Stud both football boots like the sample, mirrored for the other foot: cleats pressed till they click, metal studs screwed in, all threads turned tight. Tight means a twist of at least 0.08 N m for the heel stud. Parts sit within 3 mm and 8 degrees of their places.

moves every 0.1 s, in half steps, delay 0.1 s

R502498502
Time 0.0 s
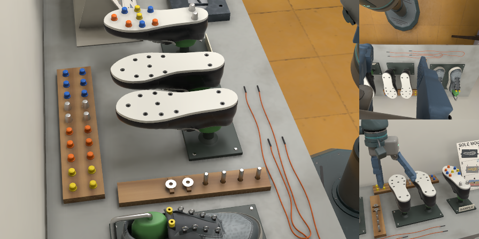C546 R592666464500600500490500400090e646553526

E510502
E534507
E567514
E600520
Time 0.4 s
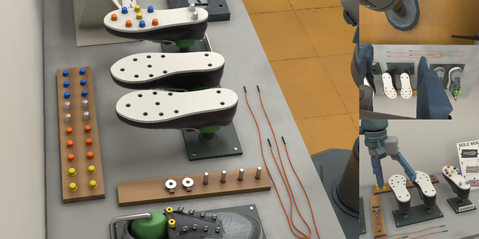C546 R592666464500600500490500401090e646553526

E623525
E630526
E620525
E595519
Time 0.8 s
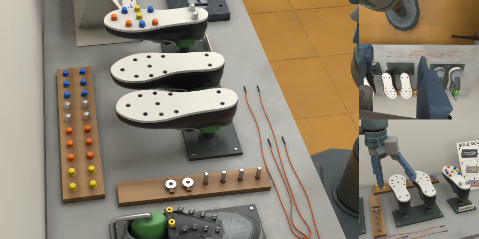C546 R592666464500600500490500401090e646553526

E559512
hold
hold
hold
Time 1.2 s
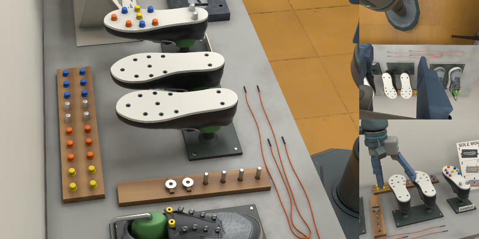C546 R592666464500600500490500401090e646553526

hold
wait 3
R502504502e500508500
R502518502e500522500
R502534502e500536500
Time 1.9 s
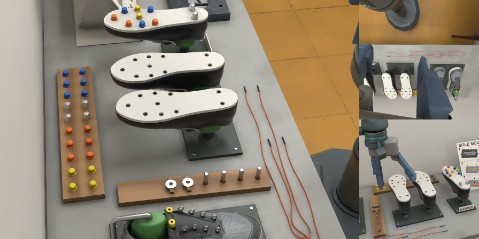C546 R592668464500600500490500401090e646555526

R502544502e498544498
R502554502e495546494
R504548504e498544496
R502540502e500542500
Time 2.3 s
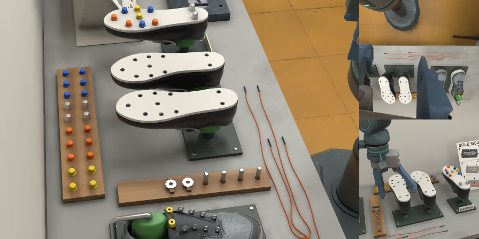C546 R592679464500600500490500401090e645564525

R502538502e500542500
R502538502e500542500
R502538502e500542500
R502540502e500542500
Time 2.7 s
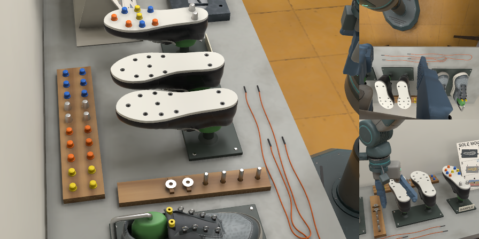C546 R592688464500600500490500401090e646573525

R502540502e500542500
R502534502e500542502
R502524502e504538504
hold
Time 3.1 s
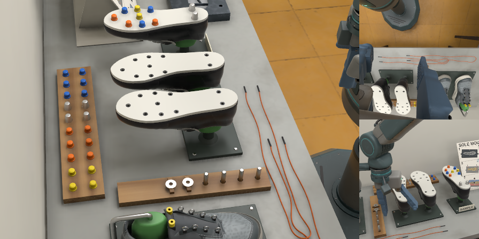C546 R592695464500600500490500401090e646582526

hold
hold
hold
hold
hold
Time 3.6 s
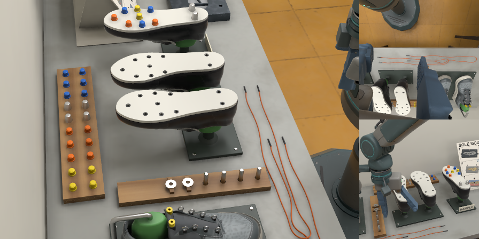C546 R592696464500600500490500401090e646583526

B507502501
B519505503
B534509505
B545512506
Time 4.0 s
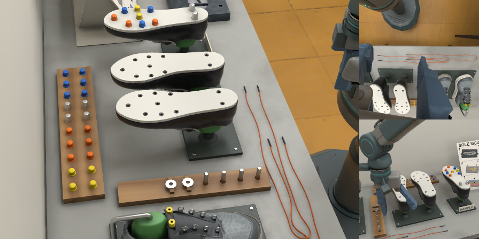C546 R586695462499600500491500400090e639583524

B553515507
B557516508
B557515508
B551513507
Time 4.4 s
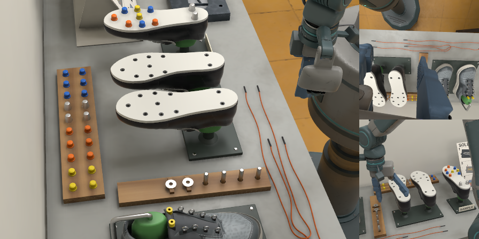C546 R563696456500600500493500400090e615583519

B542511505
B529508504
B515504502
hold
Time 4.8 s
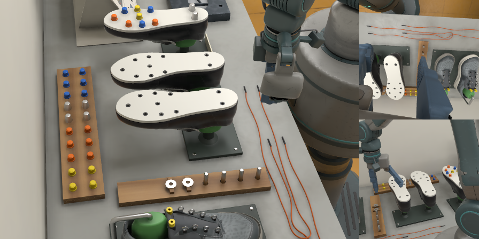C546 R550696452500600500494500400090e602582517

hold
hold
hold
hold
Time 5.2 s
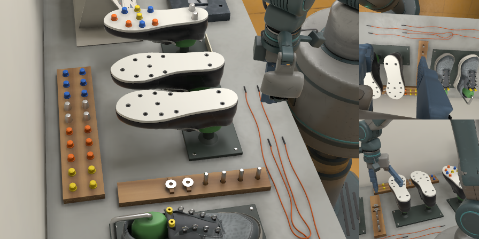C546 R551696453500600500494500400090e602582517

hold
hold
R476502497498502500460
R447506491496504500460
R419512487494506500460
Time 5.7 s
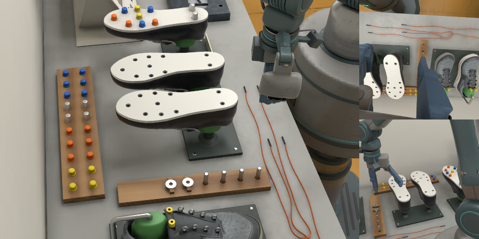C546 R547696452500600499493499400086e599584514

R407512485494506500460
R400514484492508503466
R400514483492508503500
R399514483492508503500
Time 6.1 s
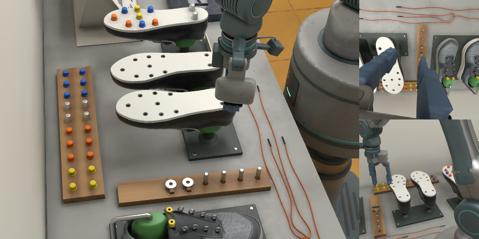C546 R529699449500600496489496401048e589587509

R399512482490508503500
R399512484490508503500
R398512484490510504500
R398514483490510504500
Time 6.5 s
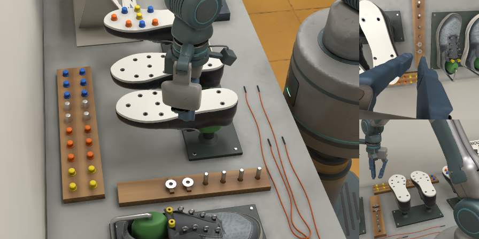C546 R504703445499599489482489402017e572597503

R399514483491508504500
R400514482491508504500
R400516483491510504500
R404526484491510504500
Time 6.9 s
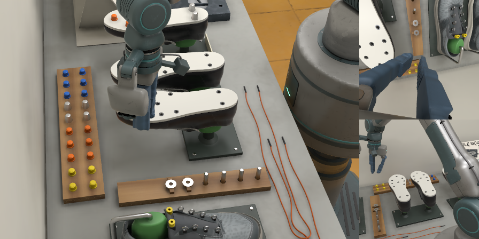C546 R482707441497598483476483405017e558609499

R411540484491508504500
R430564486493508504500
R451582489493508504500
R475588495493508504500
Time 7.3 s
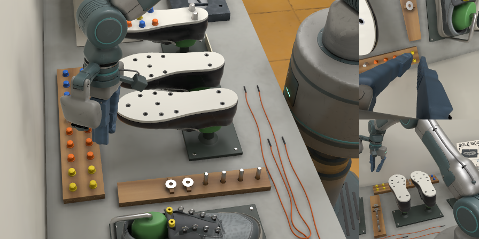C546 R465718438494597478470478407017e546623496

R491584499494508506500
R500572500493508504500
R503556501495506504500
R503532501
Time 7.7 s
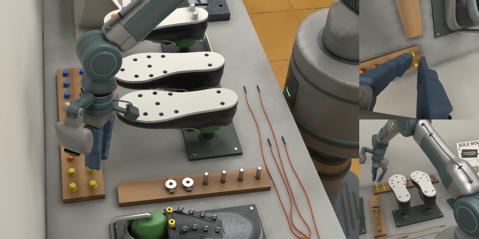C546 R462736437491596474466473410017e542628494

R504516500498500501500
R503504501
hold
hold
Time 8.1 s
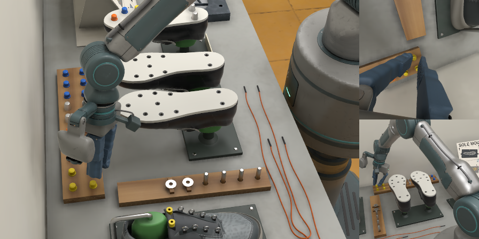C546 R462740437490596473465472411017e542629494

hold
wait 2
R505494502
hold
hold
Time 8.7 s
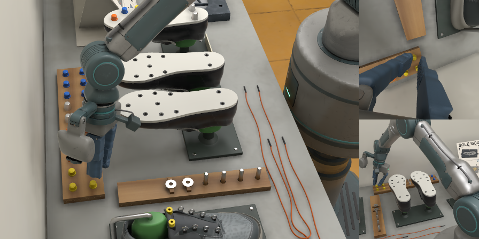C546 R463739437490596473465471411017e542629494

hold
R498508501500508500500
R494520500500516500500
R493522499500518500500
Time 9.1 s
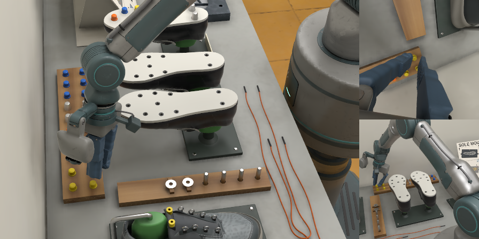C546 R462742437489596474460472413017e541630494

R494516501500518500500
R496508502
hold
hold
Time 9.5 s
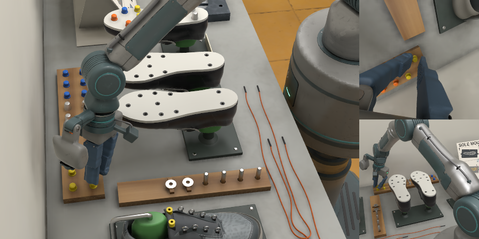C546 R461744437487596475453472416017e541632493

hold
R503500496
R502506492
R501518493
R502524499
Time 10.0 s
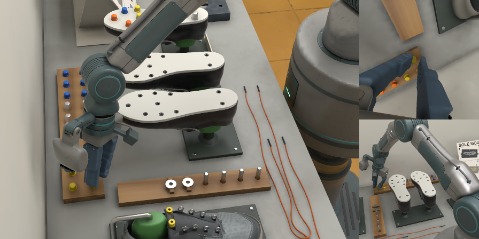C546 R460746436487596475454472416017e540634492

R503524501
R503514501
R501506502
hold
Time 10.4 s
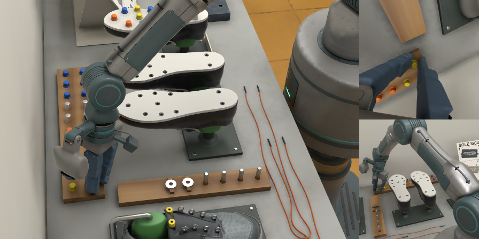C546 R460751435487596475454472416017e539636491

hold
hold
R504496503500500500483
hold
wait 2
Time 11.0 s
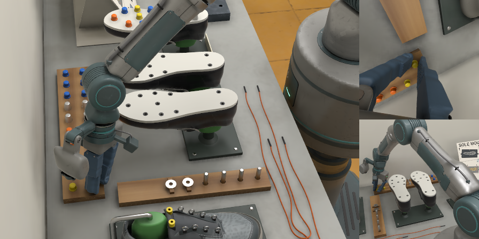C546 R461751436487596475454472416012e539636491

hold
hold
R501490502
R501480502
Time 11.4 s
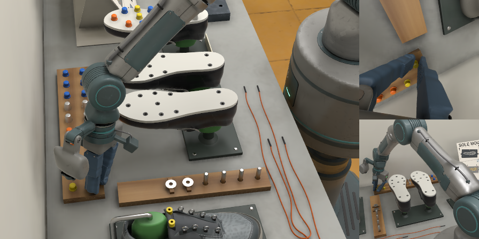C546 R460750436487596475454472416011e539636491

R504462503
R505444504
R505422509
R508404514
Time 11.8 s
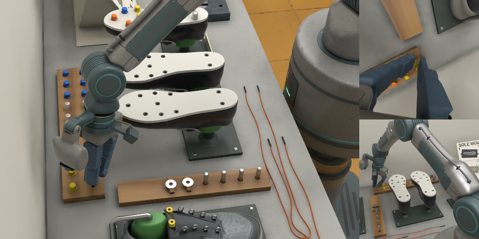C546 R461740436486596475454472416011e542629493

R511392519500498500500
R513390523
R513392525500498500500
R515392528
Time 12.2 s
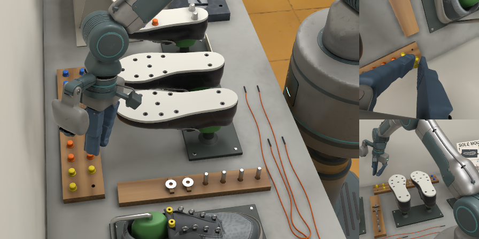C546 R463717441486596475455471416011e549617499

R523406542
R533428562500498500500
R540456580
R547480593
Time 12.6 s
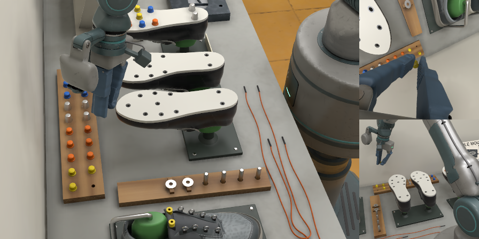C546 R469702453486596474456471415011e558604508

R547496599501498497500
R549504598
R549506599502498499500
R550508598
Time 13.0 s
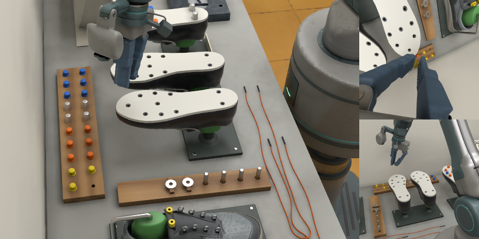C546 R479702473487596474457471415011e567595518

R549510596502498499500
R546514591
R537518578
R527524554
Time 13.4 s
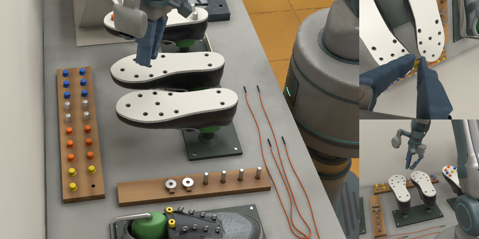C546 R488706492487596474457471414011e574590527

R515524530
R508518512
R504510503
hold
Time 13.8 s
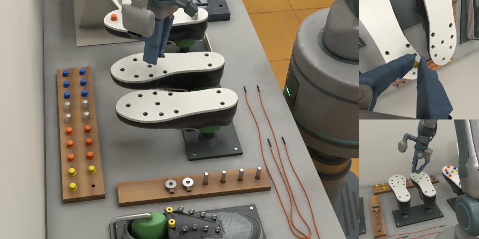C546 R490710496488596474457472414011e573590528

hold
hold
R503512492
R505526482
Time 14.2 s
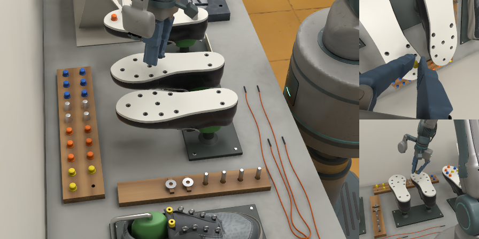C546 R490711495488596474457471414011e572591527

R505532484
R504526494
R503518501
R502512504
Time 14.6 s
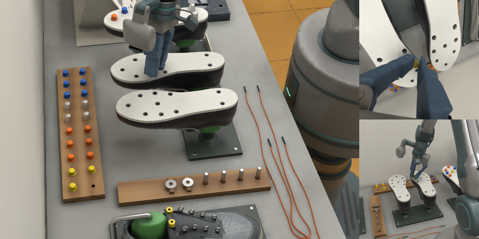C546 R491717493488596474457472414011e569593526

R501508502
R501506502
hold
hold
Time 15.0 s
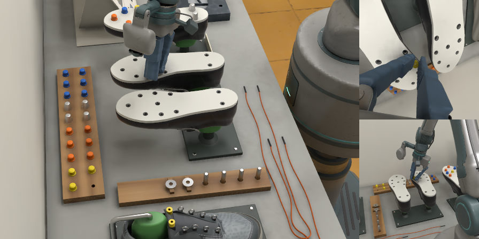C546 R491719493488596474457472414011e568593525

R503506501
R503512501
R503518501500498500500
R503522501
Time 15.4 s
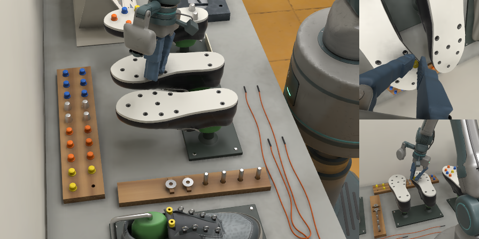C546 R491719493487596474457471414011e568593525

hold
hold
R500514500
R501504502
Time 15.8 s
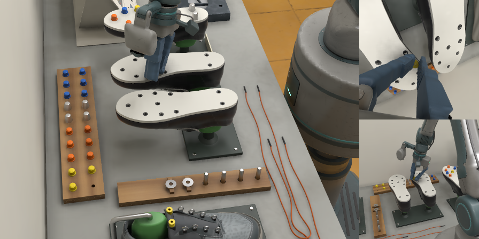C546 R491720493487596474458471414011e567593525

R501498502
R501494502
R500492500
hold
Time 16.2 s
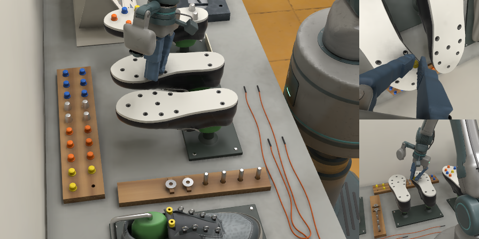C546 R491719493488596474458472414011e568593525

hold
R503496501
R503496501500500500500
hold
hold
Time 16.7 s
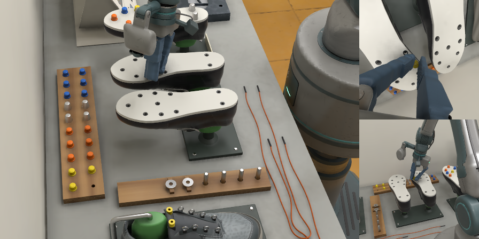C546 R491719493488596474458472414011e568593525

R503496501500500500510
R503496501500500500505
hold
hold
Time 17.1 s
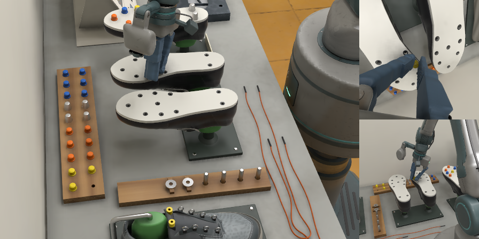C546 R491719493488596474458472414016e568593525

R503492501
R501478502501500502500
R497462504499498503500
R491448509498490501500
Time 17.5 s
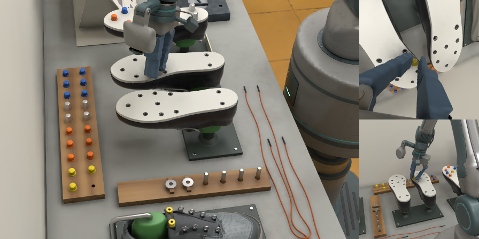C546 R491715493487596474458471414016e570592526

R472448520500482500500
R440464538500478500500
R418484553500476500500
R406494559500472500500
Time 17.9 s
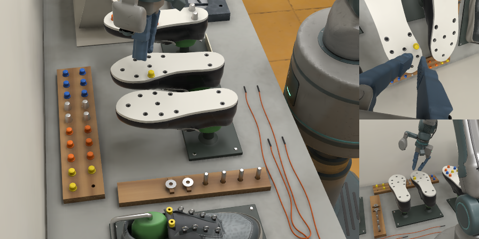C546 R479708500492596473472471408016e564595529

R407498558500472500500
R409498557500472500500
R409498558500472502500
R409496559500474502500
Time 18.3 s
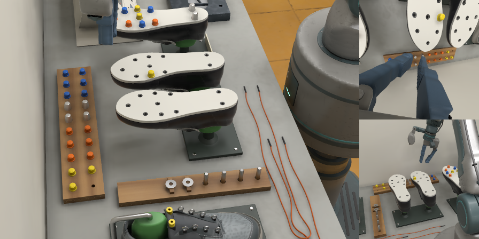C546 R459708513498596472492472404016e548608534

R410506557500478502500
R416526555500482502500
R426552547500486502500
R445578534
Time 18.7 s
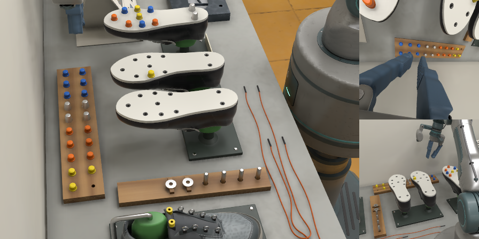C546 R442712523502596472505471404016e535622538

R460592523
R473594516
R479588512
R487572509
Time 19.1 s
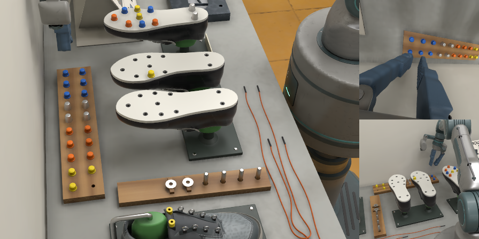C546 R433733529503596472507471404016e523644542

R494550506
R498528502
R502514498
hold
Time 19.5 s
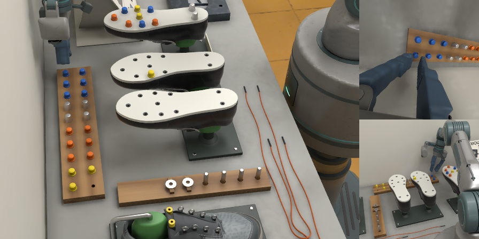C546 R432742530502596472507471404016e522649542

hold
hold
R503512492
R503526484
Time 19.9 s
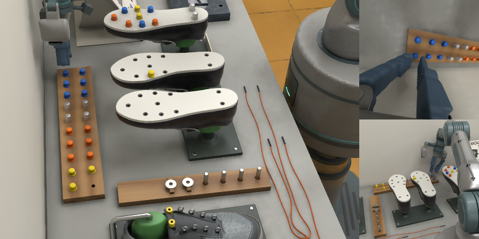C546 R432743529502596472507472404016e521650542

R503532486
R502528494
R502524500
R504516500
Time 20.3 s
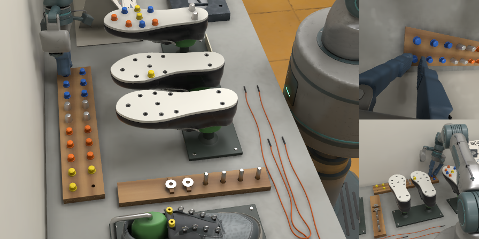C546 R432749527502596472506472404016e520652541

R504506500
hold
hold
R502496500500500500484
hold
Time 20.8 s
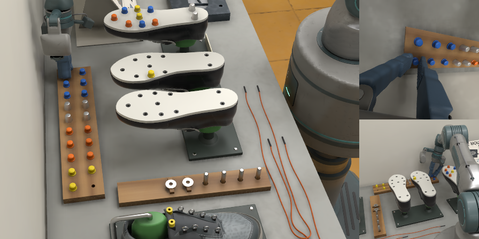C546 R432751527502596472507472404016e520654541

hold
hold
R504496500
R504486500
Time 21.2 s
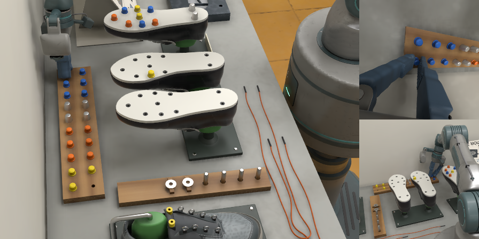C546 R432751527502596472507472404011e520654541

R502472500
R504452498
R508434497
R515410489
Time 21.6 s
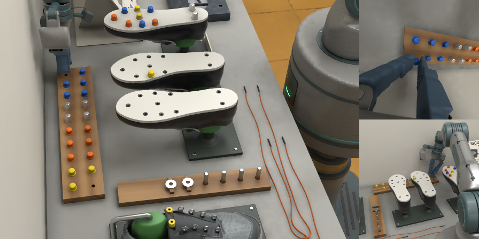C546 R433742527502596472507472404011e522648541

R521396481
R526388478
R530392474
R536396468
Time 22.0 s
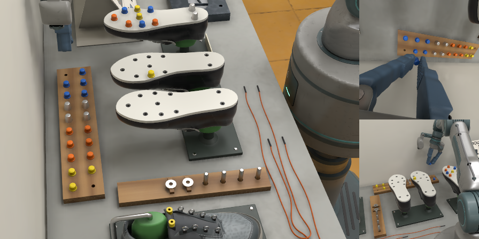C546 R437719522501596472506472404011e529632538

R545406461
R560432446
R575462431
R581484423
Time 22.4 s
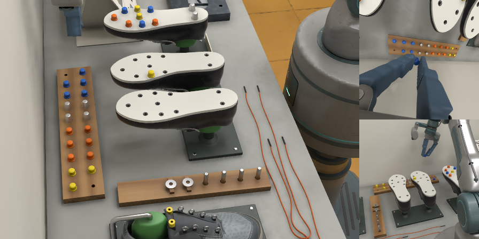C546 R449705511501596472507472404011e540616533

R584494422
R583498424
R584498424
R583496424
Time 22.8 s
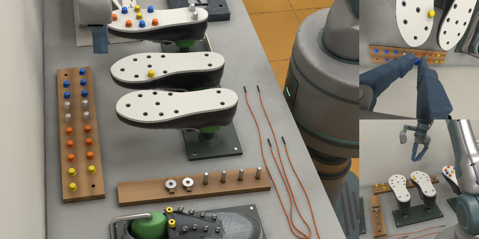C546 R466705494501596472507472404011e552604526

R583496424
R583498424
R581498423
R577500427
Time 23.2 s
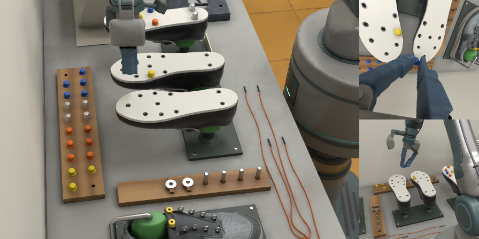C546 R482705479501596472507472404011e561599521

R573502435
R556512450
R536518468
R517518487
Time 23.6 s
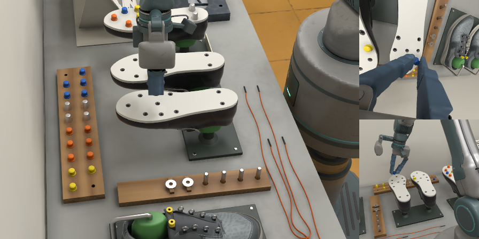C546 R495707466501596472507472404011e568595516

R508512497
R502504500
R502500502
hold
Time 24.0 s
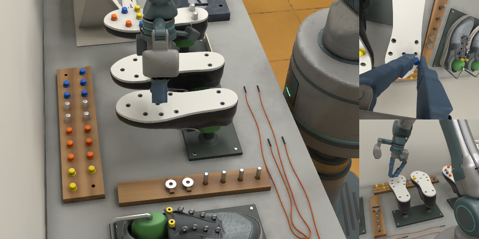C546 R496710465502596472507472404011e568595515

hold
R507510492494500500500
R509524485488500499500
R507530490490500499500
R504526498
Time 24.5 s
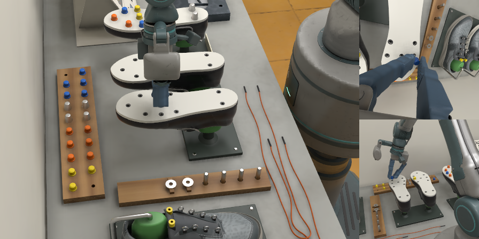C546 R497713463502595468507468406011e567596514

R502518500
R502512500
R504508502
R504506502
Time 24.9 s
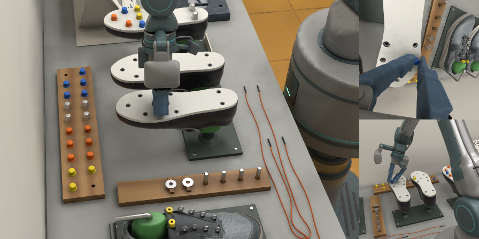C546 R497718462502594466507466406011e564598514

R502502502
hold
hold
hold
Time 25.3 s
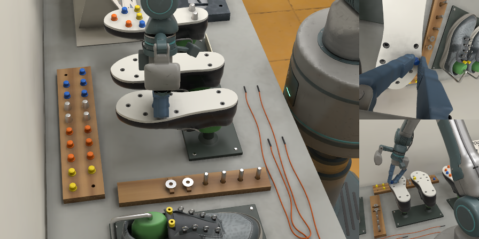C546 R497719462502594466507466406011e564598513

R502504502
R502512502
R502516502
R504520502
R504522502
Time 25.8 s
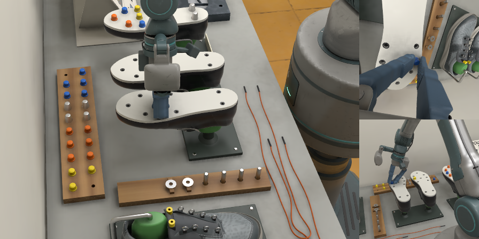C546 R497719462502594465507465406011e563598513

R504520502
R504512502
R504504502
R504498502
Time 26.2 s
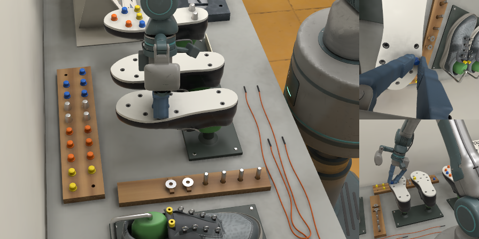C546 R497719462502594466506466406011e563598513

R504492502
R504490502
hold
hold
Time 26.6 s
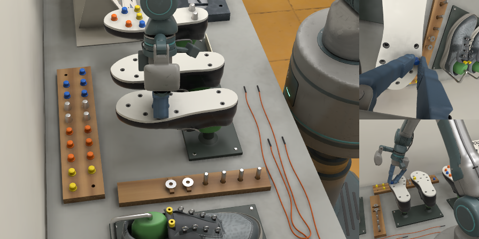C546 R497719462502594466507466406009e564598514

hold
R500500500
hold
hold
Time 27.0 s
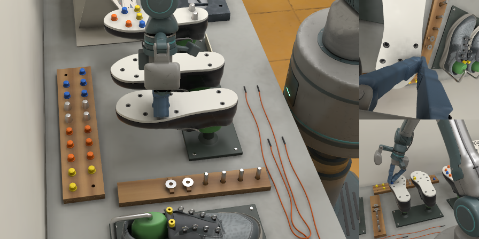C546 R497718462502594466507466406000e564598514

R502486502500500500517
R502472502
R493456510
R482448521
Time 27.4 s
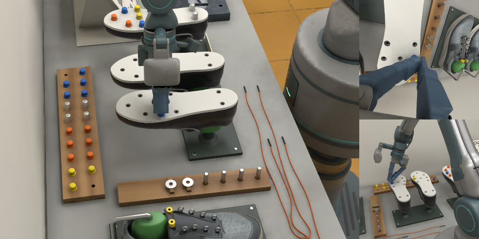C546 R496713463502594466506466406016e566596515

R457454543
R435468564502500500500
R423480575
R420484574502500500500
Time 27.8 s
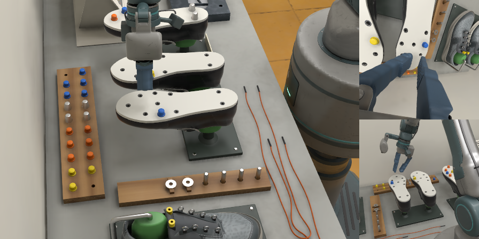C546 R484706475502594467506467406017e562598520

R420486577
R422488577
R422492577502500502500
R422496574
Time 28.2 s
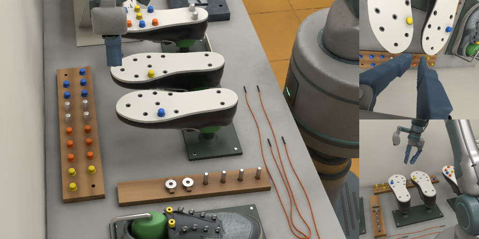C546 R469704489503595467507467406017e554603524

R425512571
R429530567502500500500
R437554560504500500500
R446572552
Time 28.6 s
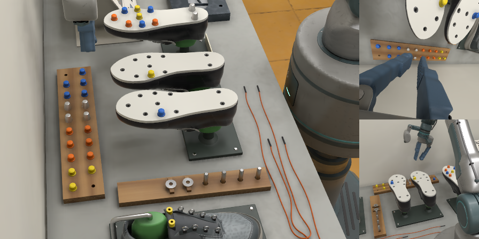C546 R451711505503595469507469405017e539617531

R450584548502502502500
R452586546
R457582543502500502500
R463576535
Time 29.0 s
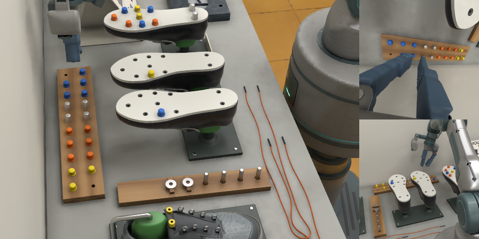C546 R440729515503595470507470405017e528634535

R474564526502500502500
R485552517502502502500
R493532508
R500516502
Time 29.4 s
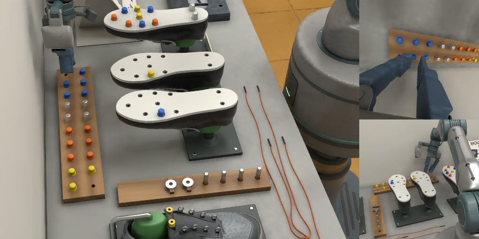C546 R436741519502596471506471405017e523644537

R502504500
hold
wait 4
R502498498
hold
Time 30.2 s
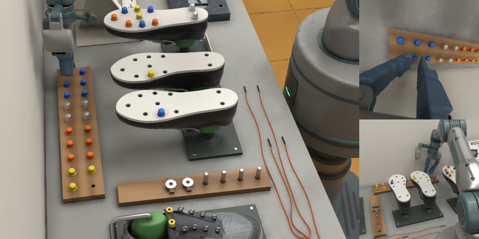C546 R436742519502596471506471404017e523644537

hold
hold
R505512492
R505526486
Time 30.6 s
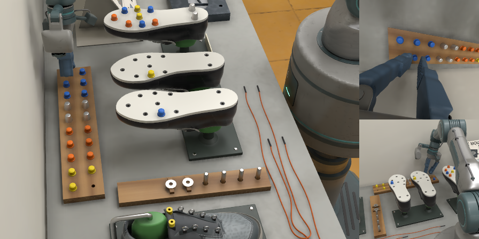C546 R436743518502596471506471404017e523644537

R505534488
R502530496
R502524500
R502514500
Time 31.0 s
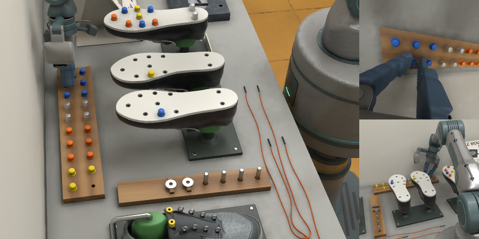C546 R436750517502596471506471404017e522648536

R502506500
hold
hold
hold
R502498502500500500483
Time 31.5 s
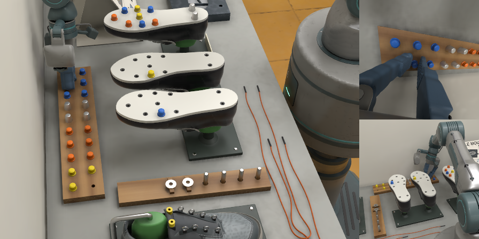C546 R436751517502596471506471404017e522649536

hold
hold
hold
R504490500
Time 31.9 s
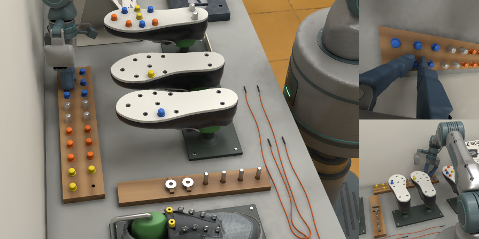C546 R436751517502596471506471404012e522649536

R504480500
R504462498
R508446497
R518428493
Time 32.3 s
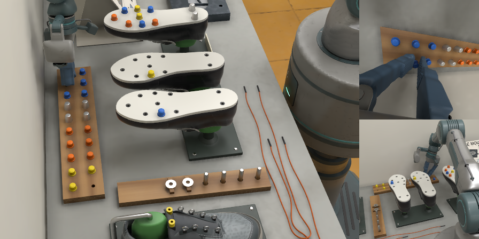C546 R436744517502596471506471404012e523644536

R533414486
R542406479
R548404475
R552408473
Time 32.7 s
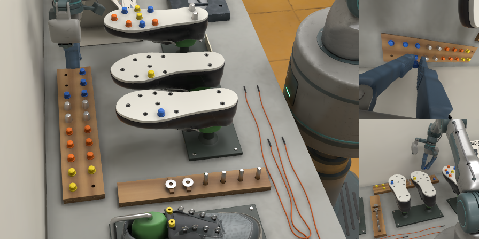C546 R444726512501596471506471404012e532627534

R554410471
R558416470
R564424468
R575444461
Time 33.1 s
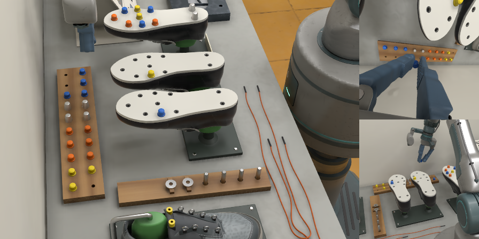C546 R454710507501596471506471404012e541615532

R585472456
R592492450
R594498450
R596498450
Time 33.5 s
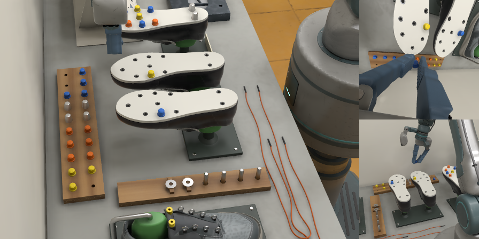C546 R475705495501596471506471404012e558599527

R595498452
R591498454
R587502456
R573508463
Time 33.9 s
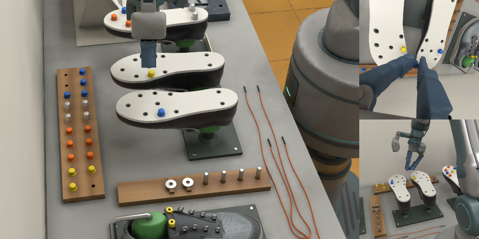C546 R492705486501596471506471404012e568593525

R552516473
R529520486
R512516495500500500500
R504508500
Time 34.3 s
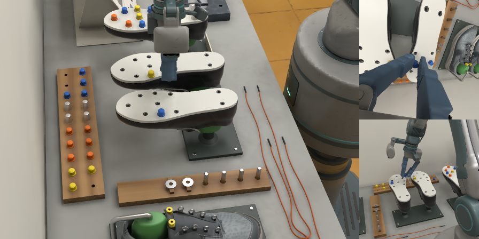C546 R501709481502596471506471404012e573591523

hold
hold
R502498502
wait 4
R502498504
hold
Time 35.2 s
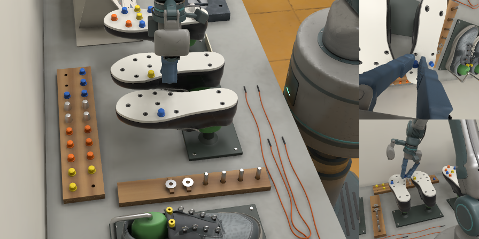C546 R501710481502596471506471404012e573591522

hold
hold
R513512493
R521526485
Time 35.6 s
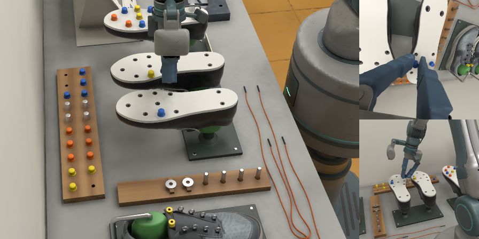C546 R501710481502596471506471404012e573591522

R517530487
R506526496
R502518502
R502512504
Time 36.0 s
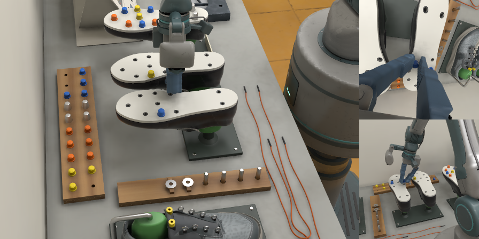C546 R504717478502596472506472404012e571592520

R502508502
R502506502
hold
hold
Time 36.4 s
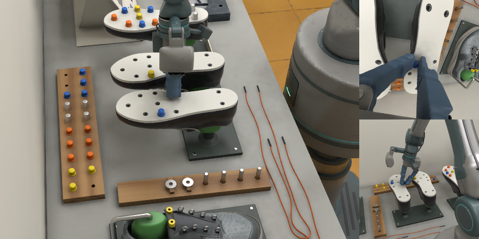C546 R503719479502596471506471404012e569593520

hold
R502504502
R502512502
R502516502
R502522502
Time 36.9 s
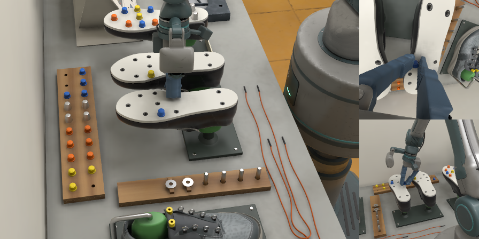C546 R503719479501596471507471404012e569593520

hold
hold
R504512502
R504504502
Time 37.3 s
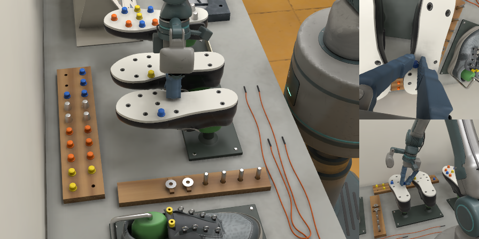C546 R503720479501596471507471404012e569594520

R504498502
R504494502
hold
hold
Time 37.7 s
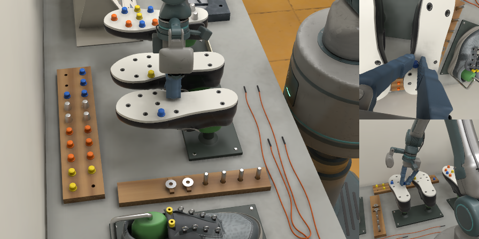C546 R503720479501596472506471404012e569593520

R504496502
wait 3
R504496502500500500510
R504496502500500500505
hold
hold
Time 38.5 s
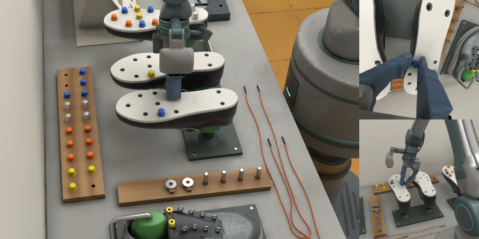C546 R504720478501596472506472404022e569593520

hold
hold
hold
hold
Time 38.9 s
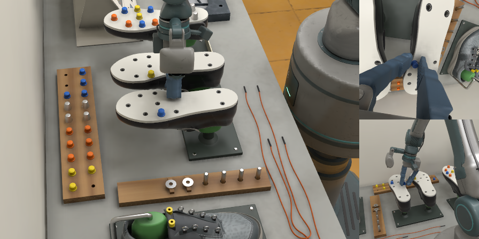C546 R504720478501596472506471404017e569593520

R502492502
R502478504
R498462506
R487450507
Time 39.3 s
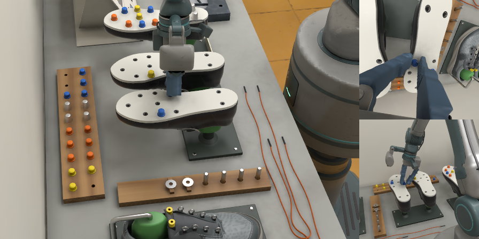C546 R503716479501596472506472404017e571592521

R467448516
R436458532
R411470542
R399480547
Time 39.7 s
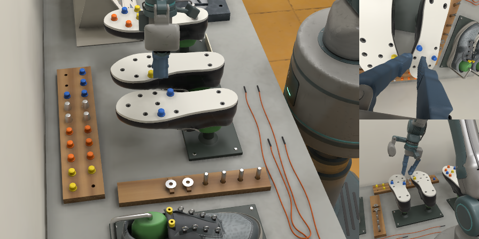C546 R491707485502596472506472404017e567594523

R401484547
R401486547
R401492547
R403504545
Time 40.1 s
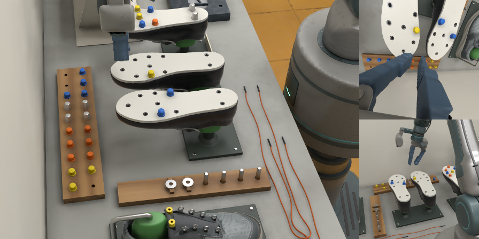C546 R469705495502596472506472404017e553603526

R409524542
R421554537
R434578532
R442588528500500502500
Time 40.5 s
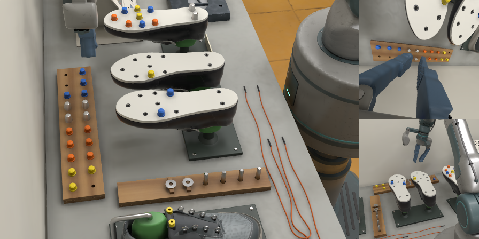C546 R451715503502596472506472404017e538618529

R446590524
R450588523
R458580521
R473566514
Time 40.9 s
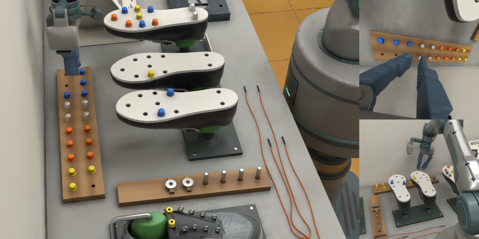C546 R440734508503596472506471404017e527636531

R485548507
R496528502
R500512502
R504502500
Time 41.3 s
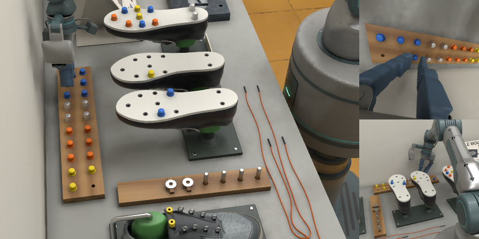C546 R438742509502596472507471404017e524642532

hold
hold
hold
R503512492
R503528484
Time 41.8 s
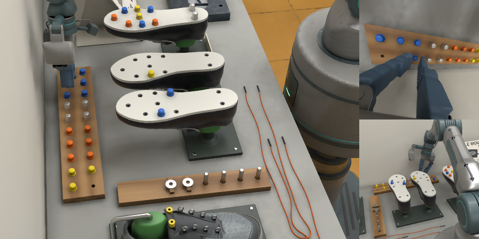C546 R438742509502596472506472404017e524642531

R503534486
R502528494
R502520500
R502516502
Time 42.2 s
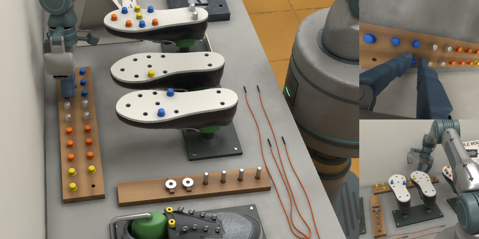C546 R438749506502596472507472404017e523645530

R502508502
hold
hold
R502496500500500500483
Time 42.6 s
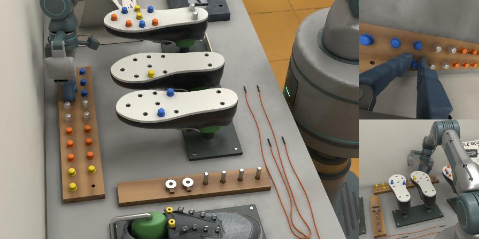C546 R438751507502596472506472404017e522647530

hold
hold
hold
hold
hold
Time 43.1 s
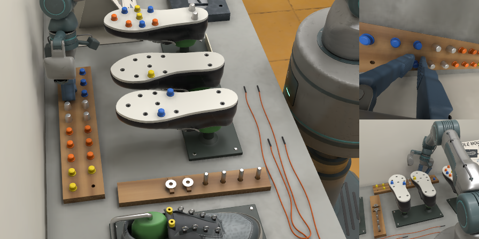C546 R438751506502596472506472404012e522647530

R504492502
R504480502
R504462500
R506444496
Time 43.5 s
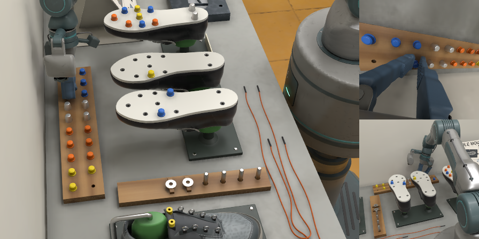C546 R438747507502596472506472404012e523644530

R515424493
R527404488
R537394482
R542394479
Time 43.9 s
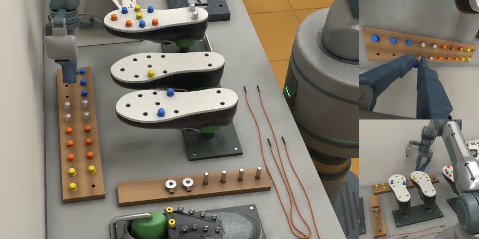C546 R441732504501596472506472404012e528635530

R544396477
R546398475
R556416468
R575446459
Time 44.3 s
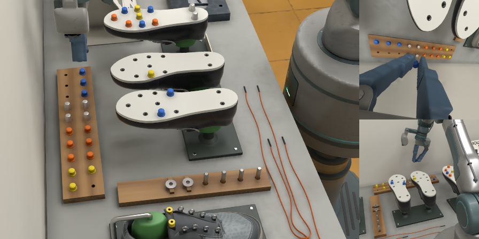C546 R452709498501596472506472404012e541615527

R590472450
R596488446
R596496446
R592502448
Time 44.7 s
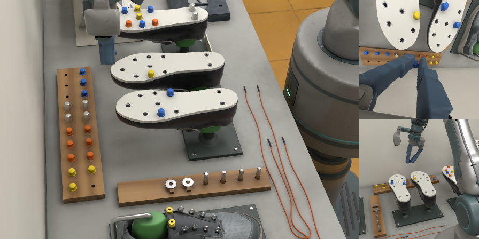C546 R472705486501596472506472404012e555602523

R577508457
R554516470
R531520484
R512516495
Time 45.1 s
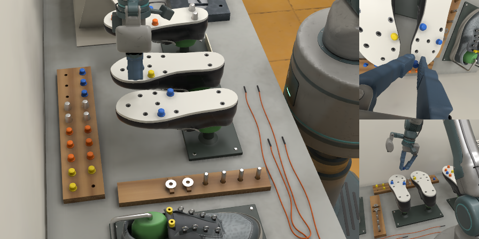C546 R483708479501596472506472404012e561598521

R504510502
hold
hold
hold
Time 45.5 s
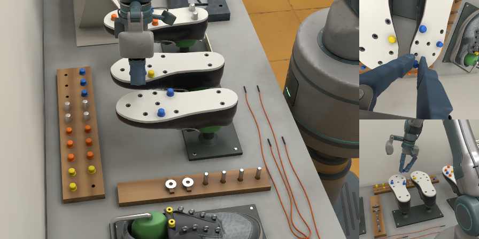C546 R484711479502596472507472404012e561598520

R513510493
R521526485
R517530489
R506526496
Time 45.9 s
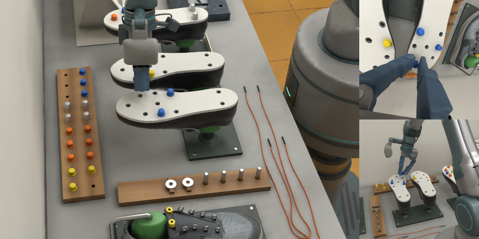C546 R486714477502596472507472404012e561599519

R502520502
R502514502
R502506502
R502504502
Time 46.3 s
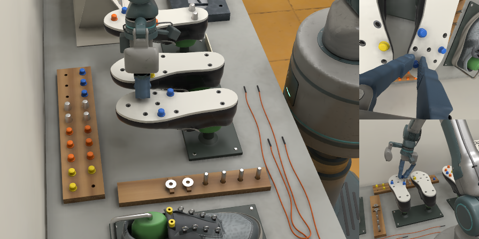C546 R486719477502596472507472404012e559600518

hold
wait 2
R502506500
R502514500
R502520500
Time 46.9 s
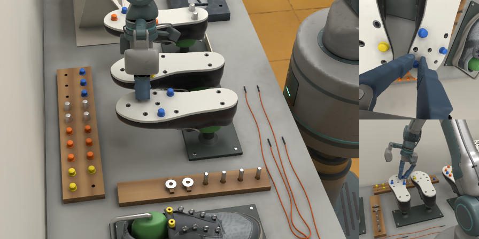C546 R486719477502596472507472404012e559601518

R502524500
R502524500
R502522500
R502514500
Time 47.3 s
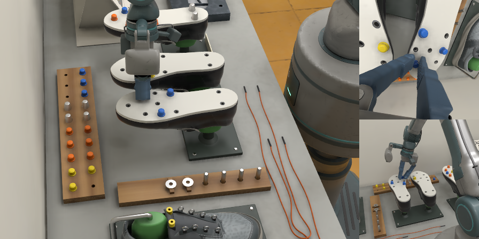C546 R486720477501596471507471404012e558601518

R502506500
R502500500
R502496500
R502494500
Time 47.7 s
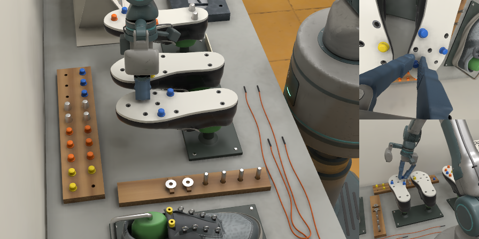C546 R486720477502596472506472404012e558601518

hold
hold
R502494500500500500510
R502494500500500500506
hold
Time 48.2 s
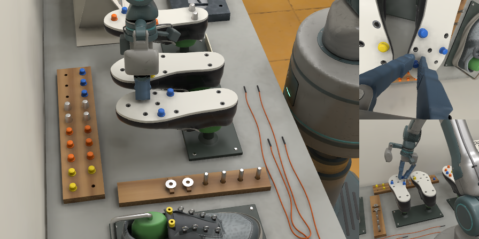C546 R486719477502596472506472404016e559601518

hold
R502490504
R502478504
R498462504
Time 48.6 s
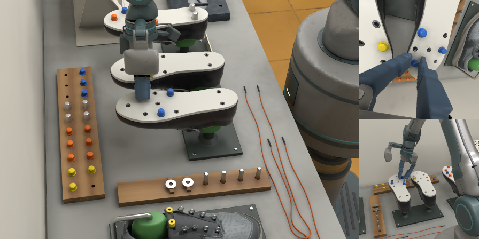C546 R486719477502596472506472404018e559600518

R491452507502500500500
R469456516
R438468528504500500500
R417482538504500500500
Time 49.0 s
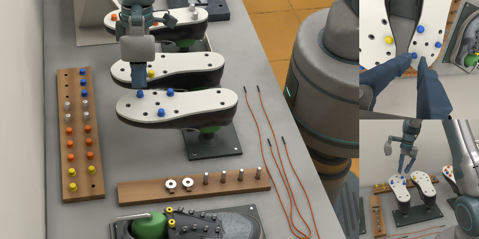C546 R481709479502596473506473404018e558600520

R411492542504500500500
R411498542504500500500
R411500542506500502500
R419518538506500502500
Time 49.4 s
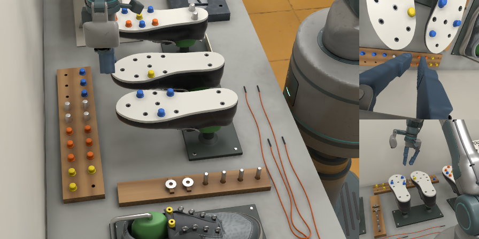C546 R462708488502597476506476403018e546611521

R436550532506500502500
R448576524504500502500
R454584521504500502500
R461582519504500502500
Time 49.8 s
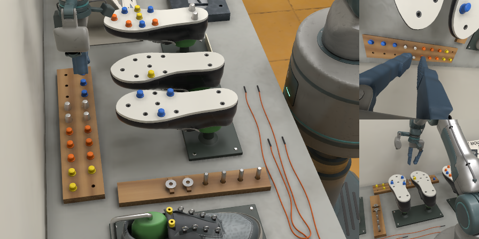C546 R448720494502598480507480402018e534626522

R465580517504500502500
R473570516504500502500
R481556511504500502500
R492538505504500502500
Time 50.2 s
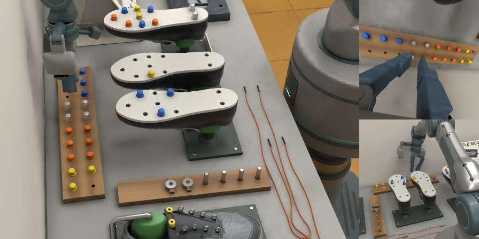C546 R441737497502599483507483402018e527638522

R500522502
R502510502
hold
hold
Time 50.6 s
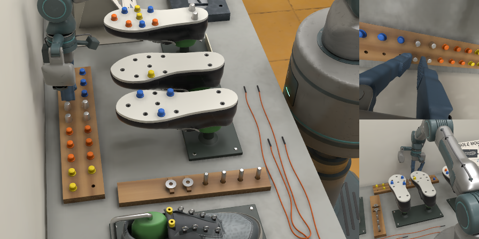C546 R440742498501599484507484401018e526641521

hold
hold
R504512496
R505526490
R503534492
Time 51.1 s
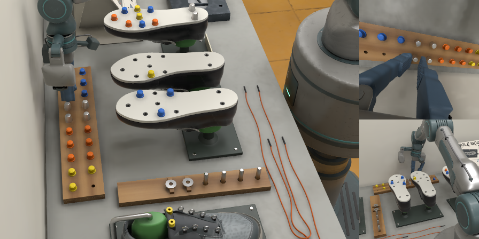C546 R440744497501599484507484401018e526642521

R500528498
R502522502
R502514502
R504506502
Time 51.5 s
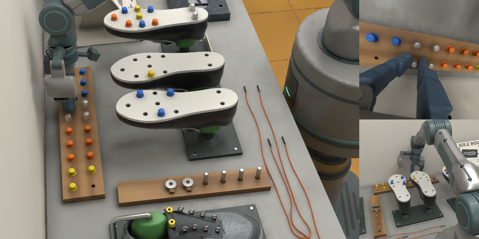C546 R440750496501599484507484401018e524645520

hold
hold
R502498502
R502498502500500500482
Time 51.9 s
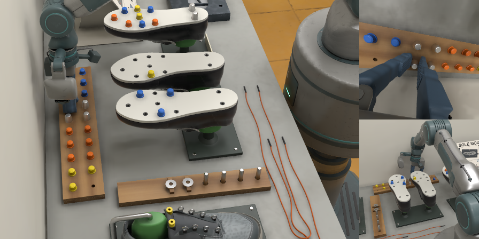C546 R440751496501599484507484401018e524645520

hold
hold
hold
hold
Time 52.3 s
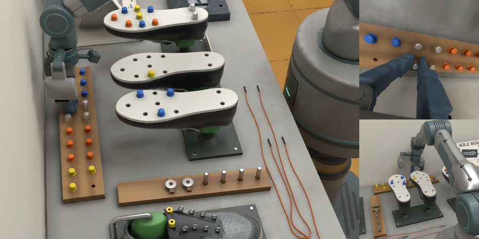C546 R440751496501599484507484401013e524645520

hold
R502496500
R502486500
R504472500
R506452500
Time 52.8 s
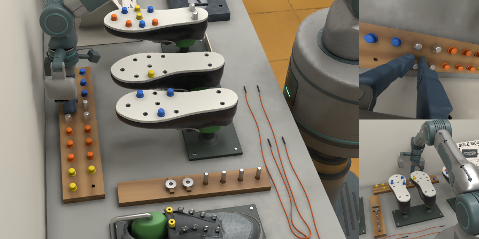C546 R440749496501599485507484401012e525644520

R508438501
R518416499
R526398496
R537384493
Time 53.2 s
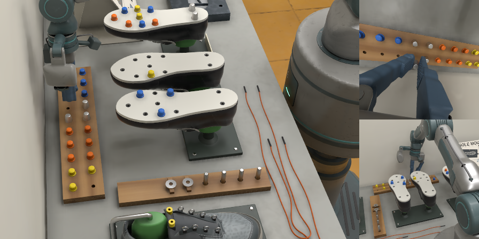C546 R442735496501599484507484401012e530632521

R545384491500504498500
R557392488500518498500
R571406486500538498500
R590432481500558498500
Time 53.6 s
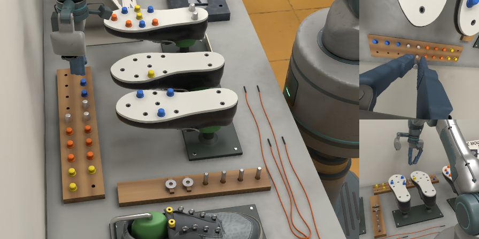C546 R450714493500599484501484401012e539619521

R607460476500574498500
R615482473500588500500
R617494476500596500500
R614498477499598498500
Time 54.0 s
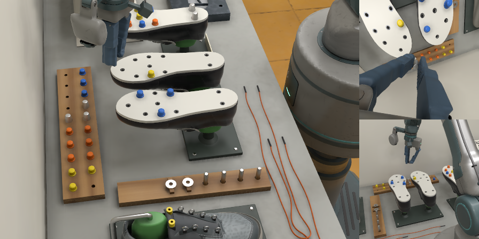C546 R471705488492599486451484414012e560599520

R610498479500598497500
R606498479500596497500
R606498479501596498500
R607498480501594498500
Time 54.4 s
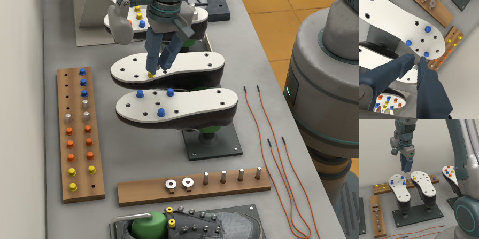C546 R497705482484599496404484476012e582588519

R609498479500594498500
R608498479498594498500
R598500482498590498500
R565500491499562496500
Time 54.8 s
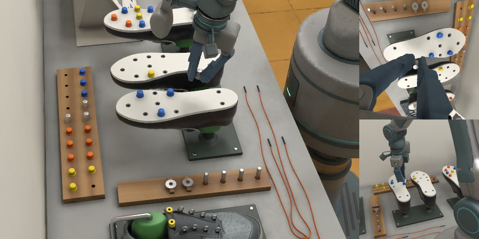C546 R520705477485599506411483542012e593584518

R526500497500528496500
hold
R500498503
hold
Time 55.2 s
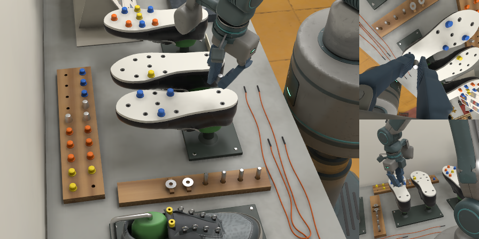C546 R525705476488599509421485559012e593584517

hold
R503498500499502498500
hold
hold
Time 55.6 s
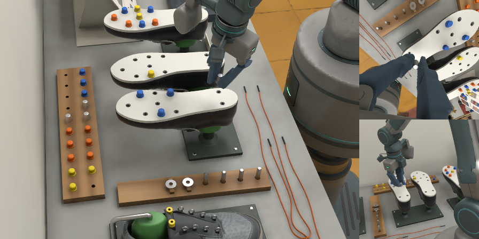C546 R525705476489599509421486559012e593584517

hold
R502498503497502500500
R502500503497504500500
R502498503
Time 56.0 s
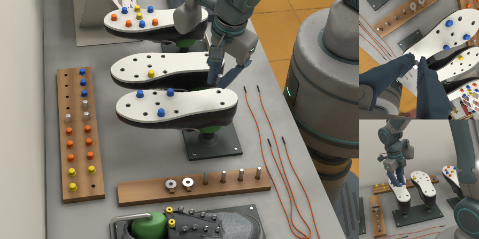C546 R525706476489599508422487561012e593584518

hold
hold
R504498502500502500500
R504500502499502498500
hold
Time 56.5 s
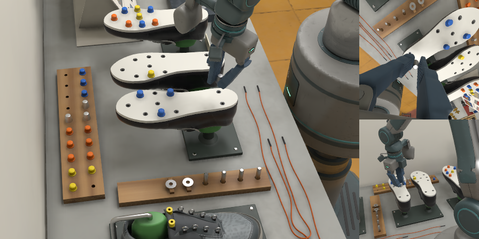C546 R526706477490599508423487562012e593584518

hold
hold
R504500502501454502500
R507502499501406502500
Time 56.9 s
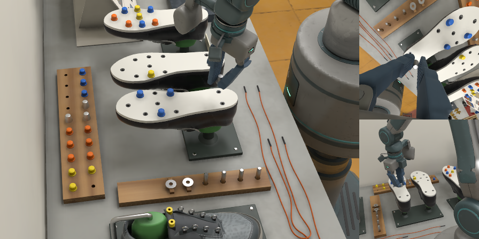C546 R526706476490599507420488559012e593584518

R509504499499388503500
R508504497499388503500
R508506497498390502500
R508504495500392502500
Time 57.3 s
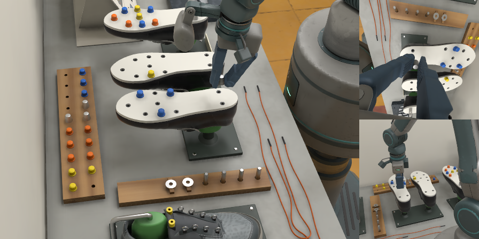C546 R527707476486599498403486482012e596583521

R507504496499392502500
R509504496499392502500
R511506496497392500500
R512504495497392500500
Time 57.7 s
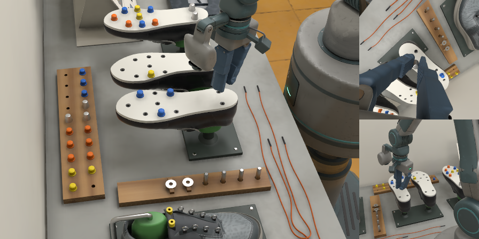C546 R528709474491599488445485418012e594583522

R509502495498390501500
R507498496498388501500
R506498499500386500500
R506498501500386500500
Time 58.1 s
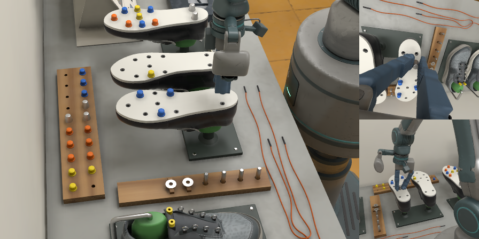C546 R530710473503599485522484404012e590585520

R506498500500386500500
R506496501500386500500
R506498503500386500500
R505498504500388500500
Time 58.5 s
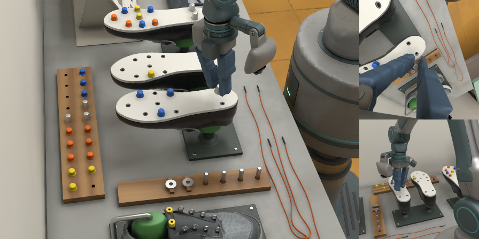C546 R531710473514599492587484452012e585587516

R506498504500388500500
R505498505500388502500
R506498506500388502500
R505496505500386500500
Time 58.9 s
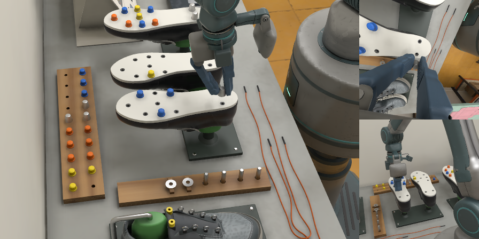C546 R531710474515599503596484522012e584588514

R502496505500386500500
R501498506502388501500
R501498507501388502500
R501498506500388500500
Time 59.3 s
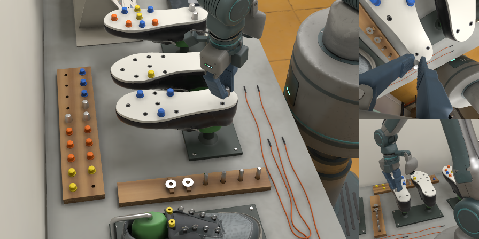C546 R531710474506599515538484591012e587587512

R500498506498388501500
R498498504498388502500
R499496504500420502500
R501496503500466500500
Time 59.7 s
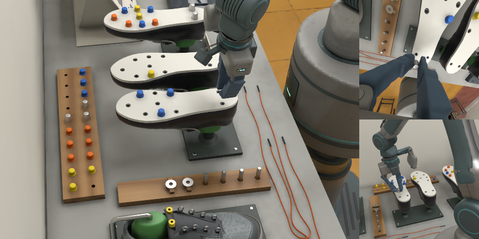C546 R531710475493599514460484590012e592585514

hold
R502498501500500500500
hold
R502498501
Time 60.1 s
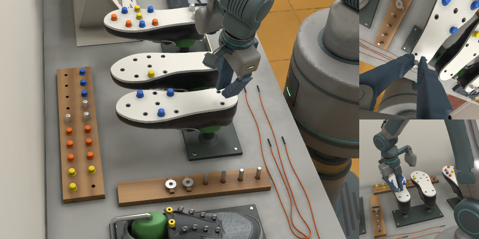C546 R531710475492599514454484587012e592585514

R495508502
R486524501
R486530501
R495528502
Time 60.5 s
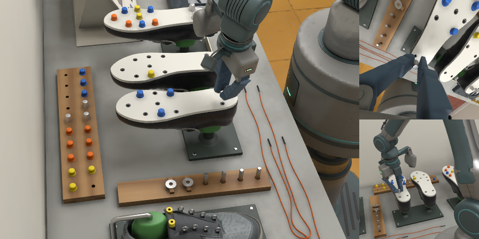C546 R529713475493599514454484587012e588587511

R501520503
R503514504
R501508503
R502506501
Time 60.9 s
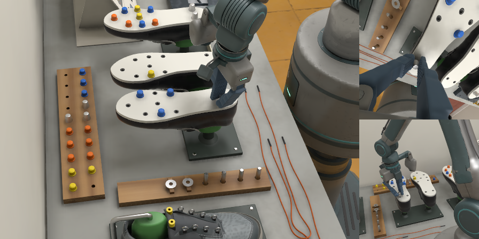C546 R528718475492599514454484587012e586588510

hold
hold
R504498505498548499500
R507498508496598498500
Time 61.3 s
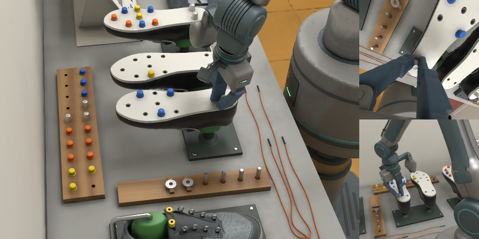C546 R528719475492599515457483589012e585589509

R509498510498618499500
R511498508498618500500
R512498505498618500500
R512498505498620501500
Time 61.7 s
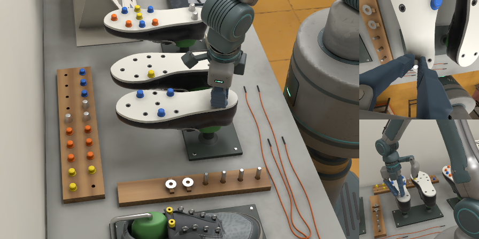C546 R530719477506599514539484591012e582590509

R513498502500620500500
R511498501500618500500
R510498497500618500500
R509498495500618500500
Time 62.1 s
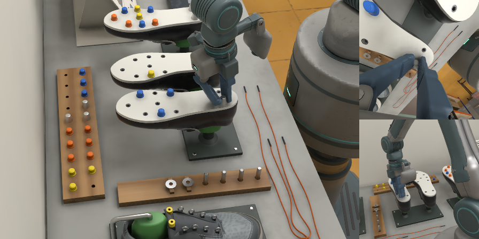C546 R532719476515599504595484528012e581590512

R507498493500618502500
R506498494500620502500
R504498493500620500500
R501498493500618500500
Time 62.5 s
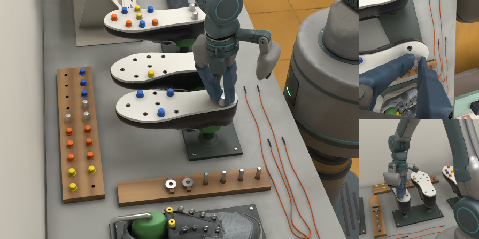C546 R533719475514599492587484454012e583588515

R499498493502618499500
R498498493501618498500
R495498496500616500500
R495498497502614500500
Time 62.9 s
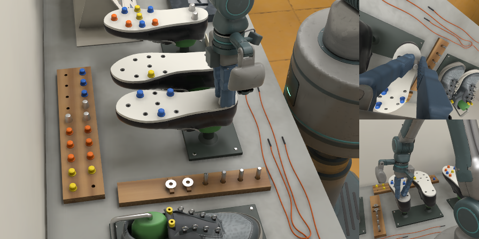C546 R533719472503599484520484403012e587586517

R494498500502608500500
R494498501500602500500
R495498502500598500500
R495498503501598497500
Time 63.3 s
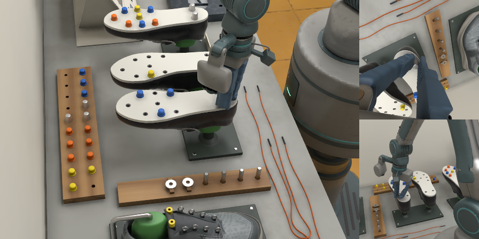C546 R531719471491599487444484419012e590585517

R494498506500600497500
R495498507501602498500
R496498509501602498500
R498498510500598498500
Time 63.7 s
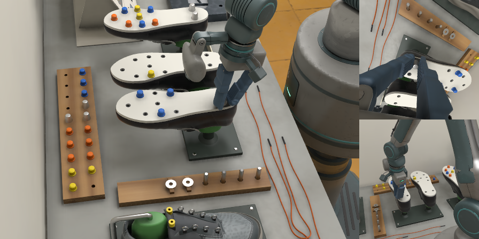C546 R529719472484599498402484486012e590586514

R500498510500588498500
R501498508500558500500
R501498504500524500500
hold
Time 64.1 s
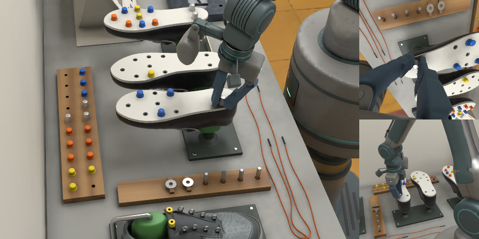C546 R528719473485599506409483538012e589587512

hold
R503498503499500498510
R503498503499500498507
hold
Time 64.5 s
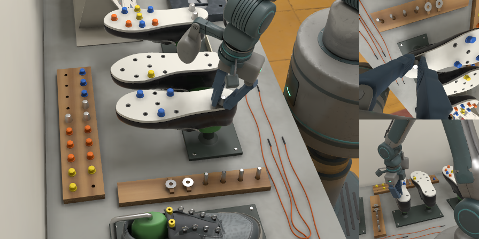C546 R528719473485599506409484538020e589587512

hold
R503498503500494500500
R501498508500478500500
R500498511500454500500
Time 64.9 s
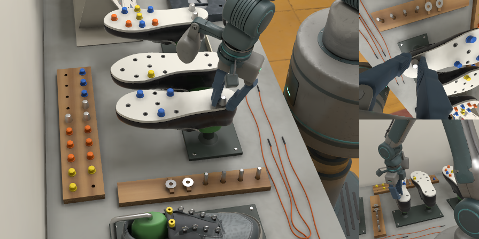C546 R528719474485599506408484535019e589586513

R501496502500424500500
R501496494500404500500
R503498492498398500500
R505498493498400500500
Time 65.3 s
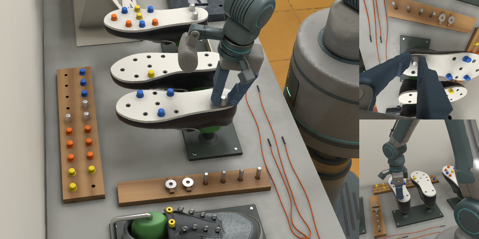C546 R528719474484599498402484488019e590586515

R506498494500400500500
R508498493500400500500
R509498495499398502500
R510496497498396501500
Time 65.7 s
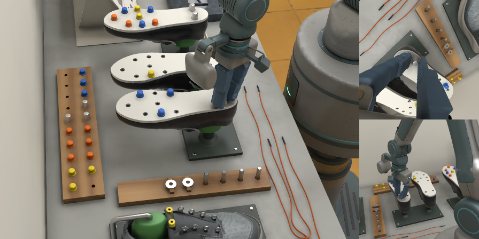C546 R529719472491599487443485419019e589586517

R513496499500392500500
R515498499500388500500
R512498502500386500500
R512498505500386500500
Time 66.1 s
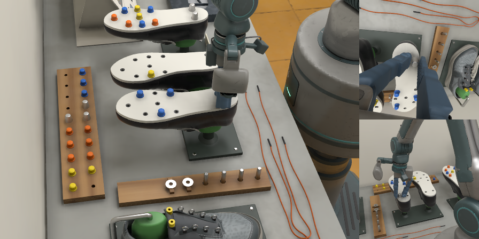C546 R531719471502599485519485403019e585587516

R512498508500386500500
R511498509500386500500
R509496511500388500500
R507498512500388500500
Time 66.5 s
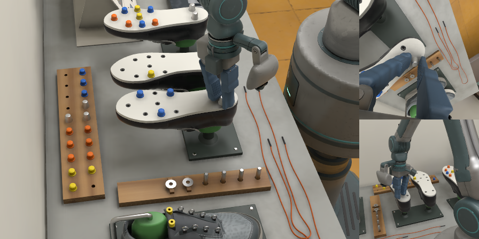C546 R533719472513599492585485449019e582589514

R504498514500386500500
R501498514500386500500
R498498512500388500500
R498498512500388500500
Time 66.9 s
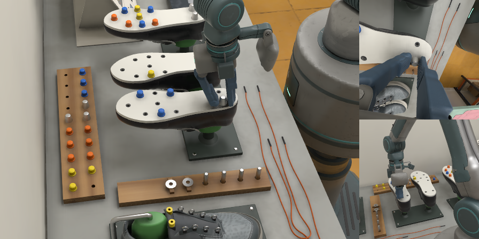C546 R534719475515599504594485530019e581590511

R495498511500388500500
R493496510500388503500
R493496507500388503500
R491498505501388502500
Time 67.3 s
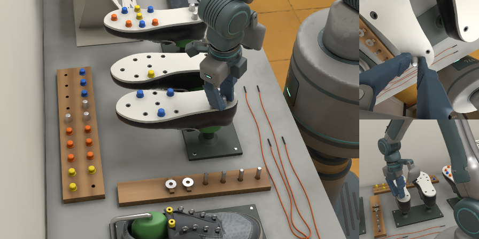C546 R532719477506599514542485590019e583589510

R492498503500388500500
R492498497500388500500
R494496495500412502500
R501498498499456502500
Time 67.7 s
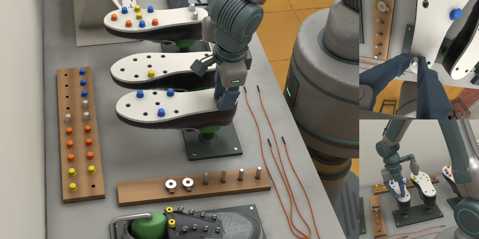C546 R530719476494599515463484592019e586588510

hold
R501498503
hold
R502498501500500500481
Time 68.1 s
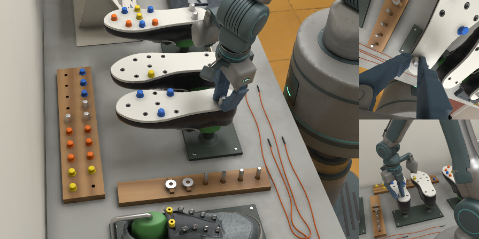C546 R530719476492599514453484587019e587588510

R504498502
hold
R503496504
R504496505500528500500
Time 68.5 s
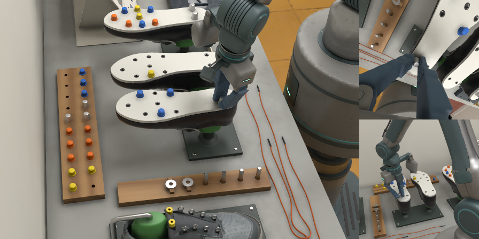C546 R530719476492599514453484587013e587588510

R508496507498574499500
R511496505498608499500
R512496503498618499500
R512496500500620500500
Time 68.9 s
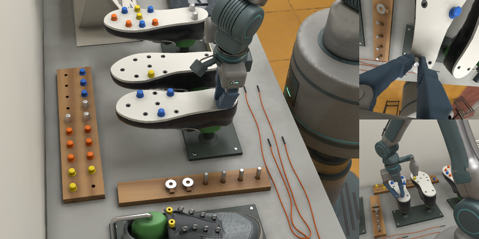C546 R531719476501599516507484598013e584589509

R512496500500620500500
R510496498498620501500
R509496496498620501500
R508496494499620499500
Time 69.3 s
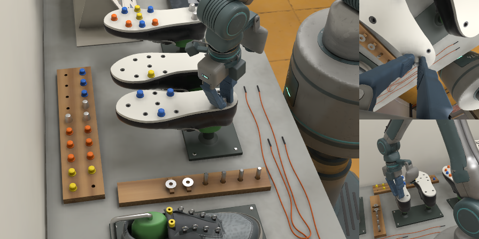C546 R532719475512599509580485558013e581590510

R506496494498620499500
R504496493500620500500
R503496492500620500500
R499496494500620500500
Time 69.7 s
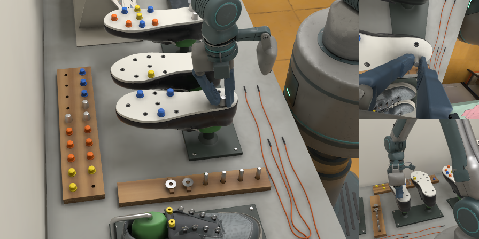C546 R533719473515599496596484475013e581589514

R498496494500620500500
R497496495501620502500
R494496497501620501500
R494496499500620500500
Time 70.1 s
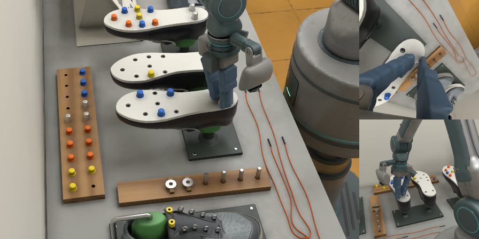C546 R532719472506599486542484410013e585587516

R494498500501616498500
R494498503500612498500
R494498505500606500500
R496498506502600499500
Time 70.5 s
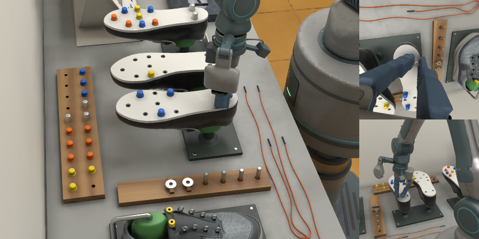C546 R530719472494599485460484410013e589586517

R497498506502598499500
R496498508500600500500
R498498509500602500500
R500498509501602498500
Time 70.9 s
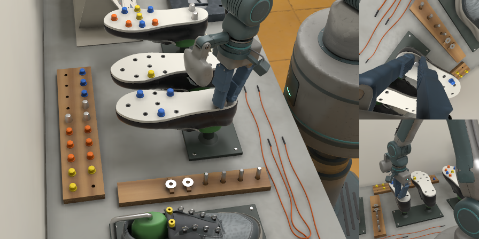C546 R529719473485599493410484459013e590585516

R501498511499600497500
R503498510498594500500
R502498508500576500500
R501498506500542498500
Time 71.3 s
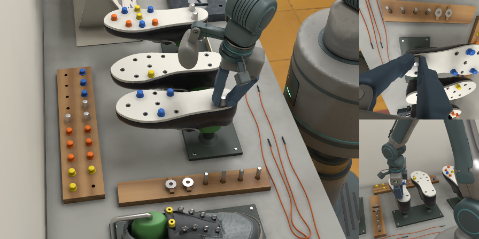C546 R529719474484599503404484520013e590586514

R501498504499514498500
hold
hold
R501498502500500500500
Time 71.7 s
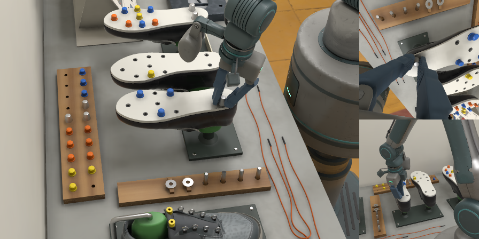C546 R529719475485599506409484538013e589586513

hold
hold
hold
R501498502500500500510
R501498502500500500507
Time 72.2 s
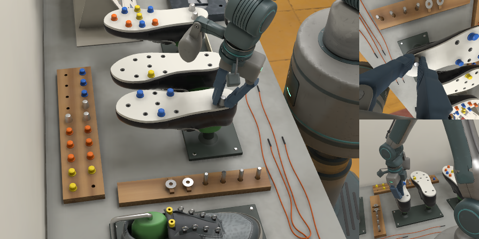C546 R529719475485599506409483538013e589586513

hold
hold
R503496503499496498500
R501496502499482498500
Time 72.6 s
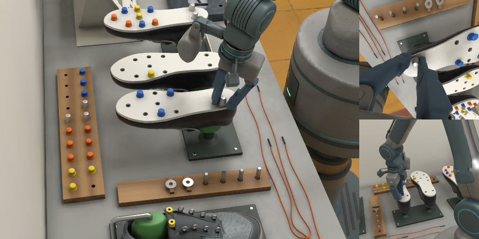C546 R529719475485599506409484537020e589586513

R498498501499462498500
R499498496500430500500
R500498492498406501500
R503496492498398500500
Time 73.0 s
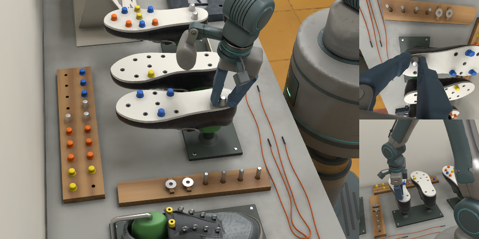C546 R528719474485599499402484492020e590586515

R505498492500400500500
R506498493499400502500
R507498495499400502500
R509496494500400500500
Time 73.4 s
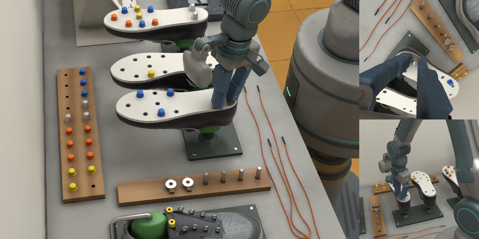C546 R529719472489599489433484427020e589586516

R512496495500396500500
R512498497499392498500
R513498501499388498500
R512498502498386500500
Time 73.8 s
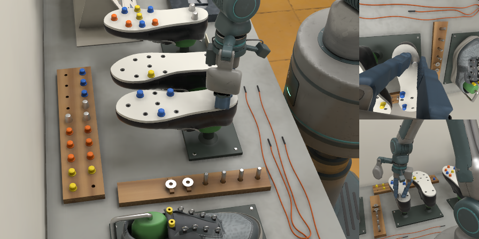C546 R531719471501599485504485401020e586587516

R512498505498386500500
R513498507500388500500
R511498510500388500500
R510496510500386500500
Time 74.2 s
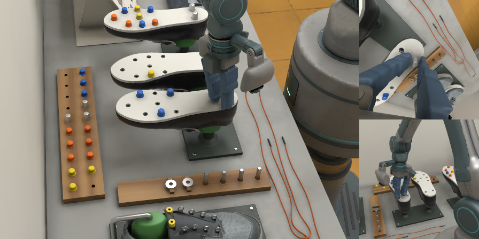C546 R533719472511599489569484429020e583588515

R507498512500386500500
R505498513500386500500
R502498514501388502500
R499498514500388502500
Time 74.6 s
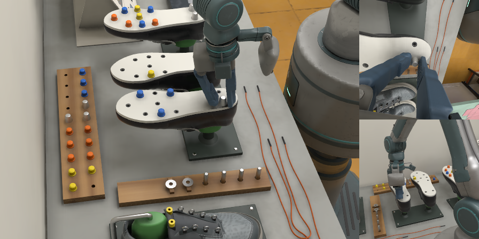C546 R534719475515599502598485515020e581590512

R498498512500388500500
R496498511500388500500
R495498508500388500500
R493496507500386500500
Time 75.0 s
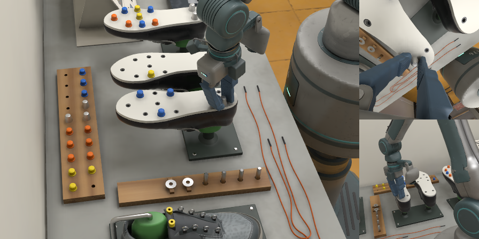C546 R533719476510599512563484576020e582590510

R492496505501386502500
R491498504499388503500
R492498499498388500500
R494496496500406500500
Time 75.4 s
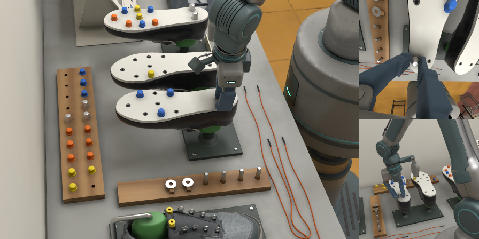C546 R530719477498599515485485598020e585589510

R499498498499448502500
R500498500499484502500
hold
hold
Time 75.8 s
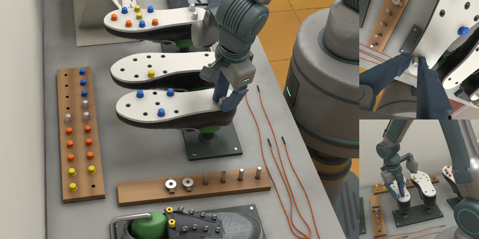C546 R530719476492599513453485587020e586588510

R504498502500502500480
hold
hold
hold
hold
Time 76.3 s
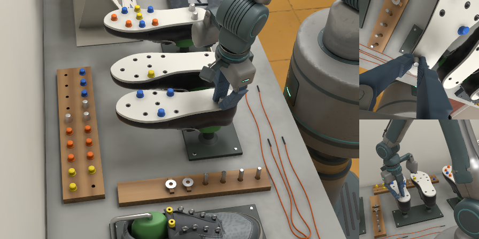C546 R530719476492599514454484587013e586588510

hold
R503496504500518500500
R506496506498562499500
R509496504498602499500
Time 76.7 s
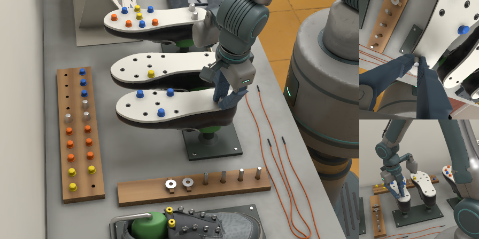C546 R530719476494599515463484591013e586588510

R511496503500618500500
R510496501500620500500
R510496501498620500500
R510496498498620501500
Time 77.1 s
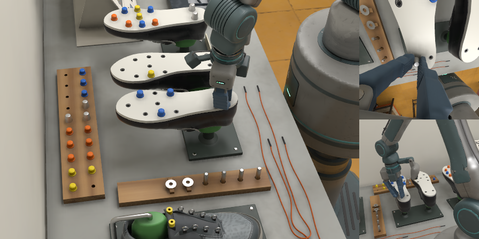C546 R532719476507599514544484588013e582590509

R509496496500620500500
R507496496500620500500
R506496494500620500500
R505496493500620500500
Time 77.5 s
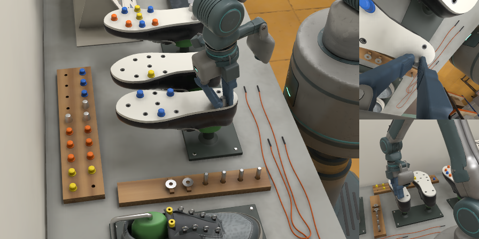C546 R533720474515599504596484522013e580590511

R501496494500622500500
R499496494500622502500
R498496494501620502500
R497496495500620500500
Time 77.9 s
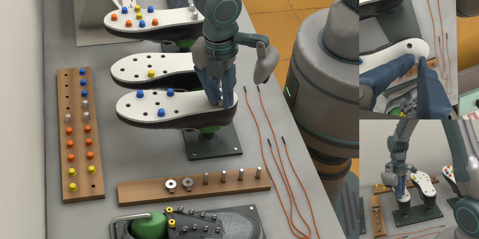C546 R532720473512599490578484440013e583588515

R494498497500620500500
R494498498500620500500
R494498500500616500500
R493498503502612500500
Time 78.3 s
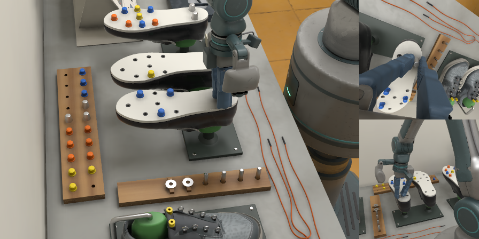C546 R531720472502599484514484402013e586587517

R494498504502606500500
R495498505500602500500
R496498506500600500500
R498498507499600498500
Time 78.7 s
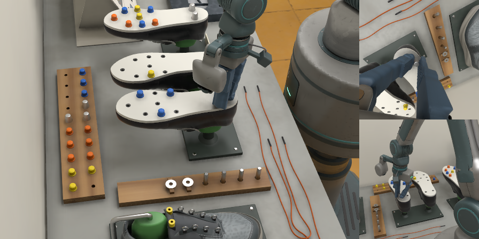C546 R529720473489599488433484427013e590585516

R498498509499600499500
R499498509501602498500
R501498509501602498500
R501498508500596498500
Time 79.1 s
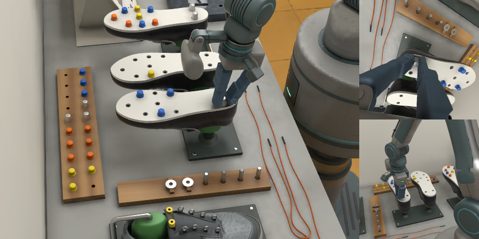C546 R529720474484599499402484492013e590586514

R502498508500582500500
R501498506498548500500
R501498504497518499500
hold
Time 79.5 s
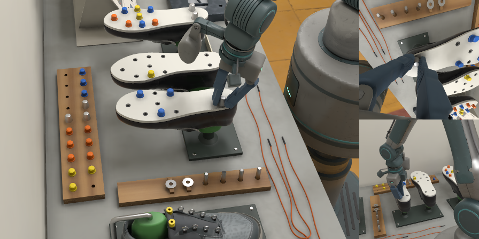C546 R529720475485599506408484537013e589586513

hold
R501498502500500500500
hold
hold
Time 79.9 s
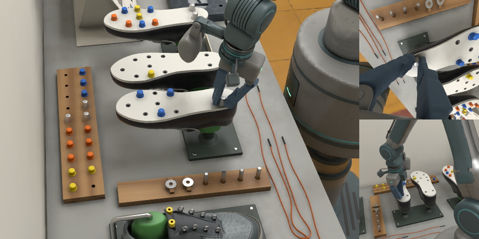C546 R529720475485599506409483538013e589587513

hold
R501498502500500500510
R501498502500500500506
hold
hold
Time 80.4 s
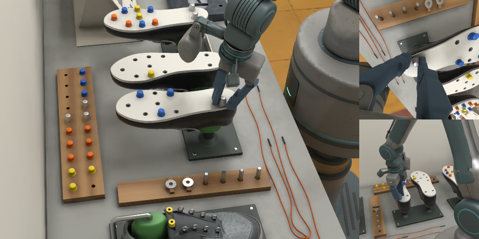C546 R528720475485599506409483539019e589587512

R503496503499498498500
R501496502499484498500
R496498500500466500500
R497498497500436500500
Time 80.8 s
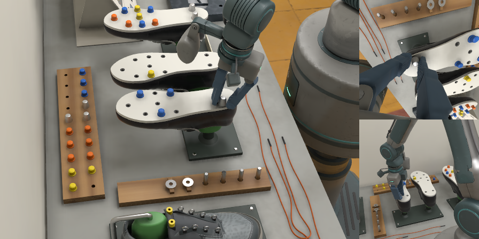C546 R528720475485599505406484531019e589586513

R500498494500410500500
R503496492498400500500
R504496492498398500500
R506498493500398500500
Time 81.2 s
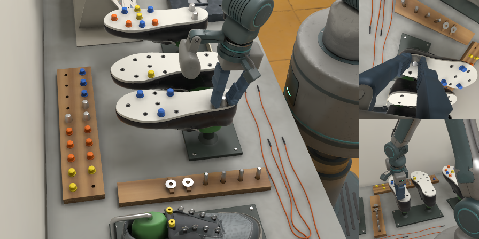C546 R528719473485599495406484468019e589586515

R510498493500398500500
R509498494499398502500
R510498496499396501500
R513498498499394498500
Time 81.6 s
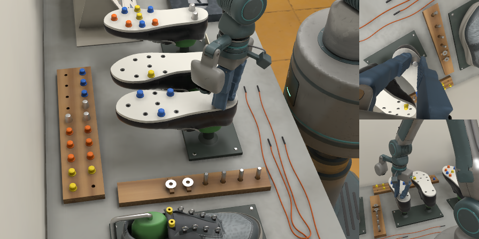C546 R530720472493599486462484409019e588586517

R513498499499390498500
R513496502500388500500
R512496504500388500500
R513498507498388500500
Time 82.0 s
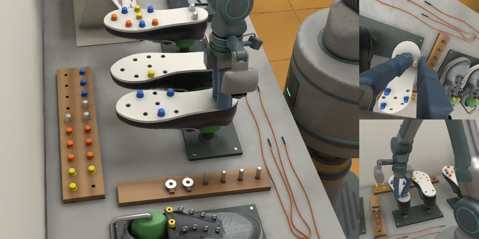C546 R532720471505599486531485406019e585587516

R511498509498388499500
R509498509500390500500
R508498512501390501500
R505498513500388500500
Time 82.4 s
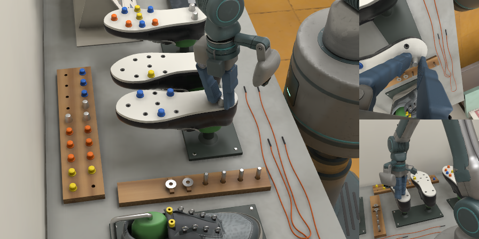C546 R533720473515599495594485468019e581589513

R503496514500388500500
R499498512500390500500
R499498512500390500500
R496498511499390502500
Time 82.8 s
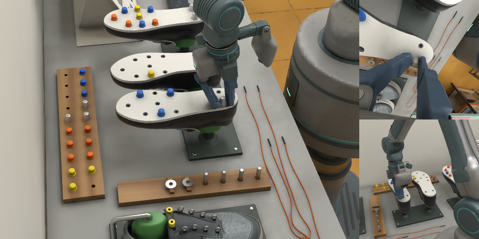C546 R533720476514599507587484547019e581590510

R494498511499390502500
R494498508500390500500
R492498506500390500500
R493498504501390502500
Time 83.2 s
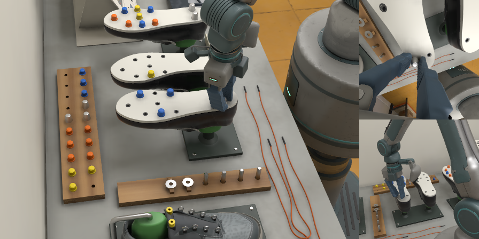C546 R532720477506599514534484593019e582590509

R494496500500390502500
R494496496500406502500
R496498497500448500500
R500498500
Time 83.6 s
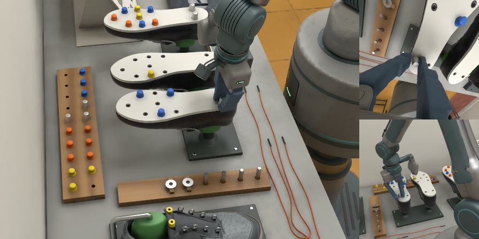C546 R530720476494599515464484592019e586589510

hold
hold
R503496503499500502481
hold
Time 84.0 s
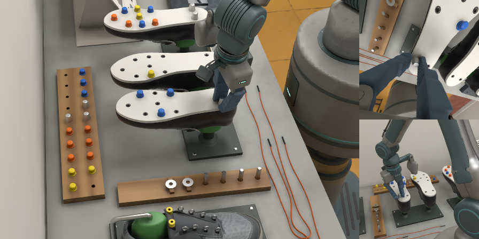C546 R530720476494599515462484591016e586588510

hold
hold
R503498503498518499500
R507498505498564499500
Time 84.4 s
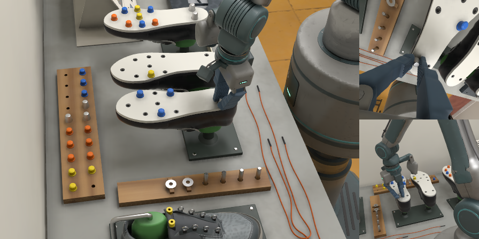C546 R530720476494599515466484593013e586588510

R509498503498602499500
R512498502500618500500
R512498500500620500500
R510498500498620499500
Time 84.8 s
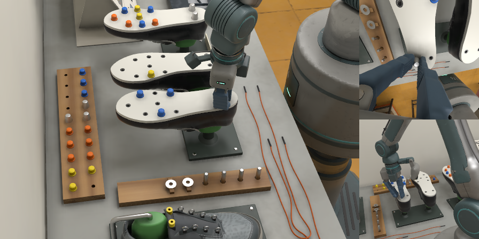C546 R531720476505599515533484593013e583590509

R510498497497620499500
R509498495500620500500
R507498495500614500500
R504498495500598500500
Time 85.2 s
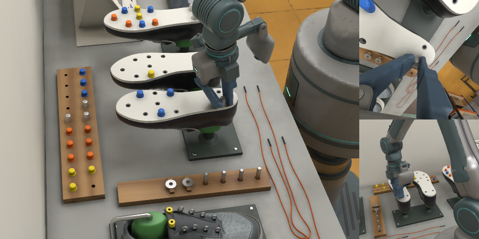C546 R533720475516599504596484524013e580590511

R503498495500586500500
R502498496500582502500
R502498496500582502500
R501498496500582500500
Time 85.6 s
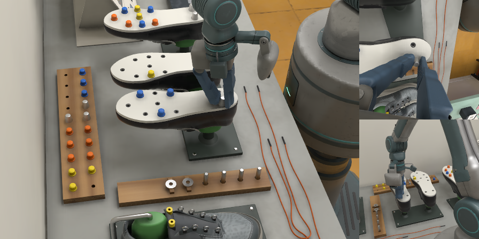C546 R533719473515599494592484464012e581589513

R500500496500570500500
R501500497501544502500
R502502499501520502500
hold
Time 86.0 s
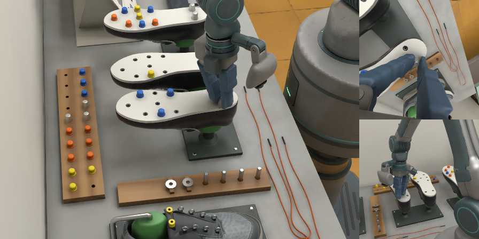C546 R532719473512599490574484435012e582588515

R503502500499502501500
hold
hold
R501502499501520501500
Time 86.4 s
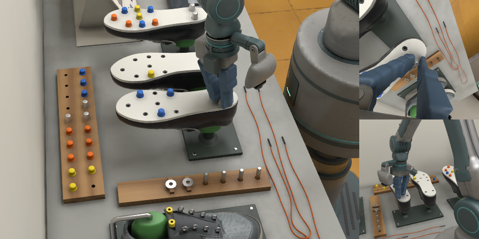C546 R532719473512599489573484433012e582588515

R500502497501540501500
R501502499500532500500
hold
hold
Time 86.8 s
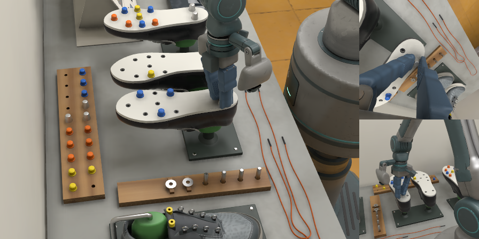C546 R532719472510599487558483420011e583588516

R502498501500500500500
hold
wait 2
R502498501500500500500
hold
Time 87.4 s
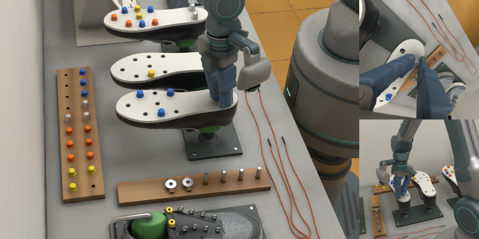C546 R532719472510599486558483420011e583588516

hold
hold
R502498501500500500510
R502498501500500500505
hold
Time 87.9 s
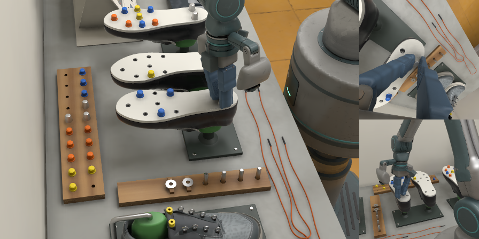C546 R532719472511598486558482420019e583588516

hold
hold
hold
hold
R502490504500498503500
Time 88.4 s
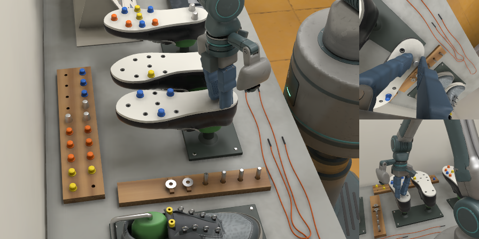C546 R532719472511598486558483420016e583588516

R503480502502498504500
R497464500
R487450498500500500500
R460448493498500499500
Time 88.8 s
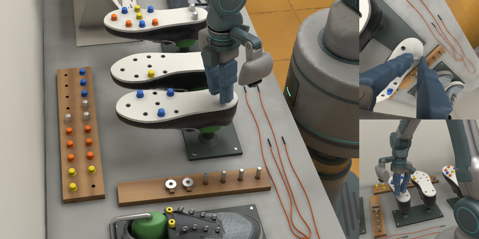C546 R531713472509599487558484420016e586586518

R429454488497498498500
R410466484
R402474482498498499500
R402476481497498498500
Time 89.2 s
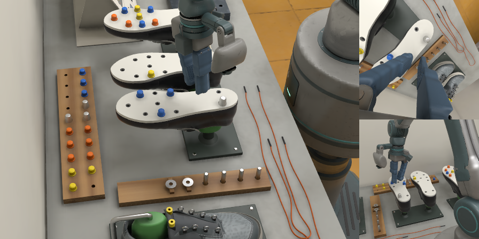C546 R515706469511598486559482421016e580589516

R402478484496498499500
R402482483496498499500
R401486482
R399490483497498500500
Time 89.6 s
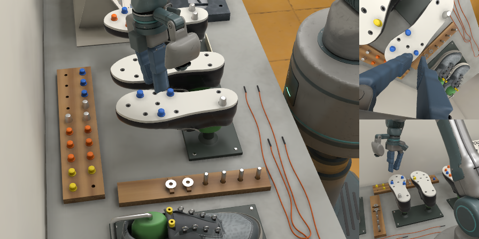C546 R491701465513598484560479423016e562600511

R399494483496498499500
R404506483496498499500
R407522482496498499500
R423546484
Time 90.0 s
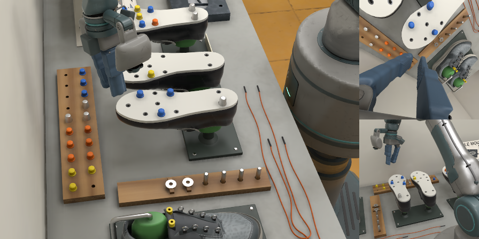C546 R470703461515597482561476424016e545616507

R444572490497500500500
R461590494496498499500
R468596495
R474596494497500500500
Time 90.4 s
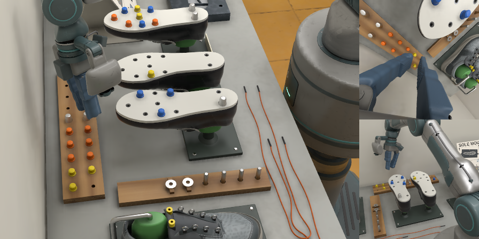C546 R459721459517596480561474425016e534634504

R478590495497500500500
R483576499497498500500
R490560499497498500500
R497540500497500500500
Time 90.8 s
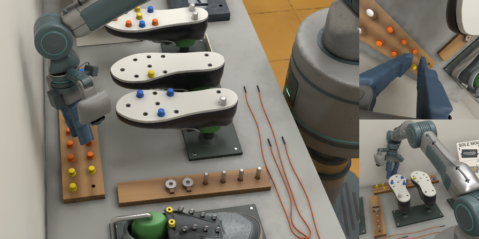C546 R455739458518596479562472427016e528647503

R502522501
R503508503
R503502503
hold
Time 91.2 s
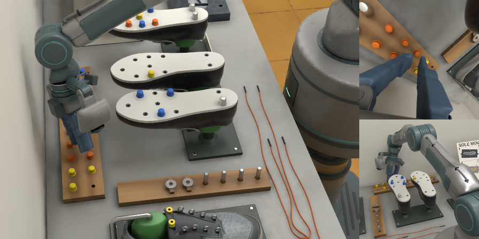C546 R455742458518596478562472427016e528649503

hold
R504498501
R510510495
R515524489
R512530492
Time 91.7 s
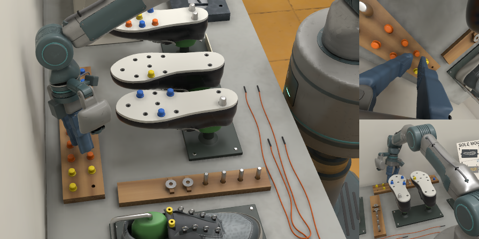C546 R455743457518596478562472427016e528649503

R505528497
R502522501
R502516501
R503506503
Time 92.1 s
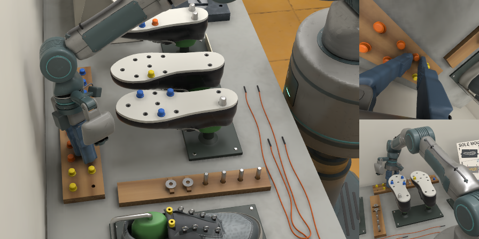C546 R456750456518596478562472427016e527652501

hold
hold
hold
R502496501500500500484
hold
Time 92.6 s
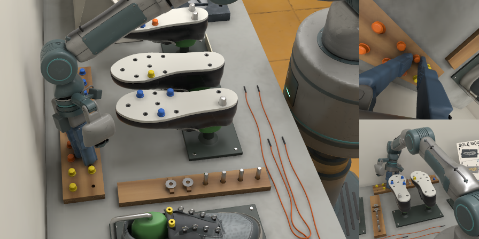C546 R456751456518596478562472427016e527652501

hold
hold
hold
hold
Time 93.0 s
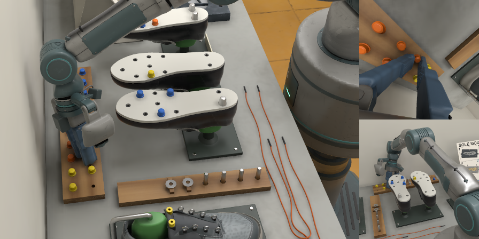C546 R456751456518596478562472427012e527652501

R503492503
R503480503
R504462501
R506442502500504500500
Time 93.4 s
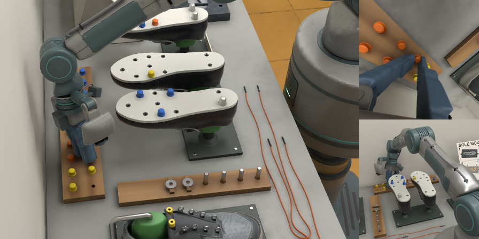C546 R456748456518596478562472427012e528650502

R509422502500506500500
R513402506500506500500
R519390505500506500500
R521386506500506500500
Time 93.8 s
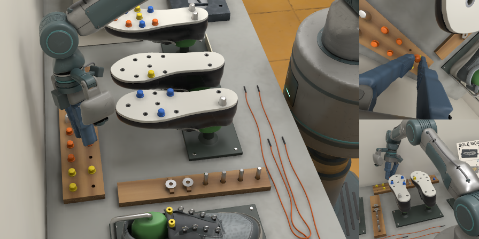C546 R459729457517596477558472424012e533636504

R528388506500508500500
R540394510500508500500
R561416514500508497500
R586450520499508497500
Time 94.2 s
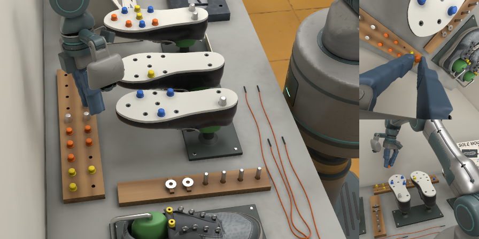C546 R465709458515596476554472421012e540624506

R603480523500508500500
R611492524500508500500
R609498526501506498500
R604500525501506498500
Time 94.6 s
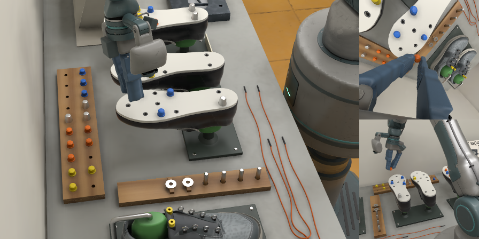C546 R489705463513596475549472417012e560601512

R586506520501506498500
R559516513501506498500
R532522509
R513520505
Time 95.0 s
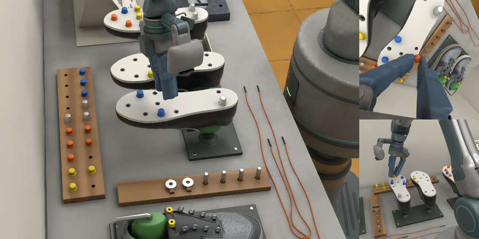C546 R502709466513596475545472415012e568595514

R503510504
hold
hold
hold
R509512496
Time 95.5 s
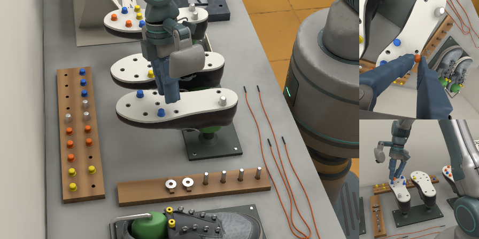C546 R503710466513596475545472415012e567596514

R515528490
R511532492
R505526498
R504518502
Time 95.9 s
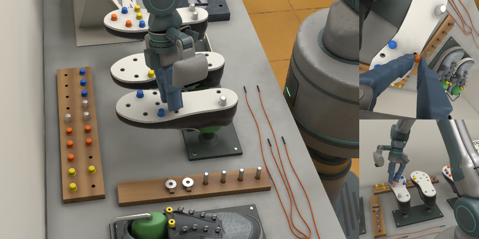C546 R504716464513596475545472415012e565598512

R502512501
R502508501
R501506503
hold
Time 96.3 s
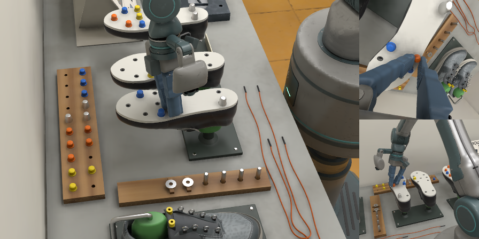C546 R504719464513596475545472415012e564598512

hold
R501504503
R501512503
R501518503
R504522502
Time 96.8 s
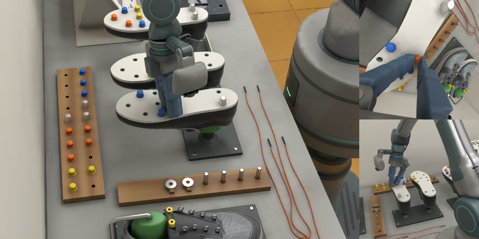C546 R504720464513596475545472415012e563599511

hold
R503520504
R503512504
R503504504
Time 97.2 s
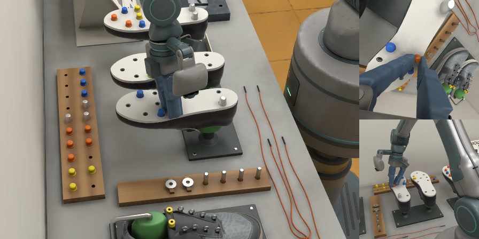C546 R504720464513596476545473415012e563599511

R503498504
R503494504
hold
hold
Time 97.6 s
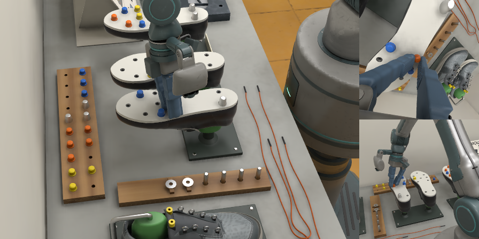C546 R504720464513596475545472415012e564599512

R504496502
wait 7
R502498501500500500510
R504498502500500500505
hold
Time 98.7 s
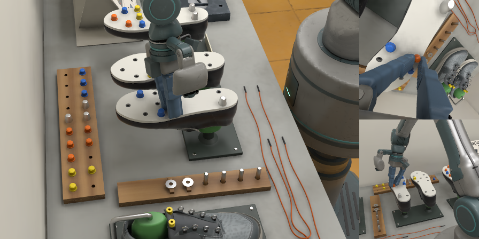C546 R504720464513596476545472415012e564599511

hold
R500496504
R500484504
R498466504
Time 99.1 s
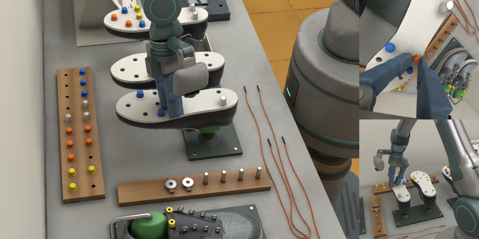C546 R505719464513596475545472415017e565598512

R491450500497496501500
R479448493498492499500
R446460482500490500500
R417482471500488500500
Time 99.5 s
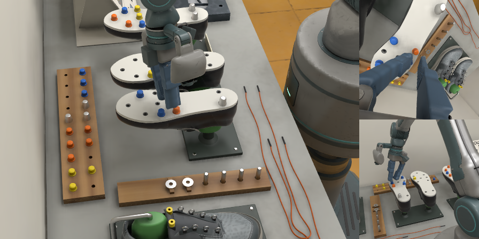C546 R501710463514596475548471417017e564599512

R406508467500488500500
R408526470500486500500
R415544472499486502500
R422560474499486502500
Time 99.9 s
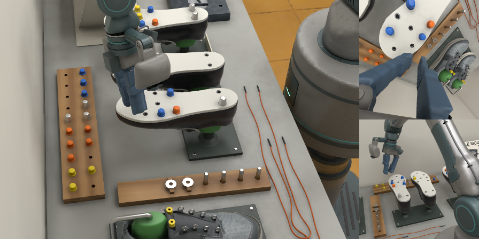C546 R481713456517596477556472422017e548615505

R430572477499488502500
R437576480499488502500
R443576481499488502500
R451572484499488502500
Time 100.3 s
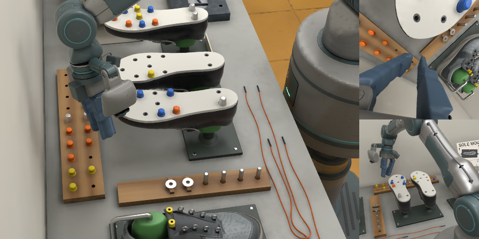C546 R466728451520596479564471428017e534637500

R466562490499490501500
R480548495500492503500
R493528499
R500514500499498501500
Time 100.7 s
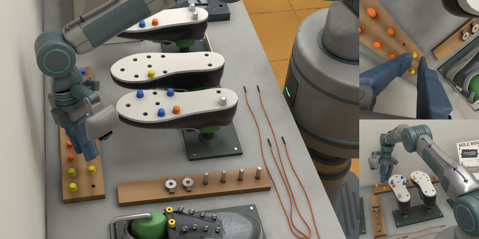C546 R459740449521596480568472433017e530650498

R501504501
hold
hold
hold
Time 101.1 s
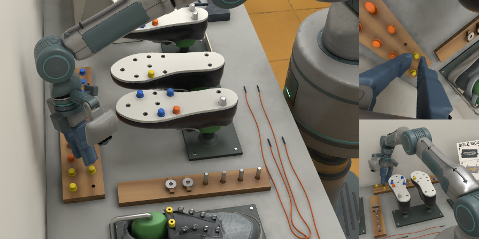C546 R458742449520596480569471433017e529652498

hold
R504500501
R510512496
R516524490
R513532493
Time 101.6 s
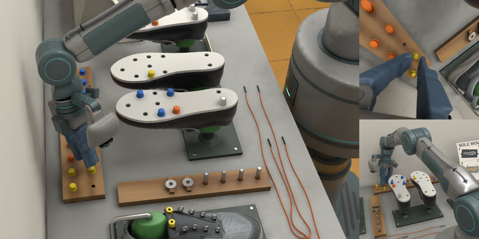C546 R459744448520596480569471433017e529652497

R506528500
R503522503
R503514503
hold
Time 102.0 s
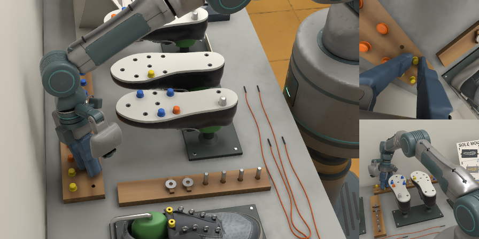C546 R460751447521596480569471433017e529655496

R503500500
hold
hold
R503496503500500500483
hold
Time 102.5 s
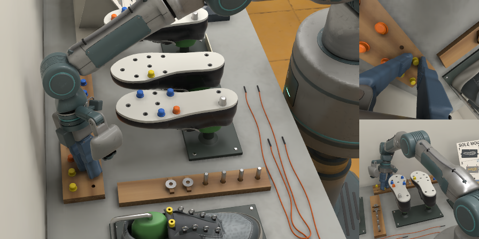C546 R460751447520596480569472433017e529655496

hold
hold
hold
R503486503
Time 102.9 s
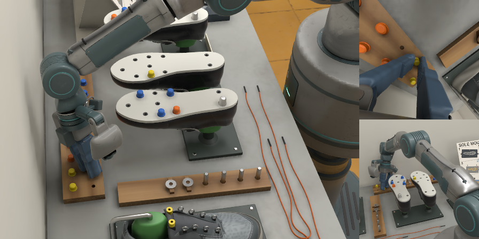C546 R460751447521596480569472433011e529655496

R503472503
R504454501499504501500
R508440506500508500500
R514418511500512500500
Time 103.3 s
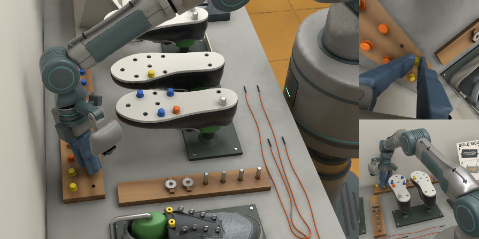C546 R460745447520596479568471432011e530648497

R520406517500512500500
R526400519500514500500
R528402522501516499500
R530402523501516498500
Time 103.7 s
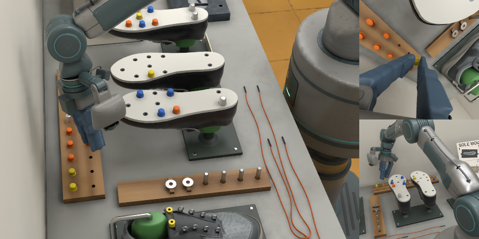C546 R464726450517596477560472426011e537630501

R533404526500516500500
R543420532500516500500
R555440543501516498500
R568466553501516498500
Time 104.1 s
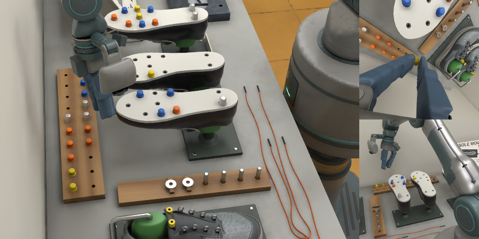C546 R472708456514596476551472419011e548613508

R576486560498514499500
R579498560498514499500
R570504555501514498500
R554512540503512499500
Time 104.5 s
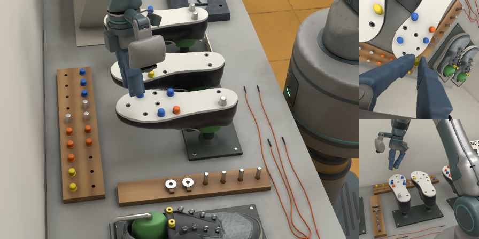C546 R488705468511596473541471414011e562599516

R534520527503510499500
R516520513
R506514507
hold
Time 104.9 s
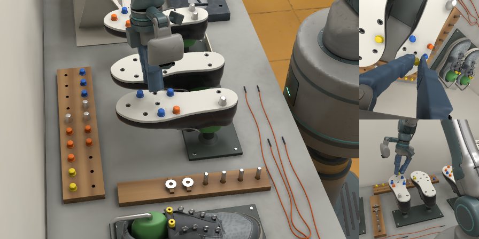C546 R494710473511596474536472411011e563597517

R502500501
hold
hold
R509512495
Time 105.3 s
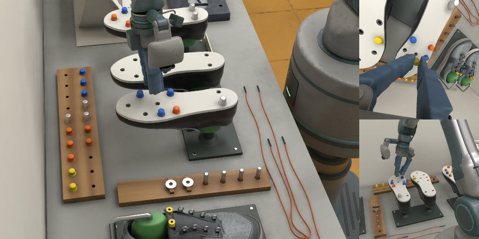C546 R494710473511596474536472411011e563598517

R513528488
R510532491
R505526498
R504518502
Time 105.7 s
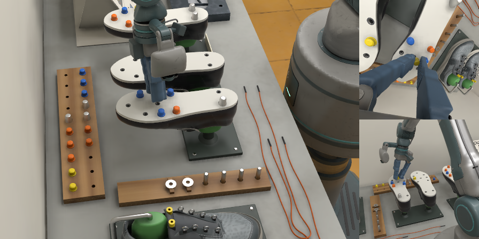C546 R495715471511596474536472411011e562599515

R501512503
R501508503
R502506501
hold
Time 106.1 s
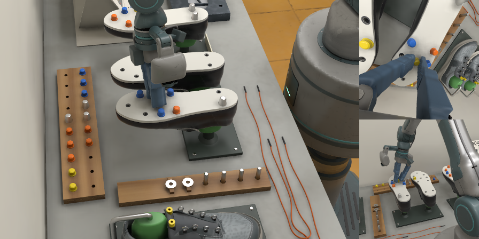C546 R495719471511596474536472411011e560600515

hold
R502506501
R502514501
R502518501
R502524501
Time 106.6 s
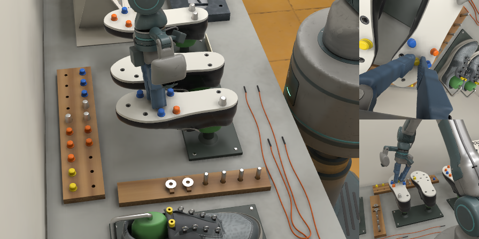C546 R495720471510596474536472411011e560600515

hold
R502520501
R502514501500500500500
R502506501
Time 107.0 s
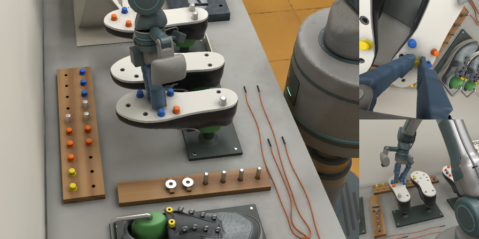C546 R495720471510596473536471411011e560601515

R502500501
R502494501
hold
hold
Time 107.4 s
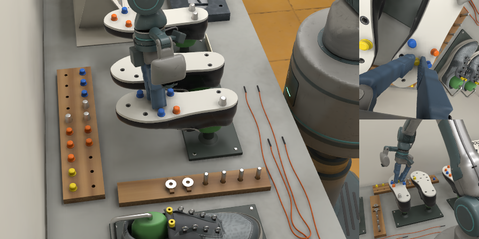C546 R495720471511596474536472411011e560600515

R504496502
hold
hold
hold
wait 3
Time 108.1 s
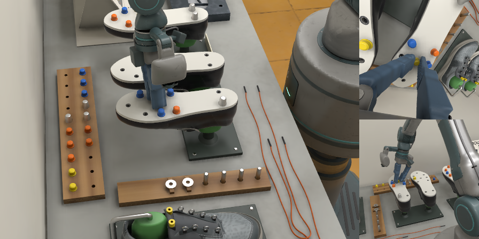C546 R495720471510596474536472411011e560600515

hold
R504496502500500500510
R504496502500500500505
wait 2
R499496502
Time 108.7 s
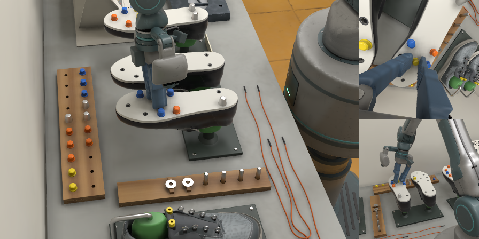C546 R496720471510596474536472411016e560600515

R499482502
R498466504
R495450511500494500500
R484444524500488500500
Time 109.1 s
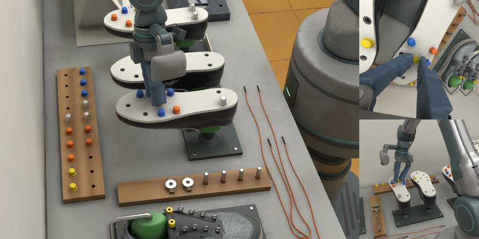C546 R495715471510596474537472411016e562598516

R462450549500484500500
R441464572500484500500
R430476583498482499500
R429484587500480500500
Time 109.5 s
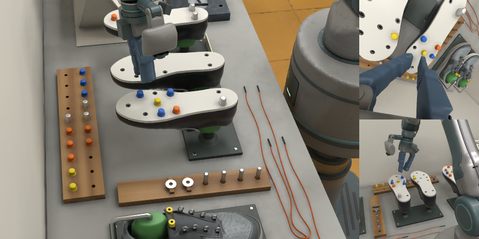C546 R487707480513596475545472415016e560599520

R429490586500480500500
R429494585500480500500
R430498588502480501500
R430500587502480501500
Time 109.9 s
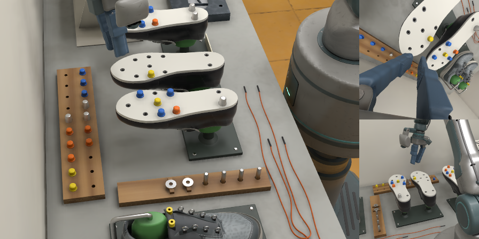C546 R470704501518596477558471424016e545610528

R428500586502482501500
R431510583500486503500
R438536576501490501500
R447564563500494500500
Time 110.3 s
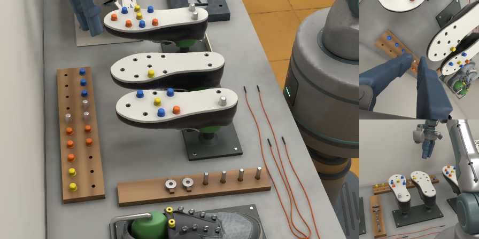C546 R454706519520596479567471432016e533625535

R459588546500496500500
R473598535
R480598525
R484590521
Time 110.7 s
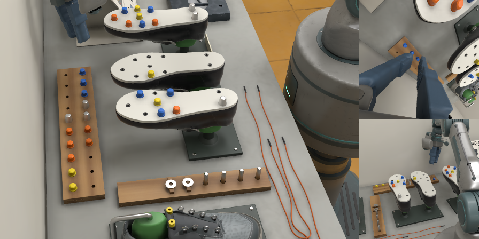C546 R446725529521596480569471434016e524642539

R488576514
R496556507
R500532503
R501516501
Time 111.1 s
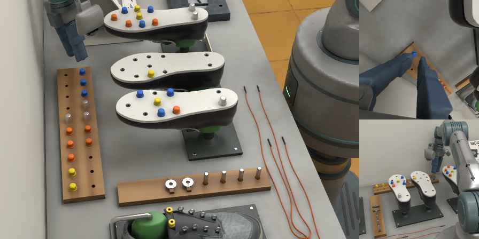C546 R443740531521596480569471434016e521650540

hold
hold
hold
hold
hold
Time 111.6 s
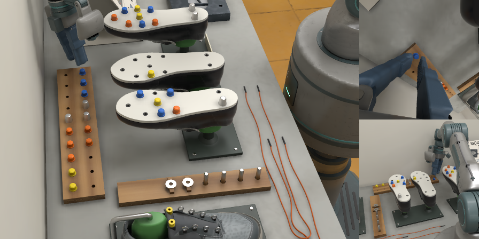C546 R443742532521596480569471434016e521651540

R504498499
hold
R504496499
hold
hold
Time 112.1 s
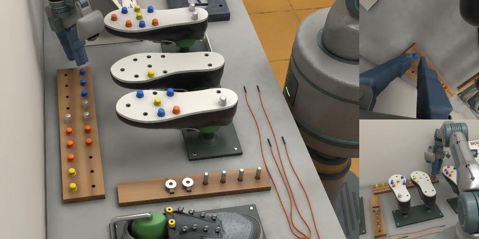C546 R443742531521596480569471434016e521651540

R504500499
R510512493
R513526488
R510532490
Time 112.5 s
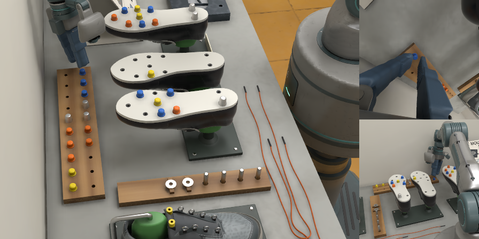C546 R445745530521596480569471434016e521650540

R506530497
R503524500
R503516500
R503506500
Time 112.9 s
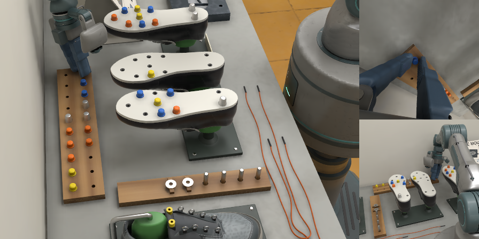C546 R445751529521596480569471434016e520653539

hold
hold
R503496500500500500484
hold
hold
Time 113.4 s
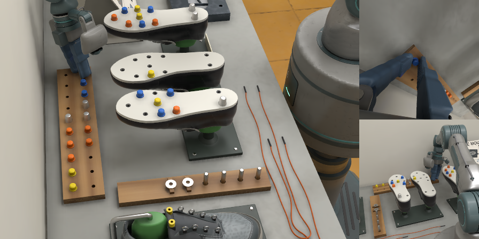C546 R445751529521596480569471434015e520653539

R503498500
R503496500
R503488500
R503474500
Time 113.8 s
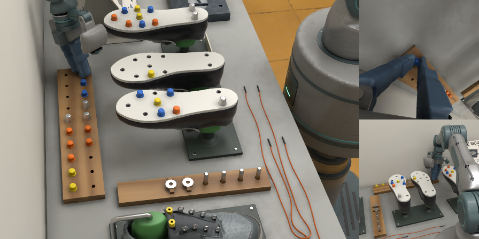C546 R445751530521596480569471434011e520653539

R504452499
R506436497
R509416495
R513400493
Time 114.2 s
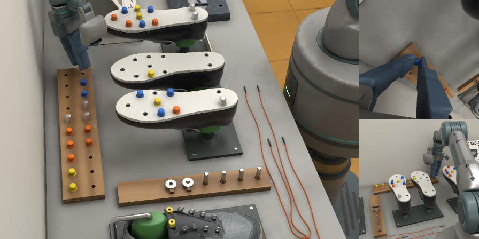C546 R445742529520596480569471434011e522648539

R514392492500502500500
R516394490500504500500
R517394486500506500500
R521398482500510500500
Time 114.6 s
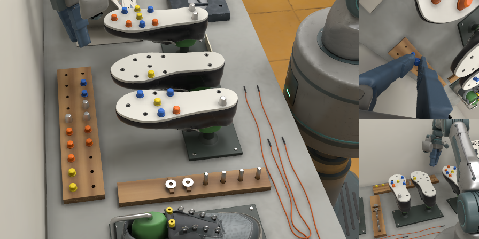C546 R448718527519596480568472432011e529632538

R537414469499512499500
R551434455499512499500
R566464438500514500500
R574490432500516500500
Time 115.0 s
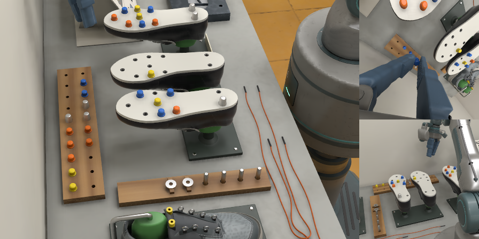C546 R456702519518596478562472426011e540616534

R579504428498516499500
R576508430498516499500
R573512432500514500500
R567516439500514500500
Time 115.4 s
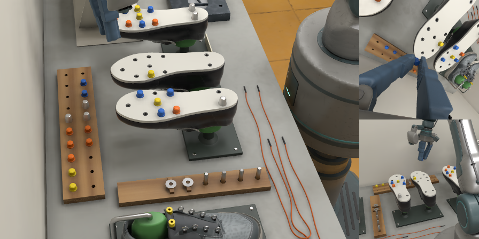C546 R472704504515596476552472419011e552604528

R550522454498512499500
R532526473498510499500
R516522488
R505514498
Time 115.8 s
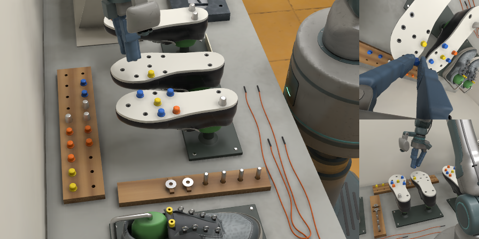C546 R481708495513596475546472416011e555602526

R502506501500500500500
hold
hold
hold
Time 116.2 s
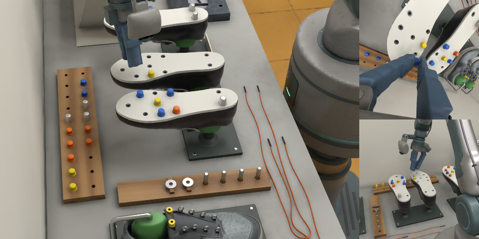C546 R481711495513596475545471415011e555602525

hold
hold
R501496503
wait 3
R509514496
R514528491
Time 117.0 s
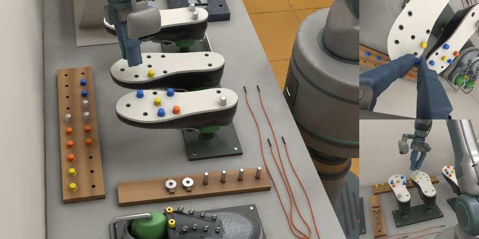C546 R481711495513596475545472415011e555602525

R511532492
R505526498
R504518502
R502512501
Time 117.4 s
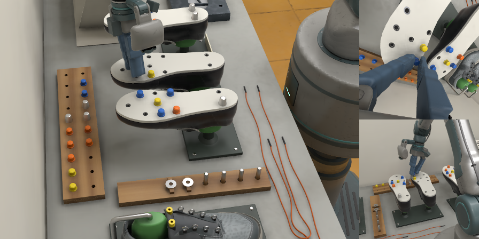C546 R483718493513596475545471415011e553604524

R502508501
R502506501
hold
hold
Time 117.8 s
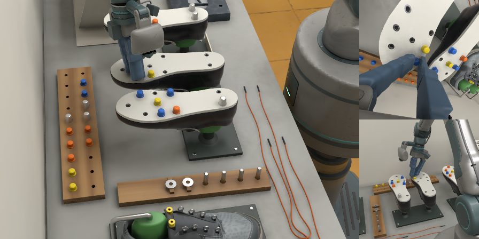C546 R483719493513596475545471415011e552604524

hold
R504506502
R504514502
R504520502
R502524501
hold
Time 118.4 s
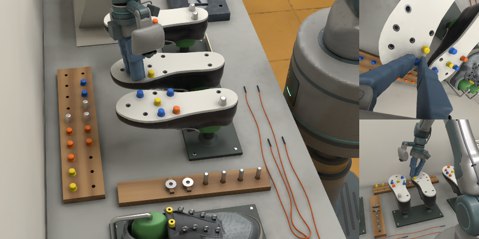C546 R483720493513596474545471416011e552605524

R502522501
R502514501
R502506501
R502500501
R502496501
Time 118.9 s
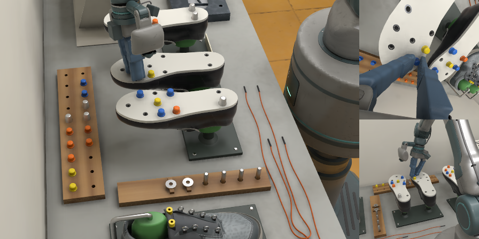C546 R483720493513596474545471416011e552605524

hold
R502494501
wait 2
R502494501500500500510
R502494501500500500505
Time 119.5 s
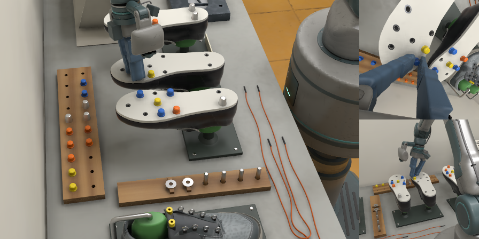C546 R483720493513596475545472415011e552604524

hold
hold
R503492504
R503480504
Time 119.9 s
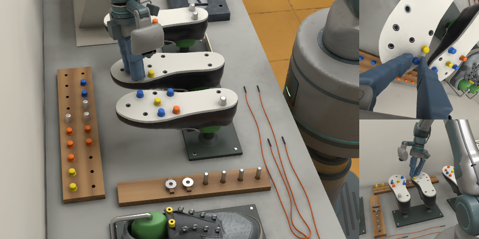C546 R483719493513596475545472415016e553604524

R499462506500504500500
R493450510500514500500
R470454523500522500500
R444468542500526500500
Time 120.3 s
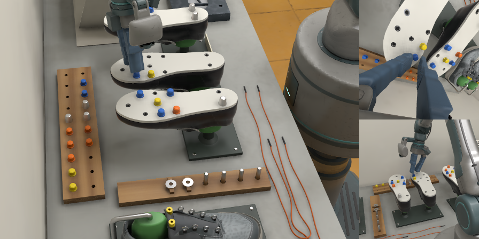C546 R481711495511596474539472413016e555602526

R426492556500528500500
R423514559500530500500
R426536557500532500500
R432552551500532502500
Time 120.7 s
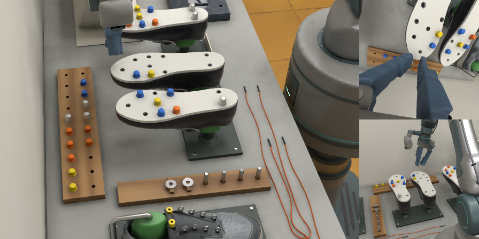C546 R467710504507596472523472407016e549607530

R439564546500534502500
R445572542500534502500
R450576539500532502500
R454574534500530502500
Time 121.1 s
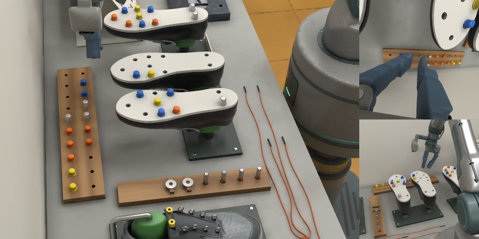C546 R452726516499596471496471404016e536621536

R464566528500528502500
R478554517500524502500
R489540508500516502500
R497524503500508502500
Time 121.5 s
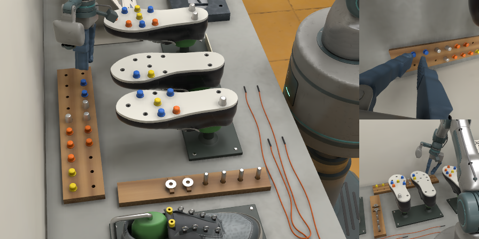C546 R445739521494596472478471407016e531628538

R500512502
hold
hold
hold
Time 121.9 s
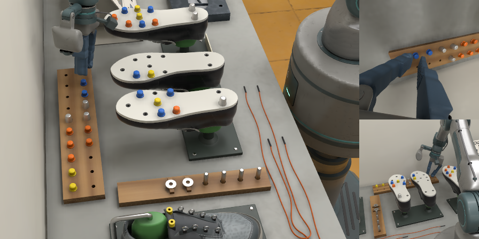C546 R445742521493596472477471407016e530629538

hold
hold
R503496497
hold
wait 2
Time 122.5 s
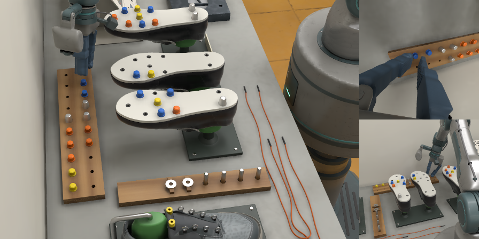C546 R445742521493596472477471407016e531629538

R498514492
R497528486
R499534488
R501530496
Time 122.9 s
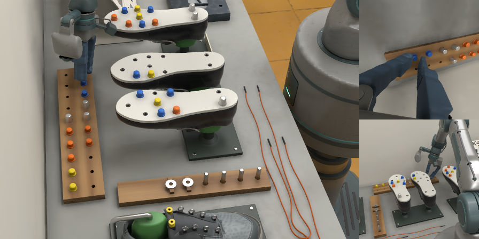C546 R444747519493596472477471407016e529632537

R502522500
R502516501
hold
hold
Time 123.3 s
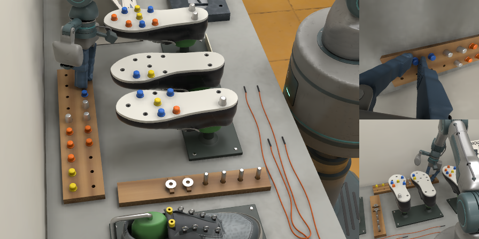C546 R444751519493596472477471407016e528635537

R500498500
hold
R502498500500500500484
hold
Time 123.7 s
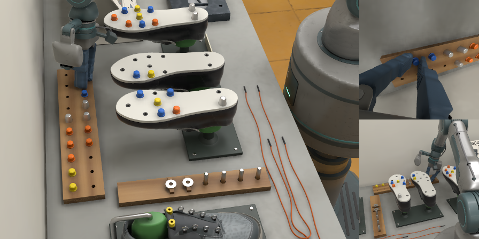C546 R444751519493596472477471407016e527635536

hold
hold
hold
hold
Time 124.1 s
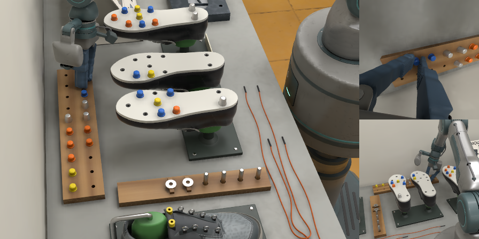C546 R444751519493596472477471407012e527635536

R502498500
R502488500
R502474500
R506450499
R512432499
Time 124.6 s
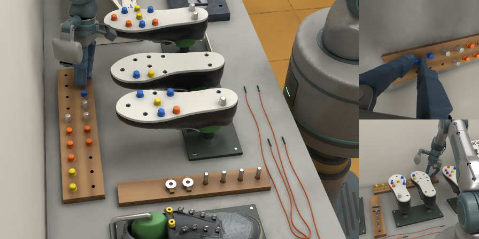C546 R444746518493596472477471407012e529631536

R523412494
R536400489
R546392484500498500500
R549394483500496498500
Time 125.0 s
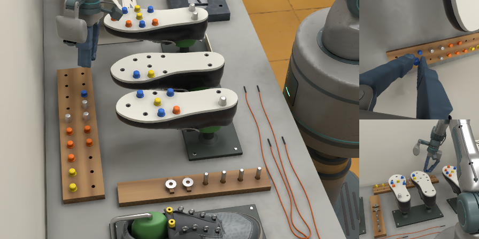C546 R451726516492596472477471407012e539617535

R555400482500492498500
R565410478501490498500
R582432472502488498500
R597456466500488498500
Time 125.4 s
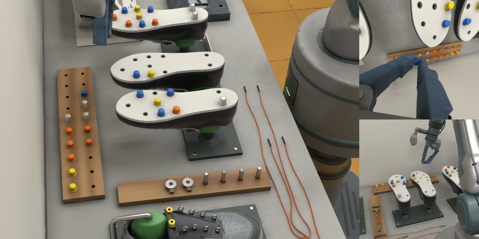C546 R464708511494596472483472406012e553602533

R605478465498488500500
R608492465500488498500
R604500466500488498500
R595504467500490498500
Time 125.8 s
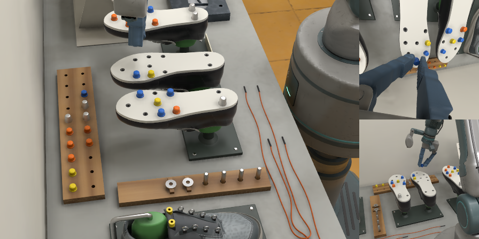C546 R484705505496596472490471405012e565594532

R574512475500490498500
R549520484500492498500
R522522493
R508516500500498500500
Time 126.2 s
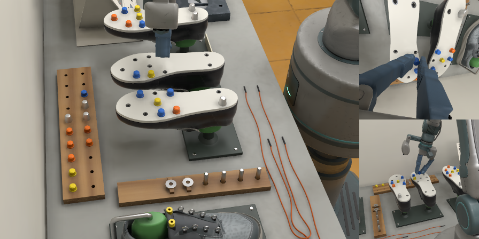C546 R497709499499596472496471404012e573590530

R502506502
hold
hold
hold
R504512492
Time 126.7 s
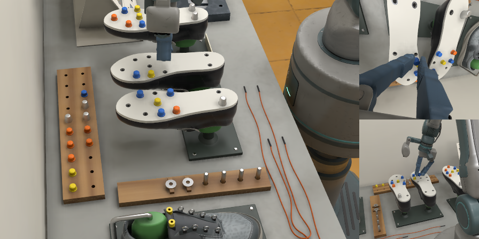C546 R498710500499596472497472404012e573590530

R505526484
R506530488
R504526498
R504520502
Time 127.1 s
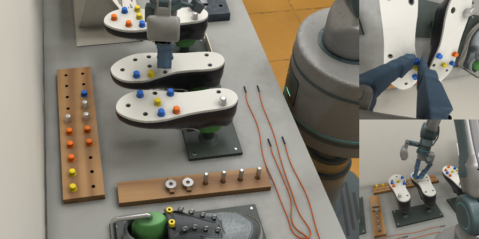C546 R498716497499596472497472404012e570592528

R502512502
R502506500
R502506500
hold
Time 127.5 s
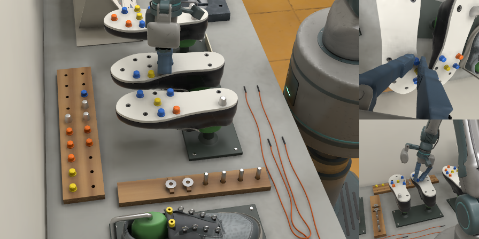C546 R498719497499596472497472404012e568593528

hold
hold
R502504502
R502512502
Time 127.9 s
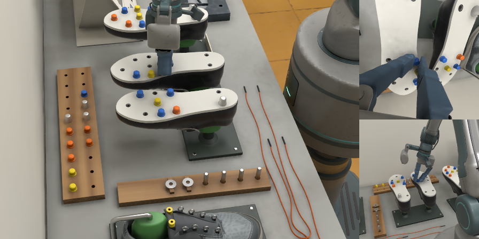C546 R498719497499596472497472404012e568593528

R502516502
R502520502
hold
hold
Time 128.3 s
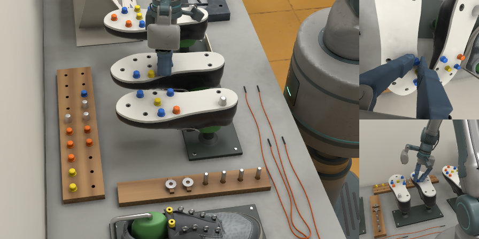C546 R498720497498596471497471404012e567593528

R504512500
R504504500
R504498500
R504494502
hold
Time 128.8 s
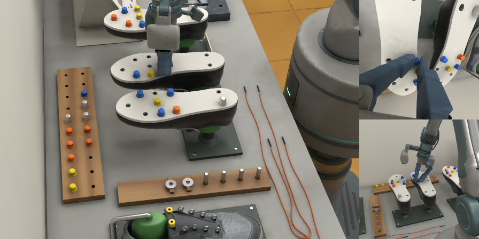C546 R498720497499596472496472404012e568593528

hold
R504496502
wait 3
R504496502500500500510
R504496502500500500505
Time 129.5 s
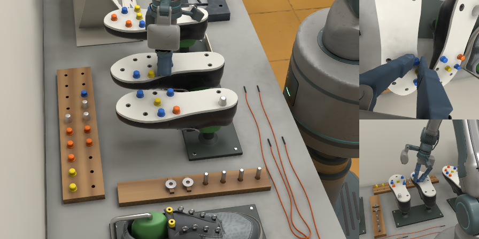C546 R498720497498596472497472404012e568593528

hold
hold
R500494502
R500480502
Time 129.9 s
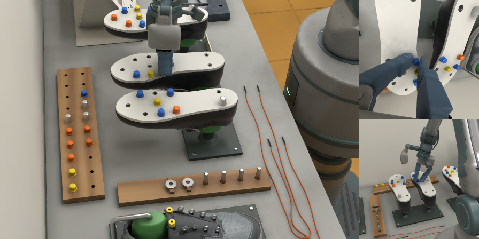C546 R498719497499596472497472404017e568593528

R498462502
R494450504
R476448509
R445456516
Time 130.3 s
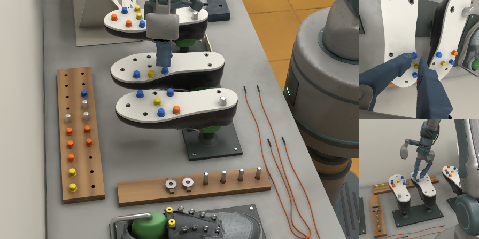C546 R496710498498596472497472404017e572591529

R419470521
R407488523
R409506523
R415526523
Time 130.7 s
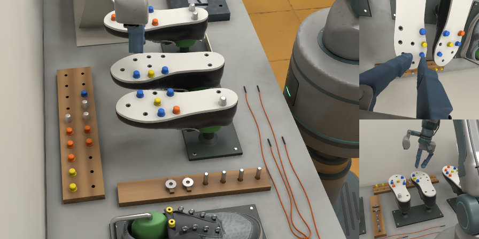C546 R479707502499596472496472404017e564595530

R421544521
R427558520
R435568518
R440572516
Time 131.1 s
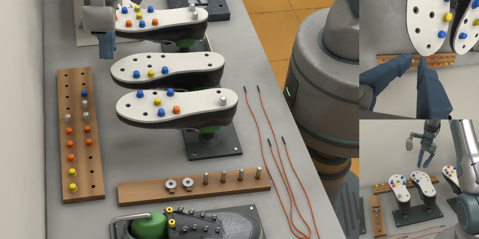C546 R462717507500596472496472404017e548607531

R444574514
R448572514
R456566511
R470554507
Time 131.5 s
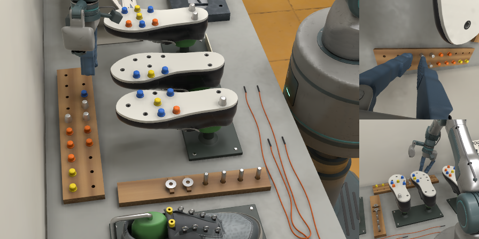C546 R449735510500596472496472404017e533626532

R484540505
R496524502
R500512502
hold
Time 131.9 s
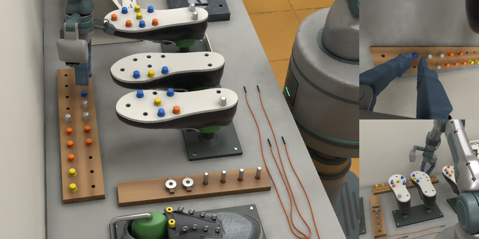C546 R447742510499596472497472404017e530630532

R502500500
hold
hold
R502512492
R501526484
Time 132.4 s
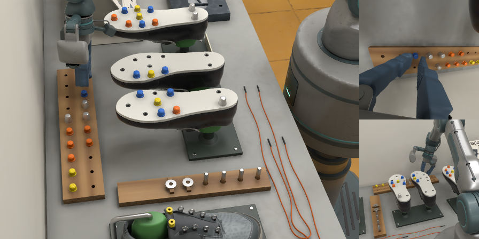C546 R447743510499596472496472404017e529631532

R501534486
R500528496
R502522502
R502516502
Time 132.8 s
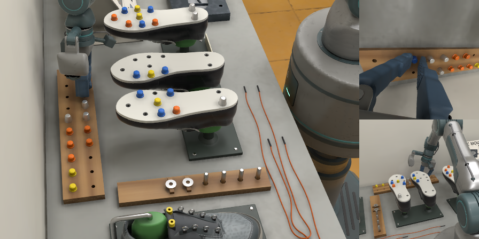C546 R446750508499596472497472404017e527635531

hold
R502500500
hold
hold
R502498500498500500483
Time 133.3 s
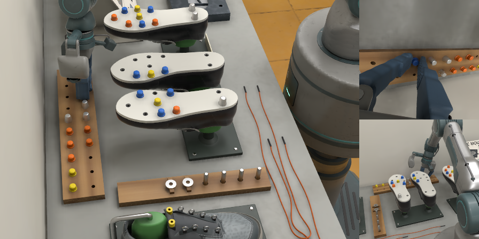C546 R446751508499596472497472404017e527636531

hold
R502498502500500500500
hold
hold
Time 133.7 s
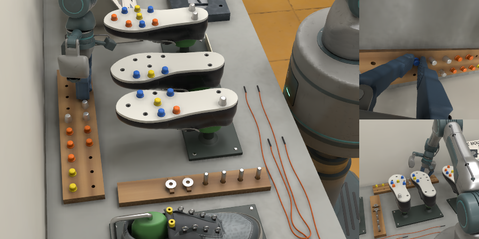C546 R446751508499596471496471404012e527636531

hold
R502492500
R502480500
R504466500
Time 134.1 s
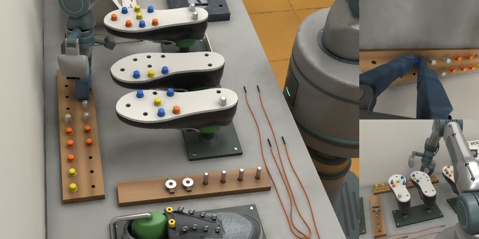C546 R447750508499596471497471404012e527635531

R504446502
R512430502
R522414503
R528404505
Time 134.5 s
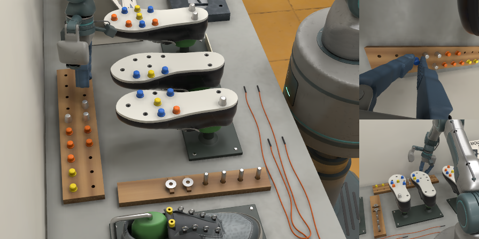C546 R448739508498596471496471404012e530630531

R532400505
R534404505
R536406505
R544414506
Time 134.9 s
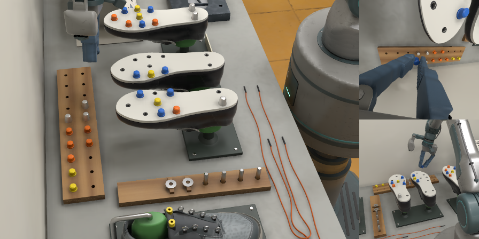C546 R454718509498596471496471404012e540616532

R556426508
R574450509
R588476511
R595494513
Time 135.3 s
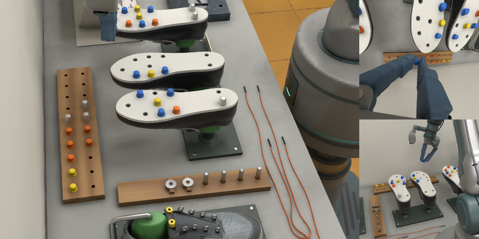C546 R468705511498596471496471404012e553603533

R595502513
R578508511
R554518508
R530522505
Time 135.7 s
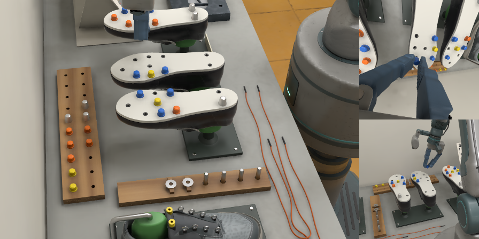C546 R485706513498596471497471404012e566593535

R512518502
R504510502
hold
hold
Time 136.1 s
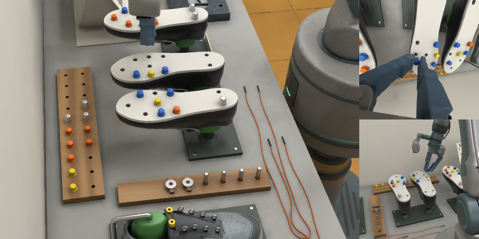C546 R488710513499596471496471404012e566593535

R502496500
hold
R502504496
R504518486
R505528484
R504528492
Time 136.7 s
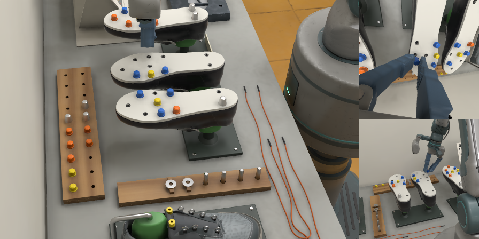C546 R488713511499596471497471404012e565594534

R504522500
R502516502
R502510500
R502508500
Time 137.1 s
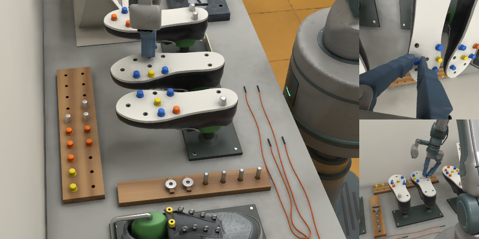C546 R488718511499596471497471404012e563596534

R502504500
hold
hold
hold
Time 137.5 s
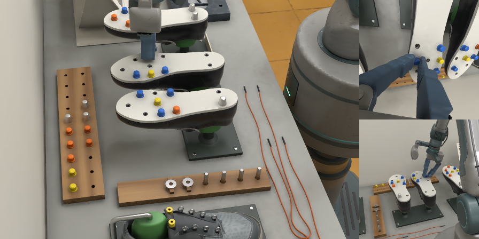C546 R488719511499596471497471404012e562596533

R502506500
R502512500
R502516500
R502520500
hold
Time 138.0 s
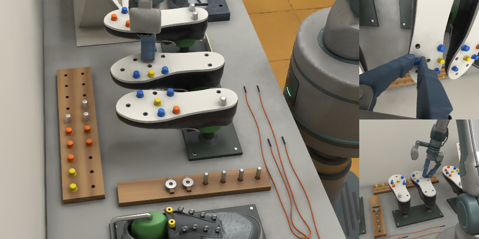C546 R488720511498596471497471404011e561596533

hold
R502512500
R504504500
R504498500
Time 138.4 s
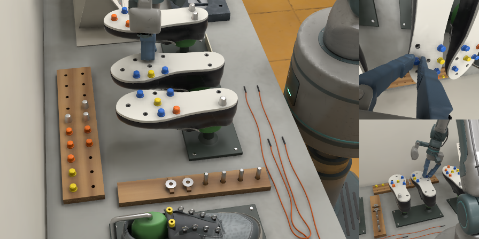C546 R488720511499596471496471404011e561597533

R504494500
hold
hold
R504496500
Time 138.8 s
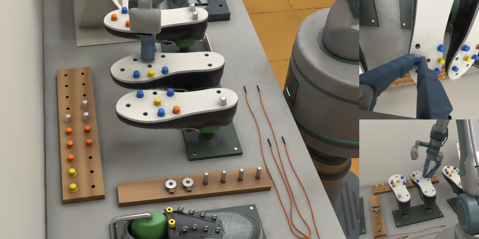C546 R488720511499596471497471404012e562596533

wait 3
R504496500500500500510
R504496500500500500506
hold
R502498502
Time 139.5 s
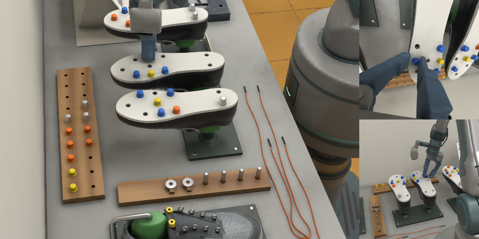C546 R488719511499596471497471404022e562596533

R500494502
R500480502
R498462500
R490450494502498500500
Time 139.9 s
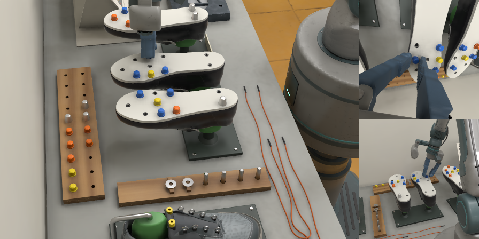C546 R488716511499596471496471404018e564595534

R469450483504496500500
R437466466504496500500
R411486454504496500500
R403508449506496500500
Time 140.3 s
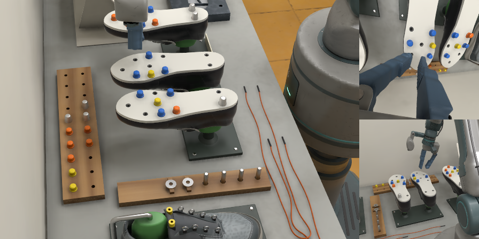C546 R475708504500597474499474403018e558599530

R408528453506496500500
R414546456504496502500
R420562461504496502500
R427572465506494502500
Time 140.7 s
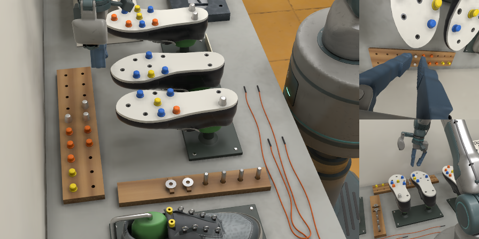C546 R458716496501598478502478402018e545611525

R433578466
R439578468504496504500
R451572476504496504500
R465560484504496502500
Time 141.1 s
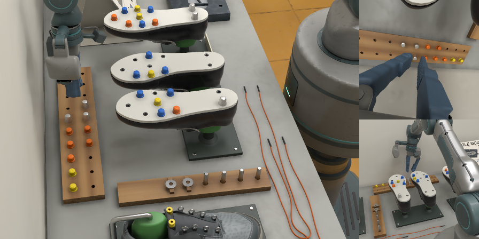C546 R443734488501599483506483402018e529636517

R480546493
R492528497
R500512500500500502500
hold
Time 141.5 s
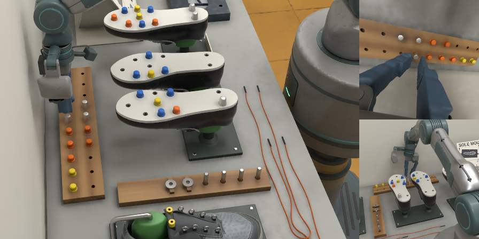C546 R440742487501599484507484402018e526643516

hold
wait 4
R504496504
hold
hold
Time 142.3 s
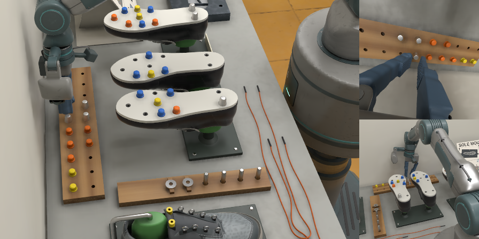C546 R440742487501599484507484402018e526643516

hold
R502512496
R503528490
R503534492
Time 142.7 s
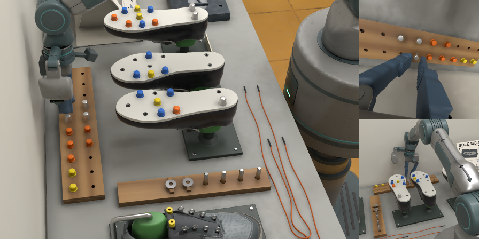C546 R440744486501599484507484402018e525645515

R502528498
R502522502
R502514502
R502506502
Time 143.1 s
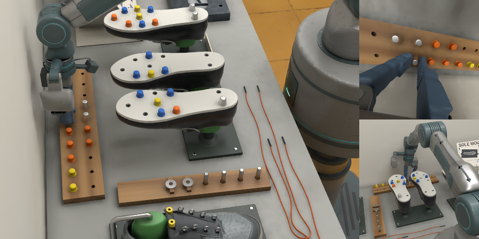C546 R440750485501599484507484402018e524648515

hold
hold
hold
R502496502500500500482
hold
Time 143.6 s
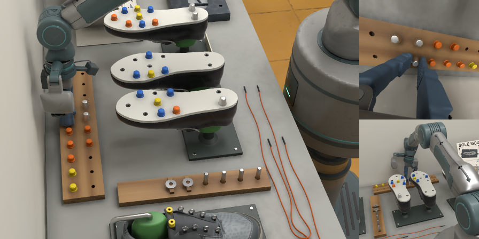C546 R440751485501599484507484402018e524648515

hold
hold
hold
hold
R504492502
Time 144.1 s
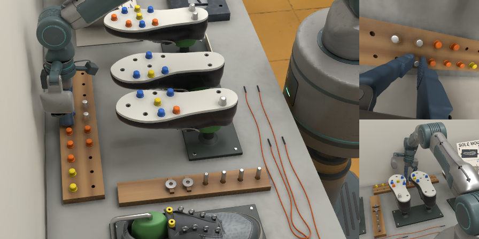C546 R440751486501599484507484401012e524648515

R504480502
R506462502500492502500
R510444501500476502500
R524428500500462500500
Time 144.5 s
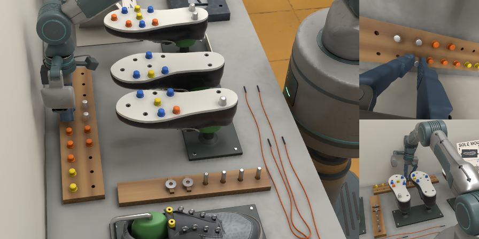C546 R440744486501599484515484402012e526644515

R542416500500456498500
R557408501500452500500
R565408500500448500500
R569410501501444498500
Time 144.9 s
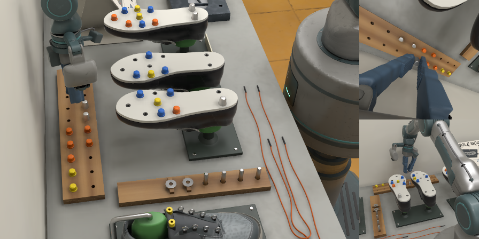C546 R451726485506599486548485414012e534628516

R571412500501440498500
R575416501501438498500
R579422501501436499500
R589440501501436499500
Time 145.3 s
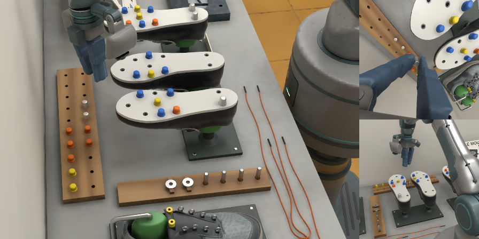C546 R466709485512599491581485443012e545613516

R602468499502434499500
R609488501501434497500
R610496501501434497500
R609498500500436498500
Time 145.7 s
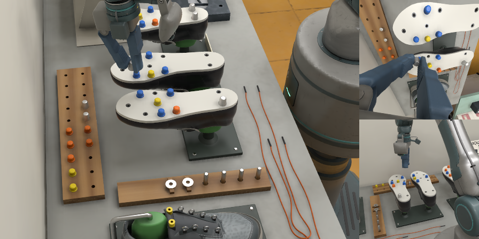C546 R488705485515599498598485488012e560600515

R611498499500438500500
R610498500500440500500
R611498501500444500500
R606500502500446498500
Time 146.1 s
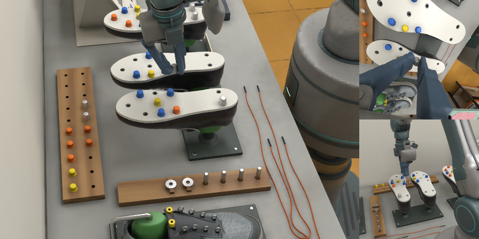C546 R511705484514599504594486532012e576591516

R601502501501450498500
R583508501501454498500
R560516500501458498500
R533520501501470498500
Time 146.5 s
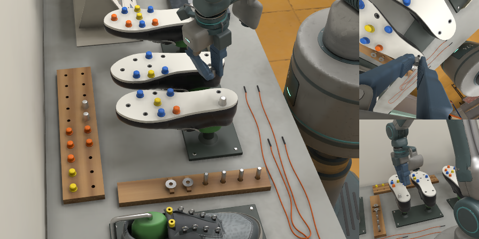C546 R528707484512599509579485559012e585587517

R513516500500486500500
R504508501
hold
hold
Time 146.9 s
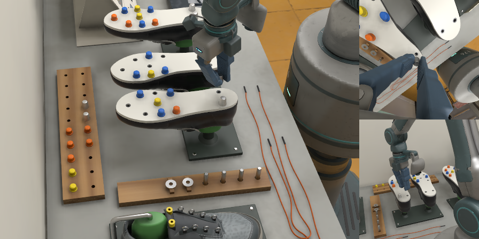C546 R530710483511599510573485567012e586587516

R501498501
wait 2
R505512507
R506526511
R506532508
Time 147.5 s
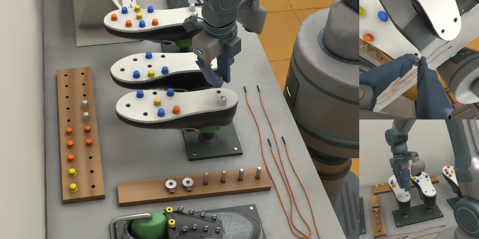C546 R531713484511599510573485567012e585587516

R504526504
R501518501
R501512501
R501508501
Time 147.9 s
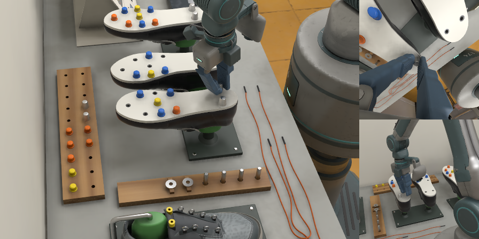C546 R531718485511599511573485567012e583588515

R501504501
hold
R501500501
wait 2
R504500498499550501500
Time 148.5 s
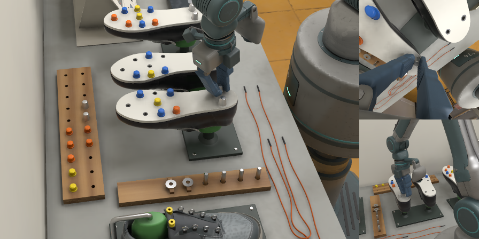C546 R531719485512599511573484567012e581589514

R504500496499598501500
R505500493499618502500
R502500494499620502500
R499500494498620502500
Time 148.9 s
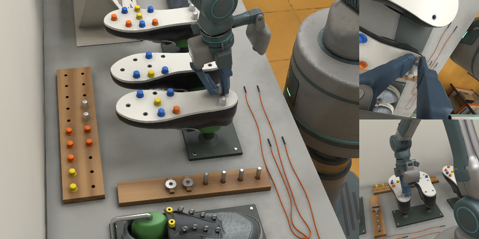C546 R531719483516599501598484507012e581589516

R498500494500620500500
R497500497500620500500
R496500497500620500500
R496500498500620500500
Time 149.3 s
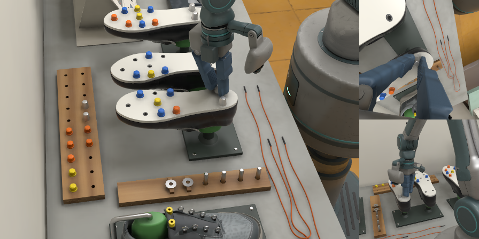C546 R530719482511599488568484429012e584587520

R494500501500620500500
R495500502503620499500
R495500505502620498500
R496500506500614500500
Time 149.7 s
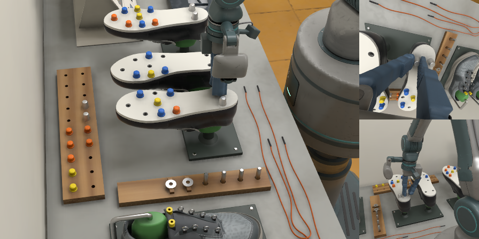C546 R529719481498599484488484402012e588585521

R497500507500606500500
R499500507499602498500
R501500509500602497500
R502500510500600497500
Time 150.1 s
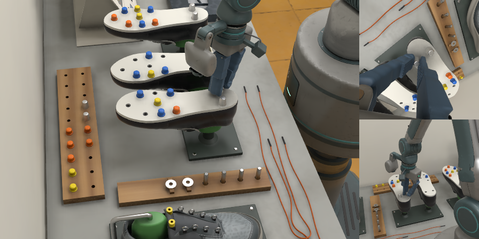C546 R527719482487599490422483439012e591584521

R503500509501600498500
R505500509501598498500
R504500509500594498500
R506500508500586498500
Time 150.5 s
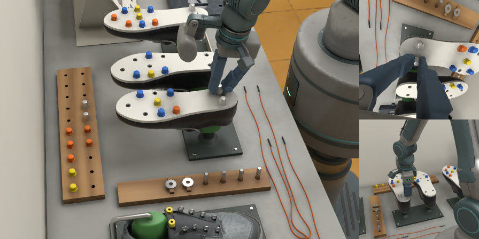C546 R527719484483599501402483506012e591585518

R505500505500556498500
hold
R503500503499504498500
hold
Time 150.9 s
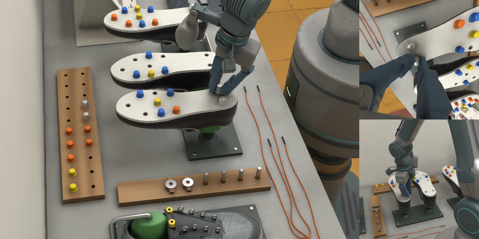C546 R527719484485599506409483538012e590585517

R503500503499500498510
R503500503499500498507
hold
hold
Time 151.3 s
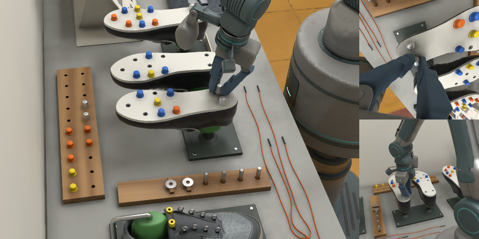C546 R527719484485599506409484538019e590585517

R504498500500498500500
R500498500500484500500
R497498499499466498500
R497496497499436498500
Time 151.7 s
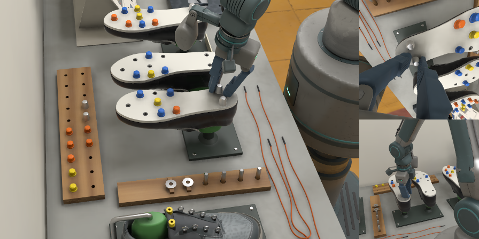C546 R527719484485599505406484531019e590585518

R498496492498410501500
R503496492498400502500
R504498492500400502500
R506498493500400500500
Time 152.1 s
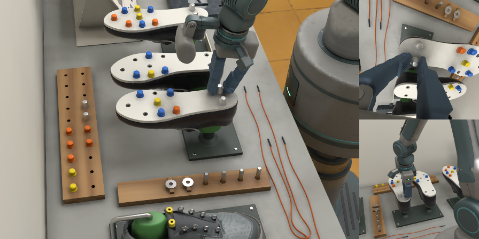C546 R527719483485599495406484469019e591584520

R508498492500400500500
R509498494500398500500
R510498496499396501500
R512498499498394501500
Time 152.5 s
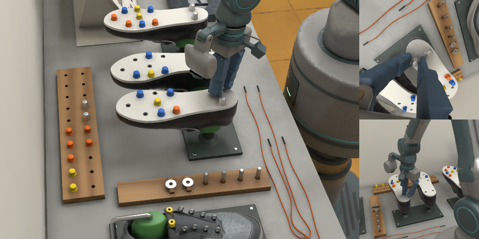C546 R528719481491599487444484418019e589585521

R513496501500390500500
R515496501500388500500
R512498504500388500500
R513498507500388500500
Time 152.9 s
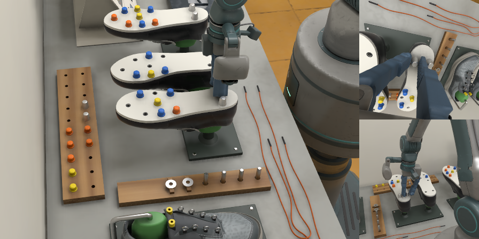C546 R530719481504599485530484406019e585586520

R511498509500388500500
R510498510500388500500
R508498512500388500500
R505498513500390500500
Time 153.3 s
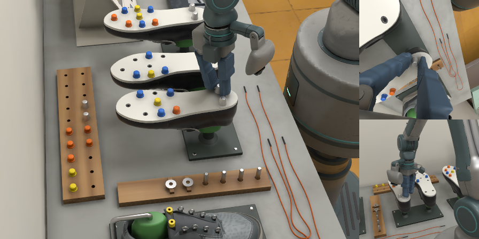C546 R532719482514599493590484459019e582588518

R503498514500390500500
R500498512500388502500
R495498510500388502500
R496498507502404501500
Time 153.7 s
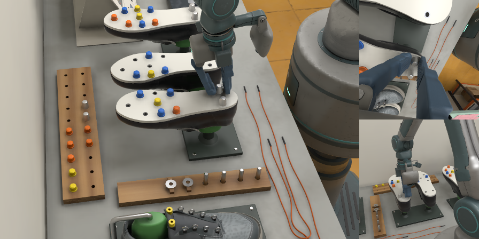C546 R532719484515599504595485528019e582588516

R497498505502444501500
hold
hold
hold
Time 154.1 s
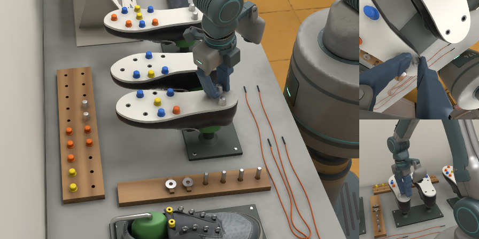C546 R531719485511599511572485567019e582589514

R503498500500500500480
hold
hold
R503496503
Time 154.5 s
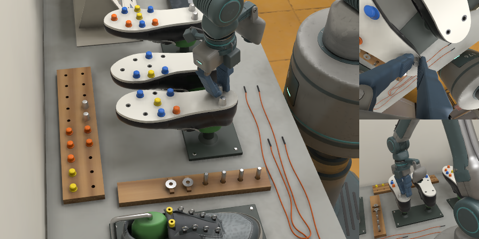C546 R531719485511599511572485567013e582589514

R504496504500516500500
R506496500499560501500
R508496497499600502500
R506496494500616500500
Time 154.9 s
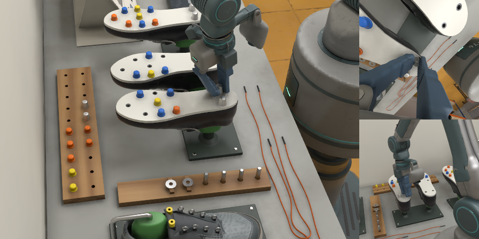C546 R531719484514599505593485535013e581589515

R505496493498620499500
R503496494500622500500
R502496494500620500500
R500496494500620500500
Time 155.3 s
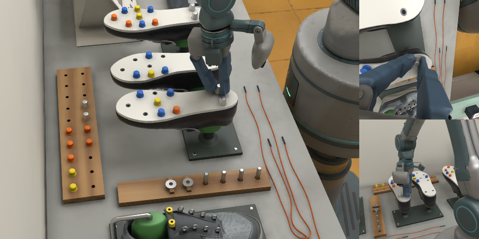C546 R531719482514599492586484451013e582588518

R498496497500622500500
R497496497500622500500
R496498499500620500500
R496498500501616498500
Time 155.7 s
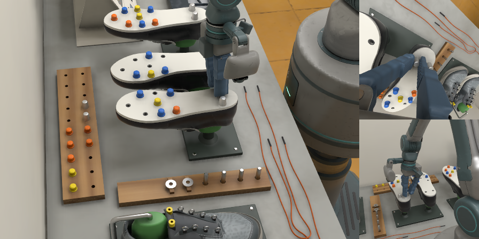C546 R529719481502599484517484403013e586586521

R496498501500614498500
R496498504500610498500
R497498505500608500500
R498498505502604499500
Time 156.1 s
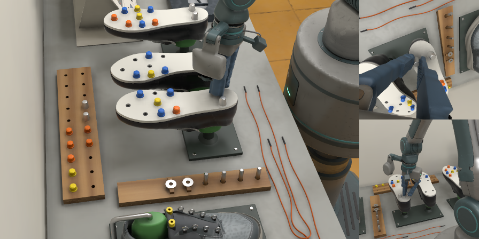C546 R528719482491599486449484415013e589585521

R498498507500602497500
R499498507499600499500
R500498507498600499500
R501498509499600497500
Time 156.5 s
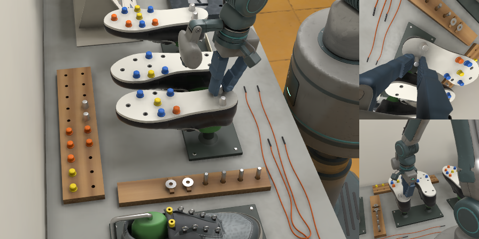C546 R527719483484599497403483481013e591584519

R502498509500596498500
R504498508500584498500
R503498506500552500500
hold
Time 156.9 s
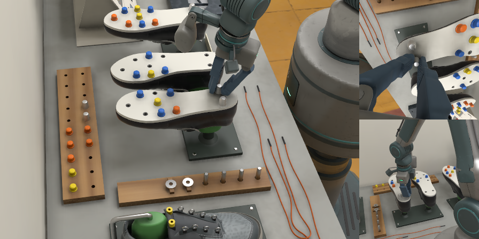C546 R527719484485599506408484537013e590585517

hold
R501498502499500498500
hold
hold
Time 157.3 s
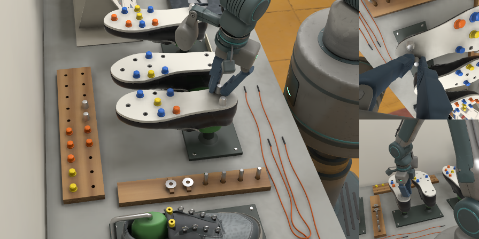C546 R527719484485599506409484538013e590585517

R501498502500500500510
R501498502500500500506
hold
hold
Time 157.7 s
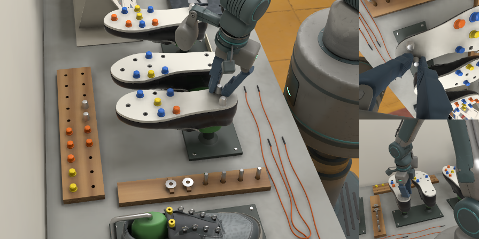C546 R527719484485599506409484538019e590585517

R503496501497498499500
R501496502498484501500
R498498501500464500500
R499498496500434500500
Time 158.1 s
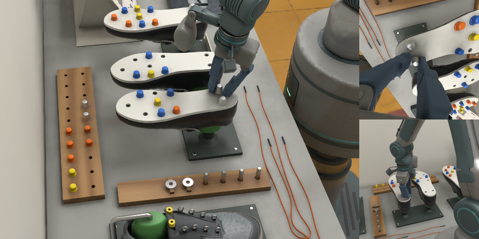C546 R527719484485599504405484526019e590585518

R500498492500408500500
R503496492500398500500
R504498492500400500500
R506498493499402502500
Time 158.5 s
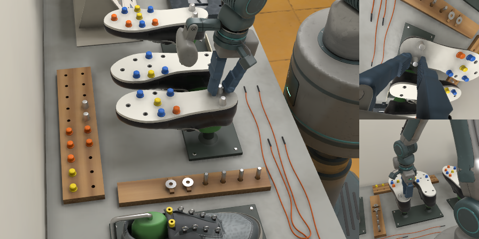C546 R527719482486599494410485458019e590585520

R508498493499402502500
R509496494498402499500
R510498496499398499500
R511498498498394501500
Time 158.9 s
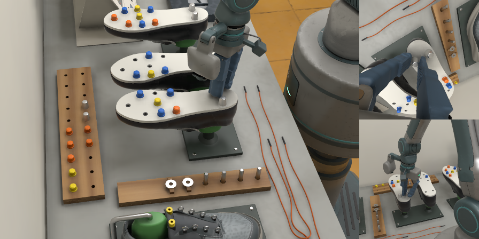C546 R528719481494599486461484409019e588585521

R513498501498390501500
R515496501500388500500
R512498504500388500500
R513498507500388502500
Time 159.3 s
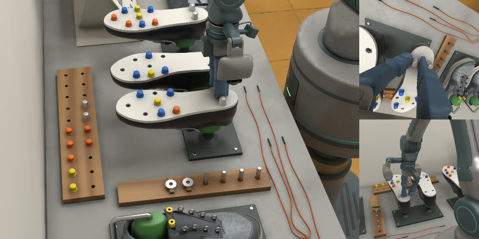C546 R530719481506599485539484409019e585586520

R511498509499388502500
R510498510500388500500
R508498512500390500500
R505498513500390500500
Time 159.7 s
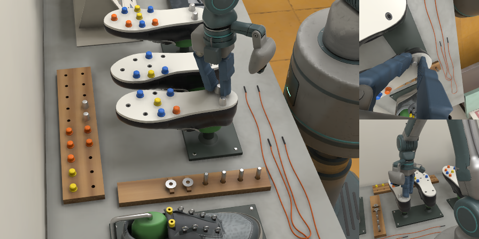C546 R532719482515599494593484468019e582588518

R503496514501388502500
R500498512502388502500
R497498510502390500500
R494498507500404500500
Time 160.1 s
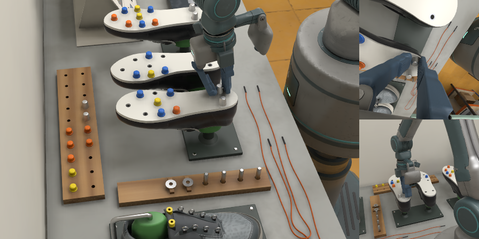C546 R532719484514599506591485538019e582588516

R497498505500444500500
hold
hold
R501496501500500500481
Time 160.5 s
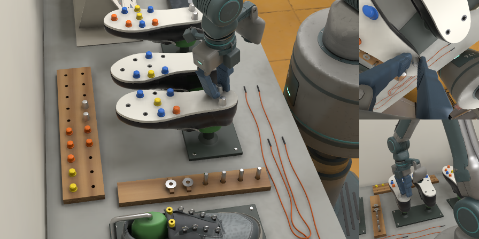C546 R531719485512599511573484567019e582589514

hold
hold
hold
R504498504499502501500
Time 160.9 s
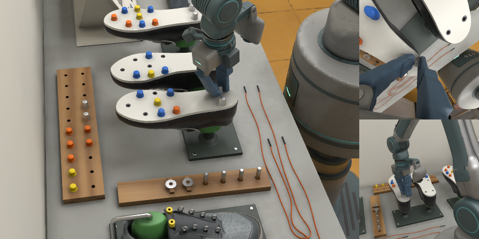C546 R531719485512599511572484567012e581589514

R507498501499536501500
R508498497499584501500
R508498496500612500500
R505498494500620500500
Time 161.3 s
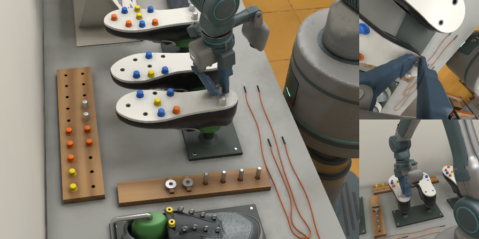C546 R531719484514599505593485535012e581589515

R504498493500620500500
R502498492500620500500
R501498494500620500500
R498498494500622500500
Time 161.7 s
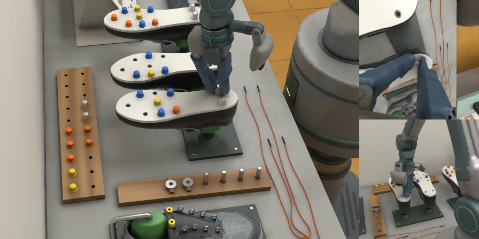C546 R531719482514599492586484451012e582588518

R496498495500622500500
R495498496500620500500
R494498499500618500500
R494498500502616501500
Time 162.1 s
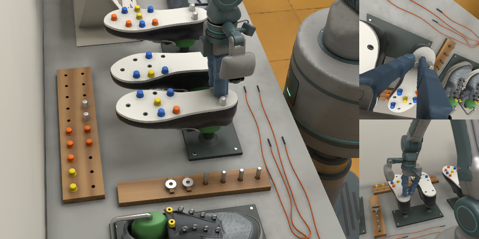C546 R529719481501599484506484402012e587586521

R494498504502612498500
R495498505500608498500
R496498506500604500500
R497498507500602500500
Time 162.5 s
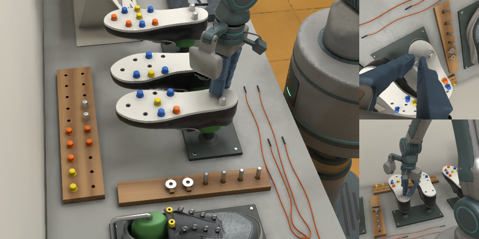C546 R528719482489599488434484427012e590584521

R498498507501600499500
R498498509501600498500
R500498509499600497500
R501498511498596499500
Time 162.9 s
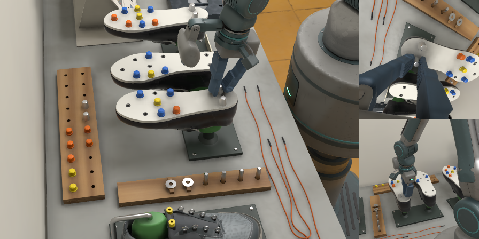C546 R527719483484599498402484491012e591585519

R503498510500592500500
R503498508500570498500
R503498505500534498500
hold
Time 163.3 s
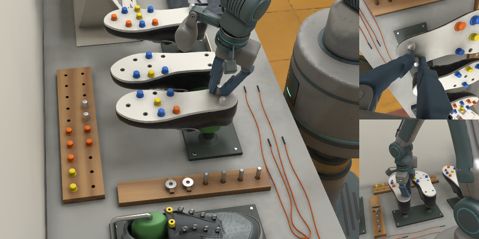C546 R527719484485599506409484537012e590585517

hold
R502498504499500498510
R502498504499500498507
hold
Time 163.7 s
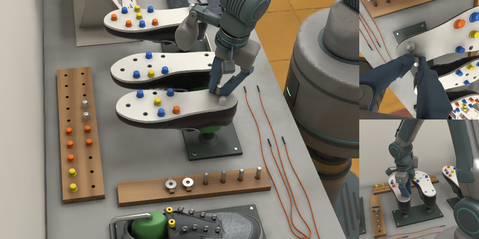C546 R527719484485599506409484538022e590585517

R503498501
R503498501500496500500
R500498500500482500500
R497498499500464500500
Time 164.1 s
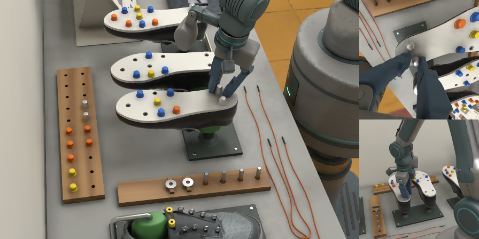C546 R527720484485599505407484533019e590585517

R497498497500434500500
R500498494498410501500
R503496492498400500500
R504496492500400502500
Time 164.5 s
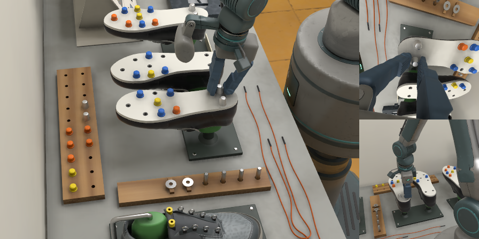C546 R527719483485599496404485476019e590585519

R506498491500402502500
R508498493500402500500
R508498496500402500500
R510498496500398500500
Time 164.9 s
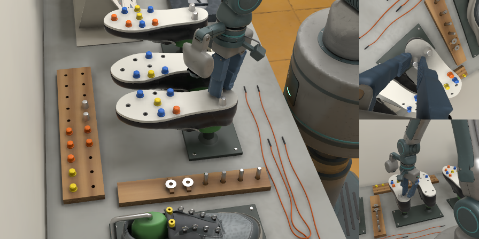C546 R527719481490599488437484424019e590585520

R513498498500394500500
R513496501500390500500
R513496501498388500500
R512498504498388500500
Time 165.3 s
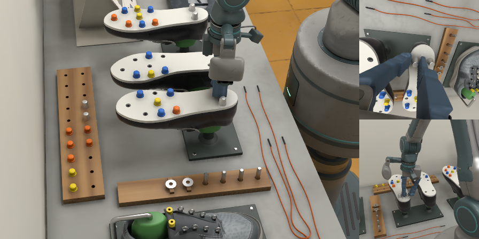C546 R529719481501599485510485402019e587585520

R513500507500388500500
R512498507500388500500
R510496510500388500500
R508498512500388500500
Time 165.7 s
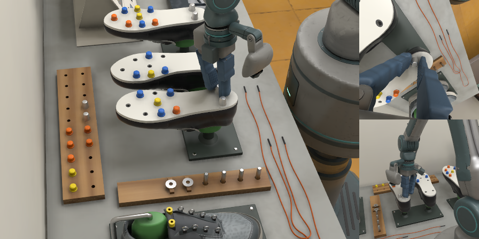C546 R532719482512599490579484441019e583587519

R505498513500390500500
R503498514501390502500
R500498512500388502500
R497498510500388500500
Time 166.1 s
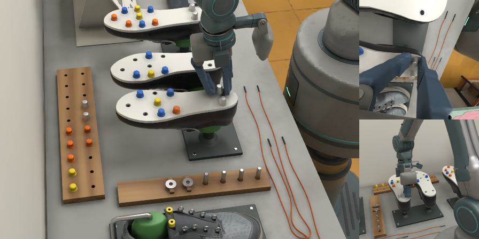C546 R532720484515599504595485528019e581588516

R494498507502404501500
R497498505502444501500
hold
hold
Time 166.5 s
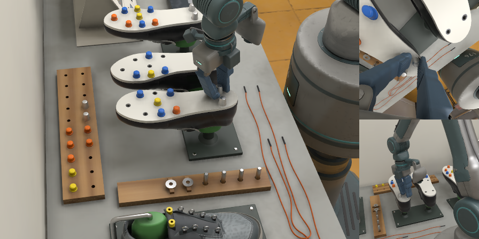C546 R531720485511599511572484567019e581589514

hold
R501496501500500500481
hold
hold
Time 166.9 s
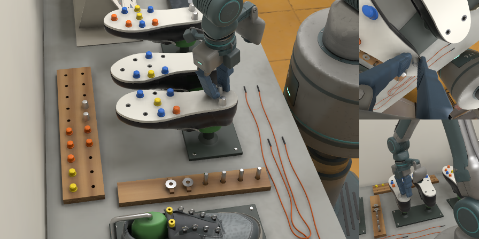C546 R531719485511599511572484567016e581589514

hold
R506498503499516501500
R507498498499560501500
R508498497500600500500
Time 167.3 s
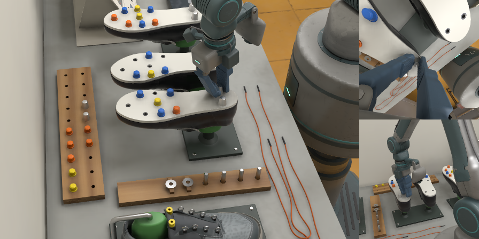C546 R531719485513599508584485553013e581589514

R506498494498616499500
R505498493500620500500
R503498492500622500500
R502498494500620500500
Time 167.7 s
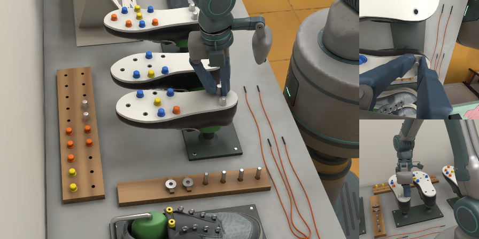C546 R531719483515599495594484471013e581588517

R500498494500620500500
R497498495500620500500
R496498496500622500500
R494498498500620500500
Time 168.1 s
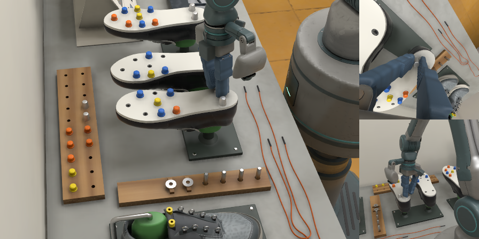C546 R530720482507599486548484414013e584587520

R494498500500618500500
R493498503500614498500
R494498504500608498500
R495498505502602500500
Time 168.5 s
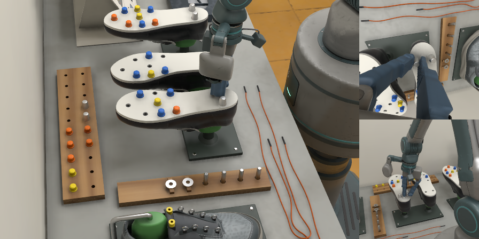C546 R528720481493599485457484411013e589585521

R496498506502600499500
R498500507500600500500
R499500510499600499500
R501500510499600497500
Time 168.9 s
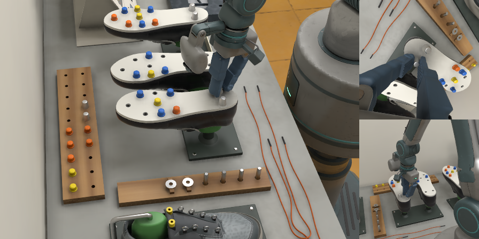C546 R527720483485599494409483463013e591584520

R500500511501598498500
R502500511500594498500
R504500510500586498500
R503500508500556498500
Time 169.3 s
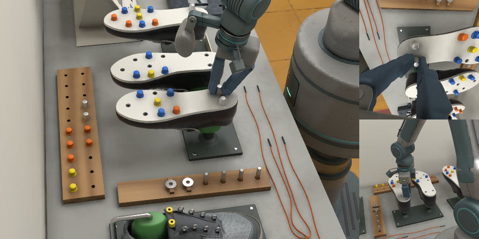C546 R527720484484599504406484529013e590585517

hold
hold
hold
R501498502500500500500
hold
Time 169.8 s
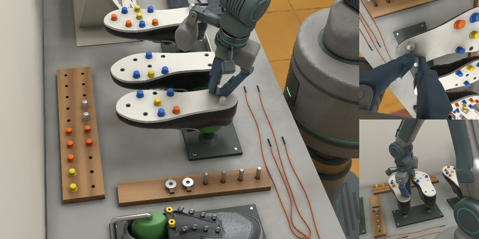C546 R527720484485599506409484538013e590585517

hold
hold
R503498501500500500500
hold
hold
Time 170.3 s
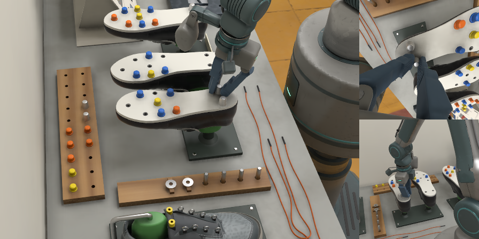C546 R527720484484599506409483538013e590585517

hold
R501498502500500500510
R501498502500500500507
hold
hold
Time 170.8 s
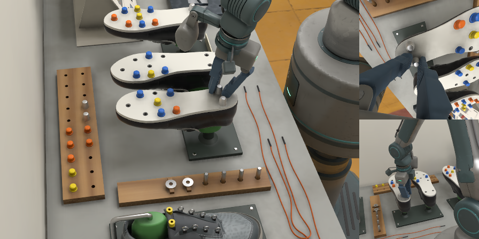C546 R527720484484599506409483538020e590585517

R503498501499498498500
R501498502499484498500
R499498503499464498500
R499498498500434500500
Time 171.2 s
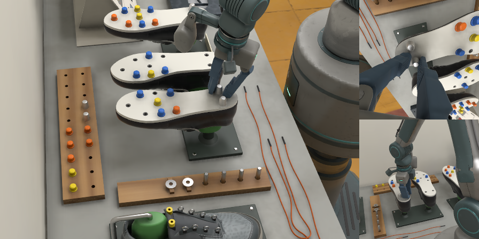C546 R527720484485599504405484526020e589585517

R500498494500408500500
R503498492500400500500
R505498492498402500500
R506496493498402501500
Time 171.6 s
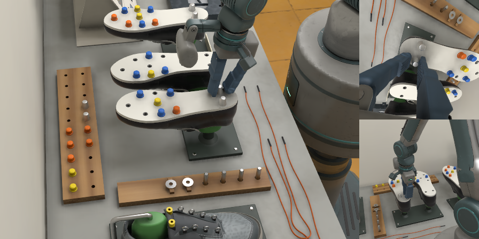C546 R527720482486599494410485459020e590585519

R507496494499402502500
R509498494500400500500
R511498494500398500500
R511498498498394501500
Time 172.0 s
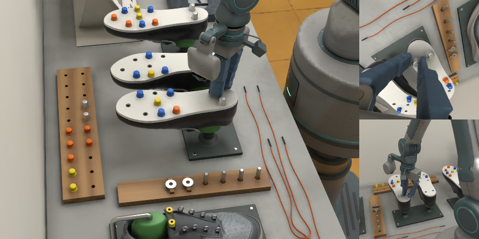C546 R528720481494599486461485409020e588585520

R513498501498390501500
R513498501500388500500
R512498504500388500500
R513498507500388500500
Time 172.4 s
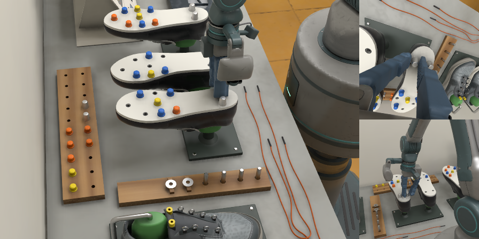C546 R530720481504599485530484406020e586586520

R511496509500388500500
R510498510500388500500
R508498512500390500500
R505498513500390500500
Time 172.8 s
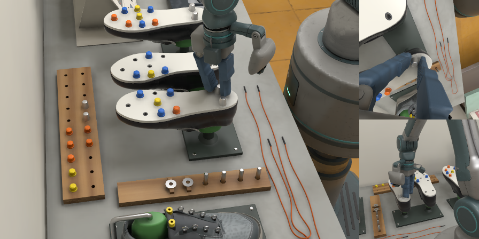C546 R532720483515599494593484468020e582588517

R503498514501388502500
R500498512500388502500
R497498510500390500500
R494498507500404500500
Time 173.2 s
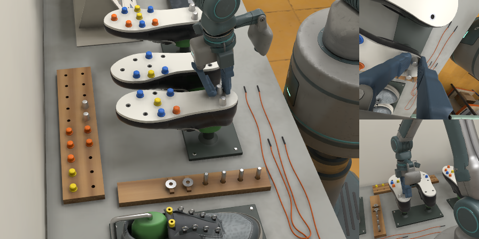C546 R532720485514599505591485538020e581589515

R497498505500444500500
hold
R503496503501498501500
hold
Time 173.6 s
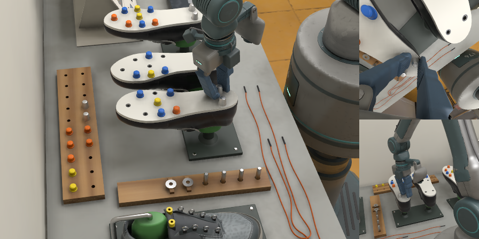C546 R531720485511599511573484567020e581589514

hold
R501498501500500500480
hold
hold
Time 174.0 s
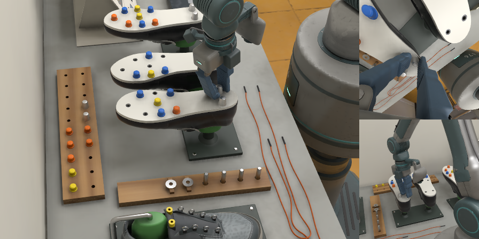C546 R531720485511599511572484567014e581589514

hold
R506498503500516500500
R508498500499560501500
R508498497497600500500
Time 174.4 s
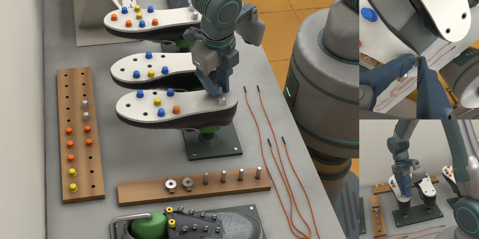C546 R531720485512599510578484560013e581589514

R508498495498616499500
R505498493500620500500
R503498494500620500500
R502498494500620500500
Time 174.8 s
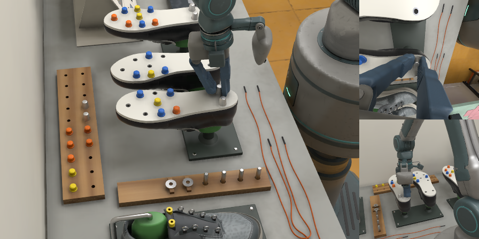C546 R531720483515599497597484481012e581589516

R500498494500622500500
R498498497502616499500
R497498497501602499500
R498498499500590500500
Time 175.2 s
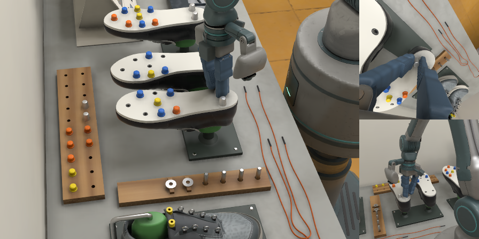C546 R530720482507599486543484411013e584587520

R496500500500584500500
R496500501500580500500
R496500501502572500500
R498502502502556500500
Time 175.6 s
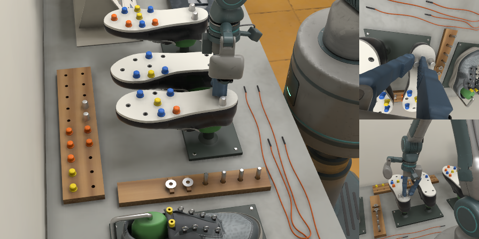C546 R529719481498599484488484402012e587585521

R498502502500532502500
R500502502
hold
hold
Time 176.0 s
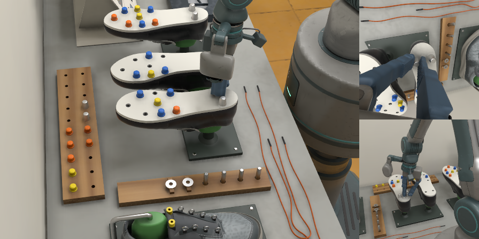C546 R529719481496599484476483404012e588585521

R502498501500500500500
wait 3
R502498501500500500510
R502498501500500500505
hold
hold
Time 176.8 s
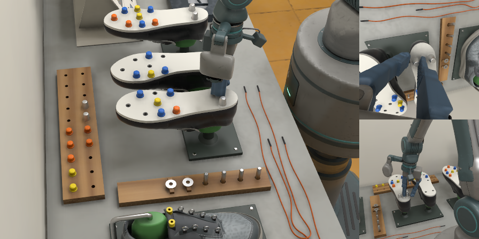C546 R529719481496599484476483404017e588585521

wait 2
R500496502
R500486502502502500500
R500474502
R492458502500496500500
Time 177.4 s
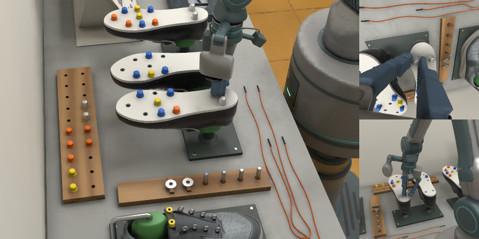C546 R529718481496599485475484405017e590584522

R480448501498494501500
R446450499496492501500
R419460497496490501500
R403472497498490500500
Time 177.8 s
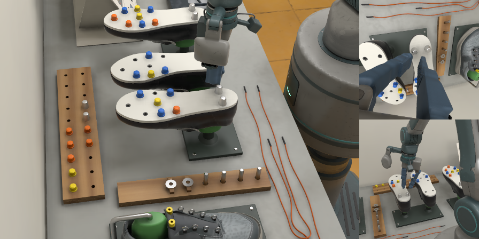C546 R521708481496598483480482404017e588585523

R399476496498490500500
R400478496496490501500
R400480498496488503500
R401482498496488503500
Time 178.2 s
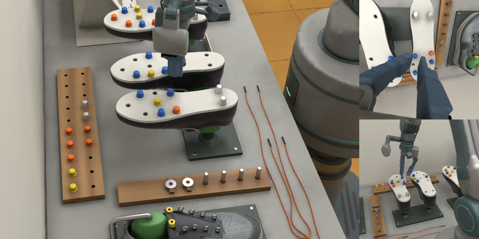C546 R499704480498598481487481403017e574591521

R399484498496488502500
R399492495494488503500
R402502497494488502500
R410528498496488502500
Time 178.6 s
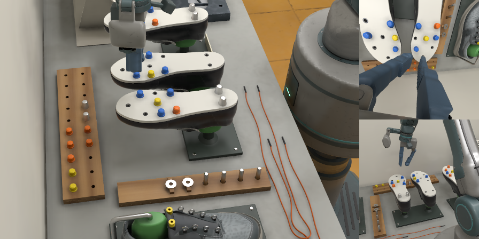C546 R477702479500597478496478403017e558601519

R422554498496488502500
R432574498496488502500
R438580499496488502500
R442582499496490502500
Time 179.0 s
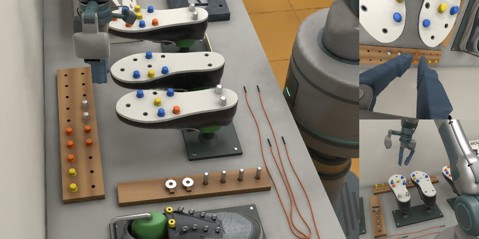C546 R460714479502597476505475403017e542617517

R444582498496490502500
R448580497496490502500
R454576499496492502500
R468562500496494501500
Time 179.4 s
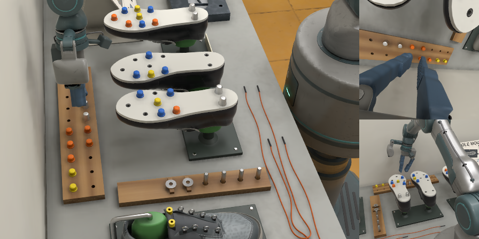C546 R449730478504596473512473404017e532631516

R482548501498494502500
R494530501
R500516502500498502500
R502504500
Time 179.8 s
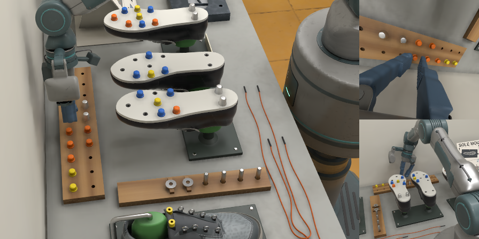C546 R443741478505596472516472405017e526642515

hold
R502498500
hold
R504500501
R503512494
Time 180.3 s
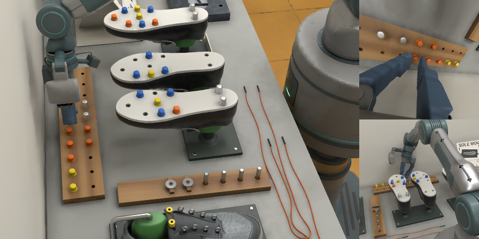C546 R443742478505596472517472406017e526643515

R504526487
R504532489
R503528496
R502522502
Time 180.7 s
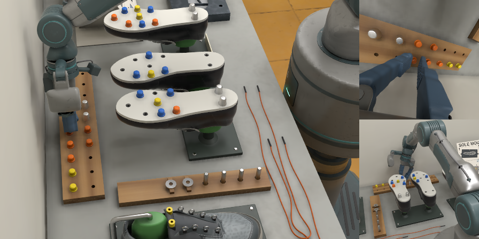C546 R444747476505596472517472406017e525646514

R502514502
hold
R504500503
hold
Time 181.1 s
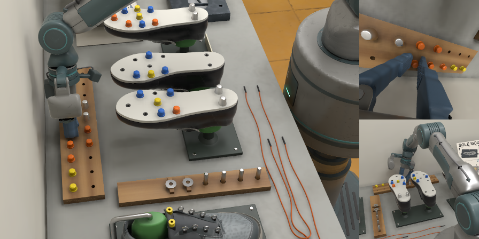C546 R444751476505596472517472406017e525648514

hold
R504498503500500500483
hold
hold
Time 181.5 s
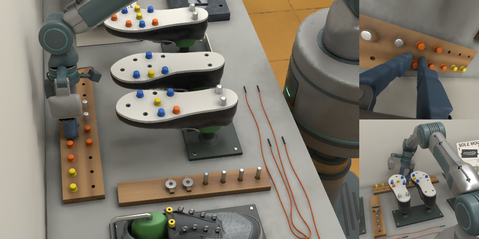C546 R444751476505596472517472406015e525648514

hold
hold
hold
R502492500
R502482500
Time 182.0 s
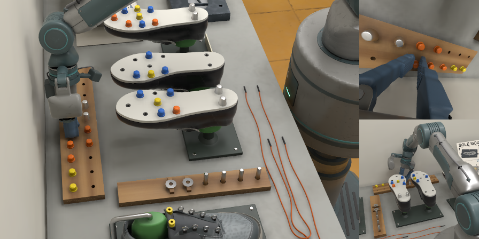C546 R444751476505596472517472406012e525648514

R504462501
R510442500500496500500
R521424498500494500500
R538410493500492500500
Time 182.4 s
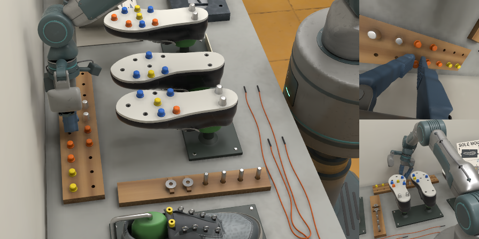C546 R445743476505596472518472406012e528640514

R551400490500492500500
R558398488500490500500
R562404488500490498500
R566408486499490498500
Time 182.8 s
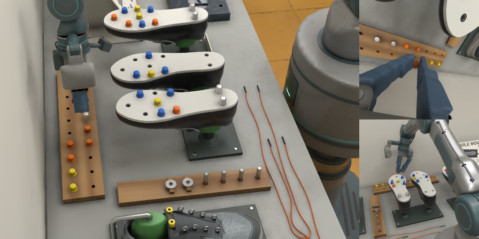C546 R455722473506596473524472407012e538622514

R575418483499490498500
R587432481501490498500
R594454479501490498500
R598478477501492498500
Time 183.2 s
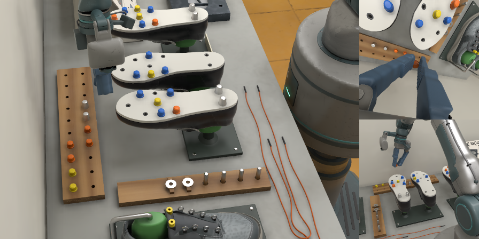C546 R472707469508596473531472409012e552607514

R584500483500492500500
R560516488500492500500
R534522494
R514518497
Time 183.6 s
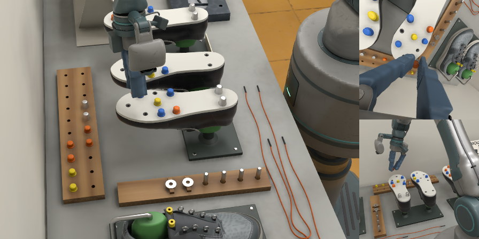C546 R487708465510596474536472411012e559602513

R506510500
hold
R501498503
hold
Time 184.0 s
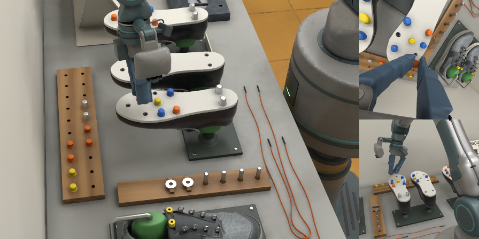C546 R488710464510596474536472411012e559602513

hold
R512514496
R522528494
R517532494
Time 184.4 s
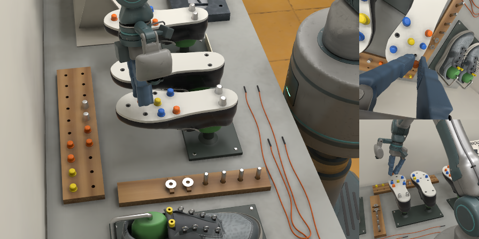C546 R489713464510596474536472411012e559602512

R507526499
R503520503
R501512503
R502506501
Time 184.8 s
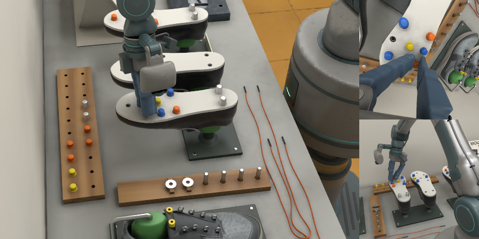C546 R490719463510596474536472411012e557604511

R504506501
hold
hold
hold
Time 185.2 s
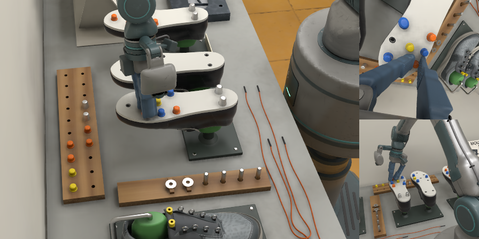C546 R491720463510596474536472411012e557604511

hold
R501506503
R501514503
R501520503
R502524501
R501524503
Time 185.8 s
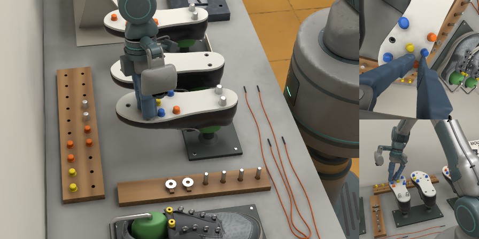C546 R491720463509596474536472411011e557604511

R501522503
R501516503
R501506503
R501500503
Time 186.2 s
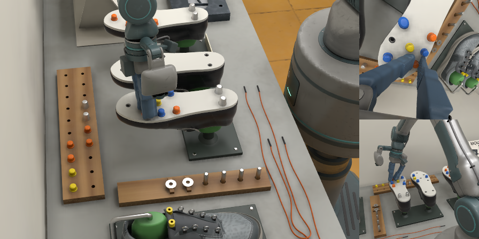C546 R491720463510596474536472411012e557604511

R501496503
R501494503
hold
hold
R504496501
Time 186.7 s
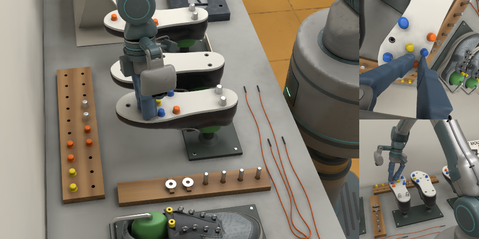C546 R491720463510596474536472411012e557604511

hold
R503496503500500500500
hold
R504496501
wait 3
R504496501500500500510
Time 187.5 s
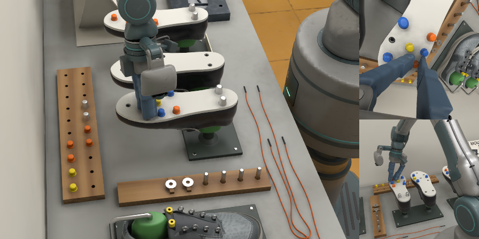C546 R491720463510596474536472411012e557604511

R504496501500500500505
hold
hold
R499500502
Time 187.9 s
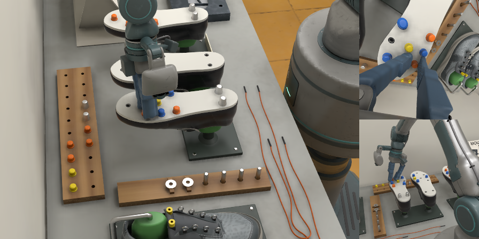C546 R491720463510596474536472411017e557604511

hold
R501494503
R501482503498500499500
R499466504
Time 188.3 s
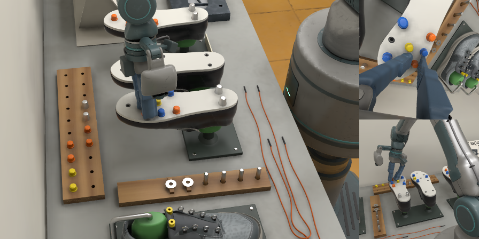C546 R491719463510596474536472411017e557604511

R492452503500504500500
R479448504500508500500
R446460507500510500500
R416482509500512500500
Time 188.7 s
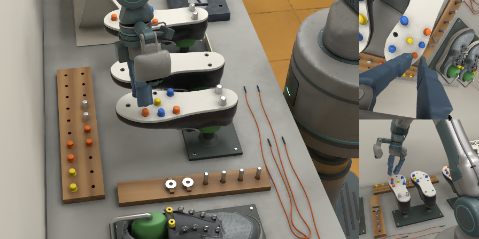C546 R487710464509596473532472410017e559602512

R404508509500512500500
R409528509498512499500
R417546511499514502500
R425560508499516502500
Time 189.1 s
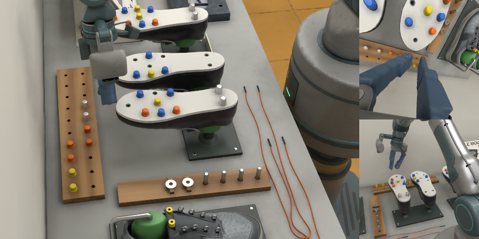C546 R465715466507596472523471407017e544616511

R432570508500516502500
R437576507500514502500
R444574506500512502500
R453570504500512502500
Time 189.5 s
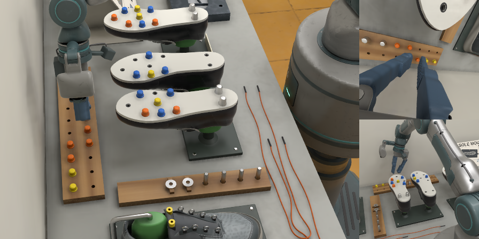C546 R451731467505596472513472405017e533632510

R465558505500512502500
R479544504500510502500
R494528503
R500516502
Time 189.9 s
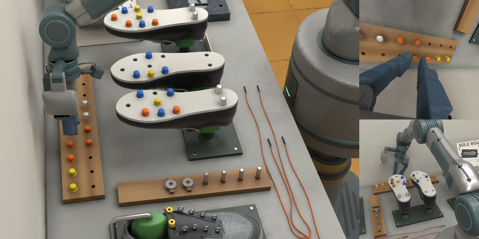C546 R445741467503596472507472404017e528641510

hold
hold
hold
R505512492
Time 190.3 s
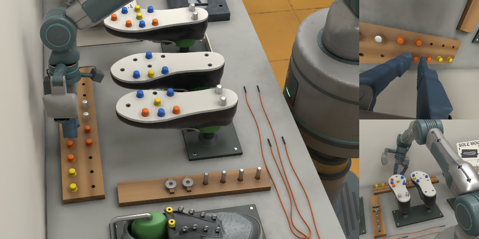C546 R445742467502596472507472404017e528642510

R505526484
R505532486
R502528496
R502522502
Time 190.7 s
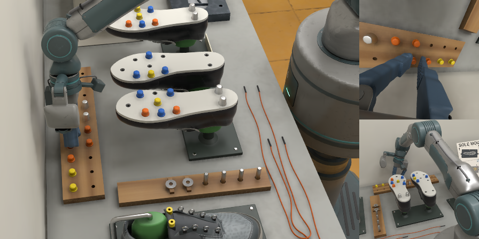C546 R446749465502596472507472404017e527646508

R502516502
R502506502
hold
hold
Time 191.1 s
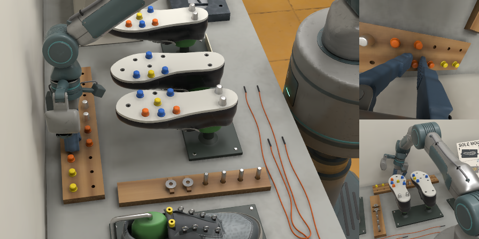C546 R445751465502596472507472404017e527647508

R504496502500500500483
hold
hold
hold
hold
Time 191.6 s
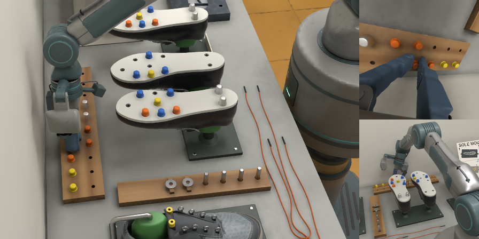C546 R446751465502596472507472404013e527647508

hold
R502492500
R502480502
R504464502
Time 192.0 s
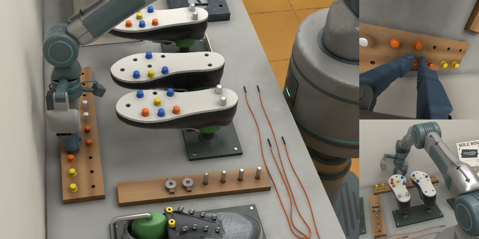C546 R446750465502596472507472404012e527646508

R506448502498496502500
R514432503500490500500
R526418506500488500500
R535408508500488500500
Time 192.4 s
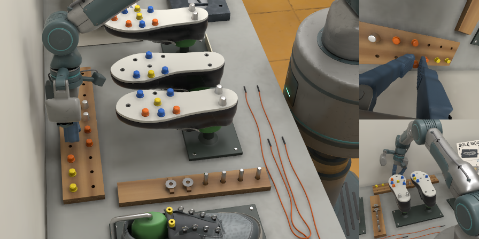C546 R447739465503596472511472405012e531637509

R539406509500486500500
R541408510500486498500
R545412510500486498500
R553416511500486498500
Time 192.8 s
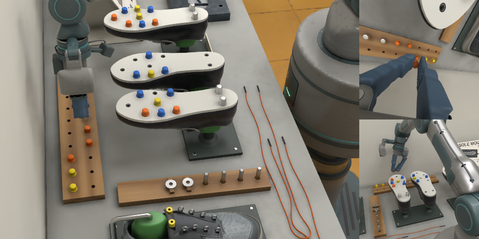C546 R455720467505596472520471406012e539622512

R561422512500484498500
R571442514501486498500
R578468517500486500500
R573494515500488500500
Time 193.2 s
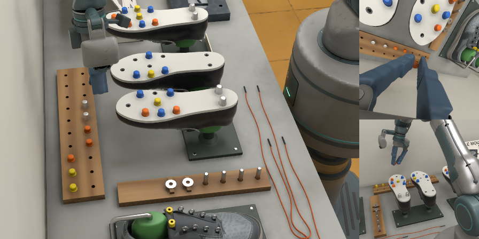C546 R468706469508596473530472409012e550609514

R551514511501490498500
R528522506501492498500
R511520504
R506510502
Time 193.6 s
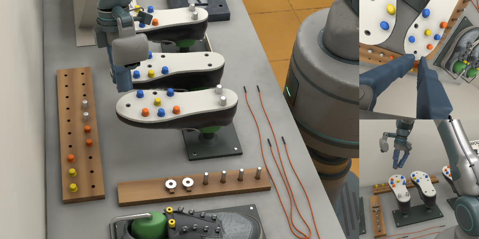C546 R478709471511596474536472411012e553606515

hold
hold
R501496503
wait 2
R514514497
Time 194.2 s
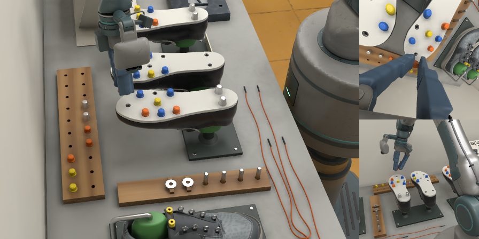C546 R478710471511596474536472411012e553606515

R525530491
R520534493
R507526499
R502518501
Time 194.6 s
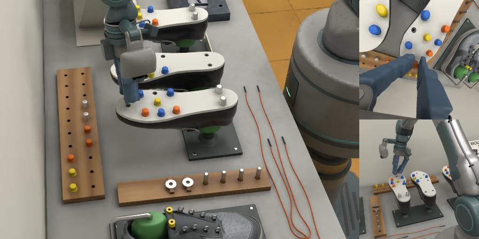C546 R481715469510596474536472411012e553606514

R502512501
R504506502
R504506502
hold
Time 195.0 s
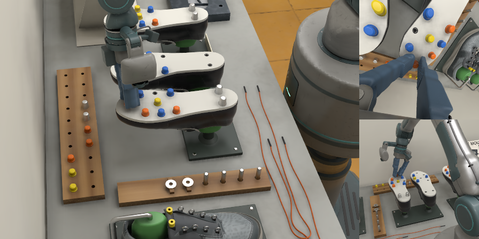C546 R481719469510596474536472411012e551608513

hold
hold
R502506501
R502514501
R502522501
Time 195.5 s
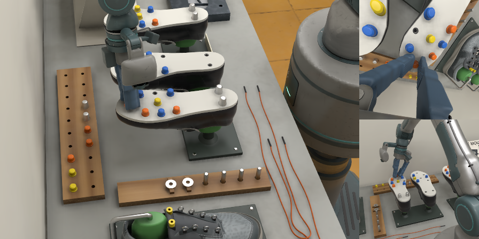C546 R481720469510596473536472411012e551608513

R502526501
R502526501
R502524501
R502516501
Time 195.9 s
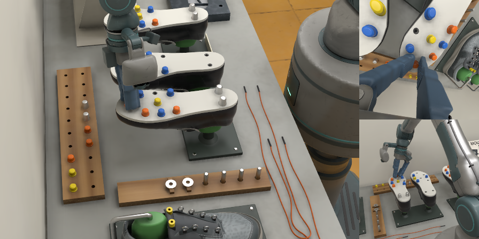C546 R481720470510596473536471411012e551608513

R502508501
R502502501
R502496501
hold
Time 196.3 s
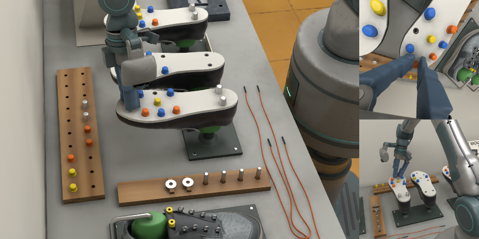C546 R481720470511596474536472411012e551608513

R502494501
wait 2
R502494501500500500510
R502494501500500500505
hold
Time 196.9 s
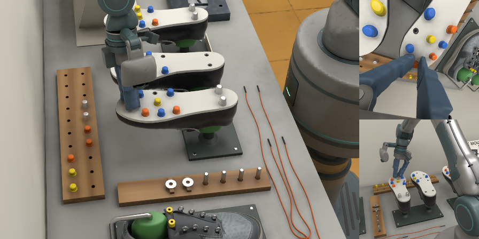C546 R481720469511596474536472411013e551608513

hold
R502490501
R501478503
R497462501497502501500
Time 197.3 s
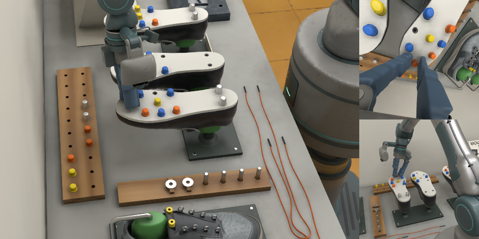C546 R481718469511596474536472411017e552607513

R490448498497504501500
R466452488500508500500
R432474476500510500500
R414510468500510500500
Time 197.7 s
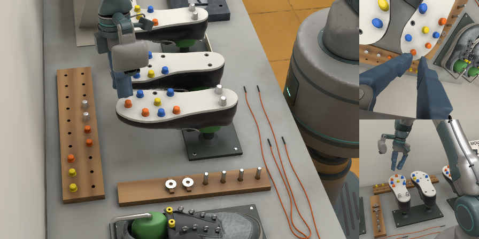C546 R473709466509596473532471410017e550609513

R416542468500510500500
R427566474500510500500
R438580477499512502500
R445586480499512502500
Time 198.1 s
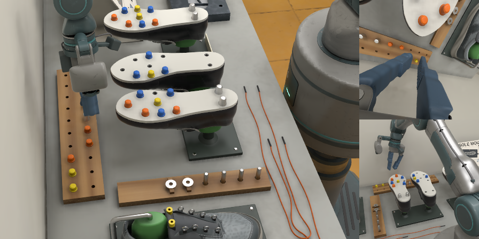C546 R458719461508596473526472408017e539623509

R453584483499510502500
R464576487498510501500
R477562493498510502500
R488544498
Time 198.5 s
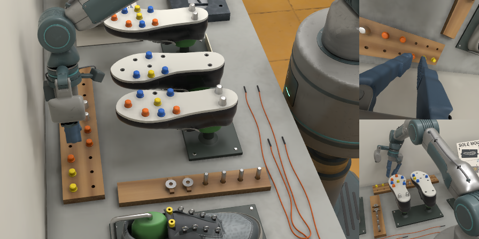C546 R448738457506596472517471406017e529643505

R496526499
R502510500
R504502503
hold
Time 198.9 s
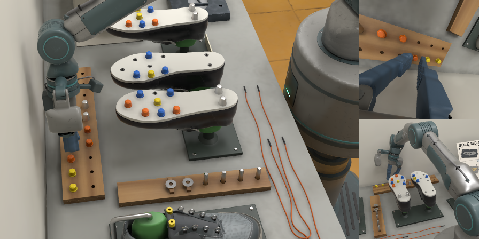C546 R447742457505596472517471406017e528646505

hold
hold
R503512492
R505526485
R504532487
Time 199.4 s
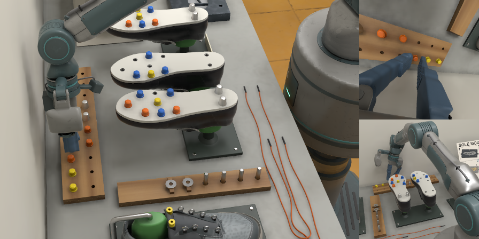C546 R447743457505596471517471406017e528646504

R503526496
R504520503
R502514502
R502506502
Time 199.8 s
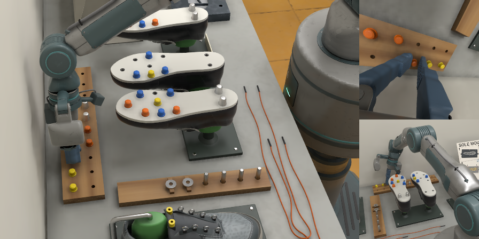C546 R448750455505596472517471406017e527651503

hold
hold
R504496501500502500483
hold
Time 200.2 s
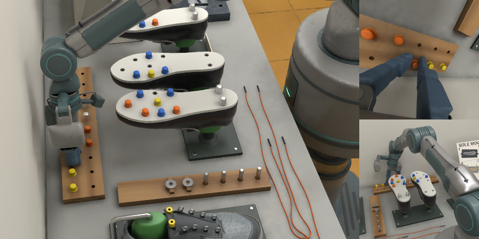C546 R448751455505596472516471406017e527651503

hold
R502498502
R502496502
R502486502
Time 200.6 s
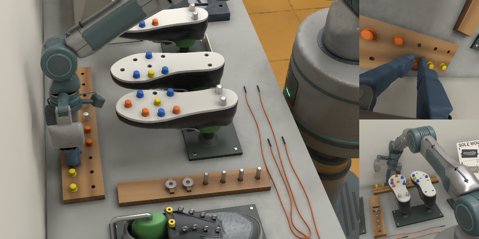C546 R448751455505596472516471406012e527651503

R504472503
R505454505
R508438512
R516424527
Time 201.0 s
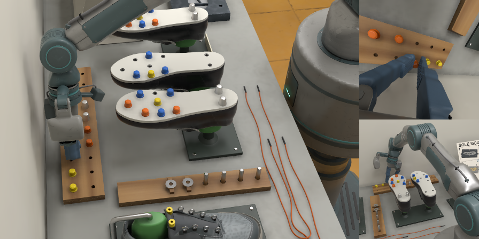C546 R448745455505596472516471406011e528648503

R523414541
R528410549
R530412552
R531416556
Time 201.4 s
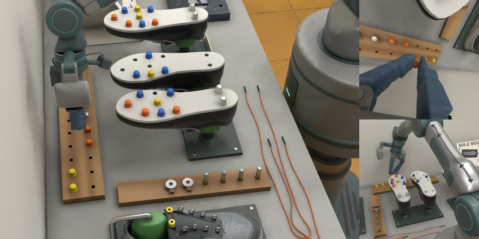C546 R452727463504596471516471406011e534632508

R533418558
R536424565
R541434570
R545452579
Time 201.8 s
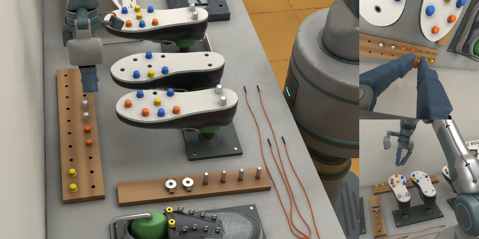C546 R459711476504596471516471406011e542617516

R546468585
R546486585
R543498579
R532512560
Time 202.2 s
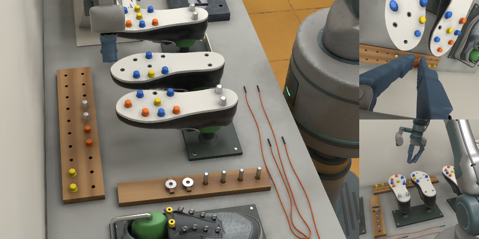C546 R470706495505596471516471406011e553604527

R522520538
R511520518
R505514505
R504506501
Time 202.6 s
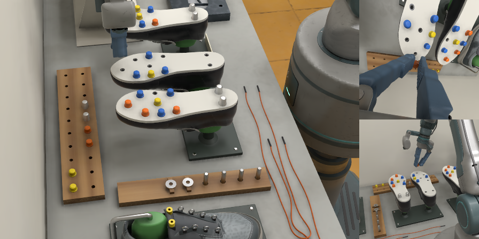C546 R473710501505596471516471406011e553603529

R502500500
hold
hold
R511514494
R520528487
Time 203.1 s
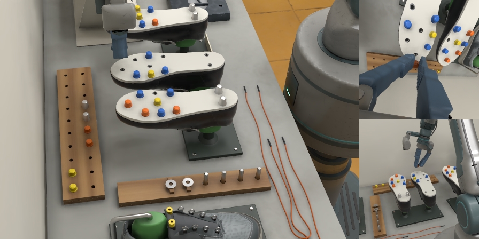C546 R473711501505596472516471406011e553603529

R518532489
R509526497
R504520501
R500514502
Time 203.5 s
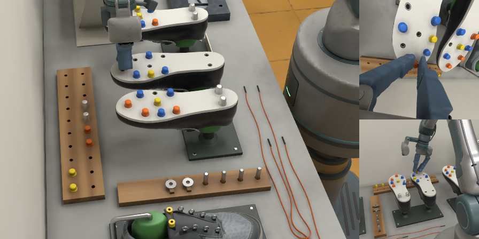C546 R475718498505596472516471406011e552604528

R502508500
R502504500
hold
hold
R502506502
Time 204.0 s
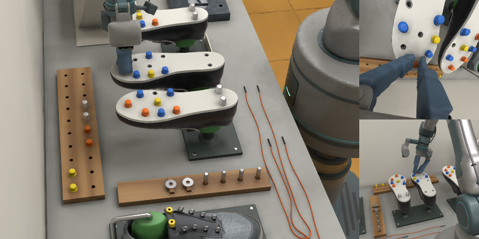C546 R475719498505596472516471406011e551605527

R502514502
R502520500
R502524500
R502524500
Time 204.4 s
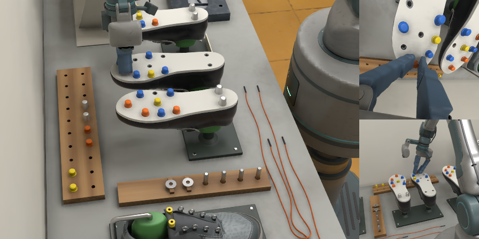C546 R475720499504596471516471406011e551605527

hold
R502516500
R502508500
R502500500
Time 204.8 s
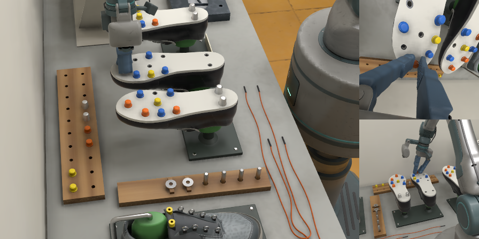C546 R475720499505596472516471406012e551605527

R502496500
hold
R502494500500500502500
hold
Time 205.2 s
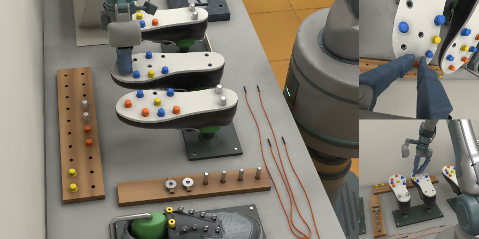C546 R475720499505596472516471406012e551605528

hold
R504496501
hold
hold
hold
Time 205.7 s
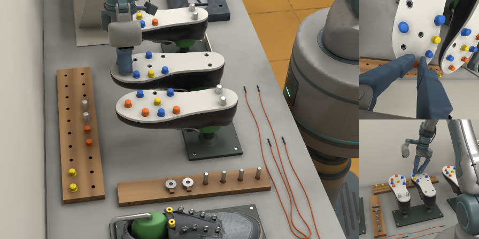C546 R475720499504596472516471406012e551605528

R504496501500500500510
R504496501500500500505
hold
R502500502
hold
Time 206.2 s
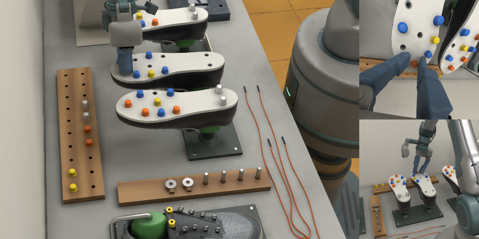C546 R476719498504596472516471406021e552604527

hold
R502492502
R502478502
R498464498
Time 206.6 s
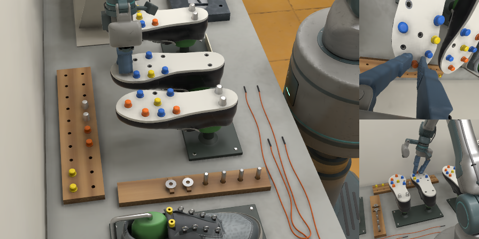C546 R475719499505596472516471406017e552604528

R496452489
R489454472
R475464445
R463480421
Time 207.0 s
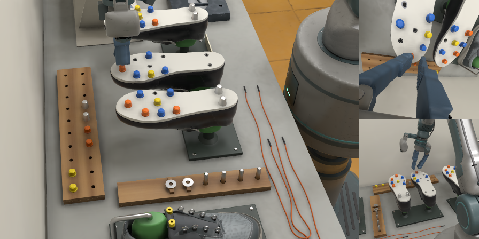C546 R473710494504596472516471406017e553604525

R458498412
R458512412
R460526416
R463538421
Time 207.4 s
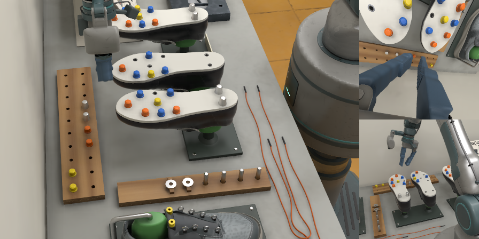C546 R464711476505596472516472405017e545614515

R464552427
R467560431
R469566436
R470568438
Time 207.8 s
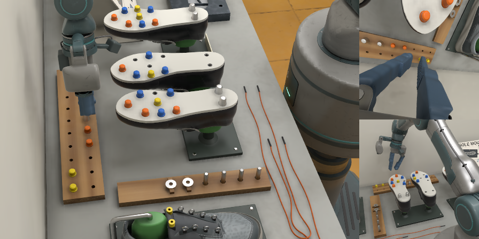C546 R456722460505596472516472405017e536629506

R473568445
R478562453
R485552469
R493538484
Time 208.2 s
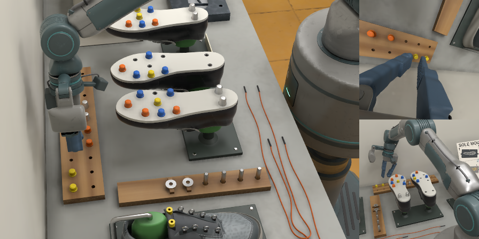C546 R450735449505596472516472405017e531642501

R499524496
R500512500
hold
hold
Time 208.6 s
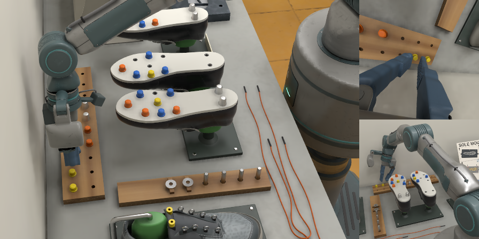C546 R449742447505596472516471406017e529648499

hold
R507512493
R509526485
R508532487
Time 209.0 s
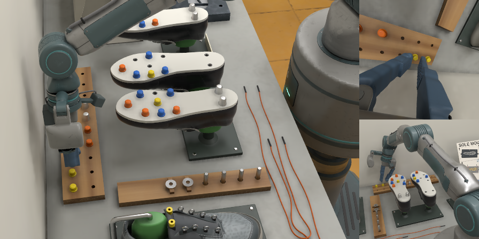C546 R449743446504596472516471406017e529649499

R505528497
R504522503
R502516502
hold
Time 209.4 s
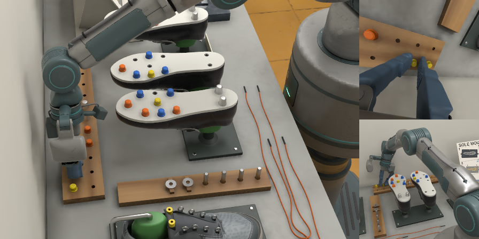C546 R450750444505596472516471406017e529653497

hold
hold
hold
R504498503500500500483
hold
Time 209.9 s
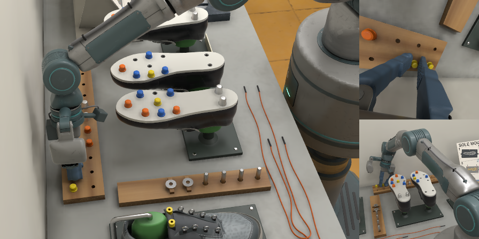C546 R450751444504596472516471406017e529653497

hold
hold
R502494500
R502486502
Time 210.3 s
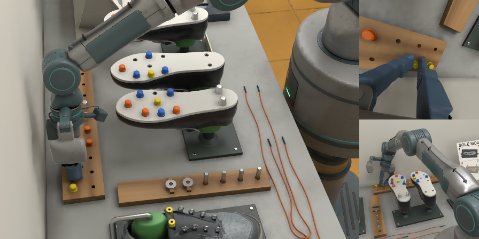C546 R450751444505596472516472406012e529653497

R504472503
R507452505
R512434510
R525418523
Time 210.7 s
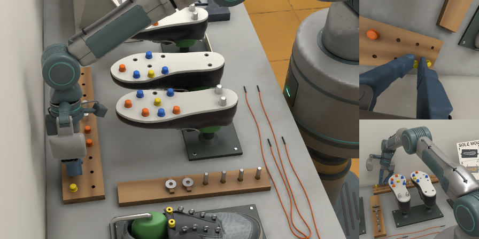C546 R450744445504596472516471406011e530646499

R537408533
R546402540
R549404543
R551408545500498498500
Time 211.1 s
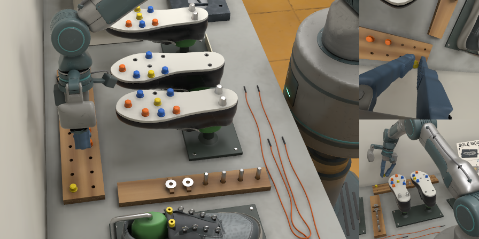C546 R458725451504596471516471406011e539625504

R553412548
R560420553
R567430558
R574452564
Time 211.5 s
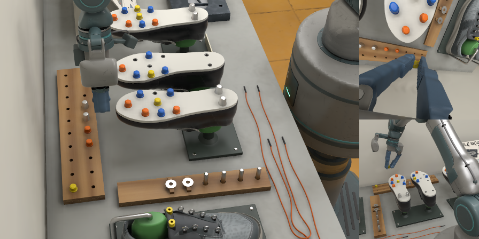C546 R470708462504596471517471406011e552608512

R579474571
R579496571
R574512564
R554524548
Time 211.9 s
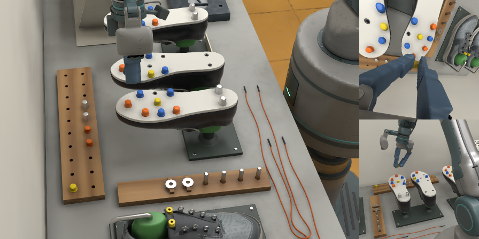C546 R486704476504596471517471406011e564596520

R535526533
R517522517
R507514505
R502506500
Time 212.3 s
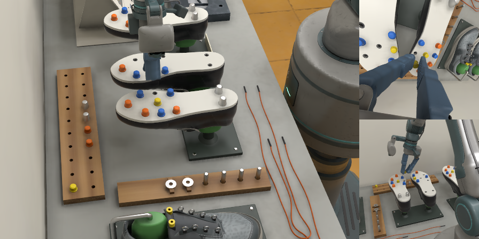C546 R492710481505596471517471406011e566595522

hold
hold
R513512494
R523528488
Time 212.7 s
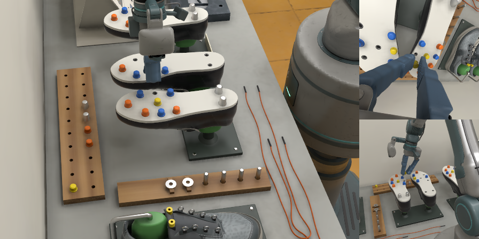C546 R492710481505596472517471406011e565595521

R520534489
R509526497
R502520502
R502512502
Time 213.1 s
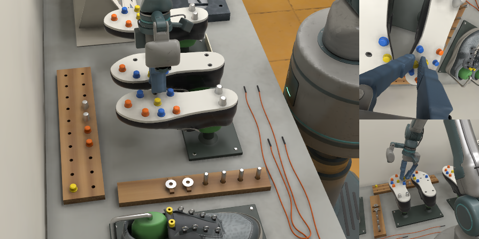C546 R495717479505596472517471406011e564596520

R502508502
R502504502
R502502502
hold
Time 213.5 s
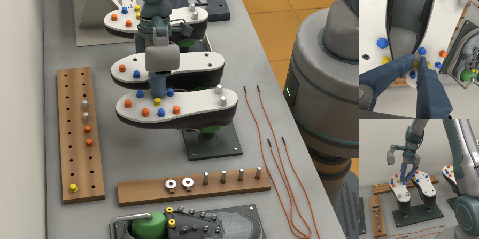C546 R495719479505596472517471406011e563597520

hold
R502506500
R502514500
R502520500
R502524500
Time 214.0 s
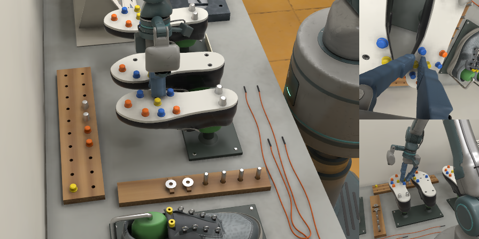C546 R495720479504596471517471406011e562598519

hold
R502522500
R502514500
R502506500
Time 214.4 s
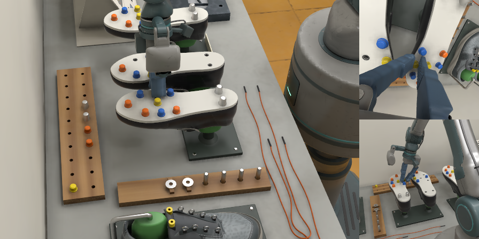C546 R495720479504596471517471406012e562598519

R502500500
R502496500
hold
R502494500
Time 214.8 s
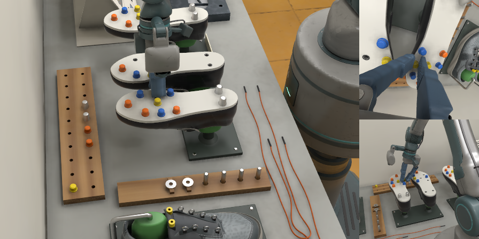C546 R495720479505596472517471406012e563598519

hold
hold
R504496503
hold
hold
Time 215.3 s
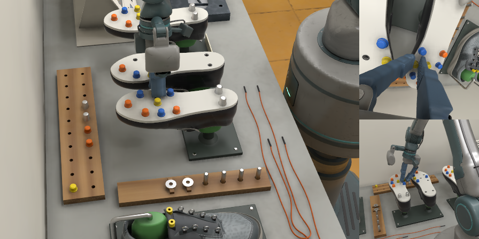C546 R495720479505596472517471406011e563597519

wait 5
R502496502500500500510
R502496502500500500505
hold
R502498502
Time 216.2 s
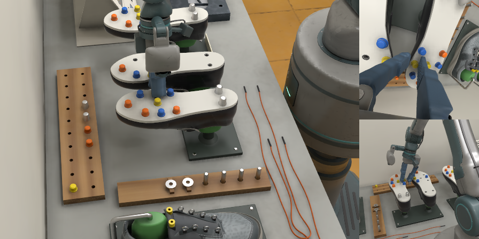C546 R495719479505596472517471406021e563597519

hold
hold
R502496502
R502482502
R500466500
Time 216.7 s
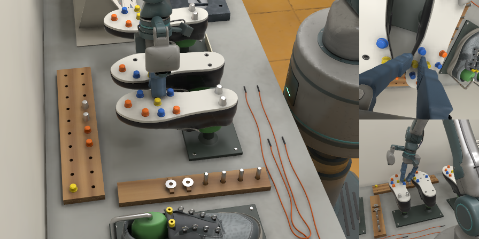C546 R495719479505596472517471406017e563597519

R495452493500502500500
R483450481500502500500
R458462458500502500500
R438478437500504500500
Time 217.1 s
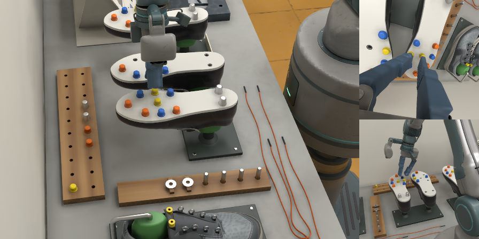C546 R492710476504596472516471405017e565596520

R429496427500504500500
R430508428500504502500
R431522431498504502500
R435534434498504502500
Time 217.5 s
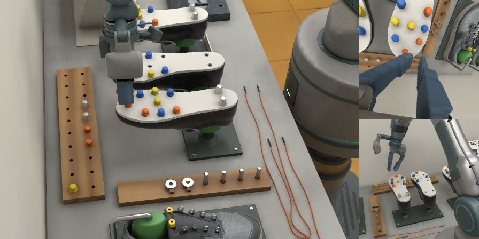C546 R477710461504596472513472405017e556605512

R438548439498504502500
R443558442498504502500
R444566445498504502500
R446568447500504502500
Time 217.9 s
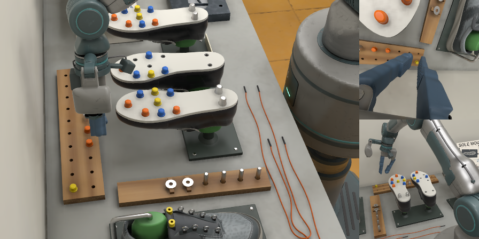C546 R463721448504596472510472405017e543621503

R451568452500504502500
R458564458498504502500
R471554471498504502500
R483544482498504502500
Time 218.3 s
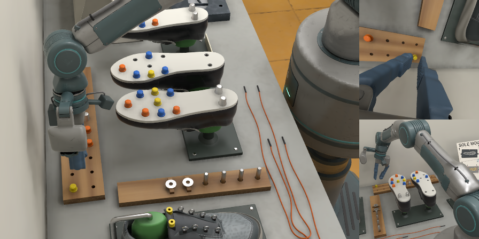C546 R452737437503596472507472404017e533646495

R495528494
R500514500
R502504502
hold
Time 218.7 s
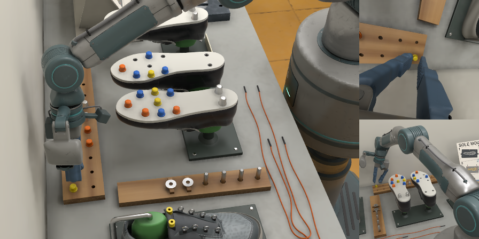C546 R451742436502596472506471404017e532649494

hold
hold
R505510492
R505524484
R505532488
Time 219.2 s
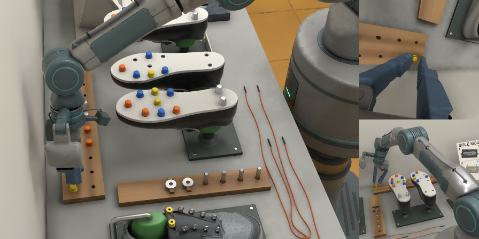C546 R451745434502596471506471404017e531652493

R504530498
R502520502
R504514502
R504506502
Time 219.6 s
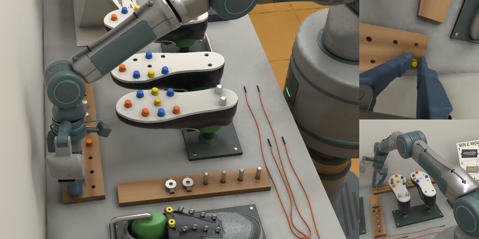C546 R451750434502596471506471404017e531655492

hold
R502496502
hold
R502498502500500500483
hold
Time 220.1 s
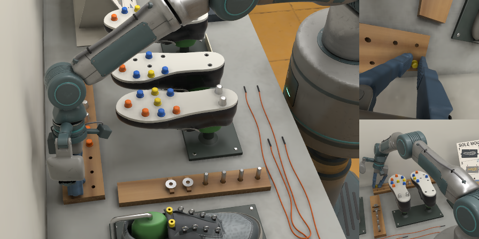C546 R451751434502596471507471404017e530655492

hold
hold
R504494500
R504484500
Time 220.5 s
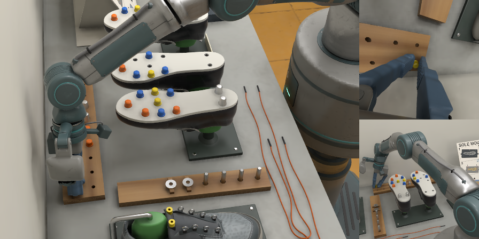C546 R451751434502596472506471404012e531655492

R504470502500498500500
R506452506500490502500
R509438513500482500500
R515418526500476500500
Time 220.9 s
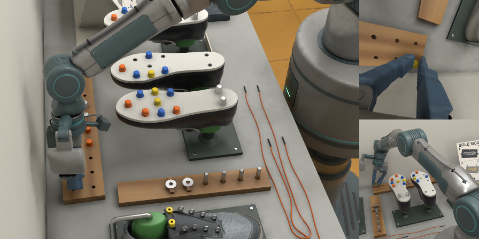C546 R452744434503596472511472405012e531652493

R524408542500474500500
R529402550500470500500
R532406555500468498500
R533410558501466498500
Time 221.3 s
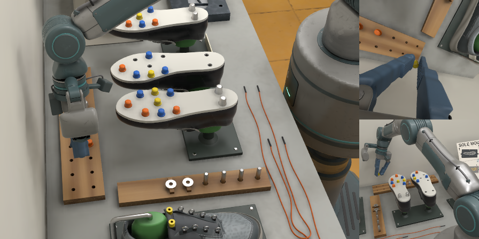C546 R457723444509596473533471410012e536635499

R535414562501466498500
R538422572501464498500
R543438581501462498500
R548460590501462498500
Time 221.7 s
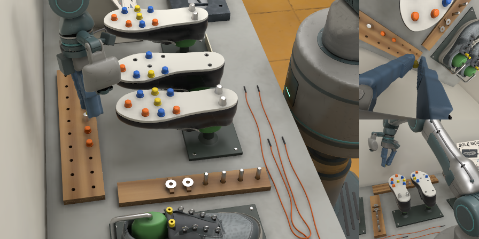C546 R465707458516596476556471422012e541621507

R552482596503464500500
R552494600503464500500
R553498602500464500500
R552500602501464499500
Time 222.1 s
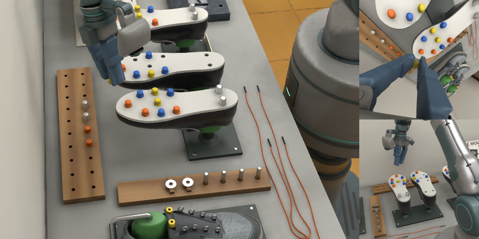C546 R474705476520596480572472437012e547612514

R552500602502466499500
R550500597502470499500
R546500589503472501500
R534512566503474501500
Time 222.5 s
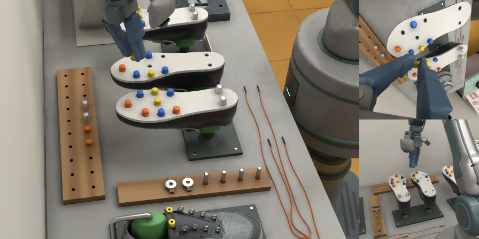C546 R486705498525596486586472458012e555602524

R522524540502478499500
R511526519502486499500
R503516507
hold
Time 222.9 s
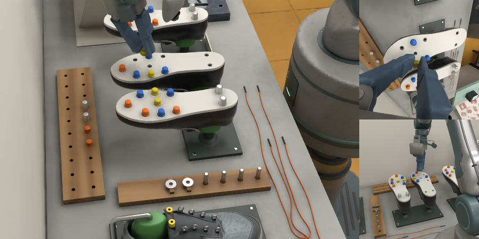C546 R489710504526596490590472467012e555602525

R503500501
hold
hold
R515512505
R523528511
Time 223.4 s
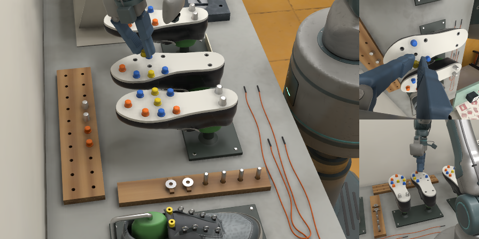C546 R489710504526596490590472467012e555602525

R519532510
R508526505
R503520501
R500512500
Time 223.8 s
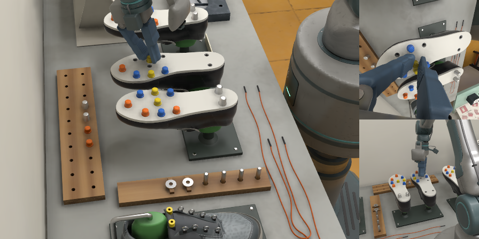C546 R492717505526596490590472467012e554603525

R503508501500500500500
R503504501
R503502501
hold
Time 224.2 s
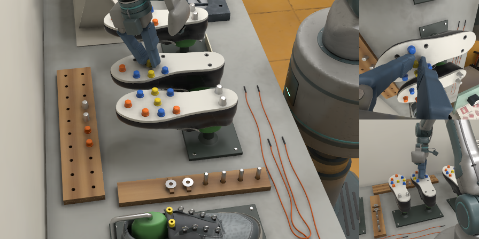C546 R492719505526596490590472467012e553604525

hold
hold
R503506503
R503512503
R503514503
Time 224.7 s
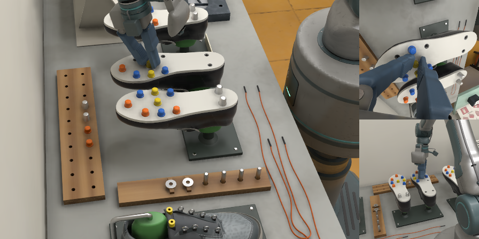C546 R492719505526596490590472468012e553604525

R503518503
hold
hold
R503510501
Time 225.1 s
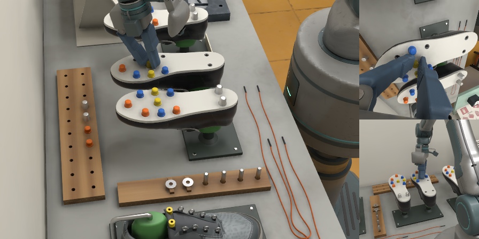C546 R492720505526596490590472468012e552604525

R503502501
R503498501
R503496503
R503494503
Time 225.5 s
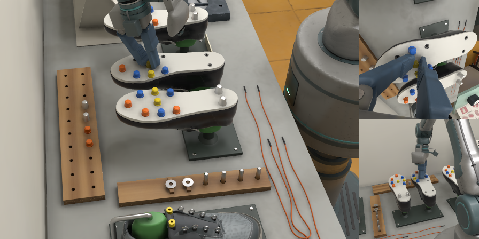C546 R492720505526596490590472468012e553604525

hold
hold
R503496501
hold
R503496501500500500500
hold
R503498501
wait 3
R503498501500500500510
R503498501500500500506
hold
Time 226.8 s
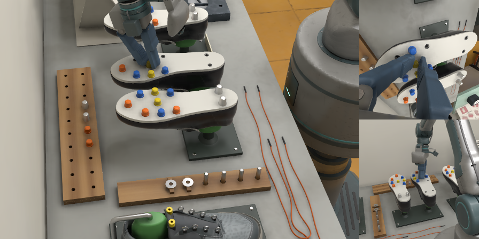C546 R492720505526596490590472468012e553604525

hold
R501496504
R503482503
R501466504500504500500
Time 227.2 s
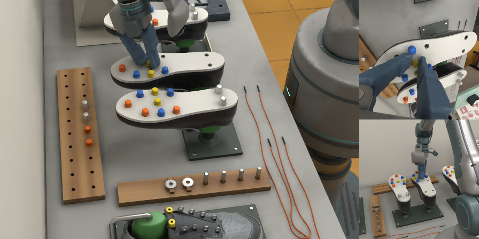C546 R492719505527596490590471468018e553603525

R494452500501512502500
R480450497501520504500
R448462493501526504500
R418480489502530504500
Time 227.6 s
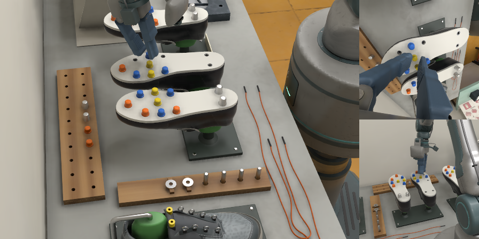C546 R488710505524596488587473458018e554602526

R408508487502532504500
R412530485503534505500
R421548486504536507500
R427562488505536506500
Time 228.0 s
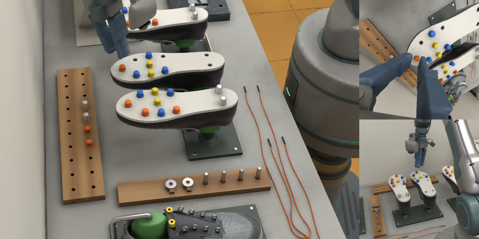C546 R469713502518597485575477438018e543614525

R435572491502536506500
R441576492503536506500
R446574493503534505500
R453570492504530505500
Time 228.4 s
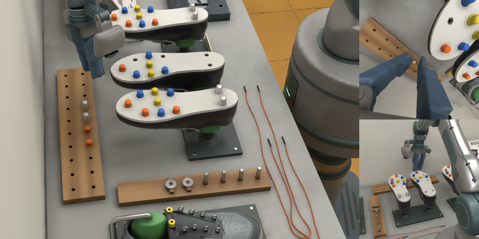C546 R455728500511598485556481420018e533627523

R467560495504528505500
R483546497502522504500
R494528499501512503500
R499516502
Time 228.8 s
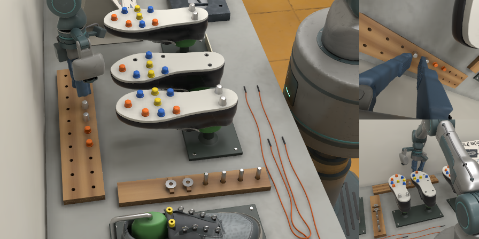C546 R449740499507599485541484410018e529634522

hold
hold
hold
R502498501
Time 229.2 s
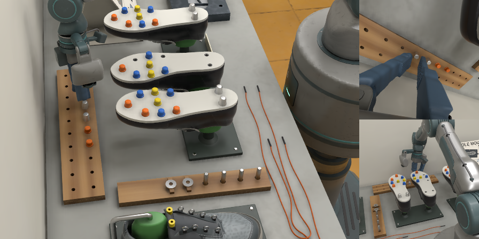C546 R448742499506599485541484410018e529635522

hold
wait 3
R504512495500502500500
R504526491
R503534493
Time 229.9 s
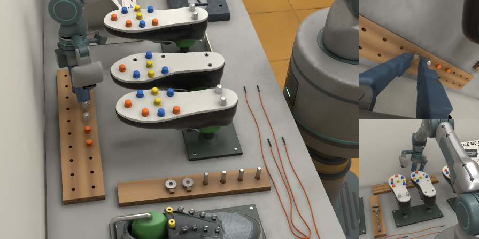C546 R449745497506599485540484410018e528636521

R503530499
R502522501
R502514501
hold
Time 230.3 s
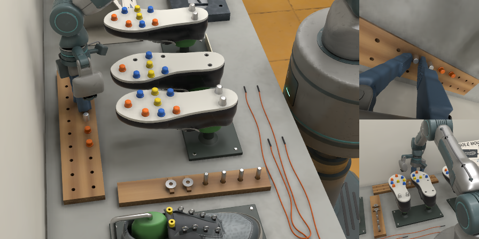C546 R448751497506599485540484410018e527639520

R504500502
hold
hold
R501498503500500500482
hold
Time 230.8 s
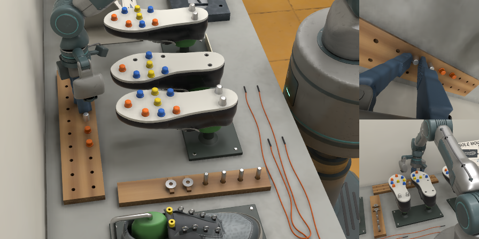C546 R449751497506599485540484410018e527640521

hold
hold
hold
hold
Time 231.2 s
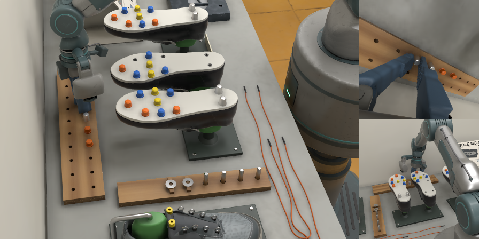C546 R449751497506599485540484410013e526640521

R502494501
R502484501
R504472502500496500500
R505454502500478500500
R510438502500460500500
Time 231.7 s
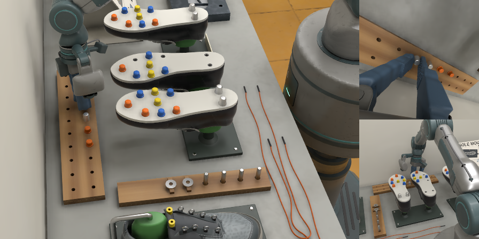C546 R449746497507599486546484413013e528637521

R516416504500446500500
R525402506500440500500
R529396505500434500500
R534398506500428500500
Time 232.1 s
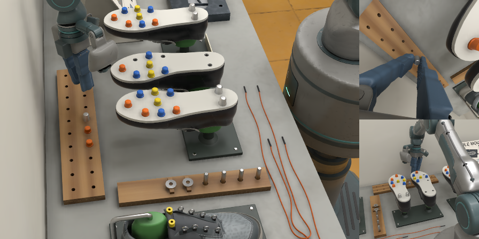C546 R452730498511599489575484435013e531631521

R538400507500424500500
R546404509502422499500
R566426511502420499500
R585450514502418500500
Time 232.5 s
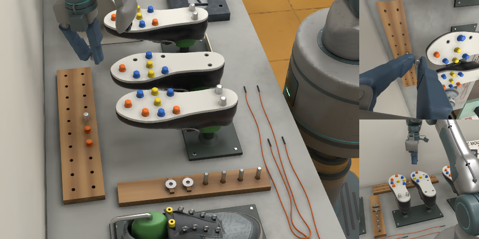C546 R463708499515599498599485493013e542615520

R599474515500416500500
R603490517500414500500
R605498516500416498500
R604498516503416499500
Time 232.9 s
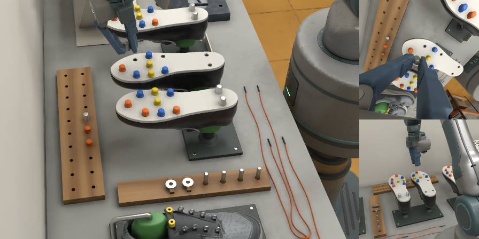C546 R484705502513599508584485553013e559600520

R604498516502418501500
R604498514500420500500
R604498515502424499500
R603498514502428499500
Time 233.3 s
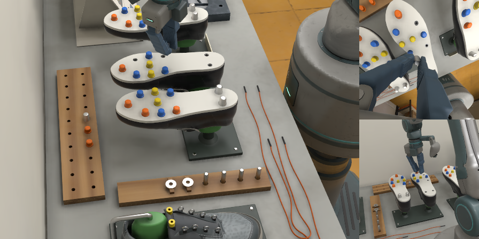C546 R503705505506599513546485588013e573591522

R600500513499432498500
R591504514499436498500
R566512510500444500500
R542518507500452500500
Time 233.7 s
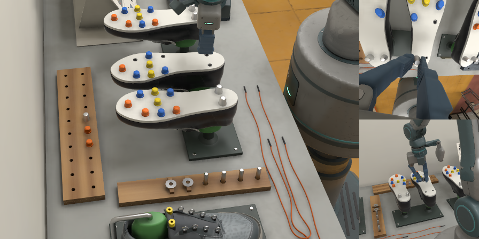C546 R524707507498599515493485599013e593583526

R522518504500472498500
R508514501500490498500
R502506500
hold
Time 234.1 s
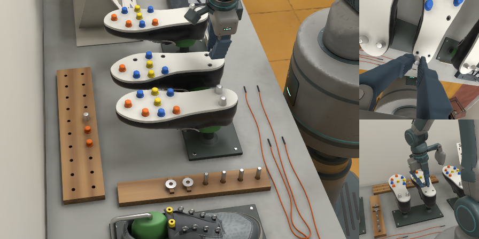C546 R527710507497599515480485597013e594583526

hold
hold
hold
R498512508505500503500
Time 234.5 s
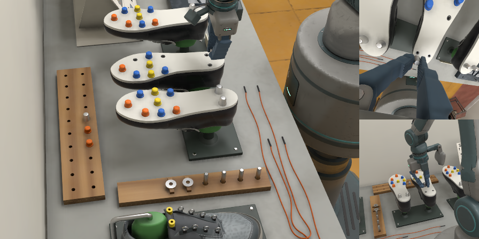C546 R527710507497599515480485597013e594583526

R496526511509500504500
R496530507508500502500
R499526504
R502520502
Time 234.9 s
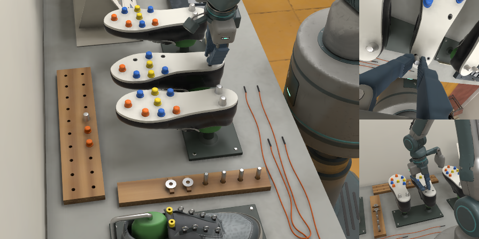C546 R526717509496598520481479596013e589585523

R502512500
R502506500
R502504502
hold
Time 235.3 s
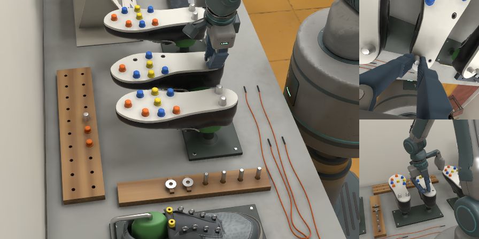C546 R526718509496598520481480596013e587585523

hold
hold
R507500497500550500500
R511500496500598500500
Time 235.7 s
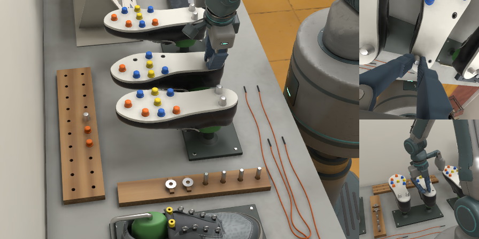C546 R526719509496598520484480597013e587585523

R510500495500618500500
R509500493500620500500
R505500492501620497500
R504500492501620497500
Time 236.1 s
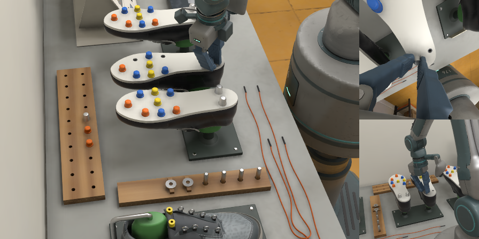C546 R527719507514598514571480568013e580588522

R503500491501620499500
R500500493501620498500
R498500493501620498500
R496500496500620498500
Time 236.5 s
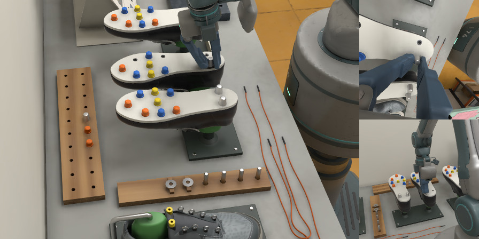C546 R527719505520598500598480500013e579588524

R496500496500620498500
R493500498499620498500
R494500501499620498500
R494500503499620499500
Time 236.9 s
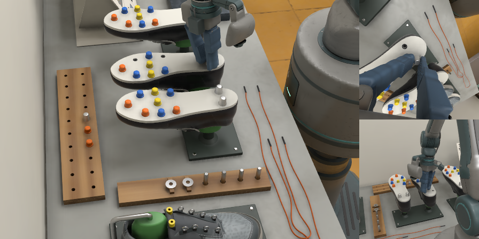C546 R525719504512598484562480424013e581587528

R494500506498620499500
R495500507498620499500
R499500510498616498500
R501500510498612498500
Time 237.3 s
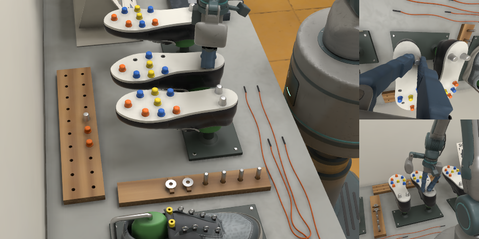C546 R523719505494598481472480406013e588584530

R503500510498602499500
R505500509497592499500
R505500509497586500500
R506500508497584500500
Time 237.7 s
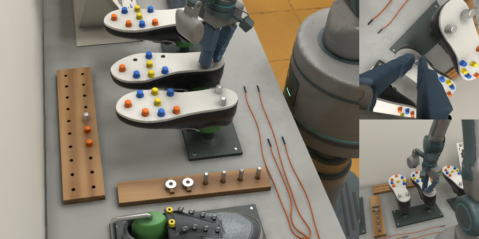C546 R522719506484598488423480440013e592583530

R509500508499582502500
R509500509500580500500
R510500507498582499500
R511500508498584500500
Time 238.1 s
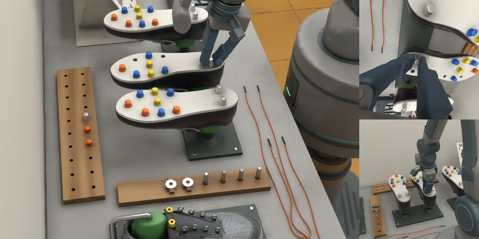C546 R523719508479598500402479502013e594583528

R510500506500586500500
R511500506500586500500
R512500504500576500500
R508500502500544500500
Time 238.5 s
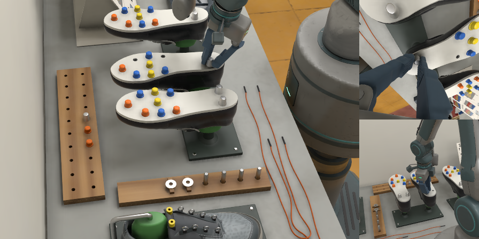C546 R524719509483598511417480552013e592583526

R506500501500516500500
R506500501
hold
R503498500
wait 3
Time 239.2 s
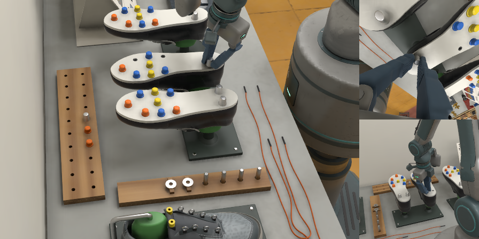C546 R524719509484598513425480563013e591584525

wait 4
R503498500500500500510
R503498500500500500506
hold
hold
R503498500
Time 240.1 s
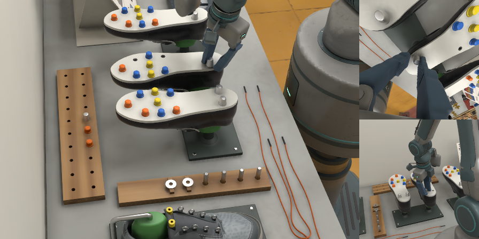C546 R524719509484598512425480563020e591584525

R499498498497486497500
R493500495495468494500
R492500493496440495500
R495498492499414498500
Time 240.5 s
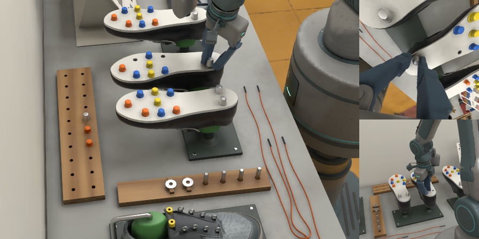C546 R523719508486599508415484550019e590584526

R500496491500402500500
R502496491500400500500
R503498492500402500500
R503498492498402500500
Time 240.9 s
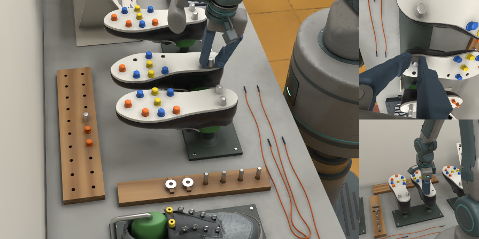C546 R522719506484599499402484491019e591583528

R507498491498400501500
R508496493499398502500
R509496494500396500500
R512498495500394500500
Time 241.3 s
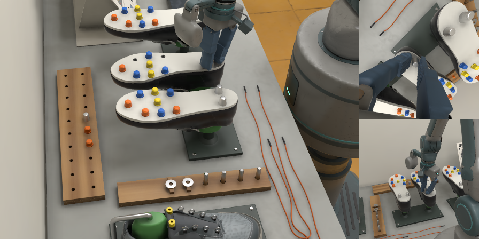C546 R523719504490599487440484421019e589584529

R512500497500390500500
R513498500500386500500
R512496502500386500500
R514498505500386500500
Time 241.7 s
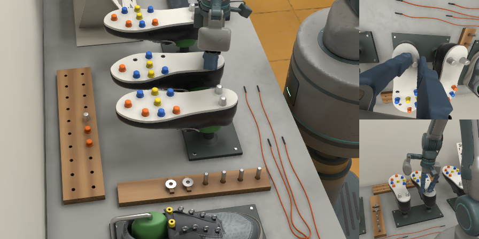C546 R525719504502599485517484403019e585585529

R513498506500386500500
R510498507499388502500
R509498511500388500500
R507498512500386500500
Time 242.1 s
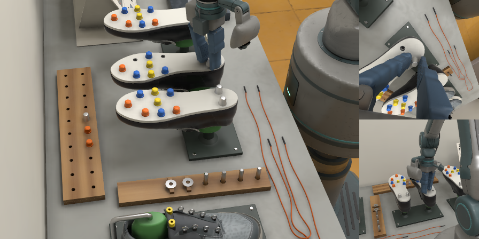C546 R527719505512599490578485439019e583586528

R504498512500386500500
R503498512500388502500
R500498512500388502500
R498498512502388500500
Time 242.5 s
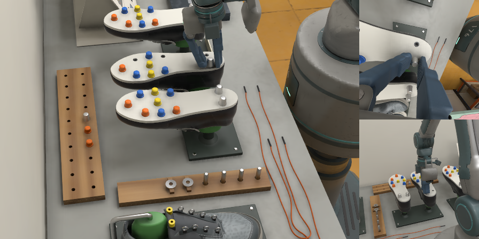C546 R528719507514599504595485527019e582587525

R496498511502388501500
R493498510500388500500
R493498507500388500500
R492498503501388502500
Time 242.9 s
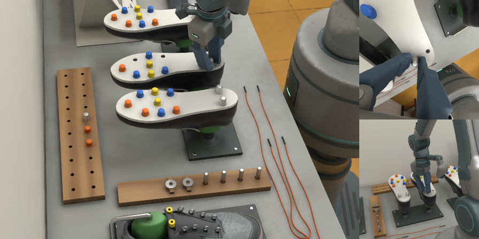C546 R526719509507599514543485589019e583586523

R491498499499390503500
R496498499500424502500
R500498500500470500500
hold
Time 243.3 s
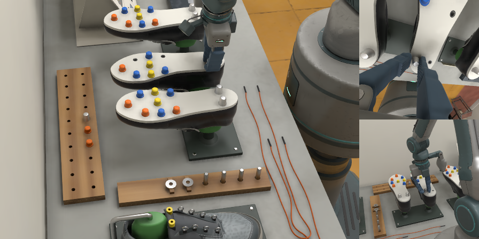C546 R525719509497599515481484597019e586585524

hold
R502496500500500502481
hold
R502498500
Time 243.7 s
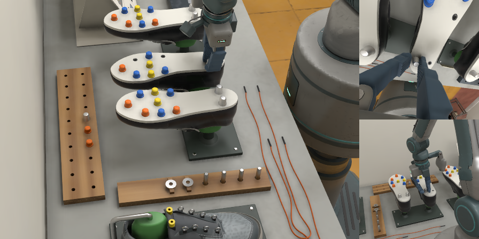C546 R525719509496599515480484597015e587585524

hold
R502498502500504500500
R505498503498540500500
R508498502498586500500
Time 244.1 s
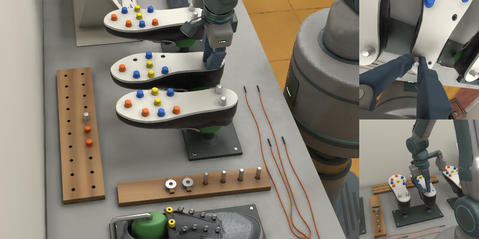C546 R525719509497599516484484597013e586585523

R510498501498612500500
R510498499498620498500
R509498497497620499500
R510498497498620501500
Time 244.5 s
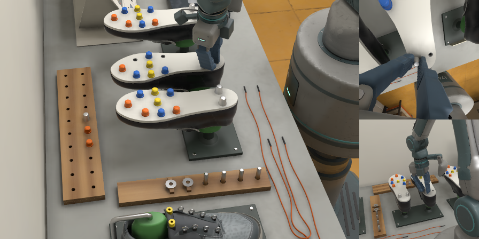C546 R526719508510599513560484578013e582587523

R507498496499620501500
R506498494500620500500
R504498495500620500500
R503498494500620500500
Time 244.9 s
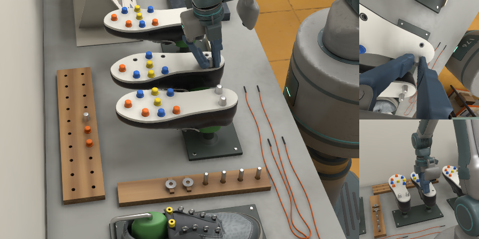C546 R527719506516599501599484504013e581587526

R502498494500620500500
R501498496500620500500
R500498496500620500500
R497498497500620500500
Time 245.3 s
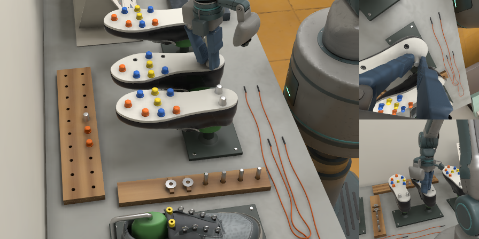C546 R526719505510599488566484426013e583586528

R498498499500620500500
R497498501501620498500
R498498502500618498500
R498498504500616498500
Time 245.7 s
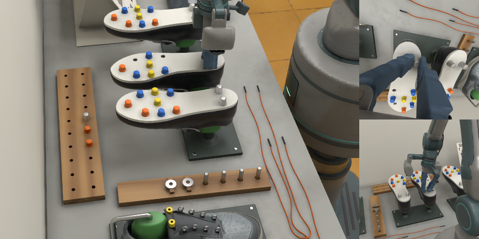C546 R524719504499599484496484401013e587584529

R499498504499610498500
R500498504499604498500
R499498506500600497500
R502500507500598497500
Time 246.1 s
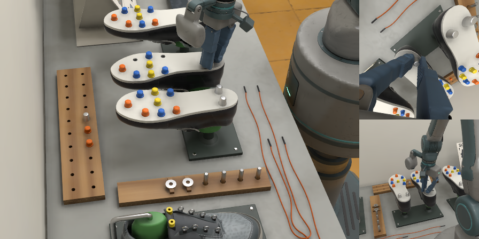C546 R523719506487599490420484442013e591583529

R503500507500596500500
R504500508500598500500
R505500507498600498500
R504500506498598498500
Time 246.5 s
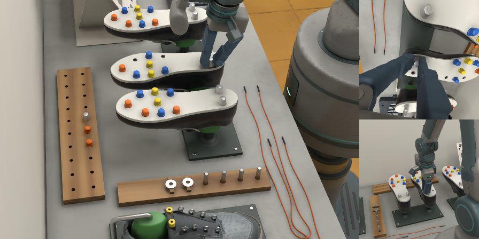C546 R523719507483599500401483500013e592583527

R505500507500592498500
R504500505499572498500
R504500502499538498500
hold
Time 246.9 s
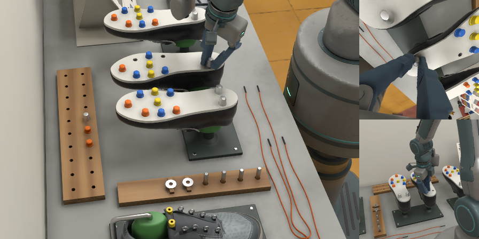C546 R523719508487599510423484562013e590584525

hold
R501500502499500498510
R501500502499500498506
hold
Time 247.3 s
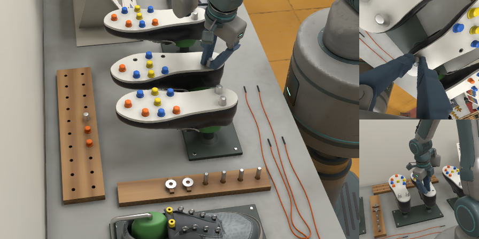C546 R523719508487599510424484563013e589584525

R503498500
R503496500500498500500
R500496500498484501500
R497498500498466501500
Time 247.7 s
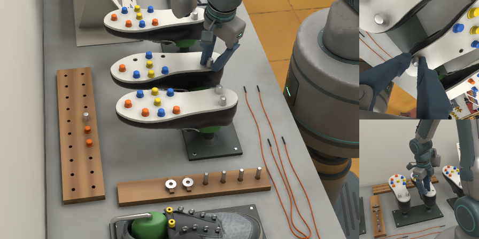C546 R523720508488599510423484562019e590584525

R496498498500438500500
R498498494500414500500
R500498491500402500500
R502498491501400502500
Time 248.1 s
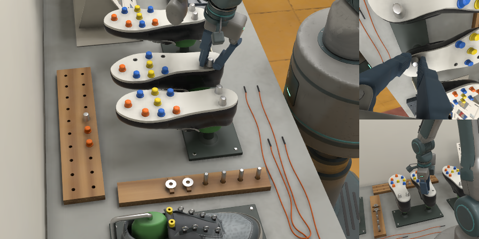C546 R522720507485599502403485517019e591583527

R503498492500400502500
R505498492498400500500
R506498493498400499500
R508496493499400502500
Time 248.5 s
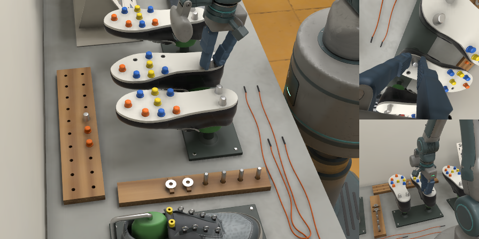C546 R523720505486599493412484455019e591583528

R511496493499398502500
R512498495500392500500
R511500498500388500500
R513498500500386500500
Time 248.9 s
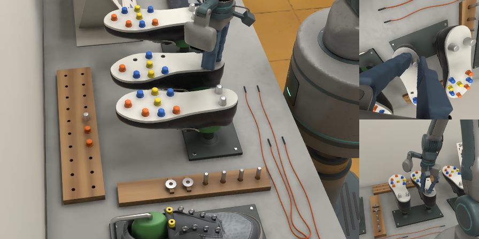C546 R525720504496599485477484404019e587584529

R514496502500386500500
R514498505500386500500
R513498506500388500500
R510498508500388500500
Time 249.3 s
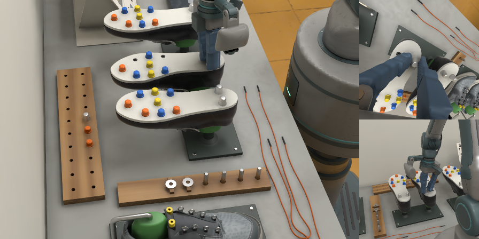C546 R527720504507599486548484414019e584585528

R509498511500386500500
R507498512500386500500
R503498512501388502500
R501498512500388502500
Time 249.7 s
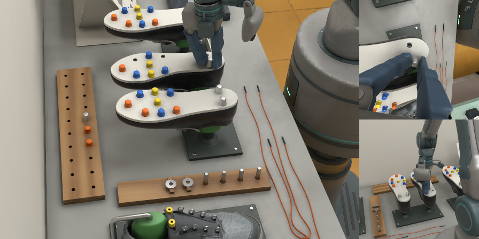C546 R528720506515599496596484478019e581587526

R500498512500388500500
R498498512500388500500
R495498511500388500500
R494498508500388503500
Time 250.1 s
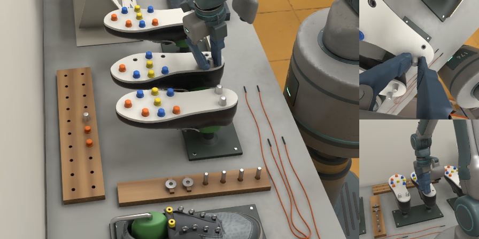C546 R527720509512599510574485565019e582587524

R493498507500388503500
R492498502501388502500
R491498499500392500500
R496498499500430500500
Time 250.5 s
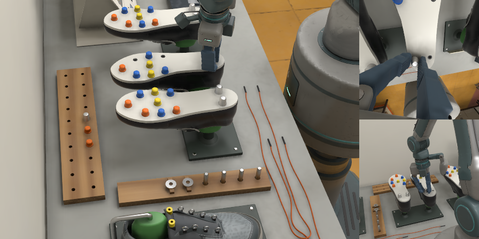C546 R525720509500599515502485599019e585586523

R500498500500474502500
R500496500500496502500
R502496500500500500500
hold
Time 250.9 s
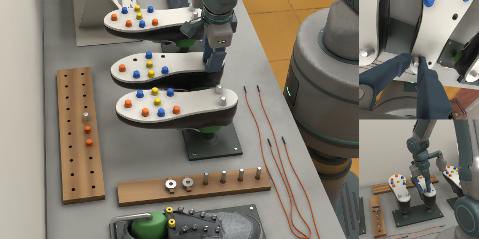C546 R525720509497599515481484597019e586585524

R502498500500500500481
hold
hold
hold
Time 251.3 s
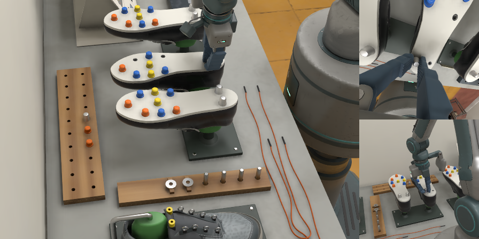C546 R525720509497599515480484597014e586585523

R502498502498506500500
R505498503498546500500
R510498502498590500500
R510498501498614500500
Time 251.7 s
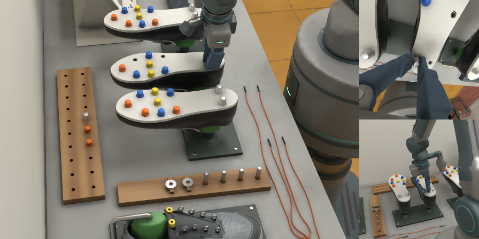C546 R525720509500599516502484599013e584586523

R510498499500620500500
R509498497500620500500
R510498496498618501500
R507498496499618501500
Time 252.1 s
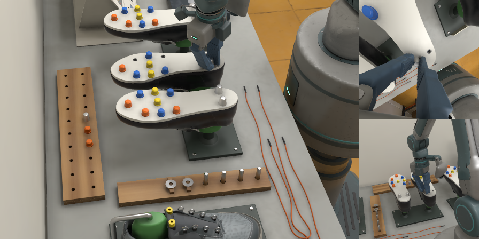C546 R527720508512599510577484561013e581587524

R506498494500620500500
R505498493498620499500
R503498494498618500500
R501498494500618500500
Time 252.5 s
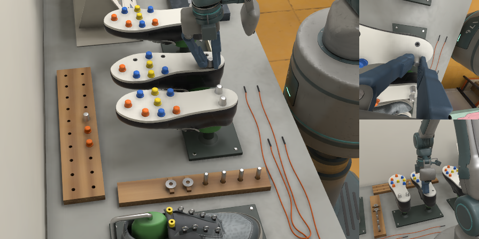C546 R527720506515599496597484480013e581587527

R501498496502620499500
R498498497500620500500
R497498497500620500500
R497498498501618498500
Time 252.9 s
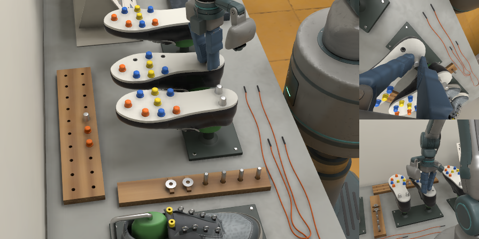C546 R526720505508599486555484418013e583586528

R496498500501618498500
R498498502500618498500
R496498504500616500500
R499498504500608500500
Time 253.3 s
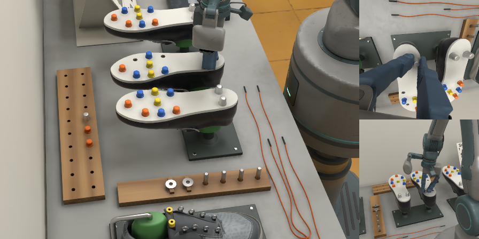C546 R524720505495599484473484405013e588584529

R498498505501602497500
R499498506500600497500
R500498506500598500500
R502500505500596500500
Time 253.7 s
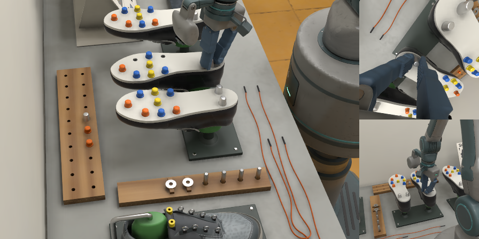C546 R523720506485599494410484460013e591583528

R504500508499596497500
R505500507498598498500
R504500508500596498500
R506500507500590498500
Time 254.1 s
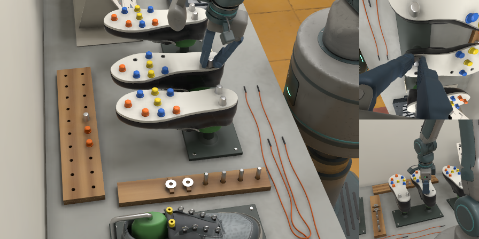C546 R523720507484599503403484520013e591583527

R504500505500568500500
R504500502500534500500
hold
hold
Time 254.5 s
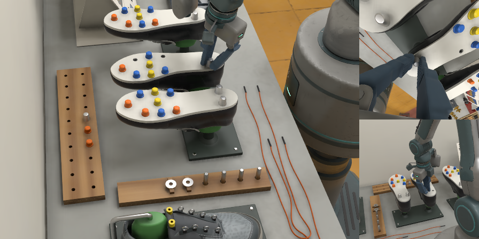C546 R523720508487599510424484563013e589584525

R501500502499498498510
R501500502499498498506
hold
hold
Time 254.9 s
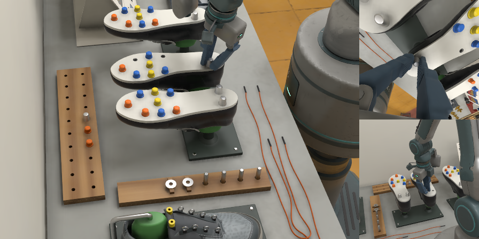C546 R523720508487599510424484563019e589584525

hold
hold
R503498500500496500500
R500498500500482500500
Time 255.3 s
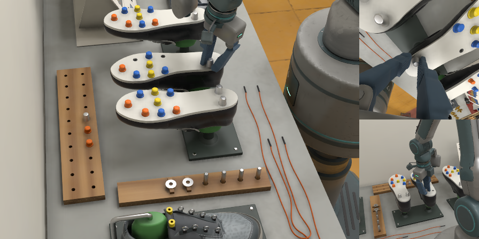C546 R523720508488599510424484563019e589584525

R497498500500464500500
R496498498498436501500
R498498494498410501500
R500500491500400500500
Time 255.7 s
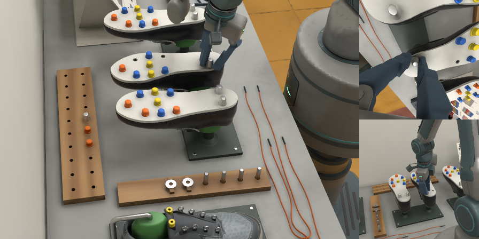C546 R522720507485599503404484524019e590584527

R500500490500400500500
R501498490500402500500
R503498490500404502500
R507500492499404502500
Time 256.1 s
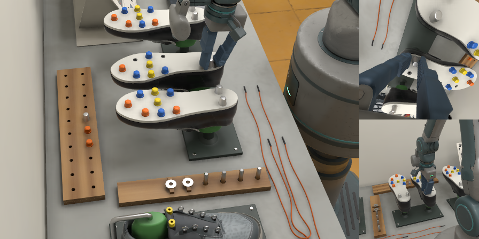C546 R522720505486599494409485462019e590583528

R510498494500400500500
R511498496500398500500
R512498495499394499500
R512498497499388498500
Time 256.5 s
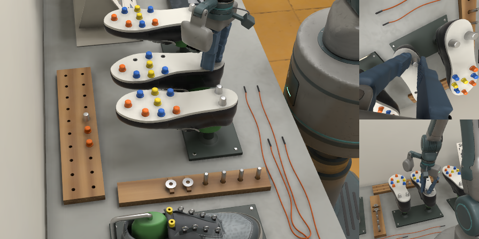C546 R524720504493599486458484411019e589584529

R513498500498386501500
R512500500498386502500
R514498503500386500500
R512498508502386501500
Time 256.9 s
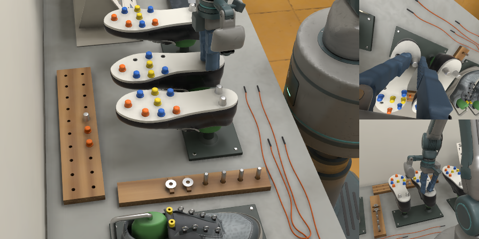C546 R527720504507599486548484414019e584585528

R510498510502386501500
R509498511500388500500
R506498511500388500500
R503498512500388500500
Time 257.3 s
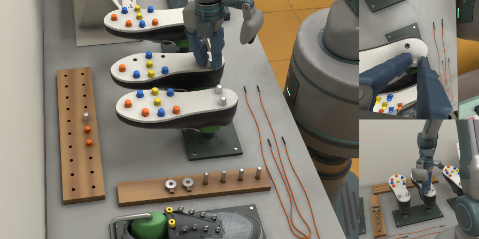C546 R528720506515599496596485478019e581587526

R503498512500388500500
R500500512500388502500
R498500512500386502500
R494500510502386501500
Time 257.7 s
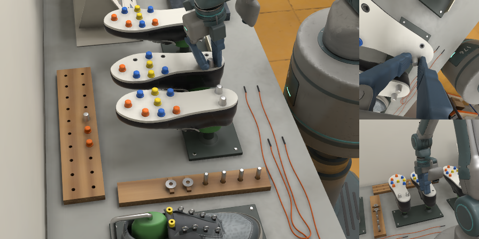C546 R528720508512599508581485557019e582587524

R491500509502388501500
R490500507500388500500
R490500503500388500500
R491500499498392501500
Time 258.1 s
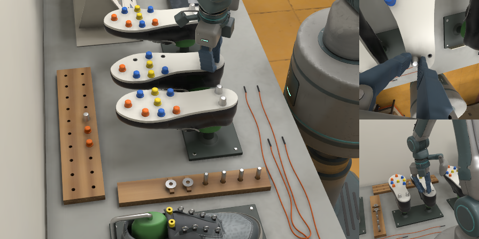C546 R526720509502599516512484598019e584586523

R494500497498430502500
R498500498500472502500
hold
hold
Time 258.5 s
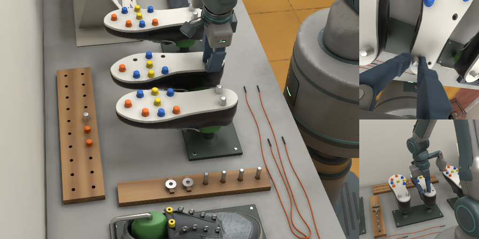C546 R525720509497599516480484597019e586585523

R502500500498504500481
hold
R502500500500502500500
hold
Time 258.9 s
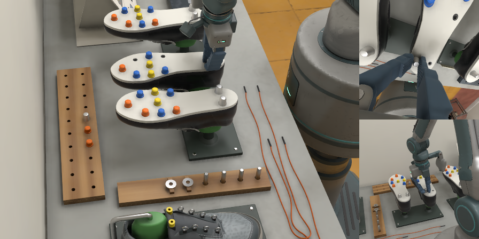C546 R525720509497599515480484597014e586585523

R502500502500506500500
R506500501498546500500
R510500502498592500500
R510500501498616500500
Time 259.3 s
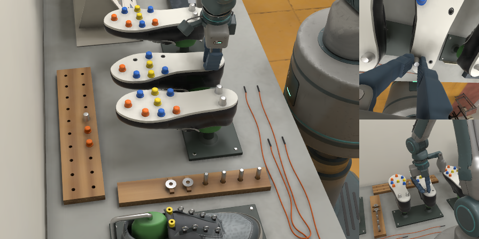C546 R525720509502599516512484598013e584586523

R510500499498620500500
R509500497498622501500
R510500496498622501500
R509500494500622500500
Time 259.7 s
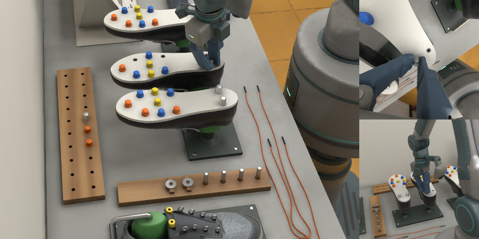C546 R527720508513599509583485554013e581587524

R506500494498622499500
R505500493498622499500
R503500494500620500500
R501500494500608500500
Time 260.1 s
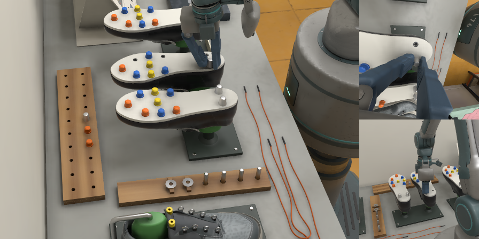C546 R527720506515599495594484471013e581587526

R501500496500594500500
R501500497500586500500
R500500497500582500500
R500502497500564500500
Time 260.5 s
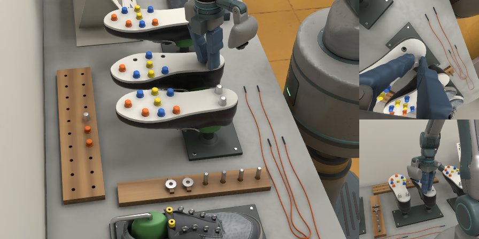C546 R526720505509599487559484421013e583586528

R501502498500542500500
R501502498500520500500
hold
hold
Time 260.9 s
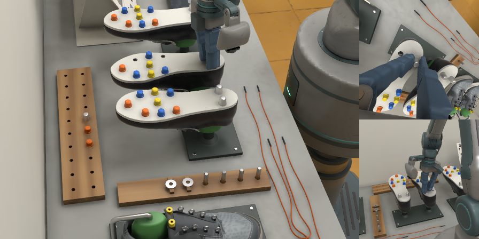C546 R526720505507599485544484412012e584585529

R502498501500500500500
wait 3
R502498501500500500510
R502498501500500500505
hold
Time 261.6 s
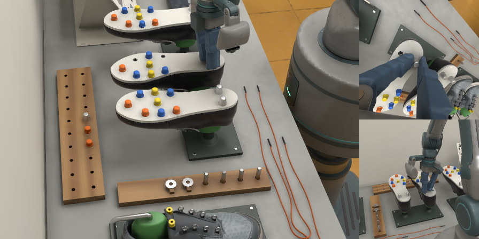C546 R526720505507599485544483412023e584585529

R502498501
R502494501502502501500
R502484501502504501500
R500470500
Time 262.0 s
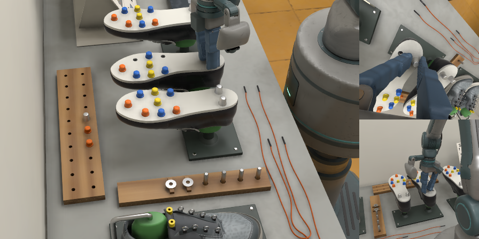C546 R526718505507599486543484411018e585585529

R496452498
R480442495500498500500
R446448487500496500500
R414462480
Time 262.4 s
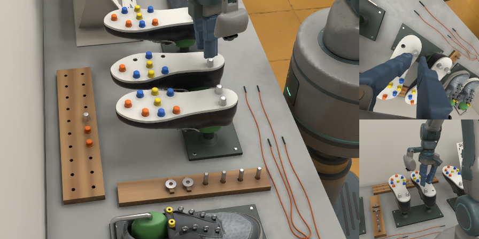C546 R520708503507599486544485412018e588584530

R395480477501496498500
R393490477501496498500
R393496476500496500500
R393498475500496500500
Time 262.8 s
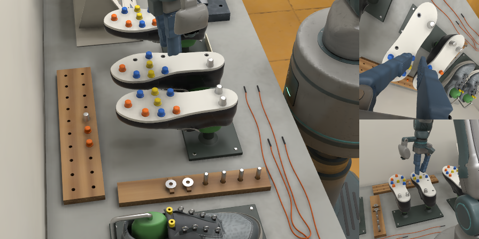C546 R497705498509599487546484413018e571592525

R394498477500496500500
R393500478
R394502477499496502500
R396512476500496500500
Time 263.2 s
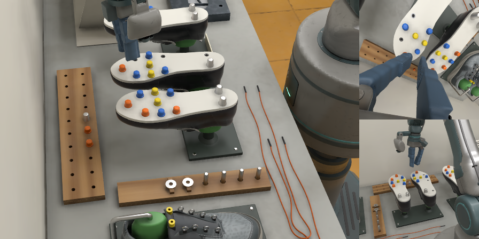C546 R477705494510599488548484414018e557601522

R405536480500496500500
R420564483
R440584488499496502500
R457596490
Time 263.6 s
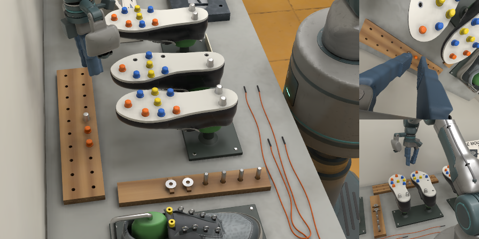C546 R456718489512599488551484415018e537623517

R468598495501496503500
R474590496
R483572497500498500500
R494552498
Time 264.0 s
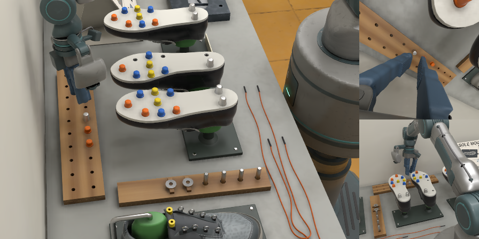C546 R450736488512599489553484416018e530635515

R499532502
R502514501
R502504501
hold
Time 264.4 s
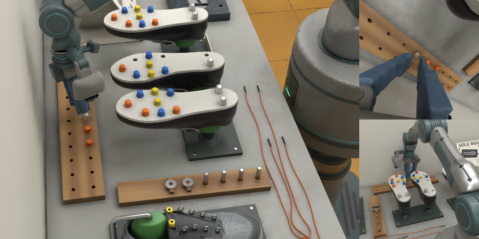C546 R449742488512599489553484417018e527641515

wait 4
R503496502
R502494504
hold
R503496502
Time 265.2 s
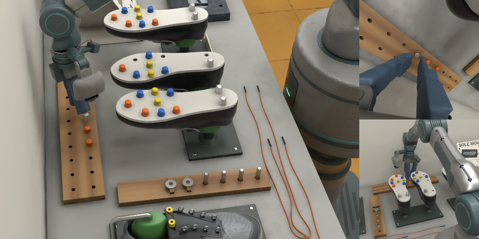C546 R449742488512599489553484416018e527641515

hold
hold
R504508498500498500500
R506522494
R506530494
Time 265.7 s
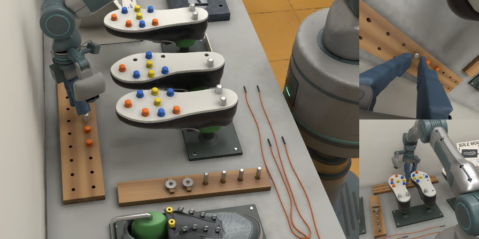C546 R450744487512599489553484417018e527642514

R506530499
R504526501
R503518502
R502508501
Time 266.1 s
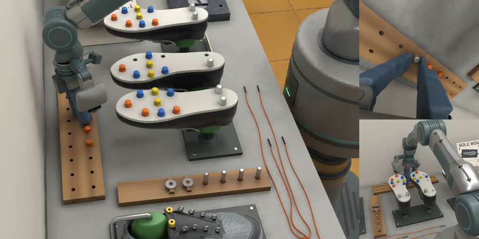C546 R450750487512599489553484417018e526644514

hold
hold
R503496502499500502482
hold
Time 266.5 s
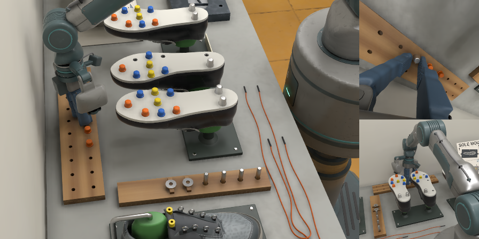C546 R450751487512599489554484417018e526645514

R502496501500500500500
hold
hold
R503490502
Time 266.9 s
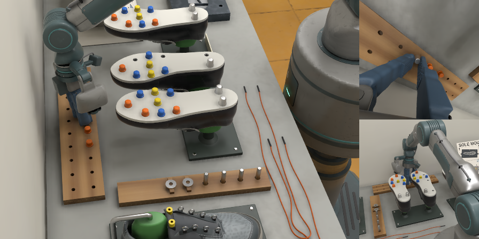C546 R450751487512599489554484417013e526645514

R503478502
R503458502500492500500
R505442503500480500500
R514422505500470500500
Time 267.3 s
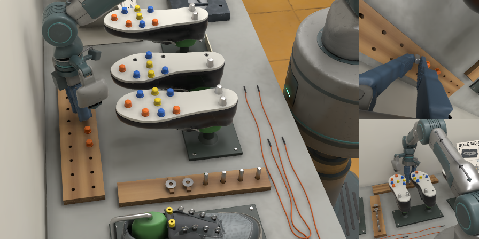C546 R450744487513599490559484421013e527641514

R523406510500464500500
R529394512500460500500
R530394513500458500500
R534398515502456499500
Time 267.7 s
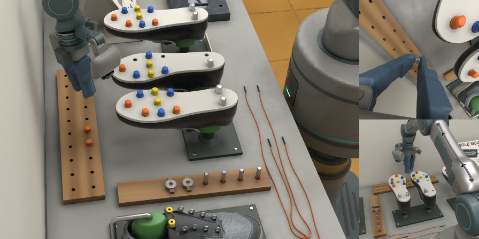C546 R455723489514599494579485441013e534628515

R542404516502454499500
R558420523502452499500
R578442531502450499500
R591468536499450498500
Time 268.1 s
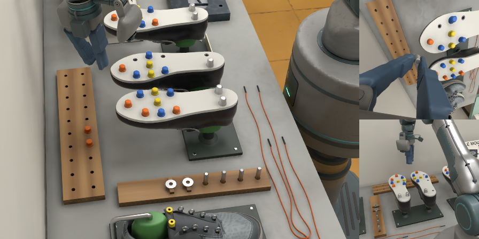C546 R467706493515599500595485472013e545613517

R598488539499450498500
R600498539500450500500
R602498538502450500500
R602496539502452498500
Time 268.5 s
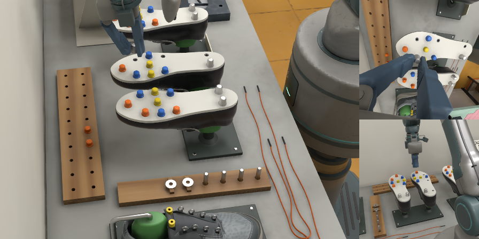C546 R488705501514599505599486509013e561598520

R601498539500452498500
R601498538500454498500
R601498538500456500500
R597500538502460501500
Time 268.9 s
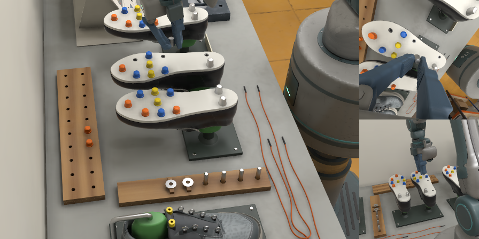C546 R507705507512599510591485539013e574590523

R592502536501462498500
R572510528501464498500
R550518519501468498500
R527520511501480498500
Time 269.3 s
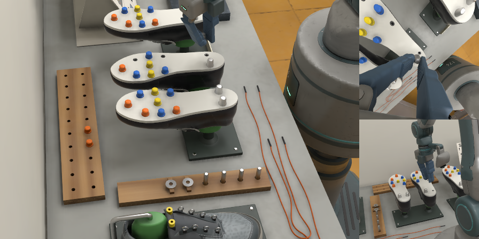C546 R525708514508599513575485565013e590584528

R510516504
R503508500
hold
hold
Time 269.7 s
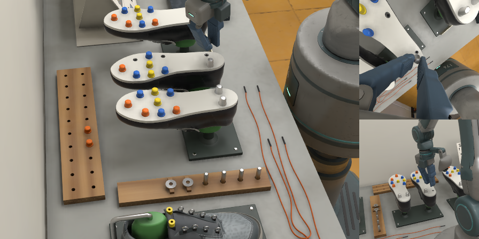C546 R526710514509599514573484567013e589584527

R503512508
R503528511
R502532510
R502526504
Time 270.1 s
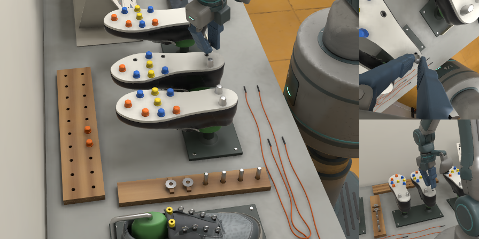C546 R526715516509599514573484567013e586585527

R501520501
R503512500
R501508501
R501504501
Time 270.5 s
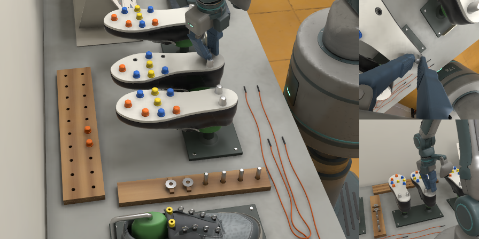C546 R526719516508599514573484567013e583586526

hold
hold
R503502497499548501500
R501500493499596501500
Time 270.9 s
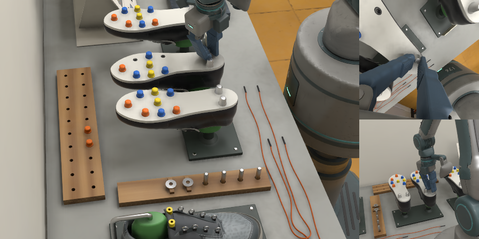C546 R526719516510599513580484557012e582586526

R499500492499618502500
R497500492499620502500
R495500493500620502500
R494500496500620502500
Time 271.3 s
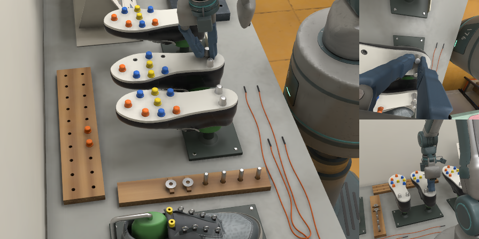C546 R525719514516599500596484476012e579587528

R493500498500622500500
R493500499500620500500
R493500504500620500500
R493500505500620500500
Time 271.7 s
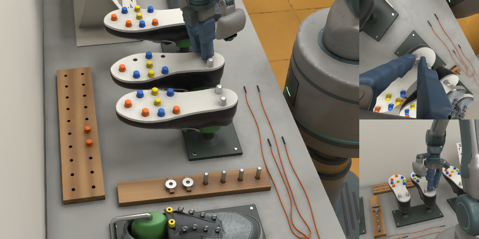C546 R522719513511599487542484411012e581586531

R495500506502620501500
R496500509502620499500
R498500510500620498500
R500500510500620498500
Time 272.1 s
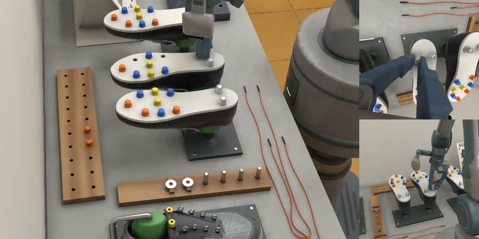C546 R521719515497599483458483411012e586584533

R503500512502614499500
R506500511502608499500
R508500509500602497500
R509500508499598497500
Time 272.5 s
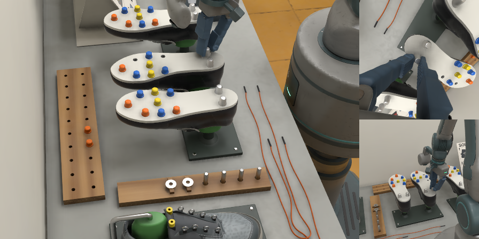C546 R521719517485598490407483468012e591583533

R510500508499596497500
R511500506498592498500
R510500504500578498500
R507500503500544498500
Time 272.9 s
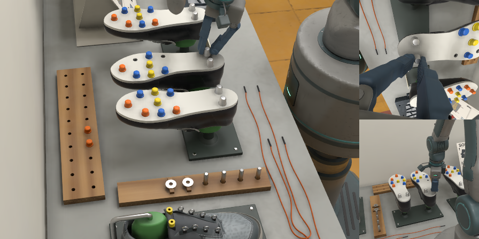C546 R522719518482598501407483531012e593582531

hold
hold
R504500500499502498510
R504500500499502498507
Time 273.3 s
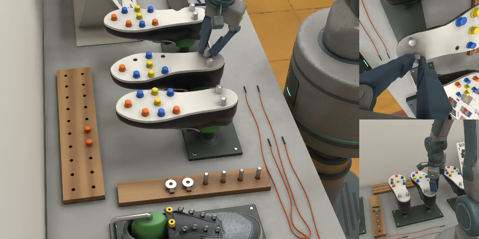C546 R522719518483598502409483537012e593582531

hold
hold
R504500500
R500498496503488497500
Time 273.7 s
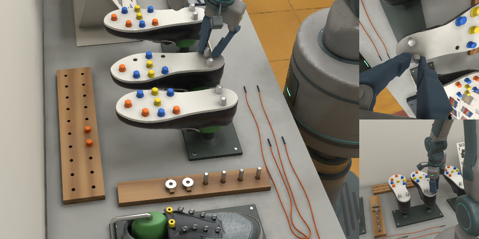C546 R522719518483599502409484538019e593583531

R494498490507470497500
R494496485508444497500
R498496486504420499500
R500496490500408500500
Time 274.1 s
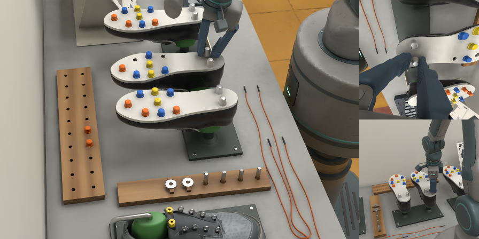C546 R521719516485599501402484508019e591583530

R502498492500404502500
R505498493500402502500
R507498492500400500500
R509498493500398500500
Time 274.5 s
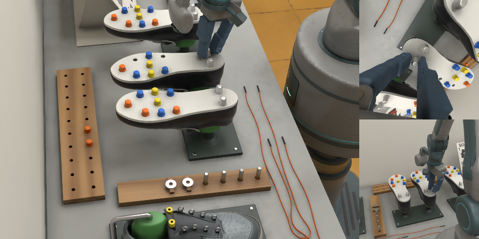C546 R521719514488599490426484435019e590583532

R511498494500394500500
R512498496498390501500
R513498498500388500500
R513498501500388500500
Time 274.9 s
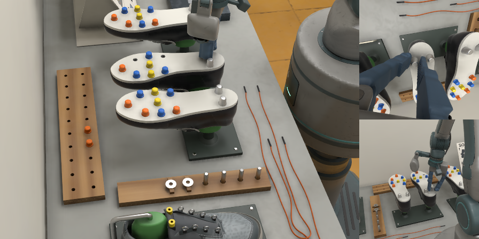C546 R523719513497599484485484402019e588584532

R514498501500388500500
R514498504500388500500
R512498507500390500500
R508498510500390500500
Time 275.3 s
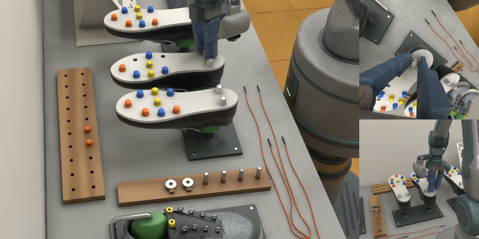C546 R526719514510599488569484429019e583585531

R507498510500388500500
R505498511500388500500
R504498511501390502500
R502498512500390502500
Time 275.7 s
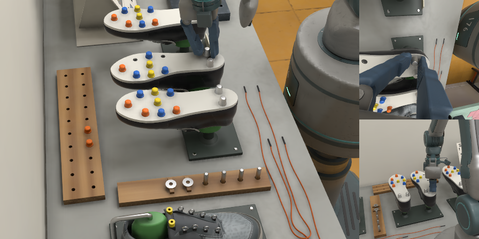C546 R526719516515599500599485503019e581586529

R498498512502388500500
R494498509502394500500
R496498505500432500500
R499498502500474500500
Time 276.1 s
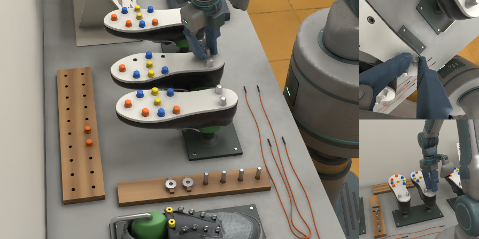C546 R525719517512599510573484567019e582586527

R501498501
hold
R503496500499500501481
hold
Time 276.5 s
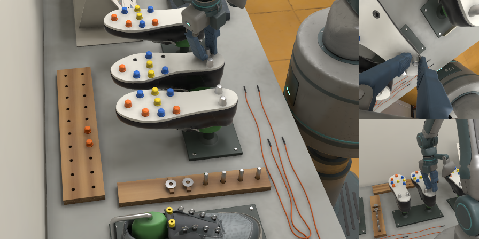C546 R525719517511599511572484568019e582586527

R501498501
hold
R503498503500506500500
R506498500500546500500
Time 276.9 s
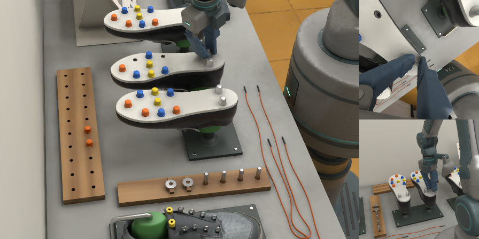C546 R525719517512599511572484567012e582586527

R508498497500590500500
R506498495500614500500
R505498494500620500500
R504498493500620500500
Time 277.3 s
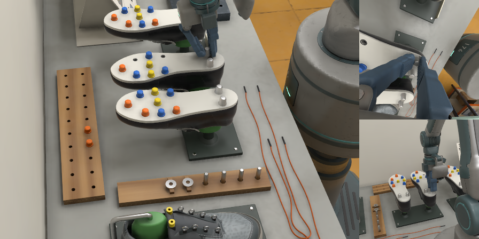C546 R525719516516599500599484500012e580587529

R502498494500620500500
R501498494500622500500
R499498494500622500500
R499498496500620500500
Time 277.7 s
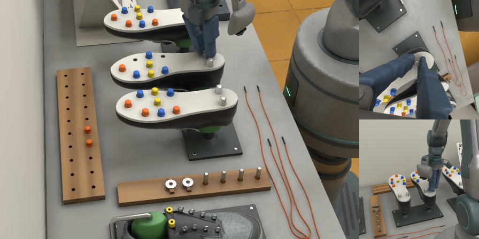C546 R524719514510599487563484424012e583586532

R497498497501620498500
R496498498501620498500
R496498499500620498500
R496498502500616498500
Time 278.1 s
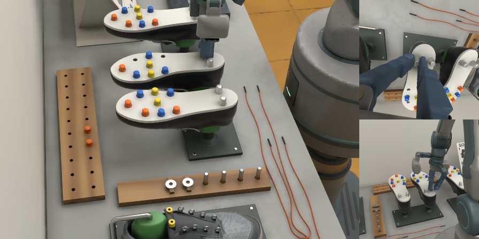C546 R523719514497599484482484403012e588584533

R496500503500612498500
R497500503499608498500
R499500506502604499500
R500500506501600499500
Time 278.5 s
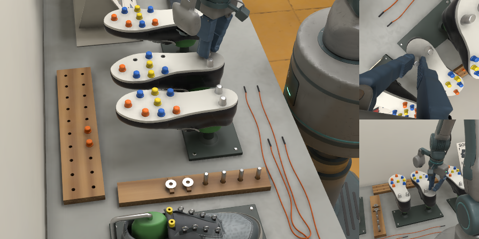C546 R521719515486599491418484445012e591583532

R501500506498598499500
R502500505498598499500
R503500507499594498500
R504500506500588498500
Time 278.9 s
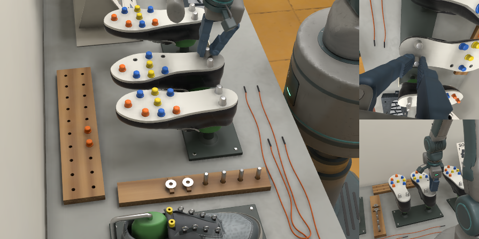C546 R521719516484599502402484511012e592583530

R502500504500558498500
R502500501499524498500
hold
hold
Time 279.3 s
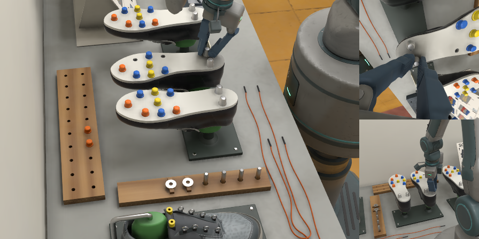C546 R521719517485599506408484536012e591583529

R502500499500500500510
R502500499500500500507
hold
hold
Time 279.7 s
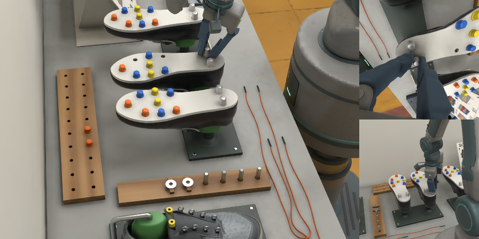C546 R521719517484599506408483536022e591583529

hold
R500498500499488498500
R497498499499470498500
R499498496498442501500
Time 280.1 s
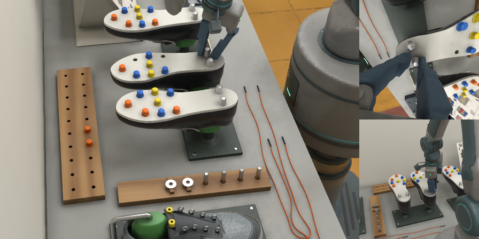C546 R521719517485599504405485527019e590583530

R500496494499418502500
R503496491500406502500
R504498490500402500500
R505500493500402500500
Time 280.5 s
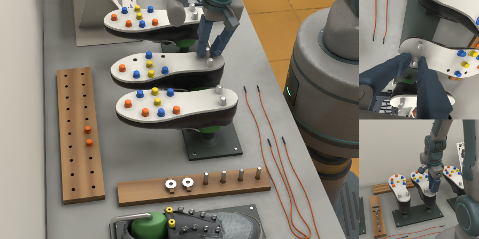C546 R521719515485599494408484464019e591583531

R507498494500400500500
R509496494500398500500
R510496492500394500500
R512498496498390501500
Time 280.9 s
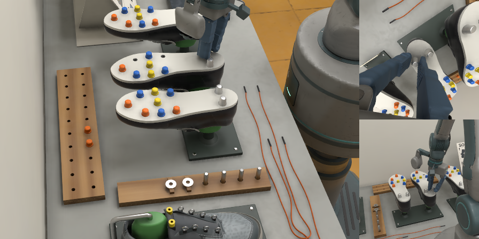C546 R522719513493599486458485411019e589584532

R513500498498388501500
R513498501500388500500
R514498502500388500500
R513498504500388500500
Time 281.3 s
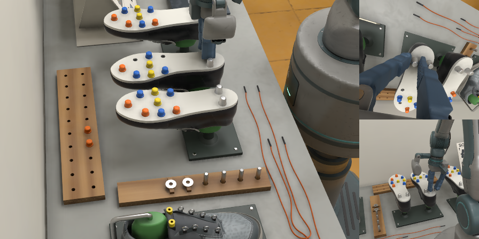C546 R524719513505599485537484408019e585585532

R512498507500388500500
R509498508502388501500
R508498511501390501500
R505498511500390500500
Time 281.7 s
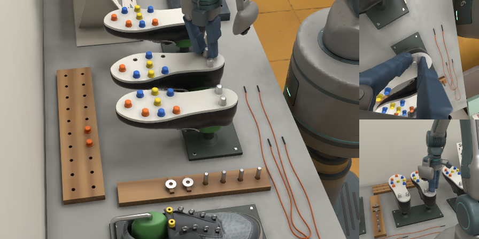C546 R526719515514599494593485465019e582586530

R502498512500390500500
R500498512500390500500
R497498510500388500500
R496498507502396501500
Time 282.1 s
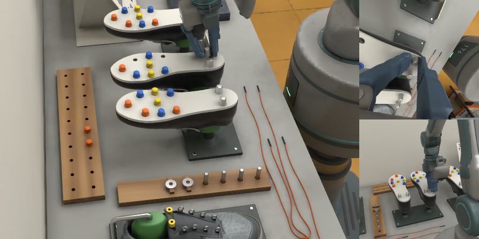C546 R526719517515599505592484535019e581587529

R496498504502436501500
R499498502499476502500
R501498501
R503498503500502500500
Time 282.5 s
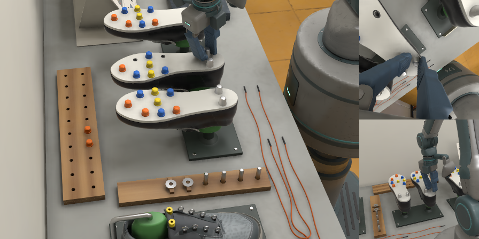C546 R525719517511599510571485569019e582586527

hold
hold
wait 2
R503496500500500500481
hold
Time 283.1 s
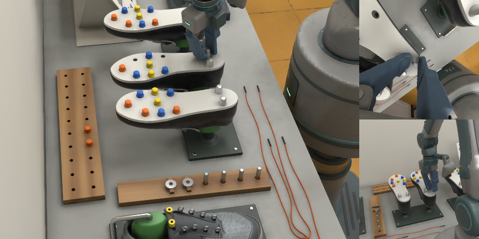C546 R525719518512599511572484568019e582586527

R501498501
hold
R504498501499526501500
R507498498499574501500
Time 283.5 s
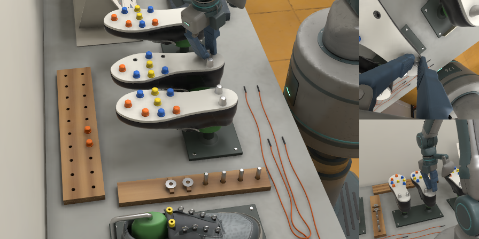C546 R525719517512599511573484567012e581587527

R507498495500608500500
R506498494500618500500
R504498493500620500500
R503498492500620500500
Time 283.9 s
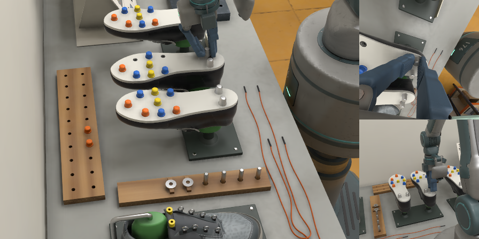C546 R525719516516599500599484498012e580587529

R501498494500620500500
R500498494500620500500
R498498494500620500500
R497498497500620500500
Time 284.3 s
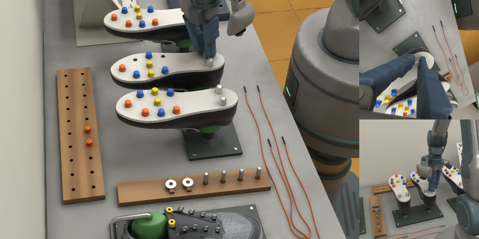C546 R524719514509599487561484422012e583585532

R497498498500620500500
R496498499501620498500
R496500502500618498500
R496500502500614498500
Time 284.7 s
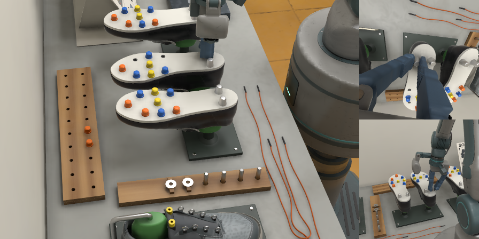C546 R523719514496599484479484403012e588584533

R497500503501610497500
R499500505501604497500
R500500506500600500500
R501500506500598500500
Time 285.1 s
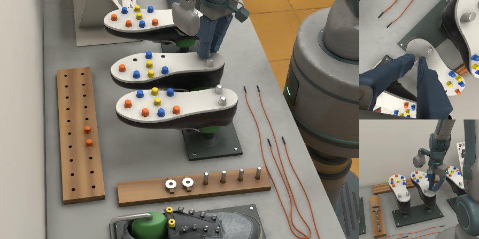C546 R521719515487599490422484439012e591583532

R501500507499598497500
R502500507499594497500
R503500506500590498500
R502500506500572498500
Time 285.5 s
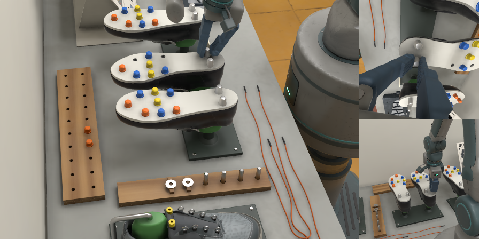C546 R521719516484599501401484505012e592583530

R503500503500538500500
hold
hold
hold
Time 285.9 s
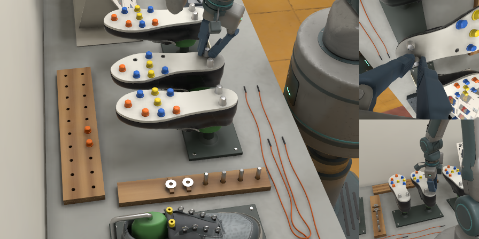C546 R521719517484599506409483537012e591583529

R502500499499500498510
R502500499499500498507
hold
hold
R503498501500492500500
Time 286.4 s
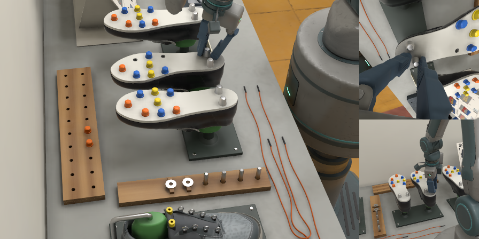C546 R521719517485599506409484537019e591583529

R500498500500476500500
R497498499500454500500
R498498494500428500500
R500496492498410500500
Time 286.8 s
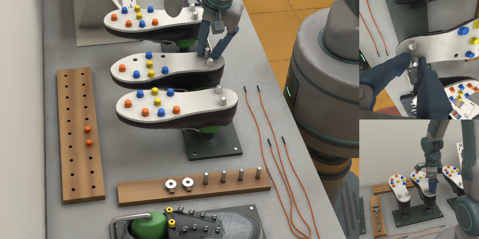C546 R521720516484599503402484514019e591583530

R503496490498404500500
R505498493500402500500
R507498492500400500500
R508498493499398502500
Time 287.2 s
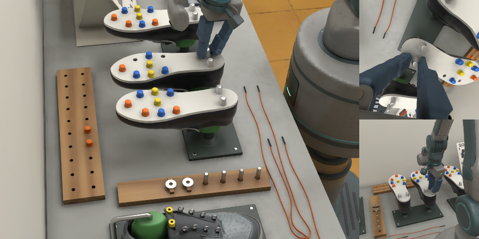C546 R521719515486599493412485455019e590583531

R509498495499396502500
R512498495500392500500
R512498497500388500500
R513498500500388500500
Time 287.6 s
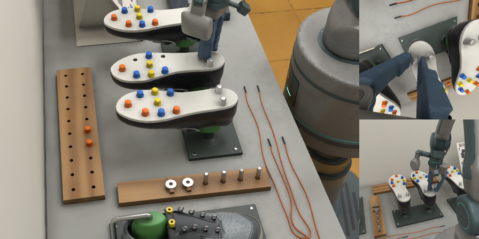C546 R523719513496599485478484404019e587584532

R512498503500388500500
R514498503500388500500
R513498506500388500500
R511498509500388500500
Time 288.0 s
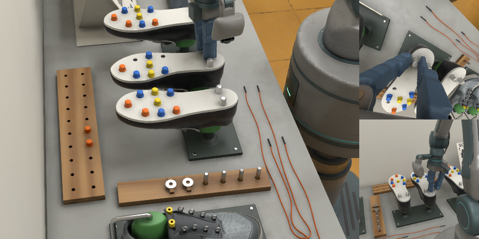C546 R525719514509599487557484419019e583586531

R508498509500388500500
R506498511500390500500
R503498512500390500500
R503498512500390502500
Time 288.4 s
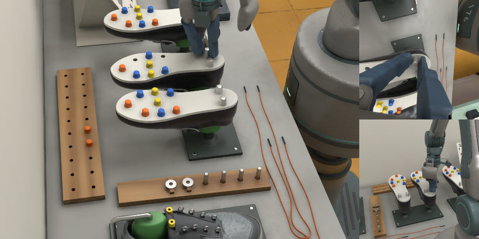C546 R526719516515599497598484487019e581587529

R500498510500390502500
R496498509502390500500
R495498507502418501500
R496498502500462500500
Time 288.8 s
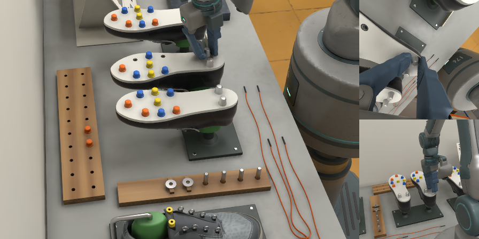C546 R526719517513599508582485555019e581587528

hold
R501498501500500500500
R503498500500500500481
hold
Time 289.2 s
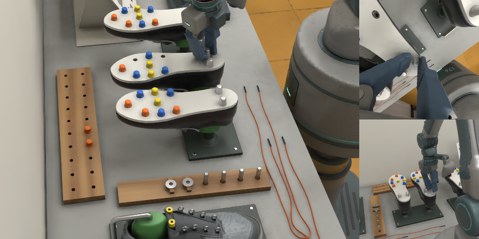C546 R525719518511599511571484568019e581587527

R501498501
hold
R503498503499502501500
R504498501499532501500
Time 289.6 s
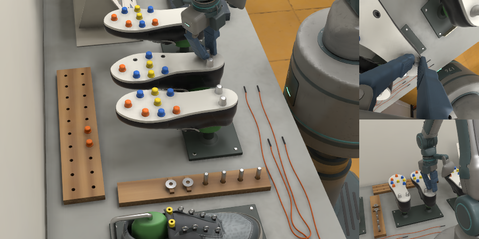C546 R525719517512599511571484568013e581587527

R507498498499578501500
R507498495500610500500
R506498494500620500500
R504498493500620500500
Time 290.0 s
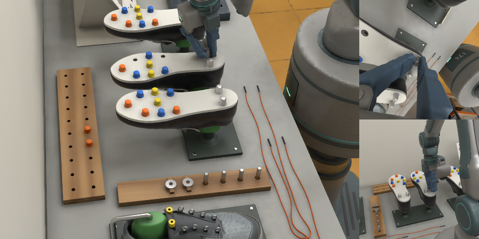C546 R525720516515599504595484528012e580587528

R502498494500620500500
R501498494500620500500
R500498494500620500500
R499498496500620500500
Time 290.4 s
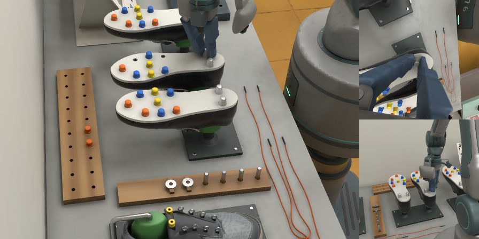C546 R525720514512599489575484436012e582586531

R497498497500622500500
R497498498501622498500
R496498501501620498500
R496498502500618498500
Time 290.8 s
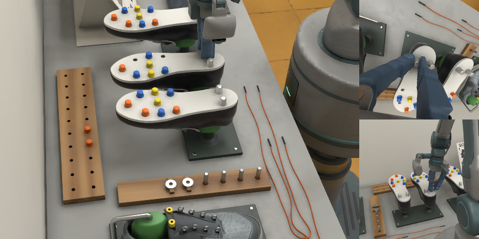C546 R523720514501599484509484402012e585585533

R496498502502614498500
R498498505501608497500
R499498505500604500500
R500498506500602500500
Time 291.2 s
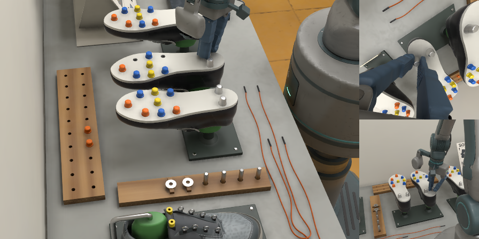C546 R522720515489599488434484427012e590583532

R501498506500598497500
R501498507499596497500
R502498507498596499500
R503498506500592500500
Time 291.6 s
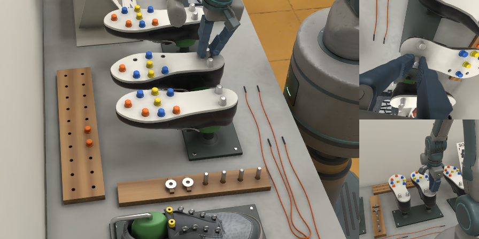C546 R521720516484599500401484498012e591583530

R504498506500570498500
R503498503500534498500
hold
hold
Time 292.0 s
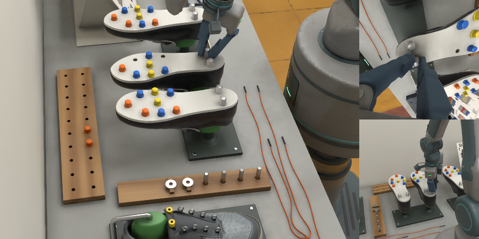C546 R521720517485599506408484537012e591583529

R502498499499500498510
R502498499499500498507
hold
R503498501
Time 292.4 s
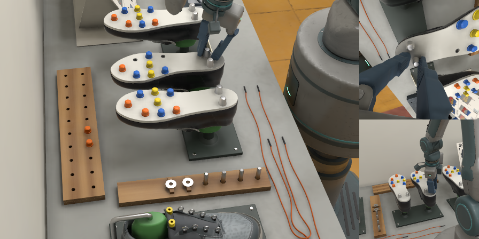C546 R521720517485599506408484537022e590583529

R503498501500496500500
R500498500500484500500
R497498499500464500500
R499498496498438501500
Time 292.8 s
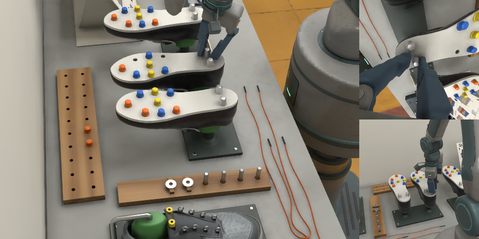C546 R521720517485599505406484529019e590583530

R500498494498416500500
R503498492500406502500
R504498490500402502500
R506498491500402500500
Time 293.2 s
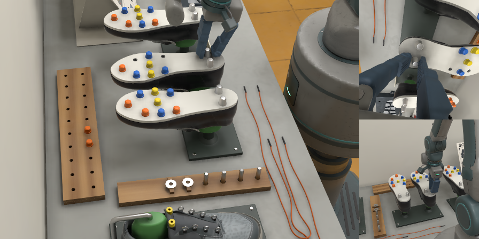C546 R521720515485599497404484478019e591583531

R508498492500400500500
R509498494500396500500
R511496494500392500500
R512496496500390500500
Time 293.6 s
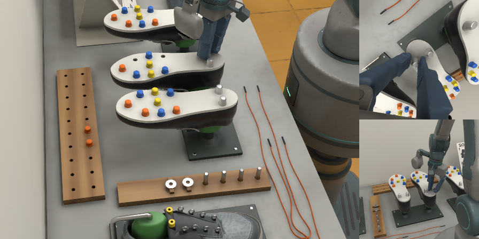C546 R522720513492599487452485413019e588584532

R513498499500388500500
R513498502498388500500
R514498502500388500500
R511498505500388500500
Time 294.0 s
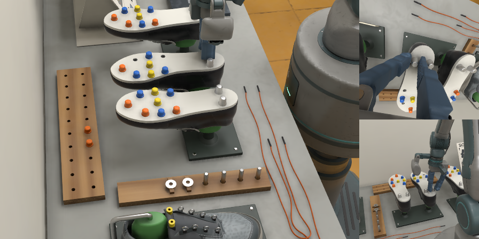C546 R524720513504599485531484406019e584585532

R510500507500388500500
R508498509500390500500
R508498512500390500500
R505498513500390500500
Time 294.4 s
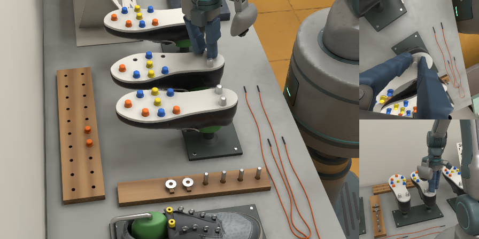C546 R526720515514599493590484459019e581586530

R504498511500388500500
R501498510500388502500
R497498510502390502500
R494498506502404501500
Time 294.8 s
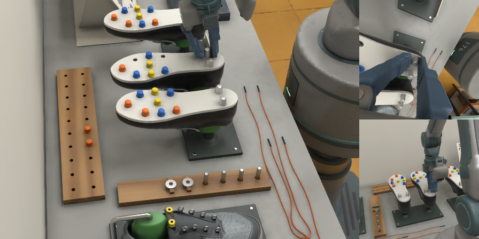C546 R526720517514599506591485539019e581587528

R495498504500444500500
R500498503500482500500
hold
hold
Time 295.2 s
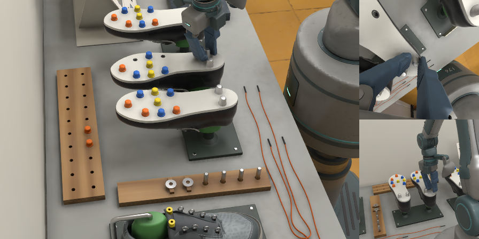C546 R525720518511599511571484568019e581587527

R501498501500500500481
hold
hold
hold
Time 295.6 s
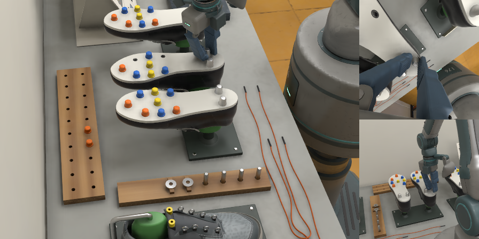C546 R525720518511599511571484568015e581587527

hold
hold
R506498500499516501500
R507498498499560501500
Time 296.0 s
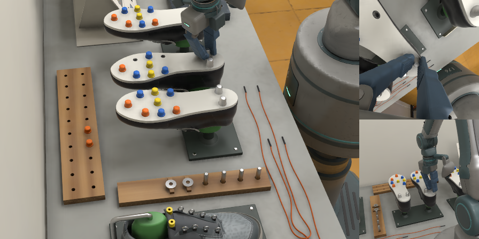C546 R525720517512599511574484565013e581587527

R510498495499600502500
R507498493500616500500
R505498491500620500500
R503498492500620500500
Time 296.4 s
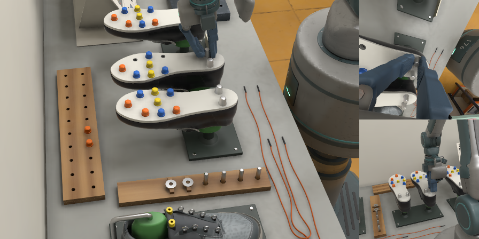C546 R525720516516599499599484493013e580587529

R501498492500620500500
R500498492500620500500
R499498494500616500500
R499498496500602500500
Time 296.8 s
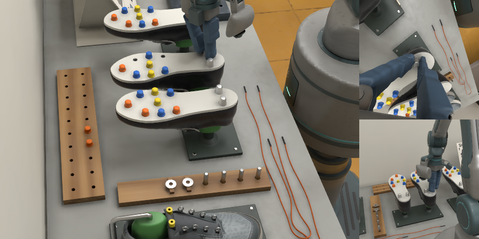C546 R524720514509599487559484421013e582586532

R498498496500590500500
R496498498500584500500
R496500499500580500500
R498500500500572500500
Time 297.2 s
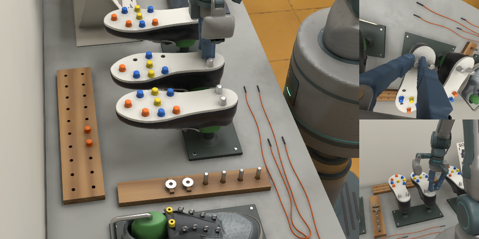C546 R524719514501599484509484402012e585585532

R498502500500556500500
R500502500502530500500
R500502500502512500500
hold
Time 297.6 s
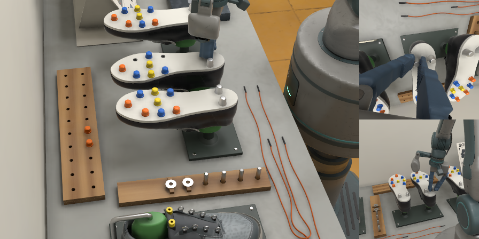C546 R523719514497599484477484404012e587584533

hold
R502498500500500500500
hold
hold
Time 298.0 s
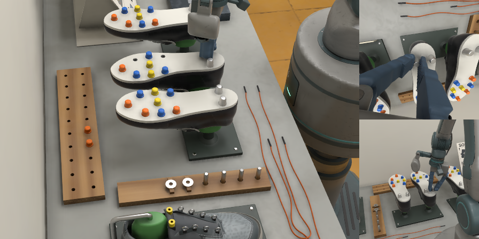C546 R523719514497599484477483404012e588584533

hold
R502498500500500500500
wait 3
R502498500500500500510
R502498500500500500505
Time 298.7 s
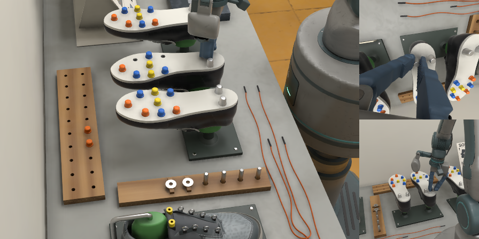C546 R523719514496599483477483404011e588584533

hold
hold
hold
R502488501502500501500
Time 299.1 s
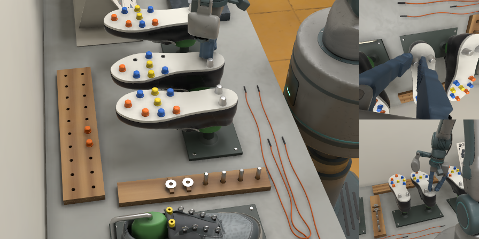C546 R523719514497599483477483404017e588584533

R500476502
R493460498500496500500
R483448490498490500500
R455448475498484500500
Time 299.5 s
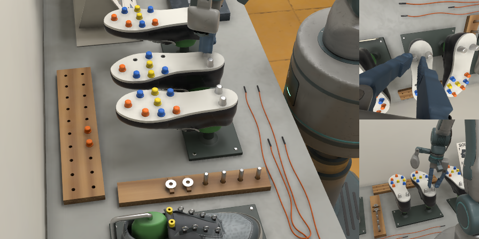C546 R521712513496599484480483403017e592583533

R427460462498480498500
R404474452496480499500
R400482449496478499500
R403488451496476498500
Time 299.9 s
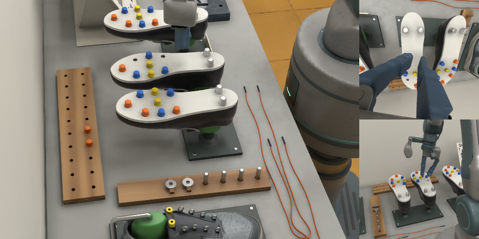C546 R505706505499598482492482402017e583585531

R401492451494476500500
R402496450494476500500
R402498450494476500500
R402500449494476499500
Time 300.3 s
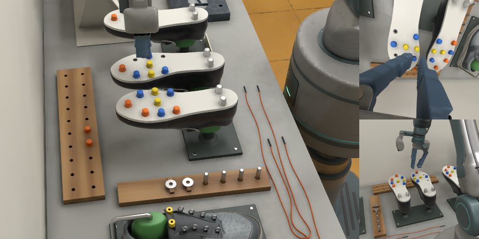C546 R481705493506598479512479403017e560598524

R402504451496474499500
R411526455496474499500
R423552461494476501500
R439578472494478500500
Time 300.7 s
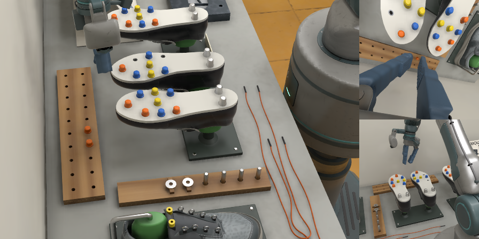C546 R463709484511597478528476407017e546611519

R454594480496478501500
R467600485496480499500
R475596487496482498500
R484580492497482501500
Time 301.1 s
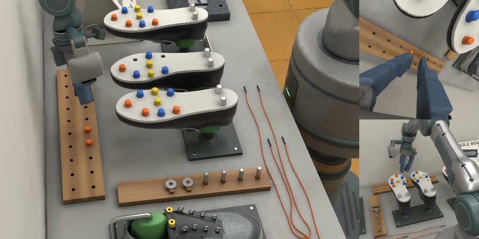C546 R453729479516596478542473413017e532632515

R491562495497484501500
R498538499
R502522501
R502506501499500502500
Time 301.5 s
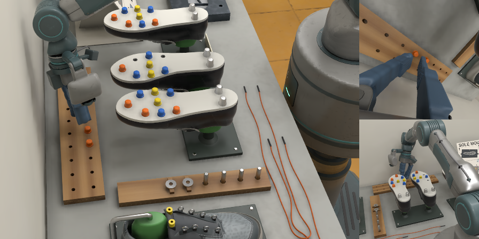C546 R451742478519596478549472418017e526645514

hold
hold
hold
R506510494
R509524489
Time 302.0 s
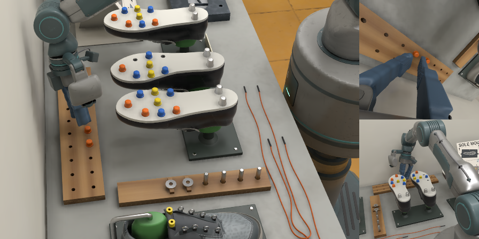C546 R451743478518596478550471418017e526645513

R510532492
R506528499
R503522502
R502516501
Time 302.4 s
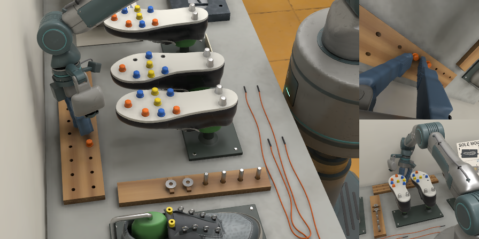C546 R452749476518596478550471418017e525648512

hold
R503500502
hold
hold
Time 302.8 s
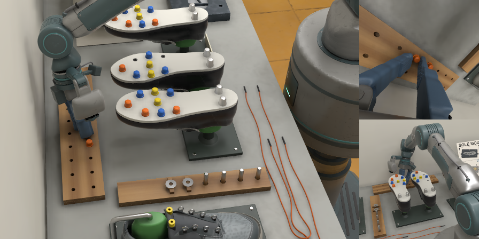C546 R452751476518596478550472418016e525649512

R501498503500500500483
hold
hold
hold
R503496502
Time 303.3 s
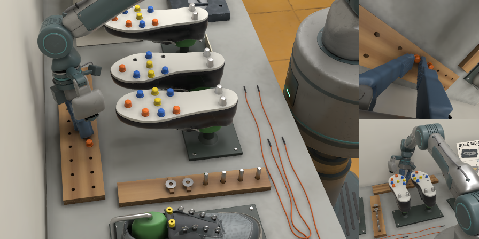C546 R452751476518596478550472418012e525649512

R503486502
R503472502
R505452503
R509436508
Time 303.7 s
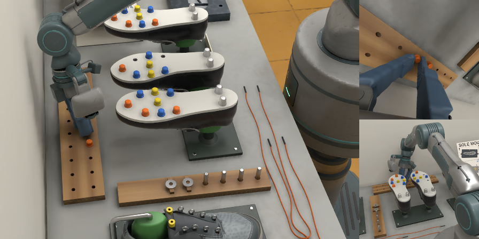C546 R452748477518596478550472418012e526646513

R518418521
R527406533
R532402539500502500500
R535404543501502498500
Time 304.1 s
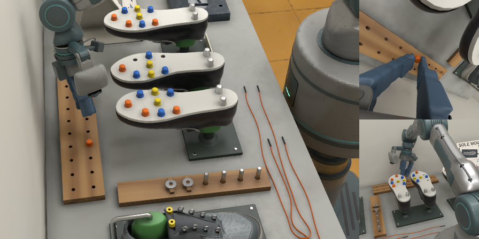C546 R456730481518596478549472418012e532630517

R537408546
R540412550
R548422560501502498500
R555438568
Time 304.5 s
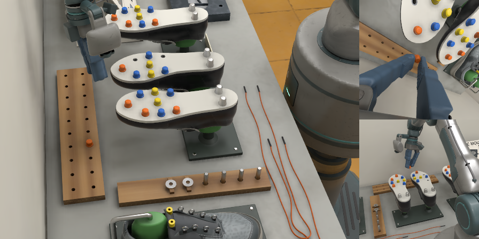C546 R464712491518596478548472417012e542614523

R557464572
R556488570
R544510556
R529520538500502500500
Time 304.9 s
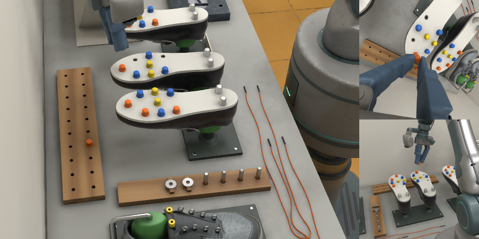C546 R476706506518596477548472417012e551605530

R515520518
R506514506
hold
hold
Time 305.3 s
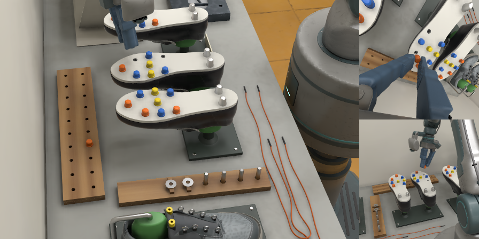C546 R478710509518596477547472416012e551604531

hold
R508514493
R513530489
R511534493
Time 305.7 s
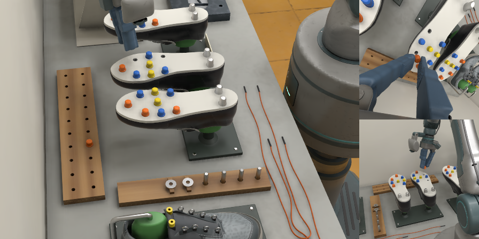C546 R478711508518596477547472416012e551604531

R505526499
R502518501
R502512501
R502508501
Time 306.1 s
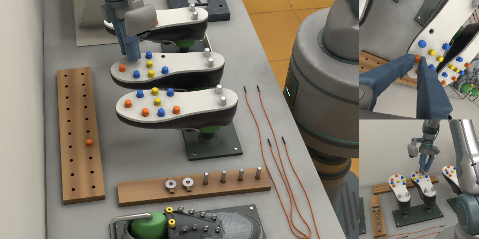C546 R479718507518596477547472416012e549606530

R502506501
hold
hold
R503498502
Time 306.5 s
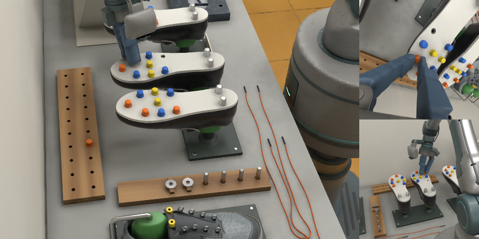C546 R480720507518596477547472416012e549607530

hold
hold
R502506501
R502512501
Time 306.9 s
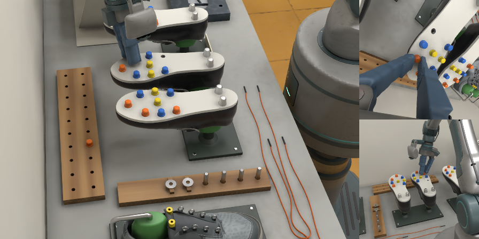C546 R480720507518596477547472416012e549607530

R502516501
R503520502
hold
hold
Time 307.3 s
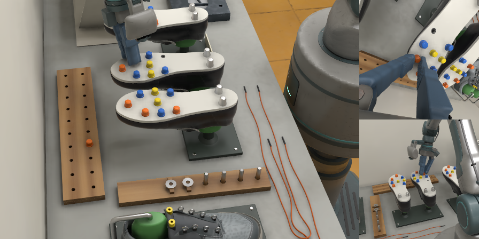C546 R480720507517596478547472416011e548607530

R503512502
R503506502
R503500502
R503494502
hold
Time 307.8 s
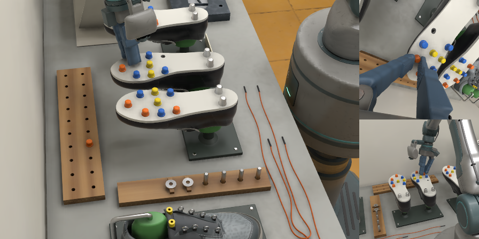C546 R480720507518596478547472416012e549607530

hold
R503496502
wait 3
R503496502500500500510
R503496502500500500505
hold
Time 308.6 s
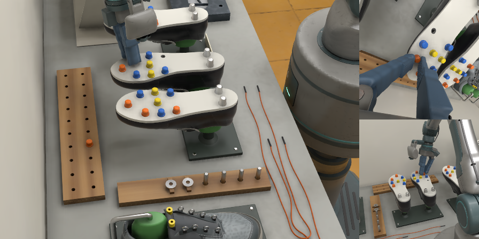C546 R480720507517596477547472416012e549606530

hold
R501496503
R501480503
R498462499
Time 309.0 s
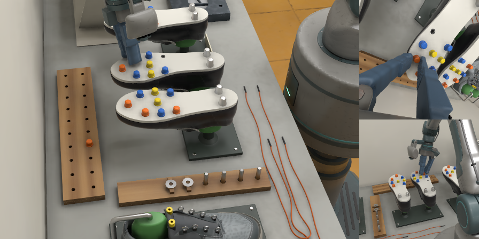C546 R480719507517596477547472416017e550606530

R495450493
R484452475500502500500
R467464446499504502500
R452486422499504502500
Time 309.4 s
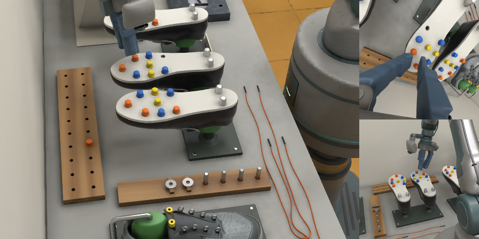C546 R477710504517596477546472416017e550606528

R447510415499504502500
R450532420497504501500
R454550430496506503500
R457562436498506504500
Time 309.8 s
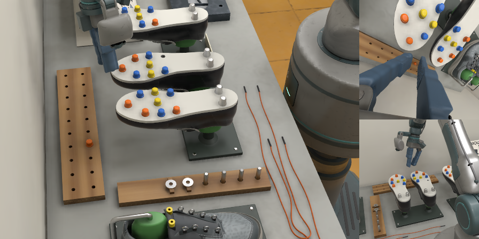C546 R465714486516596476544472415017e541617519

R460572441498504504500
R466576447498504504500
R470576452498506504500
R475568461
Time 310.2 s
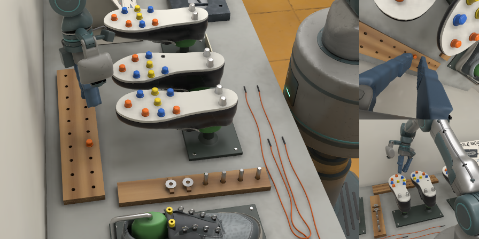C546 R457729474514596475541472413017e533632512

R482558474498504504500
R491542487
R497524497
R502512501
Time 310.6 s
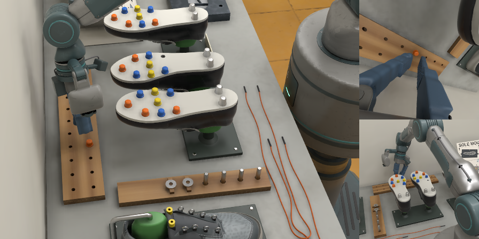C546 R453740468512596475539472412017e530639510

hold
hold
hold
R505512494
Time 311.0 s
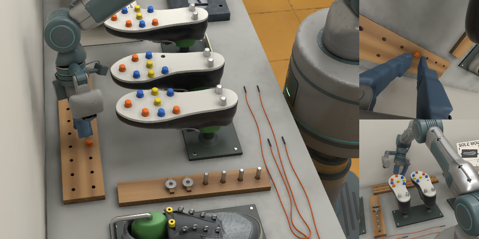C546 R453742468511596474539472412017e529640510

R509526484
R509534489
R503528497
R504522502
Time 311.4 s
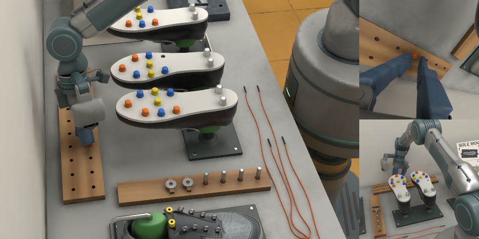C546 R454748466512596475539472412017e528643508

R502516501
hold
hold
hold
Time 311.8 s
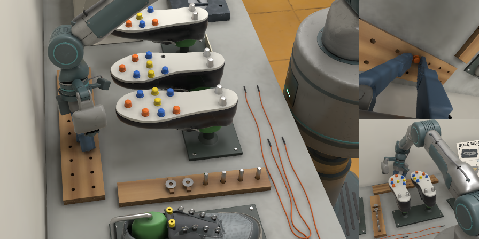C546 R454751466511596474539472413017e528644508

hold
R504498502500500500483
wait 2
R501496503
hold
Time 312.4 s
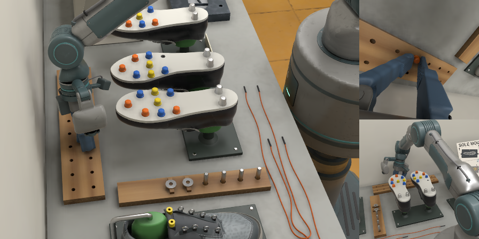C546 R454751466512596475539472412013e528644508

R502498501
R502492501
R502480501
R504462502497502501500
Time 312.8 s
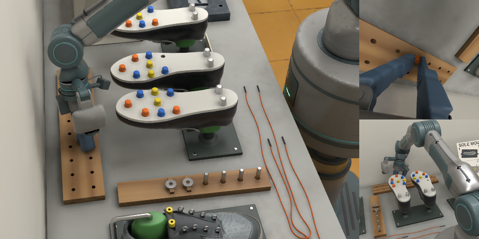C546 R454751466512596475539472412012e528644508

R506444505498506499500
R513426515500508500500
R522412525500508500500
R528402533500510500500
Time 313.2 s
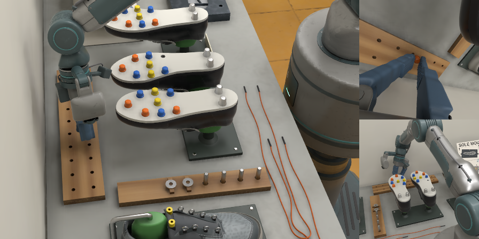C546 R456738467510596473536472411012e533632511

R530400538501510498500
R534402540501510498500
R536406542501510498500
R543414550500512500500
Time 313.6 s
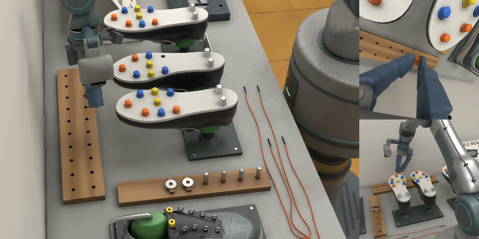C546 R462718475508596473529471409012e543615517

R550430561500512500500
R558452570501512498500
R563478578500512498500
R568494581500512498500
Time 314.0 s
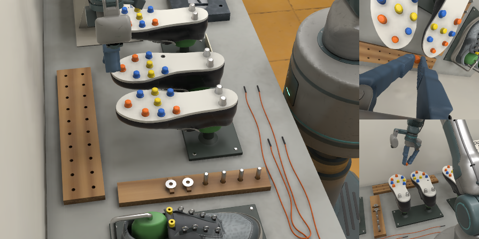C546 R473705488505596472520471406012e556601525

R571498584500512500500
R569500581502510500500
R565500577502510498500
R552508564502510498500
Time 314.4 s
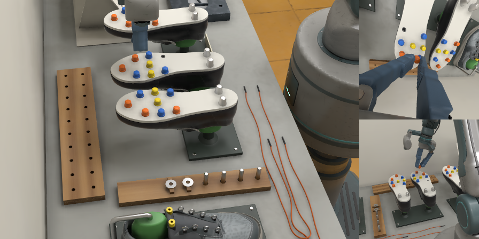C546 R488705505502596471512471405012e568592533

R537518545500508498500
R520522524
R509518509502502500500
R504510502
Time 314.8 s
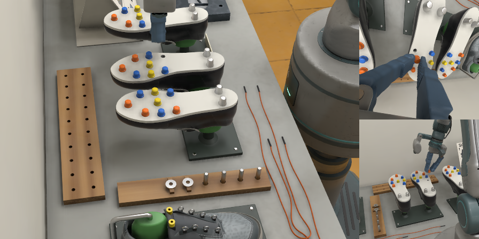C546 R494709514502596471507471405012e570591535

R502502500
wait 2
R502498500
hold
R502500500
hold
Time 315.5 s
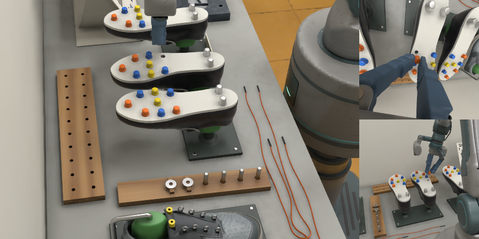C546 R494710514502596472507472404012e570591535

hold
hold
R507512490
R509528483
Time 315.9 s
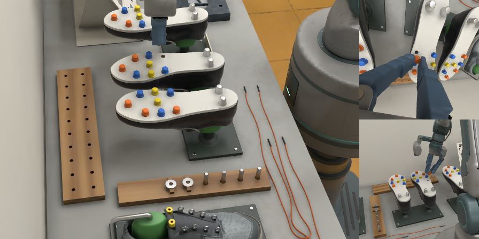C546 R495711513502596472507472404012e569592535

R507534486
R502526496
R502518500
R502512500
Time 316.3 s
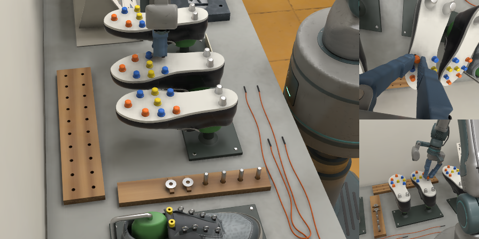C546 R495718511502596472507472404012e566593534

R502508500
R502508500
hold
hold
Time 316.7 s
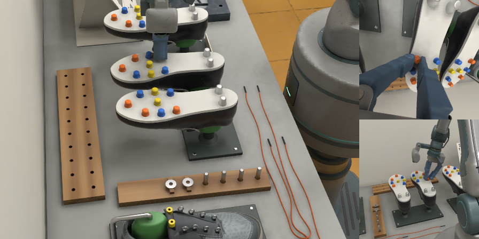C546 R495719511502596472507472404012e565594534

R502508500
R502514500
R502518500
R502524500
hold
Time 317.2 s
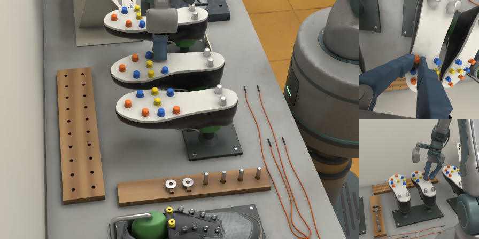C546 R495720511501596471507471404012e565594534

hold
R500514498
R502506498
R502502498500500500500
R502496498
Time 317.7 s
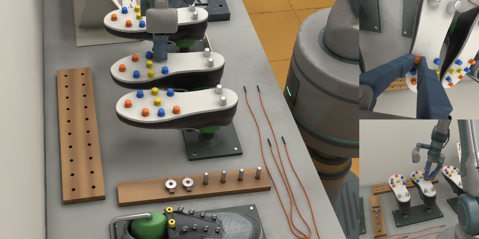C546 R495720511502596472507472404012e565594534

hold
hold
R504496500
hold
hold
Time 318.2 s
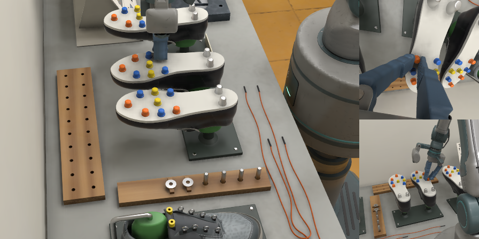C546 R495720511502596472507472404012e565594534

hold
R504498500500500500510
R502498500500500500506
hold
hold
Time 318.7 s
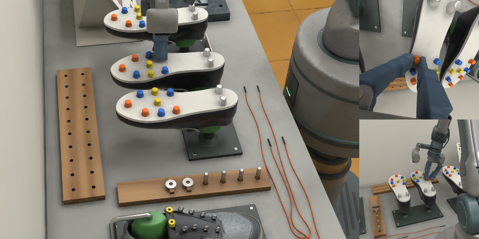C546 R495720511501596472507472404018e565594534

R502496500
R502486500
R500472500
R502456500502496500500
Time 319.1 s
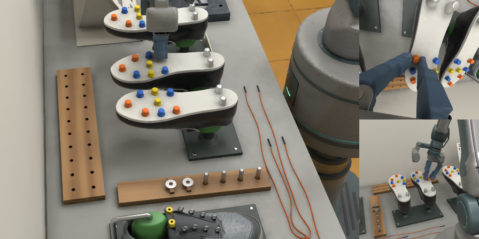C546 R495717511502596472507472404018e567593534

R504444500504492500500
R510428497506488500500
R519414490508488501500
R535412480510486501500
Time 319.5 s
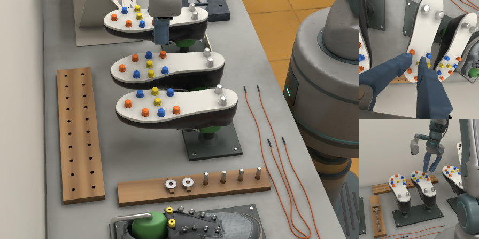C546 R497703510503597476514476404018e576589533

R547418470510484501500
R557428463510484502500
R561436460510486502500
R558444462508486502500
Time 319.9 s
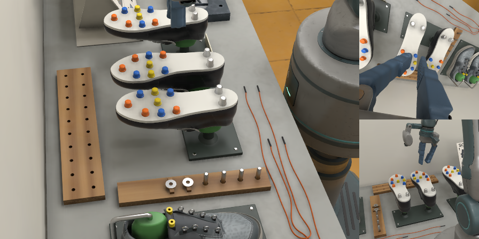C546 R507689504503599483524483404018e587584531

R554452469508486500500
R543462475506488500500
R532472479506490502500
R520482490504492501500
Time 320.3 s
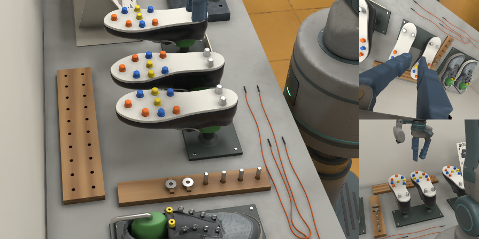C546 R517679497503599489533489406018e598581531

hold
hold
hold
R502498501498500499540
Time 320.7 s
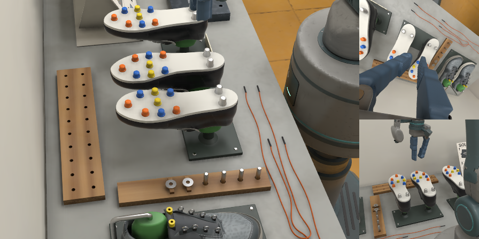C546 R518678496503600491535490407018e601581531

R502498501500500500540
R502498501500500500540
R502498501500500500540
R504498501500500500532
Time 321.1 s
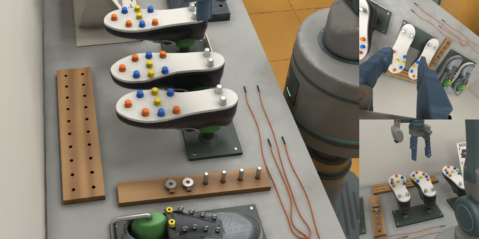C546 R518678496503600491535490407061e600581531

hold
hold
hold
hold
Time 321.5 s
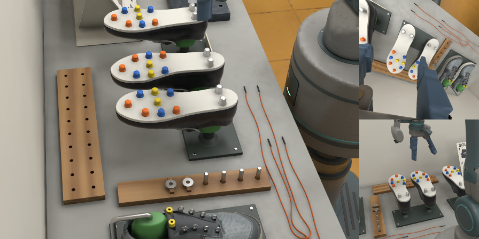C546 R518678496503600491535490407090e600581531

hold
hold
hold
hold
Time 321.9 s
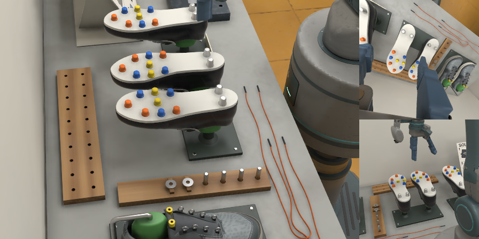C546 R518678496503600491535490407090e600581531

hold
hold
hold
hold
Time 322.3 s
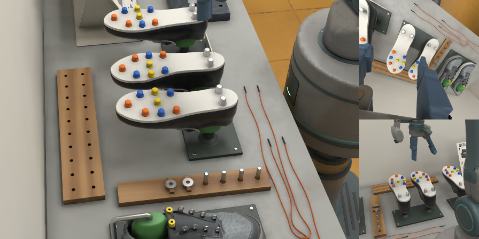C546 R518678496503600491535490407090e600581531

done
